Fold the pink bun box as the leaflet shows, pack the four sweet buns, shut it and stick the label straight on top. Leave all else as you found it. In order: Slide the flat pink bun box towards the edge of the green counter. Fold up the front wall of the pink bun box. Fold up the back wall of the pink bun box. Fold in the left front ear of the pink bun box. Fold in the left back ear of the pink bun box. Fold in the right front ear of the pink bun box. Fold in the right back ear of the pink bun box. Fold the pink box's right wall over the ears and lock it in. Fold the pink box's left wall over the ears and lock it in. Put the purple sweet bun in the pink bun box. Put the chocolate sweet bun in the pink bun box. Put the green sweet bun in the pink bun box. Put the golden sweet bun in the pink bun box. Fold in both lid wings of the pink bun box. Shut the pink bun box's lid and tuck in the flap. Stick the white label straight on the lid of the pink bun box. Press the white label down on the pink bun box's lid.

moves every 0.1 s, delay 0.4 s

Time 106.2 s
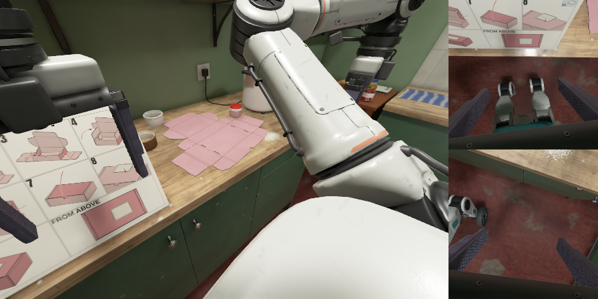C536 R582557360500600500567500574128e513501333 L453550292500600500567500574128e416495228 E452537

hold
R500497500 L500497500
R500490500e500491500 L500490500e500491500
R500482500e500482500 L500482500e500482500
R500479500e500478500 L500478500e500478500
R500481500e500480500 L500481500e499480500
R500486500e499484500 L500487500e499484500
L500495500
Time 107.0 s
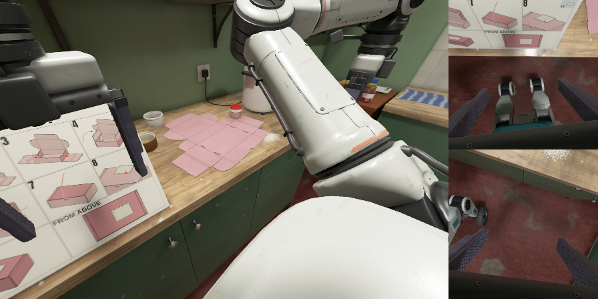C536 R582556360500600500567500574128e513502333 L453549292500600500567500574128e416496227 E452537

hold
hold
L500499500
hold
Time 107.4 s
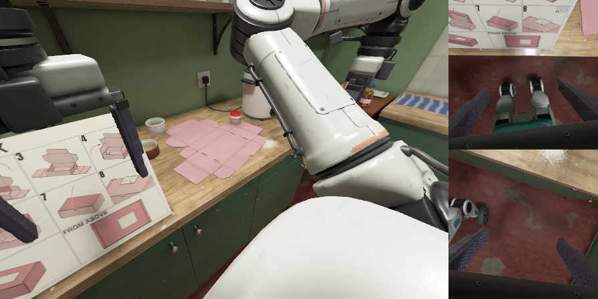C536 R582557360500600500568500574128e513502333 L453550292500600500567500574128e416495228 E452537

hold
R501499500500499499500
R503496500499498497500
R506493499497496494500
R508489498496494491500e494509502
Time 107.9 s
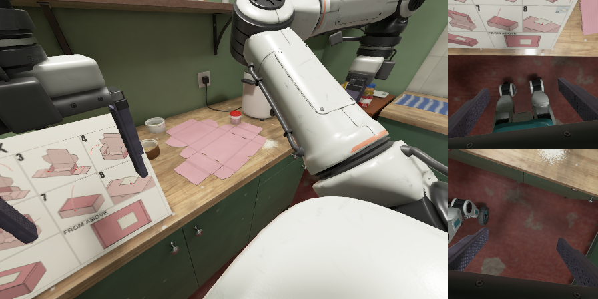C536 R582557360500600500567500574128e513501333 L453550292500600500567500574128e416495228 E452537

R511485497495492489500e492512503
R512480497493491486500e491512502
R513475498491489484500e489515502
R512470498490487481500e487519502
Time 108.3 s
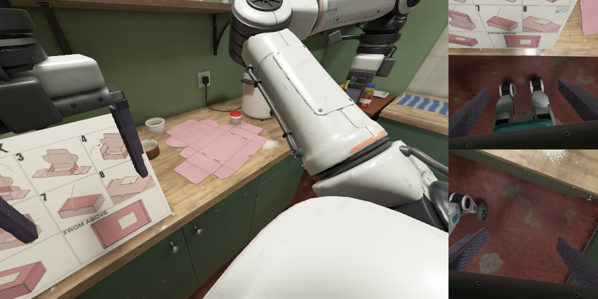C536 R584555359506600497564498577128e511503334 L453550292500600500567500574128e416495228 E452537

R510464499487486479500e485522501
R506457500484486476500e485525501
R501451502482485474500e485528501
R492445504479485473500e484531499
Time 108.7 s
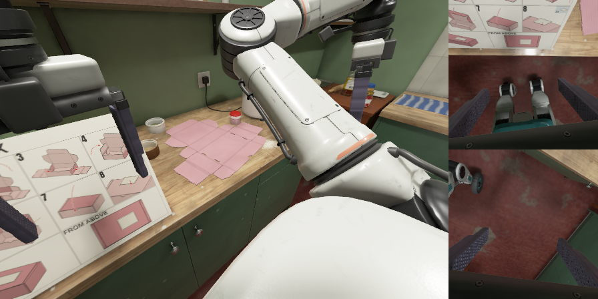C536 R589547358525596490553495585128e508507334 L453550292500600500567500574128e416495228 E452537

R482440506476486471500e484533498
R469437509473487469500e485537497
R454437513470488467500e484541493
R437439515469490465500e486543492
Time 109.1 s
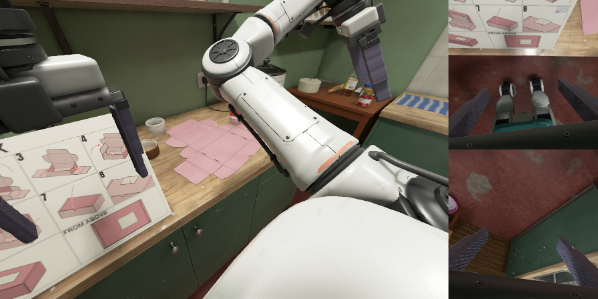C536 R591529359560578480532501595128e501518334 L453550292500600500567500574128e416495228 E452537

R419443516467494462500e488547489
R398449512465499459500e491547489
R383453498467509459500e496542489
R387456475474522463500e502527497
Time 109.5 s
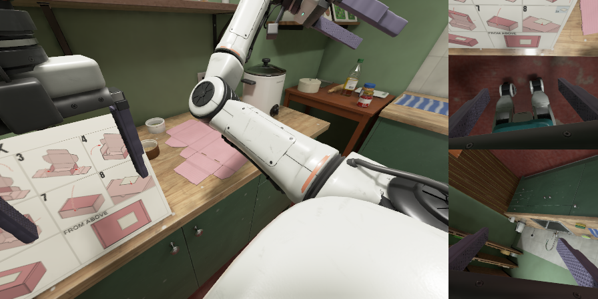C536 R575498363593524473518533593128e493538332 L453550292500600500567500574128e416495228 E452537

R404460455485533472500e507511503
R419466443496540480500
R425475440505543486500
R425489444511545490500
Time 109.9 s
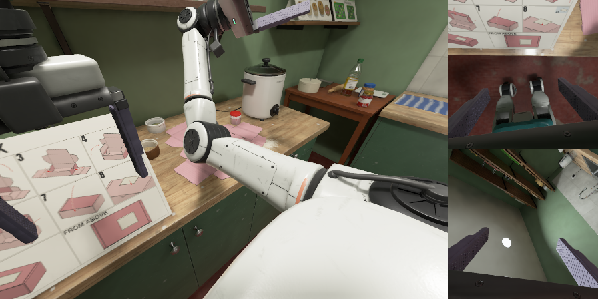C536 R536479366590463475543555572128e490552328 L453550292500600500567500574128e416495227 E452537

R424504452516545493500
R424520462521543495500
R426535474525540496500
R431548488530538496500
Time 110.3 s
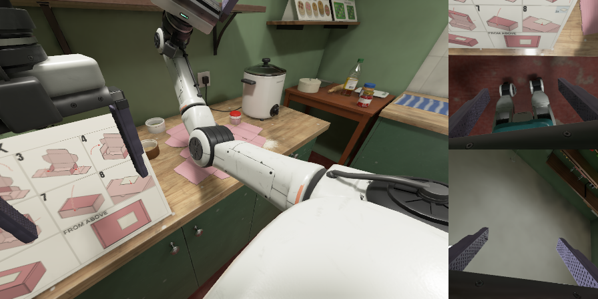C536 R493464341543436437589539522128e495551332 L453550292500600500567500574128e416495228 E452537

R442556502536535496500
R463549512538530495500e529474517
R486529513532522495500e533473518
R503510509525515495500e536474515
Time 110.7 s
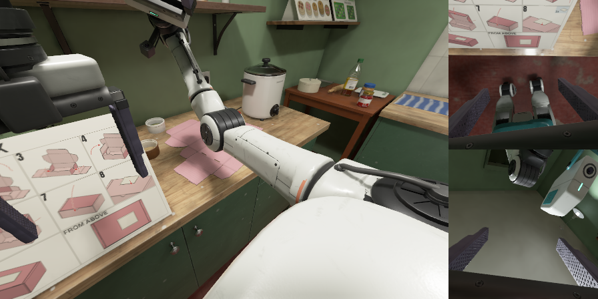C536 R464472328497455411592533480128e499546336 L453550292500600500567500574128e416495228 E452537

R509502506519512494500e536477512
R510502506516510494500e533479508
R511506508513509494500e532482507
R511509511511509494500e533486505
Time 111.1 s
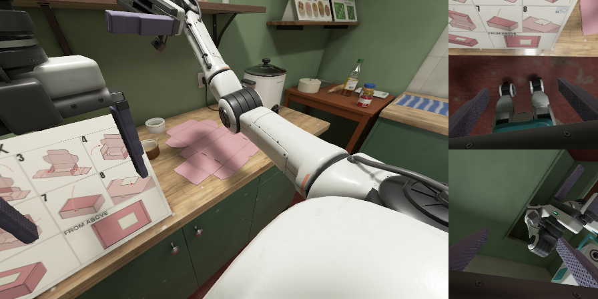C536 R447492330456503410582543462128e511536343 L453550292500600500567500574128e416495228 E452537

R512511513509509494500e533487504
R513513514507508494500e533489502
R513514514506508494500e531490501
R514516515505508494500e530493500
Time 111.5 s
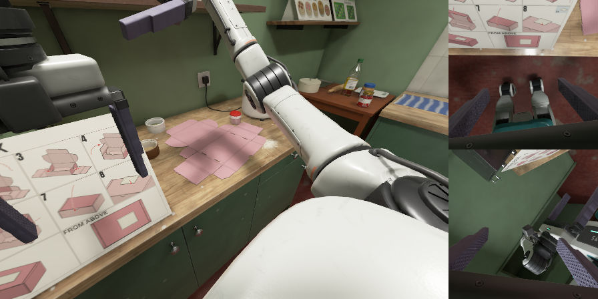C536 R451494333445528422580546460128e525527347 L453550292500600500567500574128e416495228 E452537

R514517515503507494500e528494499
R515517515502507494500e527496498
R515518515501507495500e526497498
R514517514500506496500e524499497
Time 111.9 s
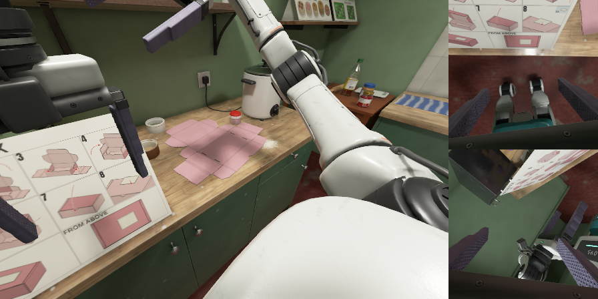C536 R456499339439542433578543455128e539522348 L453550292500600500567500574128e416495228 E452537

R514517513499505496500e520500497
R513516511498505496500e519500497
R512515510498505497500e517501498
R512513509499504497500e515501497
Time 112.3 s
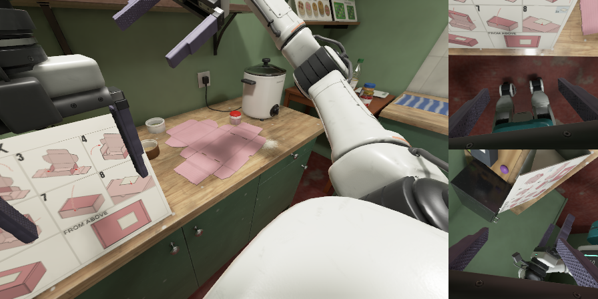C536 R463507346436550442576538448128e551520348 L453550292500600500567500574128e416495228 E452537

R511512508499503497500e512501497
R509511506498502498500e511501497
R507509504498502499500
R506507504499502499500
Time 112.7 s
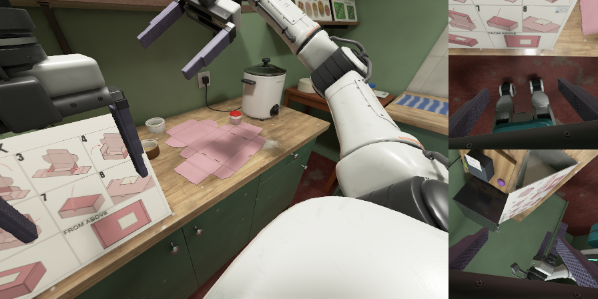C536 R468514351434552446574533441128e560521346 L453550292500600500567500574128e416495228 E452537

R504506503499501499500
R502504502499501499500
hold
hold
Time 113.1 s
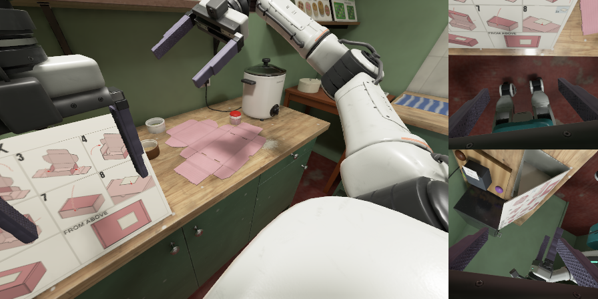C536 R472519354433552447572529438128e565522345 L453550292500600500567500574128e416495228 E452537

hold
B500500498
B500500494
B500500487
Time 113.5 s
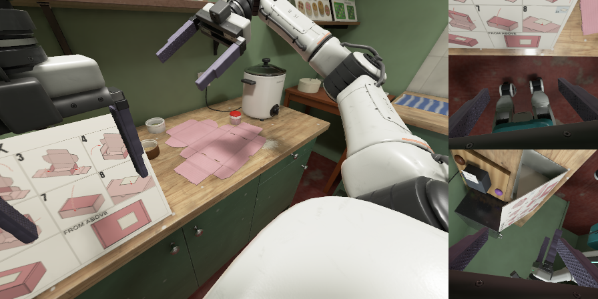C536 R473520354433552448572528436128e566522345 L453550292500600500567500574128e416495228 E452537

B500500481
B500500475
R501500500 B500500470
B500500464
R501500500 L501500500 B500500458
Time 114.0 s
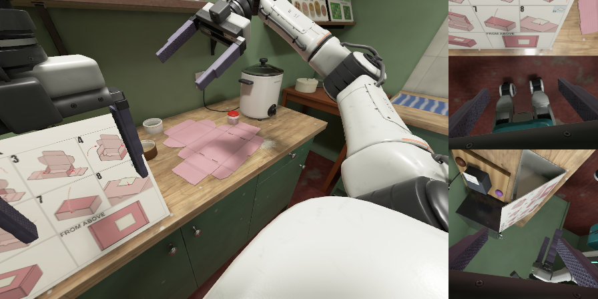C536 R473520354433552448572528436128e566522345 L453550292500600500567500574128e416495228 E452537

B500500453
B500500449
R501500500 B500500444
L500500501 B500500439
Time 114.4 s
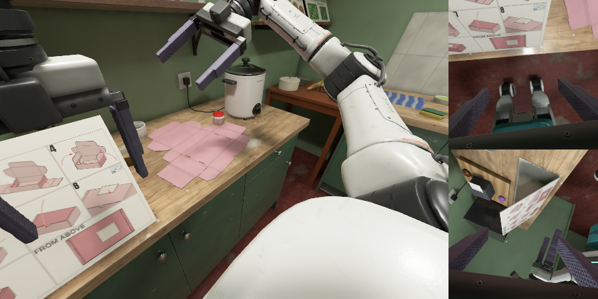C536 R474520354433552448572528436128e566522345 L453550292500600500567500574128e416495228 E452537

B500500435
B500500431
B500500428
B500500425
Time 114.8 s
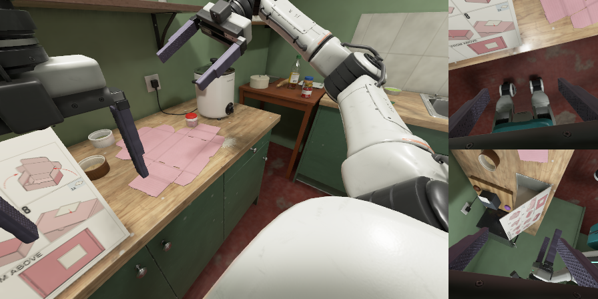C536 R474520354433552448572528436128e567523345 L453550292500600500567500574128e416495228 E452537

B500500422
B500500420
L501500500 B500500418
B500500417
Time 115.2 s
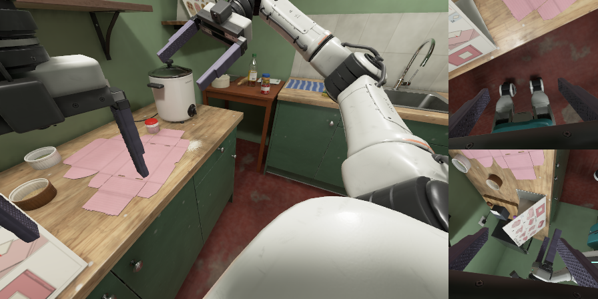C536 R474520354433552448572528436128e567523345 L453550292500600500567500574128e416495228 E452537

R501500500 B500500416
B500500415
B500500415
B500500415
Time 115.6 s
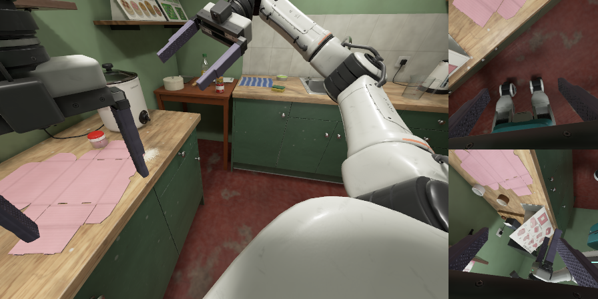C536 R474520354433552448572528436128e571523343 L453550292500600500567500574128e417495231 E452537

B500500416
B500500417
B500500419
B500500421
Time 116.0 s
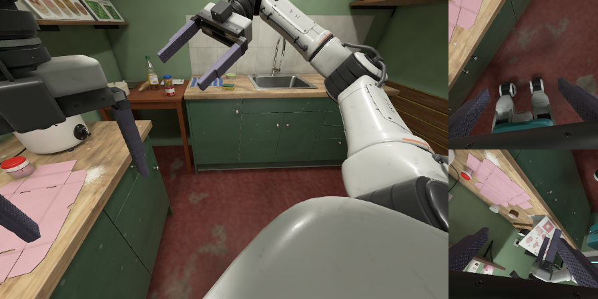C536 R474520354433552448572528436128e567523345 L453550292500600500567500574128e416495228 E452537

B500500424
B500500426
R499500500 B500500429
B500500433
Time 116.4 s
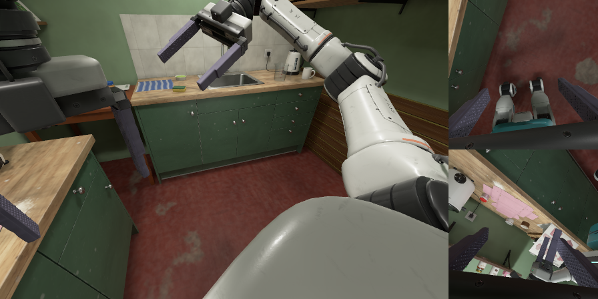C536 R474520355433552448572528436128e567523345 L453550292500600500567500574128e416495228 E452537

B500500437
B500500441
B500500445
L499500499 B500500450
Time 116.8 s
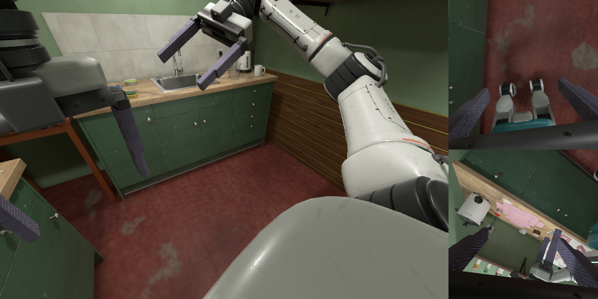C536 R474520355433552448572528436128e567523345 L453550292500600500567500574128e416495228 E452537

R499500499 B500500456
B500500461
B500500466
B500500472
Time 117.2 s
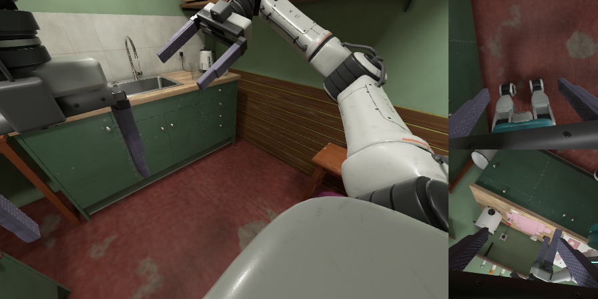C536 R474520355433552448572528436128e567523345 L453550292500600500567500574128e416495228 E452537

B500500478
R499500500 B500500484
B500500489
hold
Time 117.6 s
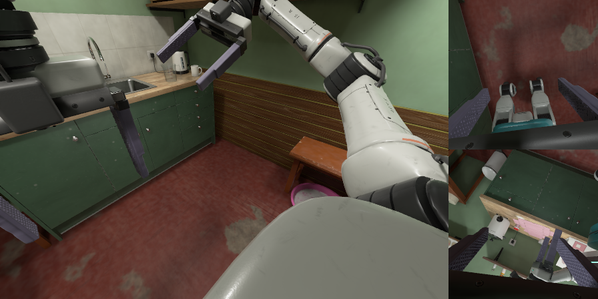C536 R474520354433552448572528436128e568523345 L453550292500600500567500574128e416495229 E452537

B504500499
B511500501
B520500500
R498501501 B528500500
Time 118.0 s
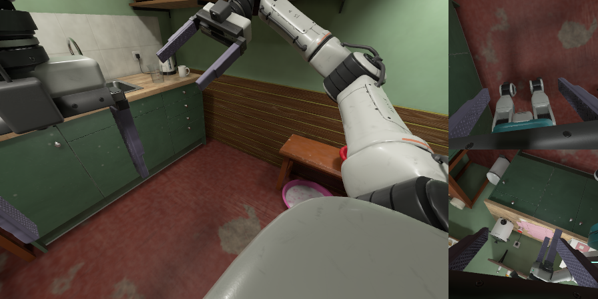C536 R474520354433552448572528436128e566522345 L453550292500600500567500574128e416495228 E452537

B536500499
L499500500 B543500500
B550500500
B555500500
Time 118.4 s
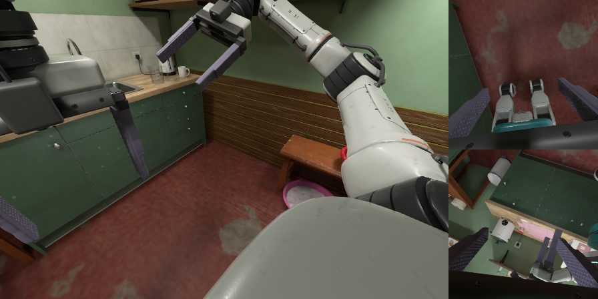C536 R474520354433552448572528436128e566523345 L453550292500600500567500574128e416495228 E452537

B560500499
B564500499
B567500500
B569500500
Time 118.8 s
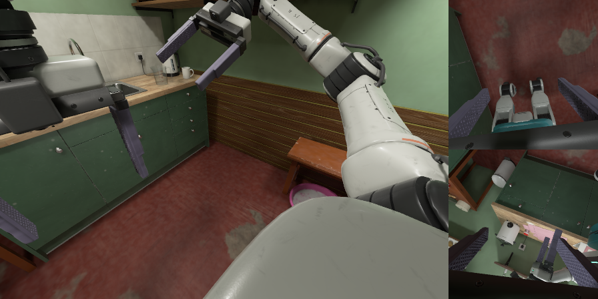C536 R473520354433552448572528436128e566523345 L453550292500600500567500574128e416495228 E452537

B570500500
B570500499
B568500499
B566500500
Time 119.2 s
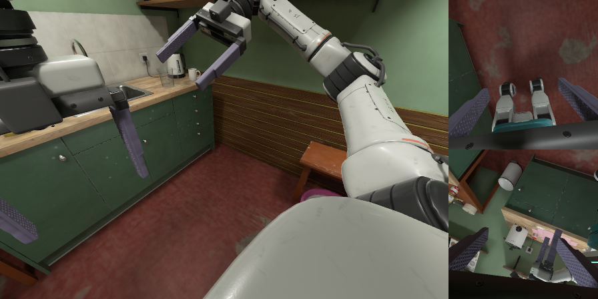C536 R473520354433552448572528436128e563522348 L453550292500600500567500574128e413495230 E452537

B563500500
B558500500
B553500500
B547500500
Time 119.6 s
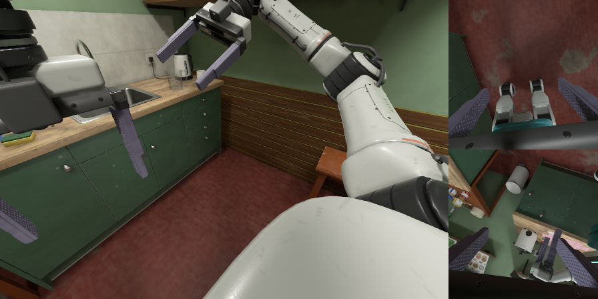C536 R474520354433552448572528436128e566522345 L453550292500600500567500574128e416495227 E452537

B541500499
B533500499
B525500500
B517500500
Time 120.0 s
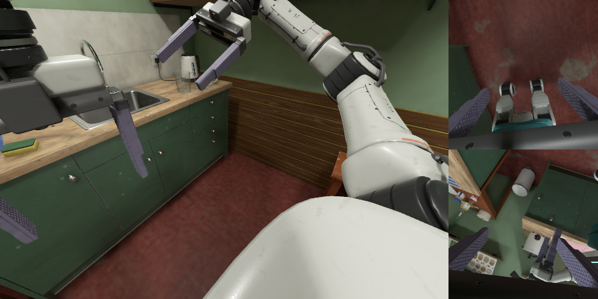C536 R473520354433552447572528436128e565522347 L453550292500600500567500574128e414495229 E452537

B509500500
B502500502
B499500507
B500500513
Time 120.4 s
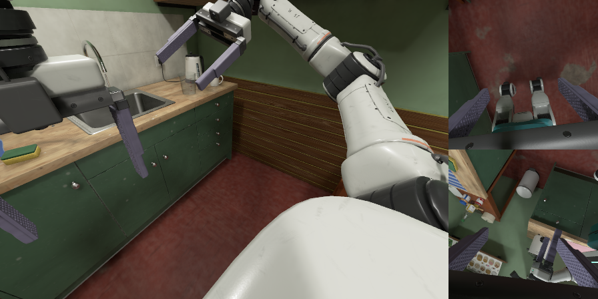C536 R474520354433552447572528436128e567522345 L453550292500600500567500574128e416495227 E452537

B501500519
B501500526
R499500500 L499500500 B500500533
B500500539
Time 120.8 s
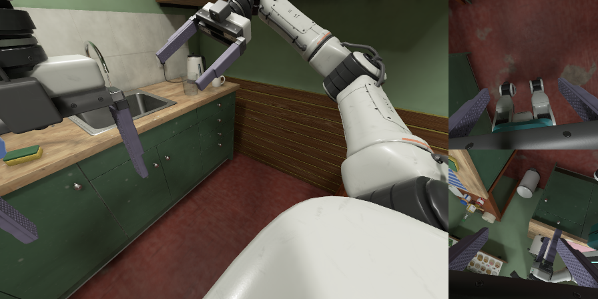C536 R473520354433552447572528436128e566522345 L453550292500600500567500574128e416495228 E452537

B500500544
B500500549
B500500555
R499500499 L500500499 B500500560
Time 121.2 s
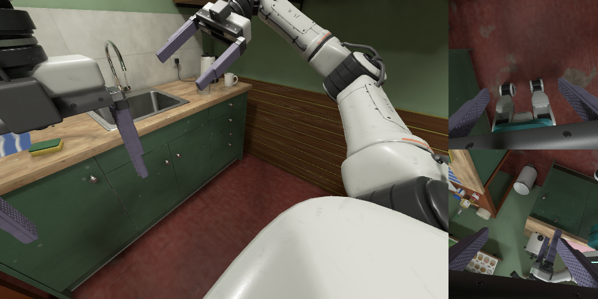C536 R473520354433552447572528436128e566522345 L453550292500600500567500574128e416495227 E452537

B500500564
B500500568
B500500572
B500500575
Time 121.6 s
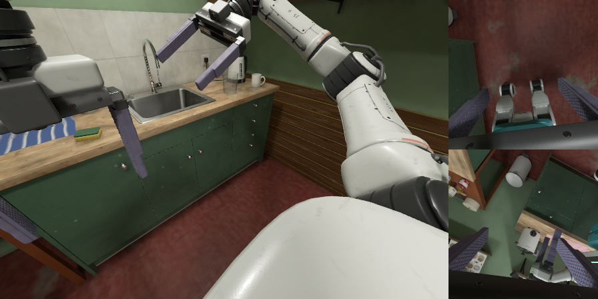C536 R473520354433552447572528436128e566522345 L453550292500600500567500574128e416495227 E452537

B500500578
B500500580
B500500582
B500500583
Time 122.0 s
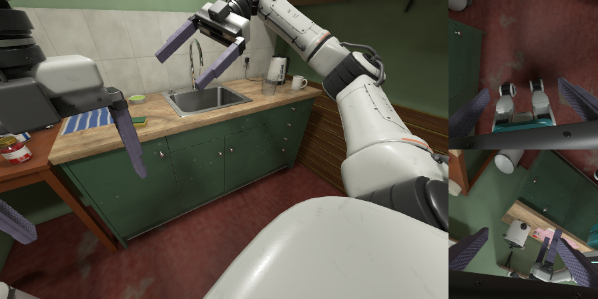C536 R473520354433552447572528436128e566522345 L453550292500600500567500574128e416495227 E452537

B500500584
B500500584
B500500584
B500500583
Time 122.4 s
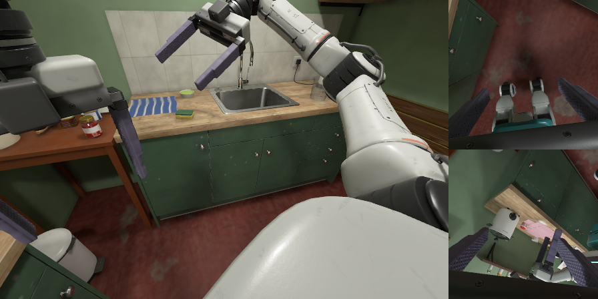C536 R473520354433552447572528436128e566522345 L453550292500600500567500574128e416495227 E452537

B500500582
B500500581
B500500578
B500500575
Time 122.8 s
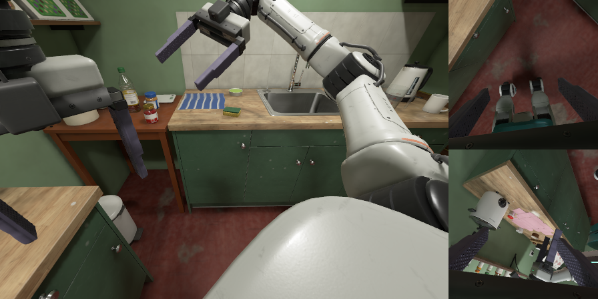C536 R473520354433552447572528436128e566522345 L453550292500600500567500574128e416495227 E452537

B500500572
B500500568
B500500564
B500500560
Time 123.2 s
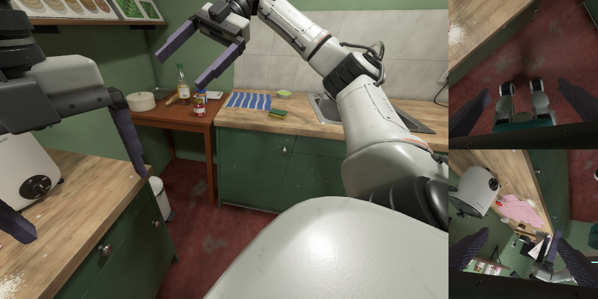C536 R473520354433552447572528436128e566522345 L453550292500600500567500574128e416495227 E452537

B500500555
B500500549
B500500544
R501500501 B500500538
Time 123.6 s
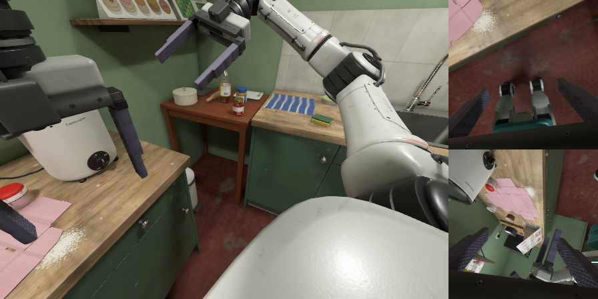C536 R473520354433552447572528436128e566522345 L453550292500600500567500574128e416495227 E452537

B500500532
R501500500 B500500526
R501500500 B500500520
B500500513
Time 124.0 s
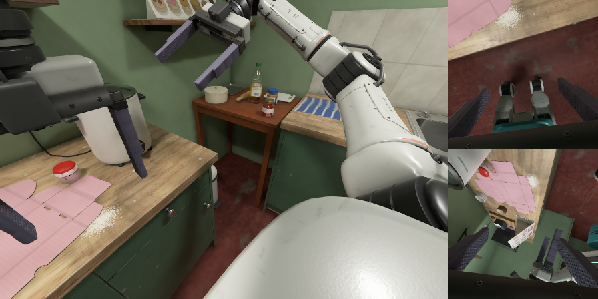C536 R473520354433552447572528436128e564522346 L453550292500600500567500574128e416495226 E452537

R501500501 L501500501 B500500507
hold
hold
hold
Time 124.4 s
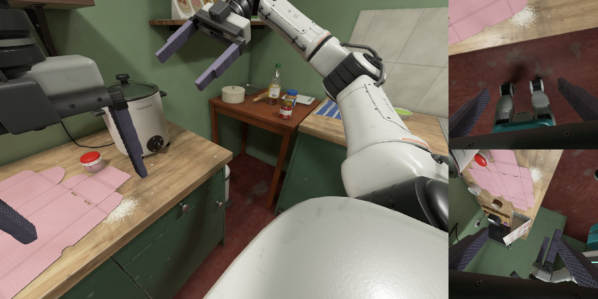C536 R473520354433552447572528436128e566522345 L453550292500600500567500574128e416495227 E452537

hold
E503501
E519504
E548509
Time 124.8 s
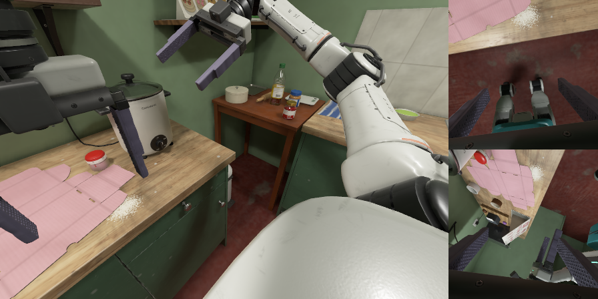C536 R473520354433552448572528436128e566522345 L453550292500600500567500574128e416495228 E452537

E582516
E612521
E631525
E637526
E627524
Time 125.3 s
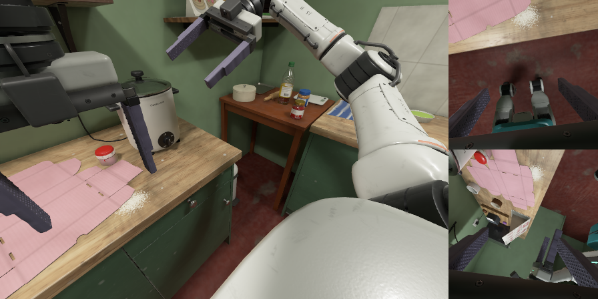C537 R482520356429552453567528431128e574522340 L457550295500600500573500569128e416494234 E456537

E604520
E570513
hold
hold
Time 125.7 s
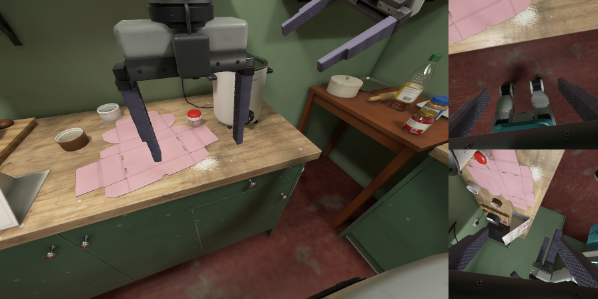C544 R555518345415552500517528405128e622520281 L500548309500600500599500516128e431492281 E490544

hold
hold
hold
hold
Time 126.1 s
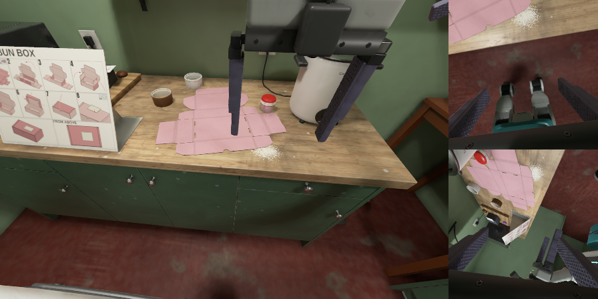C547 R585517325419552525488528405128e631519243 L522547306500600500599500487128e448491300 E507547

R499502502500500499487 L498501502500498500487
R490514514501501496500 L489508516500490498500
R480527526503501493474 L478516530500481497474
R475532533503501491500 L473520538499477496500
R476533533503501490488 L473520538499477495462
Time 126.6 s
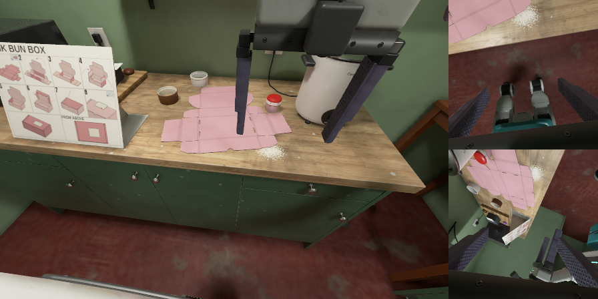C547 R587517323419552527487528405128e631519241 L523547306500600500599500485128e449491301 E508547

R478532532504501490500 L474520537500477496500
R477532532504502491487 L473519536500477496488
R477533532503502491500 L473519537500476496500e474509501
R477533532504502491487e489497521 L473519537500476496487
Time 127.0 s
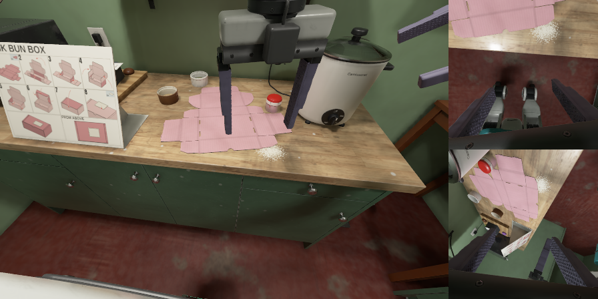C547 R577530336427561530490533406090e629520248 L513555321506600500598494518089e436496305 E508547

R477532532504502490500 L474519537500477496500
R477532532504502490488 L474520537500477496487
R476533533504502491500 L473520537500477496500
R477533533503502491487 L473519537499477496488
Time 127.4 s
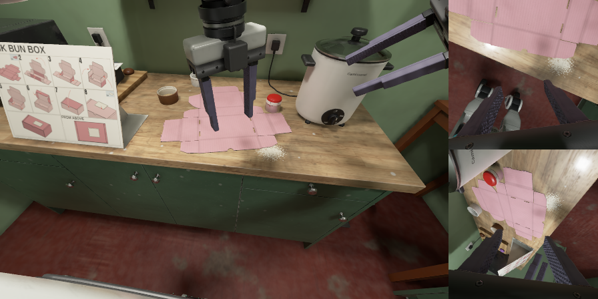C547 R568543349435568534493538408067e626520254 L503562335511599502587489547067e427500306 E508547

R477532533503502491500 L474519538500476496500
R477532533504502490487 L474520537500476496487
R478532532504502490500 L473520537500477497500
R478532532504502491487e469501527 L473519537500477496487
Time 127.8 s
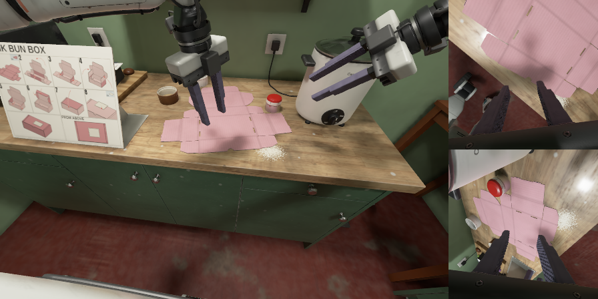C547 R557559365448576539497544410039e616520268 L490572353516598506561485578039e417507307 E508547

R477533533504502491500 L474519537500477496500
R477532533504502490488 L473519537500476496487
R477532533504502490500 L474519537501476496500
R479529531504502491500 L475518534501478497500
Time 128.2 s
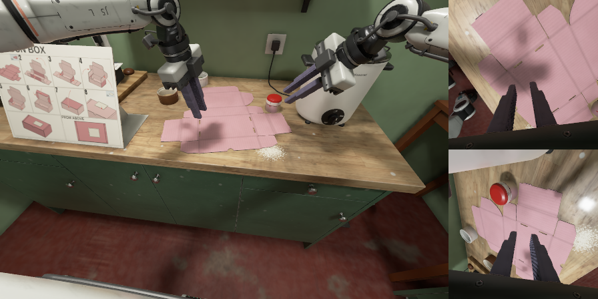C547 R547573379460581544502549413013e604521280 L478581369519598512529483594013e413513308 E508547

R487519519 L485511521500487498500e505505503
R497506507501501498500 L496503507
L501499500
R501498500501500500500 L500500499501500501500
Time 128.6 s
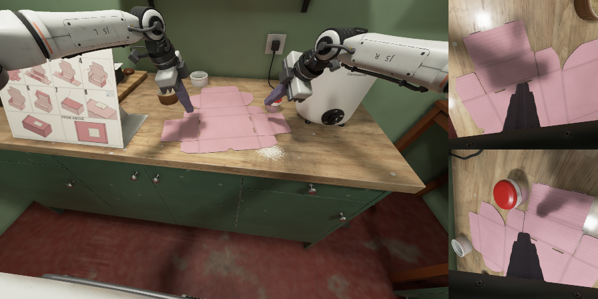C547 R538586391471583548507552415000e591523289 L468588383519597517498483598000e413518309 E508547

hold
hold
R500512500501500500500 L501511500
R500523500502500500500 L500522500
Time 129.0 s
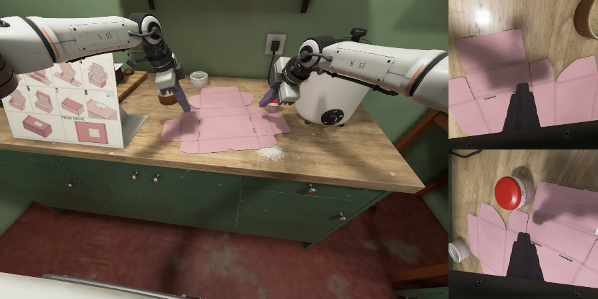C547 R536589394474583549508553415000e583526293 L466590387519596519490483598000e414520310 E508547

R500527500502500500500 L499526500
R500521500502500501500 L499521500
R500516499 L500517499
R500512498 L500512499
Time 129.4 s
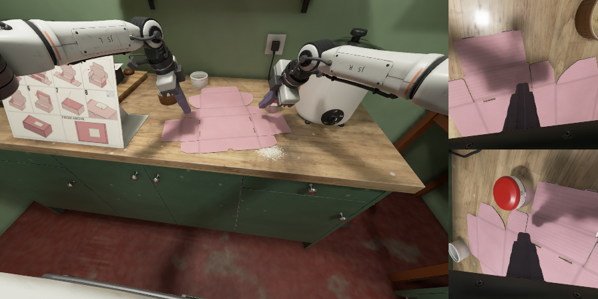C547 R536592394474582550509554416000e584527293 L466593387519596519490483598000e414520310 E508547

R499507492500501499500 L499507493
R499502484 L498502486500501500500
R498501479500501500500 L498501482
R499501479 L498502482499501500500
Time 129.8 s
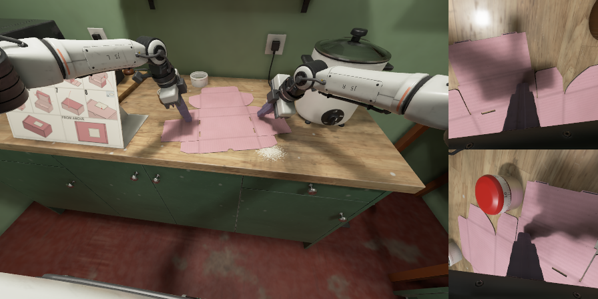C547 R535601394473581552508556417000e585532292 L465602387519596519490483598000e414525311 E508547

R499501479499501500500 L499502482499502500500
R499501481499501500500e508487494 L499502483
R499501488499501500500 L499502489
hold
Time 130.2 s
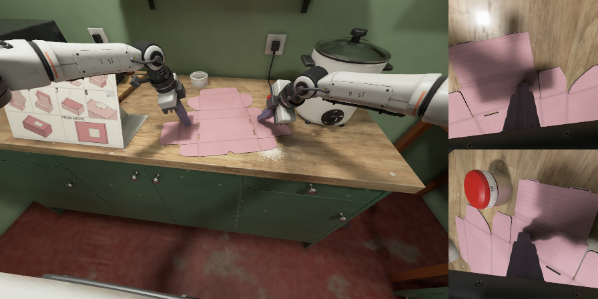C547 R535602387475581553507557418000e590529290 L465603381519596519491482598000e409524309 E508547

hold
L500501500
hold
R500502500 L500502500
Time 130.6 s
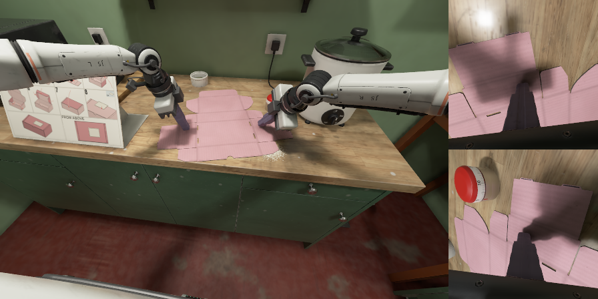C547 R535602381475581553506556418000e594523288 L464603376519596519493482598000e405523306 E508547

R500503498 L500503499
R500503488500502500500 L500503493500502500500
R500502476500504500500 L499503486500504500500e492495495
R500503469499505500500 L499503482500505500500e490496494
R500503469498505500500 L500503481499505500500
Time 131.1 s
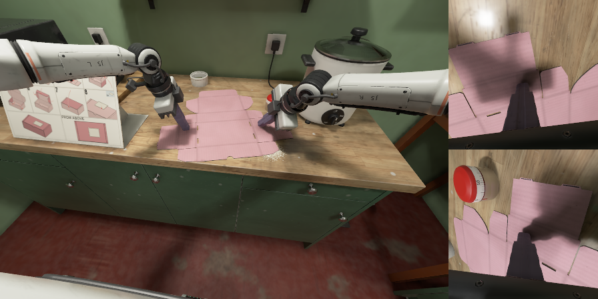C547 R535602381475581553506556417000e594523288 L464603376519596518493483598000e404523306 E508547

R501503470498505500500 L502503481499505500500
R502503469499505500500 L503503482499505500500
R504503469499505500500 L504503482499505500500
R504503469498505500500 L505503482499506500500
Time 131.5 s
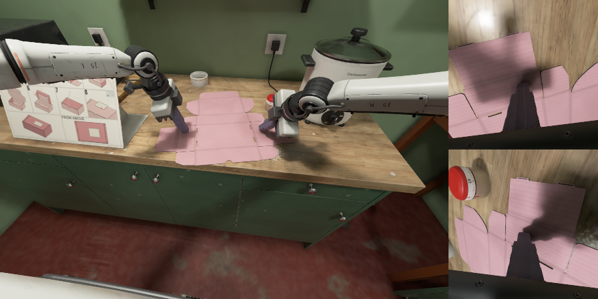C547 R535602373478580555502557418000e597519285 L464603371520596519497481598000e401521304 E508547

R504503469498505500500 L506503482499506500500
R504503471499505500500 L506503483499505500500
R503503482 L504503489
R501503493 L502503496499501499500
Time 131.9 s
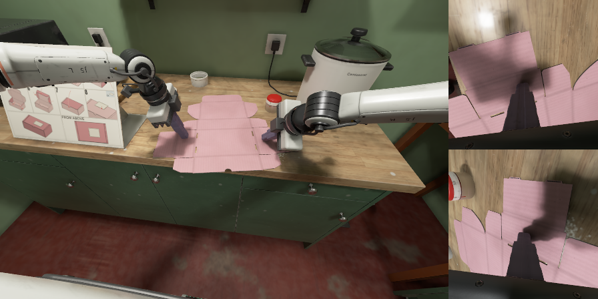C547 R536602360482580557496557418000e602516281 L465603364521596517505482598000e397521302 E508547

L501503499
hold
R501501500 L501501500499500500500
R503493503497500500500 L499494501
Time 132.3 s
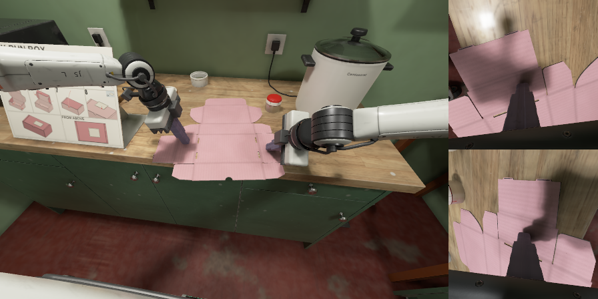C547 R537602350486580558491557419000e606516278 L467603358522596516511481598000e396520301 E508547

R506486510495499500500e499486496 L496487505500499502500
R514487523491496500500 L489487515501495507500
R522495533487495501500 L482493524500491513500
R526498538486494501500 L479497529500490516500
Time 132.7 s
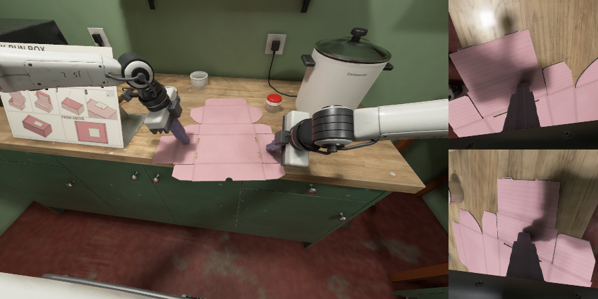C547 R537602349486581557491557418000e606515277 L467603357523596515511482598000e395520301 E508547

R525500536486494501500 L480499528501490516500e532490514
R519502529488495501500 L485504518501493511500
R513507521492496501500 L492509509501497506500
R508513511496498500500 L497514503
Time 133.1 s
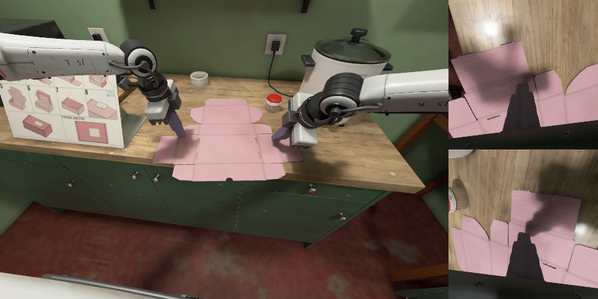C547 R544598358484587546494545411000e605513278 L462599363511598516506483598000e400517303 E508547

R504515502 L500514500
R503511492 L504509496
R506504483501502500500 L507503491500501500500
R508501478500504500500 L510502489500503500500
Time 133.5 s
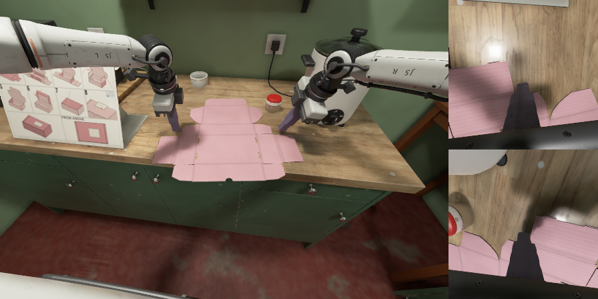C547 R552599371479594527500528404000e597522285 L456600371493598517499483599000e410516307 E508547

R510501478500504500500 L512502490500504500500
R510502479500504500500 L513502490499505499500
R509501479500504500500 L514502490499505499500
R509502478499504500500 L514502490499505500500
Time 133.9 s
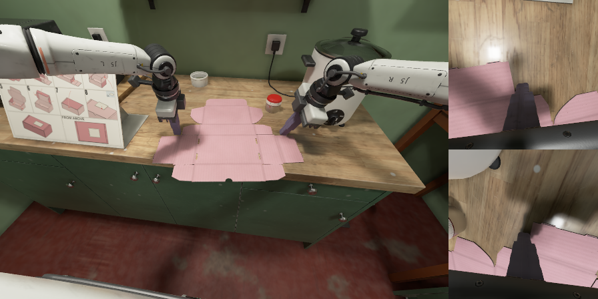C547 R554603368479594527500527404000e600523284 L457604370493598518499482598000e410517307 E508547

R509502478499504500500 L514502490499505500500
R509502479499504500500 L514502491499505499500
R509502479499504500500e511491485 L513502491499505499500
R506502485e506494491 L509502493
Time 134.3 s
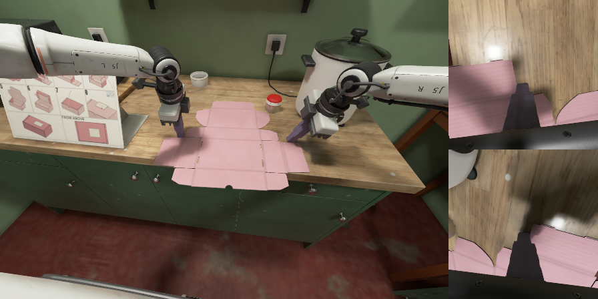C547 R558603359481594529494528404000e608520277 L461604366494598518505482598000e411516307 E508547

hold
L503502498
hold
R501501501 L503501499
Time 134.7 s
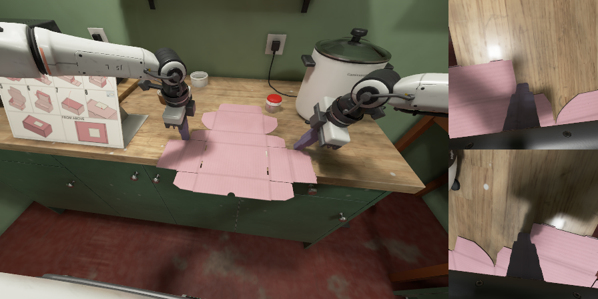C547 R562603349482594531487529405000e615516269 L466604363495598518513482598000e412516308 E508547

R501493502 L502492501
R499485504 L502481502500501499500e498490496
R492480503499500502500 L507479491500501496500e492488493
R483482499499500504500 L515486475500501493500e486491491
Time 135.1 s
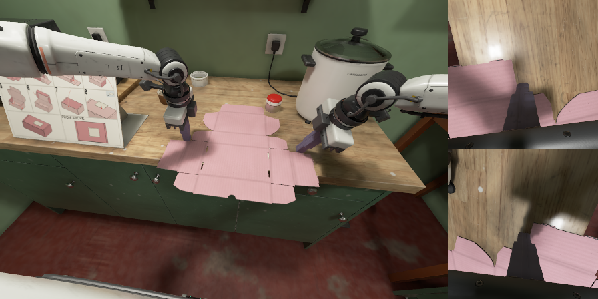C547 R562603348483594530487528405000e615516269 L467604362495598518513482598000e412515308 E508547

R473489498498499507500 L523494465500502490500
R466496498497498510500 L527499460500503488500
R463500499497498512500 L529503457499503487500
R461501498497498512500 L530502457499503487500
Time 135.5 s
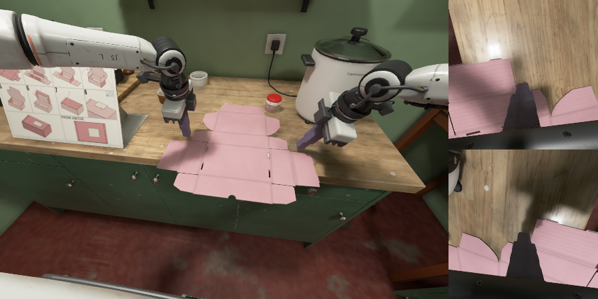C547 R560598349481594529487527405000e614515269 L468598361498598518514482597000e411512306 E508547

R461501497497498512500 L530502457499503487500
R462501498497498512500 L529503457499503487500e491503495
R462501498497498512500 L529503456499503488500
R462501498498498512500e492511510 L529502456500503488500
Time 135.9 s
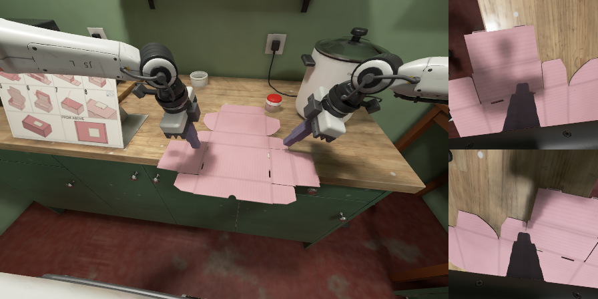C547 R547595348468592525485521403000e612517272 L479597344515597518514480597000e403512302 E508547

R465502498498498511500 L530502457500503487500
R469505498497499510500 L529503457499503487500
R480507499498499507500 L529503458499503487500
R491507499 L528504460499503488500
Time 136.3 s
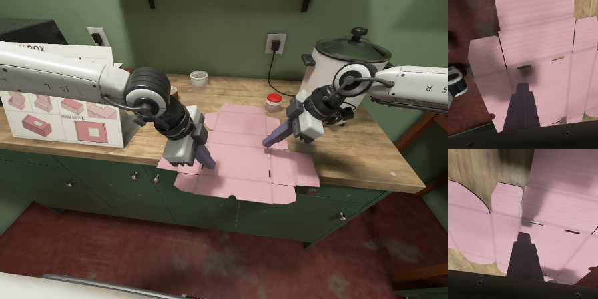C547 R530595347452586519485514402000e609522277 L492597325533593517514478596000e399513300 E508547

R497507499 L521509472500503491500
R499510499 L512515487500502495500
R500511500 L505521500
R500510501 L502522506500500499500e503516503
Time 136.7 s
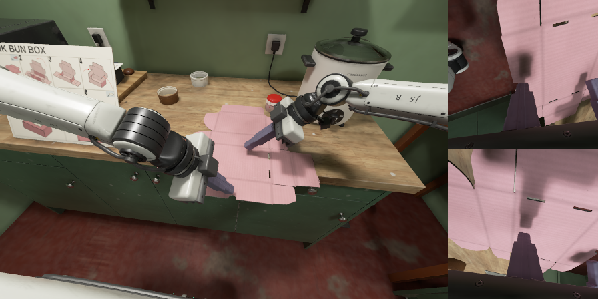C547 R517598346440579515486508401000e605529281 L506599304552584515514475596000e400520303 E508547

R500506500 L501513507e501508501
L500503506e500498500
L500498506e500494500
L501496505e500495500
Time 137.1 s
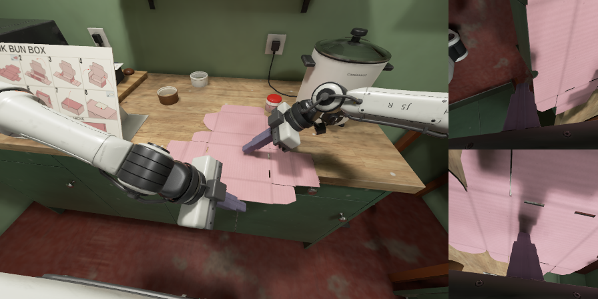C547 R516602346440578515486509401000e605531281 L511606300558580513514474596000e402529306 E508547

L501495504
L500491503
L501483505
L501475508
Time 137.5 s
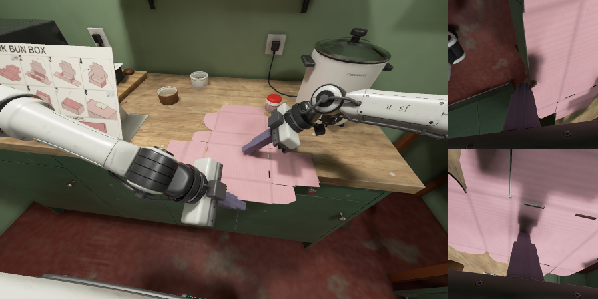C547 R516602346440578516486509401000e605531281 L511608302559580514514474595000e402528306 E508547

R501506499 L502473515
L503476522
L504481529
L504486534e502490497
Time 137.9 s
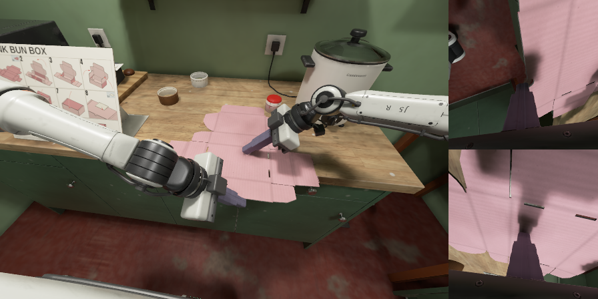C547 R516602347439578516486509401000e605531281 L511604303558580513514474596000e402525306 E508547

L504492535e505495500
R499506495 L504498533e506501503
L504506531e506505505
L503515529500499500500e507509506
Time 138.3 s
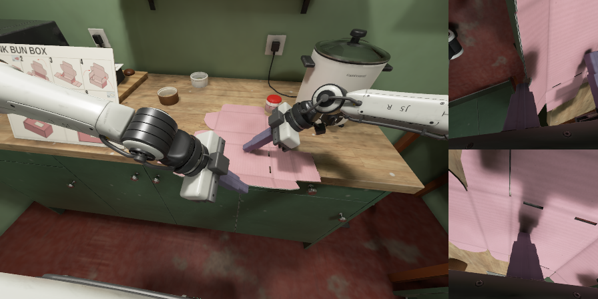C547 R517602348440578518485511402000e605531281 L512594309558580512515475596000e401518304 E508547

L502521523
L501523516
L499518508
L499515505
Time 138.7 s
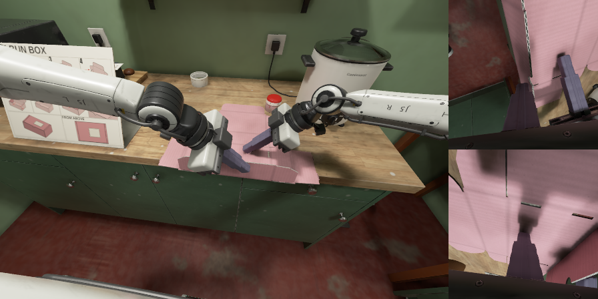C547 R517602347440578517485510402000e605531281 L514592322559580513514474595000e403517305 E508547

hold
L498513503
L497507499
L495500494
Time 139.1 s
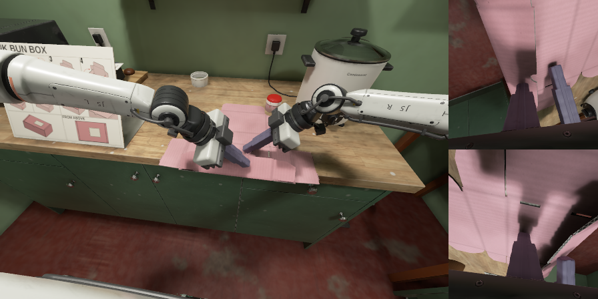C547 R517602347440578517485510402000e606531282 L516596329560579513514473595000e405520307 E508547

L492494490
L492490489
L493487491
L495486492
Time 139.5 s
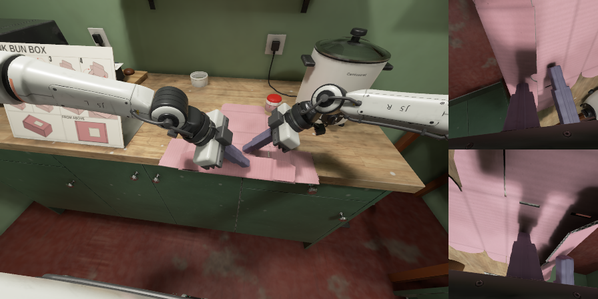C547 R516602347440578516486510402000e605531281 L515596328560579514514473595000e405520306 E508547

L497490495
hold
hold
L500500501
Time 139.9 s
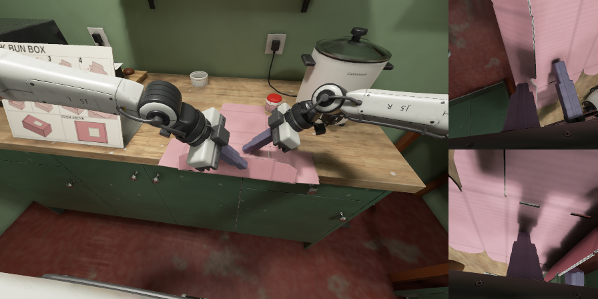C547 R516601347439578516486509401000e605531281 L513592323559580513514474596000e402517304 E508547

L500499501499499500500
L500494502494494498500
L500488503488488497500
L500486505484484496500
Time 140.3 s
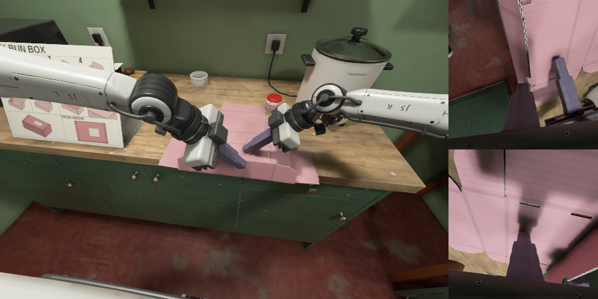C547 R517601347440578516486509401000e605531281 L512589322558580513514474596000e400516303 E508547

R502504498 L500487506483484496524e497498498
R514493498 L501492511489489497500e500499500
R528481497499500500531 L502498516496496499540e503503503
R532478501497500504500 L503502517499500500540e505505505
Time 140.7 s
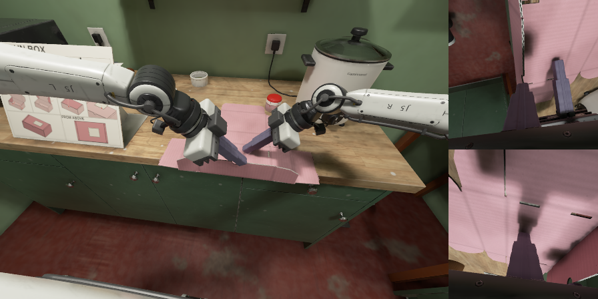C547 R517601347440578516486509401000e605531281 L512586323559580510501486599000e400516302 E508547

R529486505494500509540 L503503518500501500540
R527492509492501512540 L503505517500500500530
R527494510492501512540 L502508514
R527494510492500512540 L501513508
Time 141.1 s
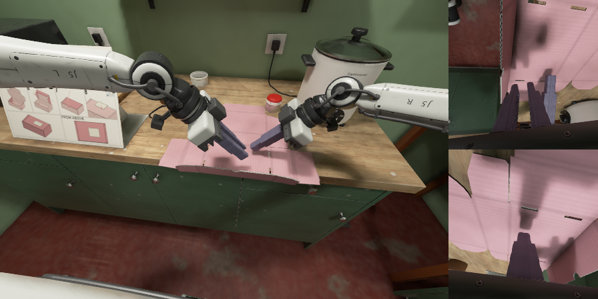C547 R524596346439578515486508401000e609529278 L512583328561579507488500599027e400516302 E508547

R527494510493500511540 L500519503
R524498508494500510536 L500522501
R521504506494500508500 L500522500
R516513504496501505500 L500521499
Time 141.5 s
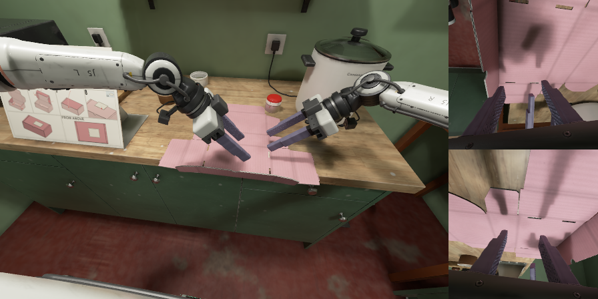C547 R538593350425566506485492401079e612538275 L513587335561579507488501599068e403520305 E508547

R511519501 L499520500
R506515500500500500500 L500517500
L500514500501500500500
R500501500 L499507500507500499500e498494498
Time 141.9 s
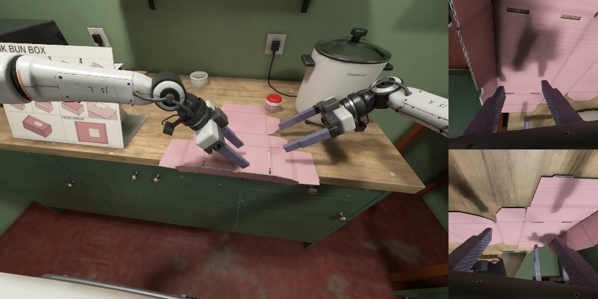C547 R547593353418557502486483402115e610542277 L514595335561579507488500599068e403523306 E508547

L499501499513500498500
L499501498515500499500
L499501498515500499500
L499501497515500498500
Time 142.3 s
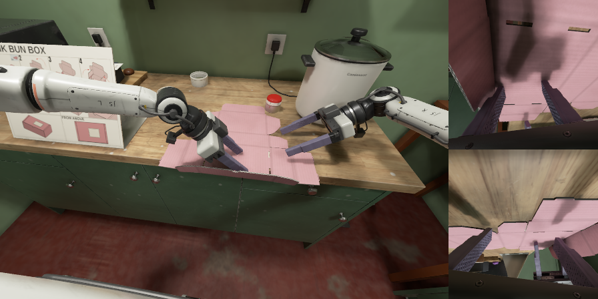C547 R549598353417556502486482403115e608546278 L514602335561579508488499599068e404527307 E508547

R498500501 L499501498515500498500
R486500503 L500501499510500499500
R473500505e492497507 L500502500
R466501506e490498507
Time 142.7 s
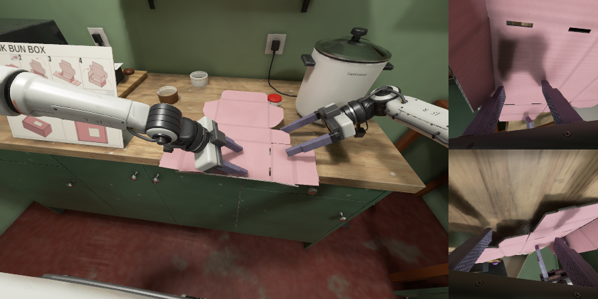C547 R549598353417556502486483403115e609546278 L513601334564572526487476596068e402523305 E508547

R467501505500500500497e490499507 L500503500498501501500
R478501503501500500500 L500504500493501502500
R492500502501500500493 L500506501488500503500e512473504
R499500501502500500500 L500506502485500503500e519471505
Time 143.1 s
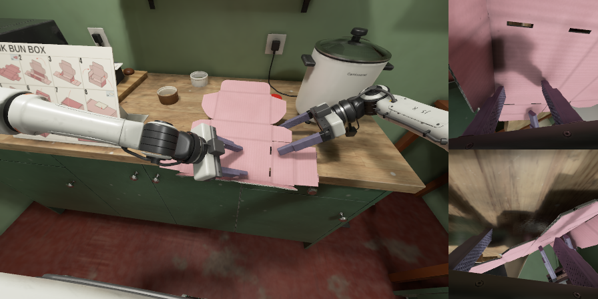C547 R541598354417556502486483403115e607546279 L513600334565567535486465593068e398531304 E508547

R500500501502500500497 L500507503484499503500e516484505
R499499502502500500500 L500508504482499503500e509508506
R499498502502500500486 L500510503480500503500e506521507
R497492501 L500510501485500502500e506518506
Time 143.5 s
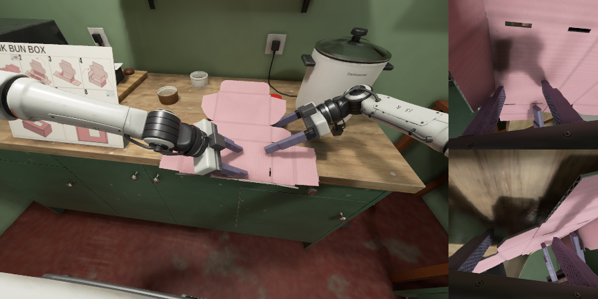C547 R533598355418557502486484402108e604545282 L513601334564573523488479597068e403521305 E508547

R495486499501500500475 L500508499
R493482497502500499500
R489485493503499499468
R490488492505499499500
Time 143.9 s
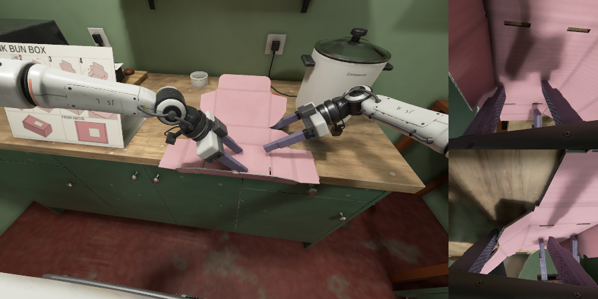C547 R533598355418556503486485402092e604545281 L514601335562578507488501599067e405523307 E508547

R491493491507499499466
R494498494508500499500
R496500495507499500488
R497501496504499500500
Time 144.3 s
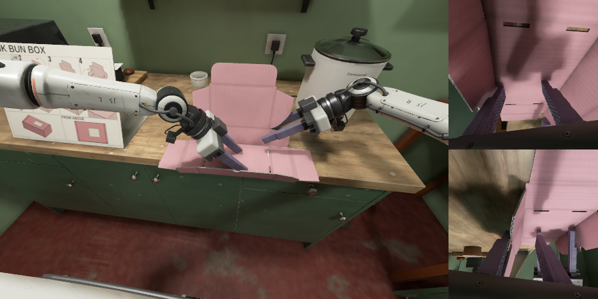C547 R530591354418557506485489402040e607542280 L513602336561579507487501599068e405525307 E508547

R497501497
hold
L500507499
hold
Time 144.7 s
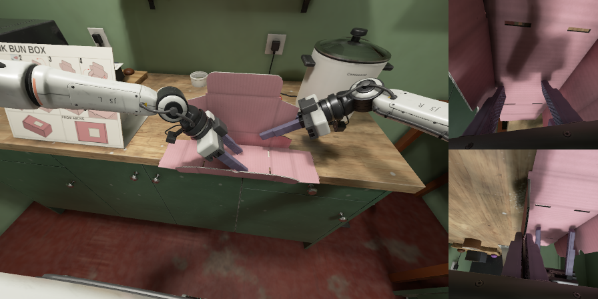C547 R529590352419557512485500401007e612541276 L513602335561579506488502599067e405525307 E508547

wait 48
L500497499
R498501499 L499486499499502500497
R502501502499499500495 L492471501504508497500
R506501505 L483462502508514494492
R507501507 L478461502510517492500
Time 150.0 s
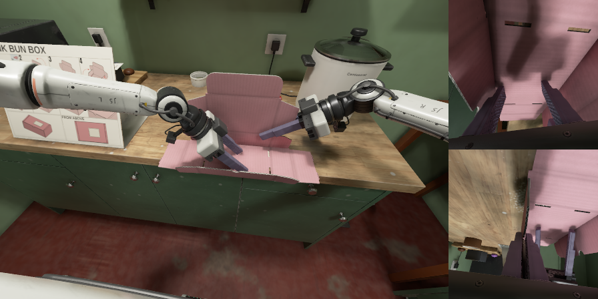C547 R528590352419557513485501401006e612541275 L513602335561579506488502599067e405525307 E508547

R507502508 L475465501509516492500
R507502507 L469477498506511494500
R507501507 L463489496
R507501507 L458497494
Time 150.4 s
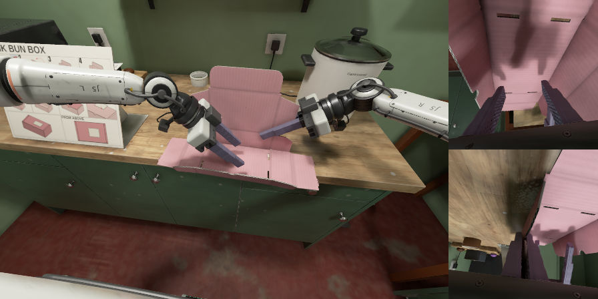C547 R529590353419557511486500401003e611541276 L510591335565576504499496600068e398525303 E508547

R507501507 L455501493
R507501507 L454504493e475503469
R506501506 L455504493
L458505491
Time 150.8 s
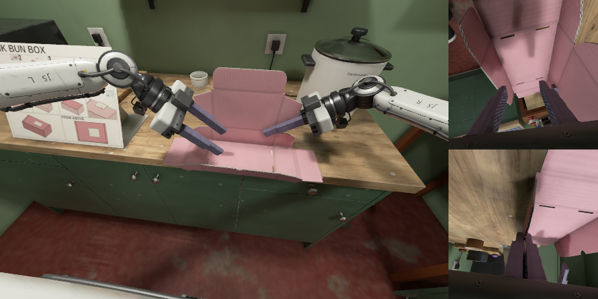C547 R532590356419557511486499401003e610542277 L496580335572570500514486598060e385529294 E508547

R501501500 L462509488499501500500
R500501498 L472516481496501496500
R500502498 L484524474491501491500
R500504499 L492529469489501489500
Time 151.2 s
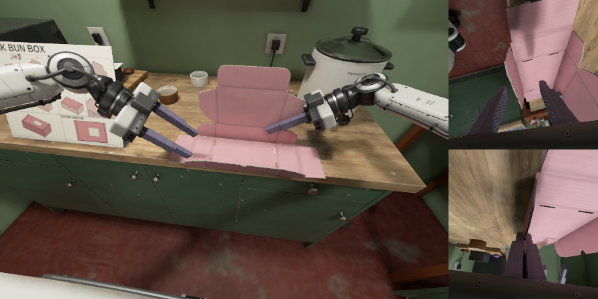C547 R535589359419557511486499401003e608542279 L474580331572570500513486598060e371532276 E508547

R500506499 L496529470490501490500
L498518480493501494500
hold
L500501500
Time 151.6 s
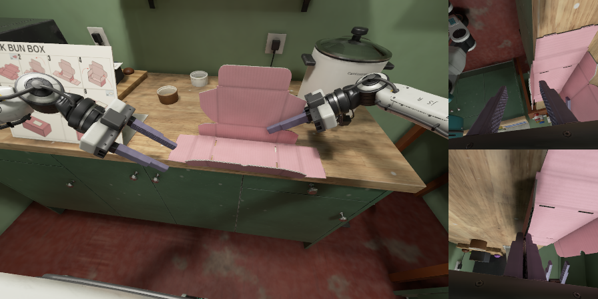C547 R535589358419557512486500401003e609542278 L464587324576564495514491599060e367535268 E508547

hold
hold
hold
L501501501
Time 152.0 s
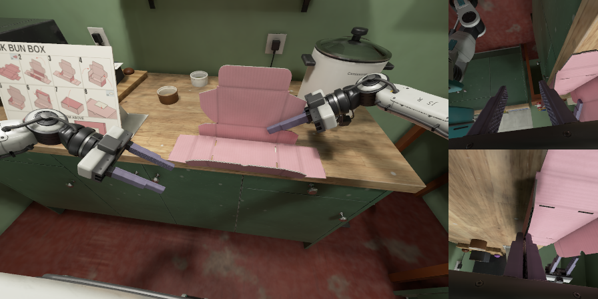C547 R535589358419557512486500401003e609542278 L463595315582556488514500599060e366538264 E508547

hold
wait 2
R500506500 L521505498501500509500
R501506501500500500500 L539509497502500517500e513492534
R501506502 L535506509503500514500
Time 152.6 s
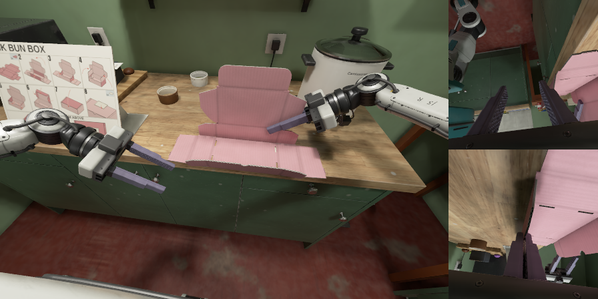C547 R535589358419557512486500401003e609542278 L463595315582556488515500599060e366538264 E508547

L518503523502500507500
L510502531
L510500533
L515500531
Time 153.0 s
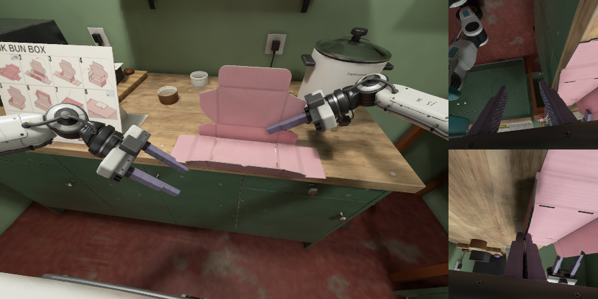C547 R535590359419557512486500401003e609542279 L473598315573568489515500599060e368537271 E508547

L520501527500500500494
R500506499500499500500 L526501521
L531500514501499500489
L534500507
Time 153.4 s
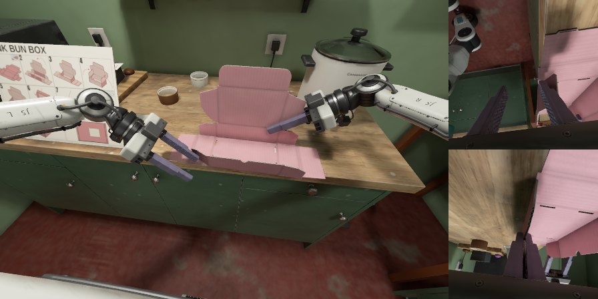C547 R535590359419557513485500401003e609542279 L478598327570571489515500599059e376536284 E508547

L532500502500499500485e519496518
L522500498e513496510
L510500496501500500488e504496503
L503501494
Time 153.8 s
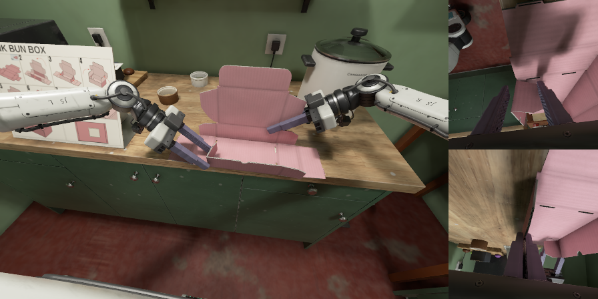C547 R536590359419557512485500401003e609542278 L490598335570571489515500599049e385536294 E508547

L502500496500500500490
L502501494499500500489
L502501495
hold
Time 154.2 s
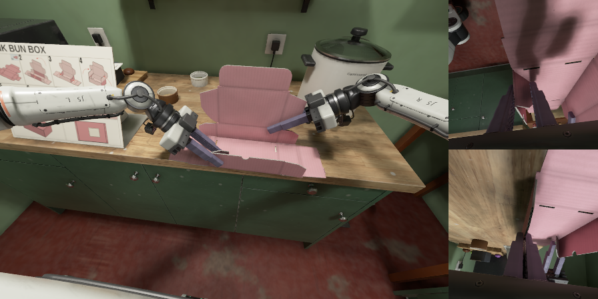C547 R536590359419557512485500401003e609542279 L498598334570571490515500599026e391535299 E508547

L500500500500500500517
L500500504
L500500508500500500534
L500500510
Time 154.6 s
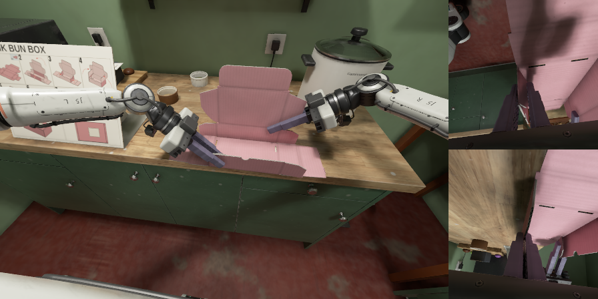C547 R536590359419557512485500401003e609542279 L499598331570571489515500599015e390534298 E508547

L497500510500500500517
L481497509
L462494510
L453492509
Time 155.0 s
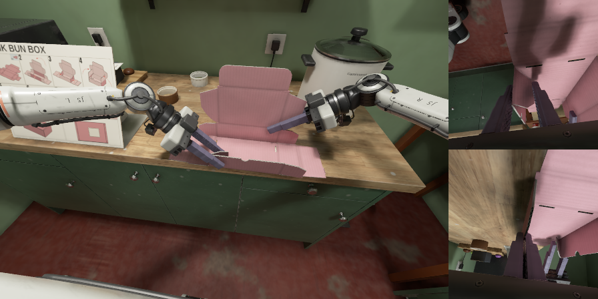C547 R536590359419557513485500401003e609542278 L499598334570571490515500599050e391535299 E508547

L455493511500500501469
L463495519504500508500
L471498528509500516460e505482504
L480500535511499518460e513480512
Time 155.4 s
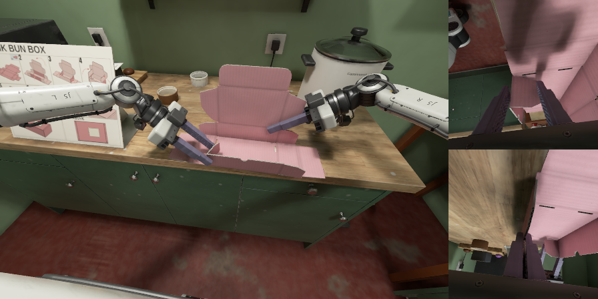C547 R536590359419557513484500401003e609542278 L488596337570571490514500599051e387535296 E508547

L487502540511498516460e517485515
L495505544510499511500e522491519
L503506547509499507500
L510507545508499505500
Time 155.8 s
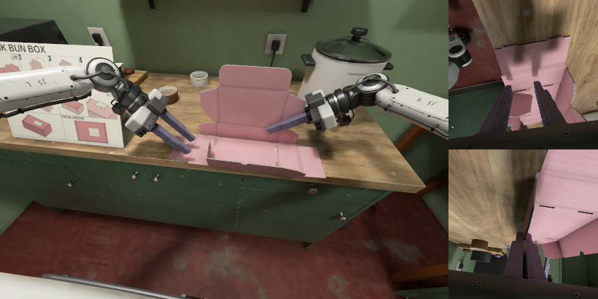C547 R536590359419557513485500401003e609542278 L473594347559581497515493599030e383532292 E508547

L516507538506499504500
L527506519498499502500
L534505499490500500500
L521503483489500499500
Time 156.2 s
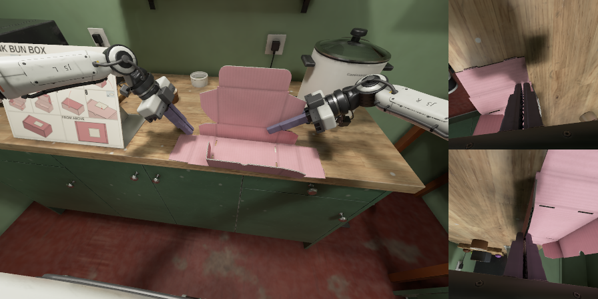C547 R536590359419557513485500401003e609542278 L471596366547588510515482597000e392528300 E508547

L502501474491500499500
L498500469491500496500
L506500469491500491500
L516501473494501486500e483509491
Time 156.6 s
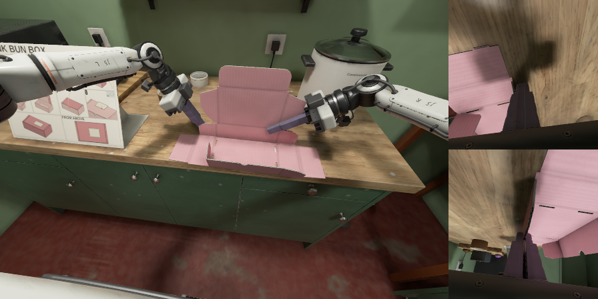C547 R535590359419557512485500401003e609542278 L483599371545589504515489598000e406530308 E508547

L524501479496501483500e486515493
L529500488496500481500
L532500497496500480500
L531501507497500480500
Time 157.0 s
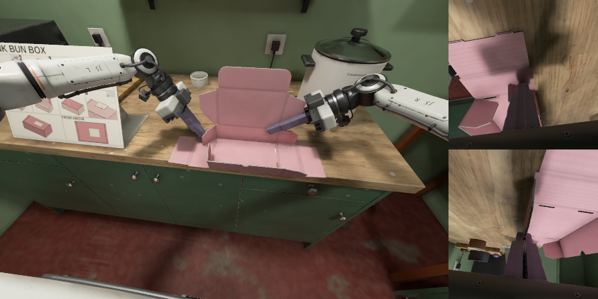C547 R535590359419557511487500401003e608542279 L484598358553585493514499599000e402531306 E508547

L527501514498500483500
L516501511499500490500
hold
hold
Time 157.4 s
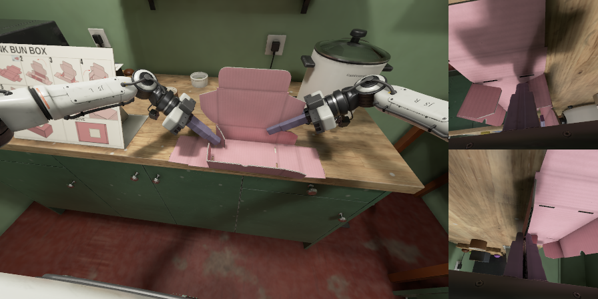C547 R535591359419557512486500401003e608542279 L496599354574566489515500599000e399541304 E508547

hold
hold
hold
L498500500500500501500
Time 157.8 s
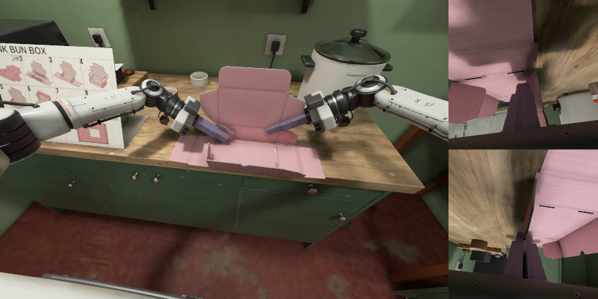C547 R535591359419557512485500401003e608542279 L502599357582556488515500599000e403548306 E508547

L487500493501500508500
L475501487502500516500
L468500492503500520500
L468500499504501521500
L477495501512505516500
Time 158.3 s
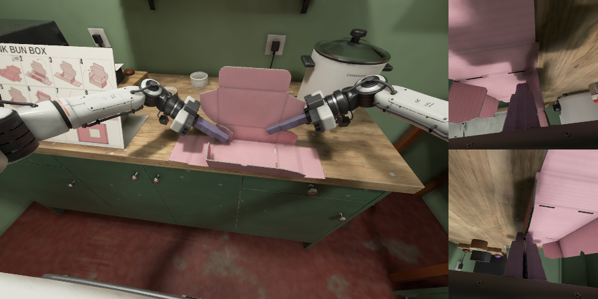C547 R535591359419557512485500401003e608542279 L501599357581558488515500599000e403548306 E508547

L487490500520511510500e490479493
L492487500523514507500e489480491
L493486500523514507500e487485489
L495487499523514507500e489489490
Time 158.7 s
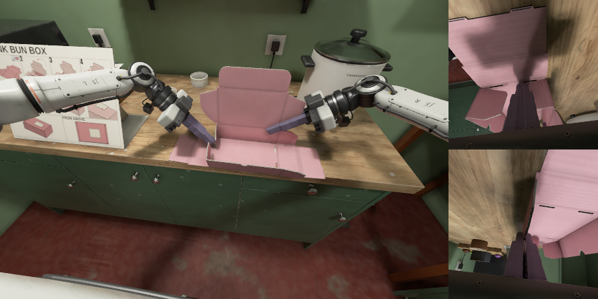C547 R535591359419557512485500401003e608542279 L488599354561579492516497599000e398537304 E508547

L497487499523514507510
L499489499522514510509
L501490498521514513514
L502492498520514514500
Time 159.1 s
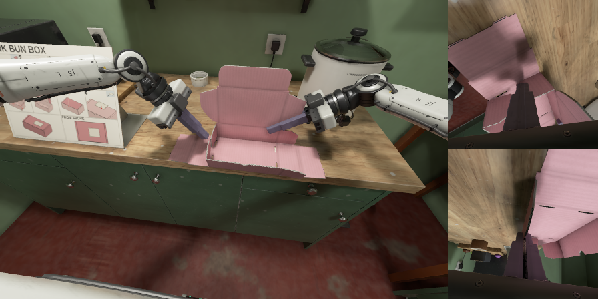C547 R535590359419557512485500401003e609542279 L484592354552585510537467587000e392528300 E508547

L503492498520513514514
L504492497520513514500
L505492497520513515507
L505493498520513515500
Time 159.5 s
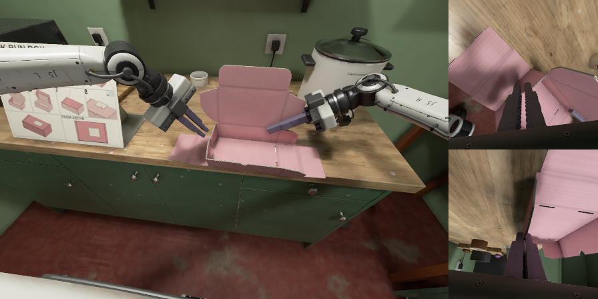C547 R535590359419557512485500401003e609542279 L484587353543586529560449562010e390523297 E508547

L505495499520513515500
L504497500519511516500
L504499500519510517500e522487510
L505500501519509518500e528489513
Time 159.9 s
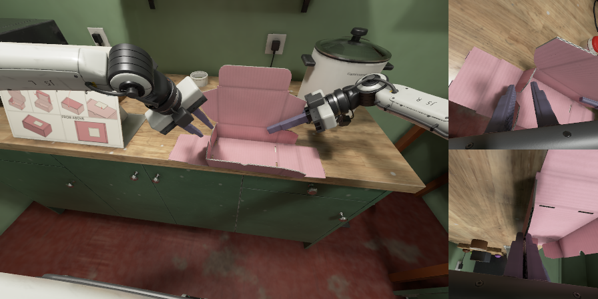C547 R535590359419557512485500401003e609542279 L486583351531581550583451528029e394517298 E508547

L505502501519508519500
L504504501519508519500
L504506502518508518500
L504511502513505513500
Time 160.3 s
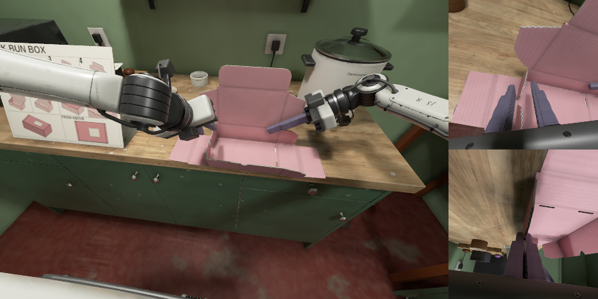C547 R535590359419557512485500401003e609542279 L488582351522572566594467504029e399513301 E508547

L503517501507503507500
L501522501503501503500
L500524501
L500516500
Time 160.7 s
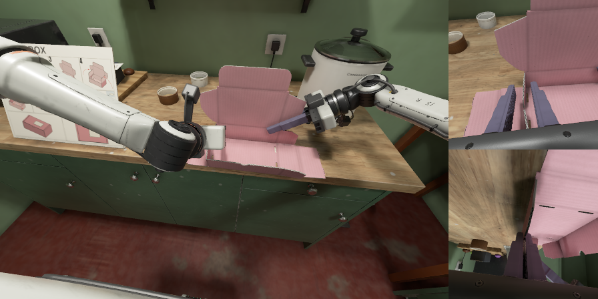C547 R535590359419557512485500401003e609542279 L490584351514556582599495487029e413512307 E508547

hold
hold
hold
L501500501500500500496
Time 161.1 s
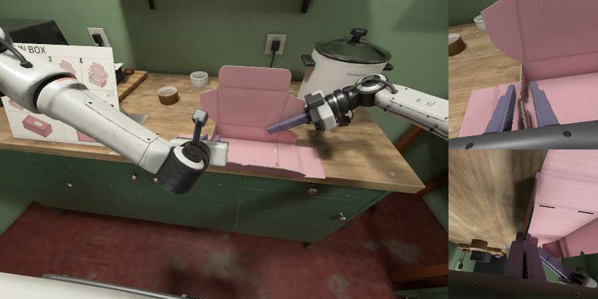C547 R535590359419557512485500401003e609542279 L490593351513553584599500485029e419519311 E508547

hold
L501501501
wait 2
L500500500500500500496
hold
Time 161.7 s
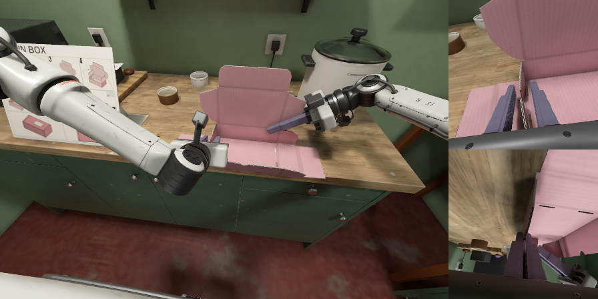C547 R535590359419557512485500401003e609542279 L490593351513553584599500485029e420519311 E508547

L501500501500500500496
hold
hold
L500501500500500500496
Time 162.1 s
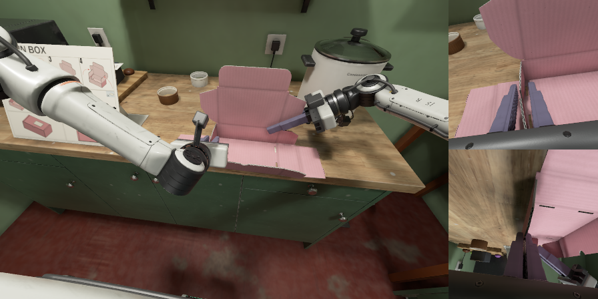C547 R535590359419557512485500401003e609542279 L490594351513553584599500485021e420519311 E508547

hold
L501501500500500500497
hold
hold
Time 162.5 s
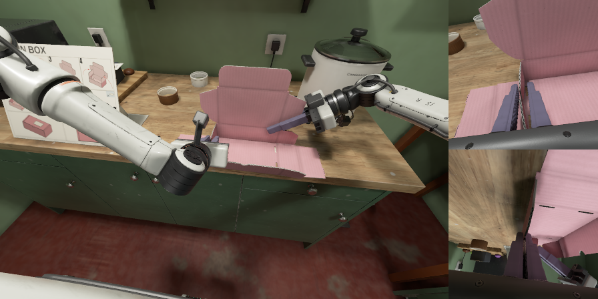C547 R535590359419557512485500401003e609542279 L490593351513553584599500485013e420519311 E508547

L500500501500500500497
L501500501
L501501501499500500497
L501506504498500501500
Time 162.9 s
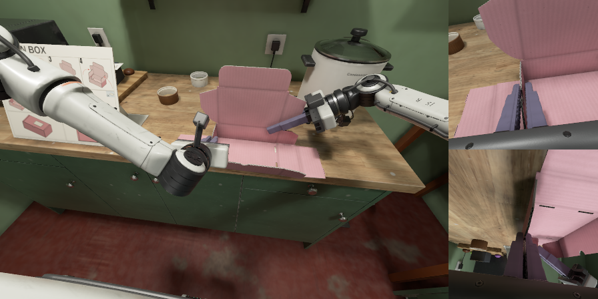C547 R535590359419557512485500401003e609542279 L491594351513553584599500485010e420519312 E508547

L501511507496500501500
L502517508494500501506
L501522510493499501500
L501524512494498501500
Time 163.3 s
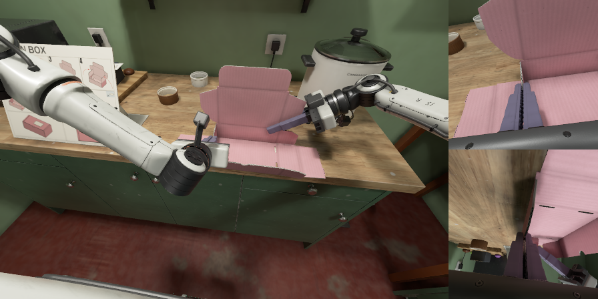C547 R535590359419557512485500401003e609542279 L491594351513553584599500485003e420519312 E508547

L500524510495499501500
L499522508
hold
hold
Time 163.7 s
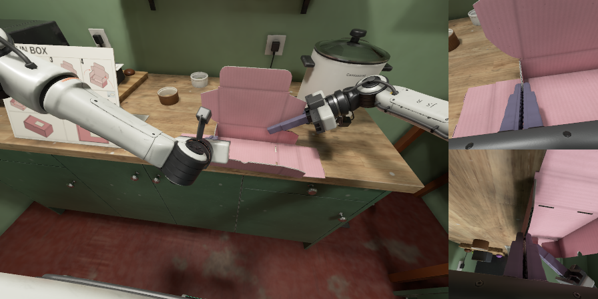C547 R536590360419557514484501401003e609542279 L492596355513558580599500484002e419519312 E508547

L499508501499499500500
hold
hold
L499507501499499500490
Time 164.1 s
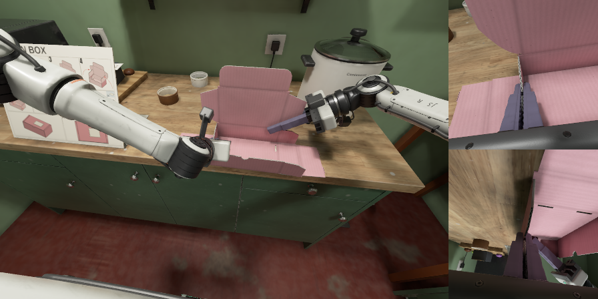C547 R536590359419557514484501401003e609542278 L492600356513561578599500484003e419520312 E508547

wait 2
R498506499499499500510
R499505499
R499505499498500500521
R500503500
R502497502500500500500
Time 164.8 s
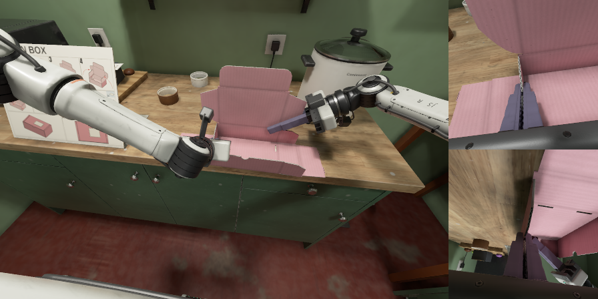C547 R536590359419557514484501401003e609542278 L492600356513561578599499484003e419521312 E508547

R512491501501500500500
R522486499502500500500
R527484499503500499500
R525486501504501499500 L499507501
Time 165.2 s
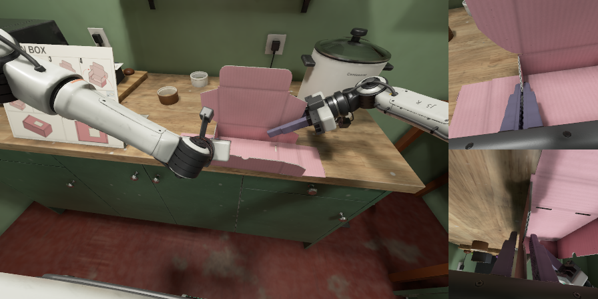C547 R536591359419557513484500401024e609542278 L492600356513561578599500484003e419520312 E508547

R522489507506502499500e509492491
R520493512507503499500
R521496509505503499500
R525497503502504499500
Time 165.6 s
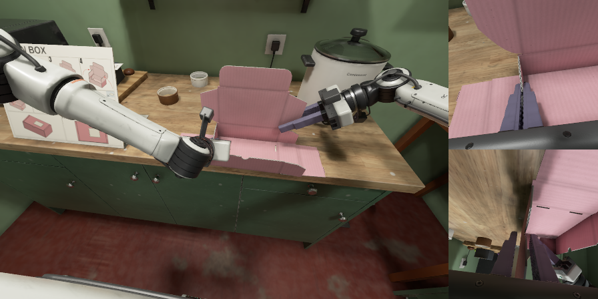C547 R545585359420557516484504401024e612540275 L492600356512561578599500485003e419520312 E508547

R525497499500504500500
R522499494499503500519
R516506476496500496500
R509511457492496492536
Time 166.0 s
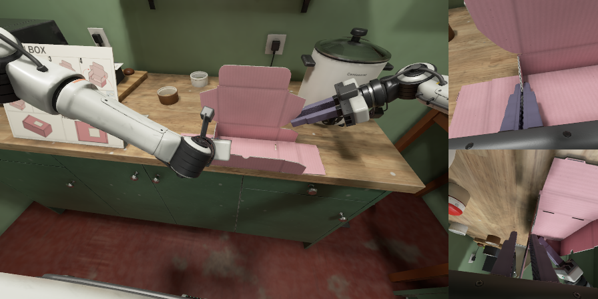C547 R555582361421557524480512403024e616538272 L492600356511561578599500486003e420520312 E508547

R505514448490495490500
R503514447490495491500
R498515447493497494500e516494468
R493515447e517499463
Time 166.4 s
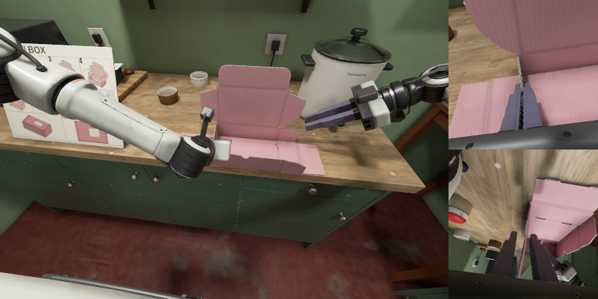C547 R563582354424561523478509403024e621537265 L492600356512561578599500486003e420520312 E508547

R490514447499499500500e515502460
R489513447
R489513448
R486514452
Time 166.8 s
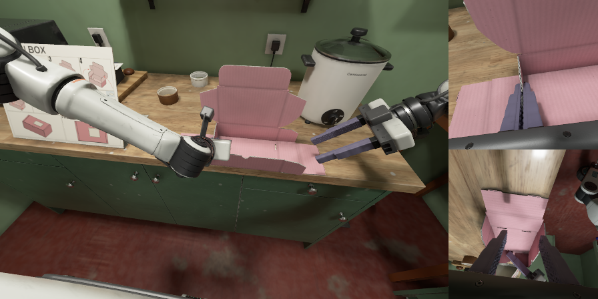C547 R563588331431571513483501401060e629534252 L492600356512561578599500485003e420520312 E508547

R474513474
R465511499
R475508518
R493504528
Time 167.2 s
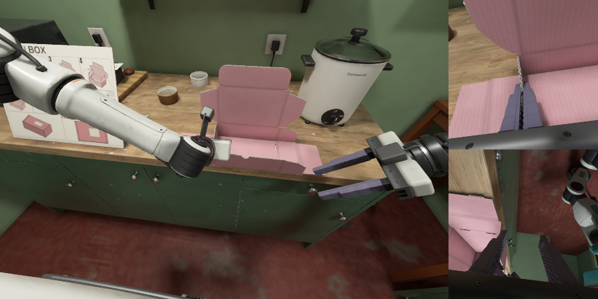C547 R558594308431571512483501401060e634535233 L492600357512561578599500485003e420520312 E508547

R501501533e494497527
R500500534500500500497
R494499533 L499507500500500500500
R488500531500500500494
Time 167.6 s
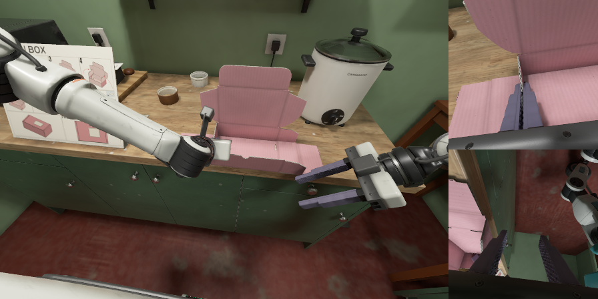C547 R547598308430571512484500401060e634537236 L492600356512561578599499485003e420520312 E508547

R481500527
R475501521501501500489 L500507499
R471501516
R470500511500500500489
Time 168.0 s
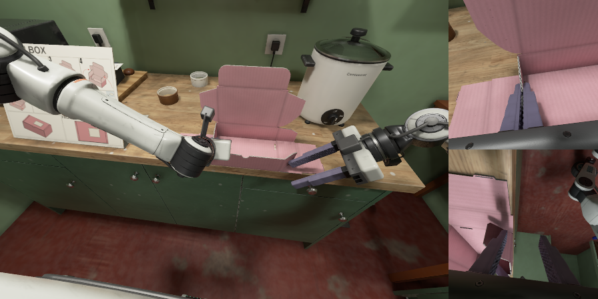C547 R546598322430571511485500401060e630536249 L491600357511561578599500487003e420520312 E508547

R479500505500500500500
R491500499501501500489
R496500495e502496499
R496500495500500500488e501496499
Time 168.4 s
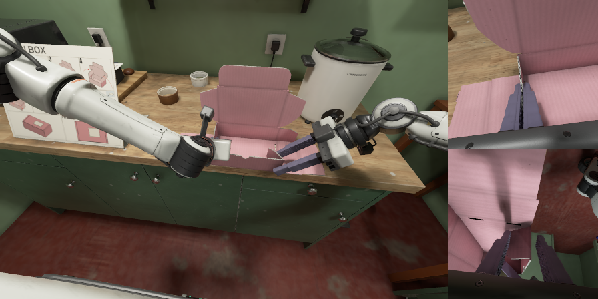C547 R535598330430571511484500401039e624537261 L492600357512561578599500485003e420520312 E508547

R496501495e500498499
R497501497e501500499
R498501498e501501499
hold
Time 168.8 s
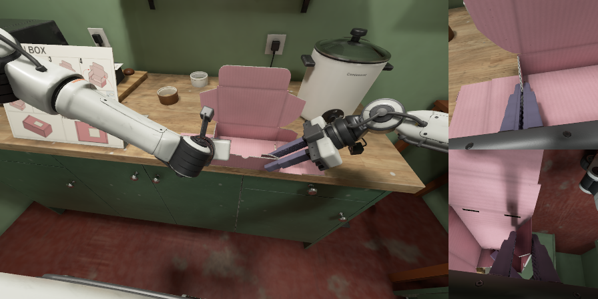C547 R530598330430571512484500401018e622536263 L491601357511561578599500486003e420521312 E508547

hold
R500500500
hold
hold
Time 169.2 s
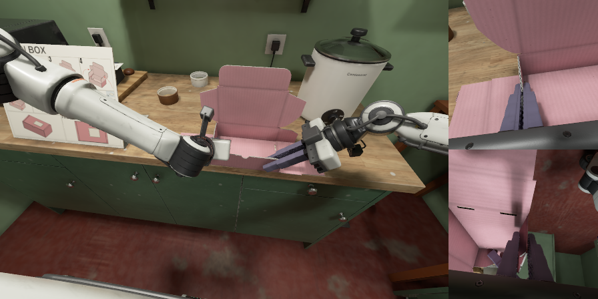C547 R529598328430571512484500401015e623536263 L492600357512561578599500485003e420520312 E508547

R502500504500500500517
R503500508500500500535
R503501510
R507500510
R522497505
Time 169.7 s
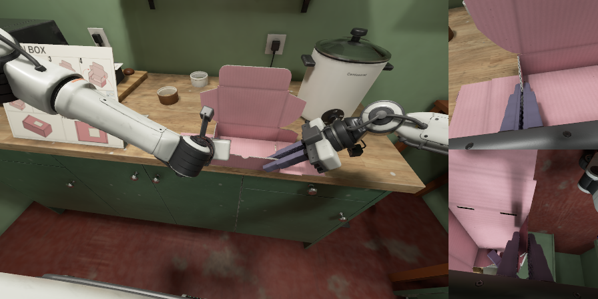C547 R529598328430571512484500401015e623536263 L492600357512561578599500485003e419520312 E508547

R537494497
R546492495e516498475
R546493497500500499470e511495478
R541496507501500491500
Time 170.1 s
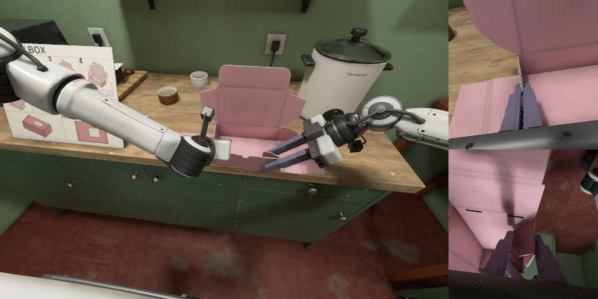C547 R532598332430571512484500401049e622536264 L492600357512562578599500485003e420520312 E508547

R536498518503500483460
R530500527505501480460
R525502534506502482460
R517504542506502486477
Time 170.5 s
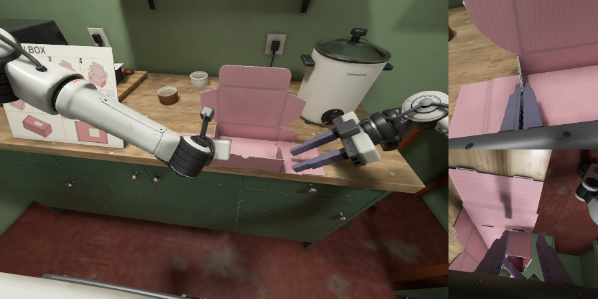C547 R553594331434574513483502401050e627534254 L492601357512562578599500485003e420520312 E508547

R510506546507501490500
R503507545506501493500
R497506541504501495500e477498527
R480506527498500499500
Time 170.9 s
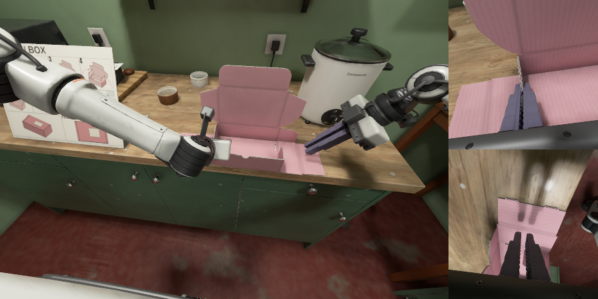C547 R564595343453586519484513402010e625530259 L492600357512561578599500485003e420520312 E508547

R467505510491500503500
R475504489489500504500
R490501475492500504500
R492500470494500507500
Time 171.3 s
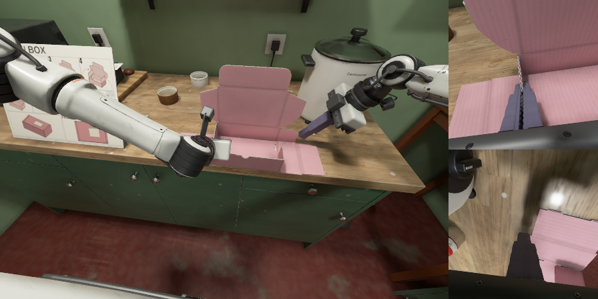C547 R564597361461589525484520403000e615529272 L492600357512562578599500485003e420520312 E508547

R485500472495500510500
R476500479497499514500
R471500487500499518500
R469501497502500520500
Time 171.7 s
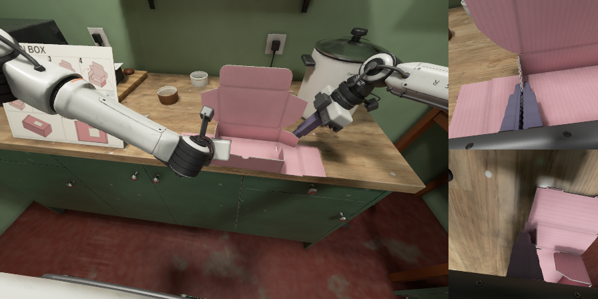C547 R556598355456589513484506402000e610530277 L492600356514562578599499483003e419520312 E508547

R469501507503500521500
R473500516503500520500
R478500521503500517500
R488501515502500510500
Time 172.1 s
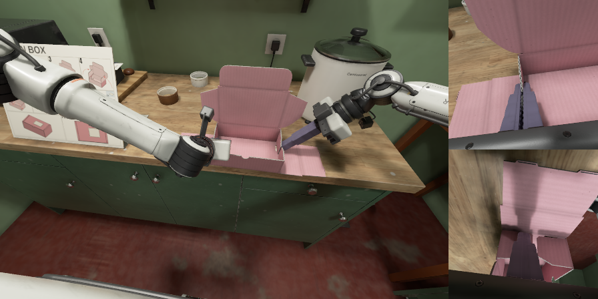C547 R543598347434574511483500401000e616538271 L492600357512562578599500485003e419520312 E508547

R498501504501500502500
R510500491499500492500e509484493
R520500481497500484500e514471490
R528500482497500480500e511467493
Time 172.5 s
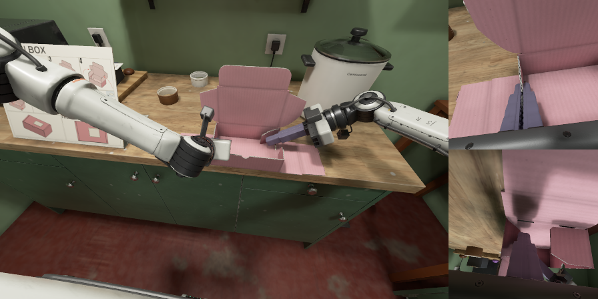C547 R534598354418556513484500401000e612549274 L492600356512562578599500486003e420520312 E508547

R530501489497500480500e505472496 Le503500501
R520501495497500487500
R507501499499500495500
hold
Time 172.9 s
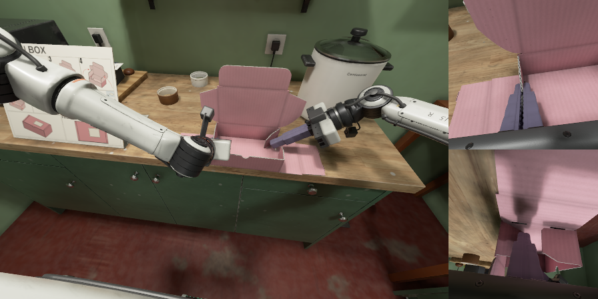C547 R540598349428568512484500401000e615542272 L492601357512562578599500485003e420520312 E508547

hold
R500500501
hold
hold
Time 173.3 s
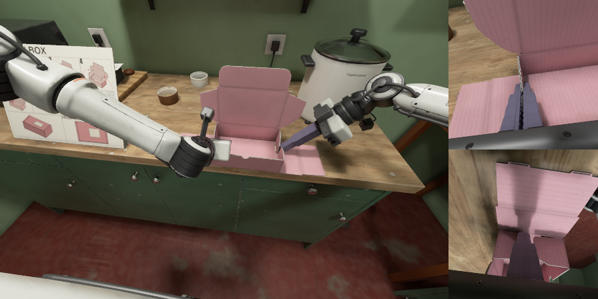C547 R547599346439579510484500401000e616535271 L492601356512562578599500485003e420520312 E508547

hold
R500501501
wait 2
R500500501
R510496499
R529488495
R539485492500497499500
R535488491502492497500
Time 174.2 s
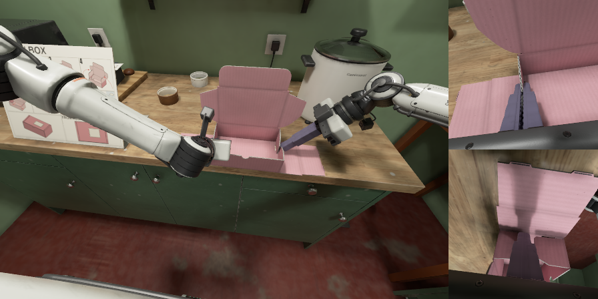C547 R547599347439579510484500401000e616535271 L492601356512562578599500485003e420520312 E508547

R525494493504485494500
R517498495506478491500
R511500497507474489500
R510501496507472489500
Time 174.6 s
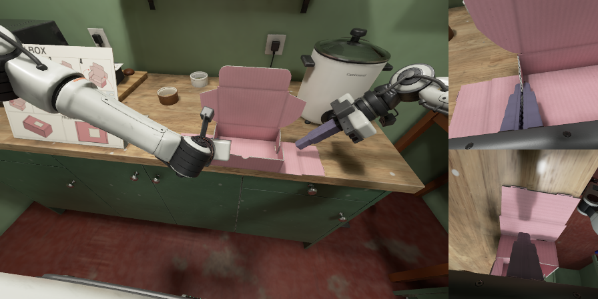C547 R559594344440579509487501401000e620534267 L492601357512562578599500485003e420520312 E508547

R510501496507472489500
R511501496508473489500e491490510
R511502496508473489500e493488506
R511503496507473489500e494490504
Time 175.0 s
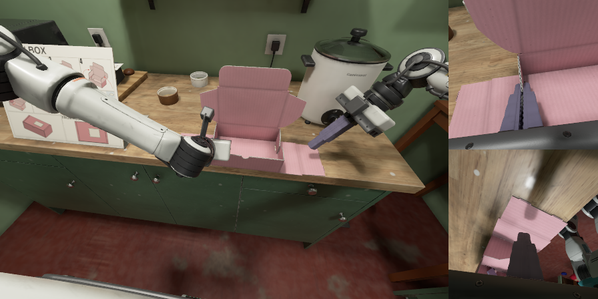C547 R566593342450587498521511403000e618532269 L492601356512562578599500485003e420520312 E508547

R510503496507473489500e497494501
R510502496508473489500
R511502496508474489500
R510502496507474489500
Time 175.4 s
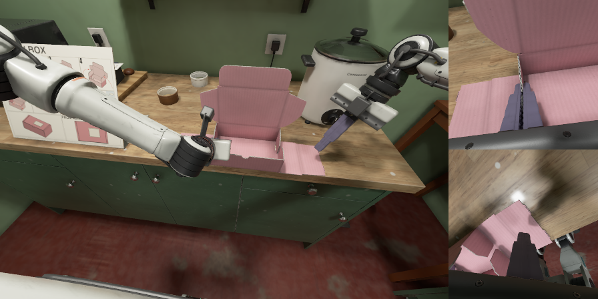C547 R571593340467594492561514422000e614528273 L492600357512562578599500485003e420519312 E508547

R509504496507474489500
R508506496507476490500
R508511497505482493500
R507519498
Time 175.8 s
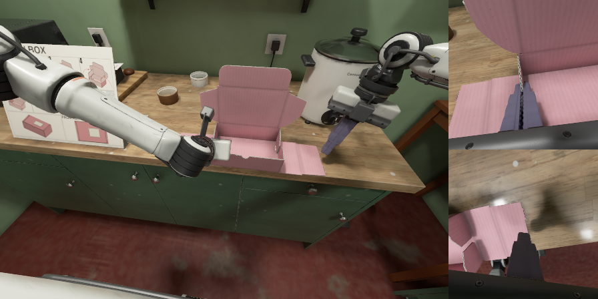C547 R575594337486599494588509454000e614526273 L492601357512562578599500485003e420519312 E508547

R505519499
R502510500
R500502501500500500500
hold
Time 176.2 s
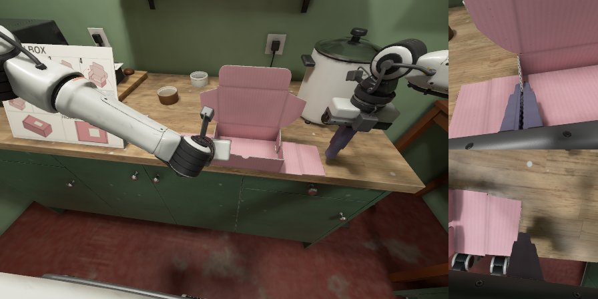C547 R579597336500600500599500484000e616525271 L492601357512562578599500485003e420520312 E508547

hold
R501507503
R500513505500499500500
R496510504
R493503503
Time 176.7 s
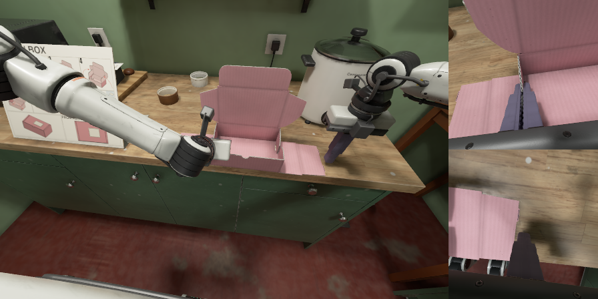C547 R580601336500600500599500484000e616527270 L492601356512562578599500485003e420519312 E508547

R493502502
R496501501
R497496501
R497490501
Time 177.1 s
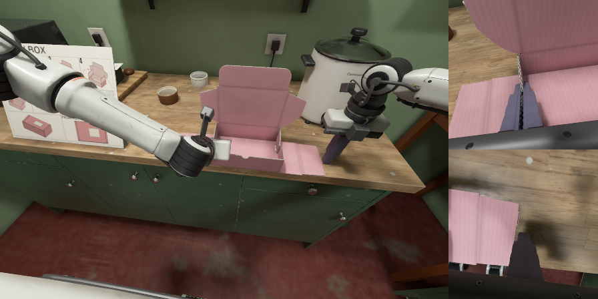C547 R579604337500600500599500485000e615528272 L492601357512562578599500485003e420519312 E508547

R494484501
R491481502e496488502
R487480502
R484481503
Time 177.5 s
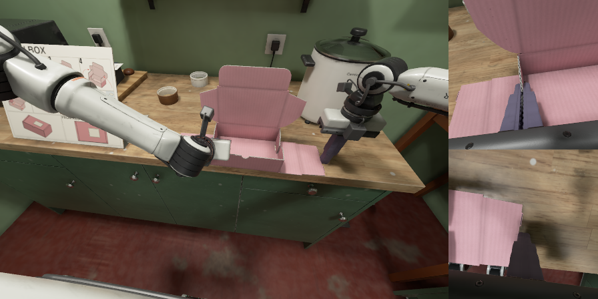C547 R578603337501600500599499485000e615528272 L492601356512562578599500485003e420519312 E508547

R480485503
R478490503500500503500
R477499504501500509500
R478508503502500514500
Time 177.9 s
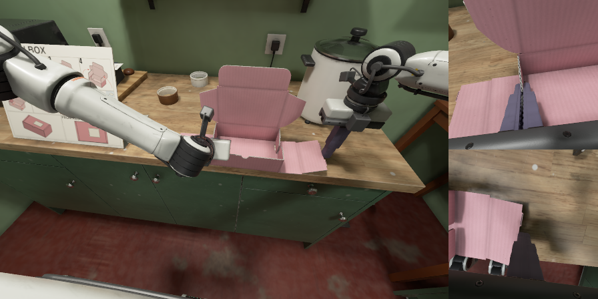C547 R576596338501600500599499485000e613524273 L491601357512562578599500485003e420519312 E508547

R487508502501500511500
hold
hold
hold
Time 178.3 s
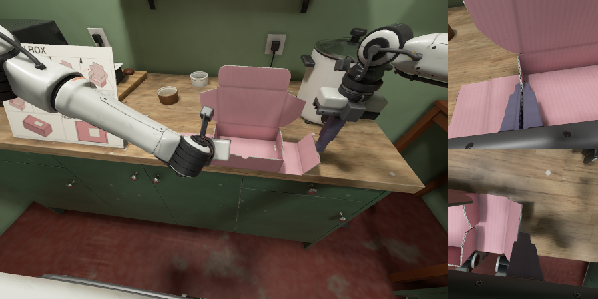C547 R567592339493600501599507485000e612524274 L492601357512562578599500485003e420519312 E508547

hold
R495509502501500506500
R491518502502500510500
R494521501501500504500
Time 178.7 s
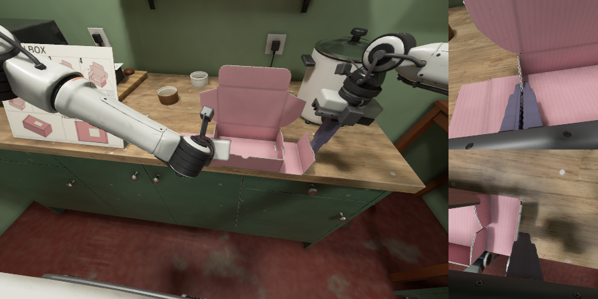C547 R565593339486599502598514485000e613525274 L491601357512562578599500485003e420519312 E508547

R498519501499500496500
R500517500498500491500
R501516500498500488500
R500510501499500491500
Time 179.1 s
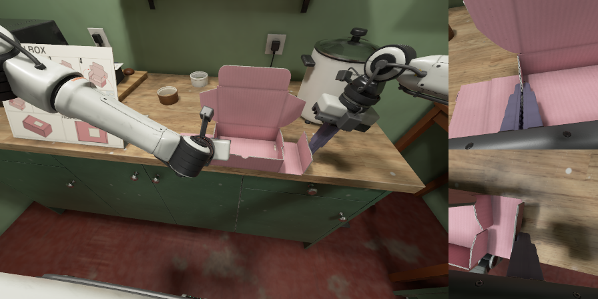C547 R563598339479598504597522485000e615528272 L491601357512562578599500485003e420519312 E508547

R497502502
R497497501501500506500
R497493501502500515500
R497492501503500522500
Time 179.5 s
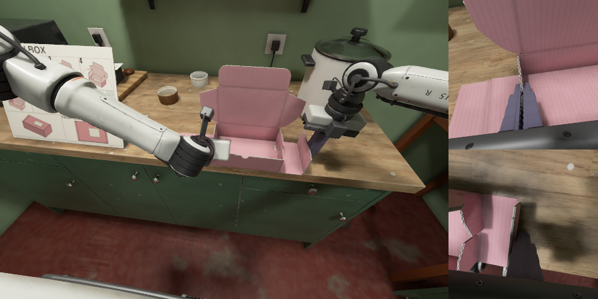C547 R564604339492600501599508485000e611529276 L491601356512562578599500485003e420519312 E508547

R495492501504500525500
R493491501504500527500
R490490502504500528512e515516480
R485492503504500528500e510519484
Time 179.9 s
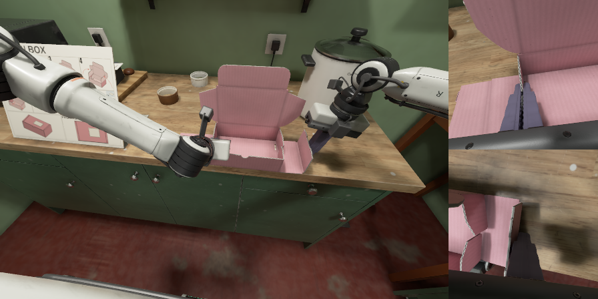C547 R563602339479598503597521485000e614530274 L491601357512561578599499485003e420520312 E508547

R481493503504499525534
R484495503506499515500
R493497503507500505508
R493493503506500500500
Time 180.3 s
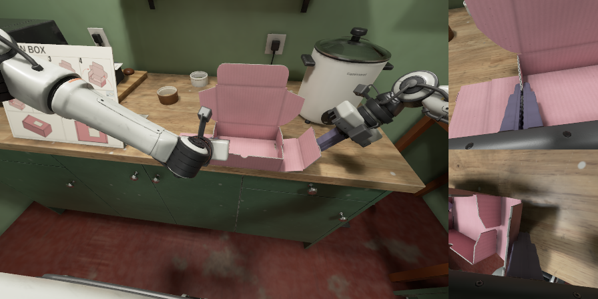C547 R560598340438578510577562488010e623540262 L491600357512560579599500485003e419520312 E508547

R490488503504500498500
R486486503503500498500
R484486503502501500500
R480489501501504502500
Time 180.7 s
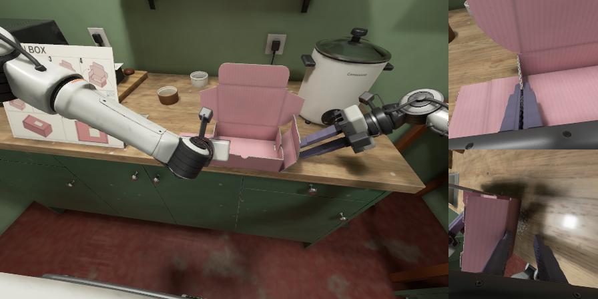C547 R555596341429568516569573495040e625544259 L491600357512560579599499485003e420520312 E508547

R478492500501507504500
R477494500501508505500
R476496501502507504495
R482503500503507493500
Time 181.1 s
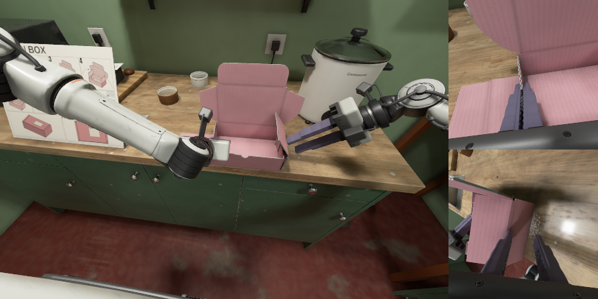C547 R549591342430569519569572496040e624542260 L492600357512560579599499485003e420520312 E508547

R494510500505508482490e498477507
R497510500506507477500e493472512
R496509500506507477495
R497511500507506477500
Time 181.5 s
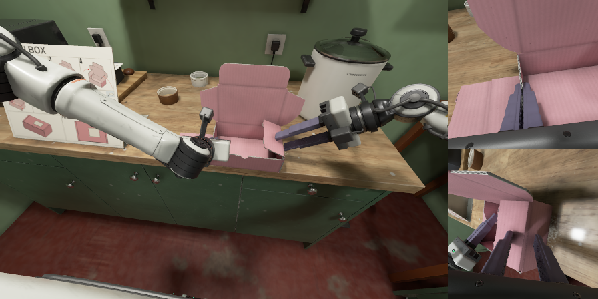C547 R540588342433568531568572490041e625540258 L491600357512561579599500485003e420520312 E508547

R497512500508505478496
R498513500509505478500
R498514500510504478496
R499514500511503479500
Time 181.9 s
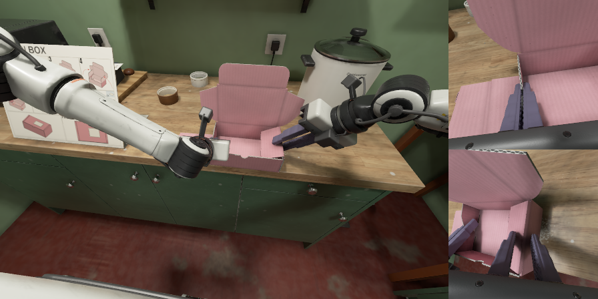C547 R540590342460581543586549487029e623531262 L491600357512561579599500485003e420520312 E508547

R501515501512502480492
R505514502514502481500
R507514502514501483500
R508513502508500490500
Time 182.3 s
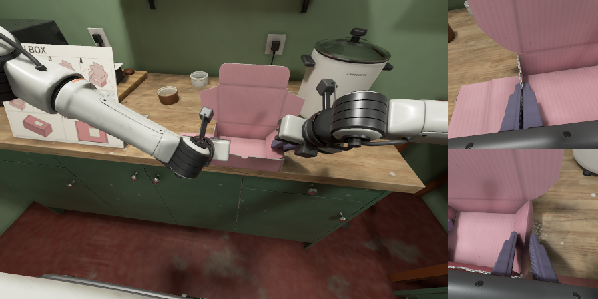C547 R541592342493580559597519486024e615525272 L491600357512561579599500485003e420520312 E508547

R507510501502500497500
R506508501
hold
hold
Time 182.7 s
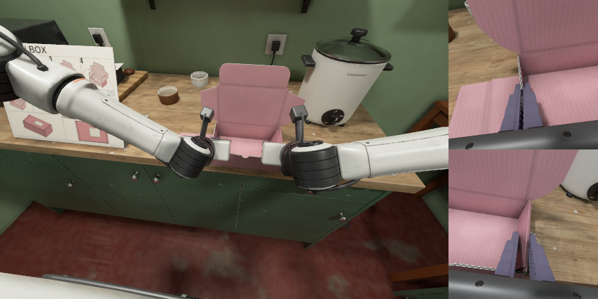C547 R542595342514564575599496485018e604526282 L492600357512561579599500485003e421520312 E508547

hold
hold
R505506501498501498495
hold
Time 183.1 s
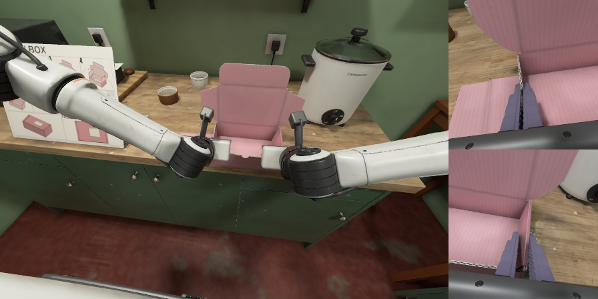C547 R542595342513563576599497486017e603527283 L492600357512561579599500486003e421520312 E508547

R504505501499501499493
hold
R503504501
R502504501
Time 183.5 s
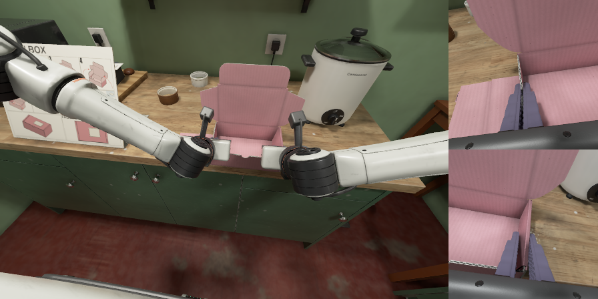C547 R542596342513564576599496486017e603527283 L492600357512561579599500486003e421520312 E508547

hold
R501504501499501498494
L500506499499500500510
L500505499499500500508
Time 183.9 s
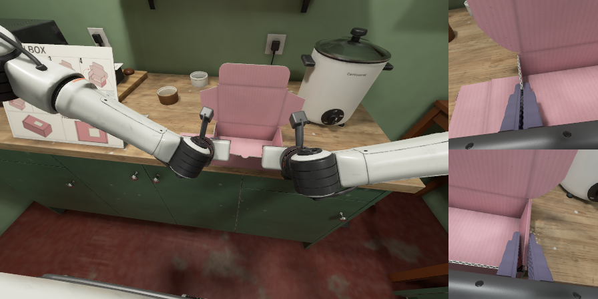C547 R542596342512564576599497486014e603527282 L491600357512561579599500486003e420520312 E508547

L500503500499500500520
L500499502
L500494501
L500477497
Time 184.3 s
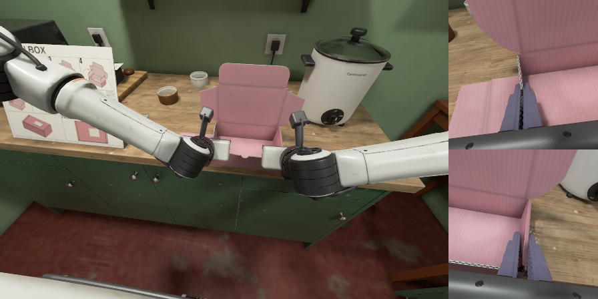C547 R542596342512564576599497486013e603527283 L491600357512561579599500486003e420520312 E508547

R502503501499501497492 L501460493
L505456491498501500500
R502503501499501498500 L510463492494502498493
R503503501499501498496 L518477494485504494500
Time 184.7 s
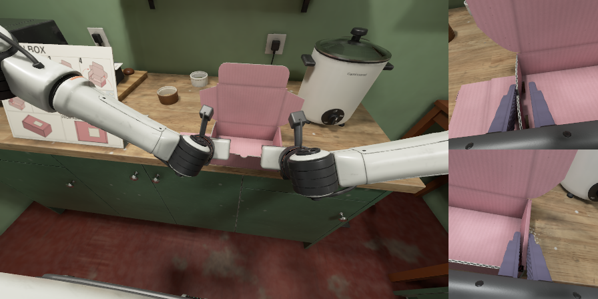C547 R541596342512564576599497486012e603527283 L491599356512562578599500486023e420519311 E508547

L526489496477506491500
L531495497474507489500
R503503500499501498497 L534496497473507488494
L535497496472508488500
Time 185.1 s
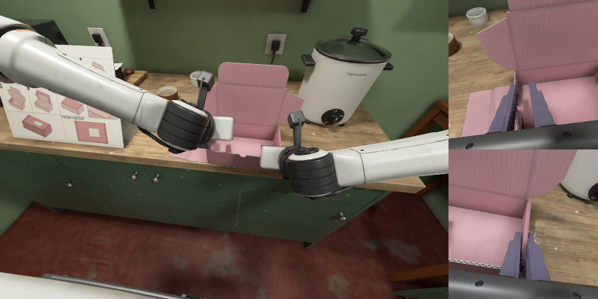C547 R541596342513564576599497486010e602527283 L495582353515566573599496483023e416508307 E508547

L537498495474508488497
R503503500499500497500 L543500493483505492500
L550502492492502496497
L555503491e547499508
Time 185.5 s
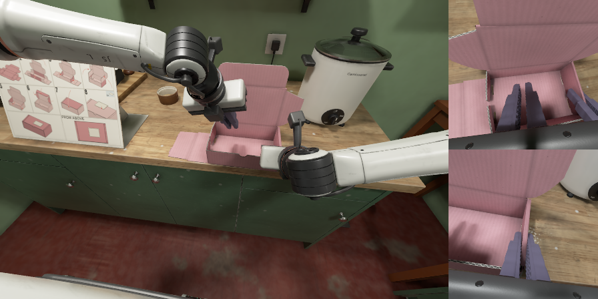C547 R541596342513564576599498485009e603527283 L508579351533585541594473480009e414508306 E508547

L553506492
L538512495
L521518497
L508516499
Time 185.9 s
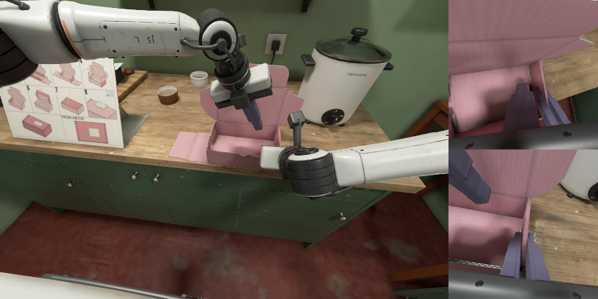C547 R541596342513564576599497486009e602527283 L528579348543588519590460482000e425514311 E508547

L502512500
R502505501497501498500 L499509501
R502507501496501498500 L499511500
R502510502494500499500 L498516500
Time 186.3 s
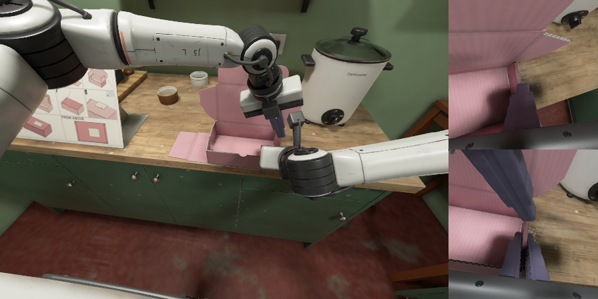C547 R541596342513564576599497486009e602527283 L542584346543588519590460482000e441516313 E508547

R503512502493500499500 L498520499499501501500
R503513503493500498500 L498522499
R503513503494500498500 L498523499
R503512503
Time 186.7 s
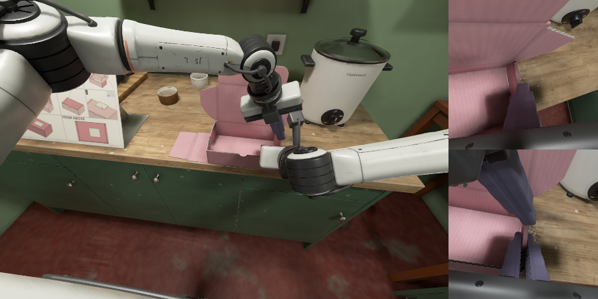C547 R541597343513564575599497485009e602527284 L543586347544587520589459481000e441517314 E508547

R503511503496500499500
hold
hold
R503511503496500498508
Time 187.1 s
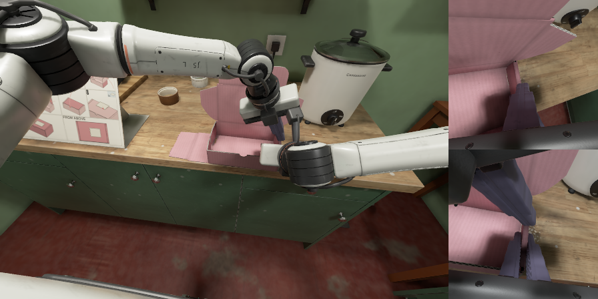C547 R542597343513568572599497485010e603527284 L543587347546587520589458481000e441518315 E508547

hold
R503512504 L498522499
R503511504496500498508 L498524499
R503509503 L498525499
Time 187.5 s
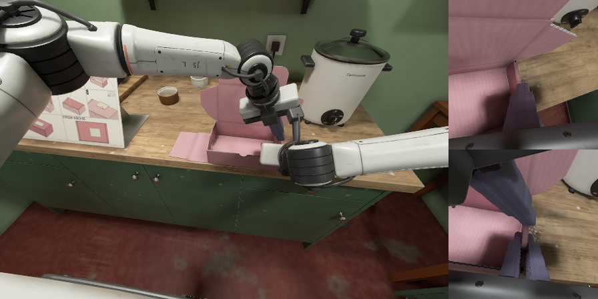C547 R541597343513568572599497485010e603527284 L543587347546586520588458480000e441518315 E508547

R503508503
R503508503498501499500 L498526499
hold
R502507503498500499500
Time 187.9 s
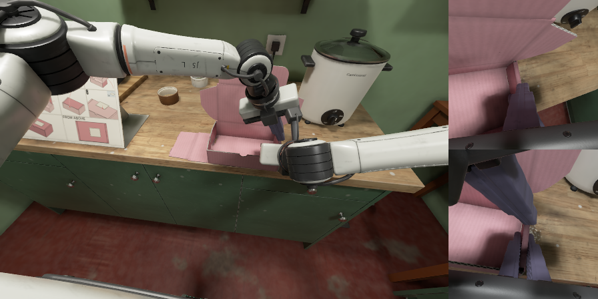C547 R542599343513570570599496485011e603527284 L543587347546586520588457480000e440519315 E508547

hold
hold
R502505503500500499490 L498516499
R502503503501500499500 L499506500
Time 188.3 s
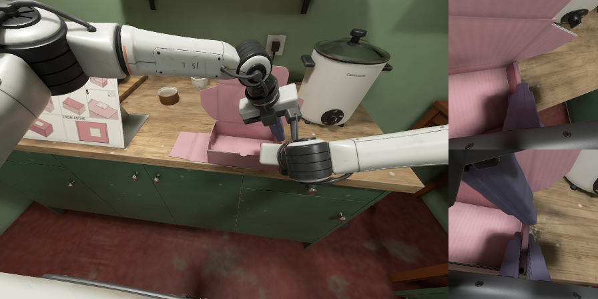C547 R542599343513570570599496485011e603527284 L543587347546586520588457480000e440519315 E508547

R503502502501500498500 L499496500
R503501502502500498500 L497486501
R503500501 L486481502
L471484503
L457489504e460492495
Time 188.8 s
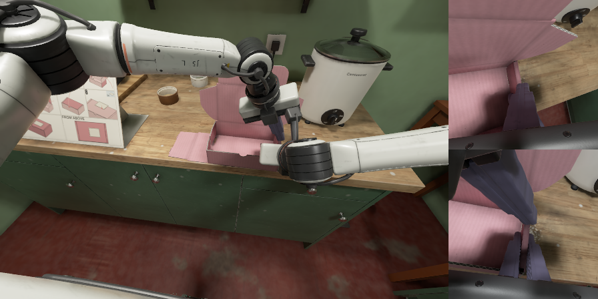C547 R541599343513570570599496486011e602527283 L542587346545587519589458481000e440518314 E508547

R501502501 L449494505e453495492
L446496505e452499490
L446497505
L446497505499500501500
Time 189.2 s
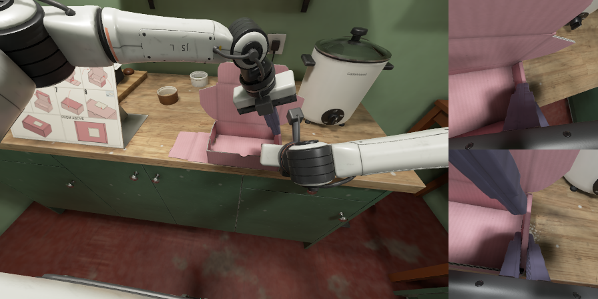C547 R541599343512569571599497486009e603527282 L534580347544588519589460481000e430514312 E508547

L446499505499500503500
L447501505497500508500
L447503506495499513500e488493491
L447504507495499515500
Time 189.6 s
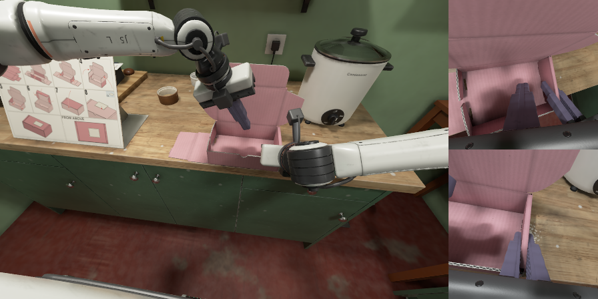C547 R542599343512569571599497486009e603527282 L513578349544588519589459481000e414514308 E508547

L446505507495500516500
L446505507495500516500
L448506507495499516500
L453511506495499515500
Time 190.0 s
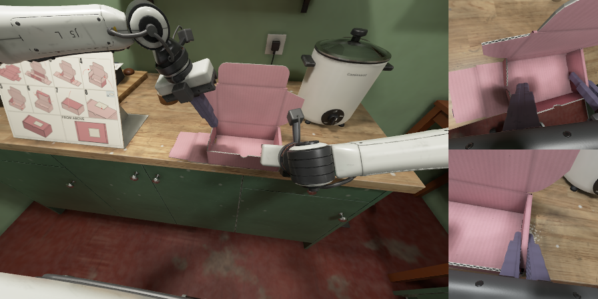C547 R542599343512569571599497486009e603527282 L490578351535592516593468483000e402515303 E508547

L460518505495500513500e504501503
L472526504496500508500e502505503
L483533503497500504500e500512504
L490540502497500501500e500516505
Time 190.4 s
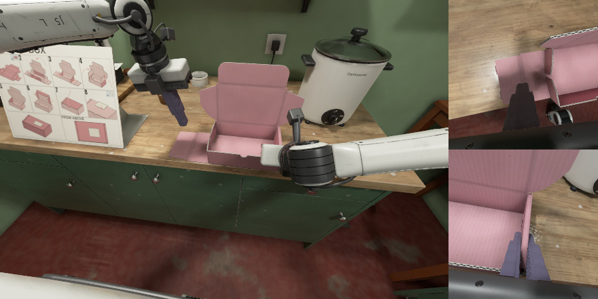C547 R542599343512569571599497486009e603527282 L467580354513599509598488485000e399513301 E508547

L495540501497500500500
L498526500
hold
L500500500
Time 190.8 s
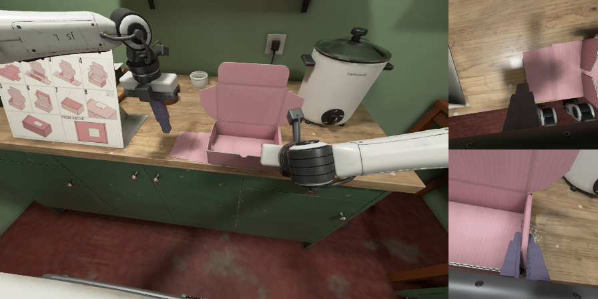C547 R542599343512569571599497486009e603527283 L454590356500600503599500485000e399516302 E508547

hold
L500501501
L499507503500500501500
L500512504
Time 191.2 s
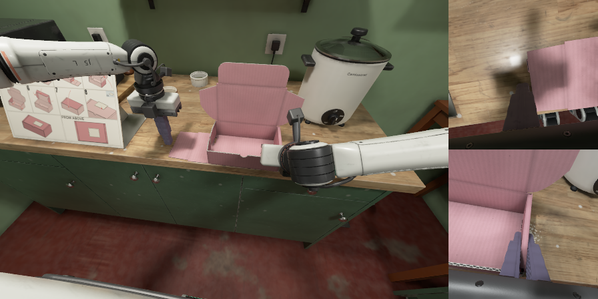C547 R542599343512569571599497486009e603527282 L452602356500600500599500485000e400521303 E508547

L504509503
L507503501
L507502500
L505501500
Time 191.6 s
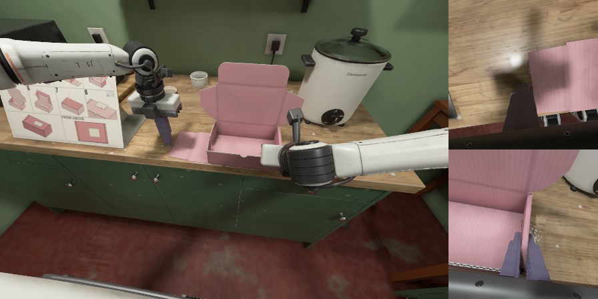C547 R542599343512569571599497486009e603527283 L452603357500600500599500485000e400521304 E508547

L503497500
L502491500
L504484499
L507480499
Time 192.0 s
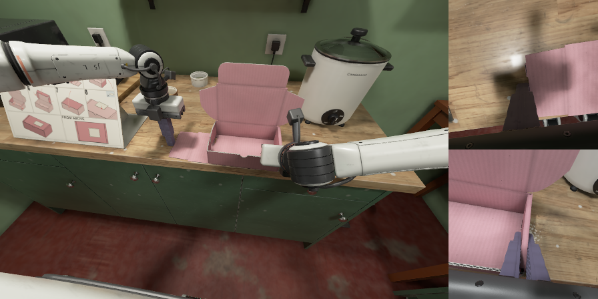C547 R542599343512569571599497486009e603527283 L454604357499600500599501485000e402522305 E508547

L512480498
L515482498
L519486497
L522490497499500498500
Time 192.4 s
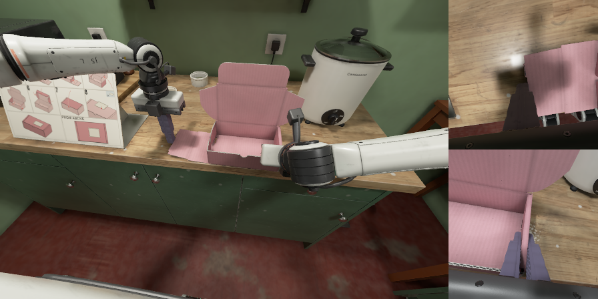C547 R542599343512569571599497485009e603527282 L455599357499600500599501485000e403520305 E508547

L523498496498500491500
L521507496498500485500e490507497
L512508498498500489500e491507497
L505503500499500495500
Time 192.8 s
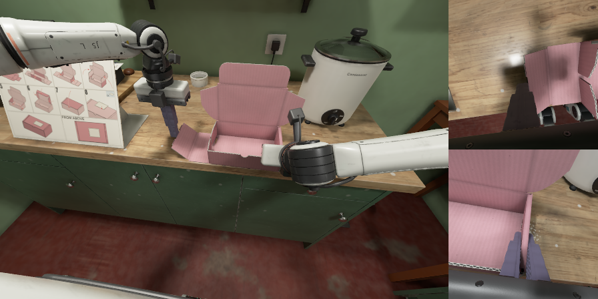C547 R542599342513570571599497485009e603527282 L460592356499600500599501485000e405518306 E508547

L502501500
hold
hold
L505510499499500495500
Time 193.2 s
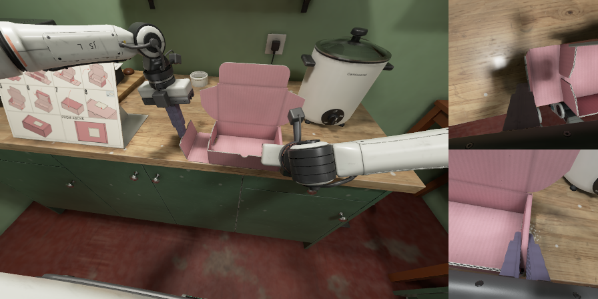C547 R542599343512569571599497485009e603527282 L467593355513599497598487485000e404519305 E508547

L508518499499500491500
L505520499500500495500
L502518500501500503500
L501517500501500509500
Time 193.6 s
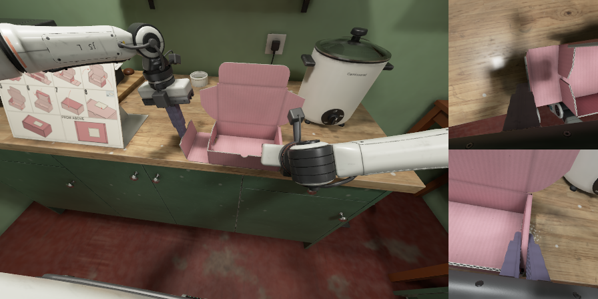C547 R542599343512569571599497485009e603527282 L468595355516599497598484485000e403521305 E508547

L499516500501500512500
L499516500501500510500
L501515499
L501512499498500496500
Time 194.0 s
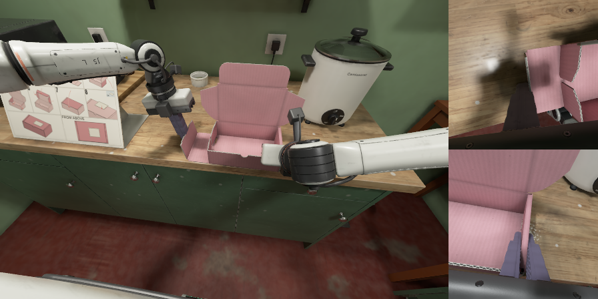C547 R542599343513570570599497485009e603527283 L469600355515599498598485485000e404523307 E508547

L501508499496500487500
L503505499495500479500
L506501498495500475500
L509497498495500473500e475521486
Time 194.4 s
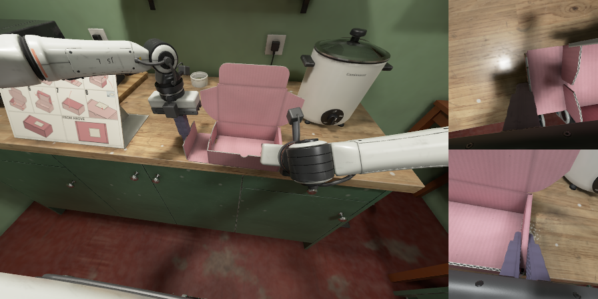C547 R542599343513570570599497485009e603527283 L469600355508600500599492485000e407522308 E508547

L513493497495500472512e479521486
Re491497506 L519492496495500471500e484524490
L523493495496501473534
L516496498501501483500
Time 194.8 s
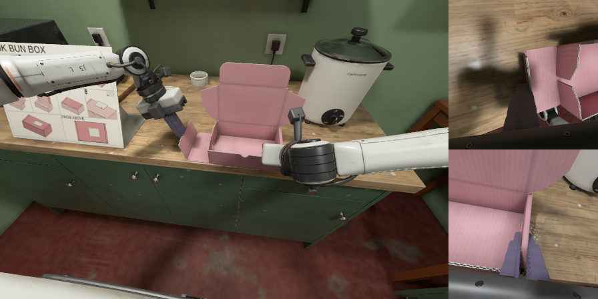C547 R542599342512570570599497485009e604527282 L469600355539592494591461486000e396529303 E508547

L509495500505500493540
L510492499506500498500
L511489500505500500500
L516486499503500500500
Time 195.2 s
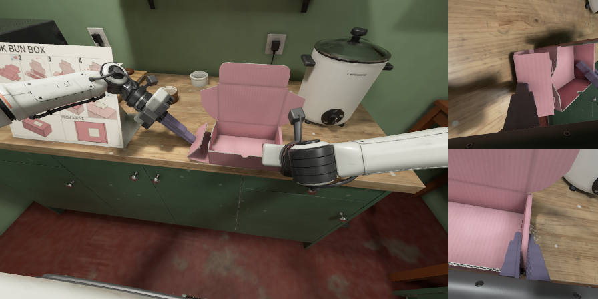C547 R542599342512569571599497485009e603526282 L475598354570571490570429489004e389538298 E508547

L521486497502500499500
L524489494501497497500
L528493490499493495500
L532497488498493493500
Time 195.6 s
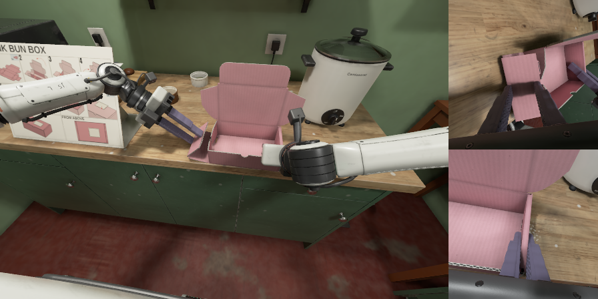C547 R542599343513569571599497485009e603526282 L478594354571570496568429483041e387539296 E508547

L534503486499494494493
L526515487502494503500e504492503
L515523489506494514491
L510525490508494519500
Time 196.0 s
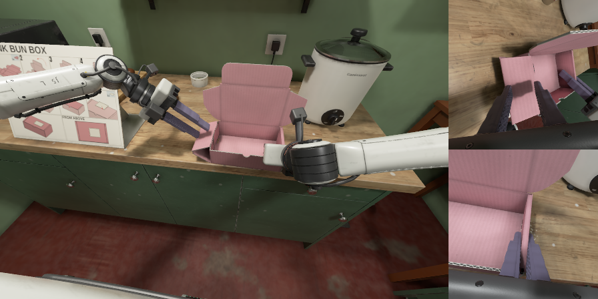C547 R544599343514570570599496484010e604526282 L484587354573568504568428487041e386536295 E508547

L508524490509494520497
L506526491509495520500
L505527491510495519497
L503528491511495518500
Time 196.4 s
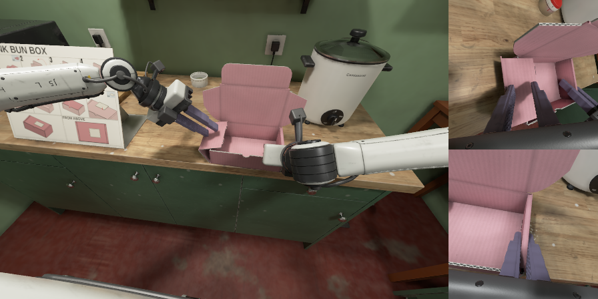C547 R543600343514570570599497484010e604527283 L491586353563574521577438487029e386530295 E508547

L503530491511496517497
L501533492511497517500e539497520
L499537493511498516491e542503520
L495541495512499515500
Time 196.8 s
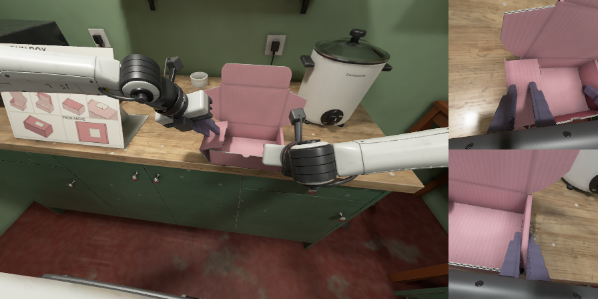C547 R543599343514570570599497484010e603527283 L491587353536581546593467485024e395517300 E508547

R500503503499500500500 L499503504499500500500
R500503503 L500503503489501495508
L500504507
hold
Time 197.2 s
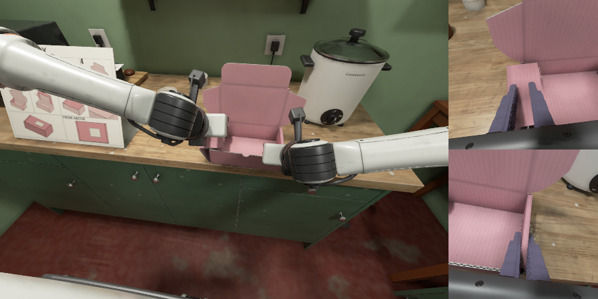C547 R543599343514570570599497484010e603527284 L492586353515568572599494485015e410511307 E508547

hold
hold
L500506499
L498503500496501500496
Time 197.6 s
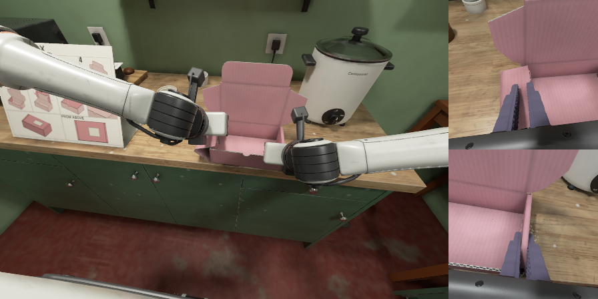C547 R543599343513570571599498484009e604526282 L492585353517570569598491485015e410510306 E508547

L494497500494502497500
L489494500489503492506
L487495501484506487500
L487499501480507484518
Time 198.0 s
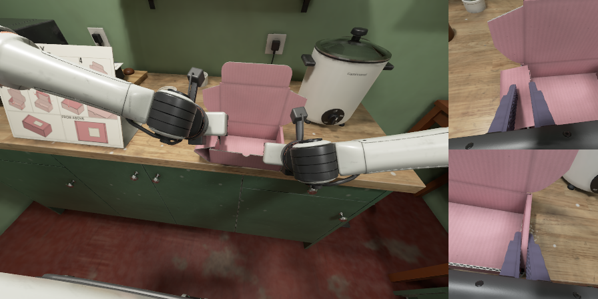C547 R543599343513570571599498484009e604527282 L492585353518570569598490485023e410511305 E508547

L488500501479507483500
L488501501479508482518
L488502500479508482500
L490504500481507483504
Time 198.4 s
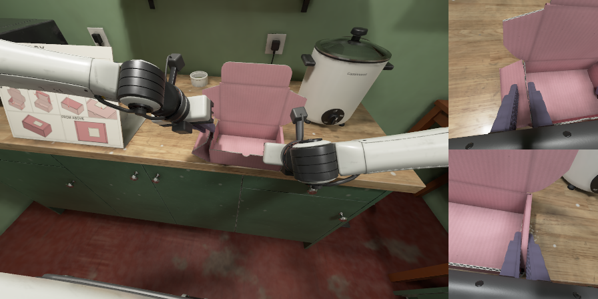C547 R543599343513570571599498484009e604526282 L487584353532579552595473482022e397512299 E508547

L494508499485507484500
L498514498489505486500
L503517498494503489500
L508517498497502493500
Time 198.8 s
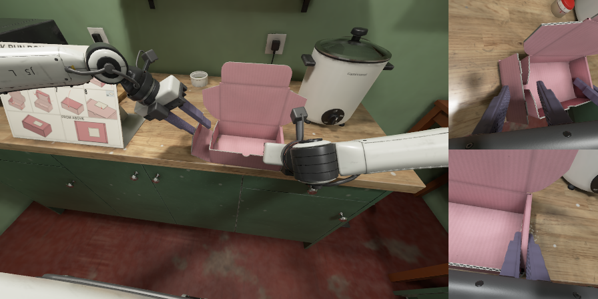C547 R543599343513570571599498484009e604526282 L481584353560578519580441487055e384524292 E508547

L512514497498501495500
L515510496499500497497
L517504495
L520498494499501498492
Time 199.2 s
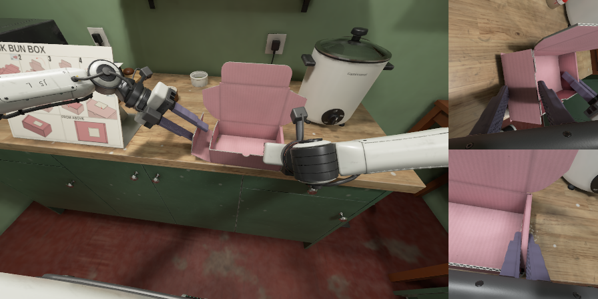C547 R543599343513570570599498484009e604526282 L481590353572569508569428490055e383532292 E508547

L521497493
L522499492498501496492
L524501492498501495500
L526504492497502494490
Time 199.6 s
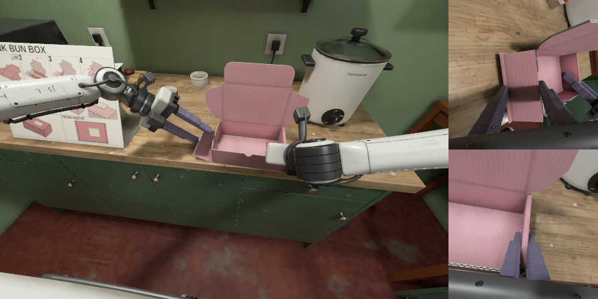C547 R545599343513570570599498483009e605527281 L484591353573568508568428490056e384534293 E508547

L528508491495504494500
L525514491
L519519492495502496500
hold
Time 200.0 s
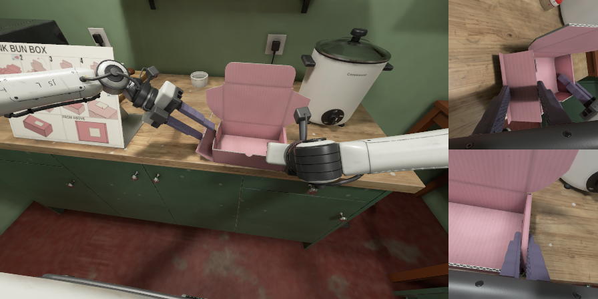C547 R546599343514570570598497483009e606527281 L487587353573567509568427489049e385532295 E508547

L511524494
hold
hold
hold
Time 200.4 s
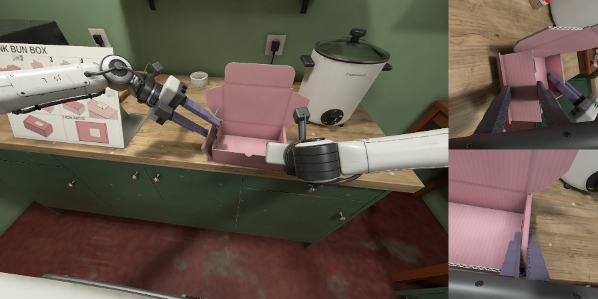C547 R545599343514570570598497483009e605527282 L491583353576564506564424489048e387533297 E508547

hold
hold
hold
hold
hold
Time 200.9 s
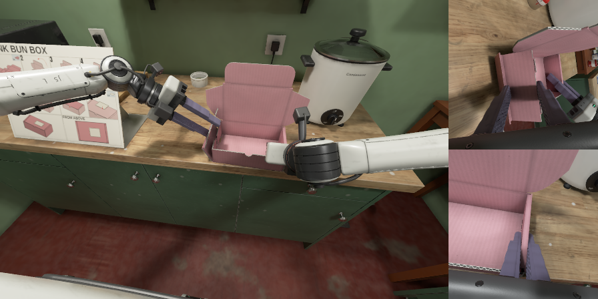C547 R545599343514570570598498483009e605527282 L491583353577564505564424489048e387533297 E508547

hold
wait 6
Re495500504 L506520496497501501510e504502503
L503515497497500501512e502499502
L501509498
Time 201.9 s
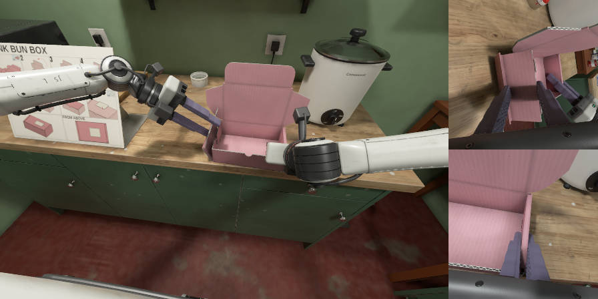C547 R545599343514570570598497482009e605527282 L492583353577564505564424489047e387533297 E508547

L497503499498500501518
L491498500500499506500
L486491501503498511505
L482486502505498513500
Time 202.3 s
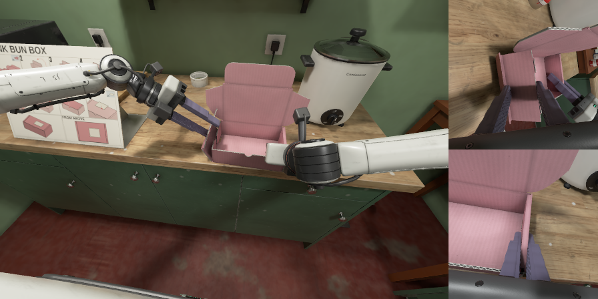C547 R545600343514570570598498483009e605527282 L491584352576565505565425489046e387532296 E508547

L481486501505498515495
L487488502505499519500
L494490502505500524488e525464510
L499492502505500527500
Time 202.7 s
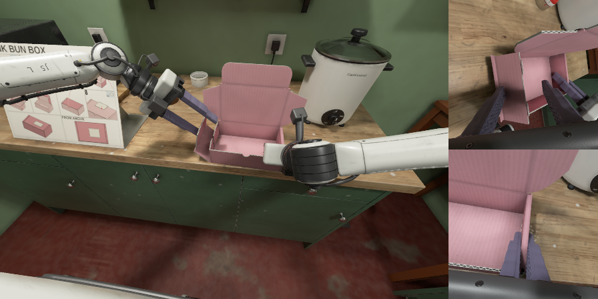C547 R543600343513570570599498484009e604527282 L486581352568573508573433488070e386528295 E508547

L500492502506500528481
L501492501506500529500
L501493501505500527500
L501496501503500516500
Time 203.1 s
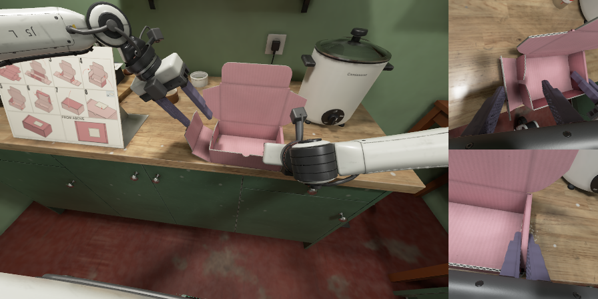C547 R543599343513570570599498484009e604526282 L481575353543589515590459485064e391515296 E508547

L500499501502500506500
hold
hold
hold
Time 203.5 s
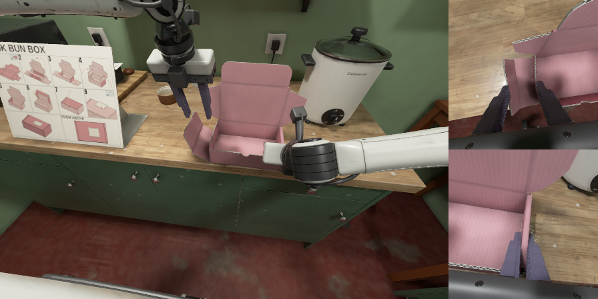C547 R543599343513570570599498484009e604526282 L482571353506597523599498483050e410501301 E508547

hold
L500501499
hold
L500501500
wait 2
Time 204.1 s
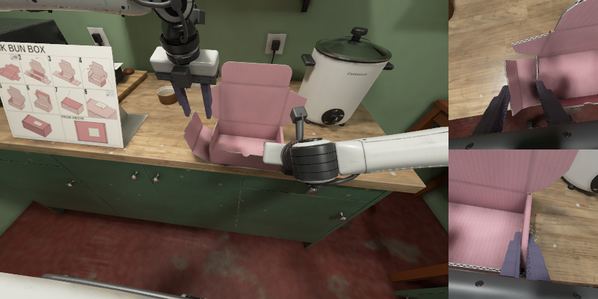C547 R543599343513570570599498484009e604526282 L481571353503597524599501483050e413499302 E508547

L486503502498500490474
L472506504496499481460e446522484
L469512505496499477460e441531479
L477519503498499476460e447537477
L486528502498498474462e454542476
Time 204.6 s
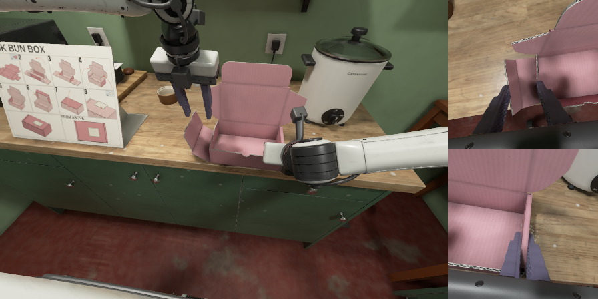C547 R543599343513570570599498484009e604526282 L481572353503597524599501483050e413499302 E508547

L491534501498498473477e461543475
L494537500499497472500
L496537500499497474500
L500533499499499482500
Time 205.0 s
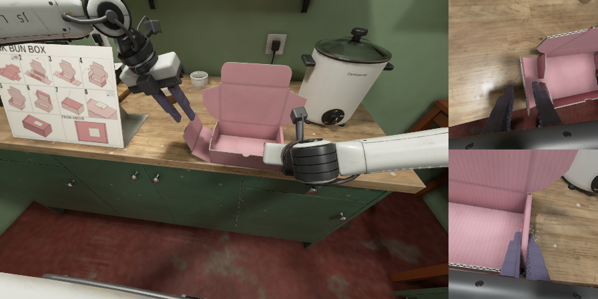C547 R543599343513570570599498484009e604526282 L470578355538590520592464485013e385517291 E508547

L507529499498500490500
L514519498498502495500
L517514497497503497500
L519508497496503497500
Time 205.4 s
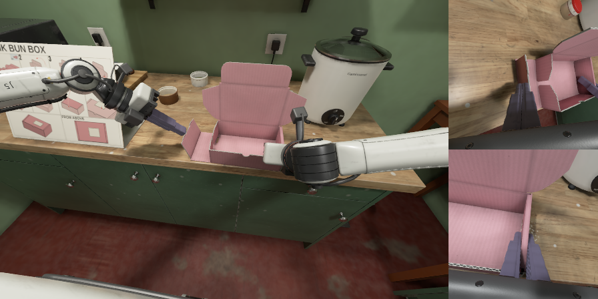C547 R543599343513570570599498484009e604527282 L467591355567571520574434489000e376530284 E508547

L520503497496503497500
L520496496496505498500
L519492495495506500500
L520491494e510492512
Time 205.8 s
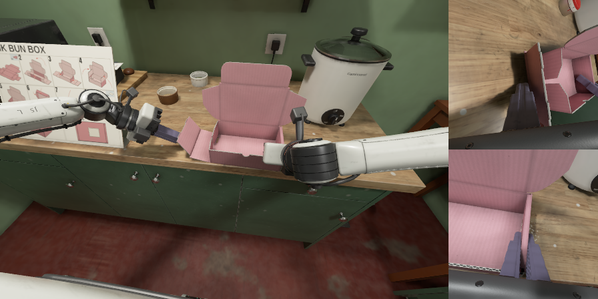C547 R543599343513570570599498484009e604526282 L472601354575564516566426490000e378537286 E508547

L521493494
L521496494
L521499494
L520498495
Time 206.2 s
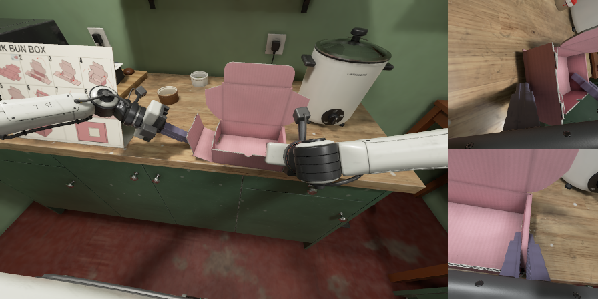C547 R545599343513570570599498483009e605526281 L477599354577563509564424491000e381538290 E508547

L514491498500501500510
L509492499500500500509
L505494500500500499515
L503496499
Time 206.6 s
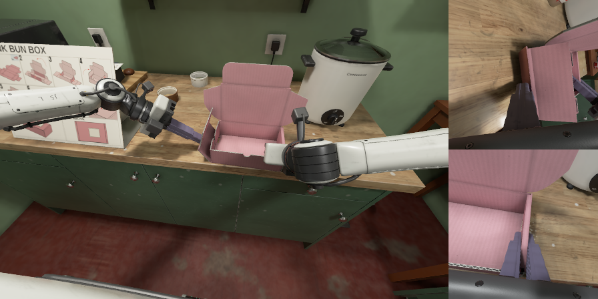C547 R544599343513570570599498484009e604526281 L483595352577564507564424491000e383535292 E508547

L502496500500500500522
L502496500
L503495499500500500519
L506494498
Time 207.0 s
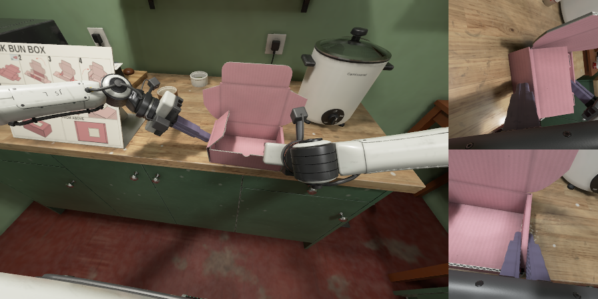C547 R543599343513570570599498484009e604526282 L488592351577564506564424491008e385534294 E508547

L509494498499501499508
L510495497
L512495496499502498508
L512494496
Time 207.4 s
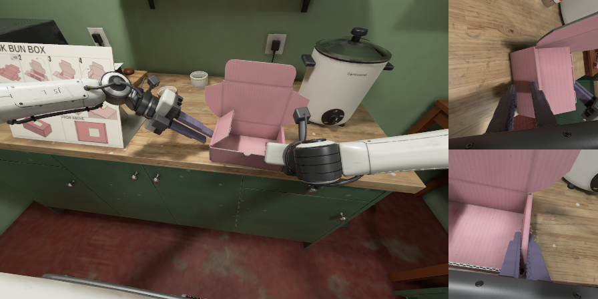C547 R544599343511570571599500484010e606527280 L487591352576565507565425491026e385532294 E508547

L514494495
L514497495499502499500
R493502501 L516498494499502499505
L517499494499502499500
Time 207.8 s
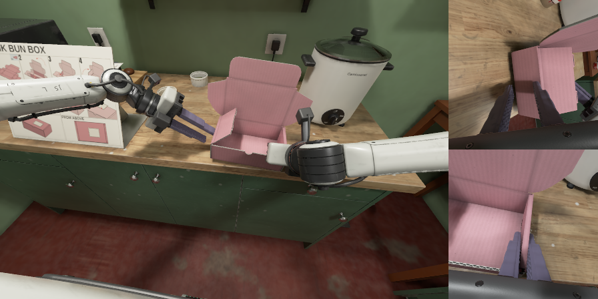C547 R545599343511570571599501484011e607527280 L488590352576565506565425491037e386532295 E508547

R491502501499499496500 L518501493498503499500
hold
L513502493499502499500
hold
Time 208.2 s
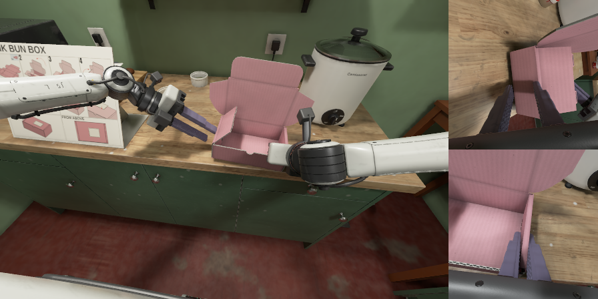C547 R546599343512570570599500483016e606527280 L490589352576565506565424491038e387532296 E508547

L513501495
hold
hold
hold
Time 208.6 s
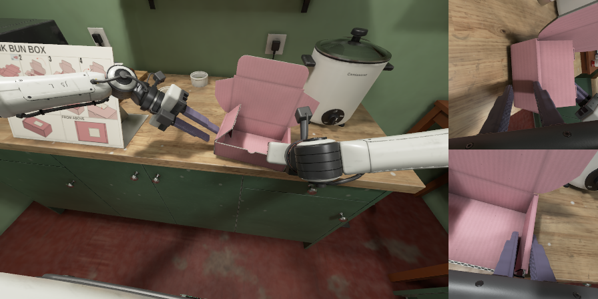C547 R547600343515571569598497481013e606526281 L491589352576564504565424491037e388532296 E508547

hold
hold
hold
hold
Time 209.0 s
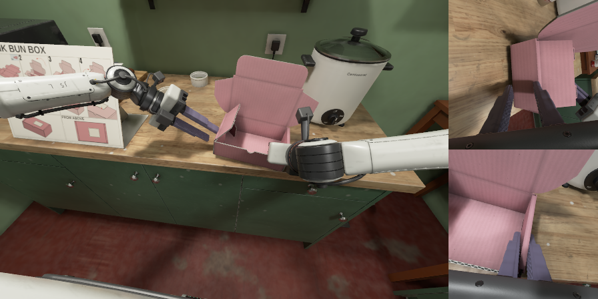C547 R547599343515570569598498482012e606527280 L491589352576564504564424491038e388532296 E508547

hold
hold
hold
hold
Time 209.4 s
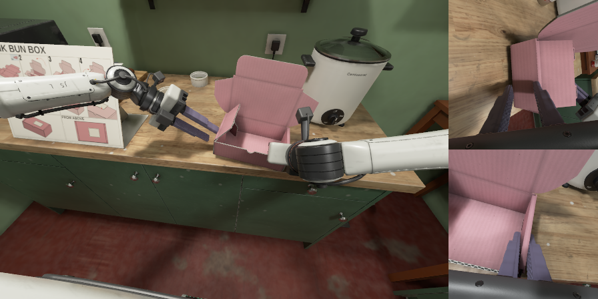C547 R547599343515570570598498482012e606527280 L491589352576564504565424491038e388532296 E508547

hold
hold
hold
L508504495500501498500
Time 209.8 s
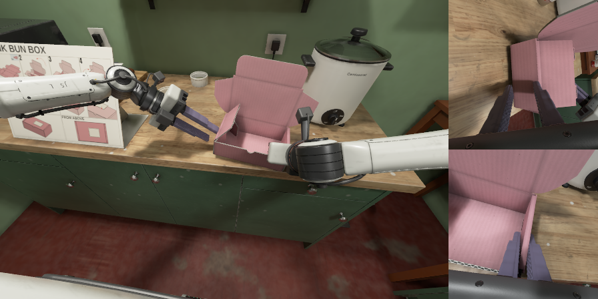C547 R547599343515570570598498482012e606527280 L491589352576564504565424491038e388532296 E508547

L503507495500500496496
L498509497500499495500
L496509499500499495492
L497508500501498495500
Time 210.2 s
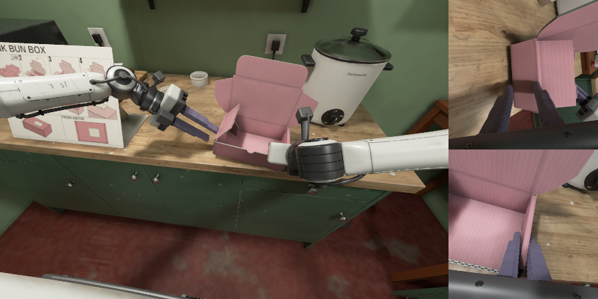C547 R547599343515570570598498482012e606527280 L491589352576564504565424491038e388532296 E508547

R495502500 L497508501501497495500
L496508501501496495497
L495510502501496496496
L494512501501497497500e494514492
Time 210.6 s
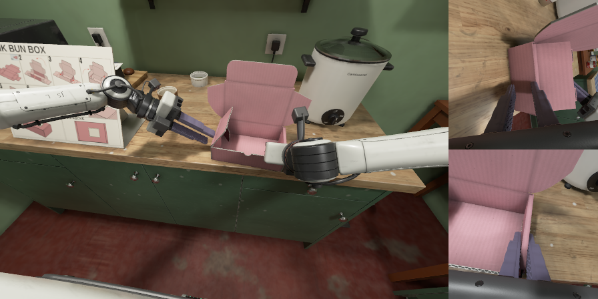C547 R545599343515570570598497482010e604526282 L488592351580560505560421491030e385536294 E508547

L496507501501498496500e495516492
L496505501500498496500e495514492
L496504501500498496500e496512493
Le498508496
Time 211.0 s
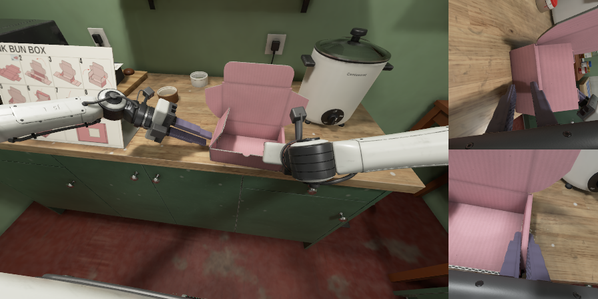C547 R544599343514570570598497483009e603527282 L486595352584553510554416493028e382541290 E508547

hold
L500501501
hold
hold
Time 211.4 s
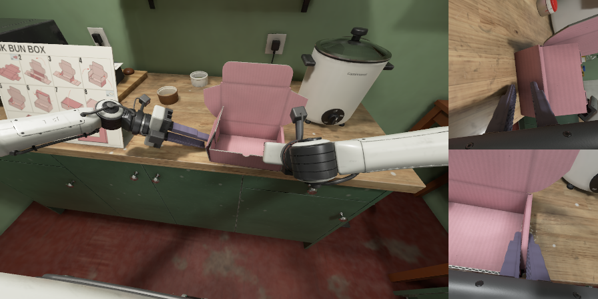C547 R544599343514570570599498483009e604526282 L485597352587548513549413494028e380547287 E508547

L500499500500501501500
L499499501499503503504
L499499501498505504500
L499499502498505504507
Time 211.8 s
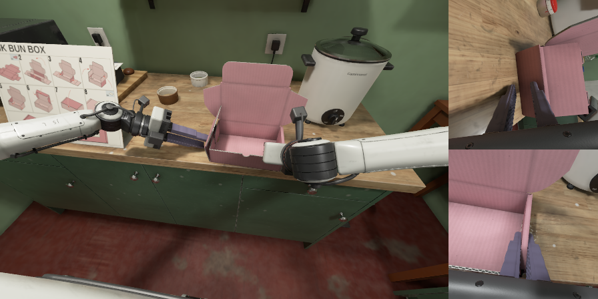C547 R544599343514570570599498483009e604526282 L485597352587548513549413494027e379547287 E508547

L499498502498504504500
L499498501498504504500
L500494500
L501489500500501501500
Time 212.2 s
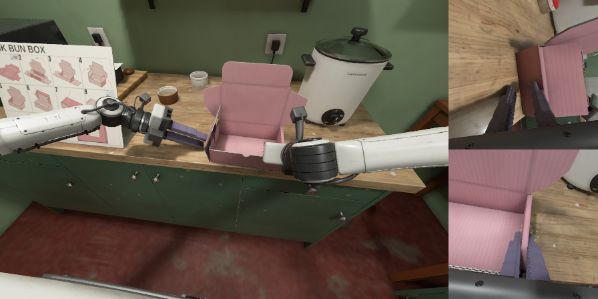C547 R543599343513570570599498483009e604526282 L484597352586551509551415493027e381546289 E508547

L501486501
L501487501
L501492500
L501495500
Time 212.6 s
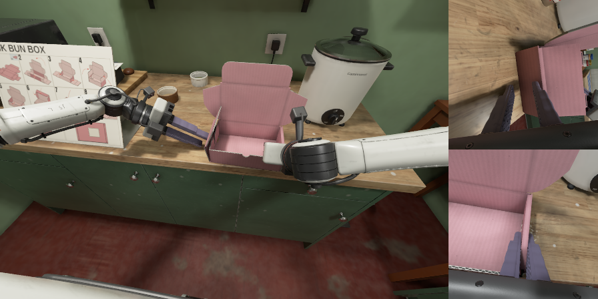C547 R543599343513570570599498484009e604526282 L484596352583555503555417492034e383545291 E508547

L506498499
L511499498500500501500
L513500497
L512499498500500501503
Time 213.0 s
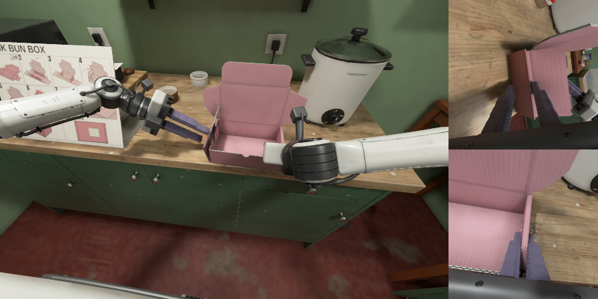C547 R543599343513570570599498484009e604526282 L484590353583556503556417491034e383543292 E508547

L510500499500500502503
L508500499501501504504
L507500499500501504500
L507500499500501504506
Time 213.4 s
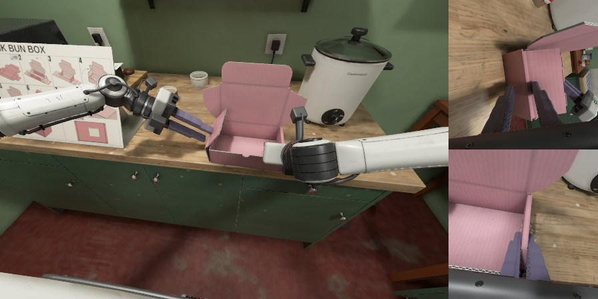C547 R543599343513570570599498484009e604526282 L488590352582557503557418491034e384542293 E508547

L506500499500500504500
L506500499500500503500
L504500500500500502500
hold
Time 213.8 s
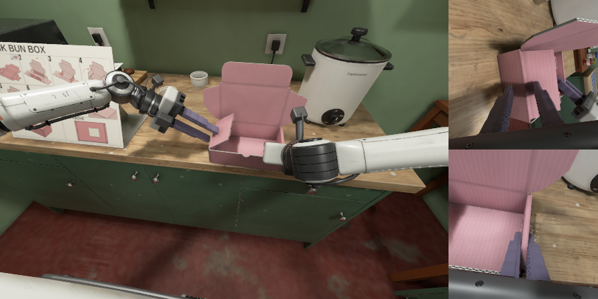C547 R543599343513570570599498484009e604526282 L492589351579561502561421491040e387540296 E508547

L501501500
hold
L501501500501500501495
L503503500506497508500
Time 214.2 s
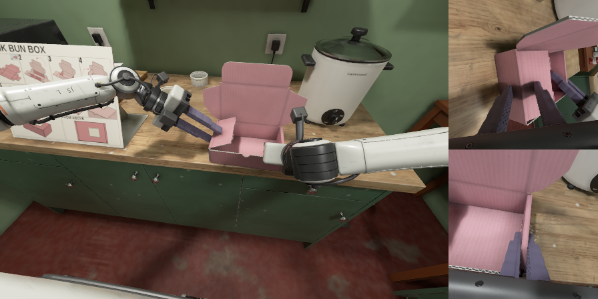C547 R543599343513570570599498484009e604526282 L493589351577564502564424490040e389538297 E508547

L505505499511493515493
L505506499514492518500
L506506498514494518497
L504509499513495518500
L504511498513495518500
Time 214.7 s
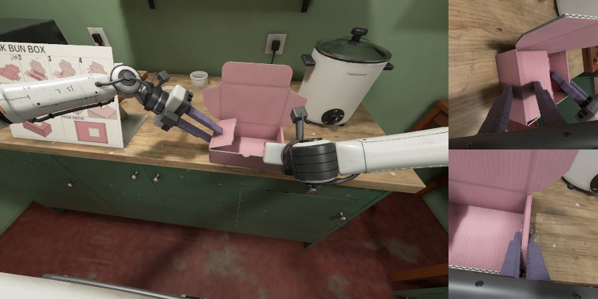C547 R544599343513570570599498484009e604526282 L494590351573568506568428489040e389536297 E508547

L504513498514495518500
L504513499515496518500
L503515499515497517500
L502514500515498515500
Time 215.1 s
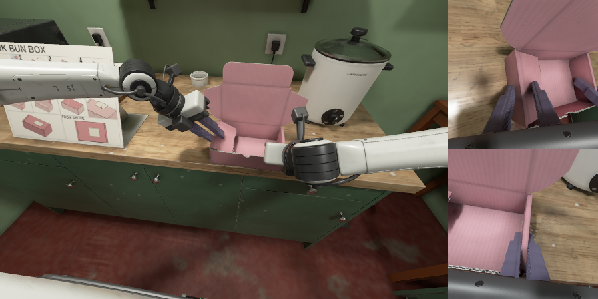C547 R544599343513570570599498483009e604527282 L494591351549582530587453484032e394523300 E508547

L502509500509499508500
L502506500
L502505500499501499500
hold
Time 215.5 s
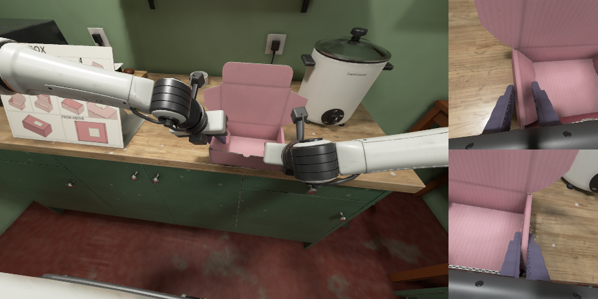C547 R544599343513570570599498483009e604526282 L494595351523582553597484483032e408516307 E508547

hold
L499502500505501502494
L497501501512500504490e512500504
L496500502515500505500
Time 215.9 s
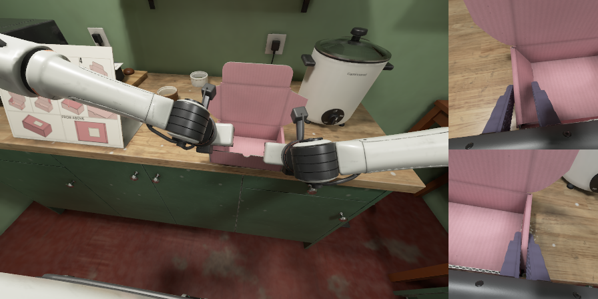C547 R544599343513570570599498483009e604526282 L495597351515578561598493483032e415516309 E508547

L498499502514500504492
L497499502509500503500
L497499502505500502490
L497499502
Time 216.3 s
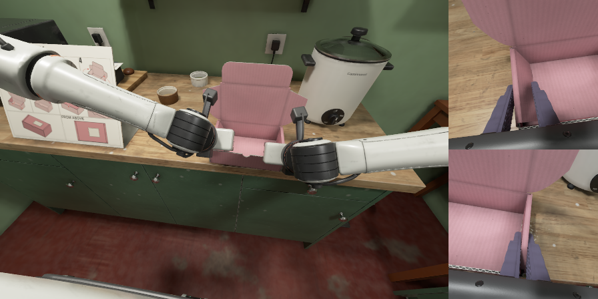C547 R544599343513570570599498484009e604526282 L494597351513573567598498483025e417516310 E508547

L497499501
L497499501502499503500
L498500502502499503492
L498500502
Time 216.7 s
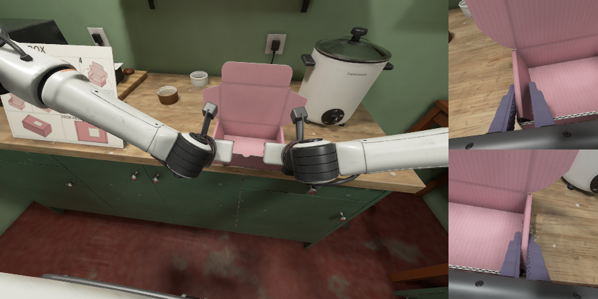C547 R543599343513570570599498484009e604526282 L493596351513564576598502481022e419517311 E508547

L498500501502499502504
hold
L499500501501499503504
hold
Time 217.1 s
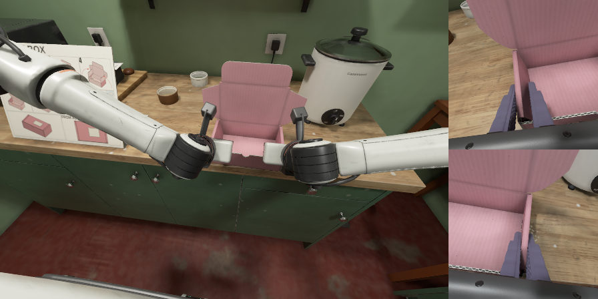C547 R543599343512570571599498484009e604527282 L493596351513563577598502482021e419517311 E508547

hold
hold
hold
hold
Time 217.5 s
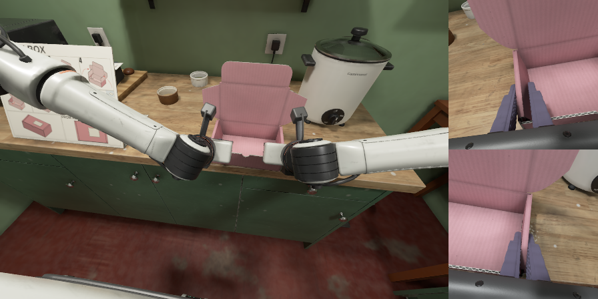C547 R543599343512570570599498484009e604527282 L493596351512563577598503482019e419517311 E508547

L499502502500500499490
L498502502499500496500
L498503501498500496492
L498503501498500496492
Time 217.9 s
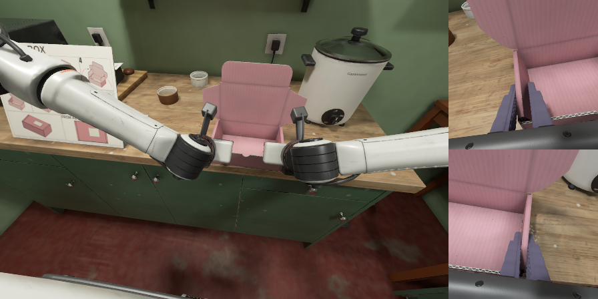C547 R543599343512570570599499484009e604526282 L493596351512563577598503482019e420517311 E508547

L499503501498500498493
L499504500499500500494
L500504500500500500494
L500504500499500500494
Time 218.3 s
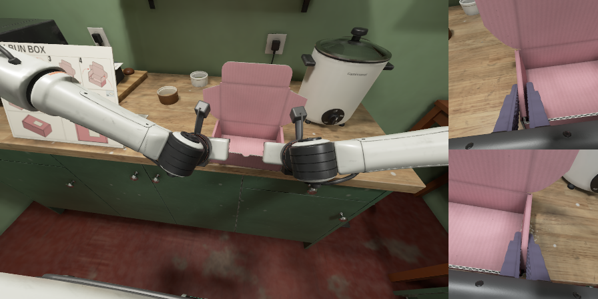C547 R543599343513570570599498483009e604526282 L492596352517563575598495482012e414519310 E508547

L499504500500500503500
L499504500500500506500
L499504500500500507500
L499504500500500507495
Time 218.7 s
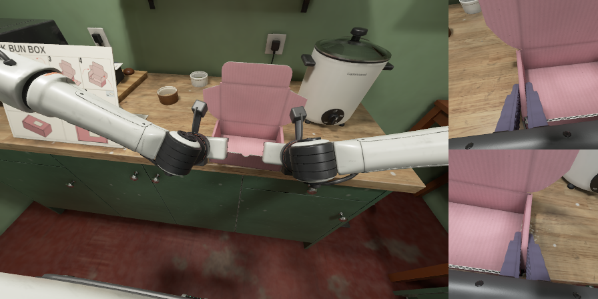C547 R543599343513570570599498483009e604526282 L492596352517564575598495482011e414519310 E508547

L498503500500500505495
L499503500500500503495
hold
hold
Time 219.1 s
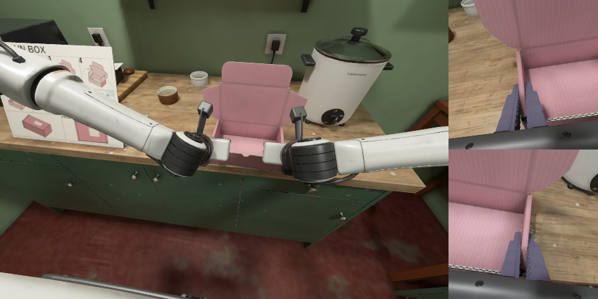C547 R543599343513570570599498483009e604526282 L492596352513564576598502482009e418518311 E508547

R500502500500499499506 L499503501499500503506
hold
hold
hold
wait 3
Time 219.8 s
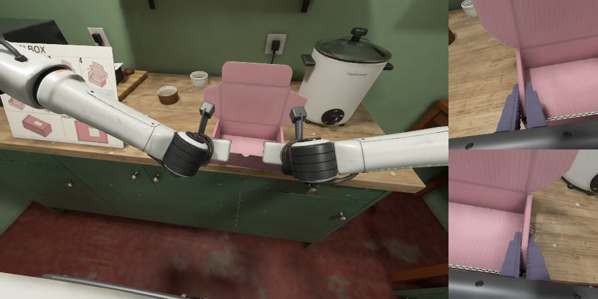C547 R543599343513570570599498483009e604526282 L492596352512564576598503482009e418517311 E508547

R500502500500499499510
hold
L499503501500500501506
hold
hold
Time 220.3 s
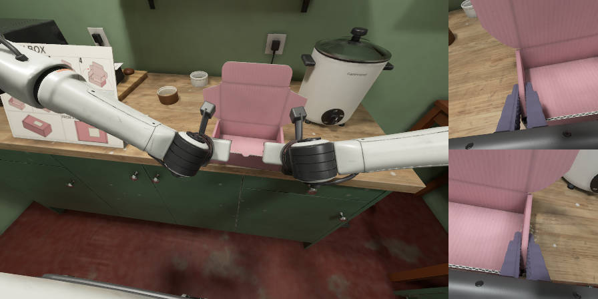C547 R543599343513570570599498483010e604526282 L491596352512564576598504482010e418517311 E508547

R500500501500500500496
hold
hold
hold
R500501501501500499496
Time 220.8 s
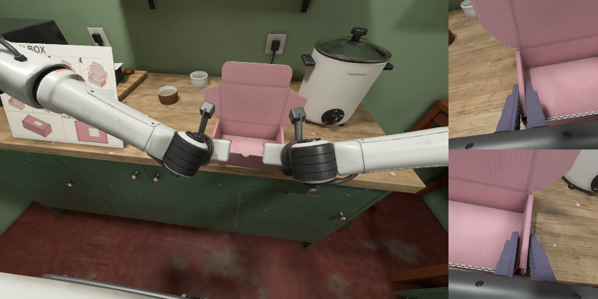C547 R543600343513570570599497484020e604526282 L491596352512564576598504481009e418517310 E508547

hold
R500501500500500500497
hold
hold
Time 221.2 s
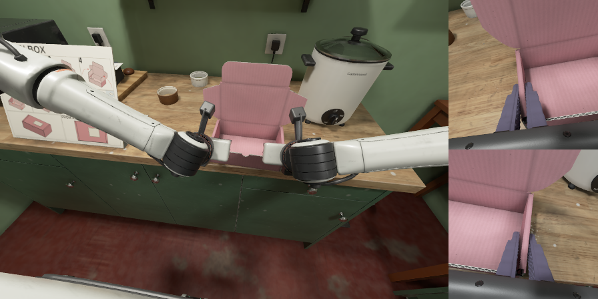C547 R543600343513570570599497484016e604526282 L491596352512564576598504481010e418517310 E508547

R501501500499500500512
hold
hold
R500501500
hold
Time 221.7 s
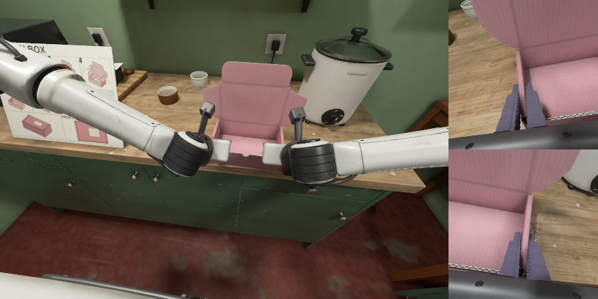C547 R543599343514570570599497484010e603527282 L491596352512564576598504481010e418517310 E508547

hold
R499497500
R497480497
R495462494
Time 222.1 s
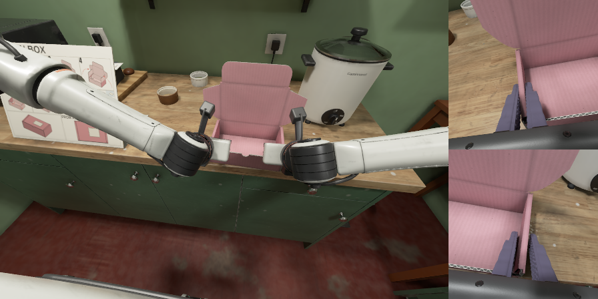C547 R543600343514570570599497484022e604527282 L491596352512564576598504481010e418517310 E508547

R491458495499500501500 L499503500
R487465499497499503496
R479477507490497510500
R472488513484495517500
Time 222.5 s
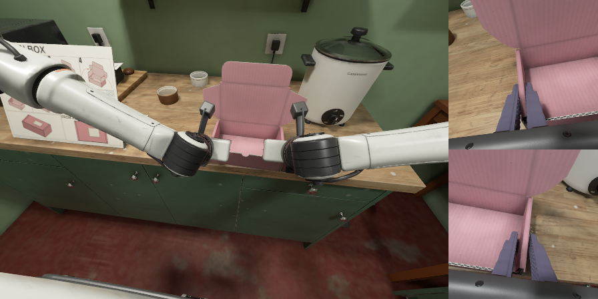C547 R542594342513570570599497484022e604525282 L491596352512564576598504481010e418517310 E508547

R468494516481495521500
R466497517481494522496
R465498517482494521500
R464499516483495519496
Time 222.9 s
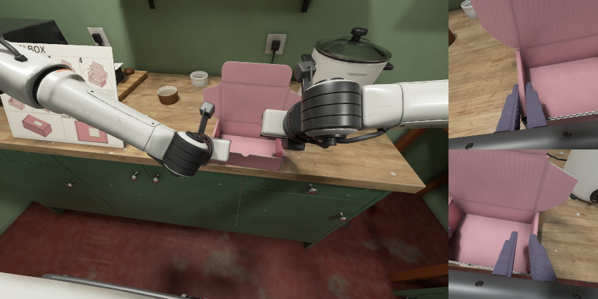C547 R535581343504578562599506487018e604517280 L491596352512564576598504481010e418517310 E508547

R457501513490497512500
R450503512497499505497
R447504510
R451506509501500500497
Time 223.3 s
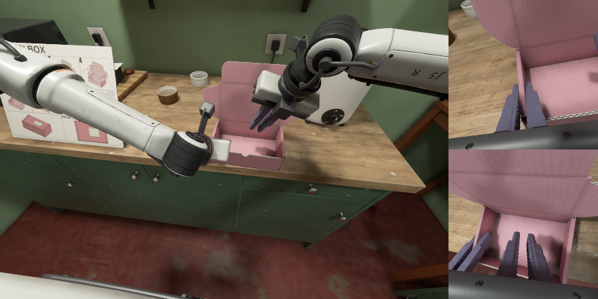C547 R520579350473589537594533489010e602521282 L491596352512564576598504481010e418517310 E508547

R466513506
R482518504
R494516502e495504502
R498513500
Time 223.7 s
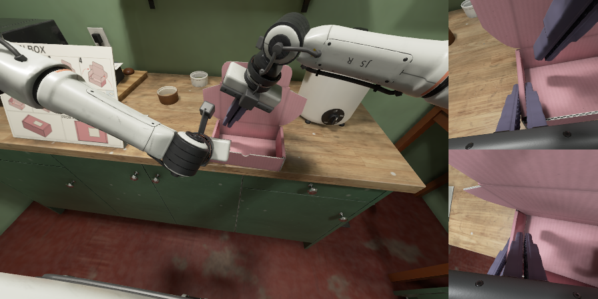C547 R499580355466589531591539489000e587524291 L491596352512564576598504481010e418517310 E508547

R500511499 L500505500498499502500
R501514499 L500507501496499502500
R501520499 L500510501495500502500
R501524498 L501511502494500502500
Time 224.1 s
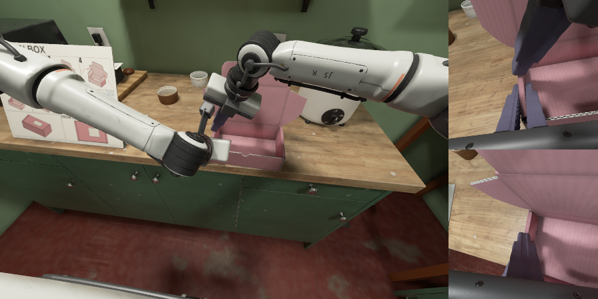C547 R492586356466589531591539489000e578527294 L491596352512564576598504481010e418517310 E508547

R501527498 L501512502495500502500
R501529498 L501512502495500502506
hold
hold
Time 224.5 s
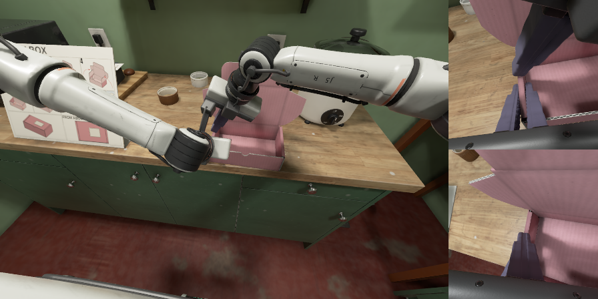C547 R492587357464587534591541489000e579527295 L491597353511566574598504482010e418517311 E508547

hold
L501510503
hold
hold
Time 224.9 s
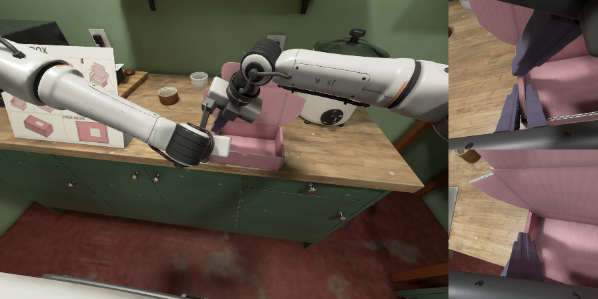C547 R492587357463586534590542490000e580528295 L491598353511569572598504482010e417517311 E508547

L501509502499500502508
hold
R501530498 L501508502498500501508
L501509502
R501531498 L501509503498500501500
L501509503498500501500
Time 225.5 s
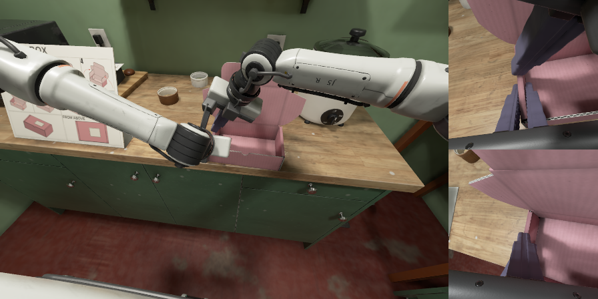C547 R492587357463586534590542490000e580528295 L491598353510569572598504482011e418517312 E508547

L501508502498500501500
hold
hold
R501517498 L501506502500500501504
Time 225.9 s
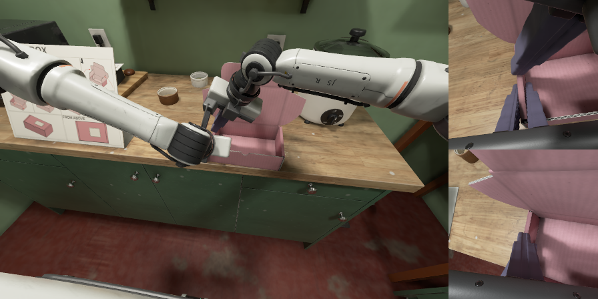C547 R492587357463586534590542490000e580528295 L491599353510570571598504482011e418517312 E508547

R502503499 L501505502501500501500
R507491497 L500503501502500500500
R517481495 L500501501
R533480490 L500500500503500501500
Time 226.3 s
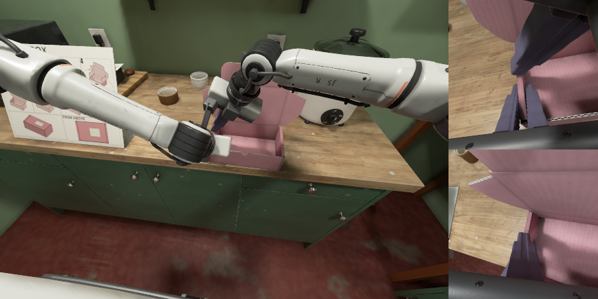C547 R491587357463586534590543490000e580528295 L491599353510571570598504482011e418517312 E508547

R546487486 L500498500504500501504
R551491481499501500500 L500496499504500501500
R549491477498503500510 L500495499504500501500
R545491471495510499509e536489474 L500497499504500501500
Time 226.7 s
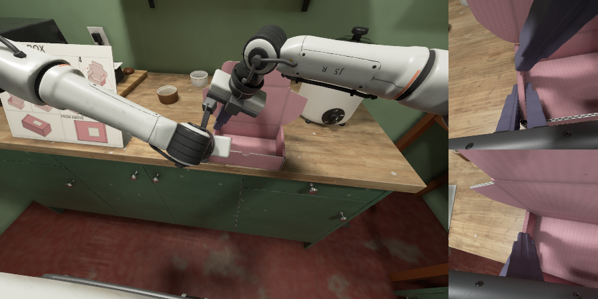C547 R495582355466588532591540489000e582525293 L491599352511570571598503482010e418517310 E508547

R543492466493518498514 L500498499
R541493462491521498500
R540493460491521498517 L500500500501501500500
R539493460491522498500
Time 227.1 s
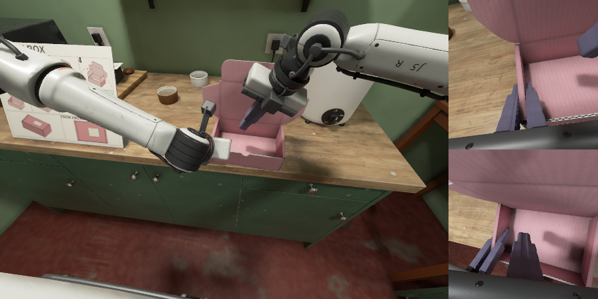C547 R515577347466588532591540487000e600523283 L491597352511566574598504482009e418517310 E508547

R539493460491522499519
R539492460491522499500 L499501500500500501500
R539492460491521498526
R539493460491521498500e518495468
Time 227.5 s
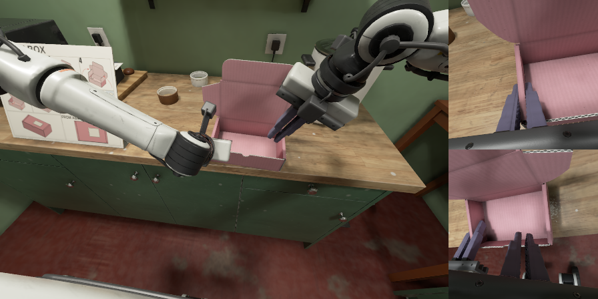C547 R533574331477592530583535457008e613518272 L491597352511564576598504482009e418517310 E508547

R539493460491522499509
R540493459491522498500
R537493462491520498500
R522495477494513499500
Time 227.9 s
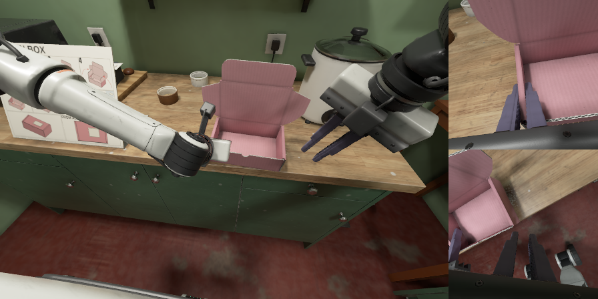C547 R550570314487596525565527429031e622517259 L491597352511564576598504482009e418518310 E508547

R508499492
hold
hold
hold
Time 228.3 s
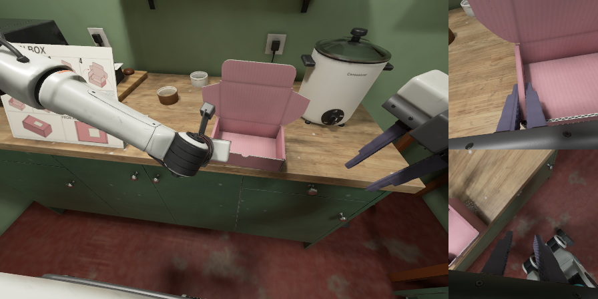C547 R566567297495599516540517410040e630518244 L491597352511564576598504482009e418518311 E508547

hold
R500500499
hold
hold
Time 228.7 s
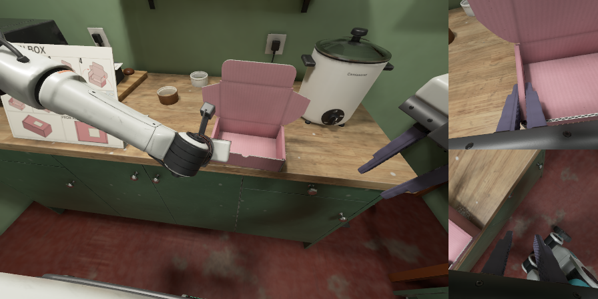C547 R568567295496599514536515408040e630518242 L491597352511564576598504482009e418518311 E508547

hold
L488502506497504502500
L476504511493507503500
L470503513494509502500
L471502513496510501500
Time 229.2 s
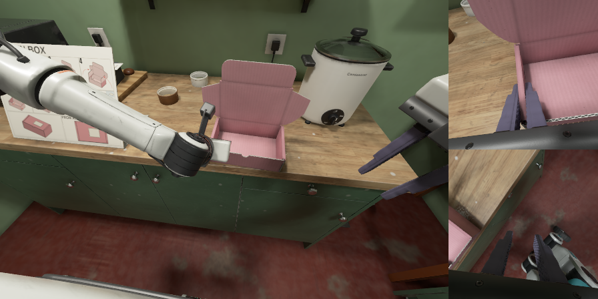C547 R569567295496599514536515408040e630518242 L491597352511564576598504482009e418518310 E508547

L472501513498510501500e457513477
L471500513500509501500e456523475
R500500500 L470501514501509501500e461523474
L471500514501510501500e467514473
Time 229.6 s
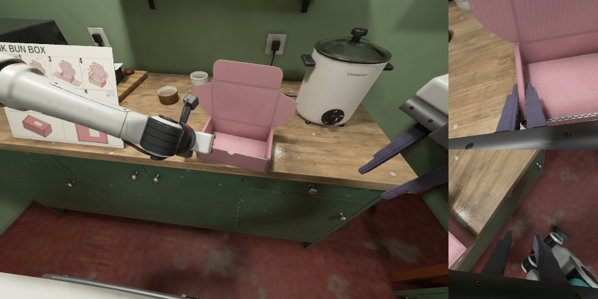C547 R569567295496599514536515408040e630518242 L482598356518570569595504471009e406516305 E508547

L472501513500510501500e474511475
L472501513500510501500e480508478
L473501512500509501500
L475501512501509502500
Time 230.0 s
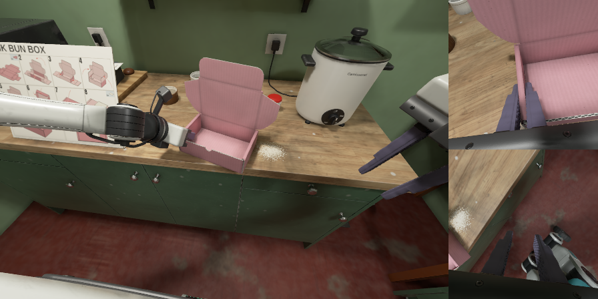C547 R569567295496599514536515408040e630518242 L469598362528571565590504457009e387523294 E508547

L479502510501507502500e492506490
L484504507500505502510
L491504503500503502500
L497502502501501502513
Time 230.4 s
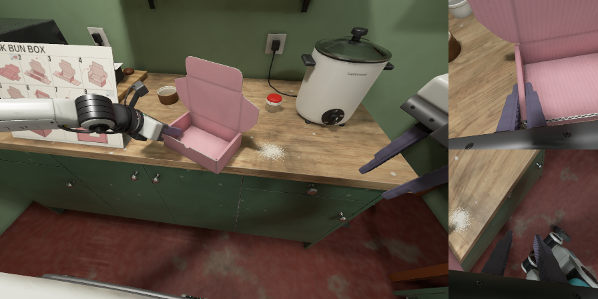C547 R569566295496599514536515408040e630518242 L457598367538571560583503444009e377526284 E508547

hold
L499501500
hold
hold
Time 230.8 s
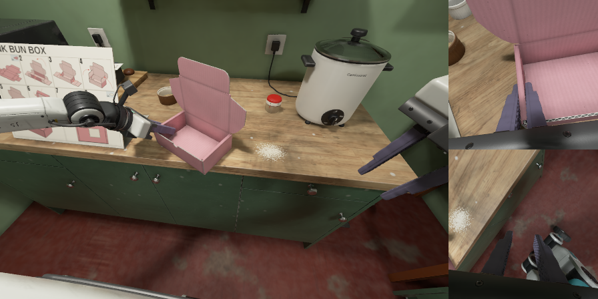C547 R569567295496599514536515408040e630518242 L452600370542571557579503439009e374528280 E508547

hold
hold
hold
L500499500
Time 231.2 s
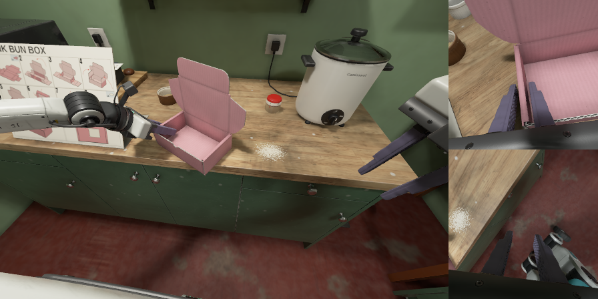C547 R569567294496599514536515408040e630518242 L452600370541571558579505439022e374528280 E508547

hold
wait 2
L498483497497500501500
L496467493493499502500
L496460490492499502500
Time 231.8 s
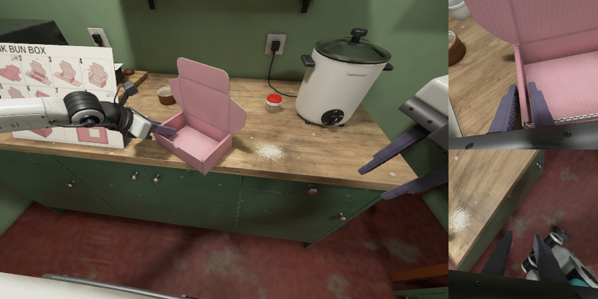C547 R569567295496599514536515408040e630518242 L452600370540571558579505439022e374528280 E508547

L498463487491498501506
L501466476490489500500
L504469463489480499512e500484493
L506470455488476499500e502480494
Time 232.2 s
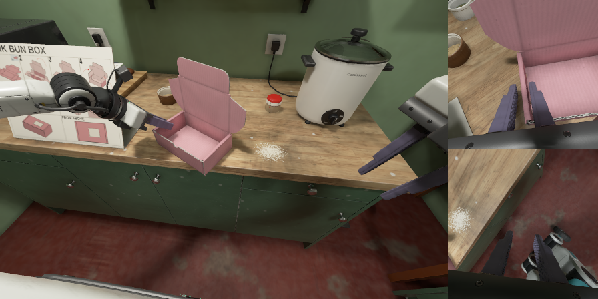C547 R569567295496599514536515408040e630518242 L451590368539575554579502439022e374526279 E508547

L506472453487475499506e505478498
L507473453487474498500e508476501
L507473453487474498506e511473502
L507473453488475499500e515471503
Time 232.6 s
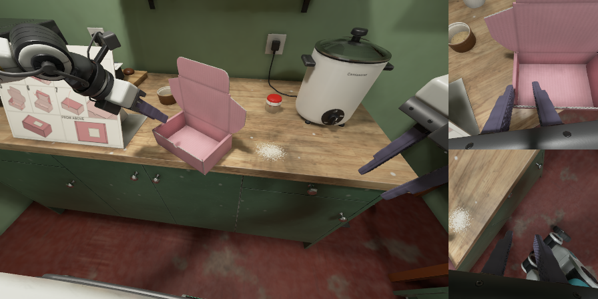C547 R569566294496599514536514408040e630518242 L452574353527583548592493461034e373517275 E508547

L509473455488475499505e517469503
L512474462488474498500e521468504
L515475471488473497505e524468505
L516478480490472495500e524472505
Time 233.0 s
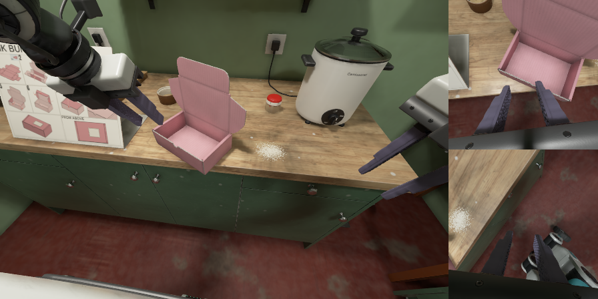C547 R569567295496599514536514408040e630518242 L454563335514590541599487495047e376510275 E508547

L517481487492472495504e523475504
L517483491493472495500e523478504
L519483493493472495505e523480503
L520482494493472494500e523481502
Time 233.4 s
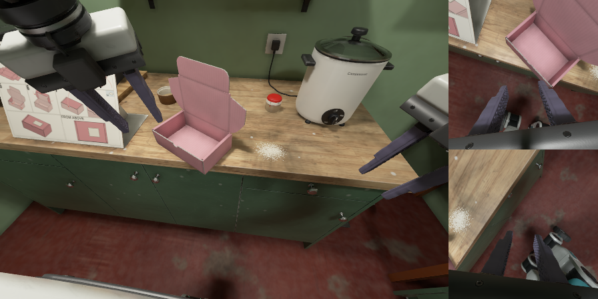C547 R569566294496599514536514408040e630518242 L459552320504596529592485536056e384496277 E508547

L520482494493472494505e522483501
L520482494493472495500e522485500
L519484495494475495500e520487499
L512490497497485497500
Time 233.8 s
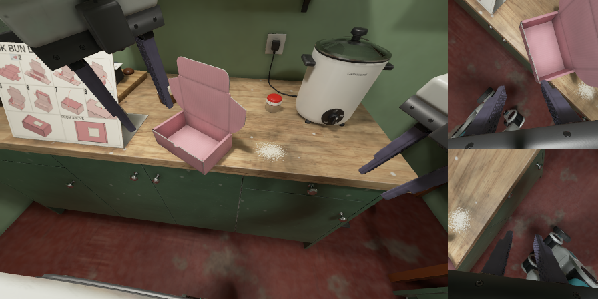C547 R569567294496599514536514408040e630518242 L467544316500598520568485572065e395486278 E508547

L504496499499495499500
hold
hold
hold
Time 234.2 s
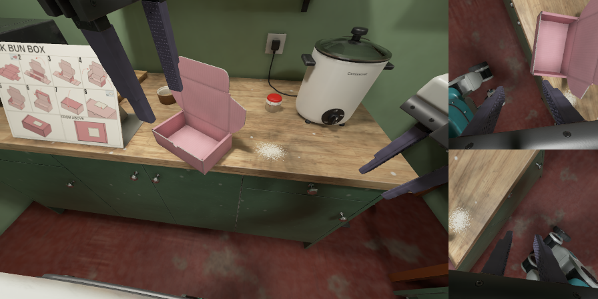C547 R569566294496599514536514408040e630518242 L475537314502599511534489593070e404479278 E508547

hold
R500498500e500496499 L499498500
R500492500e500489499 L499492500e499492500
R500485500e500483500 L500485500e499485500
R500482500e500481500 L501482500e500482501
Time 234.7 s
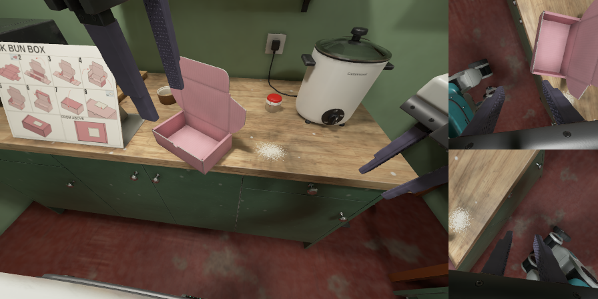C547 R569566295496599514536515408040e630518242 L476536314502599510532490594070e406478278 E508547

R500485500e500485500 L500486500e500485500
L500494500e500493500
hold
hold
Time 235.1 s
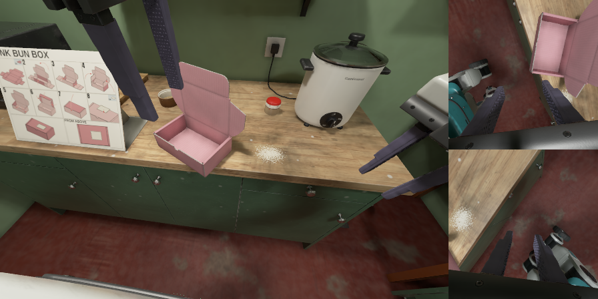C547 R569566295496599514536514408040e630517242 L476536314502599510532490594070e405478278 E508547

hold
L500499500
hold
B500500497
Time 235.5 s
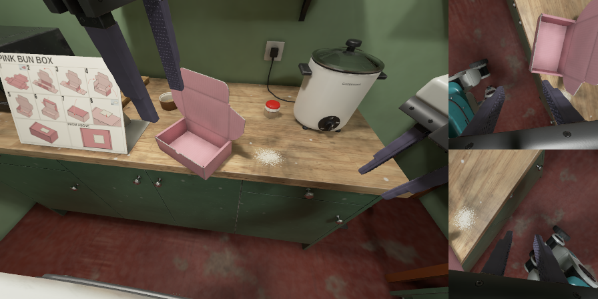C547 R569567294496599514536515408040e630517242 L476537314502599510532490594070e405478278 E508547

B500500492
B500500486
B500500480
B500500474
B500500468
B500500463
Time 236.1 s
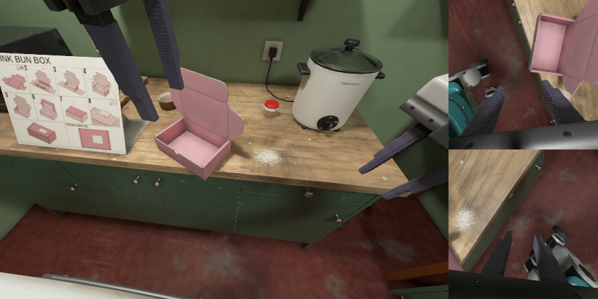C547 R569567294496599514536515408040e630517242 L476536314502599510532490594070e405478278 E508547

R501500499 L501500500 B500500458
B500500452
B500500447
B500500443
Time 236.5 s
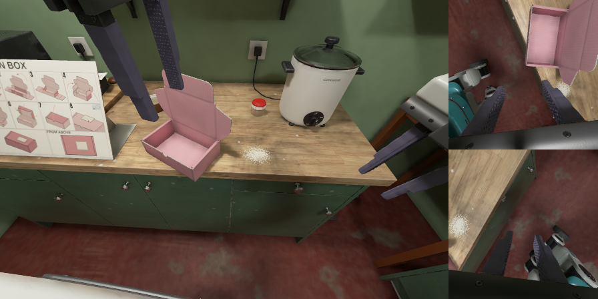C547 R569567295496599514536515408040e631517240 L476536314502599510532490594070e406478280 E508547

B500500439
B500500435
B500500432
B500500428
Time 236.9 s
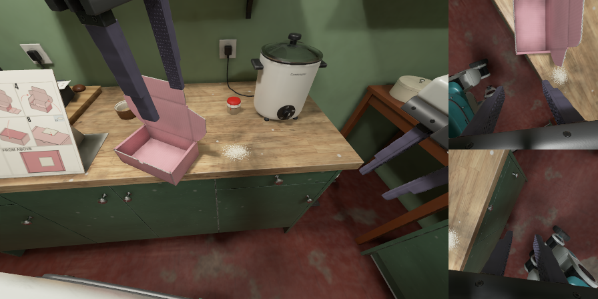C547 R569567294496599514536515408040e630518241 L476536314502599510532490594070e406478278 E508547

B500500425
L501500500 B500500422
B500500420
B500500418
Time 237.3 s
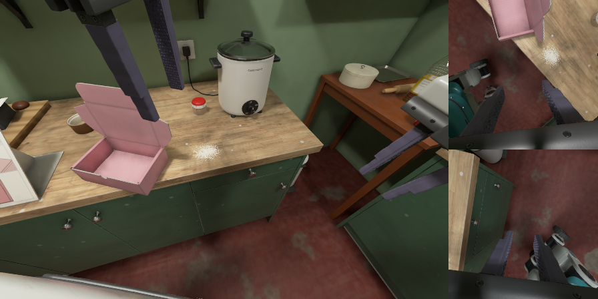C547 R569567294496599514536515408040e630518241 L476536314502599510532490594070e406478278 E508547

B500500417
B500500416
B500500415
B500500414
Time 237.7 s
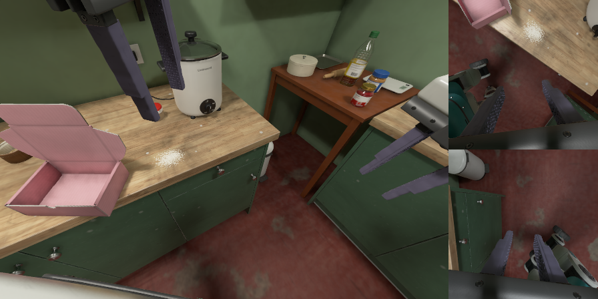C547 R569567294496599514536515408040e631518237 L476536314502599510532490594070e408478281 E508547

B500500415
B500500416
B500500417
B500500418
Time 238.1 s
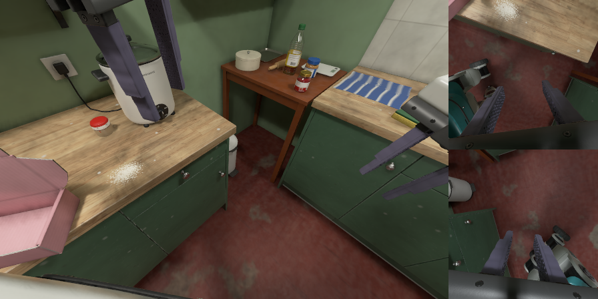C547 R569567294496599514536515408040e630518241 L476536314502599510532490594070e406478278 E508547

B500500420
B500500422
B500500425
B500500428
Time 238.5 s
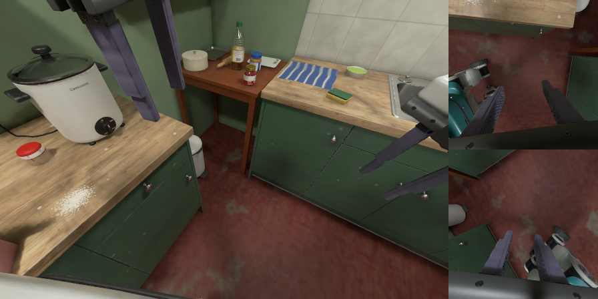C547 R569567294496599514536515408040e630518241 L476536314502599510532490594070e406478278 E508547

B500500431
B500500435
L499500500 B500500439
B500500443
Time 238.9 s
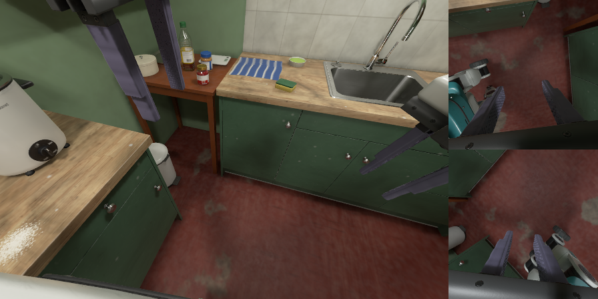C547 R569567294496599514536515408040e630518241 L476536314502599510532490594070e406478278 E508547

B500500448
B500500453
B500500458
B500500463
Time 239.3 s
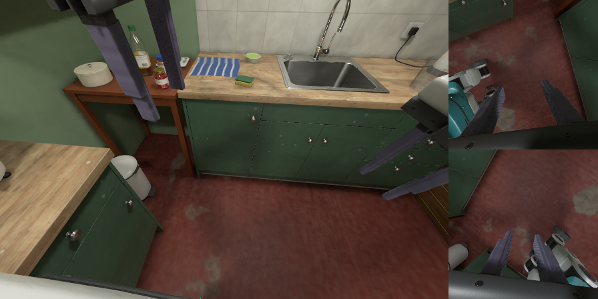C547 R569567294496599514536515408040e630518241 L476536314502599510532490594070e406478278 E508547

B500500468
B500500474
B500500480
R499500501 L499500500 B500500486
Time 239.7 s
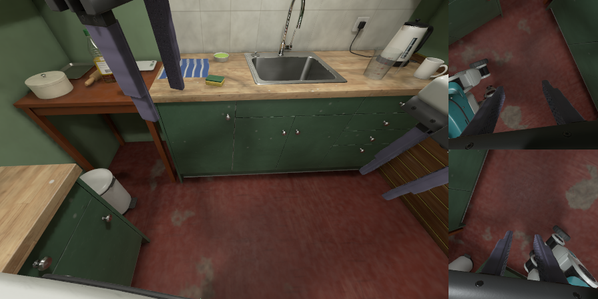C547 R569567294496599514536515408040e630518241 L476536314502599510532490594070e406478278 E508547

B500500492
B499500497
B495500500
B487500500
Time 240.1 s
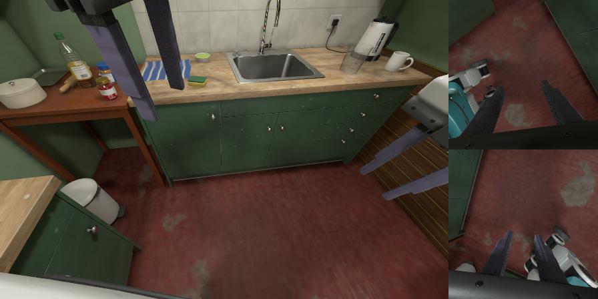C547 R569567294496599514536515408040e630518241 L476536314502599510532490594070e406478278 E508547

B478500500
B469500500
B462500500
B455500500
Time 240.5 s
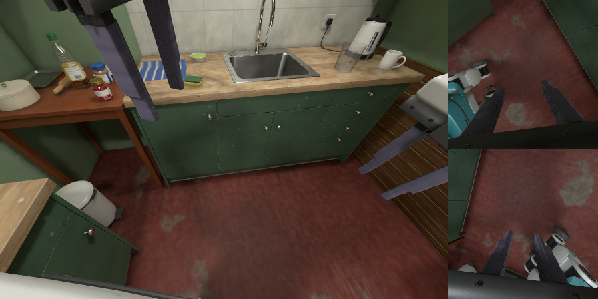C547 R569567294496599514536514408040e630517241 L476537314502599510532490594070e405478278 E508547

B449500500
B444500500
B439500500
B435500500
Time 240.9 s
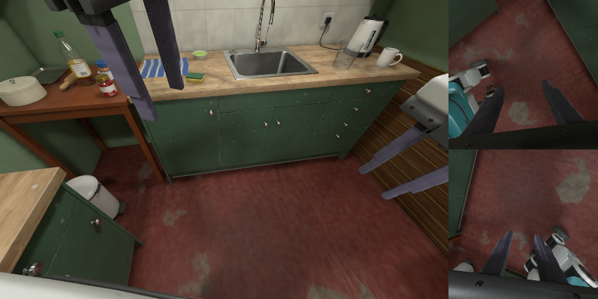C547 R569567294496599514536514408040e630517242 L476537314502599510532490594070e405478278 E508547

B433500500
B431500500
B430500500
B430500500
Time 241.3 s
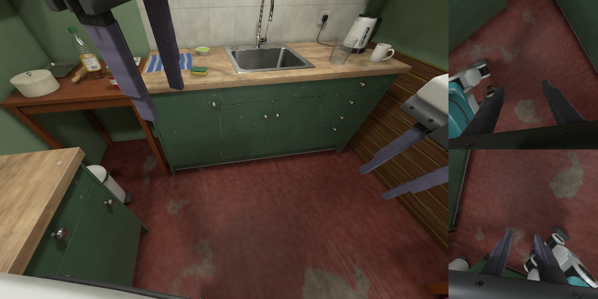C547 R569567294496599514536514408040e629517238 L476537314502599510532490594070e405478274 E508547

B431500500
B434500500
B437500500
B441500500
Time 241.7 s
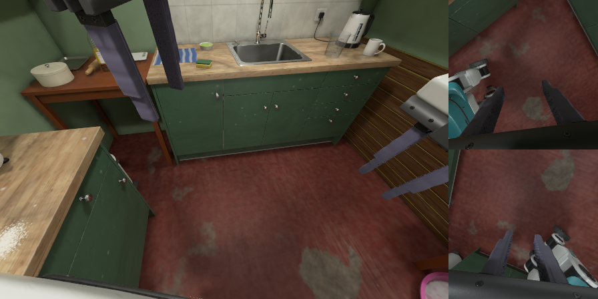C547 R569567295496599514536515408040e630517242 L476537314502599510532490594070e405478278 E508547

B446500500
B452500500
B459500500
B466500500
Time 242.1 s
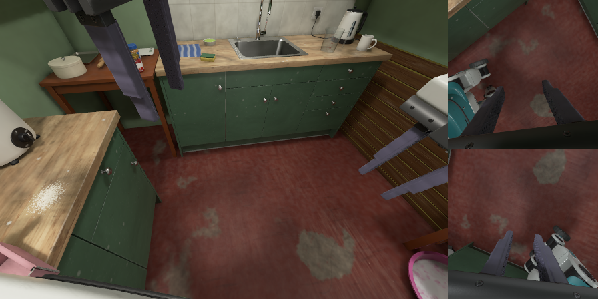C547 R569567295496599514536515408040e630517242 L476536314502599510532490594070e405478278 E508547

B474500500
B482500500
B490500500
B496500502
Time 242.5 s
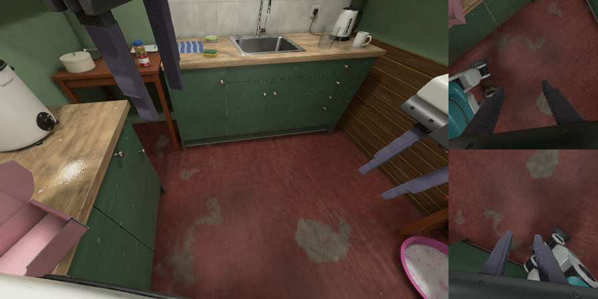C547 R569567295496599514536515408040e630517240 L476536314502599511532489594070e405479277 E508547

B500500507
B501500514
B500500522
L499500500 B499500530
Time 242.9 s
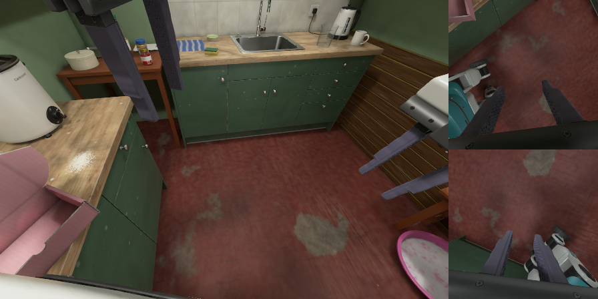C547 R569567295496599514536515408040e630517242 L476536314502599511532489594070e405479278 E508547

R499499500 B499500538
B500500546
L499500500500499500500 B500500552
B500500558
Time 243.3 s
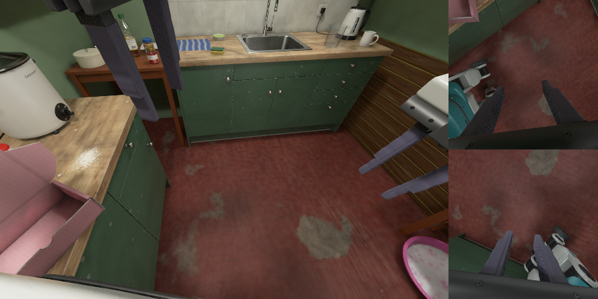C547 R569567295496599514536515408040e630517243 L476536314502599510532490594070e404478277 E508547

B500500563
R499500500 B500500568
B500500572
B500500576
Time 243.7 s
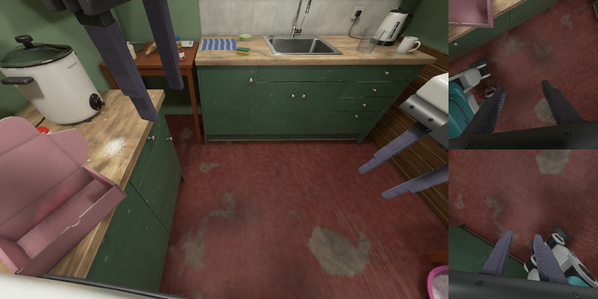C547 R568566295496599514536514408040e630517242 L475536314502599510532490594070e405479278 E508547

B500500579
R500500500 B500500581
B500500582
B500500583
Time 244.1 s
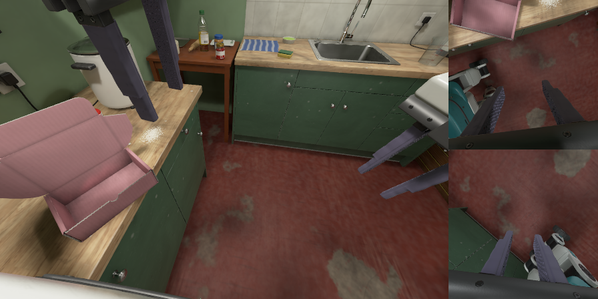C547 R568566295496599514536514408040e629517246 L475536314502599510532490594070e403479275 E508547

B500500583
B500500581
B500500579
B500500576
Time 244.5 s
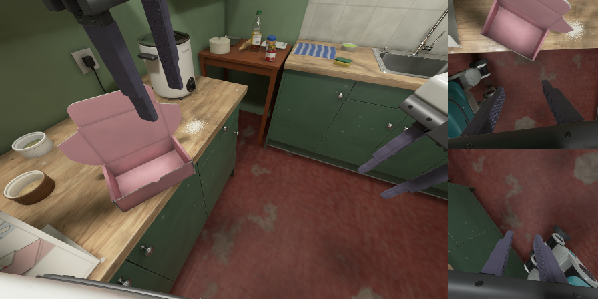C547 R568567295496599514536514408040e630517242 L475536314502599510532490594070e405479278 E508547

B500500573
B500500569
B500500564
B500500558
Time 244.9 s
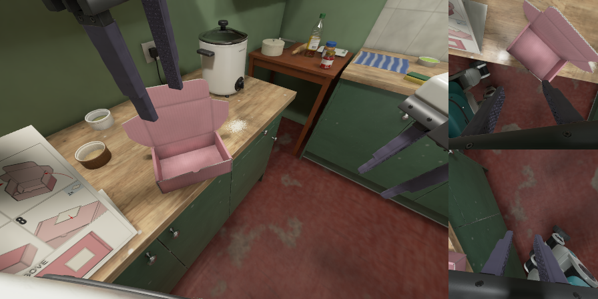C547 R568567295496599514536514408040e629517246 L475536314502599510532490594070e403479275 E508547

B500500552
B500500546
B500500539
R501500499 B500500531
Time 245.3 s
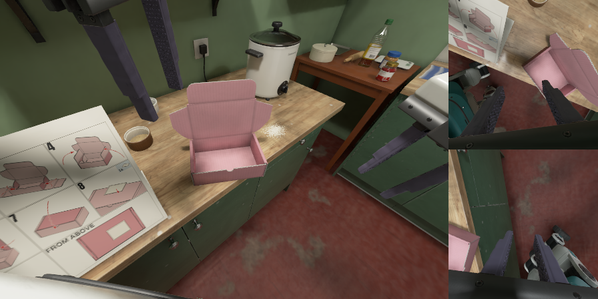C547 R568566295496599514536514408040e630517242 L475536314502599510532490594070e405479278 E508547

B500500523
L501500500 B500500515
B500500507
L501500500
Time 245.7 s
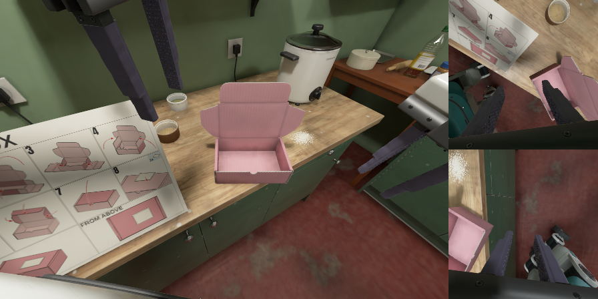C547 R568566295496599514536514408040e630517243 L475536314502599510532490594070e405479277 E508547

hold
hold
hold
L496507520499488500500
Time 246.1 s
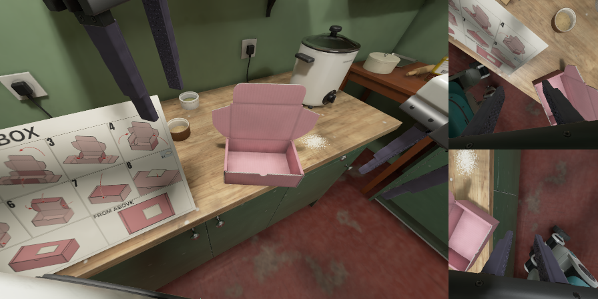C547 R568566295496599514536514408040e630517242 L475536314502599510532490594070e405478278 E508547

L492515541498475499500
L490519550497471499500
L489518549497471499500e515506517
L489518548498470499500e517506517
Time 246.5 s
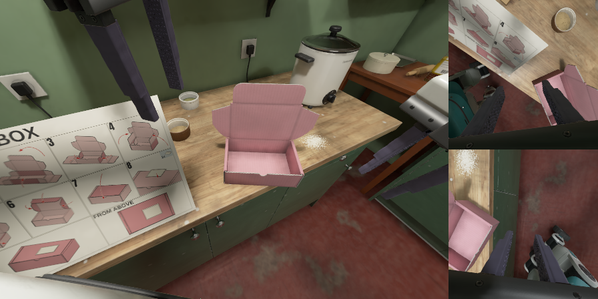C547 R568566295496599514536515408040e630517242 L476536314502599510532490594070e405478278 E508547

L489517547499470499500
L487517543499471499500e511517522
L482517536498472499500e505518519
L474516525499476499500e494515511
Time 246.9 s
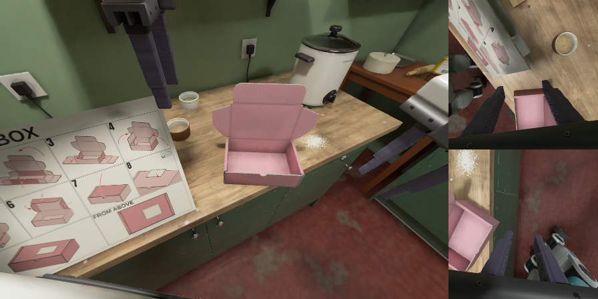C547 R568567295496599514536515408040e630517242 L472543333500600506492494600070e411481285 E508547

L468515513500481500500e480515503
L459514500501485500500e466514494
L453513490501487500500e456516487
L450511485501487500500
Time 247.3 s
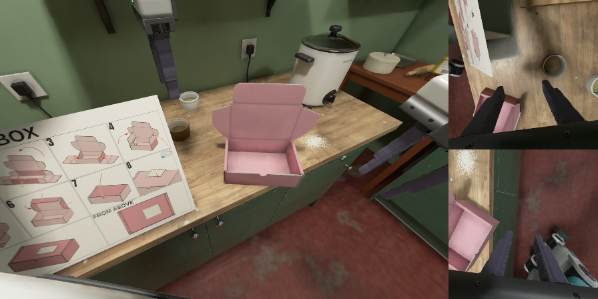C547 R568567294496599514536515408040e630517242 L466551351499600502450498587070e416487294 E508547

L450512483500487500500
L450512483499488500500e460521478
L449512483499488500500e462525477
L448513483500487500500e466523475
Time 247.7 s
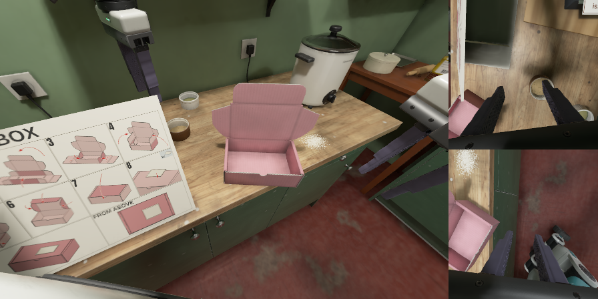C547 R568566295496599514536515408040e630517242 L448557352499600502430498571070e403494292 E508547

L449512483500487501500e470521473
L450512483500488501500
L450513483499488500500
L450513483499487500500
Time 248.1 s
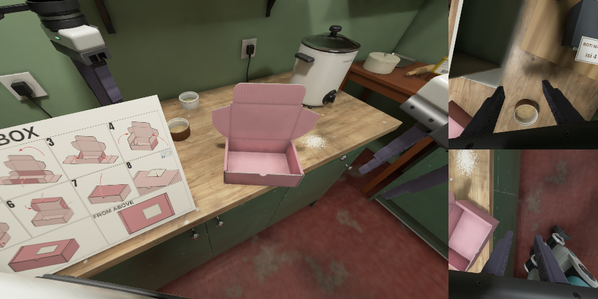C547 R568566295496599514536515408040e630517242 L426562345500600502418499557070e384503282 E508547

L451513483498487501500
L453513483490489503500
L455514482480490505500
L457515482474490506500
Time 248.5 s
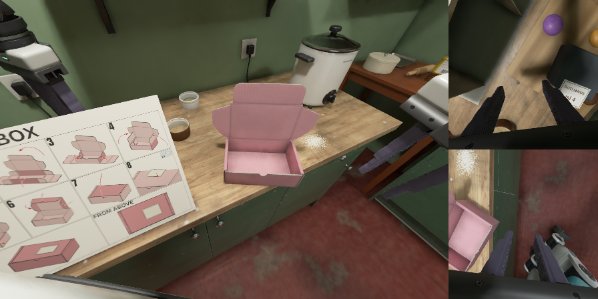C547 R568566295496599514536515408040e630517242 L404568338500600502408499540070e372514270 E508547

L461514483474491506500
L477508490484495504500
L492502497
hold
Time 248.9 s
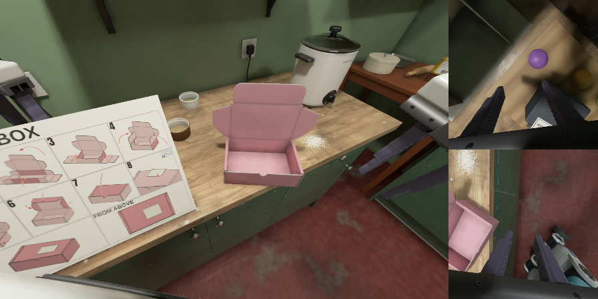C547 R568566295496599514536515408040e630517242 L383574330497599487403501523070e369519267 E508547

hold
L501500501500500500500
hold
L499511499
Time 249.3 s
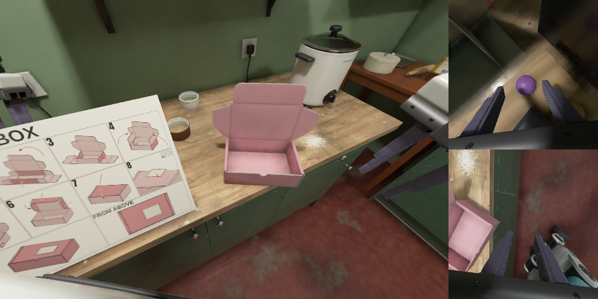C547 R568566295496599514536515408040e630517242 L373578325495593463401500515070e373517275 E508547

L498529497
L496541495e493519496
L496542496e494519497
L498537496e496515498
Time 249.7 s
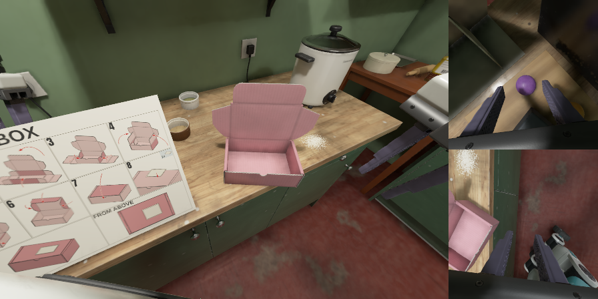C547 R568566295496599514536515408040e630517242 L373578325495593463401500515070e373517275 E508547

L499529497e497513498
L500518498
L500508499
hold
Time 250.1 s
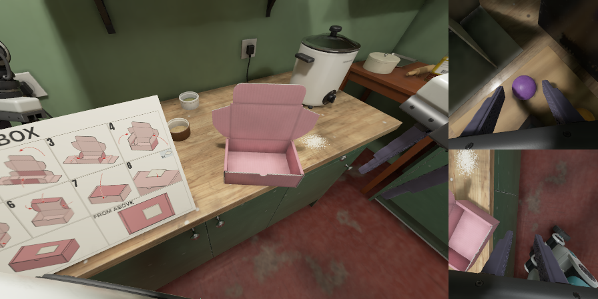C547 R568567295496599514536515408040e630517242 L371595324494593463401500515070e371525274 E508547

hold
L500499500500500500475
hold
hold
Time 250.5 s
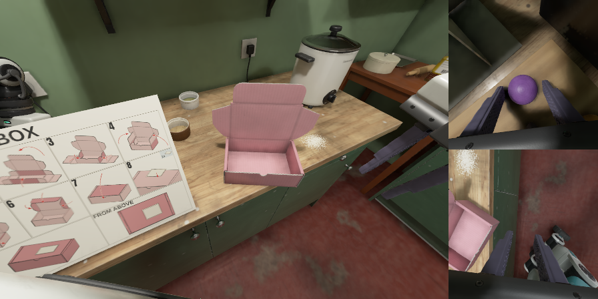C547 R568566295496599514536515408040e630517242 L371601323494593463401500515070e371527274 E508547

hold
L500500501500500500497
hold
L500492501
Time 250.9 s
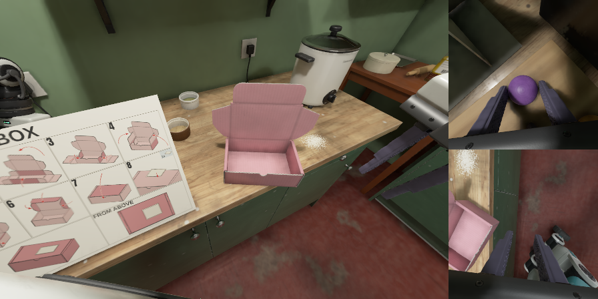C547 R568566295496599514536515408040e630517242 L371601323494593463401500515046e370527274 E508547

L500477502
L501466504
L501464504
L501464505500500500503
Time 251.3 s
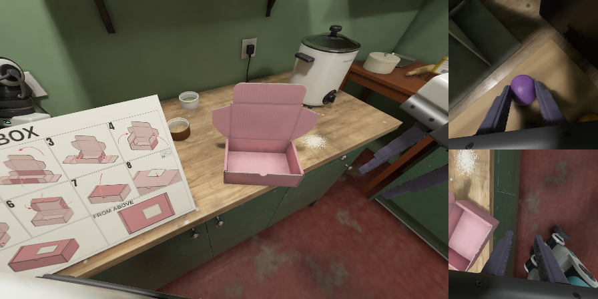C547 R568566295496599514536515408040e630517242 L371600323495593463401500515043e371526274 E508547

L501464505
L501472503
L500487501
L500498500499500500503
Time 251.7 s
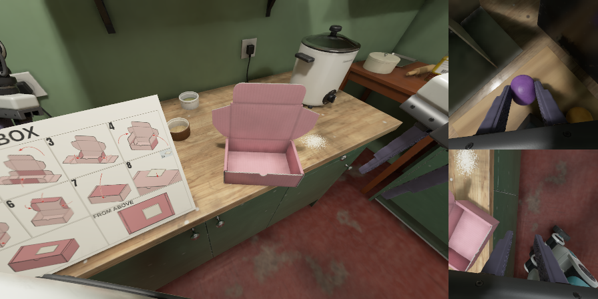C547 R568566295496599514536515408040e630517242 L371587325495593463401500515043e371524274 E508547

L500501500499500500497
hold
hold
hold
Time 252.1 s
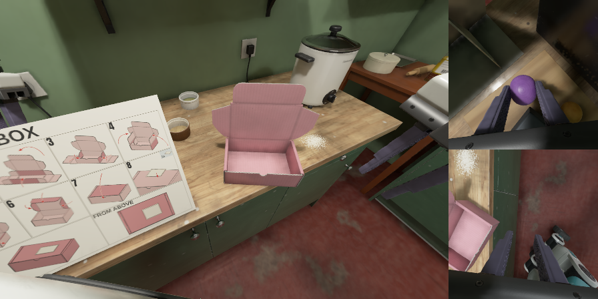C547 R568566295496599514536515408040e630517242 L371577326495593463401500515046e372521276 E508547

hold
L515496505510507498500
L530491511519515495500
L536488513522518494500
L538489514521519494500
L542490515515521495500e497498492
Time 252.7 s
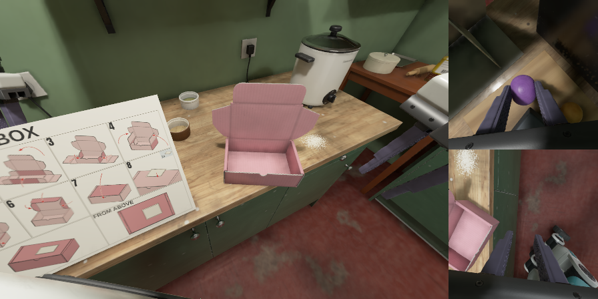C547 R568566295496599514536515408040e630517242 L372578326495593463401500515043e373521276 E508547

L545490515508524497500
L549490516503526498500
L552491516500526499500
L552491516499526500500
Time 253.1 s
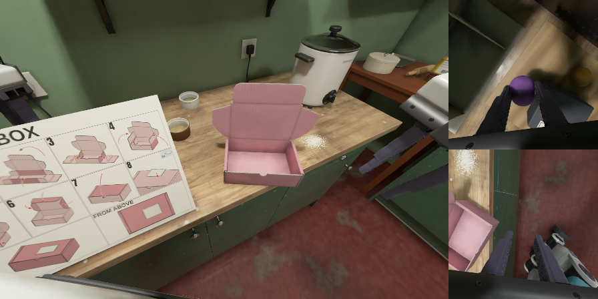C547 R568566295496599514536515408040e630517242 L386574331496600493408499539043e367524266 E508547

L552491516500527499500
L552491516500527499500
L551491516500526500500e531481529
L552490516500526500500e534482528
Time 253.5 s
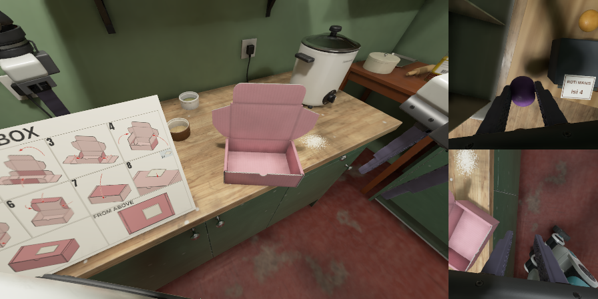C547 R568566295496599514536514408040e630517242 L407569338498600501429498571043e372517273 E508547

L552490517500527499500e536486528
L551491516500527499500e538489527
L551492515500527500500
L552493512500526500500
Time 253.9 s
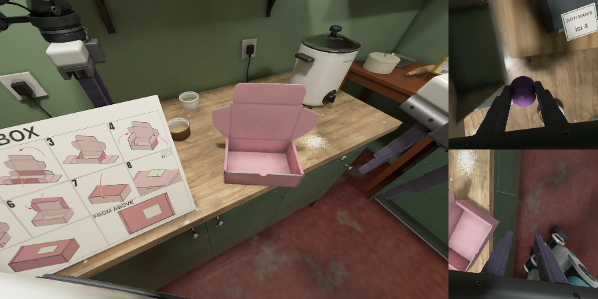C547 R568566295496599514536514408040e630517242 L430565345498600501463498593043e384509286 E508547

L552495507501526500500
L550498498503527501500
L549501491505527501500
L550505484506526501500e522494504
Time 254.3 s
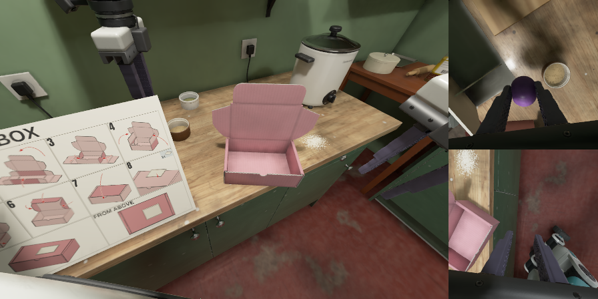C547 R568567295496599514536515408040e630517242 L452562351498600501503499600043e401504298 E508547

L550507481507526501500
L550509480507527501500
L550511482506527501500
L549516485506526503500
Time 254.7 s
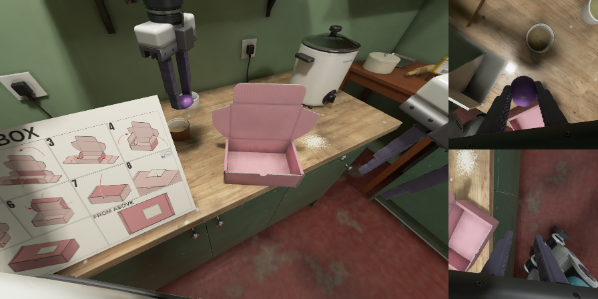C547 R568567295496599514536514408040e630517242 L475561351497600505543497590043e416503304 E508547

L548521488506525505500
L547524491506525505500e540505505
L547526494506525505500e541507503
L547528494506525505500
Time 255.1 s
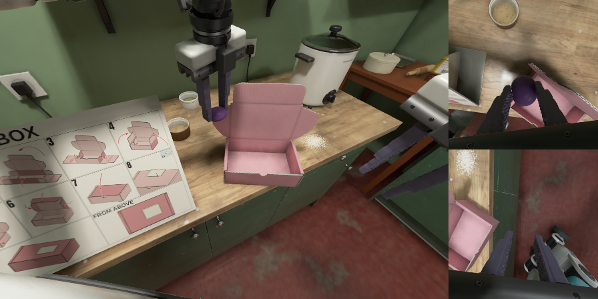C547 R568566295496599514536514408040e630517242 L497564343499599516575490565043e427501306 E508547

L546528494506525505500
L541529497506523505500
L534531500506519504500
L521533506504512502500
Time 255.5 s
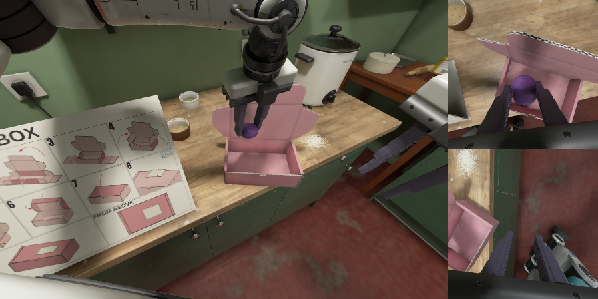C547 R568566295496599514536515408040e630517242 L517575339499597525595493532043e444504308 E508547

L509535511
L502536514
L500536513
L500530511
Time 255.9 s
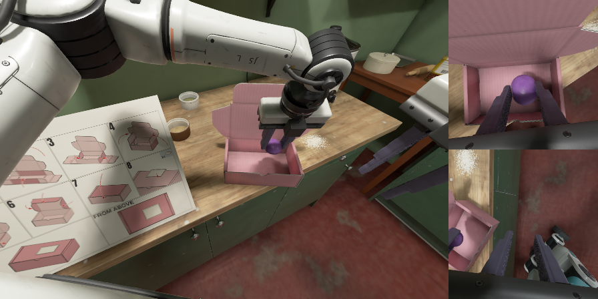C547 R568567295496599514536514408040e630517242 L537590337501594534600500495043e463513308 E508547

L500522509500500500518
L500511505
L500503501
L500500500
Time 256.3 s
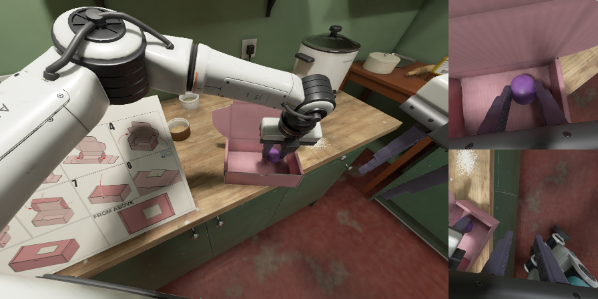C547 R568567295496599514536515408040e630517242 L538603342502594534600501494043e465520309 E508547

hold
hold
L500480493
L499461486
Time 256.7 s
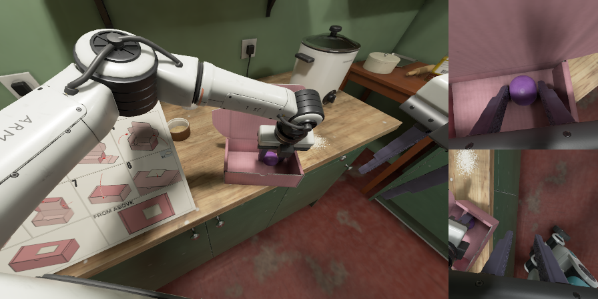C547 R568567295496599514536515408040e630517242 L538609344502594534600501494062e466524310 E508547

L498453483
L495455485500498499500
L484459490499491497500
L472463496499483494504e470473498
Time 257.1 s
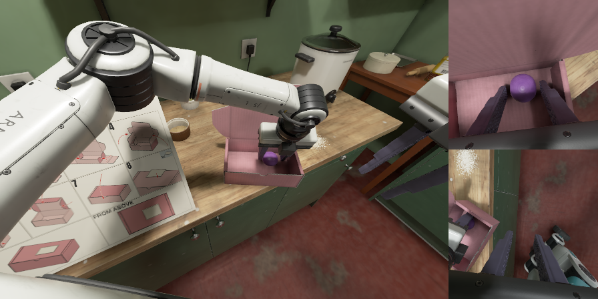C547 R568567295496599514536515408040e630517242 L538601341502594534600500494061e464519309 E508547

L462466502499477491500
L457468504499474490506
L454470505499473490500
L454470505499472490500
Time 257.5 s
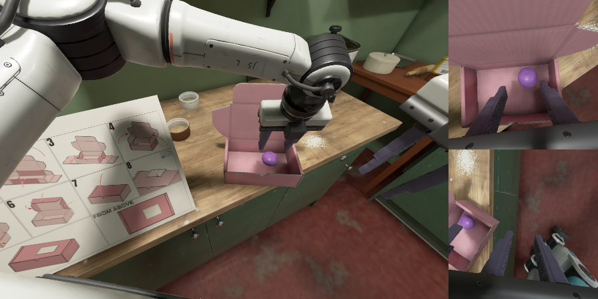C547 R568567295496599514536515408040e630517242 L533585337502594534600497503061e459511308 E508547

L454471507498472490500
L454472509498473491503
L455475514499473491500
L456477519499472490500e465495487
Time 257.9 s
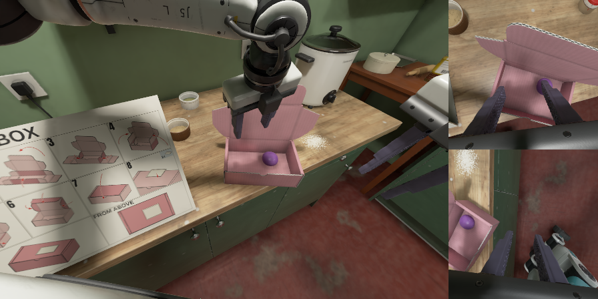C547 R568566295496599514536515408040e630517242 L512569339504594535587480545067e435500306 E508547

L457481525499473490500
L457484529499473491500
L456488528499473491500
L455493526499473490500
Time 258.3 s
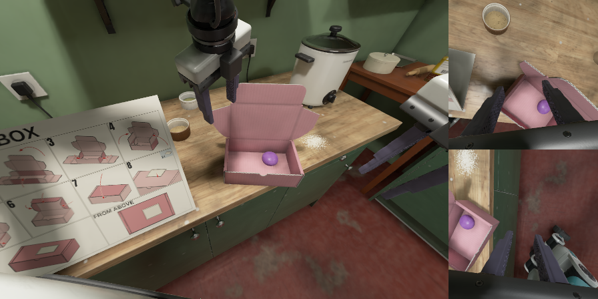C547 R568566295496599514536515408040e630517242 L495559343504594535563471572070e421497303 E508547

L452499521499474488500
L450505516500474487500e463513484
L449510512500474487500e462515480
L448511511500474487500e463518478
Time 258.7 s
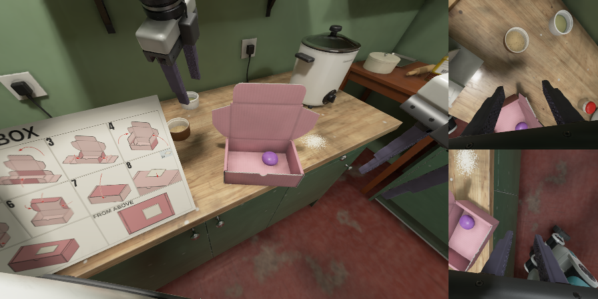C547 R568566295496599514536515408040e630517242 L473552356504594535518465592070e405499298 E508547

L448512510500475486500e465521477
L448513510500475486500
L447513510500474486500
L447513510500474487500
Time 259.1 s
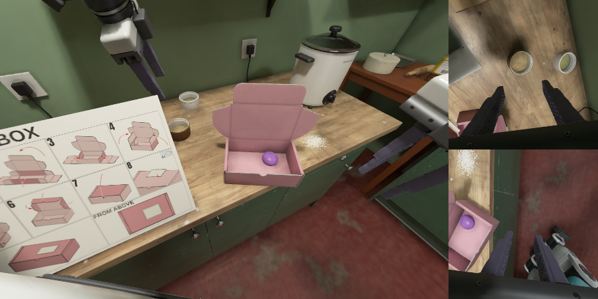C547 R568566295496599514536515408040e630517242 L454555362509593536479466592070e393504292 E508547

L448513510500474487500
L448513510500474486500
L448513511500475486500
L449513512499475487500e491510487
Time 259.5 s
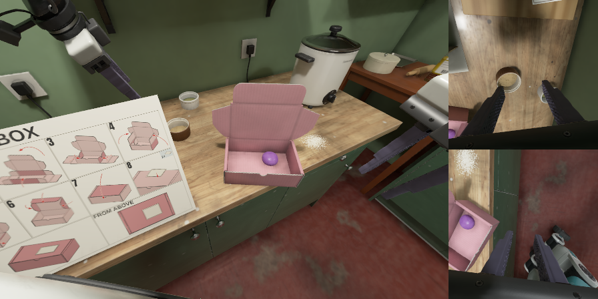C547 R568566295496599514536515408040e630517242 L431560367514590540439476576070e379514282 E508547

L451513516497473492500e499502499
L452514519495472496500e506496511
L454515522492473499500
L455514525491473500500
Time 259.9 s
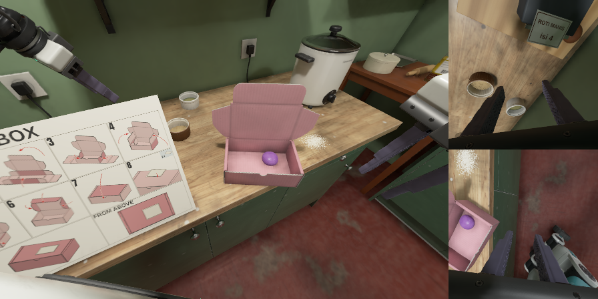C547 R568566295496599514536515408040e630517242 L408566371516588546412492546070e371523273 E508547

L459513524492474501500
L463512522493476501500
L473508517495483501500
L489504509498492501500
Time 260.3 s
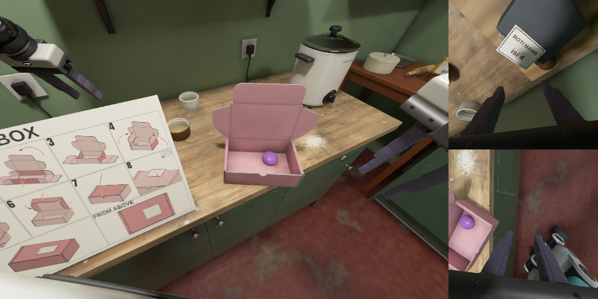C547 R568566295496599514536515408040e630517242 L385573381502592540400502502070e376521280 E508547

hold
hold
L500499500
Le501494500
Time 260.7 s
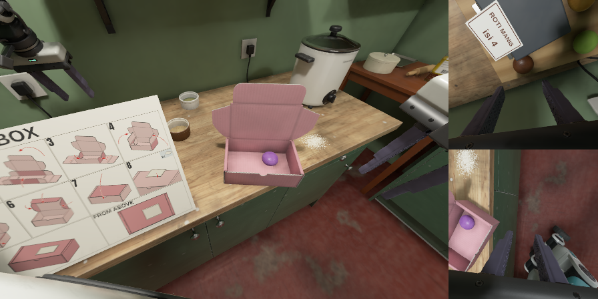C547 R568566294496599514536515408040e630517242 L373577388493595532403501477070e385520291 E508547

hold
Le503490500
Le504488501
Le505487501
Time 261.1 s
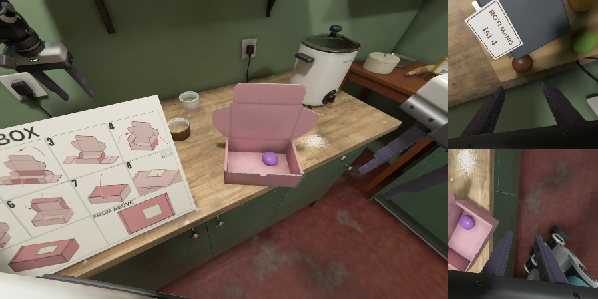C547 R568566295496599514536515408040e630517242 L373577388493594532403500476070e385520292 E508547

hold
Le505491501
hold
Le503494501
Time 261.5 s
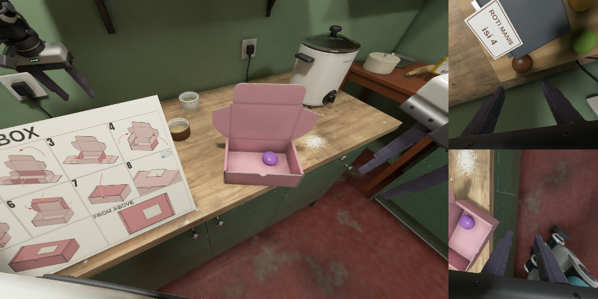C547 R568567295496599514536515408040e630517242 L373577388492594532403500476070e387516292 E508547

hold
hold
hold
L499521500e495511501
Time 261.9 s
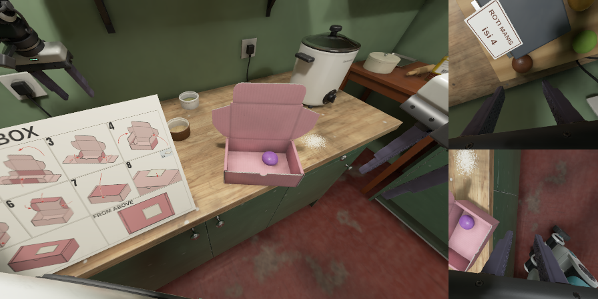C547 R568566295496599514536514408040e630517242 L373576388492594532403500476070e388512292 E508547

L498540500e490523500
L497547500e489529500
L497543500500500500500e492528500
L498535499e495522501
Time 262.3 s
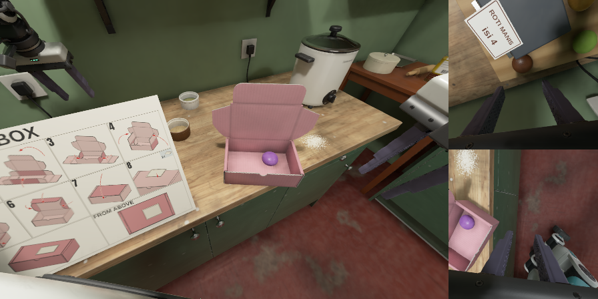C547 R568566295496599514536515408040e630517242 L373580388492594532403500477070e388513292 E508547

L499525500
L500513500
L500504500
hold
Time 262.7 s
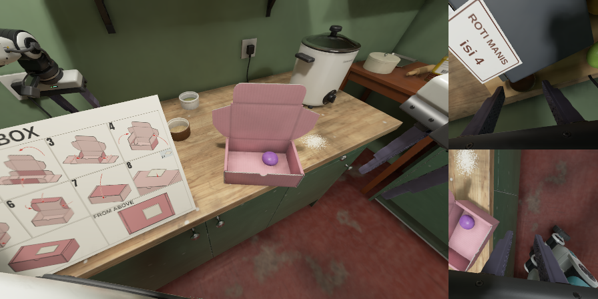C547 R568566295496599514536515408040e630517242 L372597388492595531403500477070e385522293 E508547

L500500499500500500475
hold
hold
hold
hold
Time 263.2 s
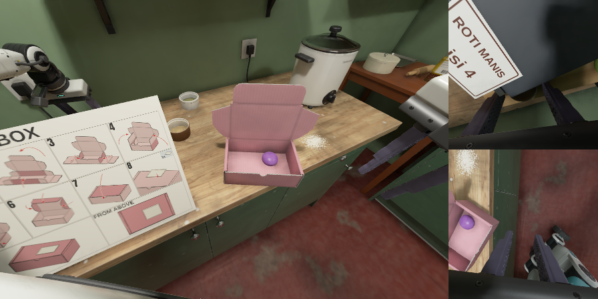C547 R568567295496599514536515408040e630517242 L372602388492595532403500477070e385526293 E508547

L500500500500500500497
hold
hold
L500497500
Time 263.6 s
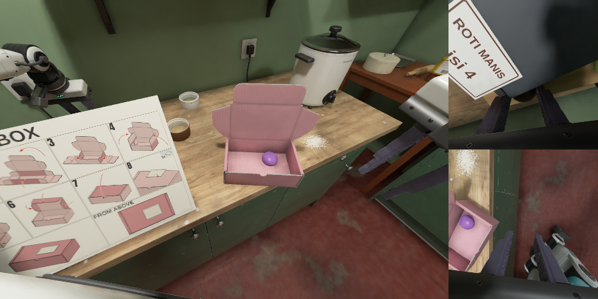C547 R568567295496599514536515408040e630517242 L372602388492595532403500476046e385526293 E508547

L500484500
L500469500
L501462500500500500503
L500462500
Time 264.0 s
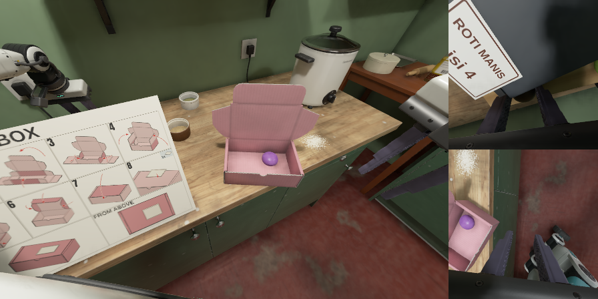C547 R568567295496599514536515408040e630517242 L372601388492595532403500476043e385526293 E508547

L500462501
L500465501
L500478500500500500503
L500493500500500500497
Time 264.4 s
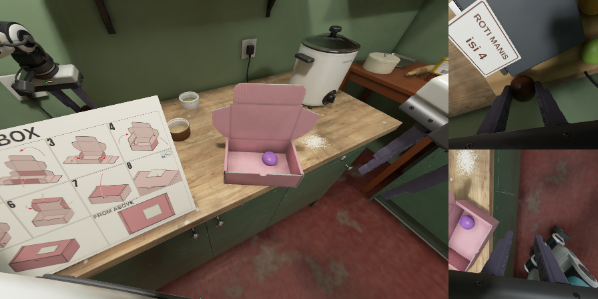C547 R568567295496599514536515408040e630517242 L372589388492594532403500477043e384522292 E508547

L500500500
hold
L500500500500500500509
hold
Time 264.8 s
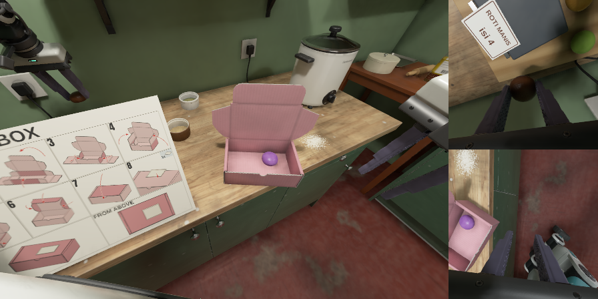C547 R568567295496599514536515408040e630517242 L372577388492594532403500477046e386517292 E508547

hold
L515499492503501498500
L531496484506502496500
L538494479508503495500
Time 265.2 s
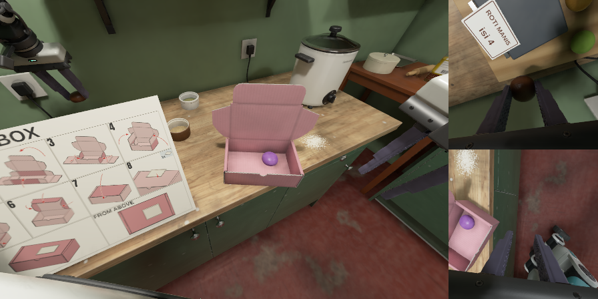C547 R568567295496599514536515408040e630517242 L372577388492594532403500477043e386517292 E508547

L544493478509504494500
L550493478508504495500
L552492480502503498500
L553492482496503500500
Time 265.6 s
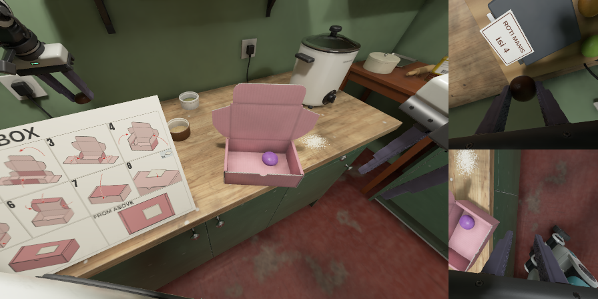C547 R568567295496599514536515408040e630517242 L381576384496593538402505479045e380517285 E508547

L554492483494503501500
L553493483494503501500
L553492484495503501500
L553492484495503501500e520481518
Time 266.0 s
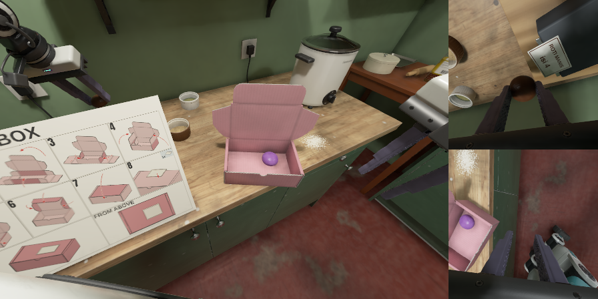C547 R568567295496599514536514408040e630517242 L405572374503590544402510485045e373518276 E508547

L553492484494503501500e523480518
L553492485495503501500e526481519
L553493485495503501500e528482519
L553492484495503501500
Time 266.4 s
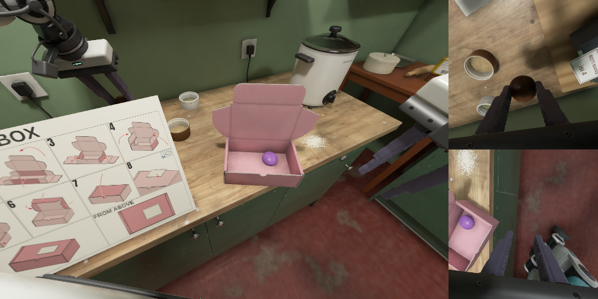C547 R568567295496599514536514408040e630517242 L425569367502593537401507488045e378514281 E508547

L553492484494503501500
L552493484495502501500
L552494484495502501500
L552496482496503501500e537487513
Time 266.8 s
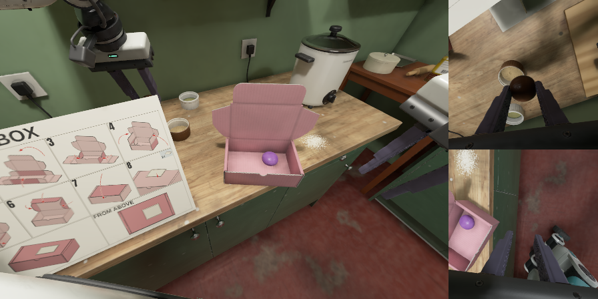C547 R568566295496599514536514408040e630517242 L448566360501595530400504491045e389505289 E508547

L552499480498503500500e536488510
L551503479499503500500e535492509
L551508479499503500500e537495509
L550513480499503500500
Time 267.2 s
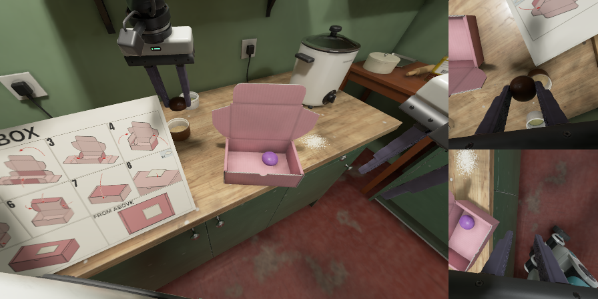C547 R568567295496599514536514408040e630517242 L471563353500597523400501494045e405499297 E508547

L548518481500503500500
L547522482500503500500
L546523483500503499500
L546524482500503499500
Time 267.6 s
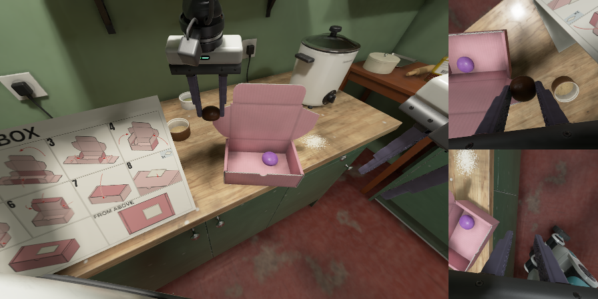C547 R568567295496599514536514408040e630517242 L494565344500598521400500499045e422495301 E508547

L547524482500503500500
L546525482500503500500
L543527484501503500500
L534530488
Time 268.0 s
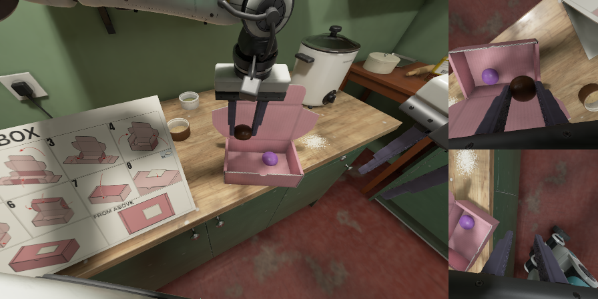C547 R568567295496599514536514408040e630517242 L514575336501598520400500503045e439497305 E508547

L520533494500501499500
L509536500e512515502
L502539503e508516503
L500537503e505518505
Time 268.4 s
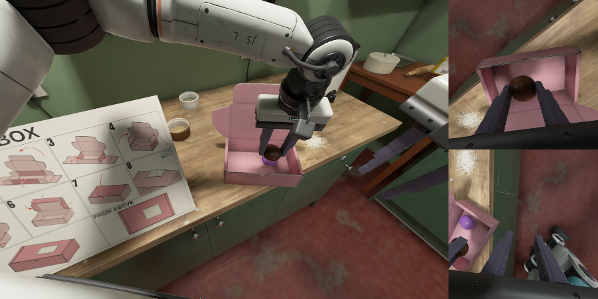C547 R568567295496599514536514408040e630517242 L535588328500598521400498507045e462504305 E508547

L500530503
L500521502500500500516
L500510501
L500502500
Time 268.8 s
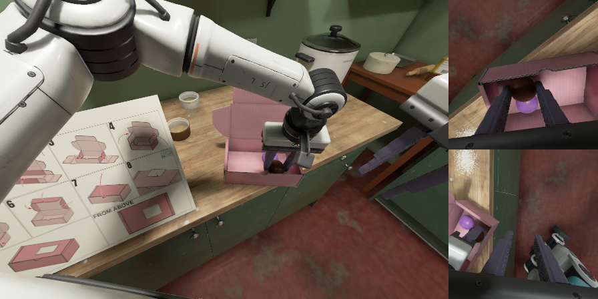C547 R568566295496599514536514408040e630517242 L537602328501598520400499508045e466510306 E508547

hold
hold
hold
L500500500
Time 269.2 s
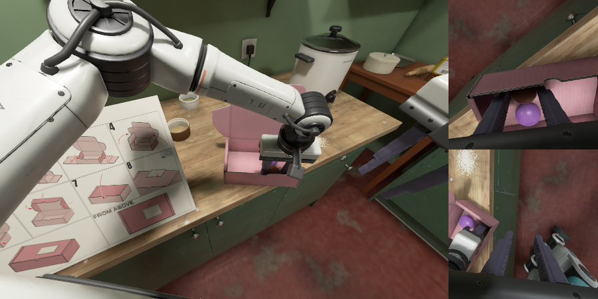C547 R568567295496599514536515408040e630517242 L537610329501598520400499508059e468515307 E508547

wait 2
L500479498
L500457497
L498449496
L494453498500500500500
L481460505500497501500
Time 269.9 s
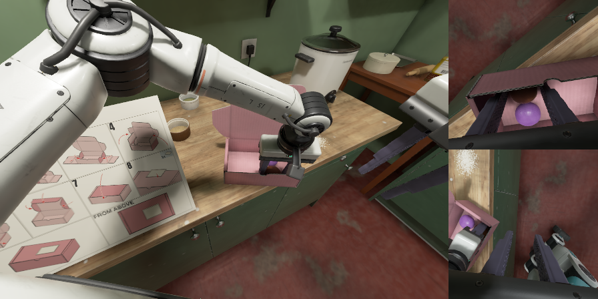C547 R568567294496599514536514408040e630517242 L537607328501598520400499508061e467513306 E508547

L467467511500494502504
L458472516500493502500
L455475518500493502506
L453476518500493502500
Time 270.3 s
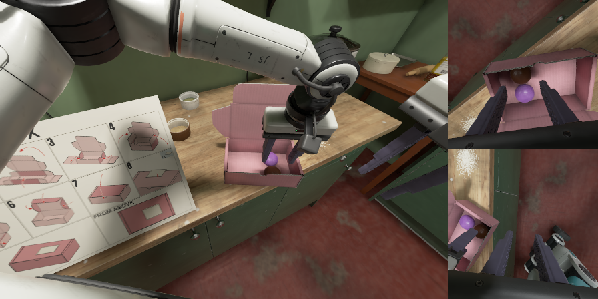C547 R568567295496599514536515408040e630517242 L533586328500598521400499506061e460503305 E508547

L453475518500493503500
L453476518500493503500
L453477519500492502500e470490492
L452480520500492502500
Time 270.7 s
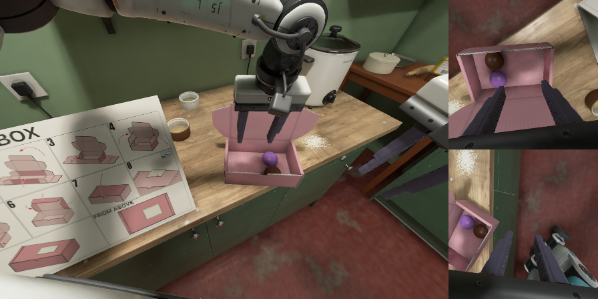C547 R568567295496599514536515408040e630517242 L517576335497598521400497497067e449498305 E508547

L451483520501493501503
L449487521501493500500
L448491519501492500500
L447497514502492501500
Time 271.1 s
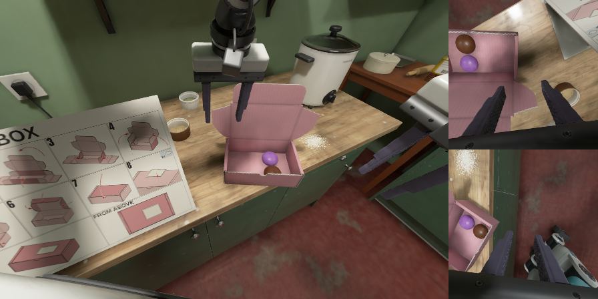C547 R568566295496599514536515408040e630517242 L496565343492597521401495486067e434493302 E508547

L446501510503493501500
L446504507503493501500e463504485
L445506504503492501500e464505483
L445507504503492501500e464509482
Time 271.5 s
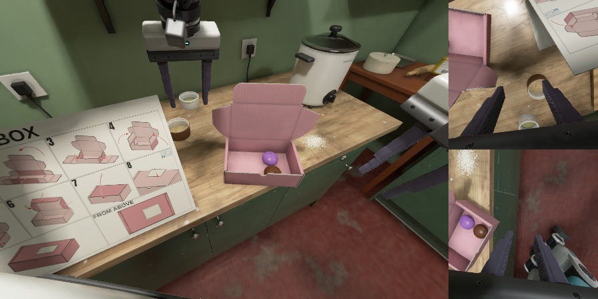C547 R568566295496599514536515408040e630517242 L474560351490597521403495474070e418493299 E508547

L444507504503492501500e466512481
L444507504503493501500
L445507504504493501500
L445507503504492501500e469523482
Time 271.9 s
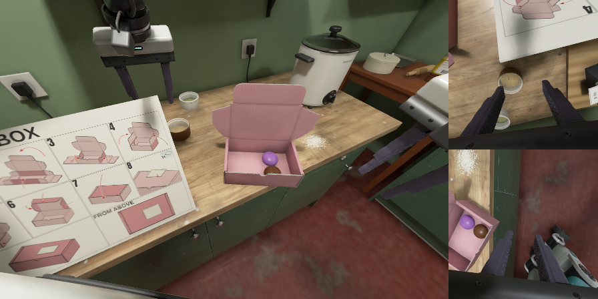C547 R568567295496599514536515408040e630517242 L447563354486596525407496462070e397497291 E508547

L444507503503492501500e472525482
L444508504503492501500e476522481
L445507504503493501500e479523482
L445506504503493501500e481525483
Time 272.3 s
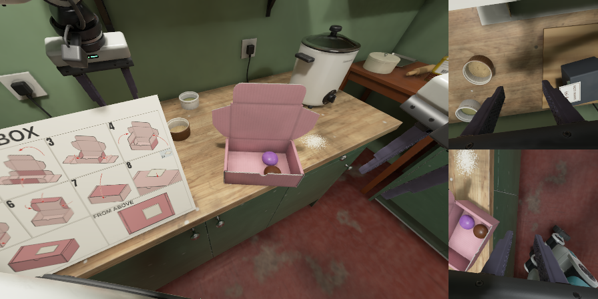C547 R568566295496599514536515408040e630517242 L426565356483594528411498454070e386502284 E508547

L444508505503492501500e485521484
L444508507503492502500e490514488
L445507508502492502500e493510491
L445507508501492502500e496507495
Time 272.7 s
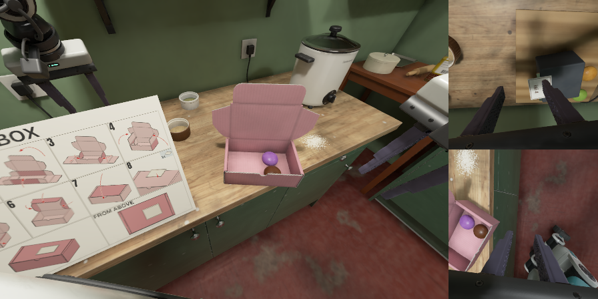C547 R568567295496599514536515408040e630517242 L401569358480593530417500444070e375513276 E508547

L445507509501492502500
L445507510502492502500
L446506510502493502500
L446506510502493503500
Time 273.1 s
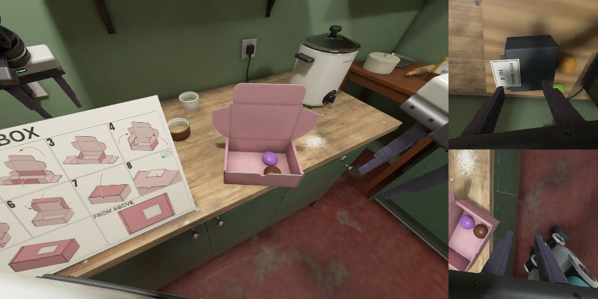C547 R568567295496599514536515408040e630517242 L377572361475592530425501434070e370520270 E508547

L449506509502493503500
L469504506
L490500503
hold
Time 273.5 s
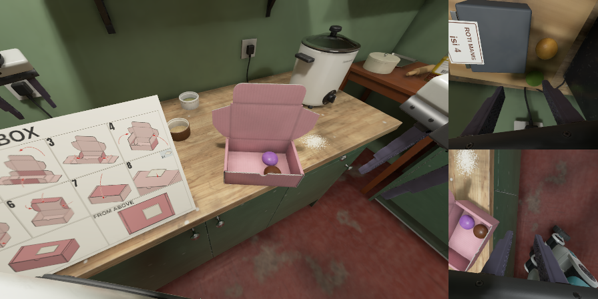C547 R568566295496599514536515408040e630517242 L353575365469591528432500426070e370522271 E508547

hold
L501500501500499500500
hold
L498508501
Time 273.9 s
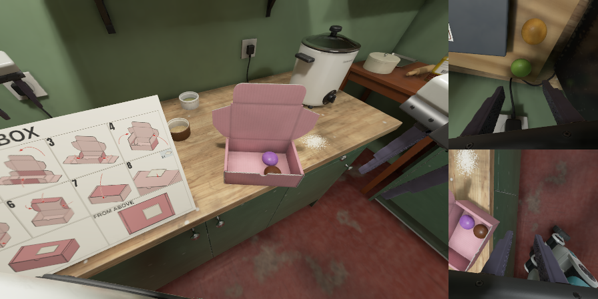C547 R568566295496599514536515408040e630517242 L341576367466590528436500423070e371522273 E508547

L495523503
L492534505
L492536506
L493533506
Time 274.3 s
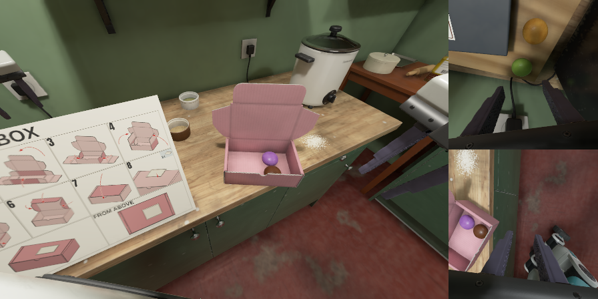C547 R568566295496599514536515408040e630517242 L342577367466590528437500423070e371522274 E508547

L494528505
L495524504
L496520503
L498514502
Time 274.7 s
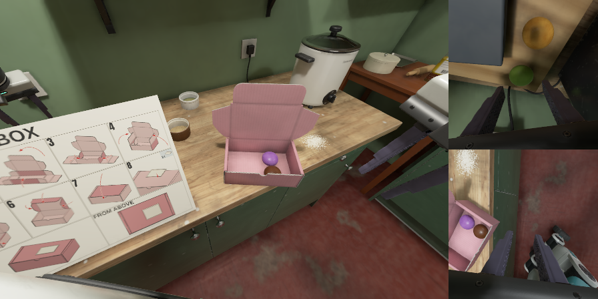C547 R568566295496599514536515408040e630517242 L338591369466590527437500422070e372525276 E508547

L499506501
hold
hold
L500500500500500500475
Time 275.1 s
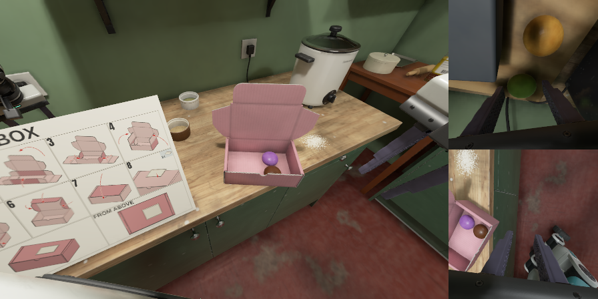C547 R568566295496599514536515408040e630517242 L336601371466590527437500422070e373528279 E508547

hold
hold
hold
hold
L500500500500500500497
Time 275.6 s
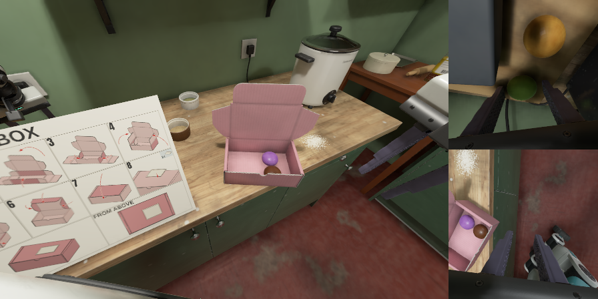C547 R568566295496599514536515408040e630517242 L336601371466590528437500423070e373529279 E508547

hold
hold
L502491499
L505475496
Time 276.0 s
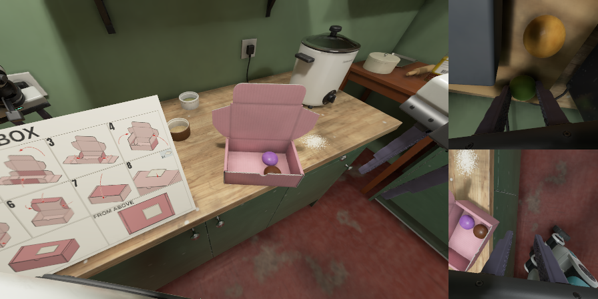C547 R568566295496599514536515408040e630517242 L336601371466590528437500423043e373529279 E508547

L507464494
L507462494500500500503
L507462495
L507463494
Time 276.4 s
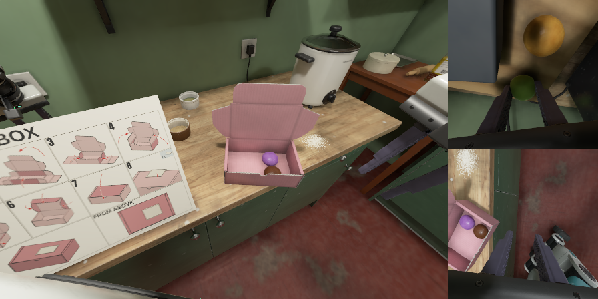C547 R568566295496599514536514408040e630517242 L337597370466590528437500423043e373528278 E508547

L506471495
L502486497
L500497500500500500497
L500501501
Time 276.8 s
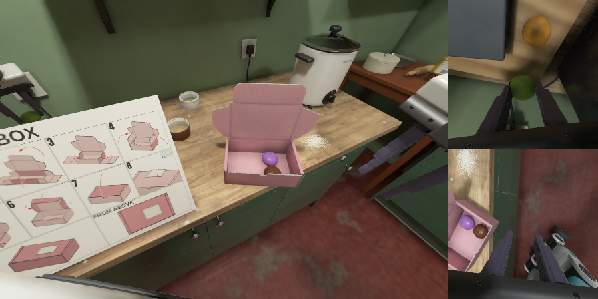C547 R568567295496599514536514408040e630517242 L340582368466590528437500423043e371525275 E508547

L500501500500500500509
L500500500
L500500500
hold
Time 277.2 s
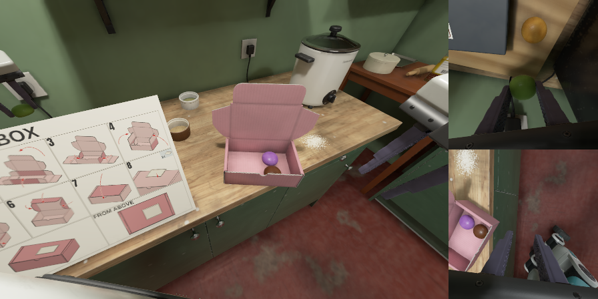C547 R568566295496599514536514408040e630517242 L341576367466590528437500423046e371523273 E508547

hold
L523497497499504499500e498497494
L546494493499507497500e495498489
L555492491499508497500e495500489
L554494490498508497500e497500493
L554494491498508497500e499499497
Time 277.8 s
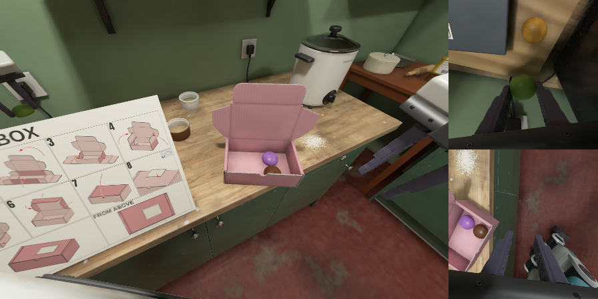C547 R569566295496599514536514408040e630517242 L345576366467590528435500424045e371523272 E508547

L554494492498508497500e501496500
L555493492498509497500e503494504
L555493492498509497500e504494506
L555494494498508498500e507490510
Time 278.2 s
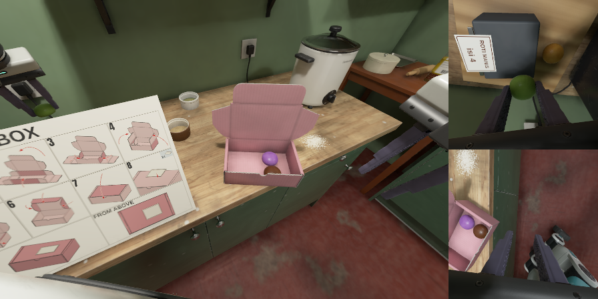C547 R568567295496599514536515408040e630517242 L365573363473591530427501432045e369523270 E508547

L555495495497508500500e511486515
L555495495497508501500e515484519
L555496496497508501500e517484520
L555495497498508500500e520483521
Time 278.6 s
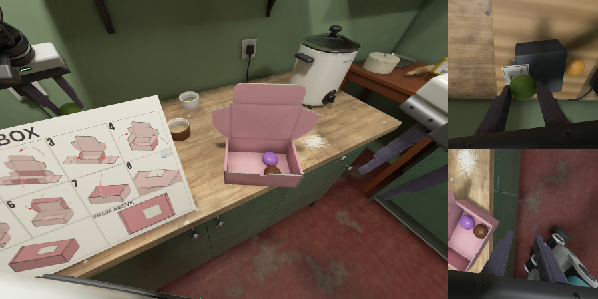C547 R568567295496599514536515408040e630517242 L392570359481593532418503442045e371520272 E508547

L555495496497508500500
L555495496497508501500
L555495496498508501500
L555495497498508501500
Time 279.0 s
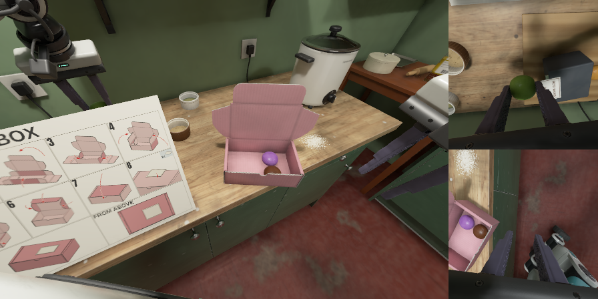C547 R568567295496599514536514408040e630517242 L413568357482594530413499451045e376514279 E508547

L554495496497508501500e534484521
L555495496497508501500
L555495496498508501500
L553496496498508501500
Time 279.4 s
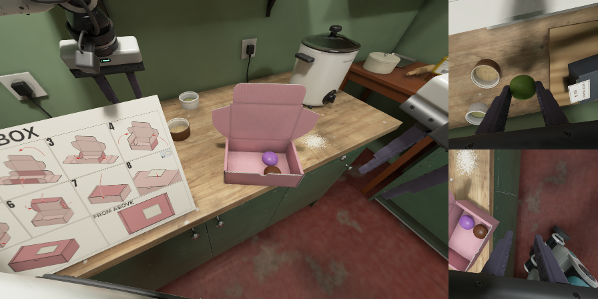C547 R568566295496599514536514408040e630517242 L437566356484594529408496462045e387507289 E508547

L551497494498508500500
L551500488500508499500
L550506481502509499500e527493506
L548513477504509498500
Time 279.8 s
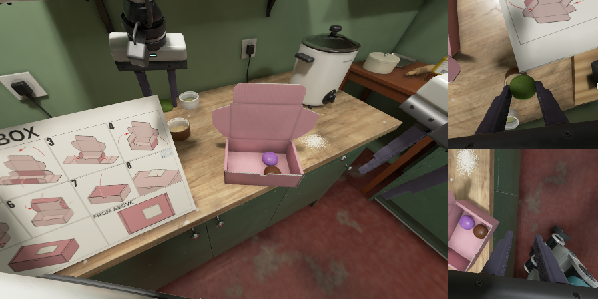C547 R568566295496599514536514408040e630517242 L464564354484595527404491475045e408500300 E508547

L545519477505509497500
L543525480506509497500
L542528483507508497500
L543529484507508497500
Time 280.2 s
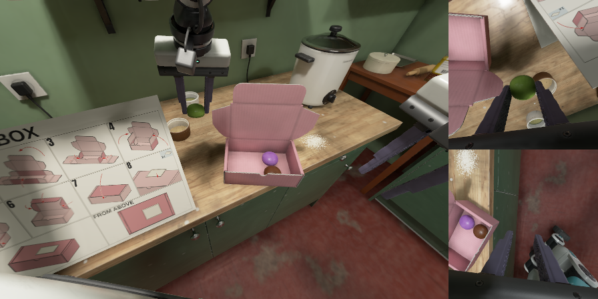C547 R568566295496599514536514408040e630517242 L483565347488595529401492486045e419498303 E508547

L542530485507508498500
L536531490506507498500
L529532497504506498500e526512505
L516533507502503498500
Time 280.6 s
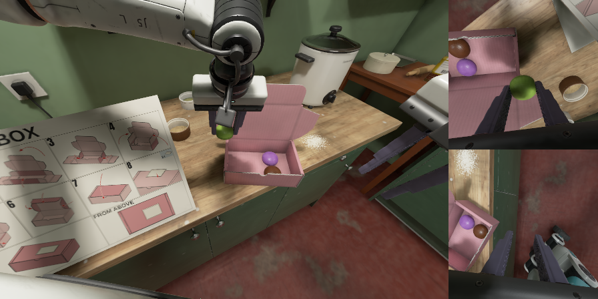C547 R568567295496599514536514408040e630517242 L504578338497591541400497499045e433500307 E508547

L506534514501501499500
L502534518
L501533518
L500527515
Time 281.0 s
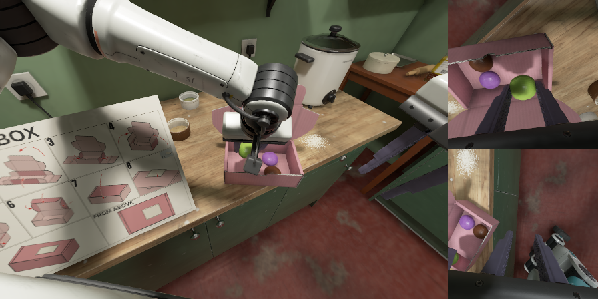C547 R568566295496599514536514408040e630517242 L517590336502589546400498507045e444504309 E508547

L500520511500500499516
L500511506
hold
hold
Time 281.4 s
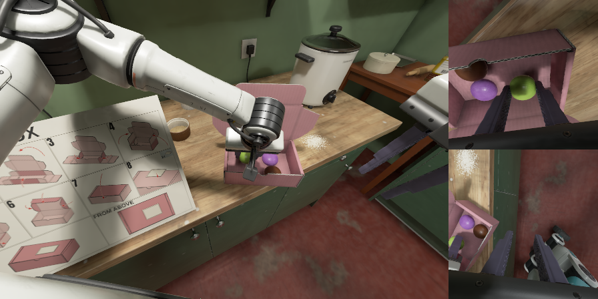C547 R568566295496599514536515408040e630517242 L517605343502588547400499507045e447513312 E508547

hold
hold
hold
hold
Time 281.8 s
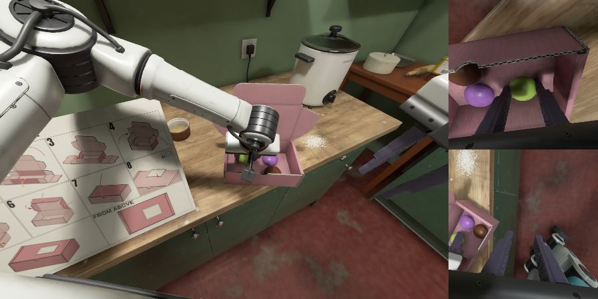C547 R568566295496599514536515408040e630517242 L518609345503588547400499507062e448517313 E508547

L500481490
L499463480e494474493
L498455476e494469490
L496457479499501501503
L485462490494502504500
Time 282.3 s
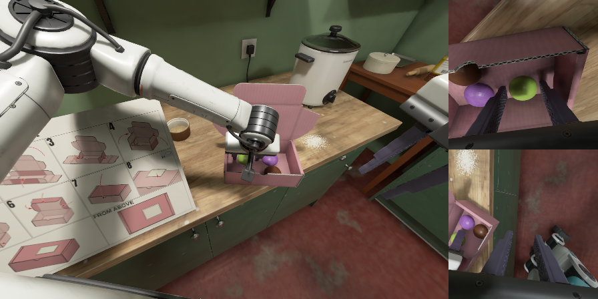C547 R568566295496599514536515408040e630517242 L517608345503588547400499507061e448517313 E508547

L472467500489503507506
L462472510485505510500
L456475516483506511508
L453478517484507510500
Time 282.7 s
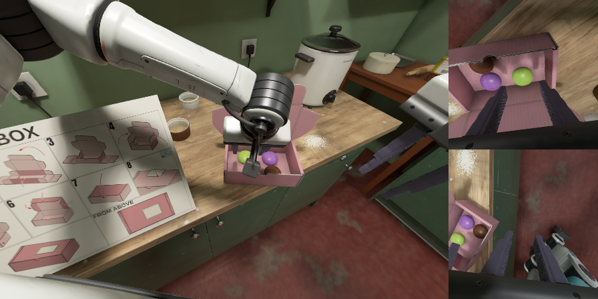C547 R568566295496599514536515408040e630517242 L514587336502590544400498509061e441504309 E508547

L451480517488507508500
L450482516493507506500
L449484516497508504500
L448486517499508502500
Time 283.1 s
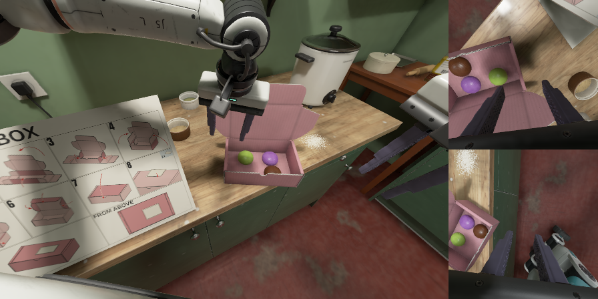C547 R568566295496599514536515408040e630517242 L499577341492596525402488518070e432502308 E508547

L448486516499508502500e464500487
L448487515499507502500e467500486
L448489513499507502500e468503485
L448492509499508502500e468506484
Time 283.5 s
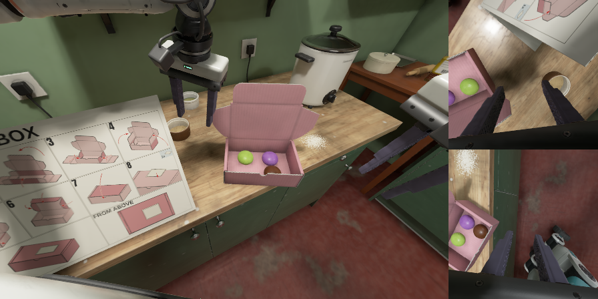C547 R568566295496599514536515408040e630517242 L477569348488598517406483531070e419503305 E508547

L447496504499508502500e468507482
L446500498499507502500
L445503494499507502500
L445504493499508502500
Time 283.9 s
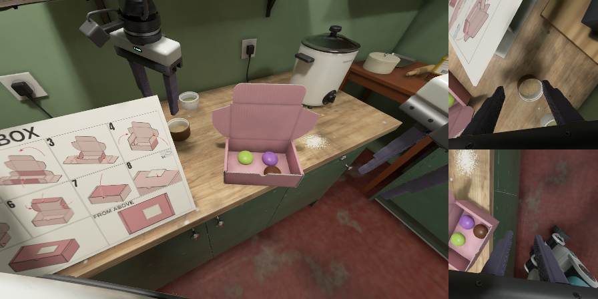C547 R568567295496599514536515408040e630517242 L454564354488598517411482541070e403504299 E508547

L445504493499508502500
L445504492499508502500
L445505492499507502500
L445505493498507502500
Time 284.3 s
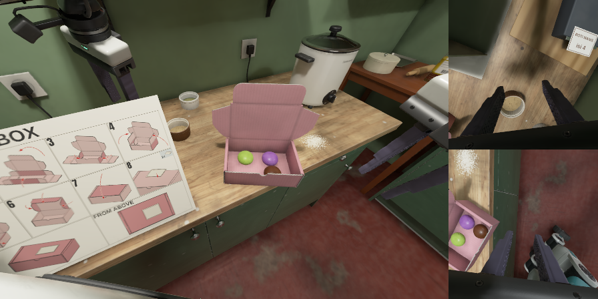C547 R568566295496599514536515408040e630517242 L430565353488598517417481552070e388509290 E508547

L446505494498508502500e483513476
L446506494497508502500e487510480
L445508496495507502500
L445510498491507503500
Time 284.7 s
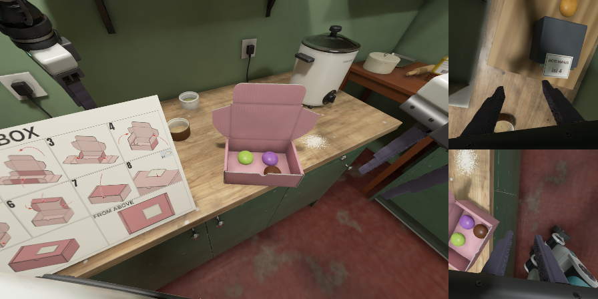C547 R568566295496599514536515408040e630517242 L406567350488598517424480562070e375517278 E508547

L446511500489507503500
L446512501488507503500
L446512501488507503500
L448511502489506503500
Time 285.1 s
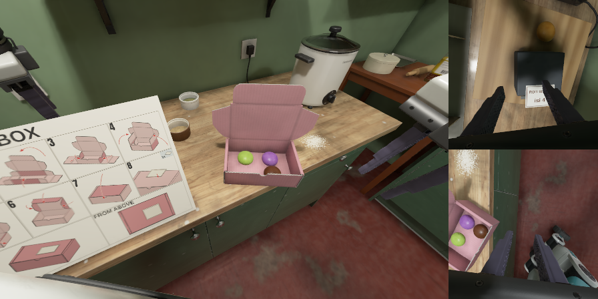C547 R568567295496599514536515408040e630517242 L379570348488599510433484573070e369522270 E508547

L452511502489506503500
L468507502493505503500
L488502502
hold
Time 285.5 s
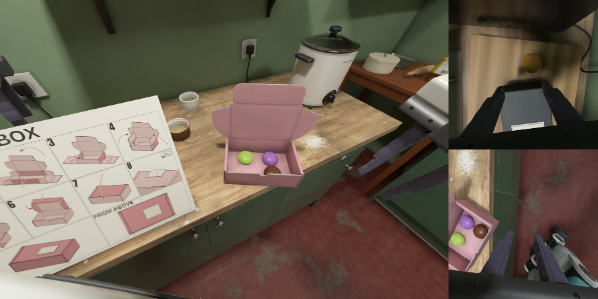C547 R568567295496599514536515408040e630517242 L358575348486599496441495580070e372522275 E508547

hold
hold
hold
L500500501
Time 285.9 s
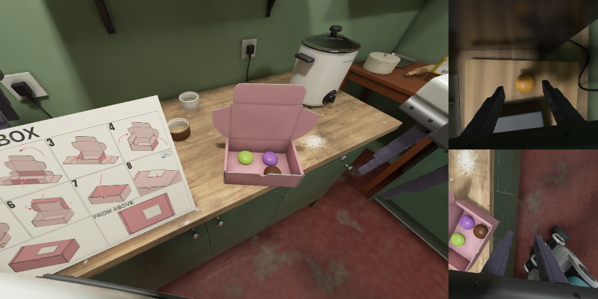C547 R568567295496599514536515408040e630517242 L347577348483598488445500583070e378521284 E508547

hold
L500501501
hold
hold
hold
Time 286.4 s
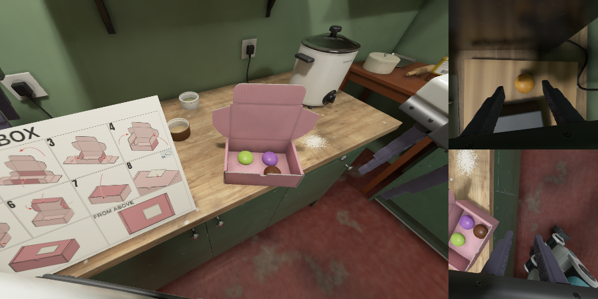C547 R568567295496599514536515408040e630517242 L347577348482598489445500583070e378521284 E508547

Le501496501
Le502492501
Le503489501
hold
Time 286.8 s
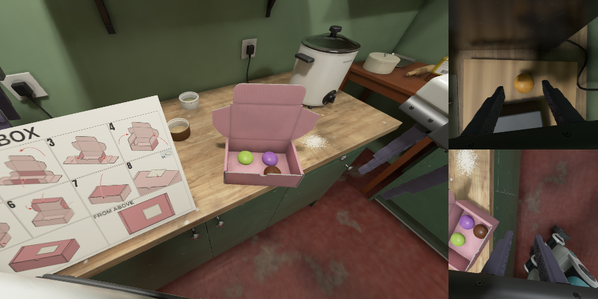C547 R568567295496599514536515408040e630517242 L347577349482598489445500583070e378521284 E508547

Le502492501
Le503490501
Le504489501
hold
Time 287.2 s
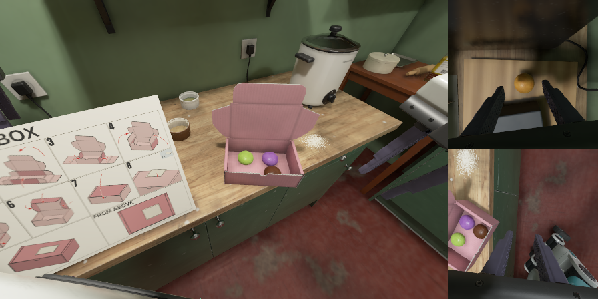C547 R568566295496599514536514408040e630517242 L347577349482598489445500583070e379518284 E508547

hold
L500500500
hold
hold
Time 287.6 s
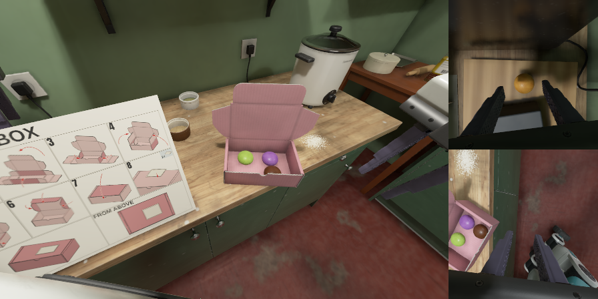C547 R568566295496599514536515408040e630517242 L347577349482598489445500583070e380514284 E508547

L500520500
L500540500e491522500
L499547500e490529499
L499543501e493526500
L500534500e496518501
L500525500e498512502
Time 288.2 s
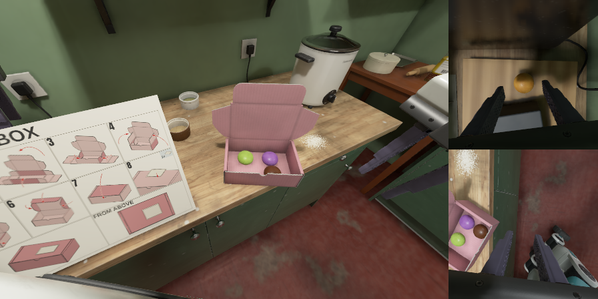C547 R568566295496599514536515408040e630517242 L347580349482598489445499583070e380515284 E508547

L500514500
hold
hold
L500499500500500500475
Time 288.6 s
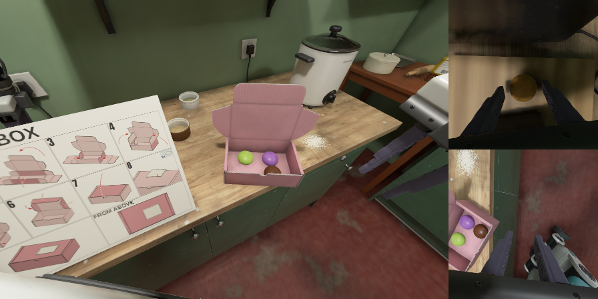C547 R568566295496599514536515408040e630517242 L347599349482598488445500583070e377525284 E508547

hold
hold
hold
hold
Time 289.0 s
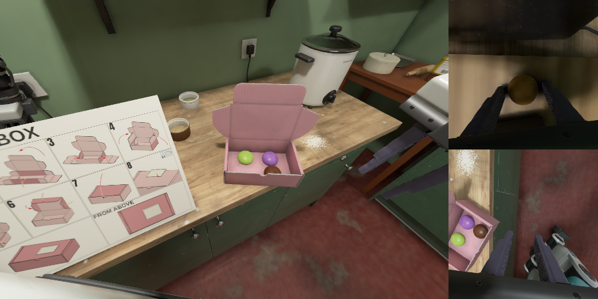C547 R568567295496599514536515408040e630517242 L347602349482598489445500583070e377527284 E508547

hold
L500497500
L500484500
L500469500
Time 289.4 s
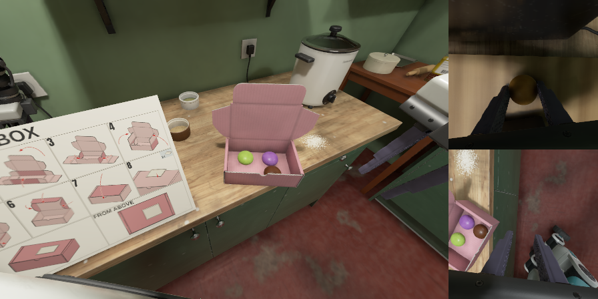C547 R568567295496599514536515408040e630517242 L347602349482598489445500583045e377527284 E508547

L500462500
L500462500
L500463500
L500465500
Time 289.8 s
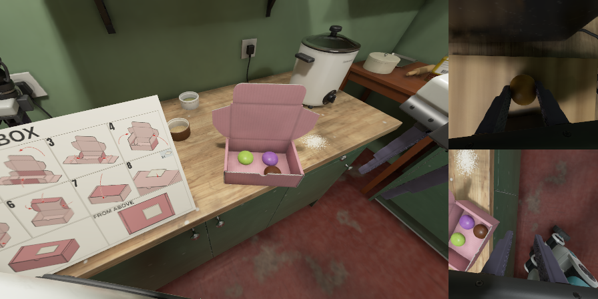C547 R568566295496599514536514408040e630517242 L347598349482598489445500583045e377526284 E508547

L501478500
L501493500
hold
hold
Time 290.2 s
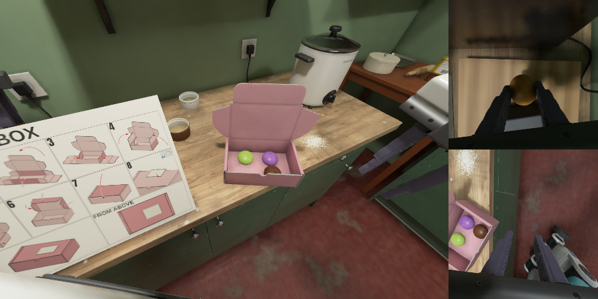C547 R568567295496599514536515408040e630517242 L347581349483598489445500584045e378521283 E508547

L500500500
hold
L510499499501503499500
L529496498503510499500
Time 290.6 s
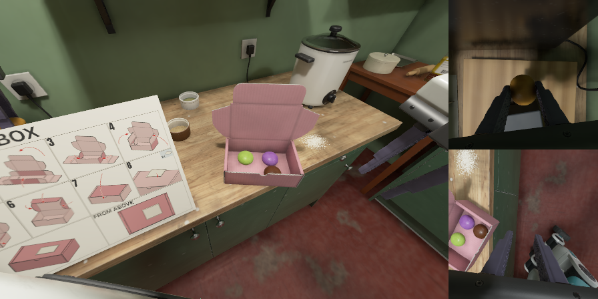C547 R568567295496599514536515408040e630517242 L347577349482598489445500583045e379519284 E508547

L543493496505515498500
L551492495506518497500e484502474
L555493495506519497500e488502479
L556494496506520497500
L556493497505520497500
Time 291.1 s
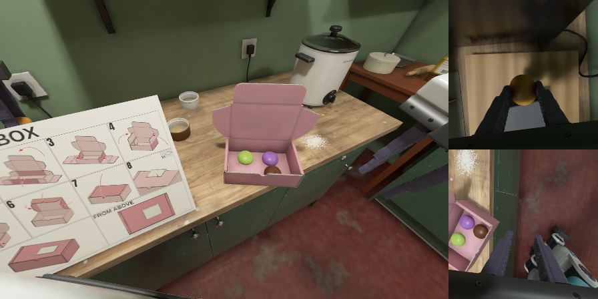C547 R568566295496599514536515408040e630517242 L358576348482598495456497590045e374519277 E508547

L556493499502519498500
L557492502499519499500
L557492504497520500500
L557493505497520501500e519480523
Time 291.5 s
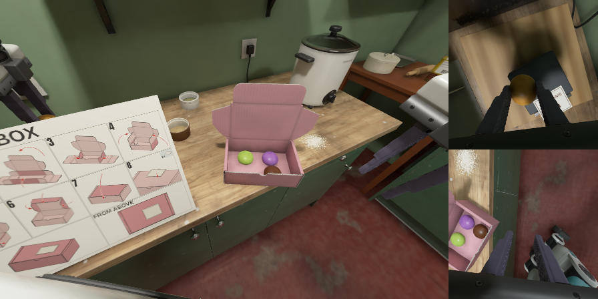C547 R568566295496599514536514408040e630517242 L379573346485599508481489598045e370520270 E508547

L556492506498520501500e522478523
L555491506498520501500
L556492506497519501500
L556493506497519501500
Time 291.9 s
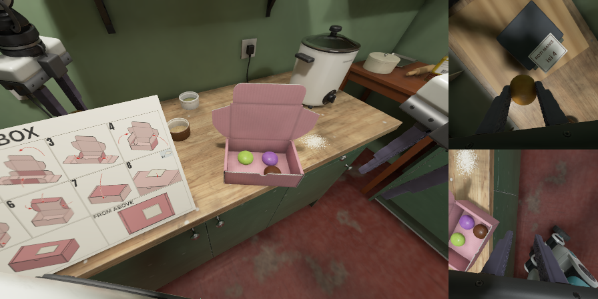C547 R568566295496599514536514408040e630517242 L403569347488599510510491599045e373517275 E508547

L555493506498520501500
L555492506498520501500e535486523
L555491506498519501500e539486522
L556492505498519501500e540490521
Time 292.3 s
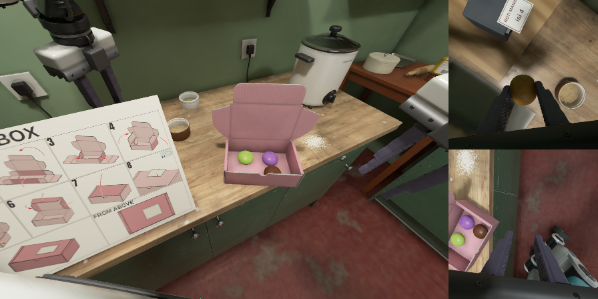C547 R568566295496599514536514408040e630517242 L428566350488599510539495592045e384508286 E508547

L555494503498520501500e540493519
L553497500498520501500e539495515
L551502492499519500500
L550506485500519499500
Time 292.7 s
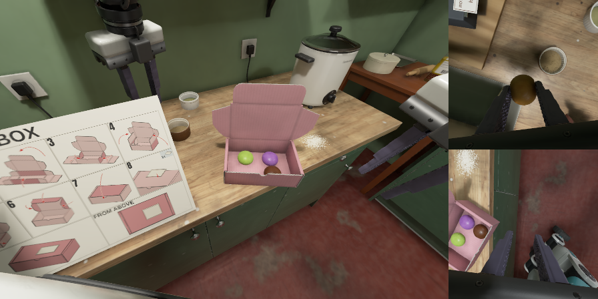C547 R568567295496599514536515408040e630517242 L452562352489599510564500577045e400502296 E508547

L549512479500520498500
L546519476500520497500
L544523477500519498500
L542526478500519499500e523505507
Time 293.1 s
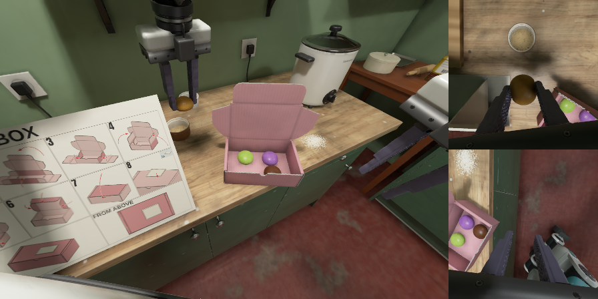C547 R568566295496599514536514408040e630517242 L478562349491599511586502551045e419500304 E508547

L542529478500519499500
L541532479501519499500
L538533481501518499500
L533534483500516500500
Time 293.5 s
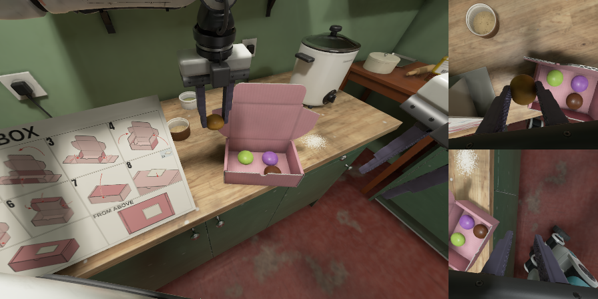C547 R568566295496599514536514408040e630517242 L496570340496599512596501527045e426502307 E508547

L521536490500510500500
L510538497
L502540501
L500539502
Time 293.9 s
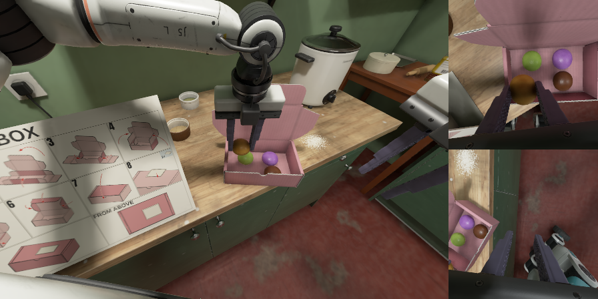C547 R568566295496599514536514408040e630517242 L512585331500599514600500500045e438507310 E508547

L500533502
L500523502500500499516
L500512501
Le501499500
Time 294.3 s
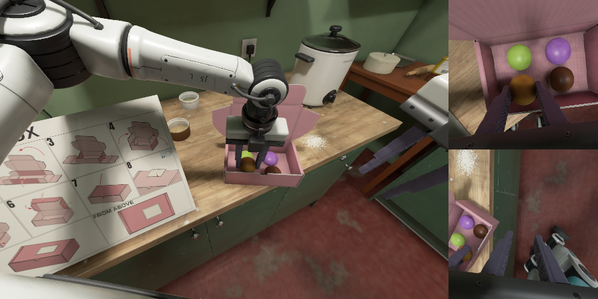C547 R568566295496599514536515408040e630517242 L517602330500599514600501494045e444515313 E508547

hold
hold
hold
hold
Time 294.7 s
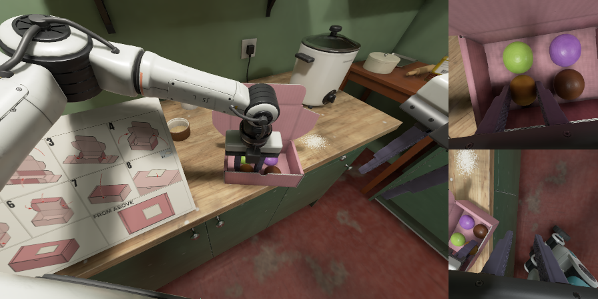C547 R568566295496599514536515408040e630517242 L517610330501599514600500494050e445521314 E508547

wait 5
R500497511499503500500 L499479497
R500493522499506500500 L499459494
R499492527498508500500 L498452494
R499493527498508500500 L496455495500498500497
R500493527499508500500 L492461499498491499500
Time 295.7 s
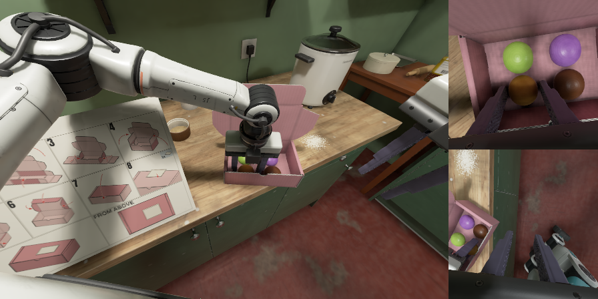C547 R568567295496599514536515408040e630517242 L517610330501599514600500494061e445521314 E508547

R501492526499508500500 L486468503496483498500
R500492526499508500500 L481474508495476497500e484486494
R499492527499507499500 L479476511495473497494e482488494
R500492527499507499500 L478477511495472497500
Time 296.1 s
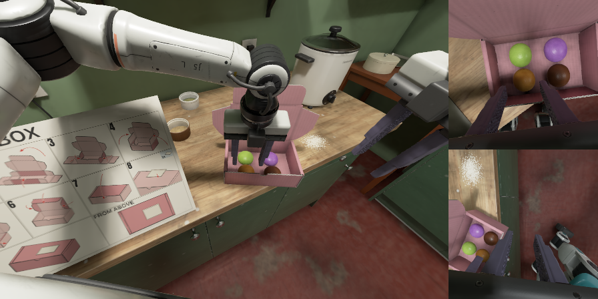C547 R568563307497599511525511404040e625514253 L515589328501599514600499497061e440510311 E508547

R500492527499508500500e485491516 L477478511495472497497
R500493526499508500500e485491515 L477478511495472496500
R499492526499508500500 L477478511495472496496
R499493526499507500500 L478481513495472497500
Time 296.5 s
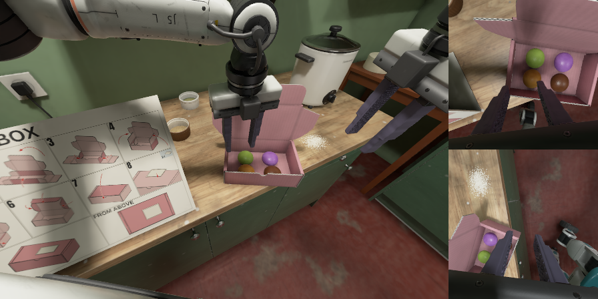C547 R568560317499600509515509402040e620511259 L508579331502600508596496528052e434505309 E508547

R498495525499507500500 L480486515495473496500
R497498525498506500500 L483492519494474493500
R494500525498504499500 L486497521492476490497
R491503526497502499500 L488503524491477487500
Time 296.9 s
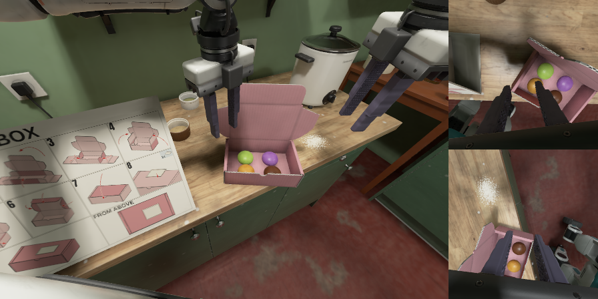C547 R568556330500600506502506400040e611507269 L497568336506600502572494570045e423502306 E508547

R490506525495501500500 L490506526491477486500
R489509524495500500500 L491508528491476486500e484515500
R489508522496500500500 L492508526492478488500
R493505513498500500500 L494505516496487493500
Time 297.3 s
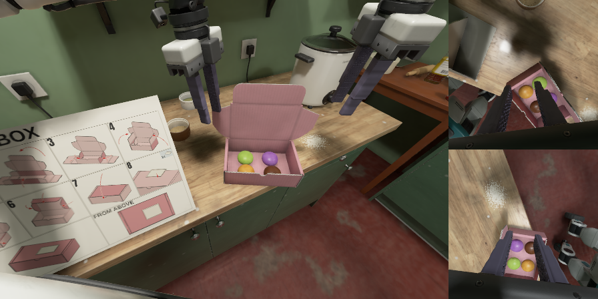C547 R567555339500600503494503400040e604507275 L491565343516599496543496590042e417505306 E508547

L498501505499496497497
L501499500
hold
hold
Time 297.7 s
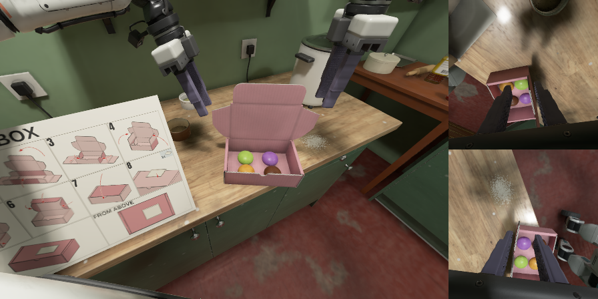C547 R562559350500600494494494400040e588509286 L486568356539592492507505600042e409513305 E508547

hold
hold
hold
hold
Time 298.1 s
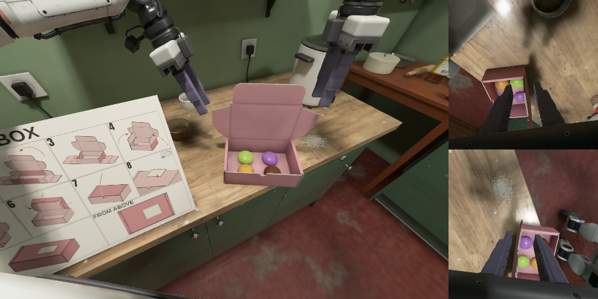C547 R562559351500600495494495400040e588509286 L486568356540591493506505600039e409513306 E508547

R500513502 L506512500
R500527503 L511524500
R501533503 L514530499
R501530503 L512527499
R500517501 L507517499
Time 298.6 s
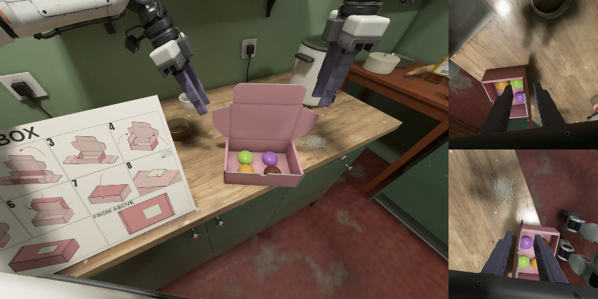C547 R562559351500600495494495400040e588509286 L486568356540591493506505600039e409513306 E508547

R500505500
hold
R500500500500500500487 L500500500500500500487
hold
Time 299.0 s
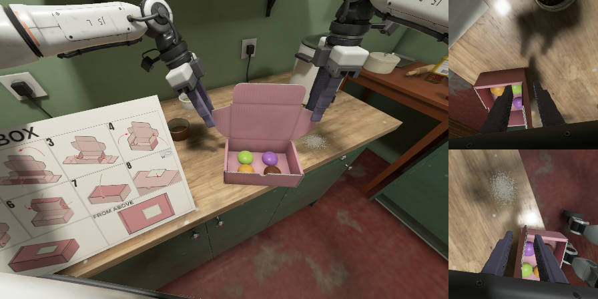C547 R562572352500600494494494400040e591514287 L492580356540591493507505600039e411517308 E508547

hold
hold
hold
hold
R500500500500500500487 L500500500500500500487
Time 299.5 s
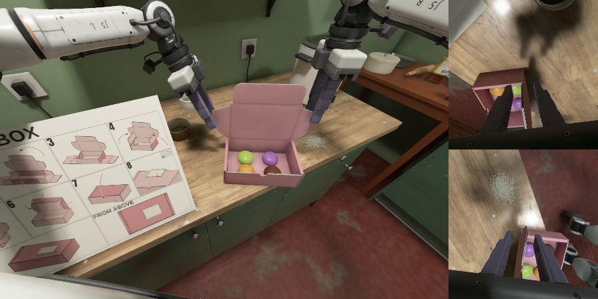C547 R562572352500600495494495400037e591515287 L492581356540591493506505600034e411518308 E508547

hold
R500500500500500500486 L500500500500500500487
hold
hold
hold
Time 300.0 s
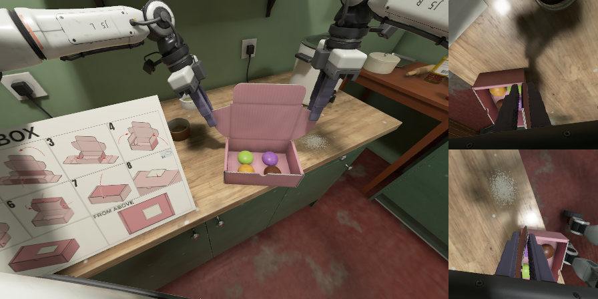C547 R562572352500600495494495400014e591515287 L492581356540591493506505600013e411518308 E508547

hold
Le499509502
Le498516503
Le499516503
Le500517503
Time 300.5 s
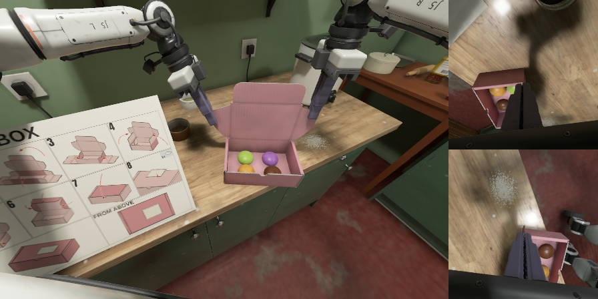C547 R562572352500600495493495400002e591515287 L492581356540591493506505600002e411518308 E508547

R504500503500499500500 L504500502500499500500e504515504
R510500509501498500500 L510500505501498500500e506509503
R515500512 L515500505501496500500
R517500512502500500500 L517500504502494500500
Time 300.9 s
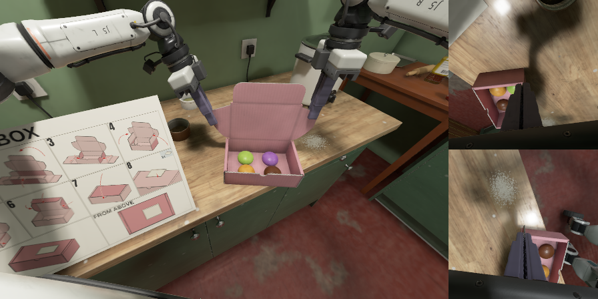C547 R562572352500600495494495400002e591515287 L492580356540591493507505600002e411525309 E508547

R515500510503504500500 L516500503503489500500
R514500507503510500500 L515500500503484500500
R510500502502517500500 L513500496502480500500
R506500498501523500500 L510500493501476500500
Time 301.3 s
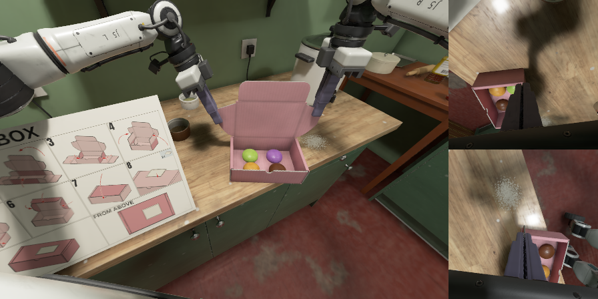C547 R567572356500600496495496400002e590516288 L497580358540591495502504600002e413527311 E508547

R502500496501526500500 L509500491501473500500
R499500494501528500500 L508500490500471500500
R496500493500528500500e506494494 L508500490500471500500
R495500493500528500500 L508500491500472500500
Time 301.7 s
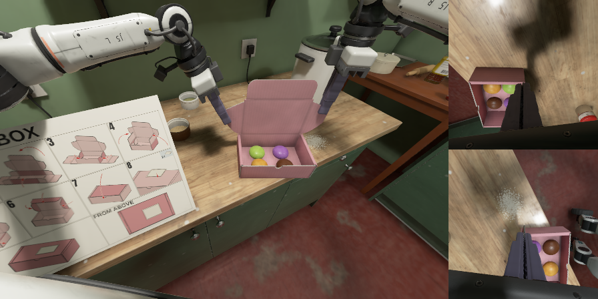C547 R572572358500600499476499403002e591516287 L503580357539591509476501597002e413525310 E508547

R494500493500529500500 L508500491499472500500
R493500494499529500500 L509500492499471500500
R493500495499528500500 L511500493499471500500
R492500496500528500500 L511500494500472500500e532484502
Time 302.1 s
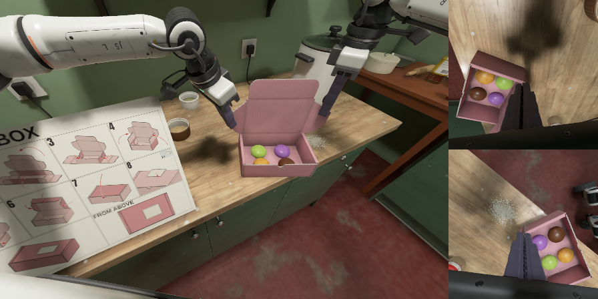C547 R571572355500600500435501424002e595514284 L506580352531591527434500575002e414518309 E508547

R492500496500529500500 L511500495500472500500
R492500497500529500500 L512500497500472500500
R491501499502526501500 L510501498501472500500
R490501500504522501500 L508502498503474500500
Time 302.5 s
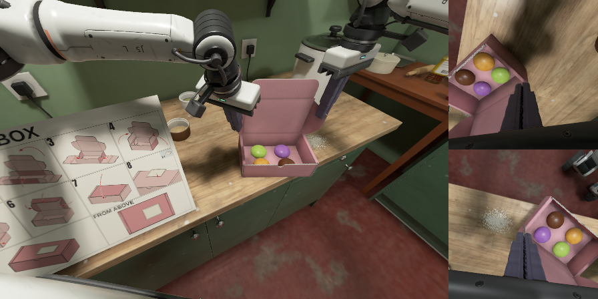C547 R568572353501600500412500453002e596513284 L510580349519591536411500545002e422513310 E508547

R488504502510512501500 L500505497509480500500
R486507503516500502500 L492508496516487500500
R485510504520493502500 L487511496519491502500
R486511505521491503500 L486512497520491503500
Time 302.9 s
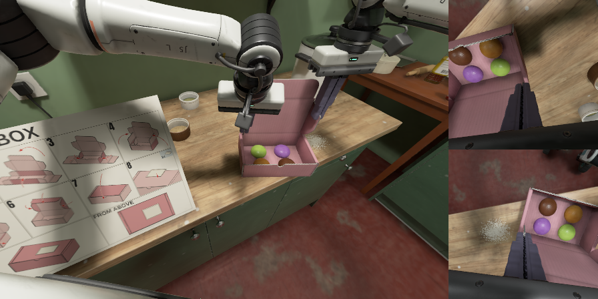C547 R564573352500600501400500492002e596512283 L515581348502591542400500505002e438509311 E508547

R487512506521491504500e526507480 L487513498520490504500
R488513507520491504500 L488513499520490504500
R488514509520491504500 L488514500520491505500
R488515510520491505500 L488514501520491505500
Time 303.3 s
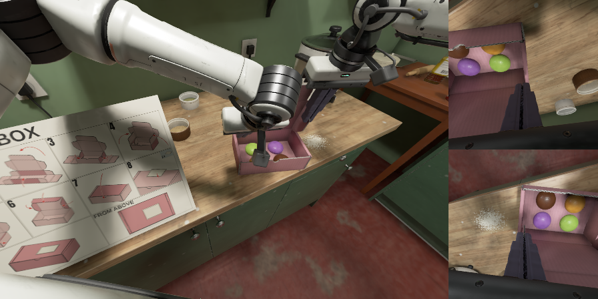C547 R559576353498597526400500492002e604512277 L511584347492577563401501485002e445506310 E508547

R491511506514494504500 L492510501514493504500
R496504502505498502500 L497505500506497502500
L499501500501499500500
hold
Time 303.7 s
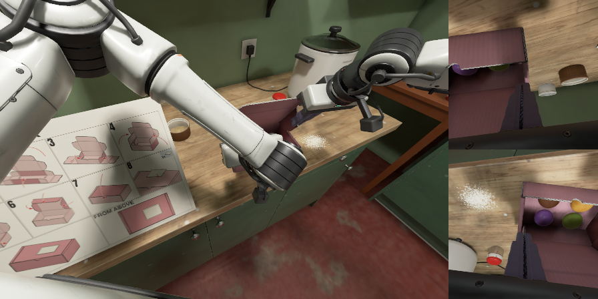C547 R552582357485581557403499476002e617519268 L505591346476550583404502471002e463512308 E508547

R501501500499500500510
R501501500499500500506
R501500500499500500509
R502500500
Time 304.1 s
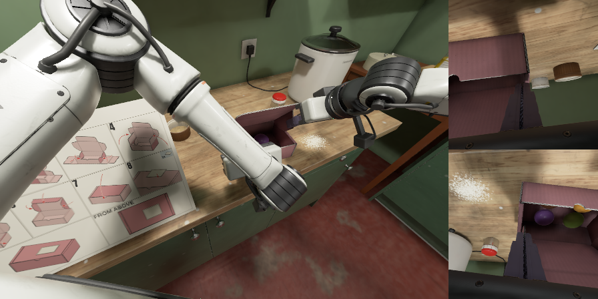C547 R551583358482577561403498474002e618521266 L505592346473546585405502469002e467514307 E508547

R502500500
R502494495
R504485489
R511482489
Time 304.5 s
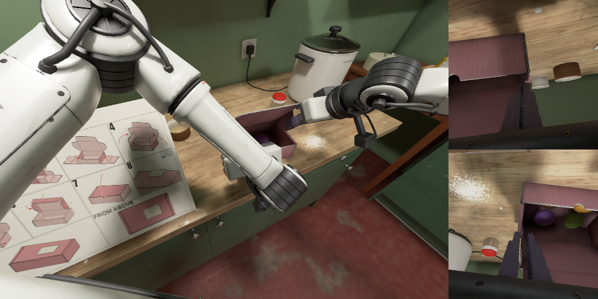C547 R552583358482578560403498474007e618521266 L505592346473545585405502469002e467514307 E508547

R520486495500500500503
R522488502499496498500
R518487508497490496506
R510484511495482494500
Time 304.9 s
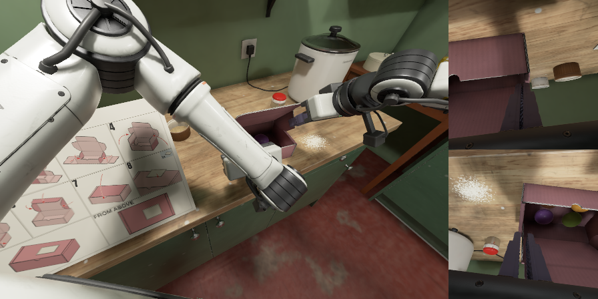C547 R554578354482578560403498474011e621520262 L505592346473545585405502469002e467514307 E508547

R502480512494476492505
R498477513494473490500
R496477513494472490506e475487526
R495480511494472490500
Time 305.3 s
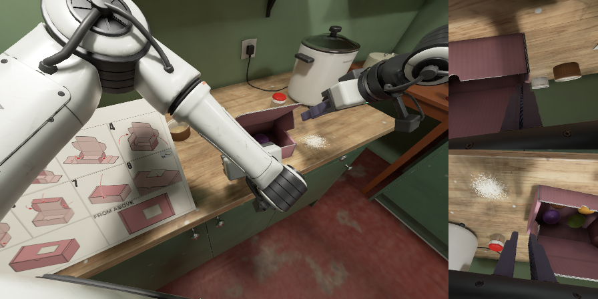C547 R562572357478581554408501460020e622519260 L505592346473545585405502469002e467514307 E508547

R494481510494473490504
R487485506496473491500
R478488500499473492504
R469494494502473492500
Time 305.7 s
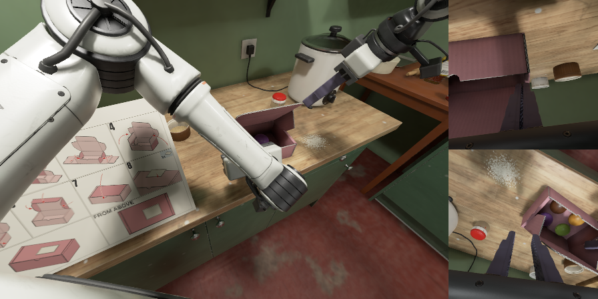C547 R561564361471588537429507430031e615515268 L505591346473545585405502469002e467514307 E508547

R462499490504473493503
R458503487505473494500
R457503486505473494504
R457503485505473494500
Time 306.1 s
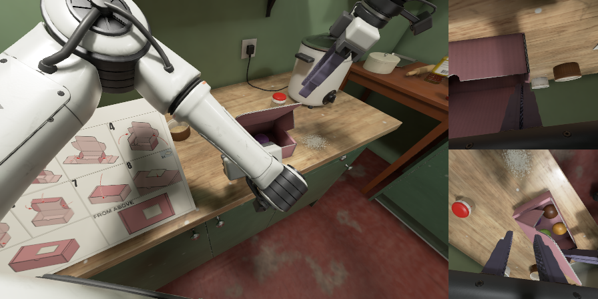C547 R551557362471594520470511405039e599511281 L505591346473545585405502469002e467514307 E508547

R458503485504473494500
R472508485503481496500
R492515483501492498500
R504521484e517505493
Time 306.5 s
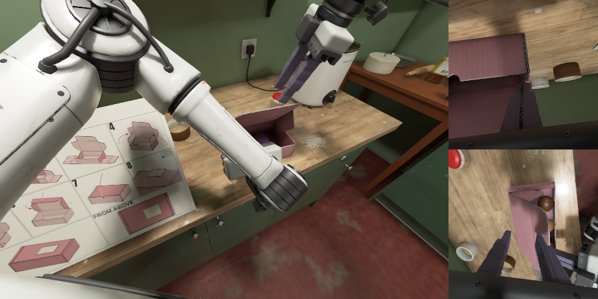C547 R535558357473595516506518402046e594511284 L505591346473545585405502469002e467514307 E508547

R505526487499500501497e516507494
R503528494
R501528499499501500496
R500525504
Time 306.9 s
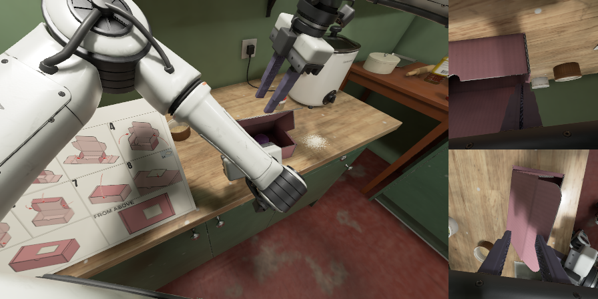C547 R526562350475596514530521407045e591511286 L505592346473545585405502469002e467514307 E508547

R498521509499501500480
R498517512504500501500
R498519513511500503500
R498517510510501503500
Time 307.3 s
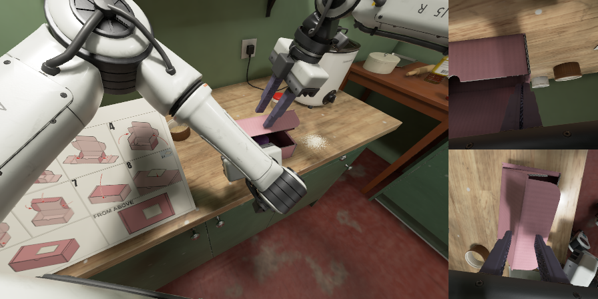C547 R526572348474596514529521407041e595514285 L505592346473544586405502469002e467515307 E508547

R500513505504501502500
hold
hold
hold
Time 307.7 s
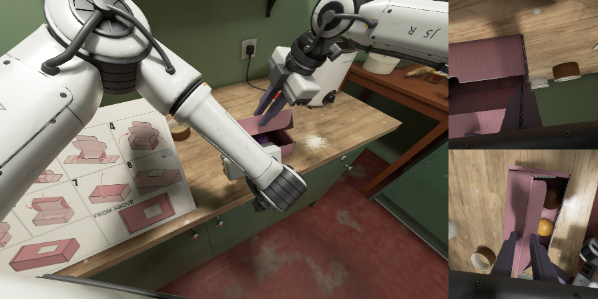C547 R525576353471592525528534410024e598517284 L504592347472545585405501468002e467515307 E508547

L501499500500501499510
L500499499500501499509
hold
L500499498
L501496491e503494497
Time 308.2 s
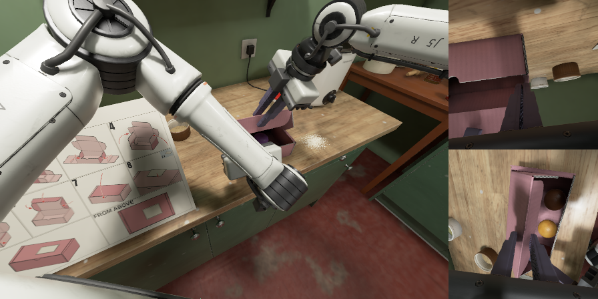C547 R525576354470592527528535411024e599518284 L504592347472545585405501468002e467515307 E508547

L504492483
L507489478
L505489479
L493491485
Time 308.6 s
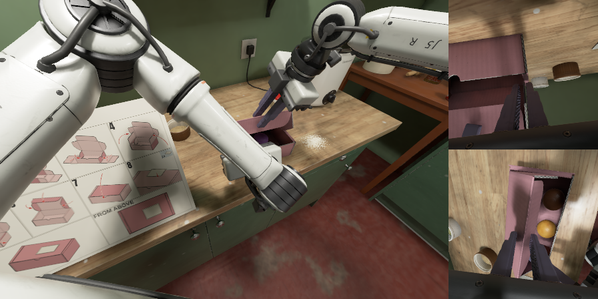C547 R525577354470592526528535411025e599518284 L504591346473545585405502469011e466514307 E508547

L479493491
L469494495
R500505501501501500500 L467493496498500500510
R502510498507501502500 L473487498490503502500
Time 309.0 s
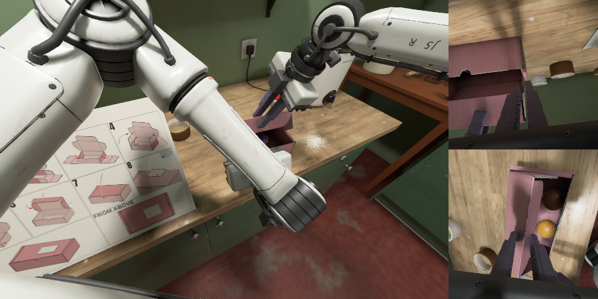C547 R525577354470592526528535410025e599518284 L506586337474545585405502469011e469511305 E508547

R504514494514500505500 L481481499482507504519
R505517492517500506500 L485476500479509505500
R504517492517501506500 L486477499480509505500e444479490
R503517493517501506500 L491486500487506503500e466488492
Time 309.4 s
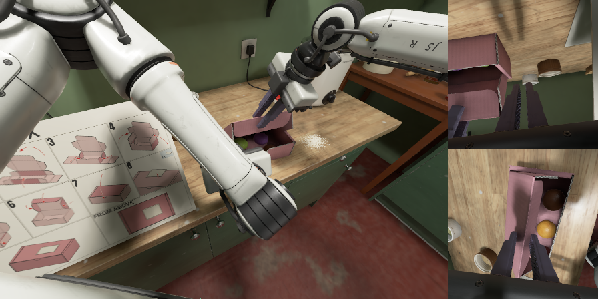C547 R525578353470591529528537411025e599518283 L493583334474548584405501470011e460507307 E508547

R503518493517500506500
R503518494517500506500
R502517495515500506500
R501511497509500504500
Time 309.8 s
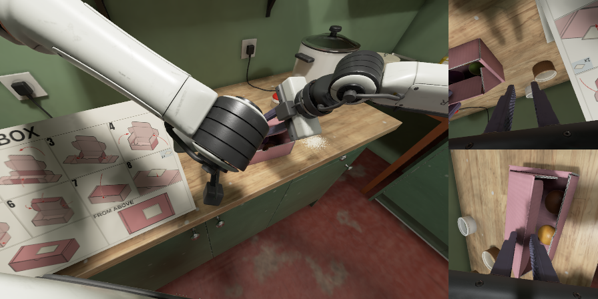C547 R526584350463578551524561424025e611523275 L487573334480568570402488484030e436496305 E508547

hold
R500501500
hold
R500501500498500499504
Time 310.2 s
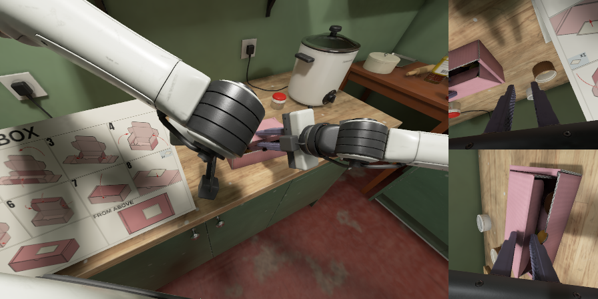C547 R527590347457559568518580442025e620537266 L487573334481570569402487485030e433495304 E508547

R500500500490499497500
R501499500482498494500
R502498498478498493523
R504502491476499492500
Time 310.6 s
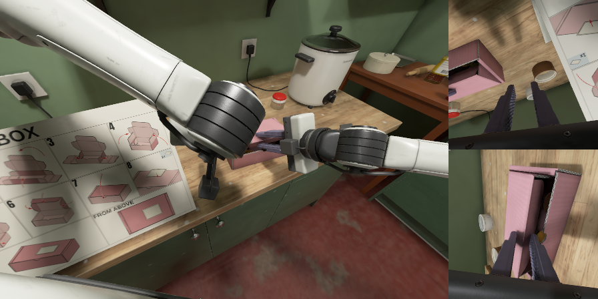C547 R527590347457559568518580442025e620537266 L487573334480570569402487485030e433495304 E508547

R504505486474500491509
R504510486472501491500
R502514490473500491500
R501517494478500493500
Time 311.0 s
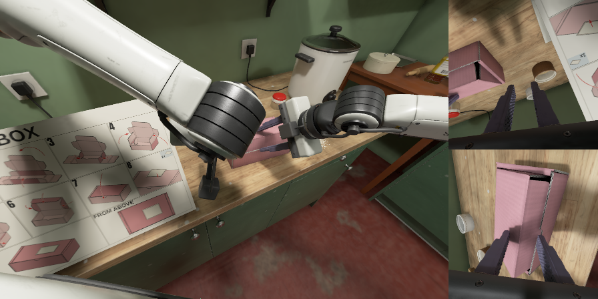C547 R528590346463581546527556422054e613523273 L487573334480570569402487485030e433495304 E508547

R500515496486500495500
R500510498
R500506499498500499500
hold
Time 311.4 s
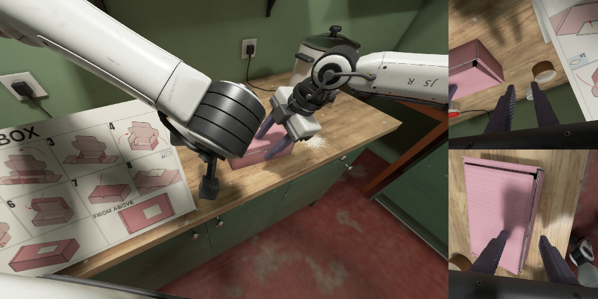C547 R529594342473595515531523408060e604521281 L487573334480570569402487485030e433495304 E508547

hold
hold
R501490500
R502477502500499500493
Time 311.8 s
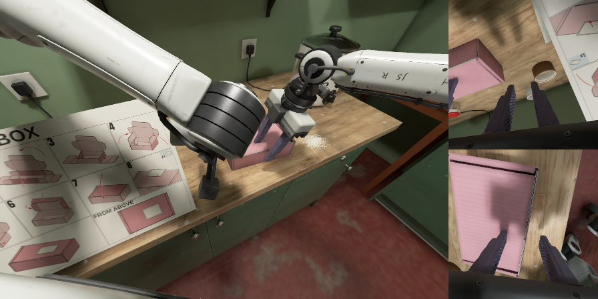C547 R529597341476597506532514406060e598522285 L487573334480570569402487485030e433495304 E508547

R507472512501493498500
R513477521502485494482
R518481529503479492500
R522484534504475491489
R524485536505473491500
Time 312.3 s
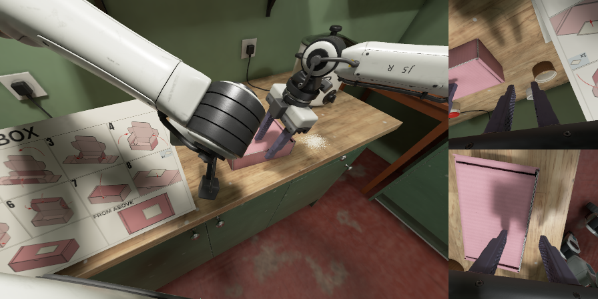C547 R530590342476597506534514407060e597519285 L487573334480570569402487485030e433495304 E508547

R524485537505473491489
R524485538505473490500
R522486535505475490500
R515492521504484493500
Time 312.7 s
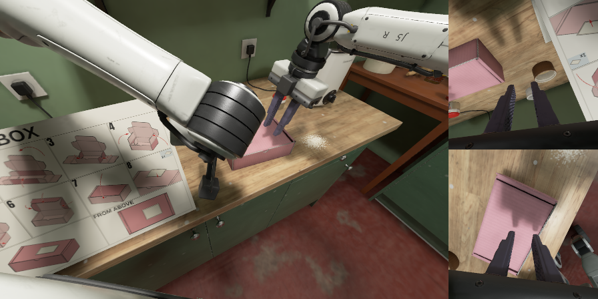C547 R537583353485599504560513421031e590518288 L487573334480570569402487485030e433495304 E508547

R506498508
hold
hold
R498500500501496500500 L496490519493504503505
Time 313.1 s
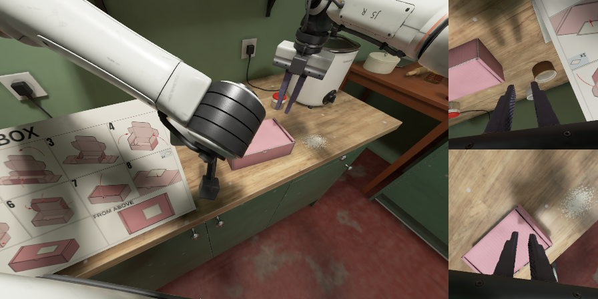C547 R547576369495600506587507451020e574518294 L487573334480570569402487485030e433495304 E508547

R495500499501493499500 L492480538486508506509
R494500500502491499500 L487478545483510506500
R494501500502491499503 L482481542483509506510
R495501499501491499500 L475487536485505506500
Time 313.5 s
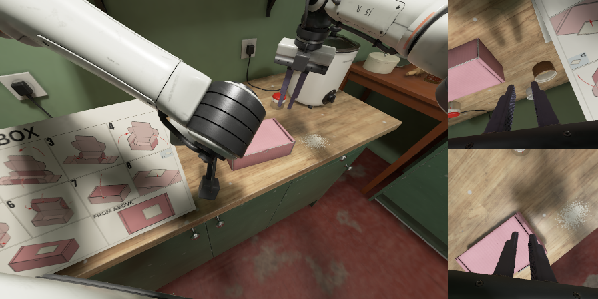C547 R548575371497600508590506456020e572518294 L487573334480570569402487485030e433495304 E508547

R494501499501491499500 L468493529488499506500
R494501500501491500500 L460498525490496506500
R495500499501491500504 L455501522490494506500
R494501499502491499500 L452503520490494506500e495505501
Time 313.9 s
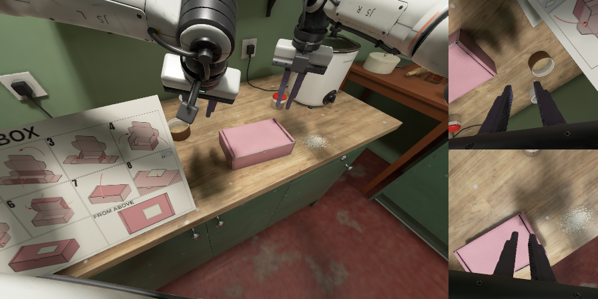C547 R546575370498599510594506467020e574517293 L481564351481582553403477501040e421497303 E508547

R494500500502491499500 L452504518490494506500
R494500499501491499500 L452505515490494507500
R494501499501491499500 L453507511490494508500
R494501499501491500500 L454509505492494512500
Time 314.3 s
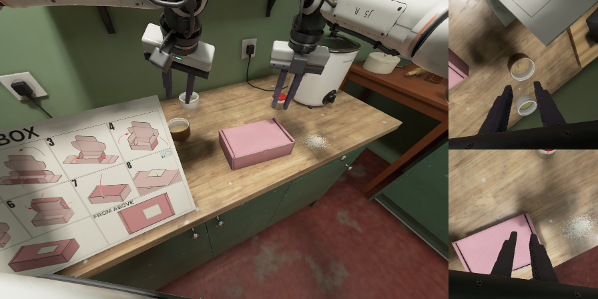C547 R543576370497599512598505483024e575517293 L462563364470589534405468502040e416501303 E508547

R495501499501491500503 L456511500494494516503
R495501499502491499500 L458514496495494519500
R494501499502491499500 L458516493496495520500
R494500500501491499500 L457516492495495519500
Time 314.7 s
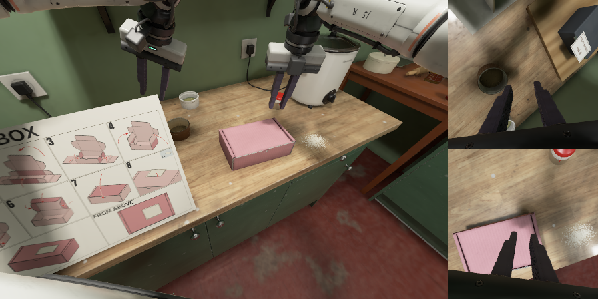C547 R541576370497599514600504495024e575517293 L444565369460590519409459499040e416503305 E508547

R494500500501491499500 L457516491495495518500
R494501499501491499500 L457516491495495519500
R495501499501492500500 L460515491495495518500
R497500500501495500500 L476509494497497511500
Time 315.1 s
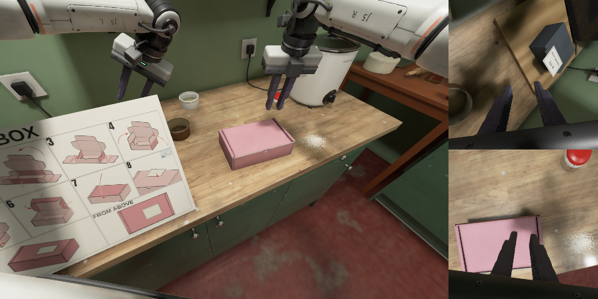C547 R538576369496599515600503509024e576517293 L424571368437577507422437496043e418507307 E508547

L492503498
hold
hold
R500500500 L489506499500500500497
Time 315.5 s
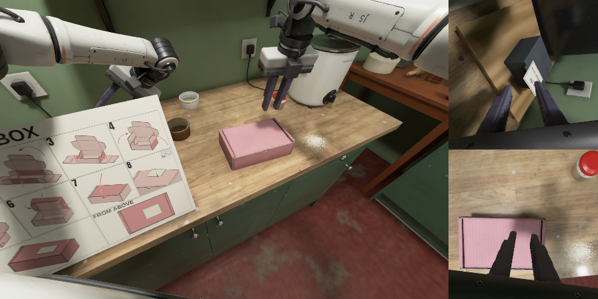C547 R536576369495598516597502523027e576518293 L405578364417556495445417497043e419515310 E508547

L478511498e488500497
L477512498
L484510499500500499483
L492506499
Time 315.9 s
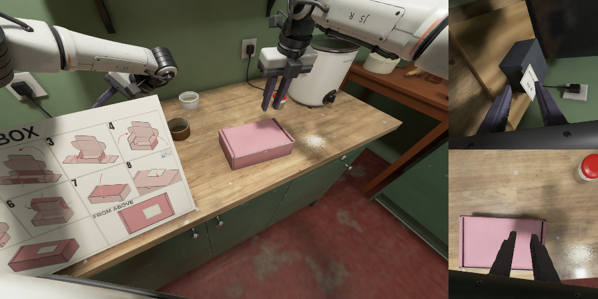C547 R536576369495598517597501523027e576517293 L404579363416554495446416497043e419515310 E508547

L497501500500500500489
hold
L500500500500500500488
hold
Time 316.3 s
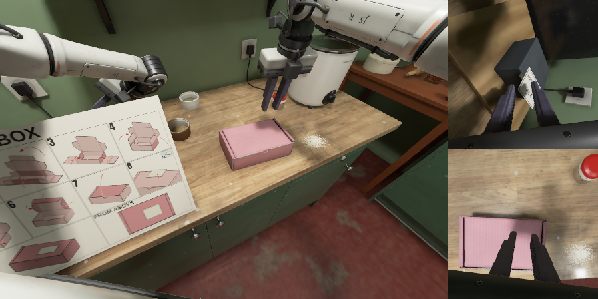C547 R536577369495598517597501523027e576518293 L395584363417555495445416497024e414516309 E508547

hold
hold
hold
hold
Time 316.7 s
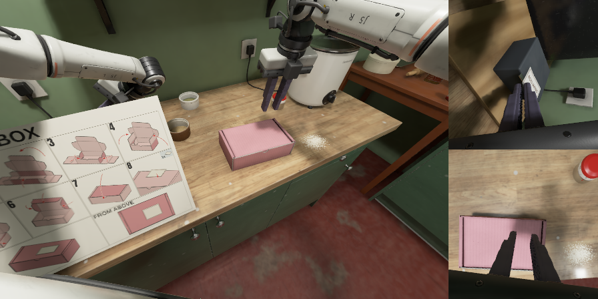C547 R536577369495598517597501523027e576518293 L394583363416554495446416497002e414516309 E508547

L501505498498500497500
L501502499491500492500
L501498499485500488500
L500494500486500488500
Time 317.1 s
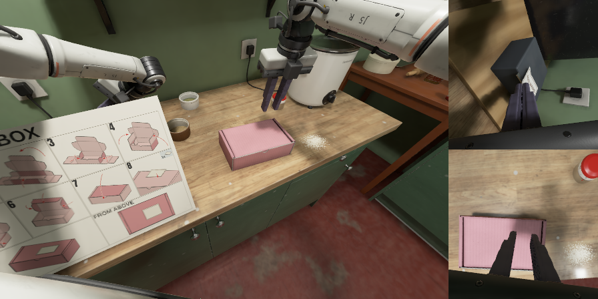C547 R536577369495598517597501523027e576518293 L394583363415553495447415496000e414516309 E508547

L499488501491501490500
L498481504496500493500
L496477506500499496500
L496474507503499497500
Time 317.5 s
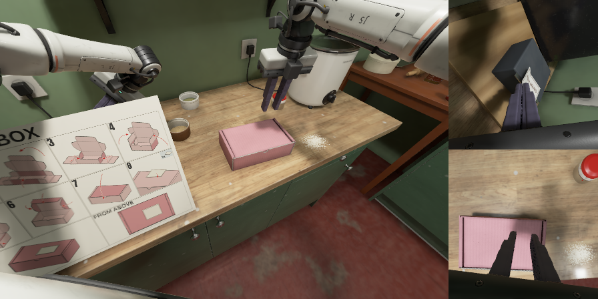C547 R536577369495598517597501523027e577518293 L394582363421560486439421507000e415517309 E508547

L495473507504500499500
L496482505503500500500
hold
hold
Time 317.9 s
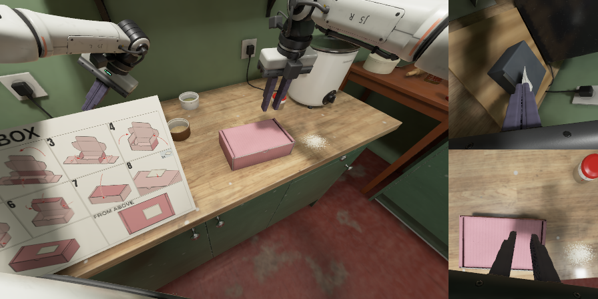C547 R536577369495598517597501523027e576518293 L393573365427567483432428510000e414514308 E508547

hold
L523495500506505498500
L547489501511511497500
L556485501513513496500
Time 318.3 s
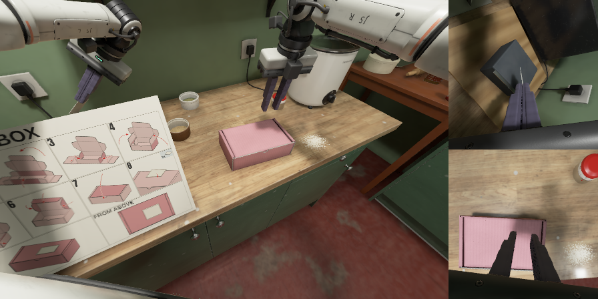C547 R536577369495598517597501523027e576518293 L392567367428568486431428507000e414511307 E508547

L556486502513512496500
L555487503513512496500
L555487502513512496500e509484494
L555487501513512496500e511485495
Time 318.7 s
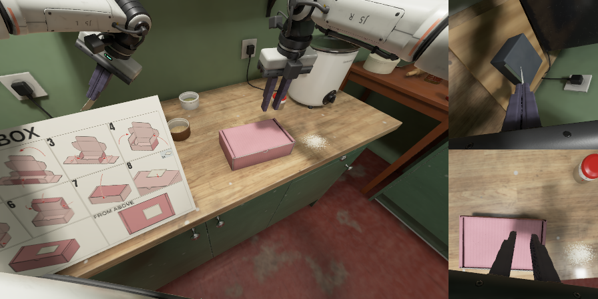C547 R536577369495598517597501523027e576518293 L405564367429571501430429507000e412507305 E508547

L555487501512513495500e512487497
L555490502512513495500
L554493501512513496500
L553499499509516496500
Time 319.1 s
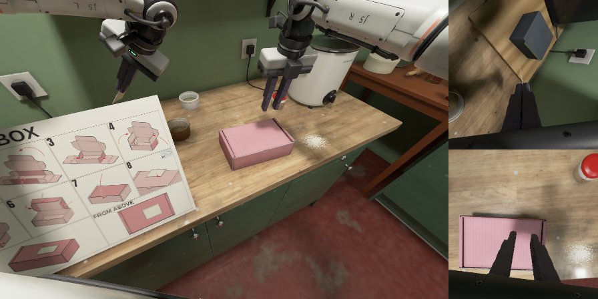C547 R536576369495598517597501523027e576517293 L429558368436571528427432506000e414499302 E508547

L552505498505520496500
L551514497501525497500
L551521495498528498500
L550523494497529498500e498506503
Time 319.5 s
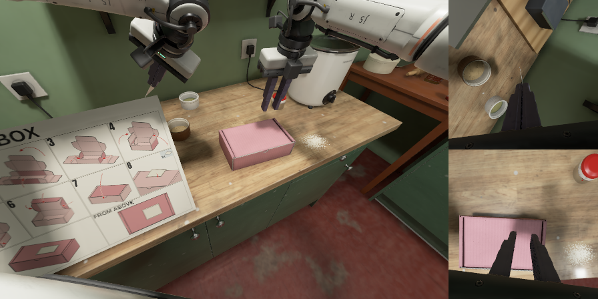C547 R536576369495598517597501523027e576518293 L453554368448568553425435510000e420495301 E508547

L550523492498528499500
L550522491504526502500
L551521490509524505500
L552520488511522506500
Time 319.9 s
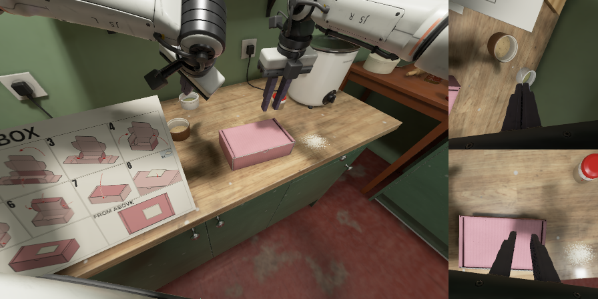C547 R536577369495598517597501523027e576518293 L478562366478569569433438541000e422496302 E508547

L552518488512522506500e536507507
L552518488512522506500
L550519488511521506500
L541522489509517505500
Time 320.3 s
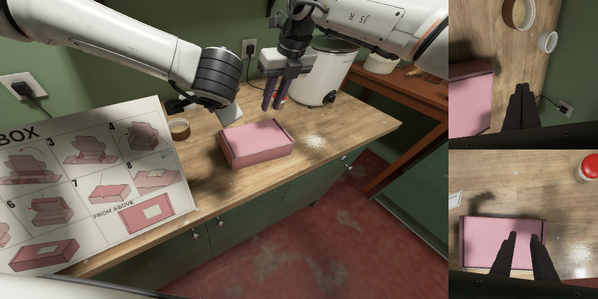C547 R536576369495598517597501523027e576518293 L497570362499563578452431554000e427499305 E508547

L529523492507513503500
L515514496504507502500
L504505499
hold
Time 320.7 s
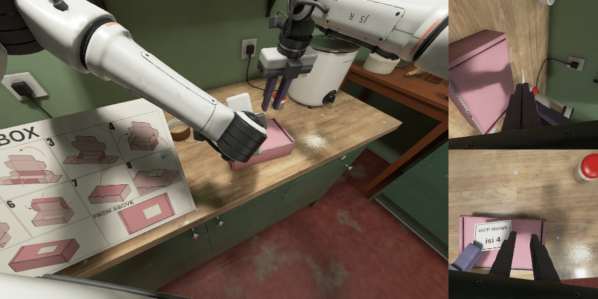C547 R536576369495598517597501523027e576518293 L521580356521548585478417552000e446505309 E508547

hold
hold
hold
R494511495495500498500 L501506498500502499500
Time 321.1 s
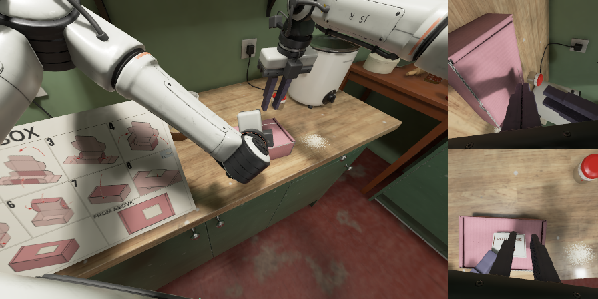C547 R536576369495598517597501523027e576518293 L525584355525545586483415550000e449509310 E508547

R489521491490500497500 L501512496500503498500e501506502
R489524491490500497500 L500515496500502498500
R494521493494500498500 L501513495501502499500
R498518494497500499500 L502512494
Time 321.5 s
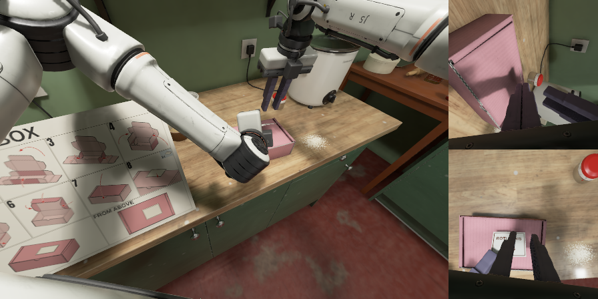C547 R535577369495599516597501523027e576518293 L525584355526545585483415550000e449509310 E508547

R500517496 L502510496
R501516498 L501505498
R501516499
R500513499
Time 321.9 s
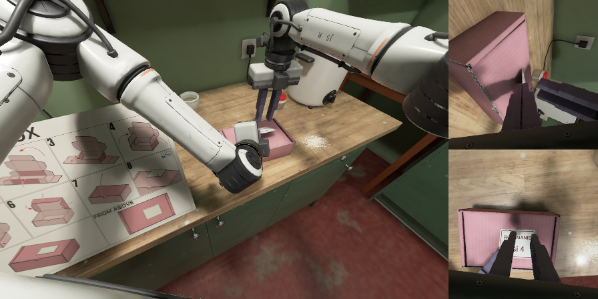C547 R532587365498600504597501523027e567523296 L525590353530544585483415550000e449512311 E508547

R500509500 L500500500
R500507501
R500506500 L500500501500500500514
R500506500
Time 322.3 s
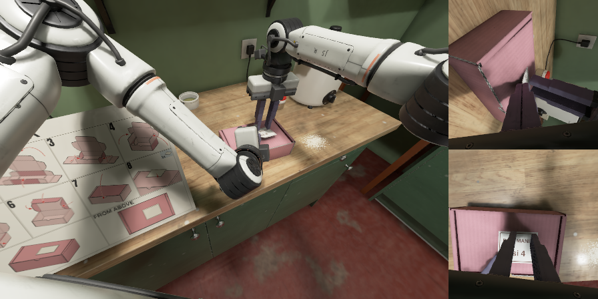C547 R532594364499600503597500523027e569526296 L526592352530544585483415550000e451514311 E508547

L499499502
R500506500500500500500 L499498503
L499498502
L499498503
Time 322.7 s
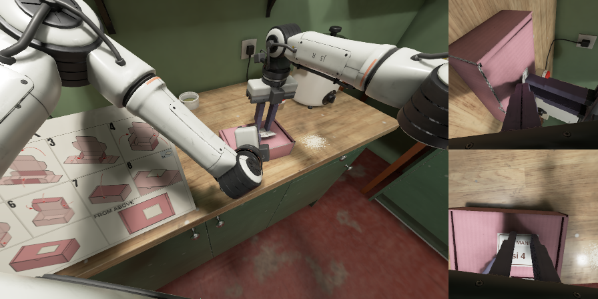C547 R532595365499600504597500523027e569527296 L526592352530544585483415550000e451514312 E508547

L498498502
L492498499
L485499496
L482500495
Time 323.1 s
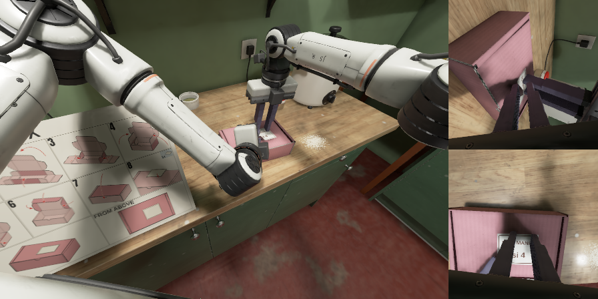C547 R532596365499600504597500523027e569527296 L526591353530544585483415550014e450514312 E508547

L483500496
L490500498
L497500499
hold
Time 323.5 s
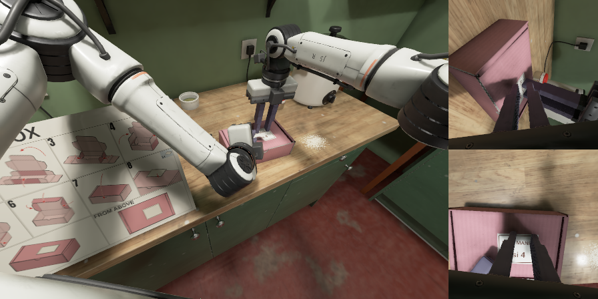C547 R532596365499600504597500523027e569527296 L521590352530544585483415550014e447513312 E508547

L500501501
R500504500 L499499500e502496498
R501499499 L494489496
R499494498 L488478491499500500503
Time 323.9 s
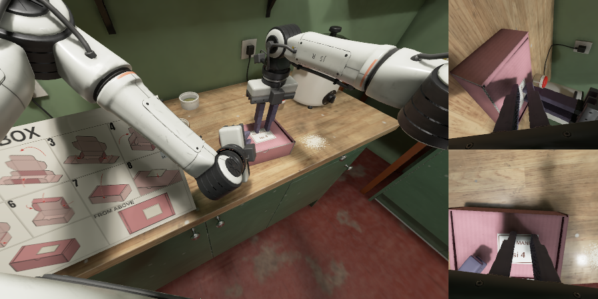C547 R532596365499600504597500523027e569527296 L517590351530544585483415550014e443512312 E508547

R491493496 L481474487496498502500
R484498494 L475476485494497504510
R488506496 L469479485491496506500e473468481
R496511499 L465480485488494508506
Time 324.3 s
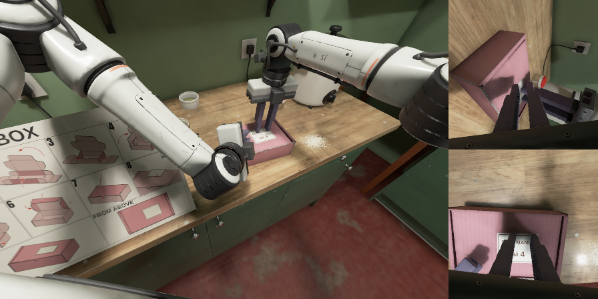C547 R532594364499600504597500523027e569526296 L514585348530545584483415551014e439507310 E508547

R500508500 L463480484486493508500
L466483484487494508500
R501500500 L479490490492496505500
R501494498 L493497497
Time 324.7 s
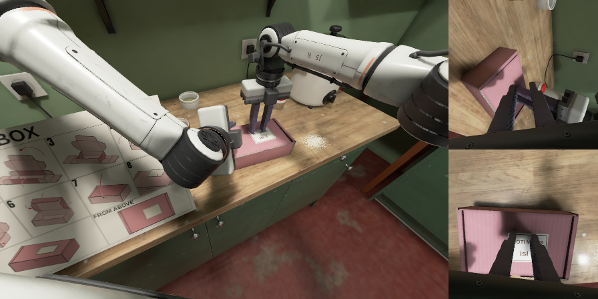C547 R527595363499600504597500523027e568527296 L502575342520557579486421560030e428494302 E508547

R504494491e513491497
R506498485e520491496
R504505489
R501511496
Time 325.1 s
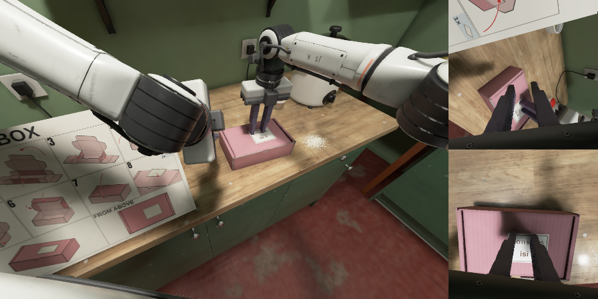C547 R528595362499600504597500523027e568527296 L492570337512568573488428569030e419488296 E508547

R500509500
R500505500
R500500500
R501494500
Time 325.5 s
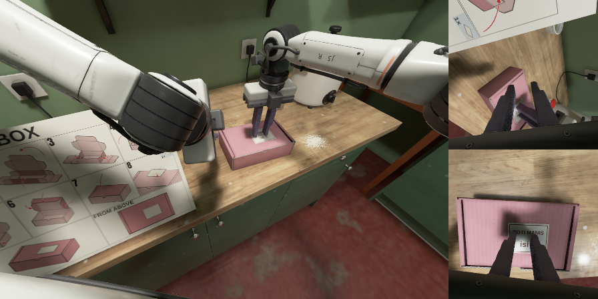C547 R529596358499600504597500523027e574525295 L492570337511568573488428569030e419488296 E508547

R509493503
R515497505
R512506504
R504511502
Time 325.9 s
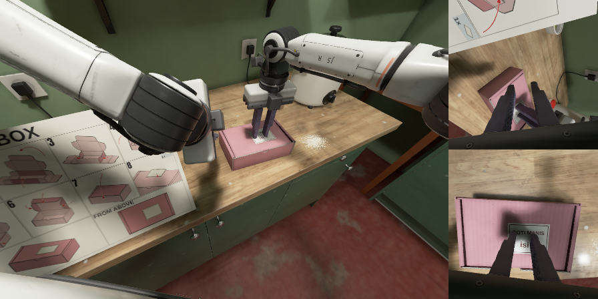C547 R529595358499600504597500523027e574525295 L492570337511568573488428569030e419488296 E508547

R500508501
hold
R500499500
R500494499
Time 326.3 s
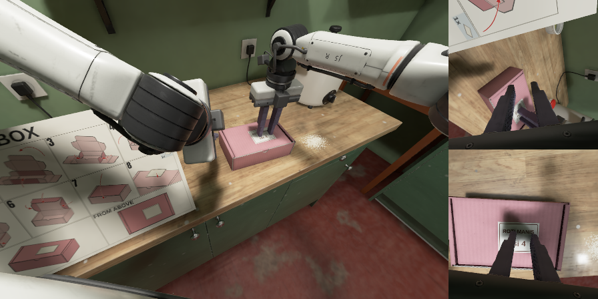C547 R533595359499600504597500523027e576525294 L492570337511568573488428569030e419488296 E508547

R502494492
R505498484
R505506488
R502510497
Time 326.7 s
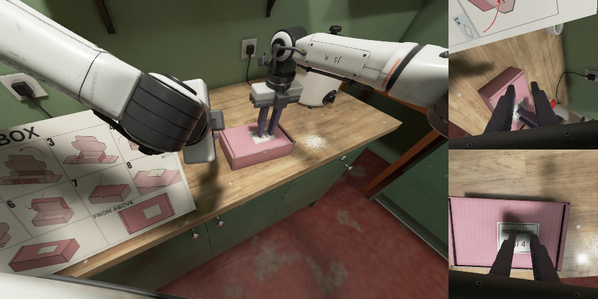C547 R534595359499600503597500523027e576525294 L492570337511568573488428569030e419488296 E508547

R499508500
hold
R499500500
R498494499
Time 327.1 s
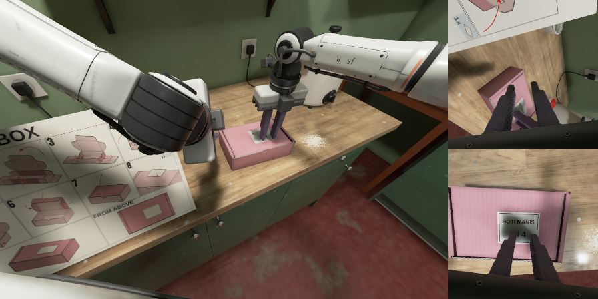C547 R535596355499600504597500523027e581524293 L492570337511568573488428569030e419488296 E508547

R491493497
R485497495
R488506497
R496511500
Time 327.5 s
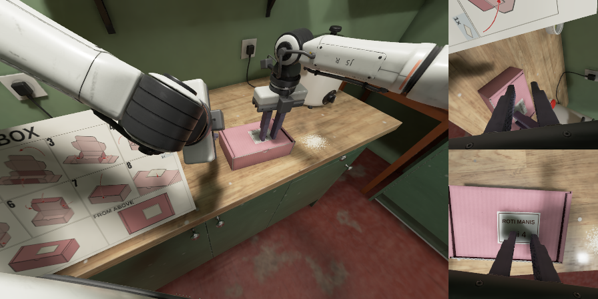C547 R535595355499600504597500523027e581524293 L492570337511568573488428569030e419488296 E508547

R500508500
hold
hold
hold
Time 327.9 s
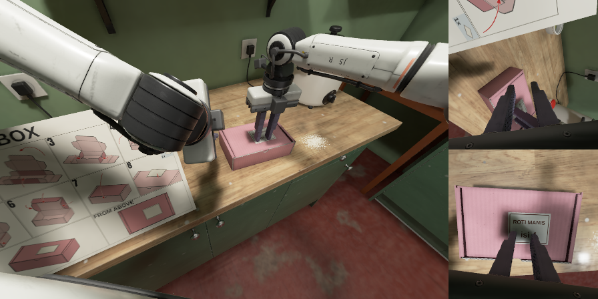C547 R531596353499600504597500523027e580524293 L492570337511568573488428569030e419488296 E508547

hold
R502493498504500501500
R504482496507500503503
R514474498508502505500
R524475500506504506506
R535479502504506508500
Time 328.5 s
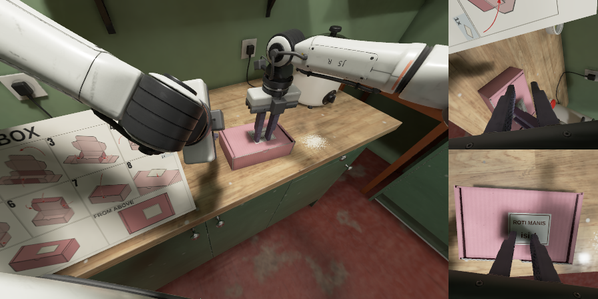C547 R530596354499600504597500523027e579524294 L492570338511568573488428568030e419488296 E508547

R542482503502508509504e537498478
R545482504502508509500e534499477
R545482504502507509503e531499476
R545482504502508509500e527502478
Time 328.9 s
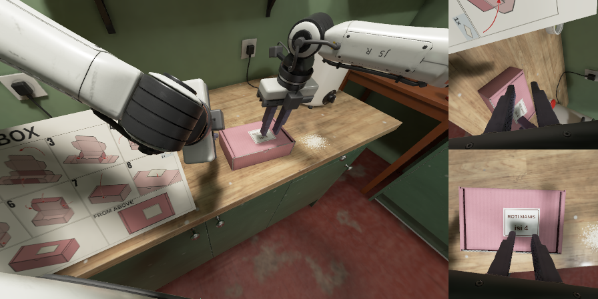C547 R538585353492598515598505520033e596520285 L492570337511568573488428569030e419488296 E508547

R542484504502508508500
R526490502
R509497501500501501500
hold
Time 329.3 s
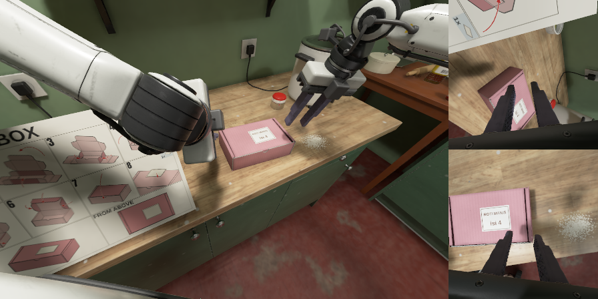C547 R555579354481596520598517510040e607519277 L492570337511568573488428569030e419488296 E508547

hold
hold
hold
hold
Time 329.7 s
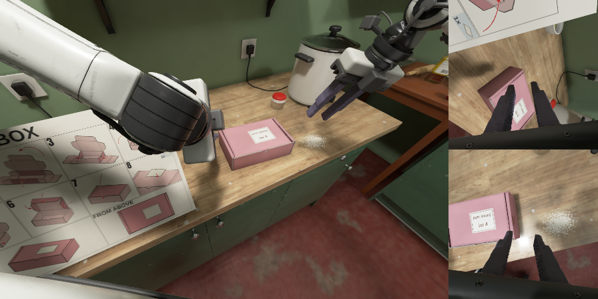C547 R567574355476594523597524503040e614520272 L492570337511568573488428569030e419488296 E508547

hold
hold
hold
hold
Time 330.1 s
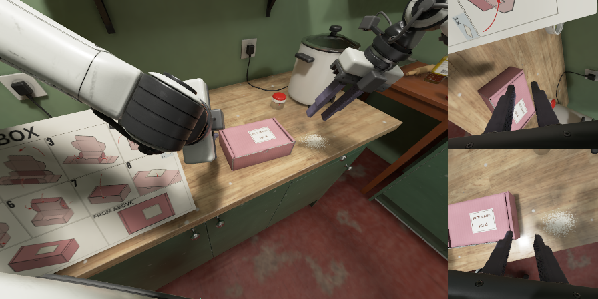C547 R567574355476594523597524503040e614520272 L492570337511568573488428569030e419488296 E508547

hold
hold
hold
hold
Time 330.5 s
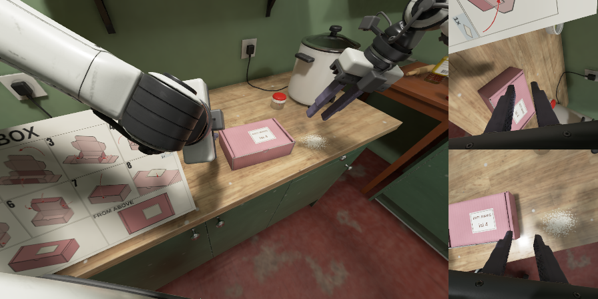C547 R567574355476594523597524503040e614520272 L492570337511568573488428569030e419488296 E508547

done
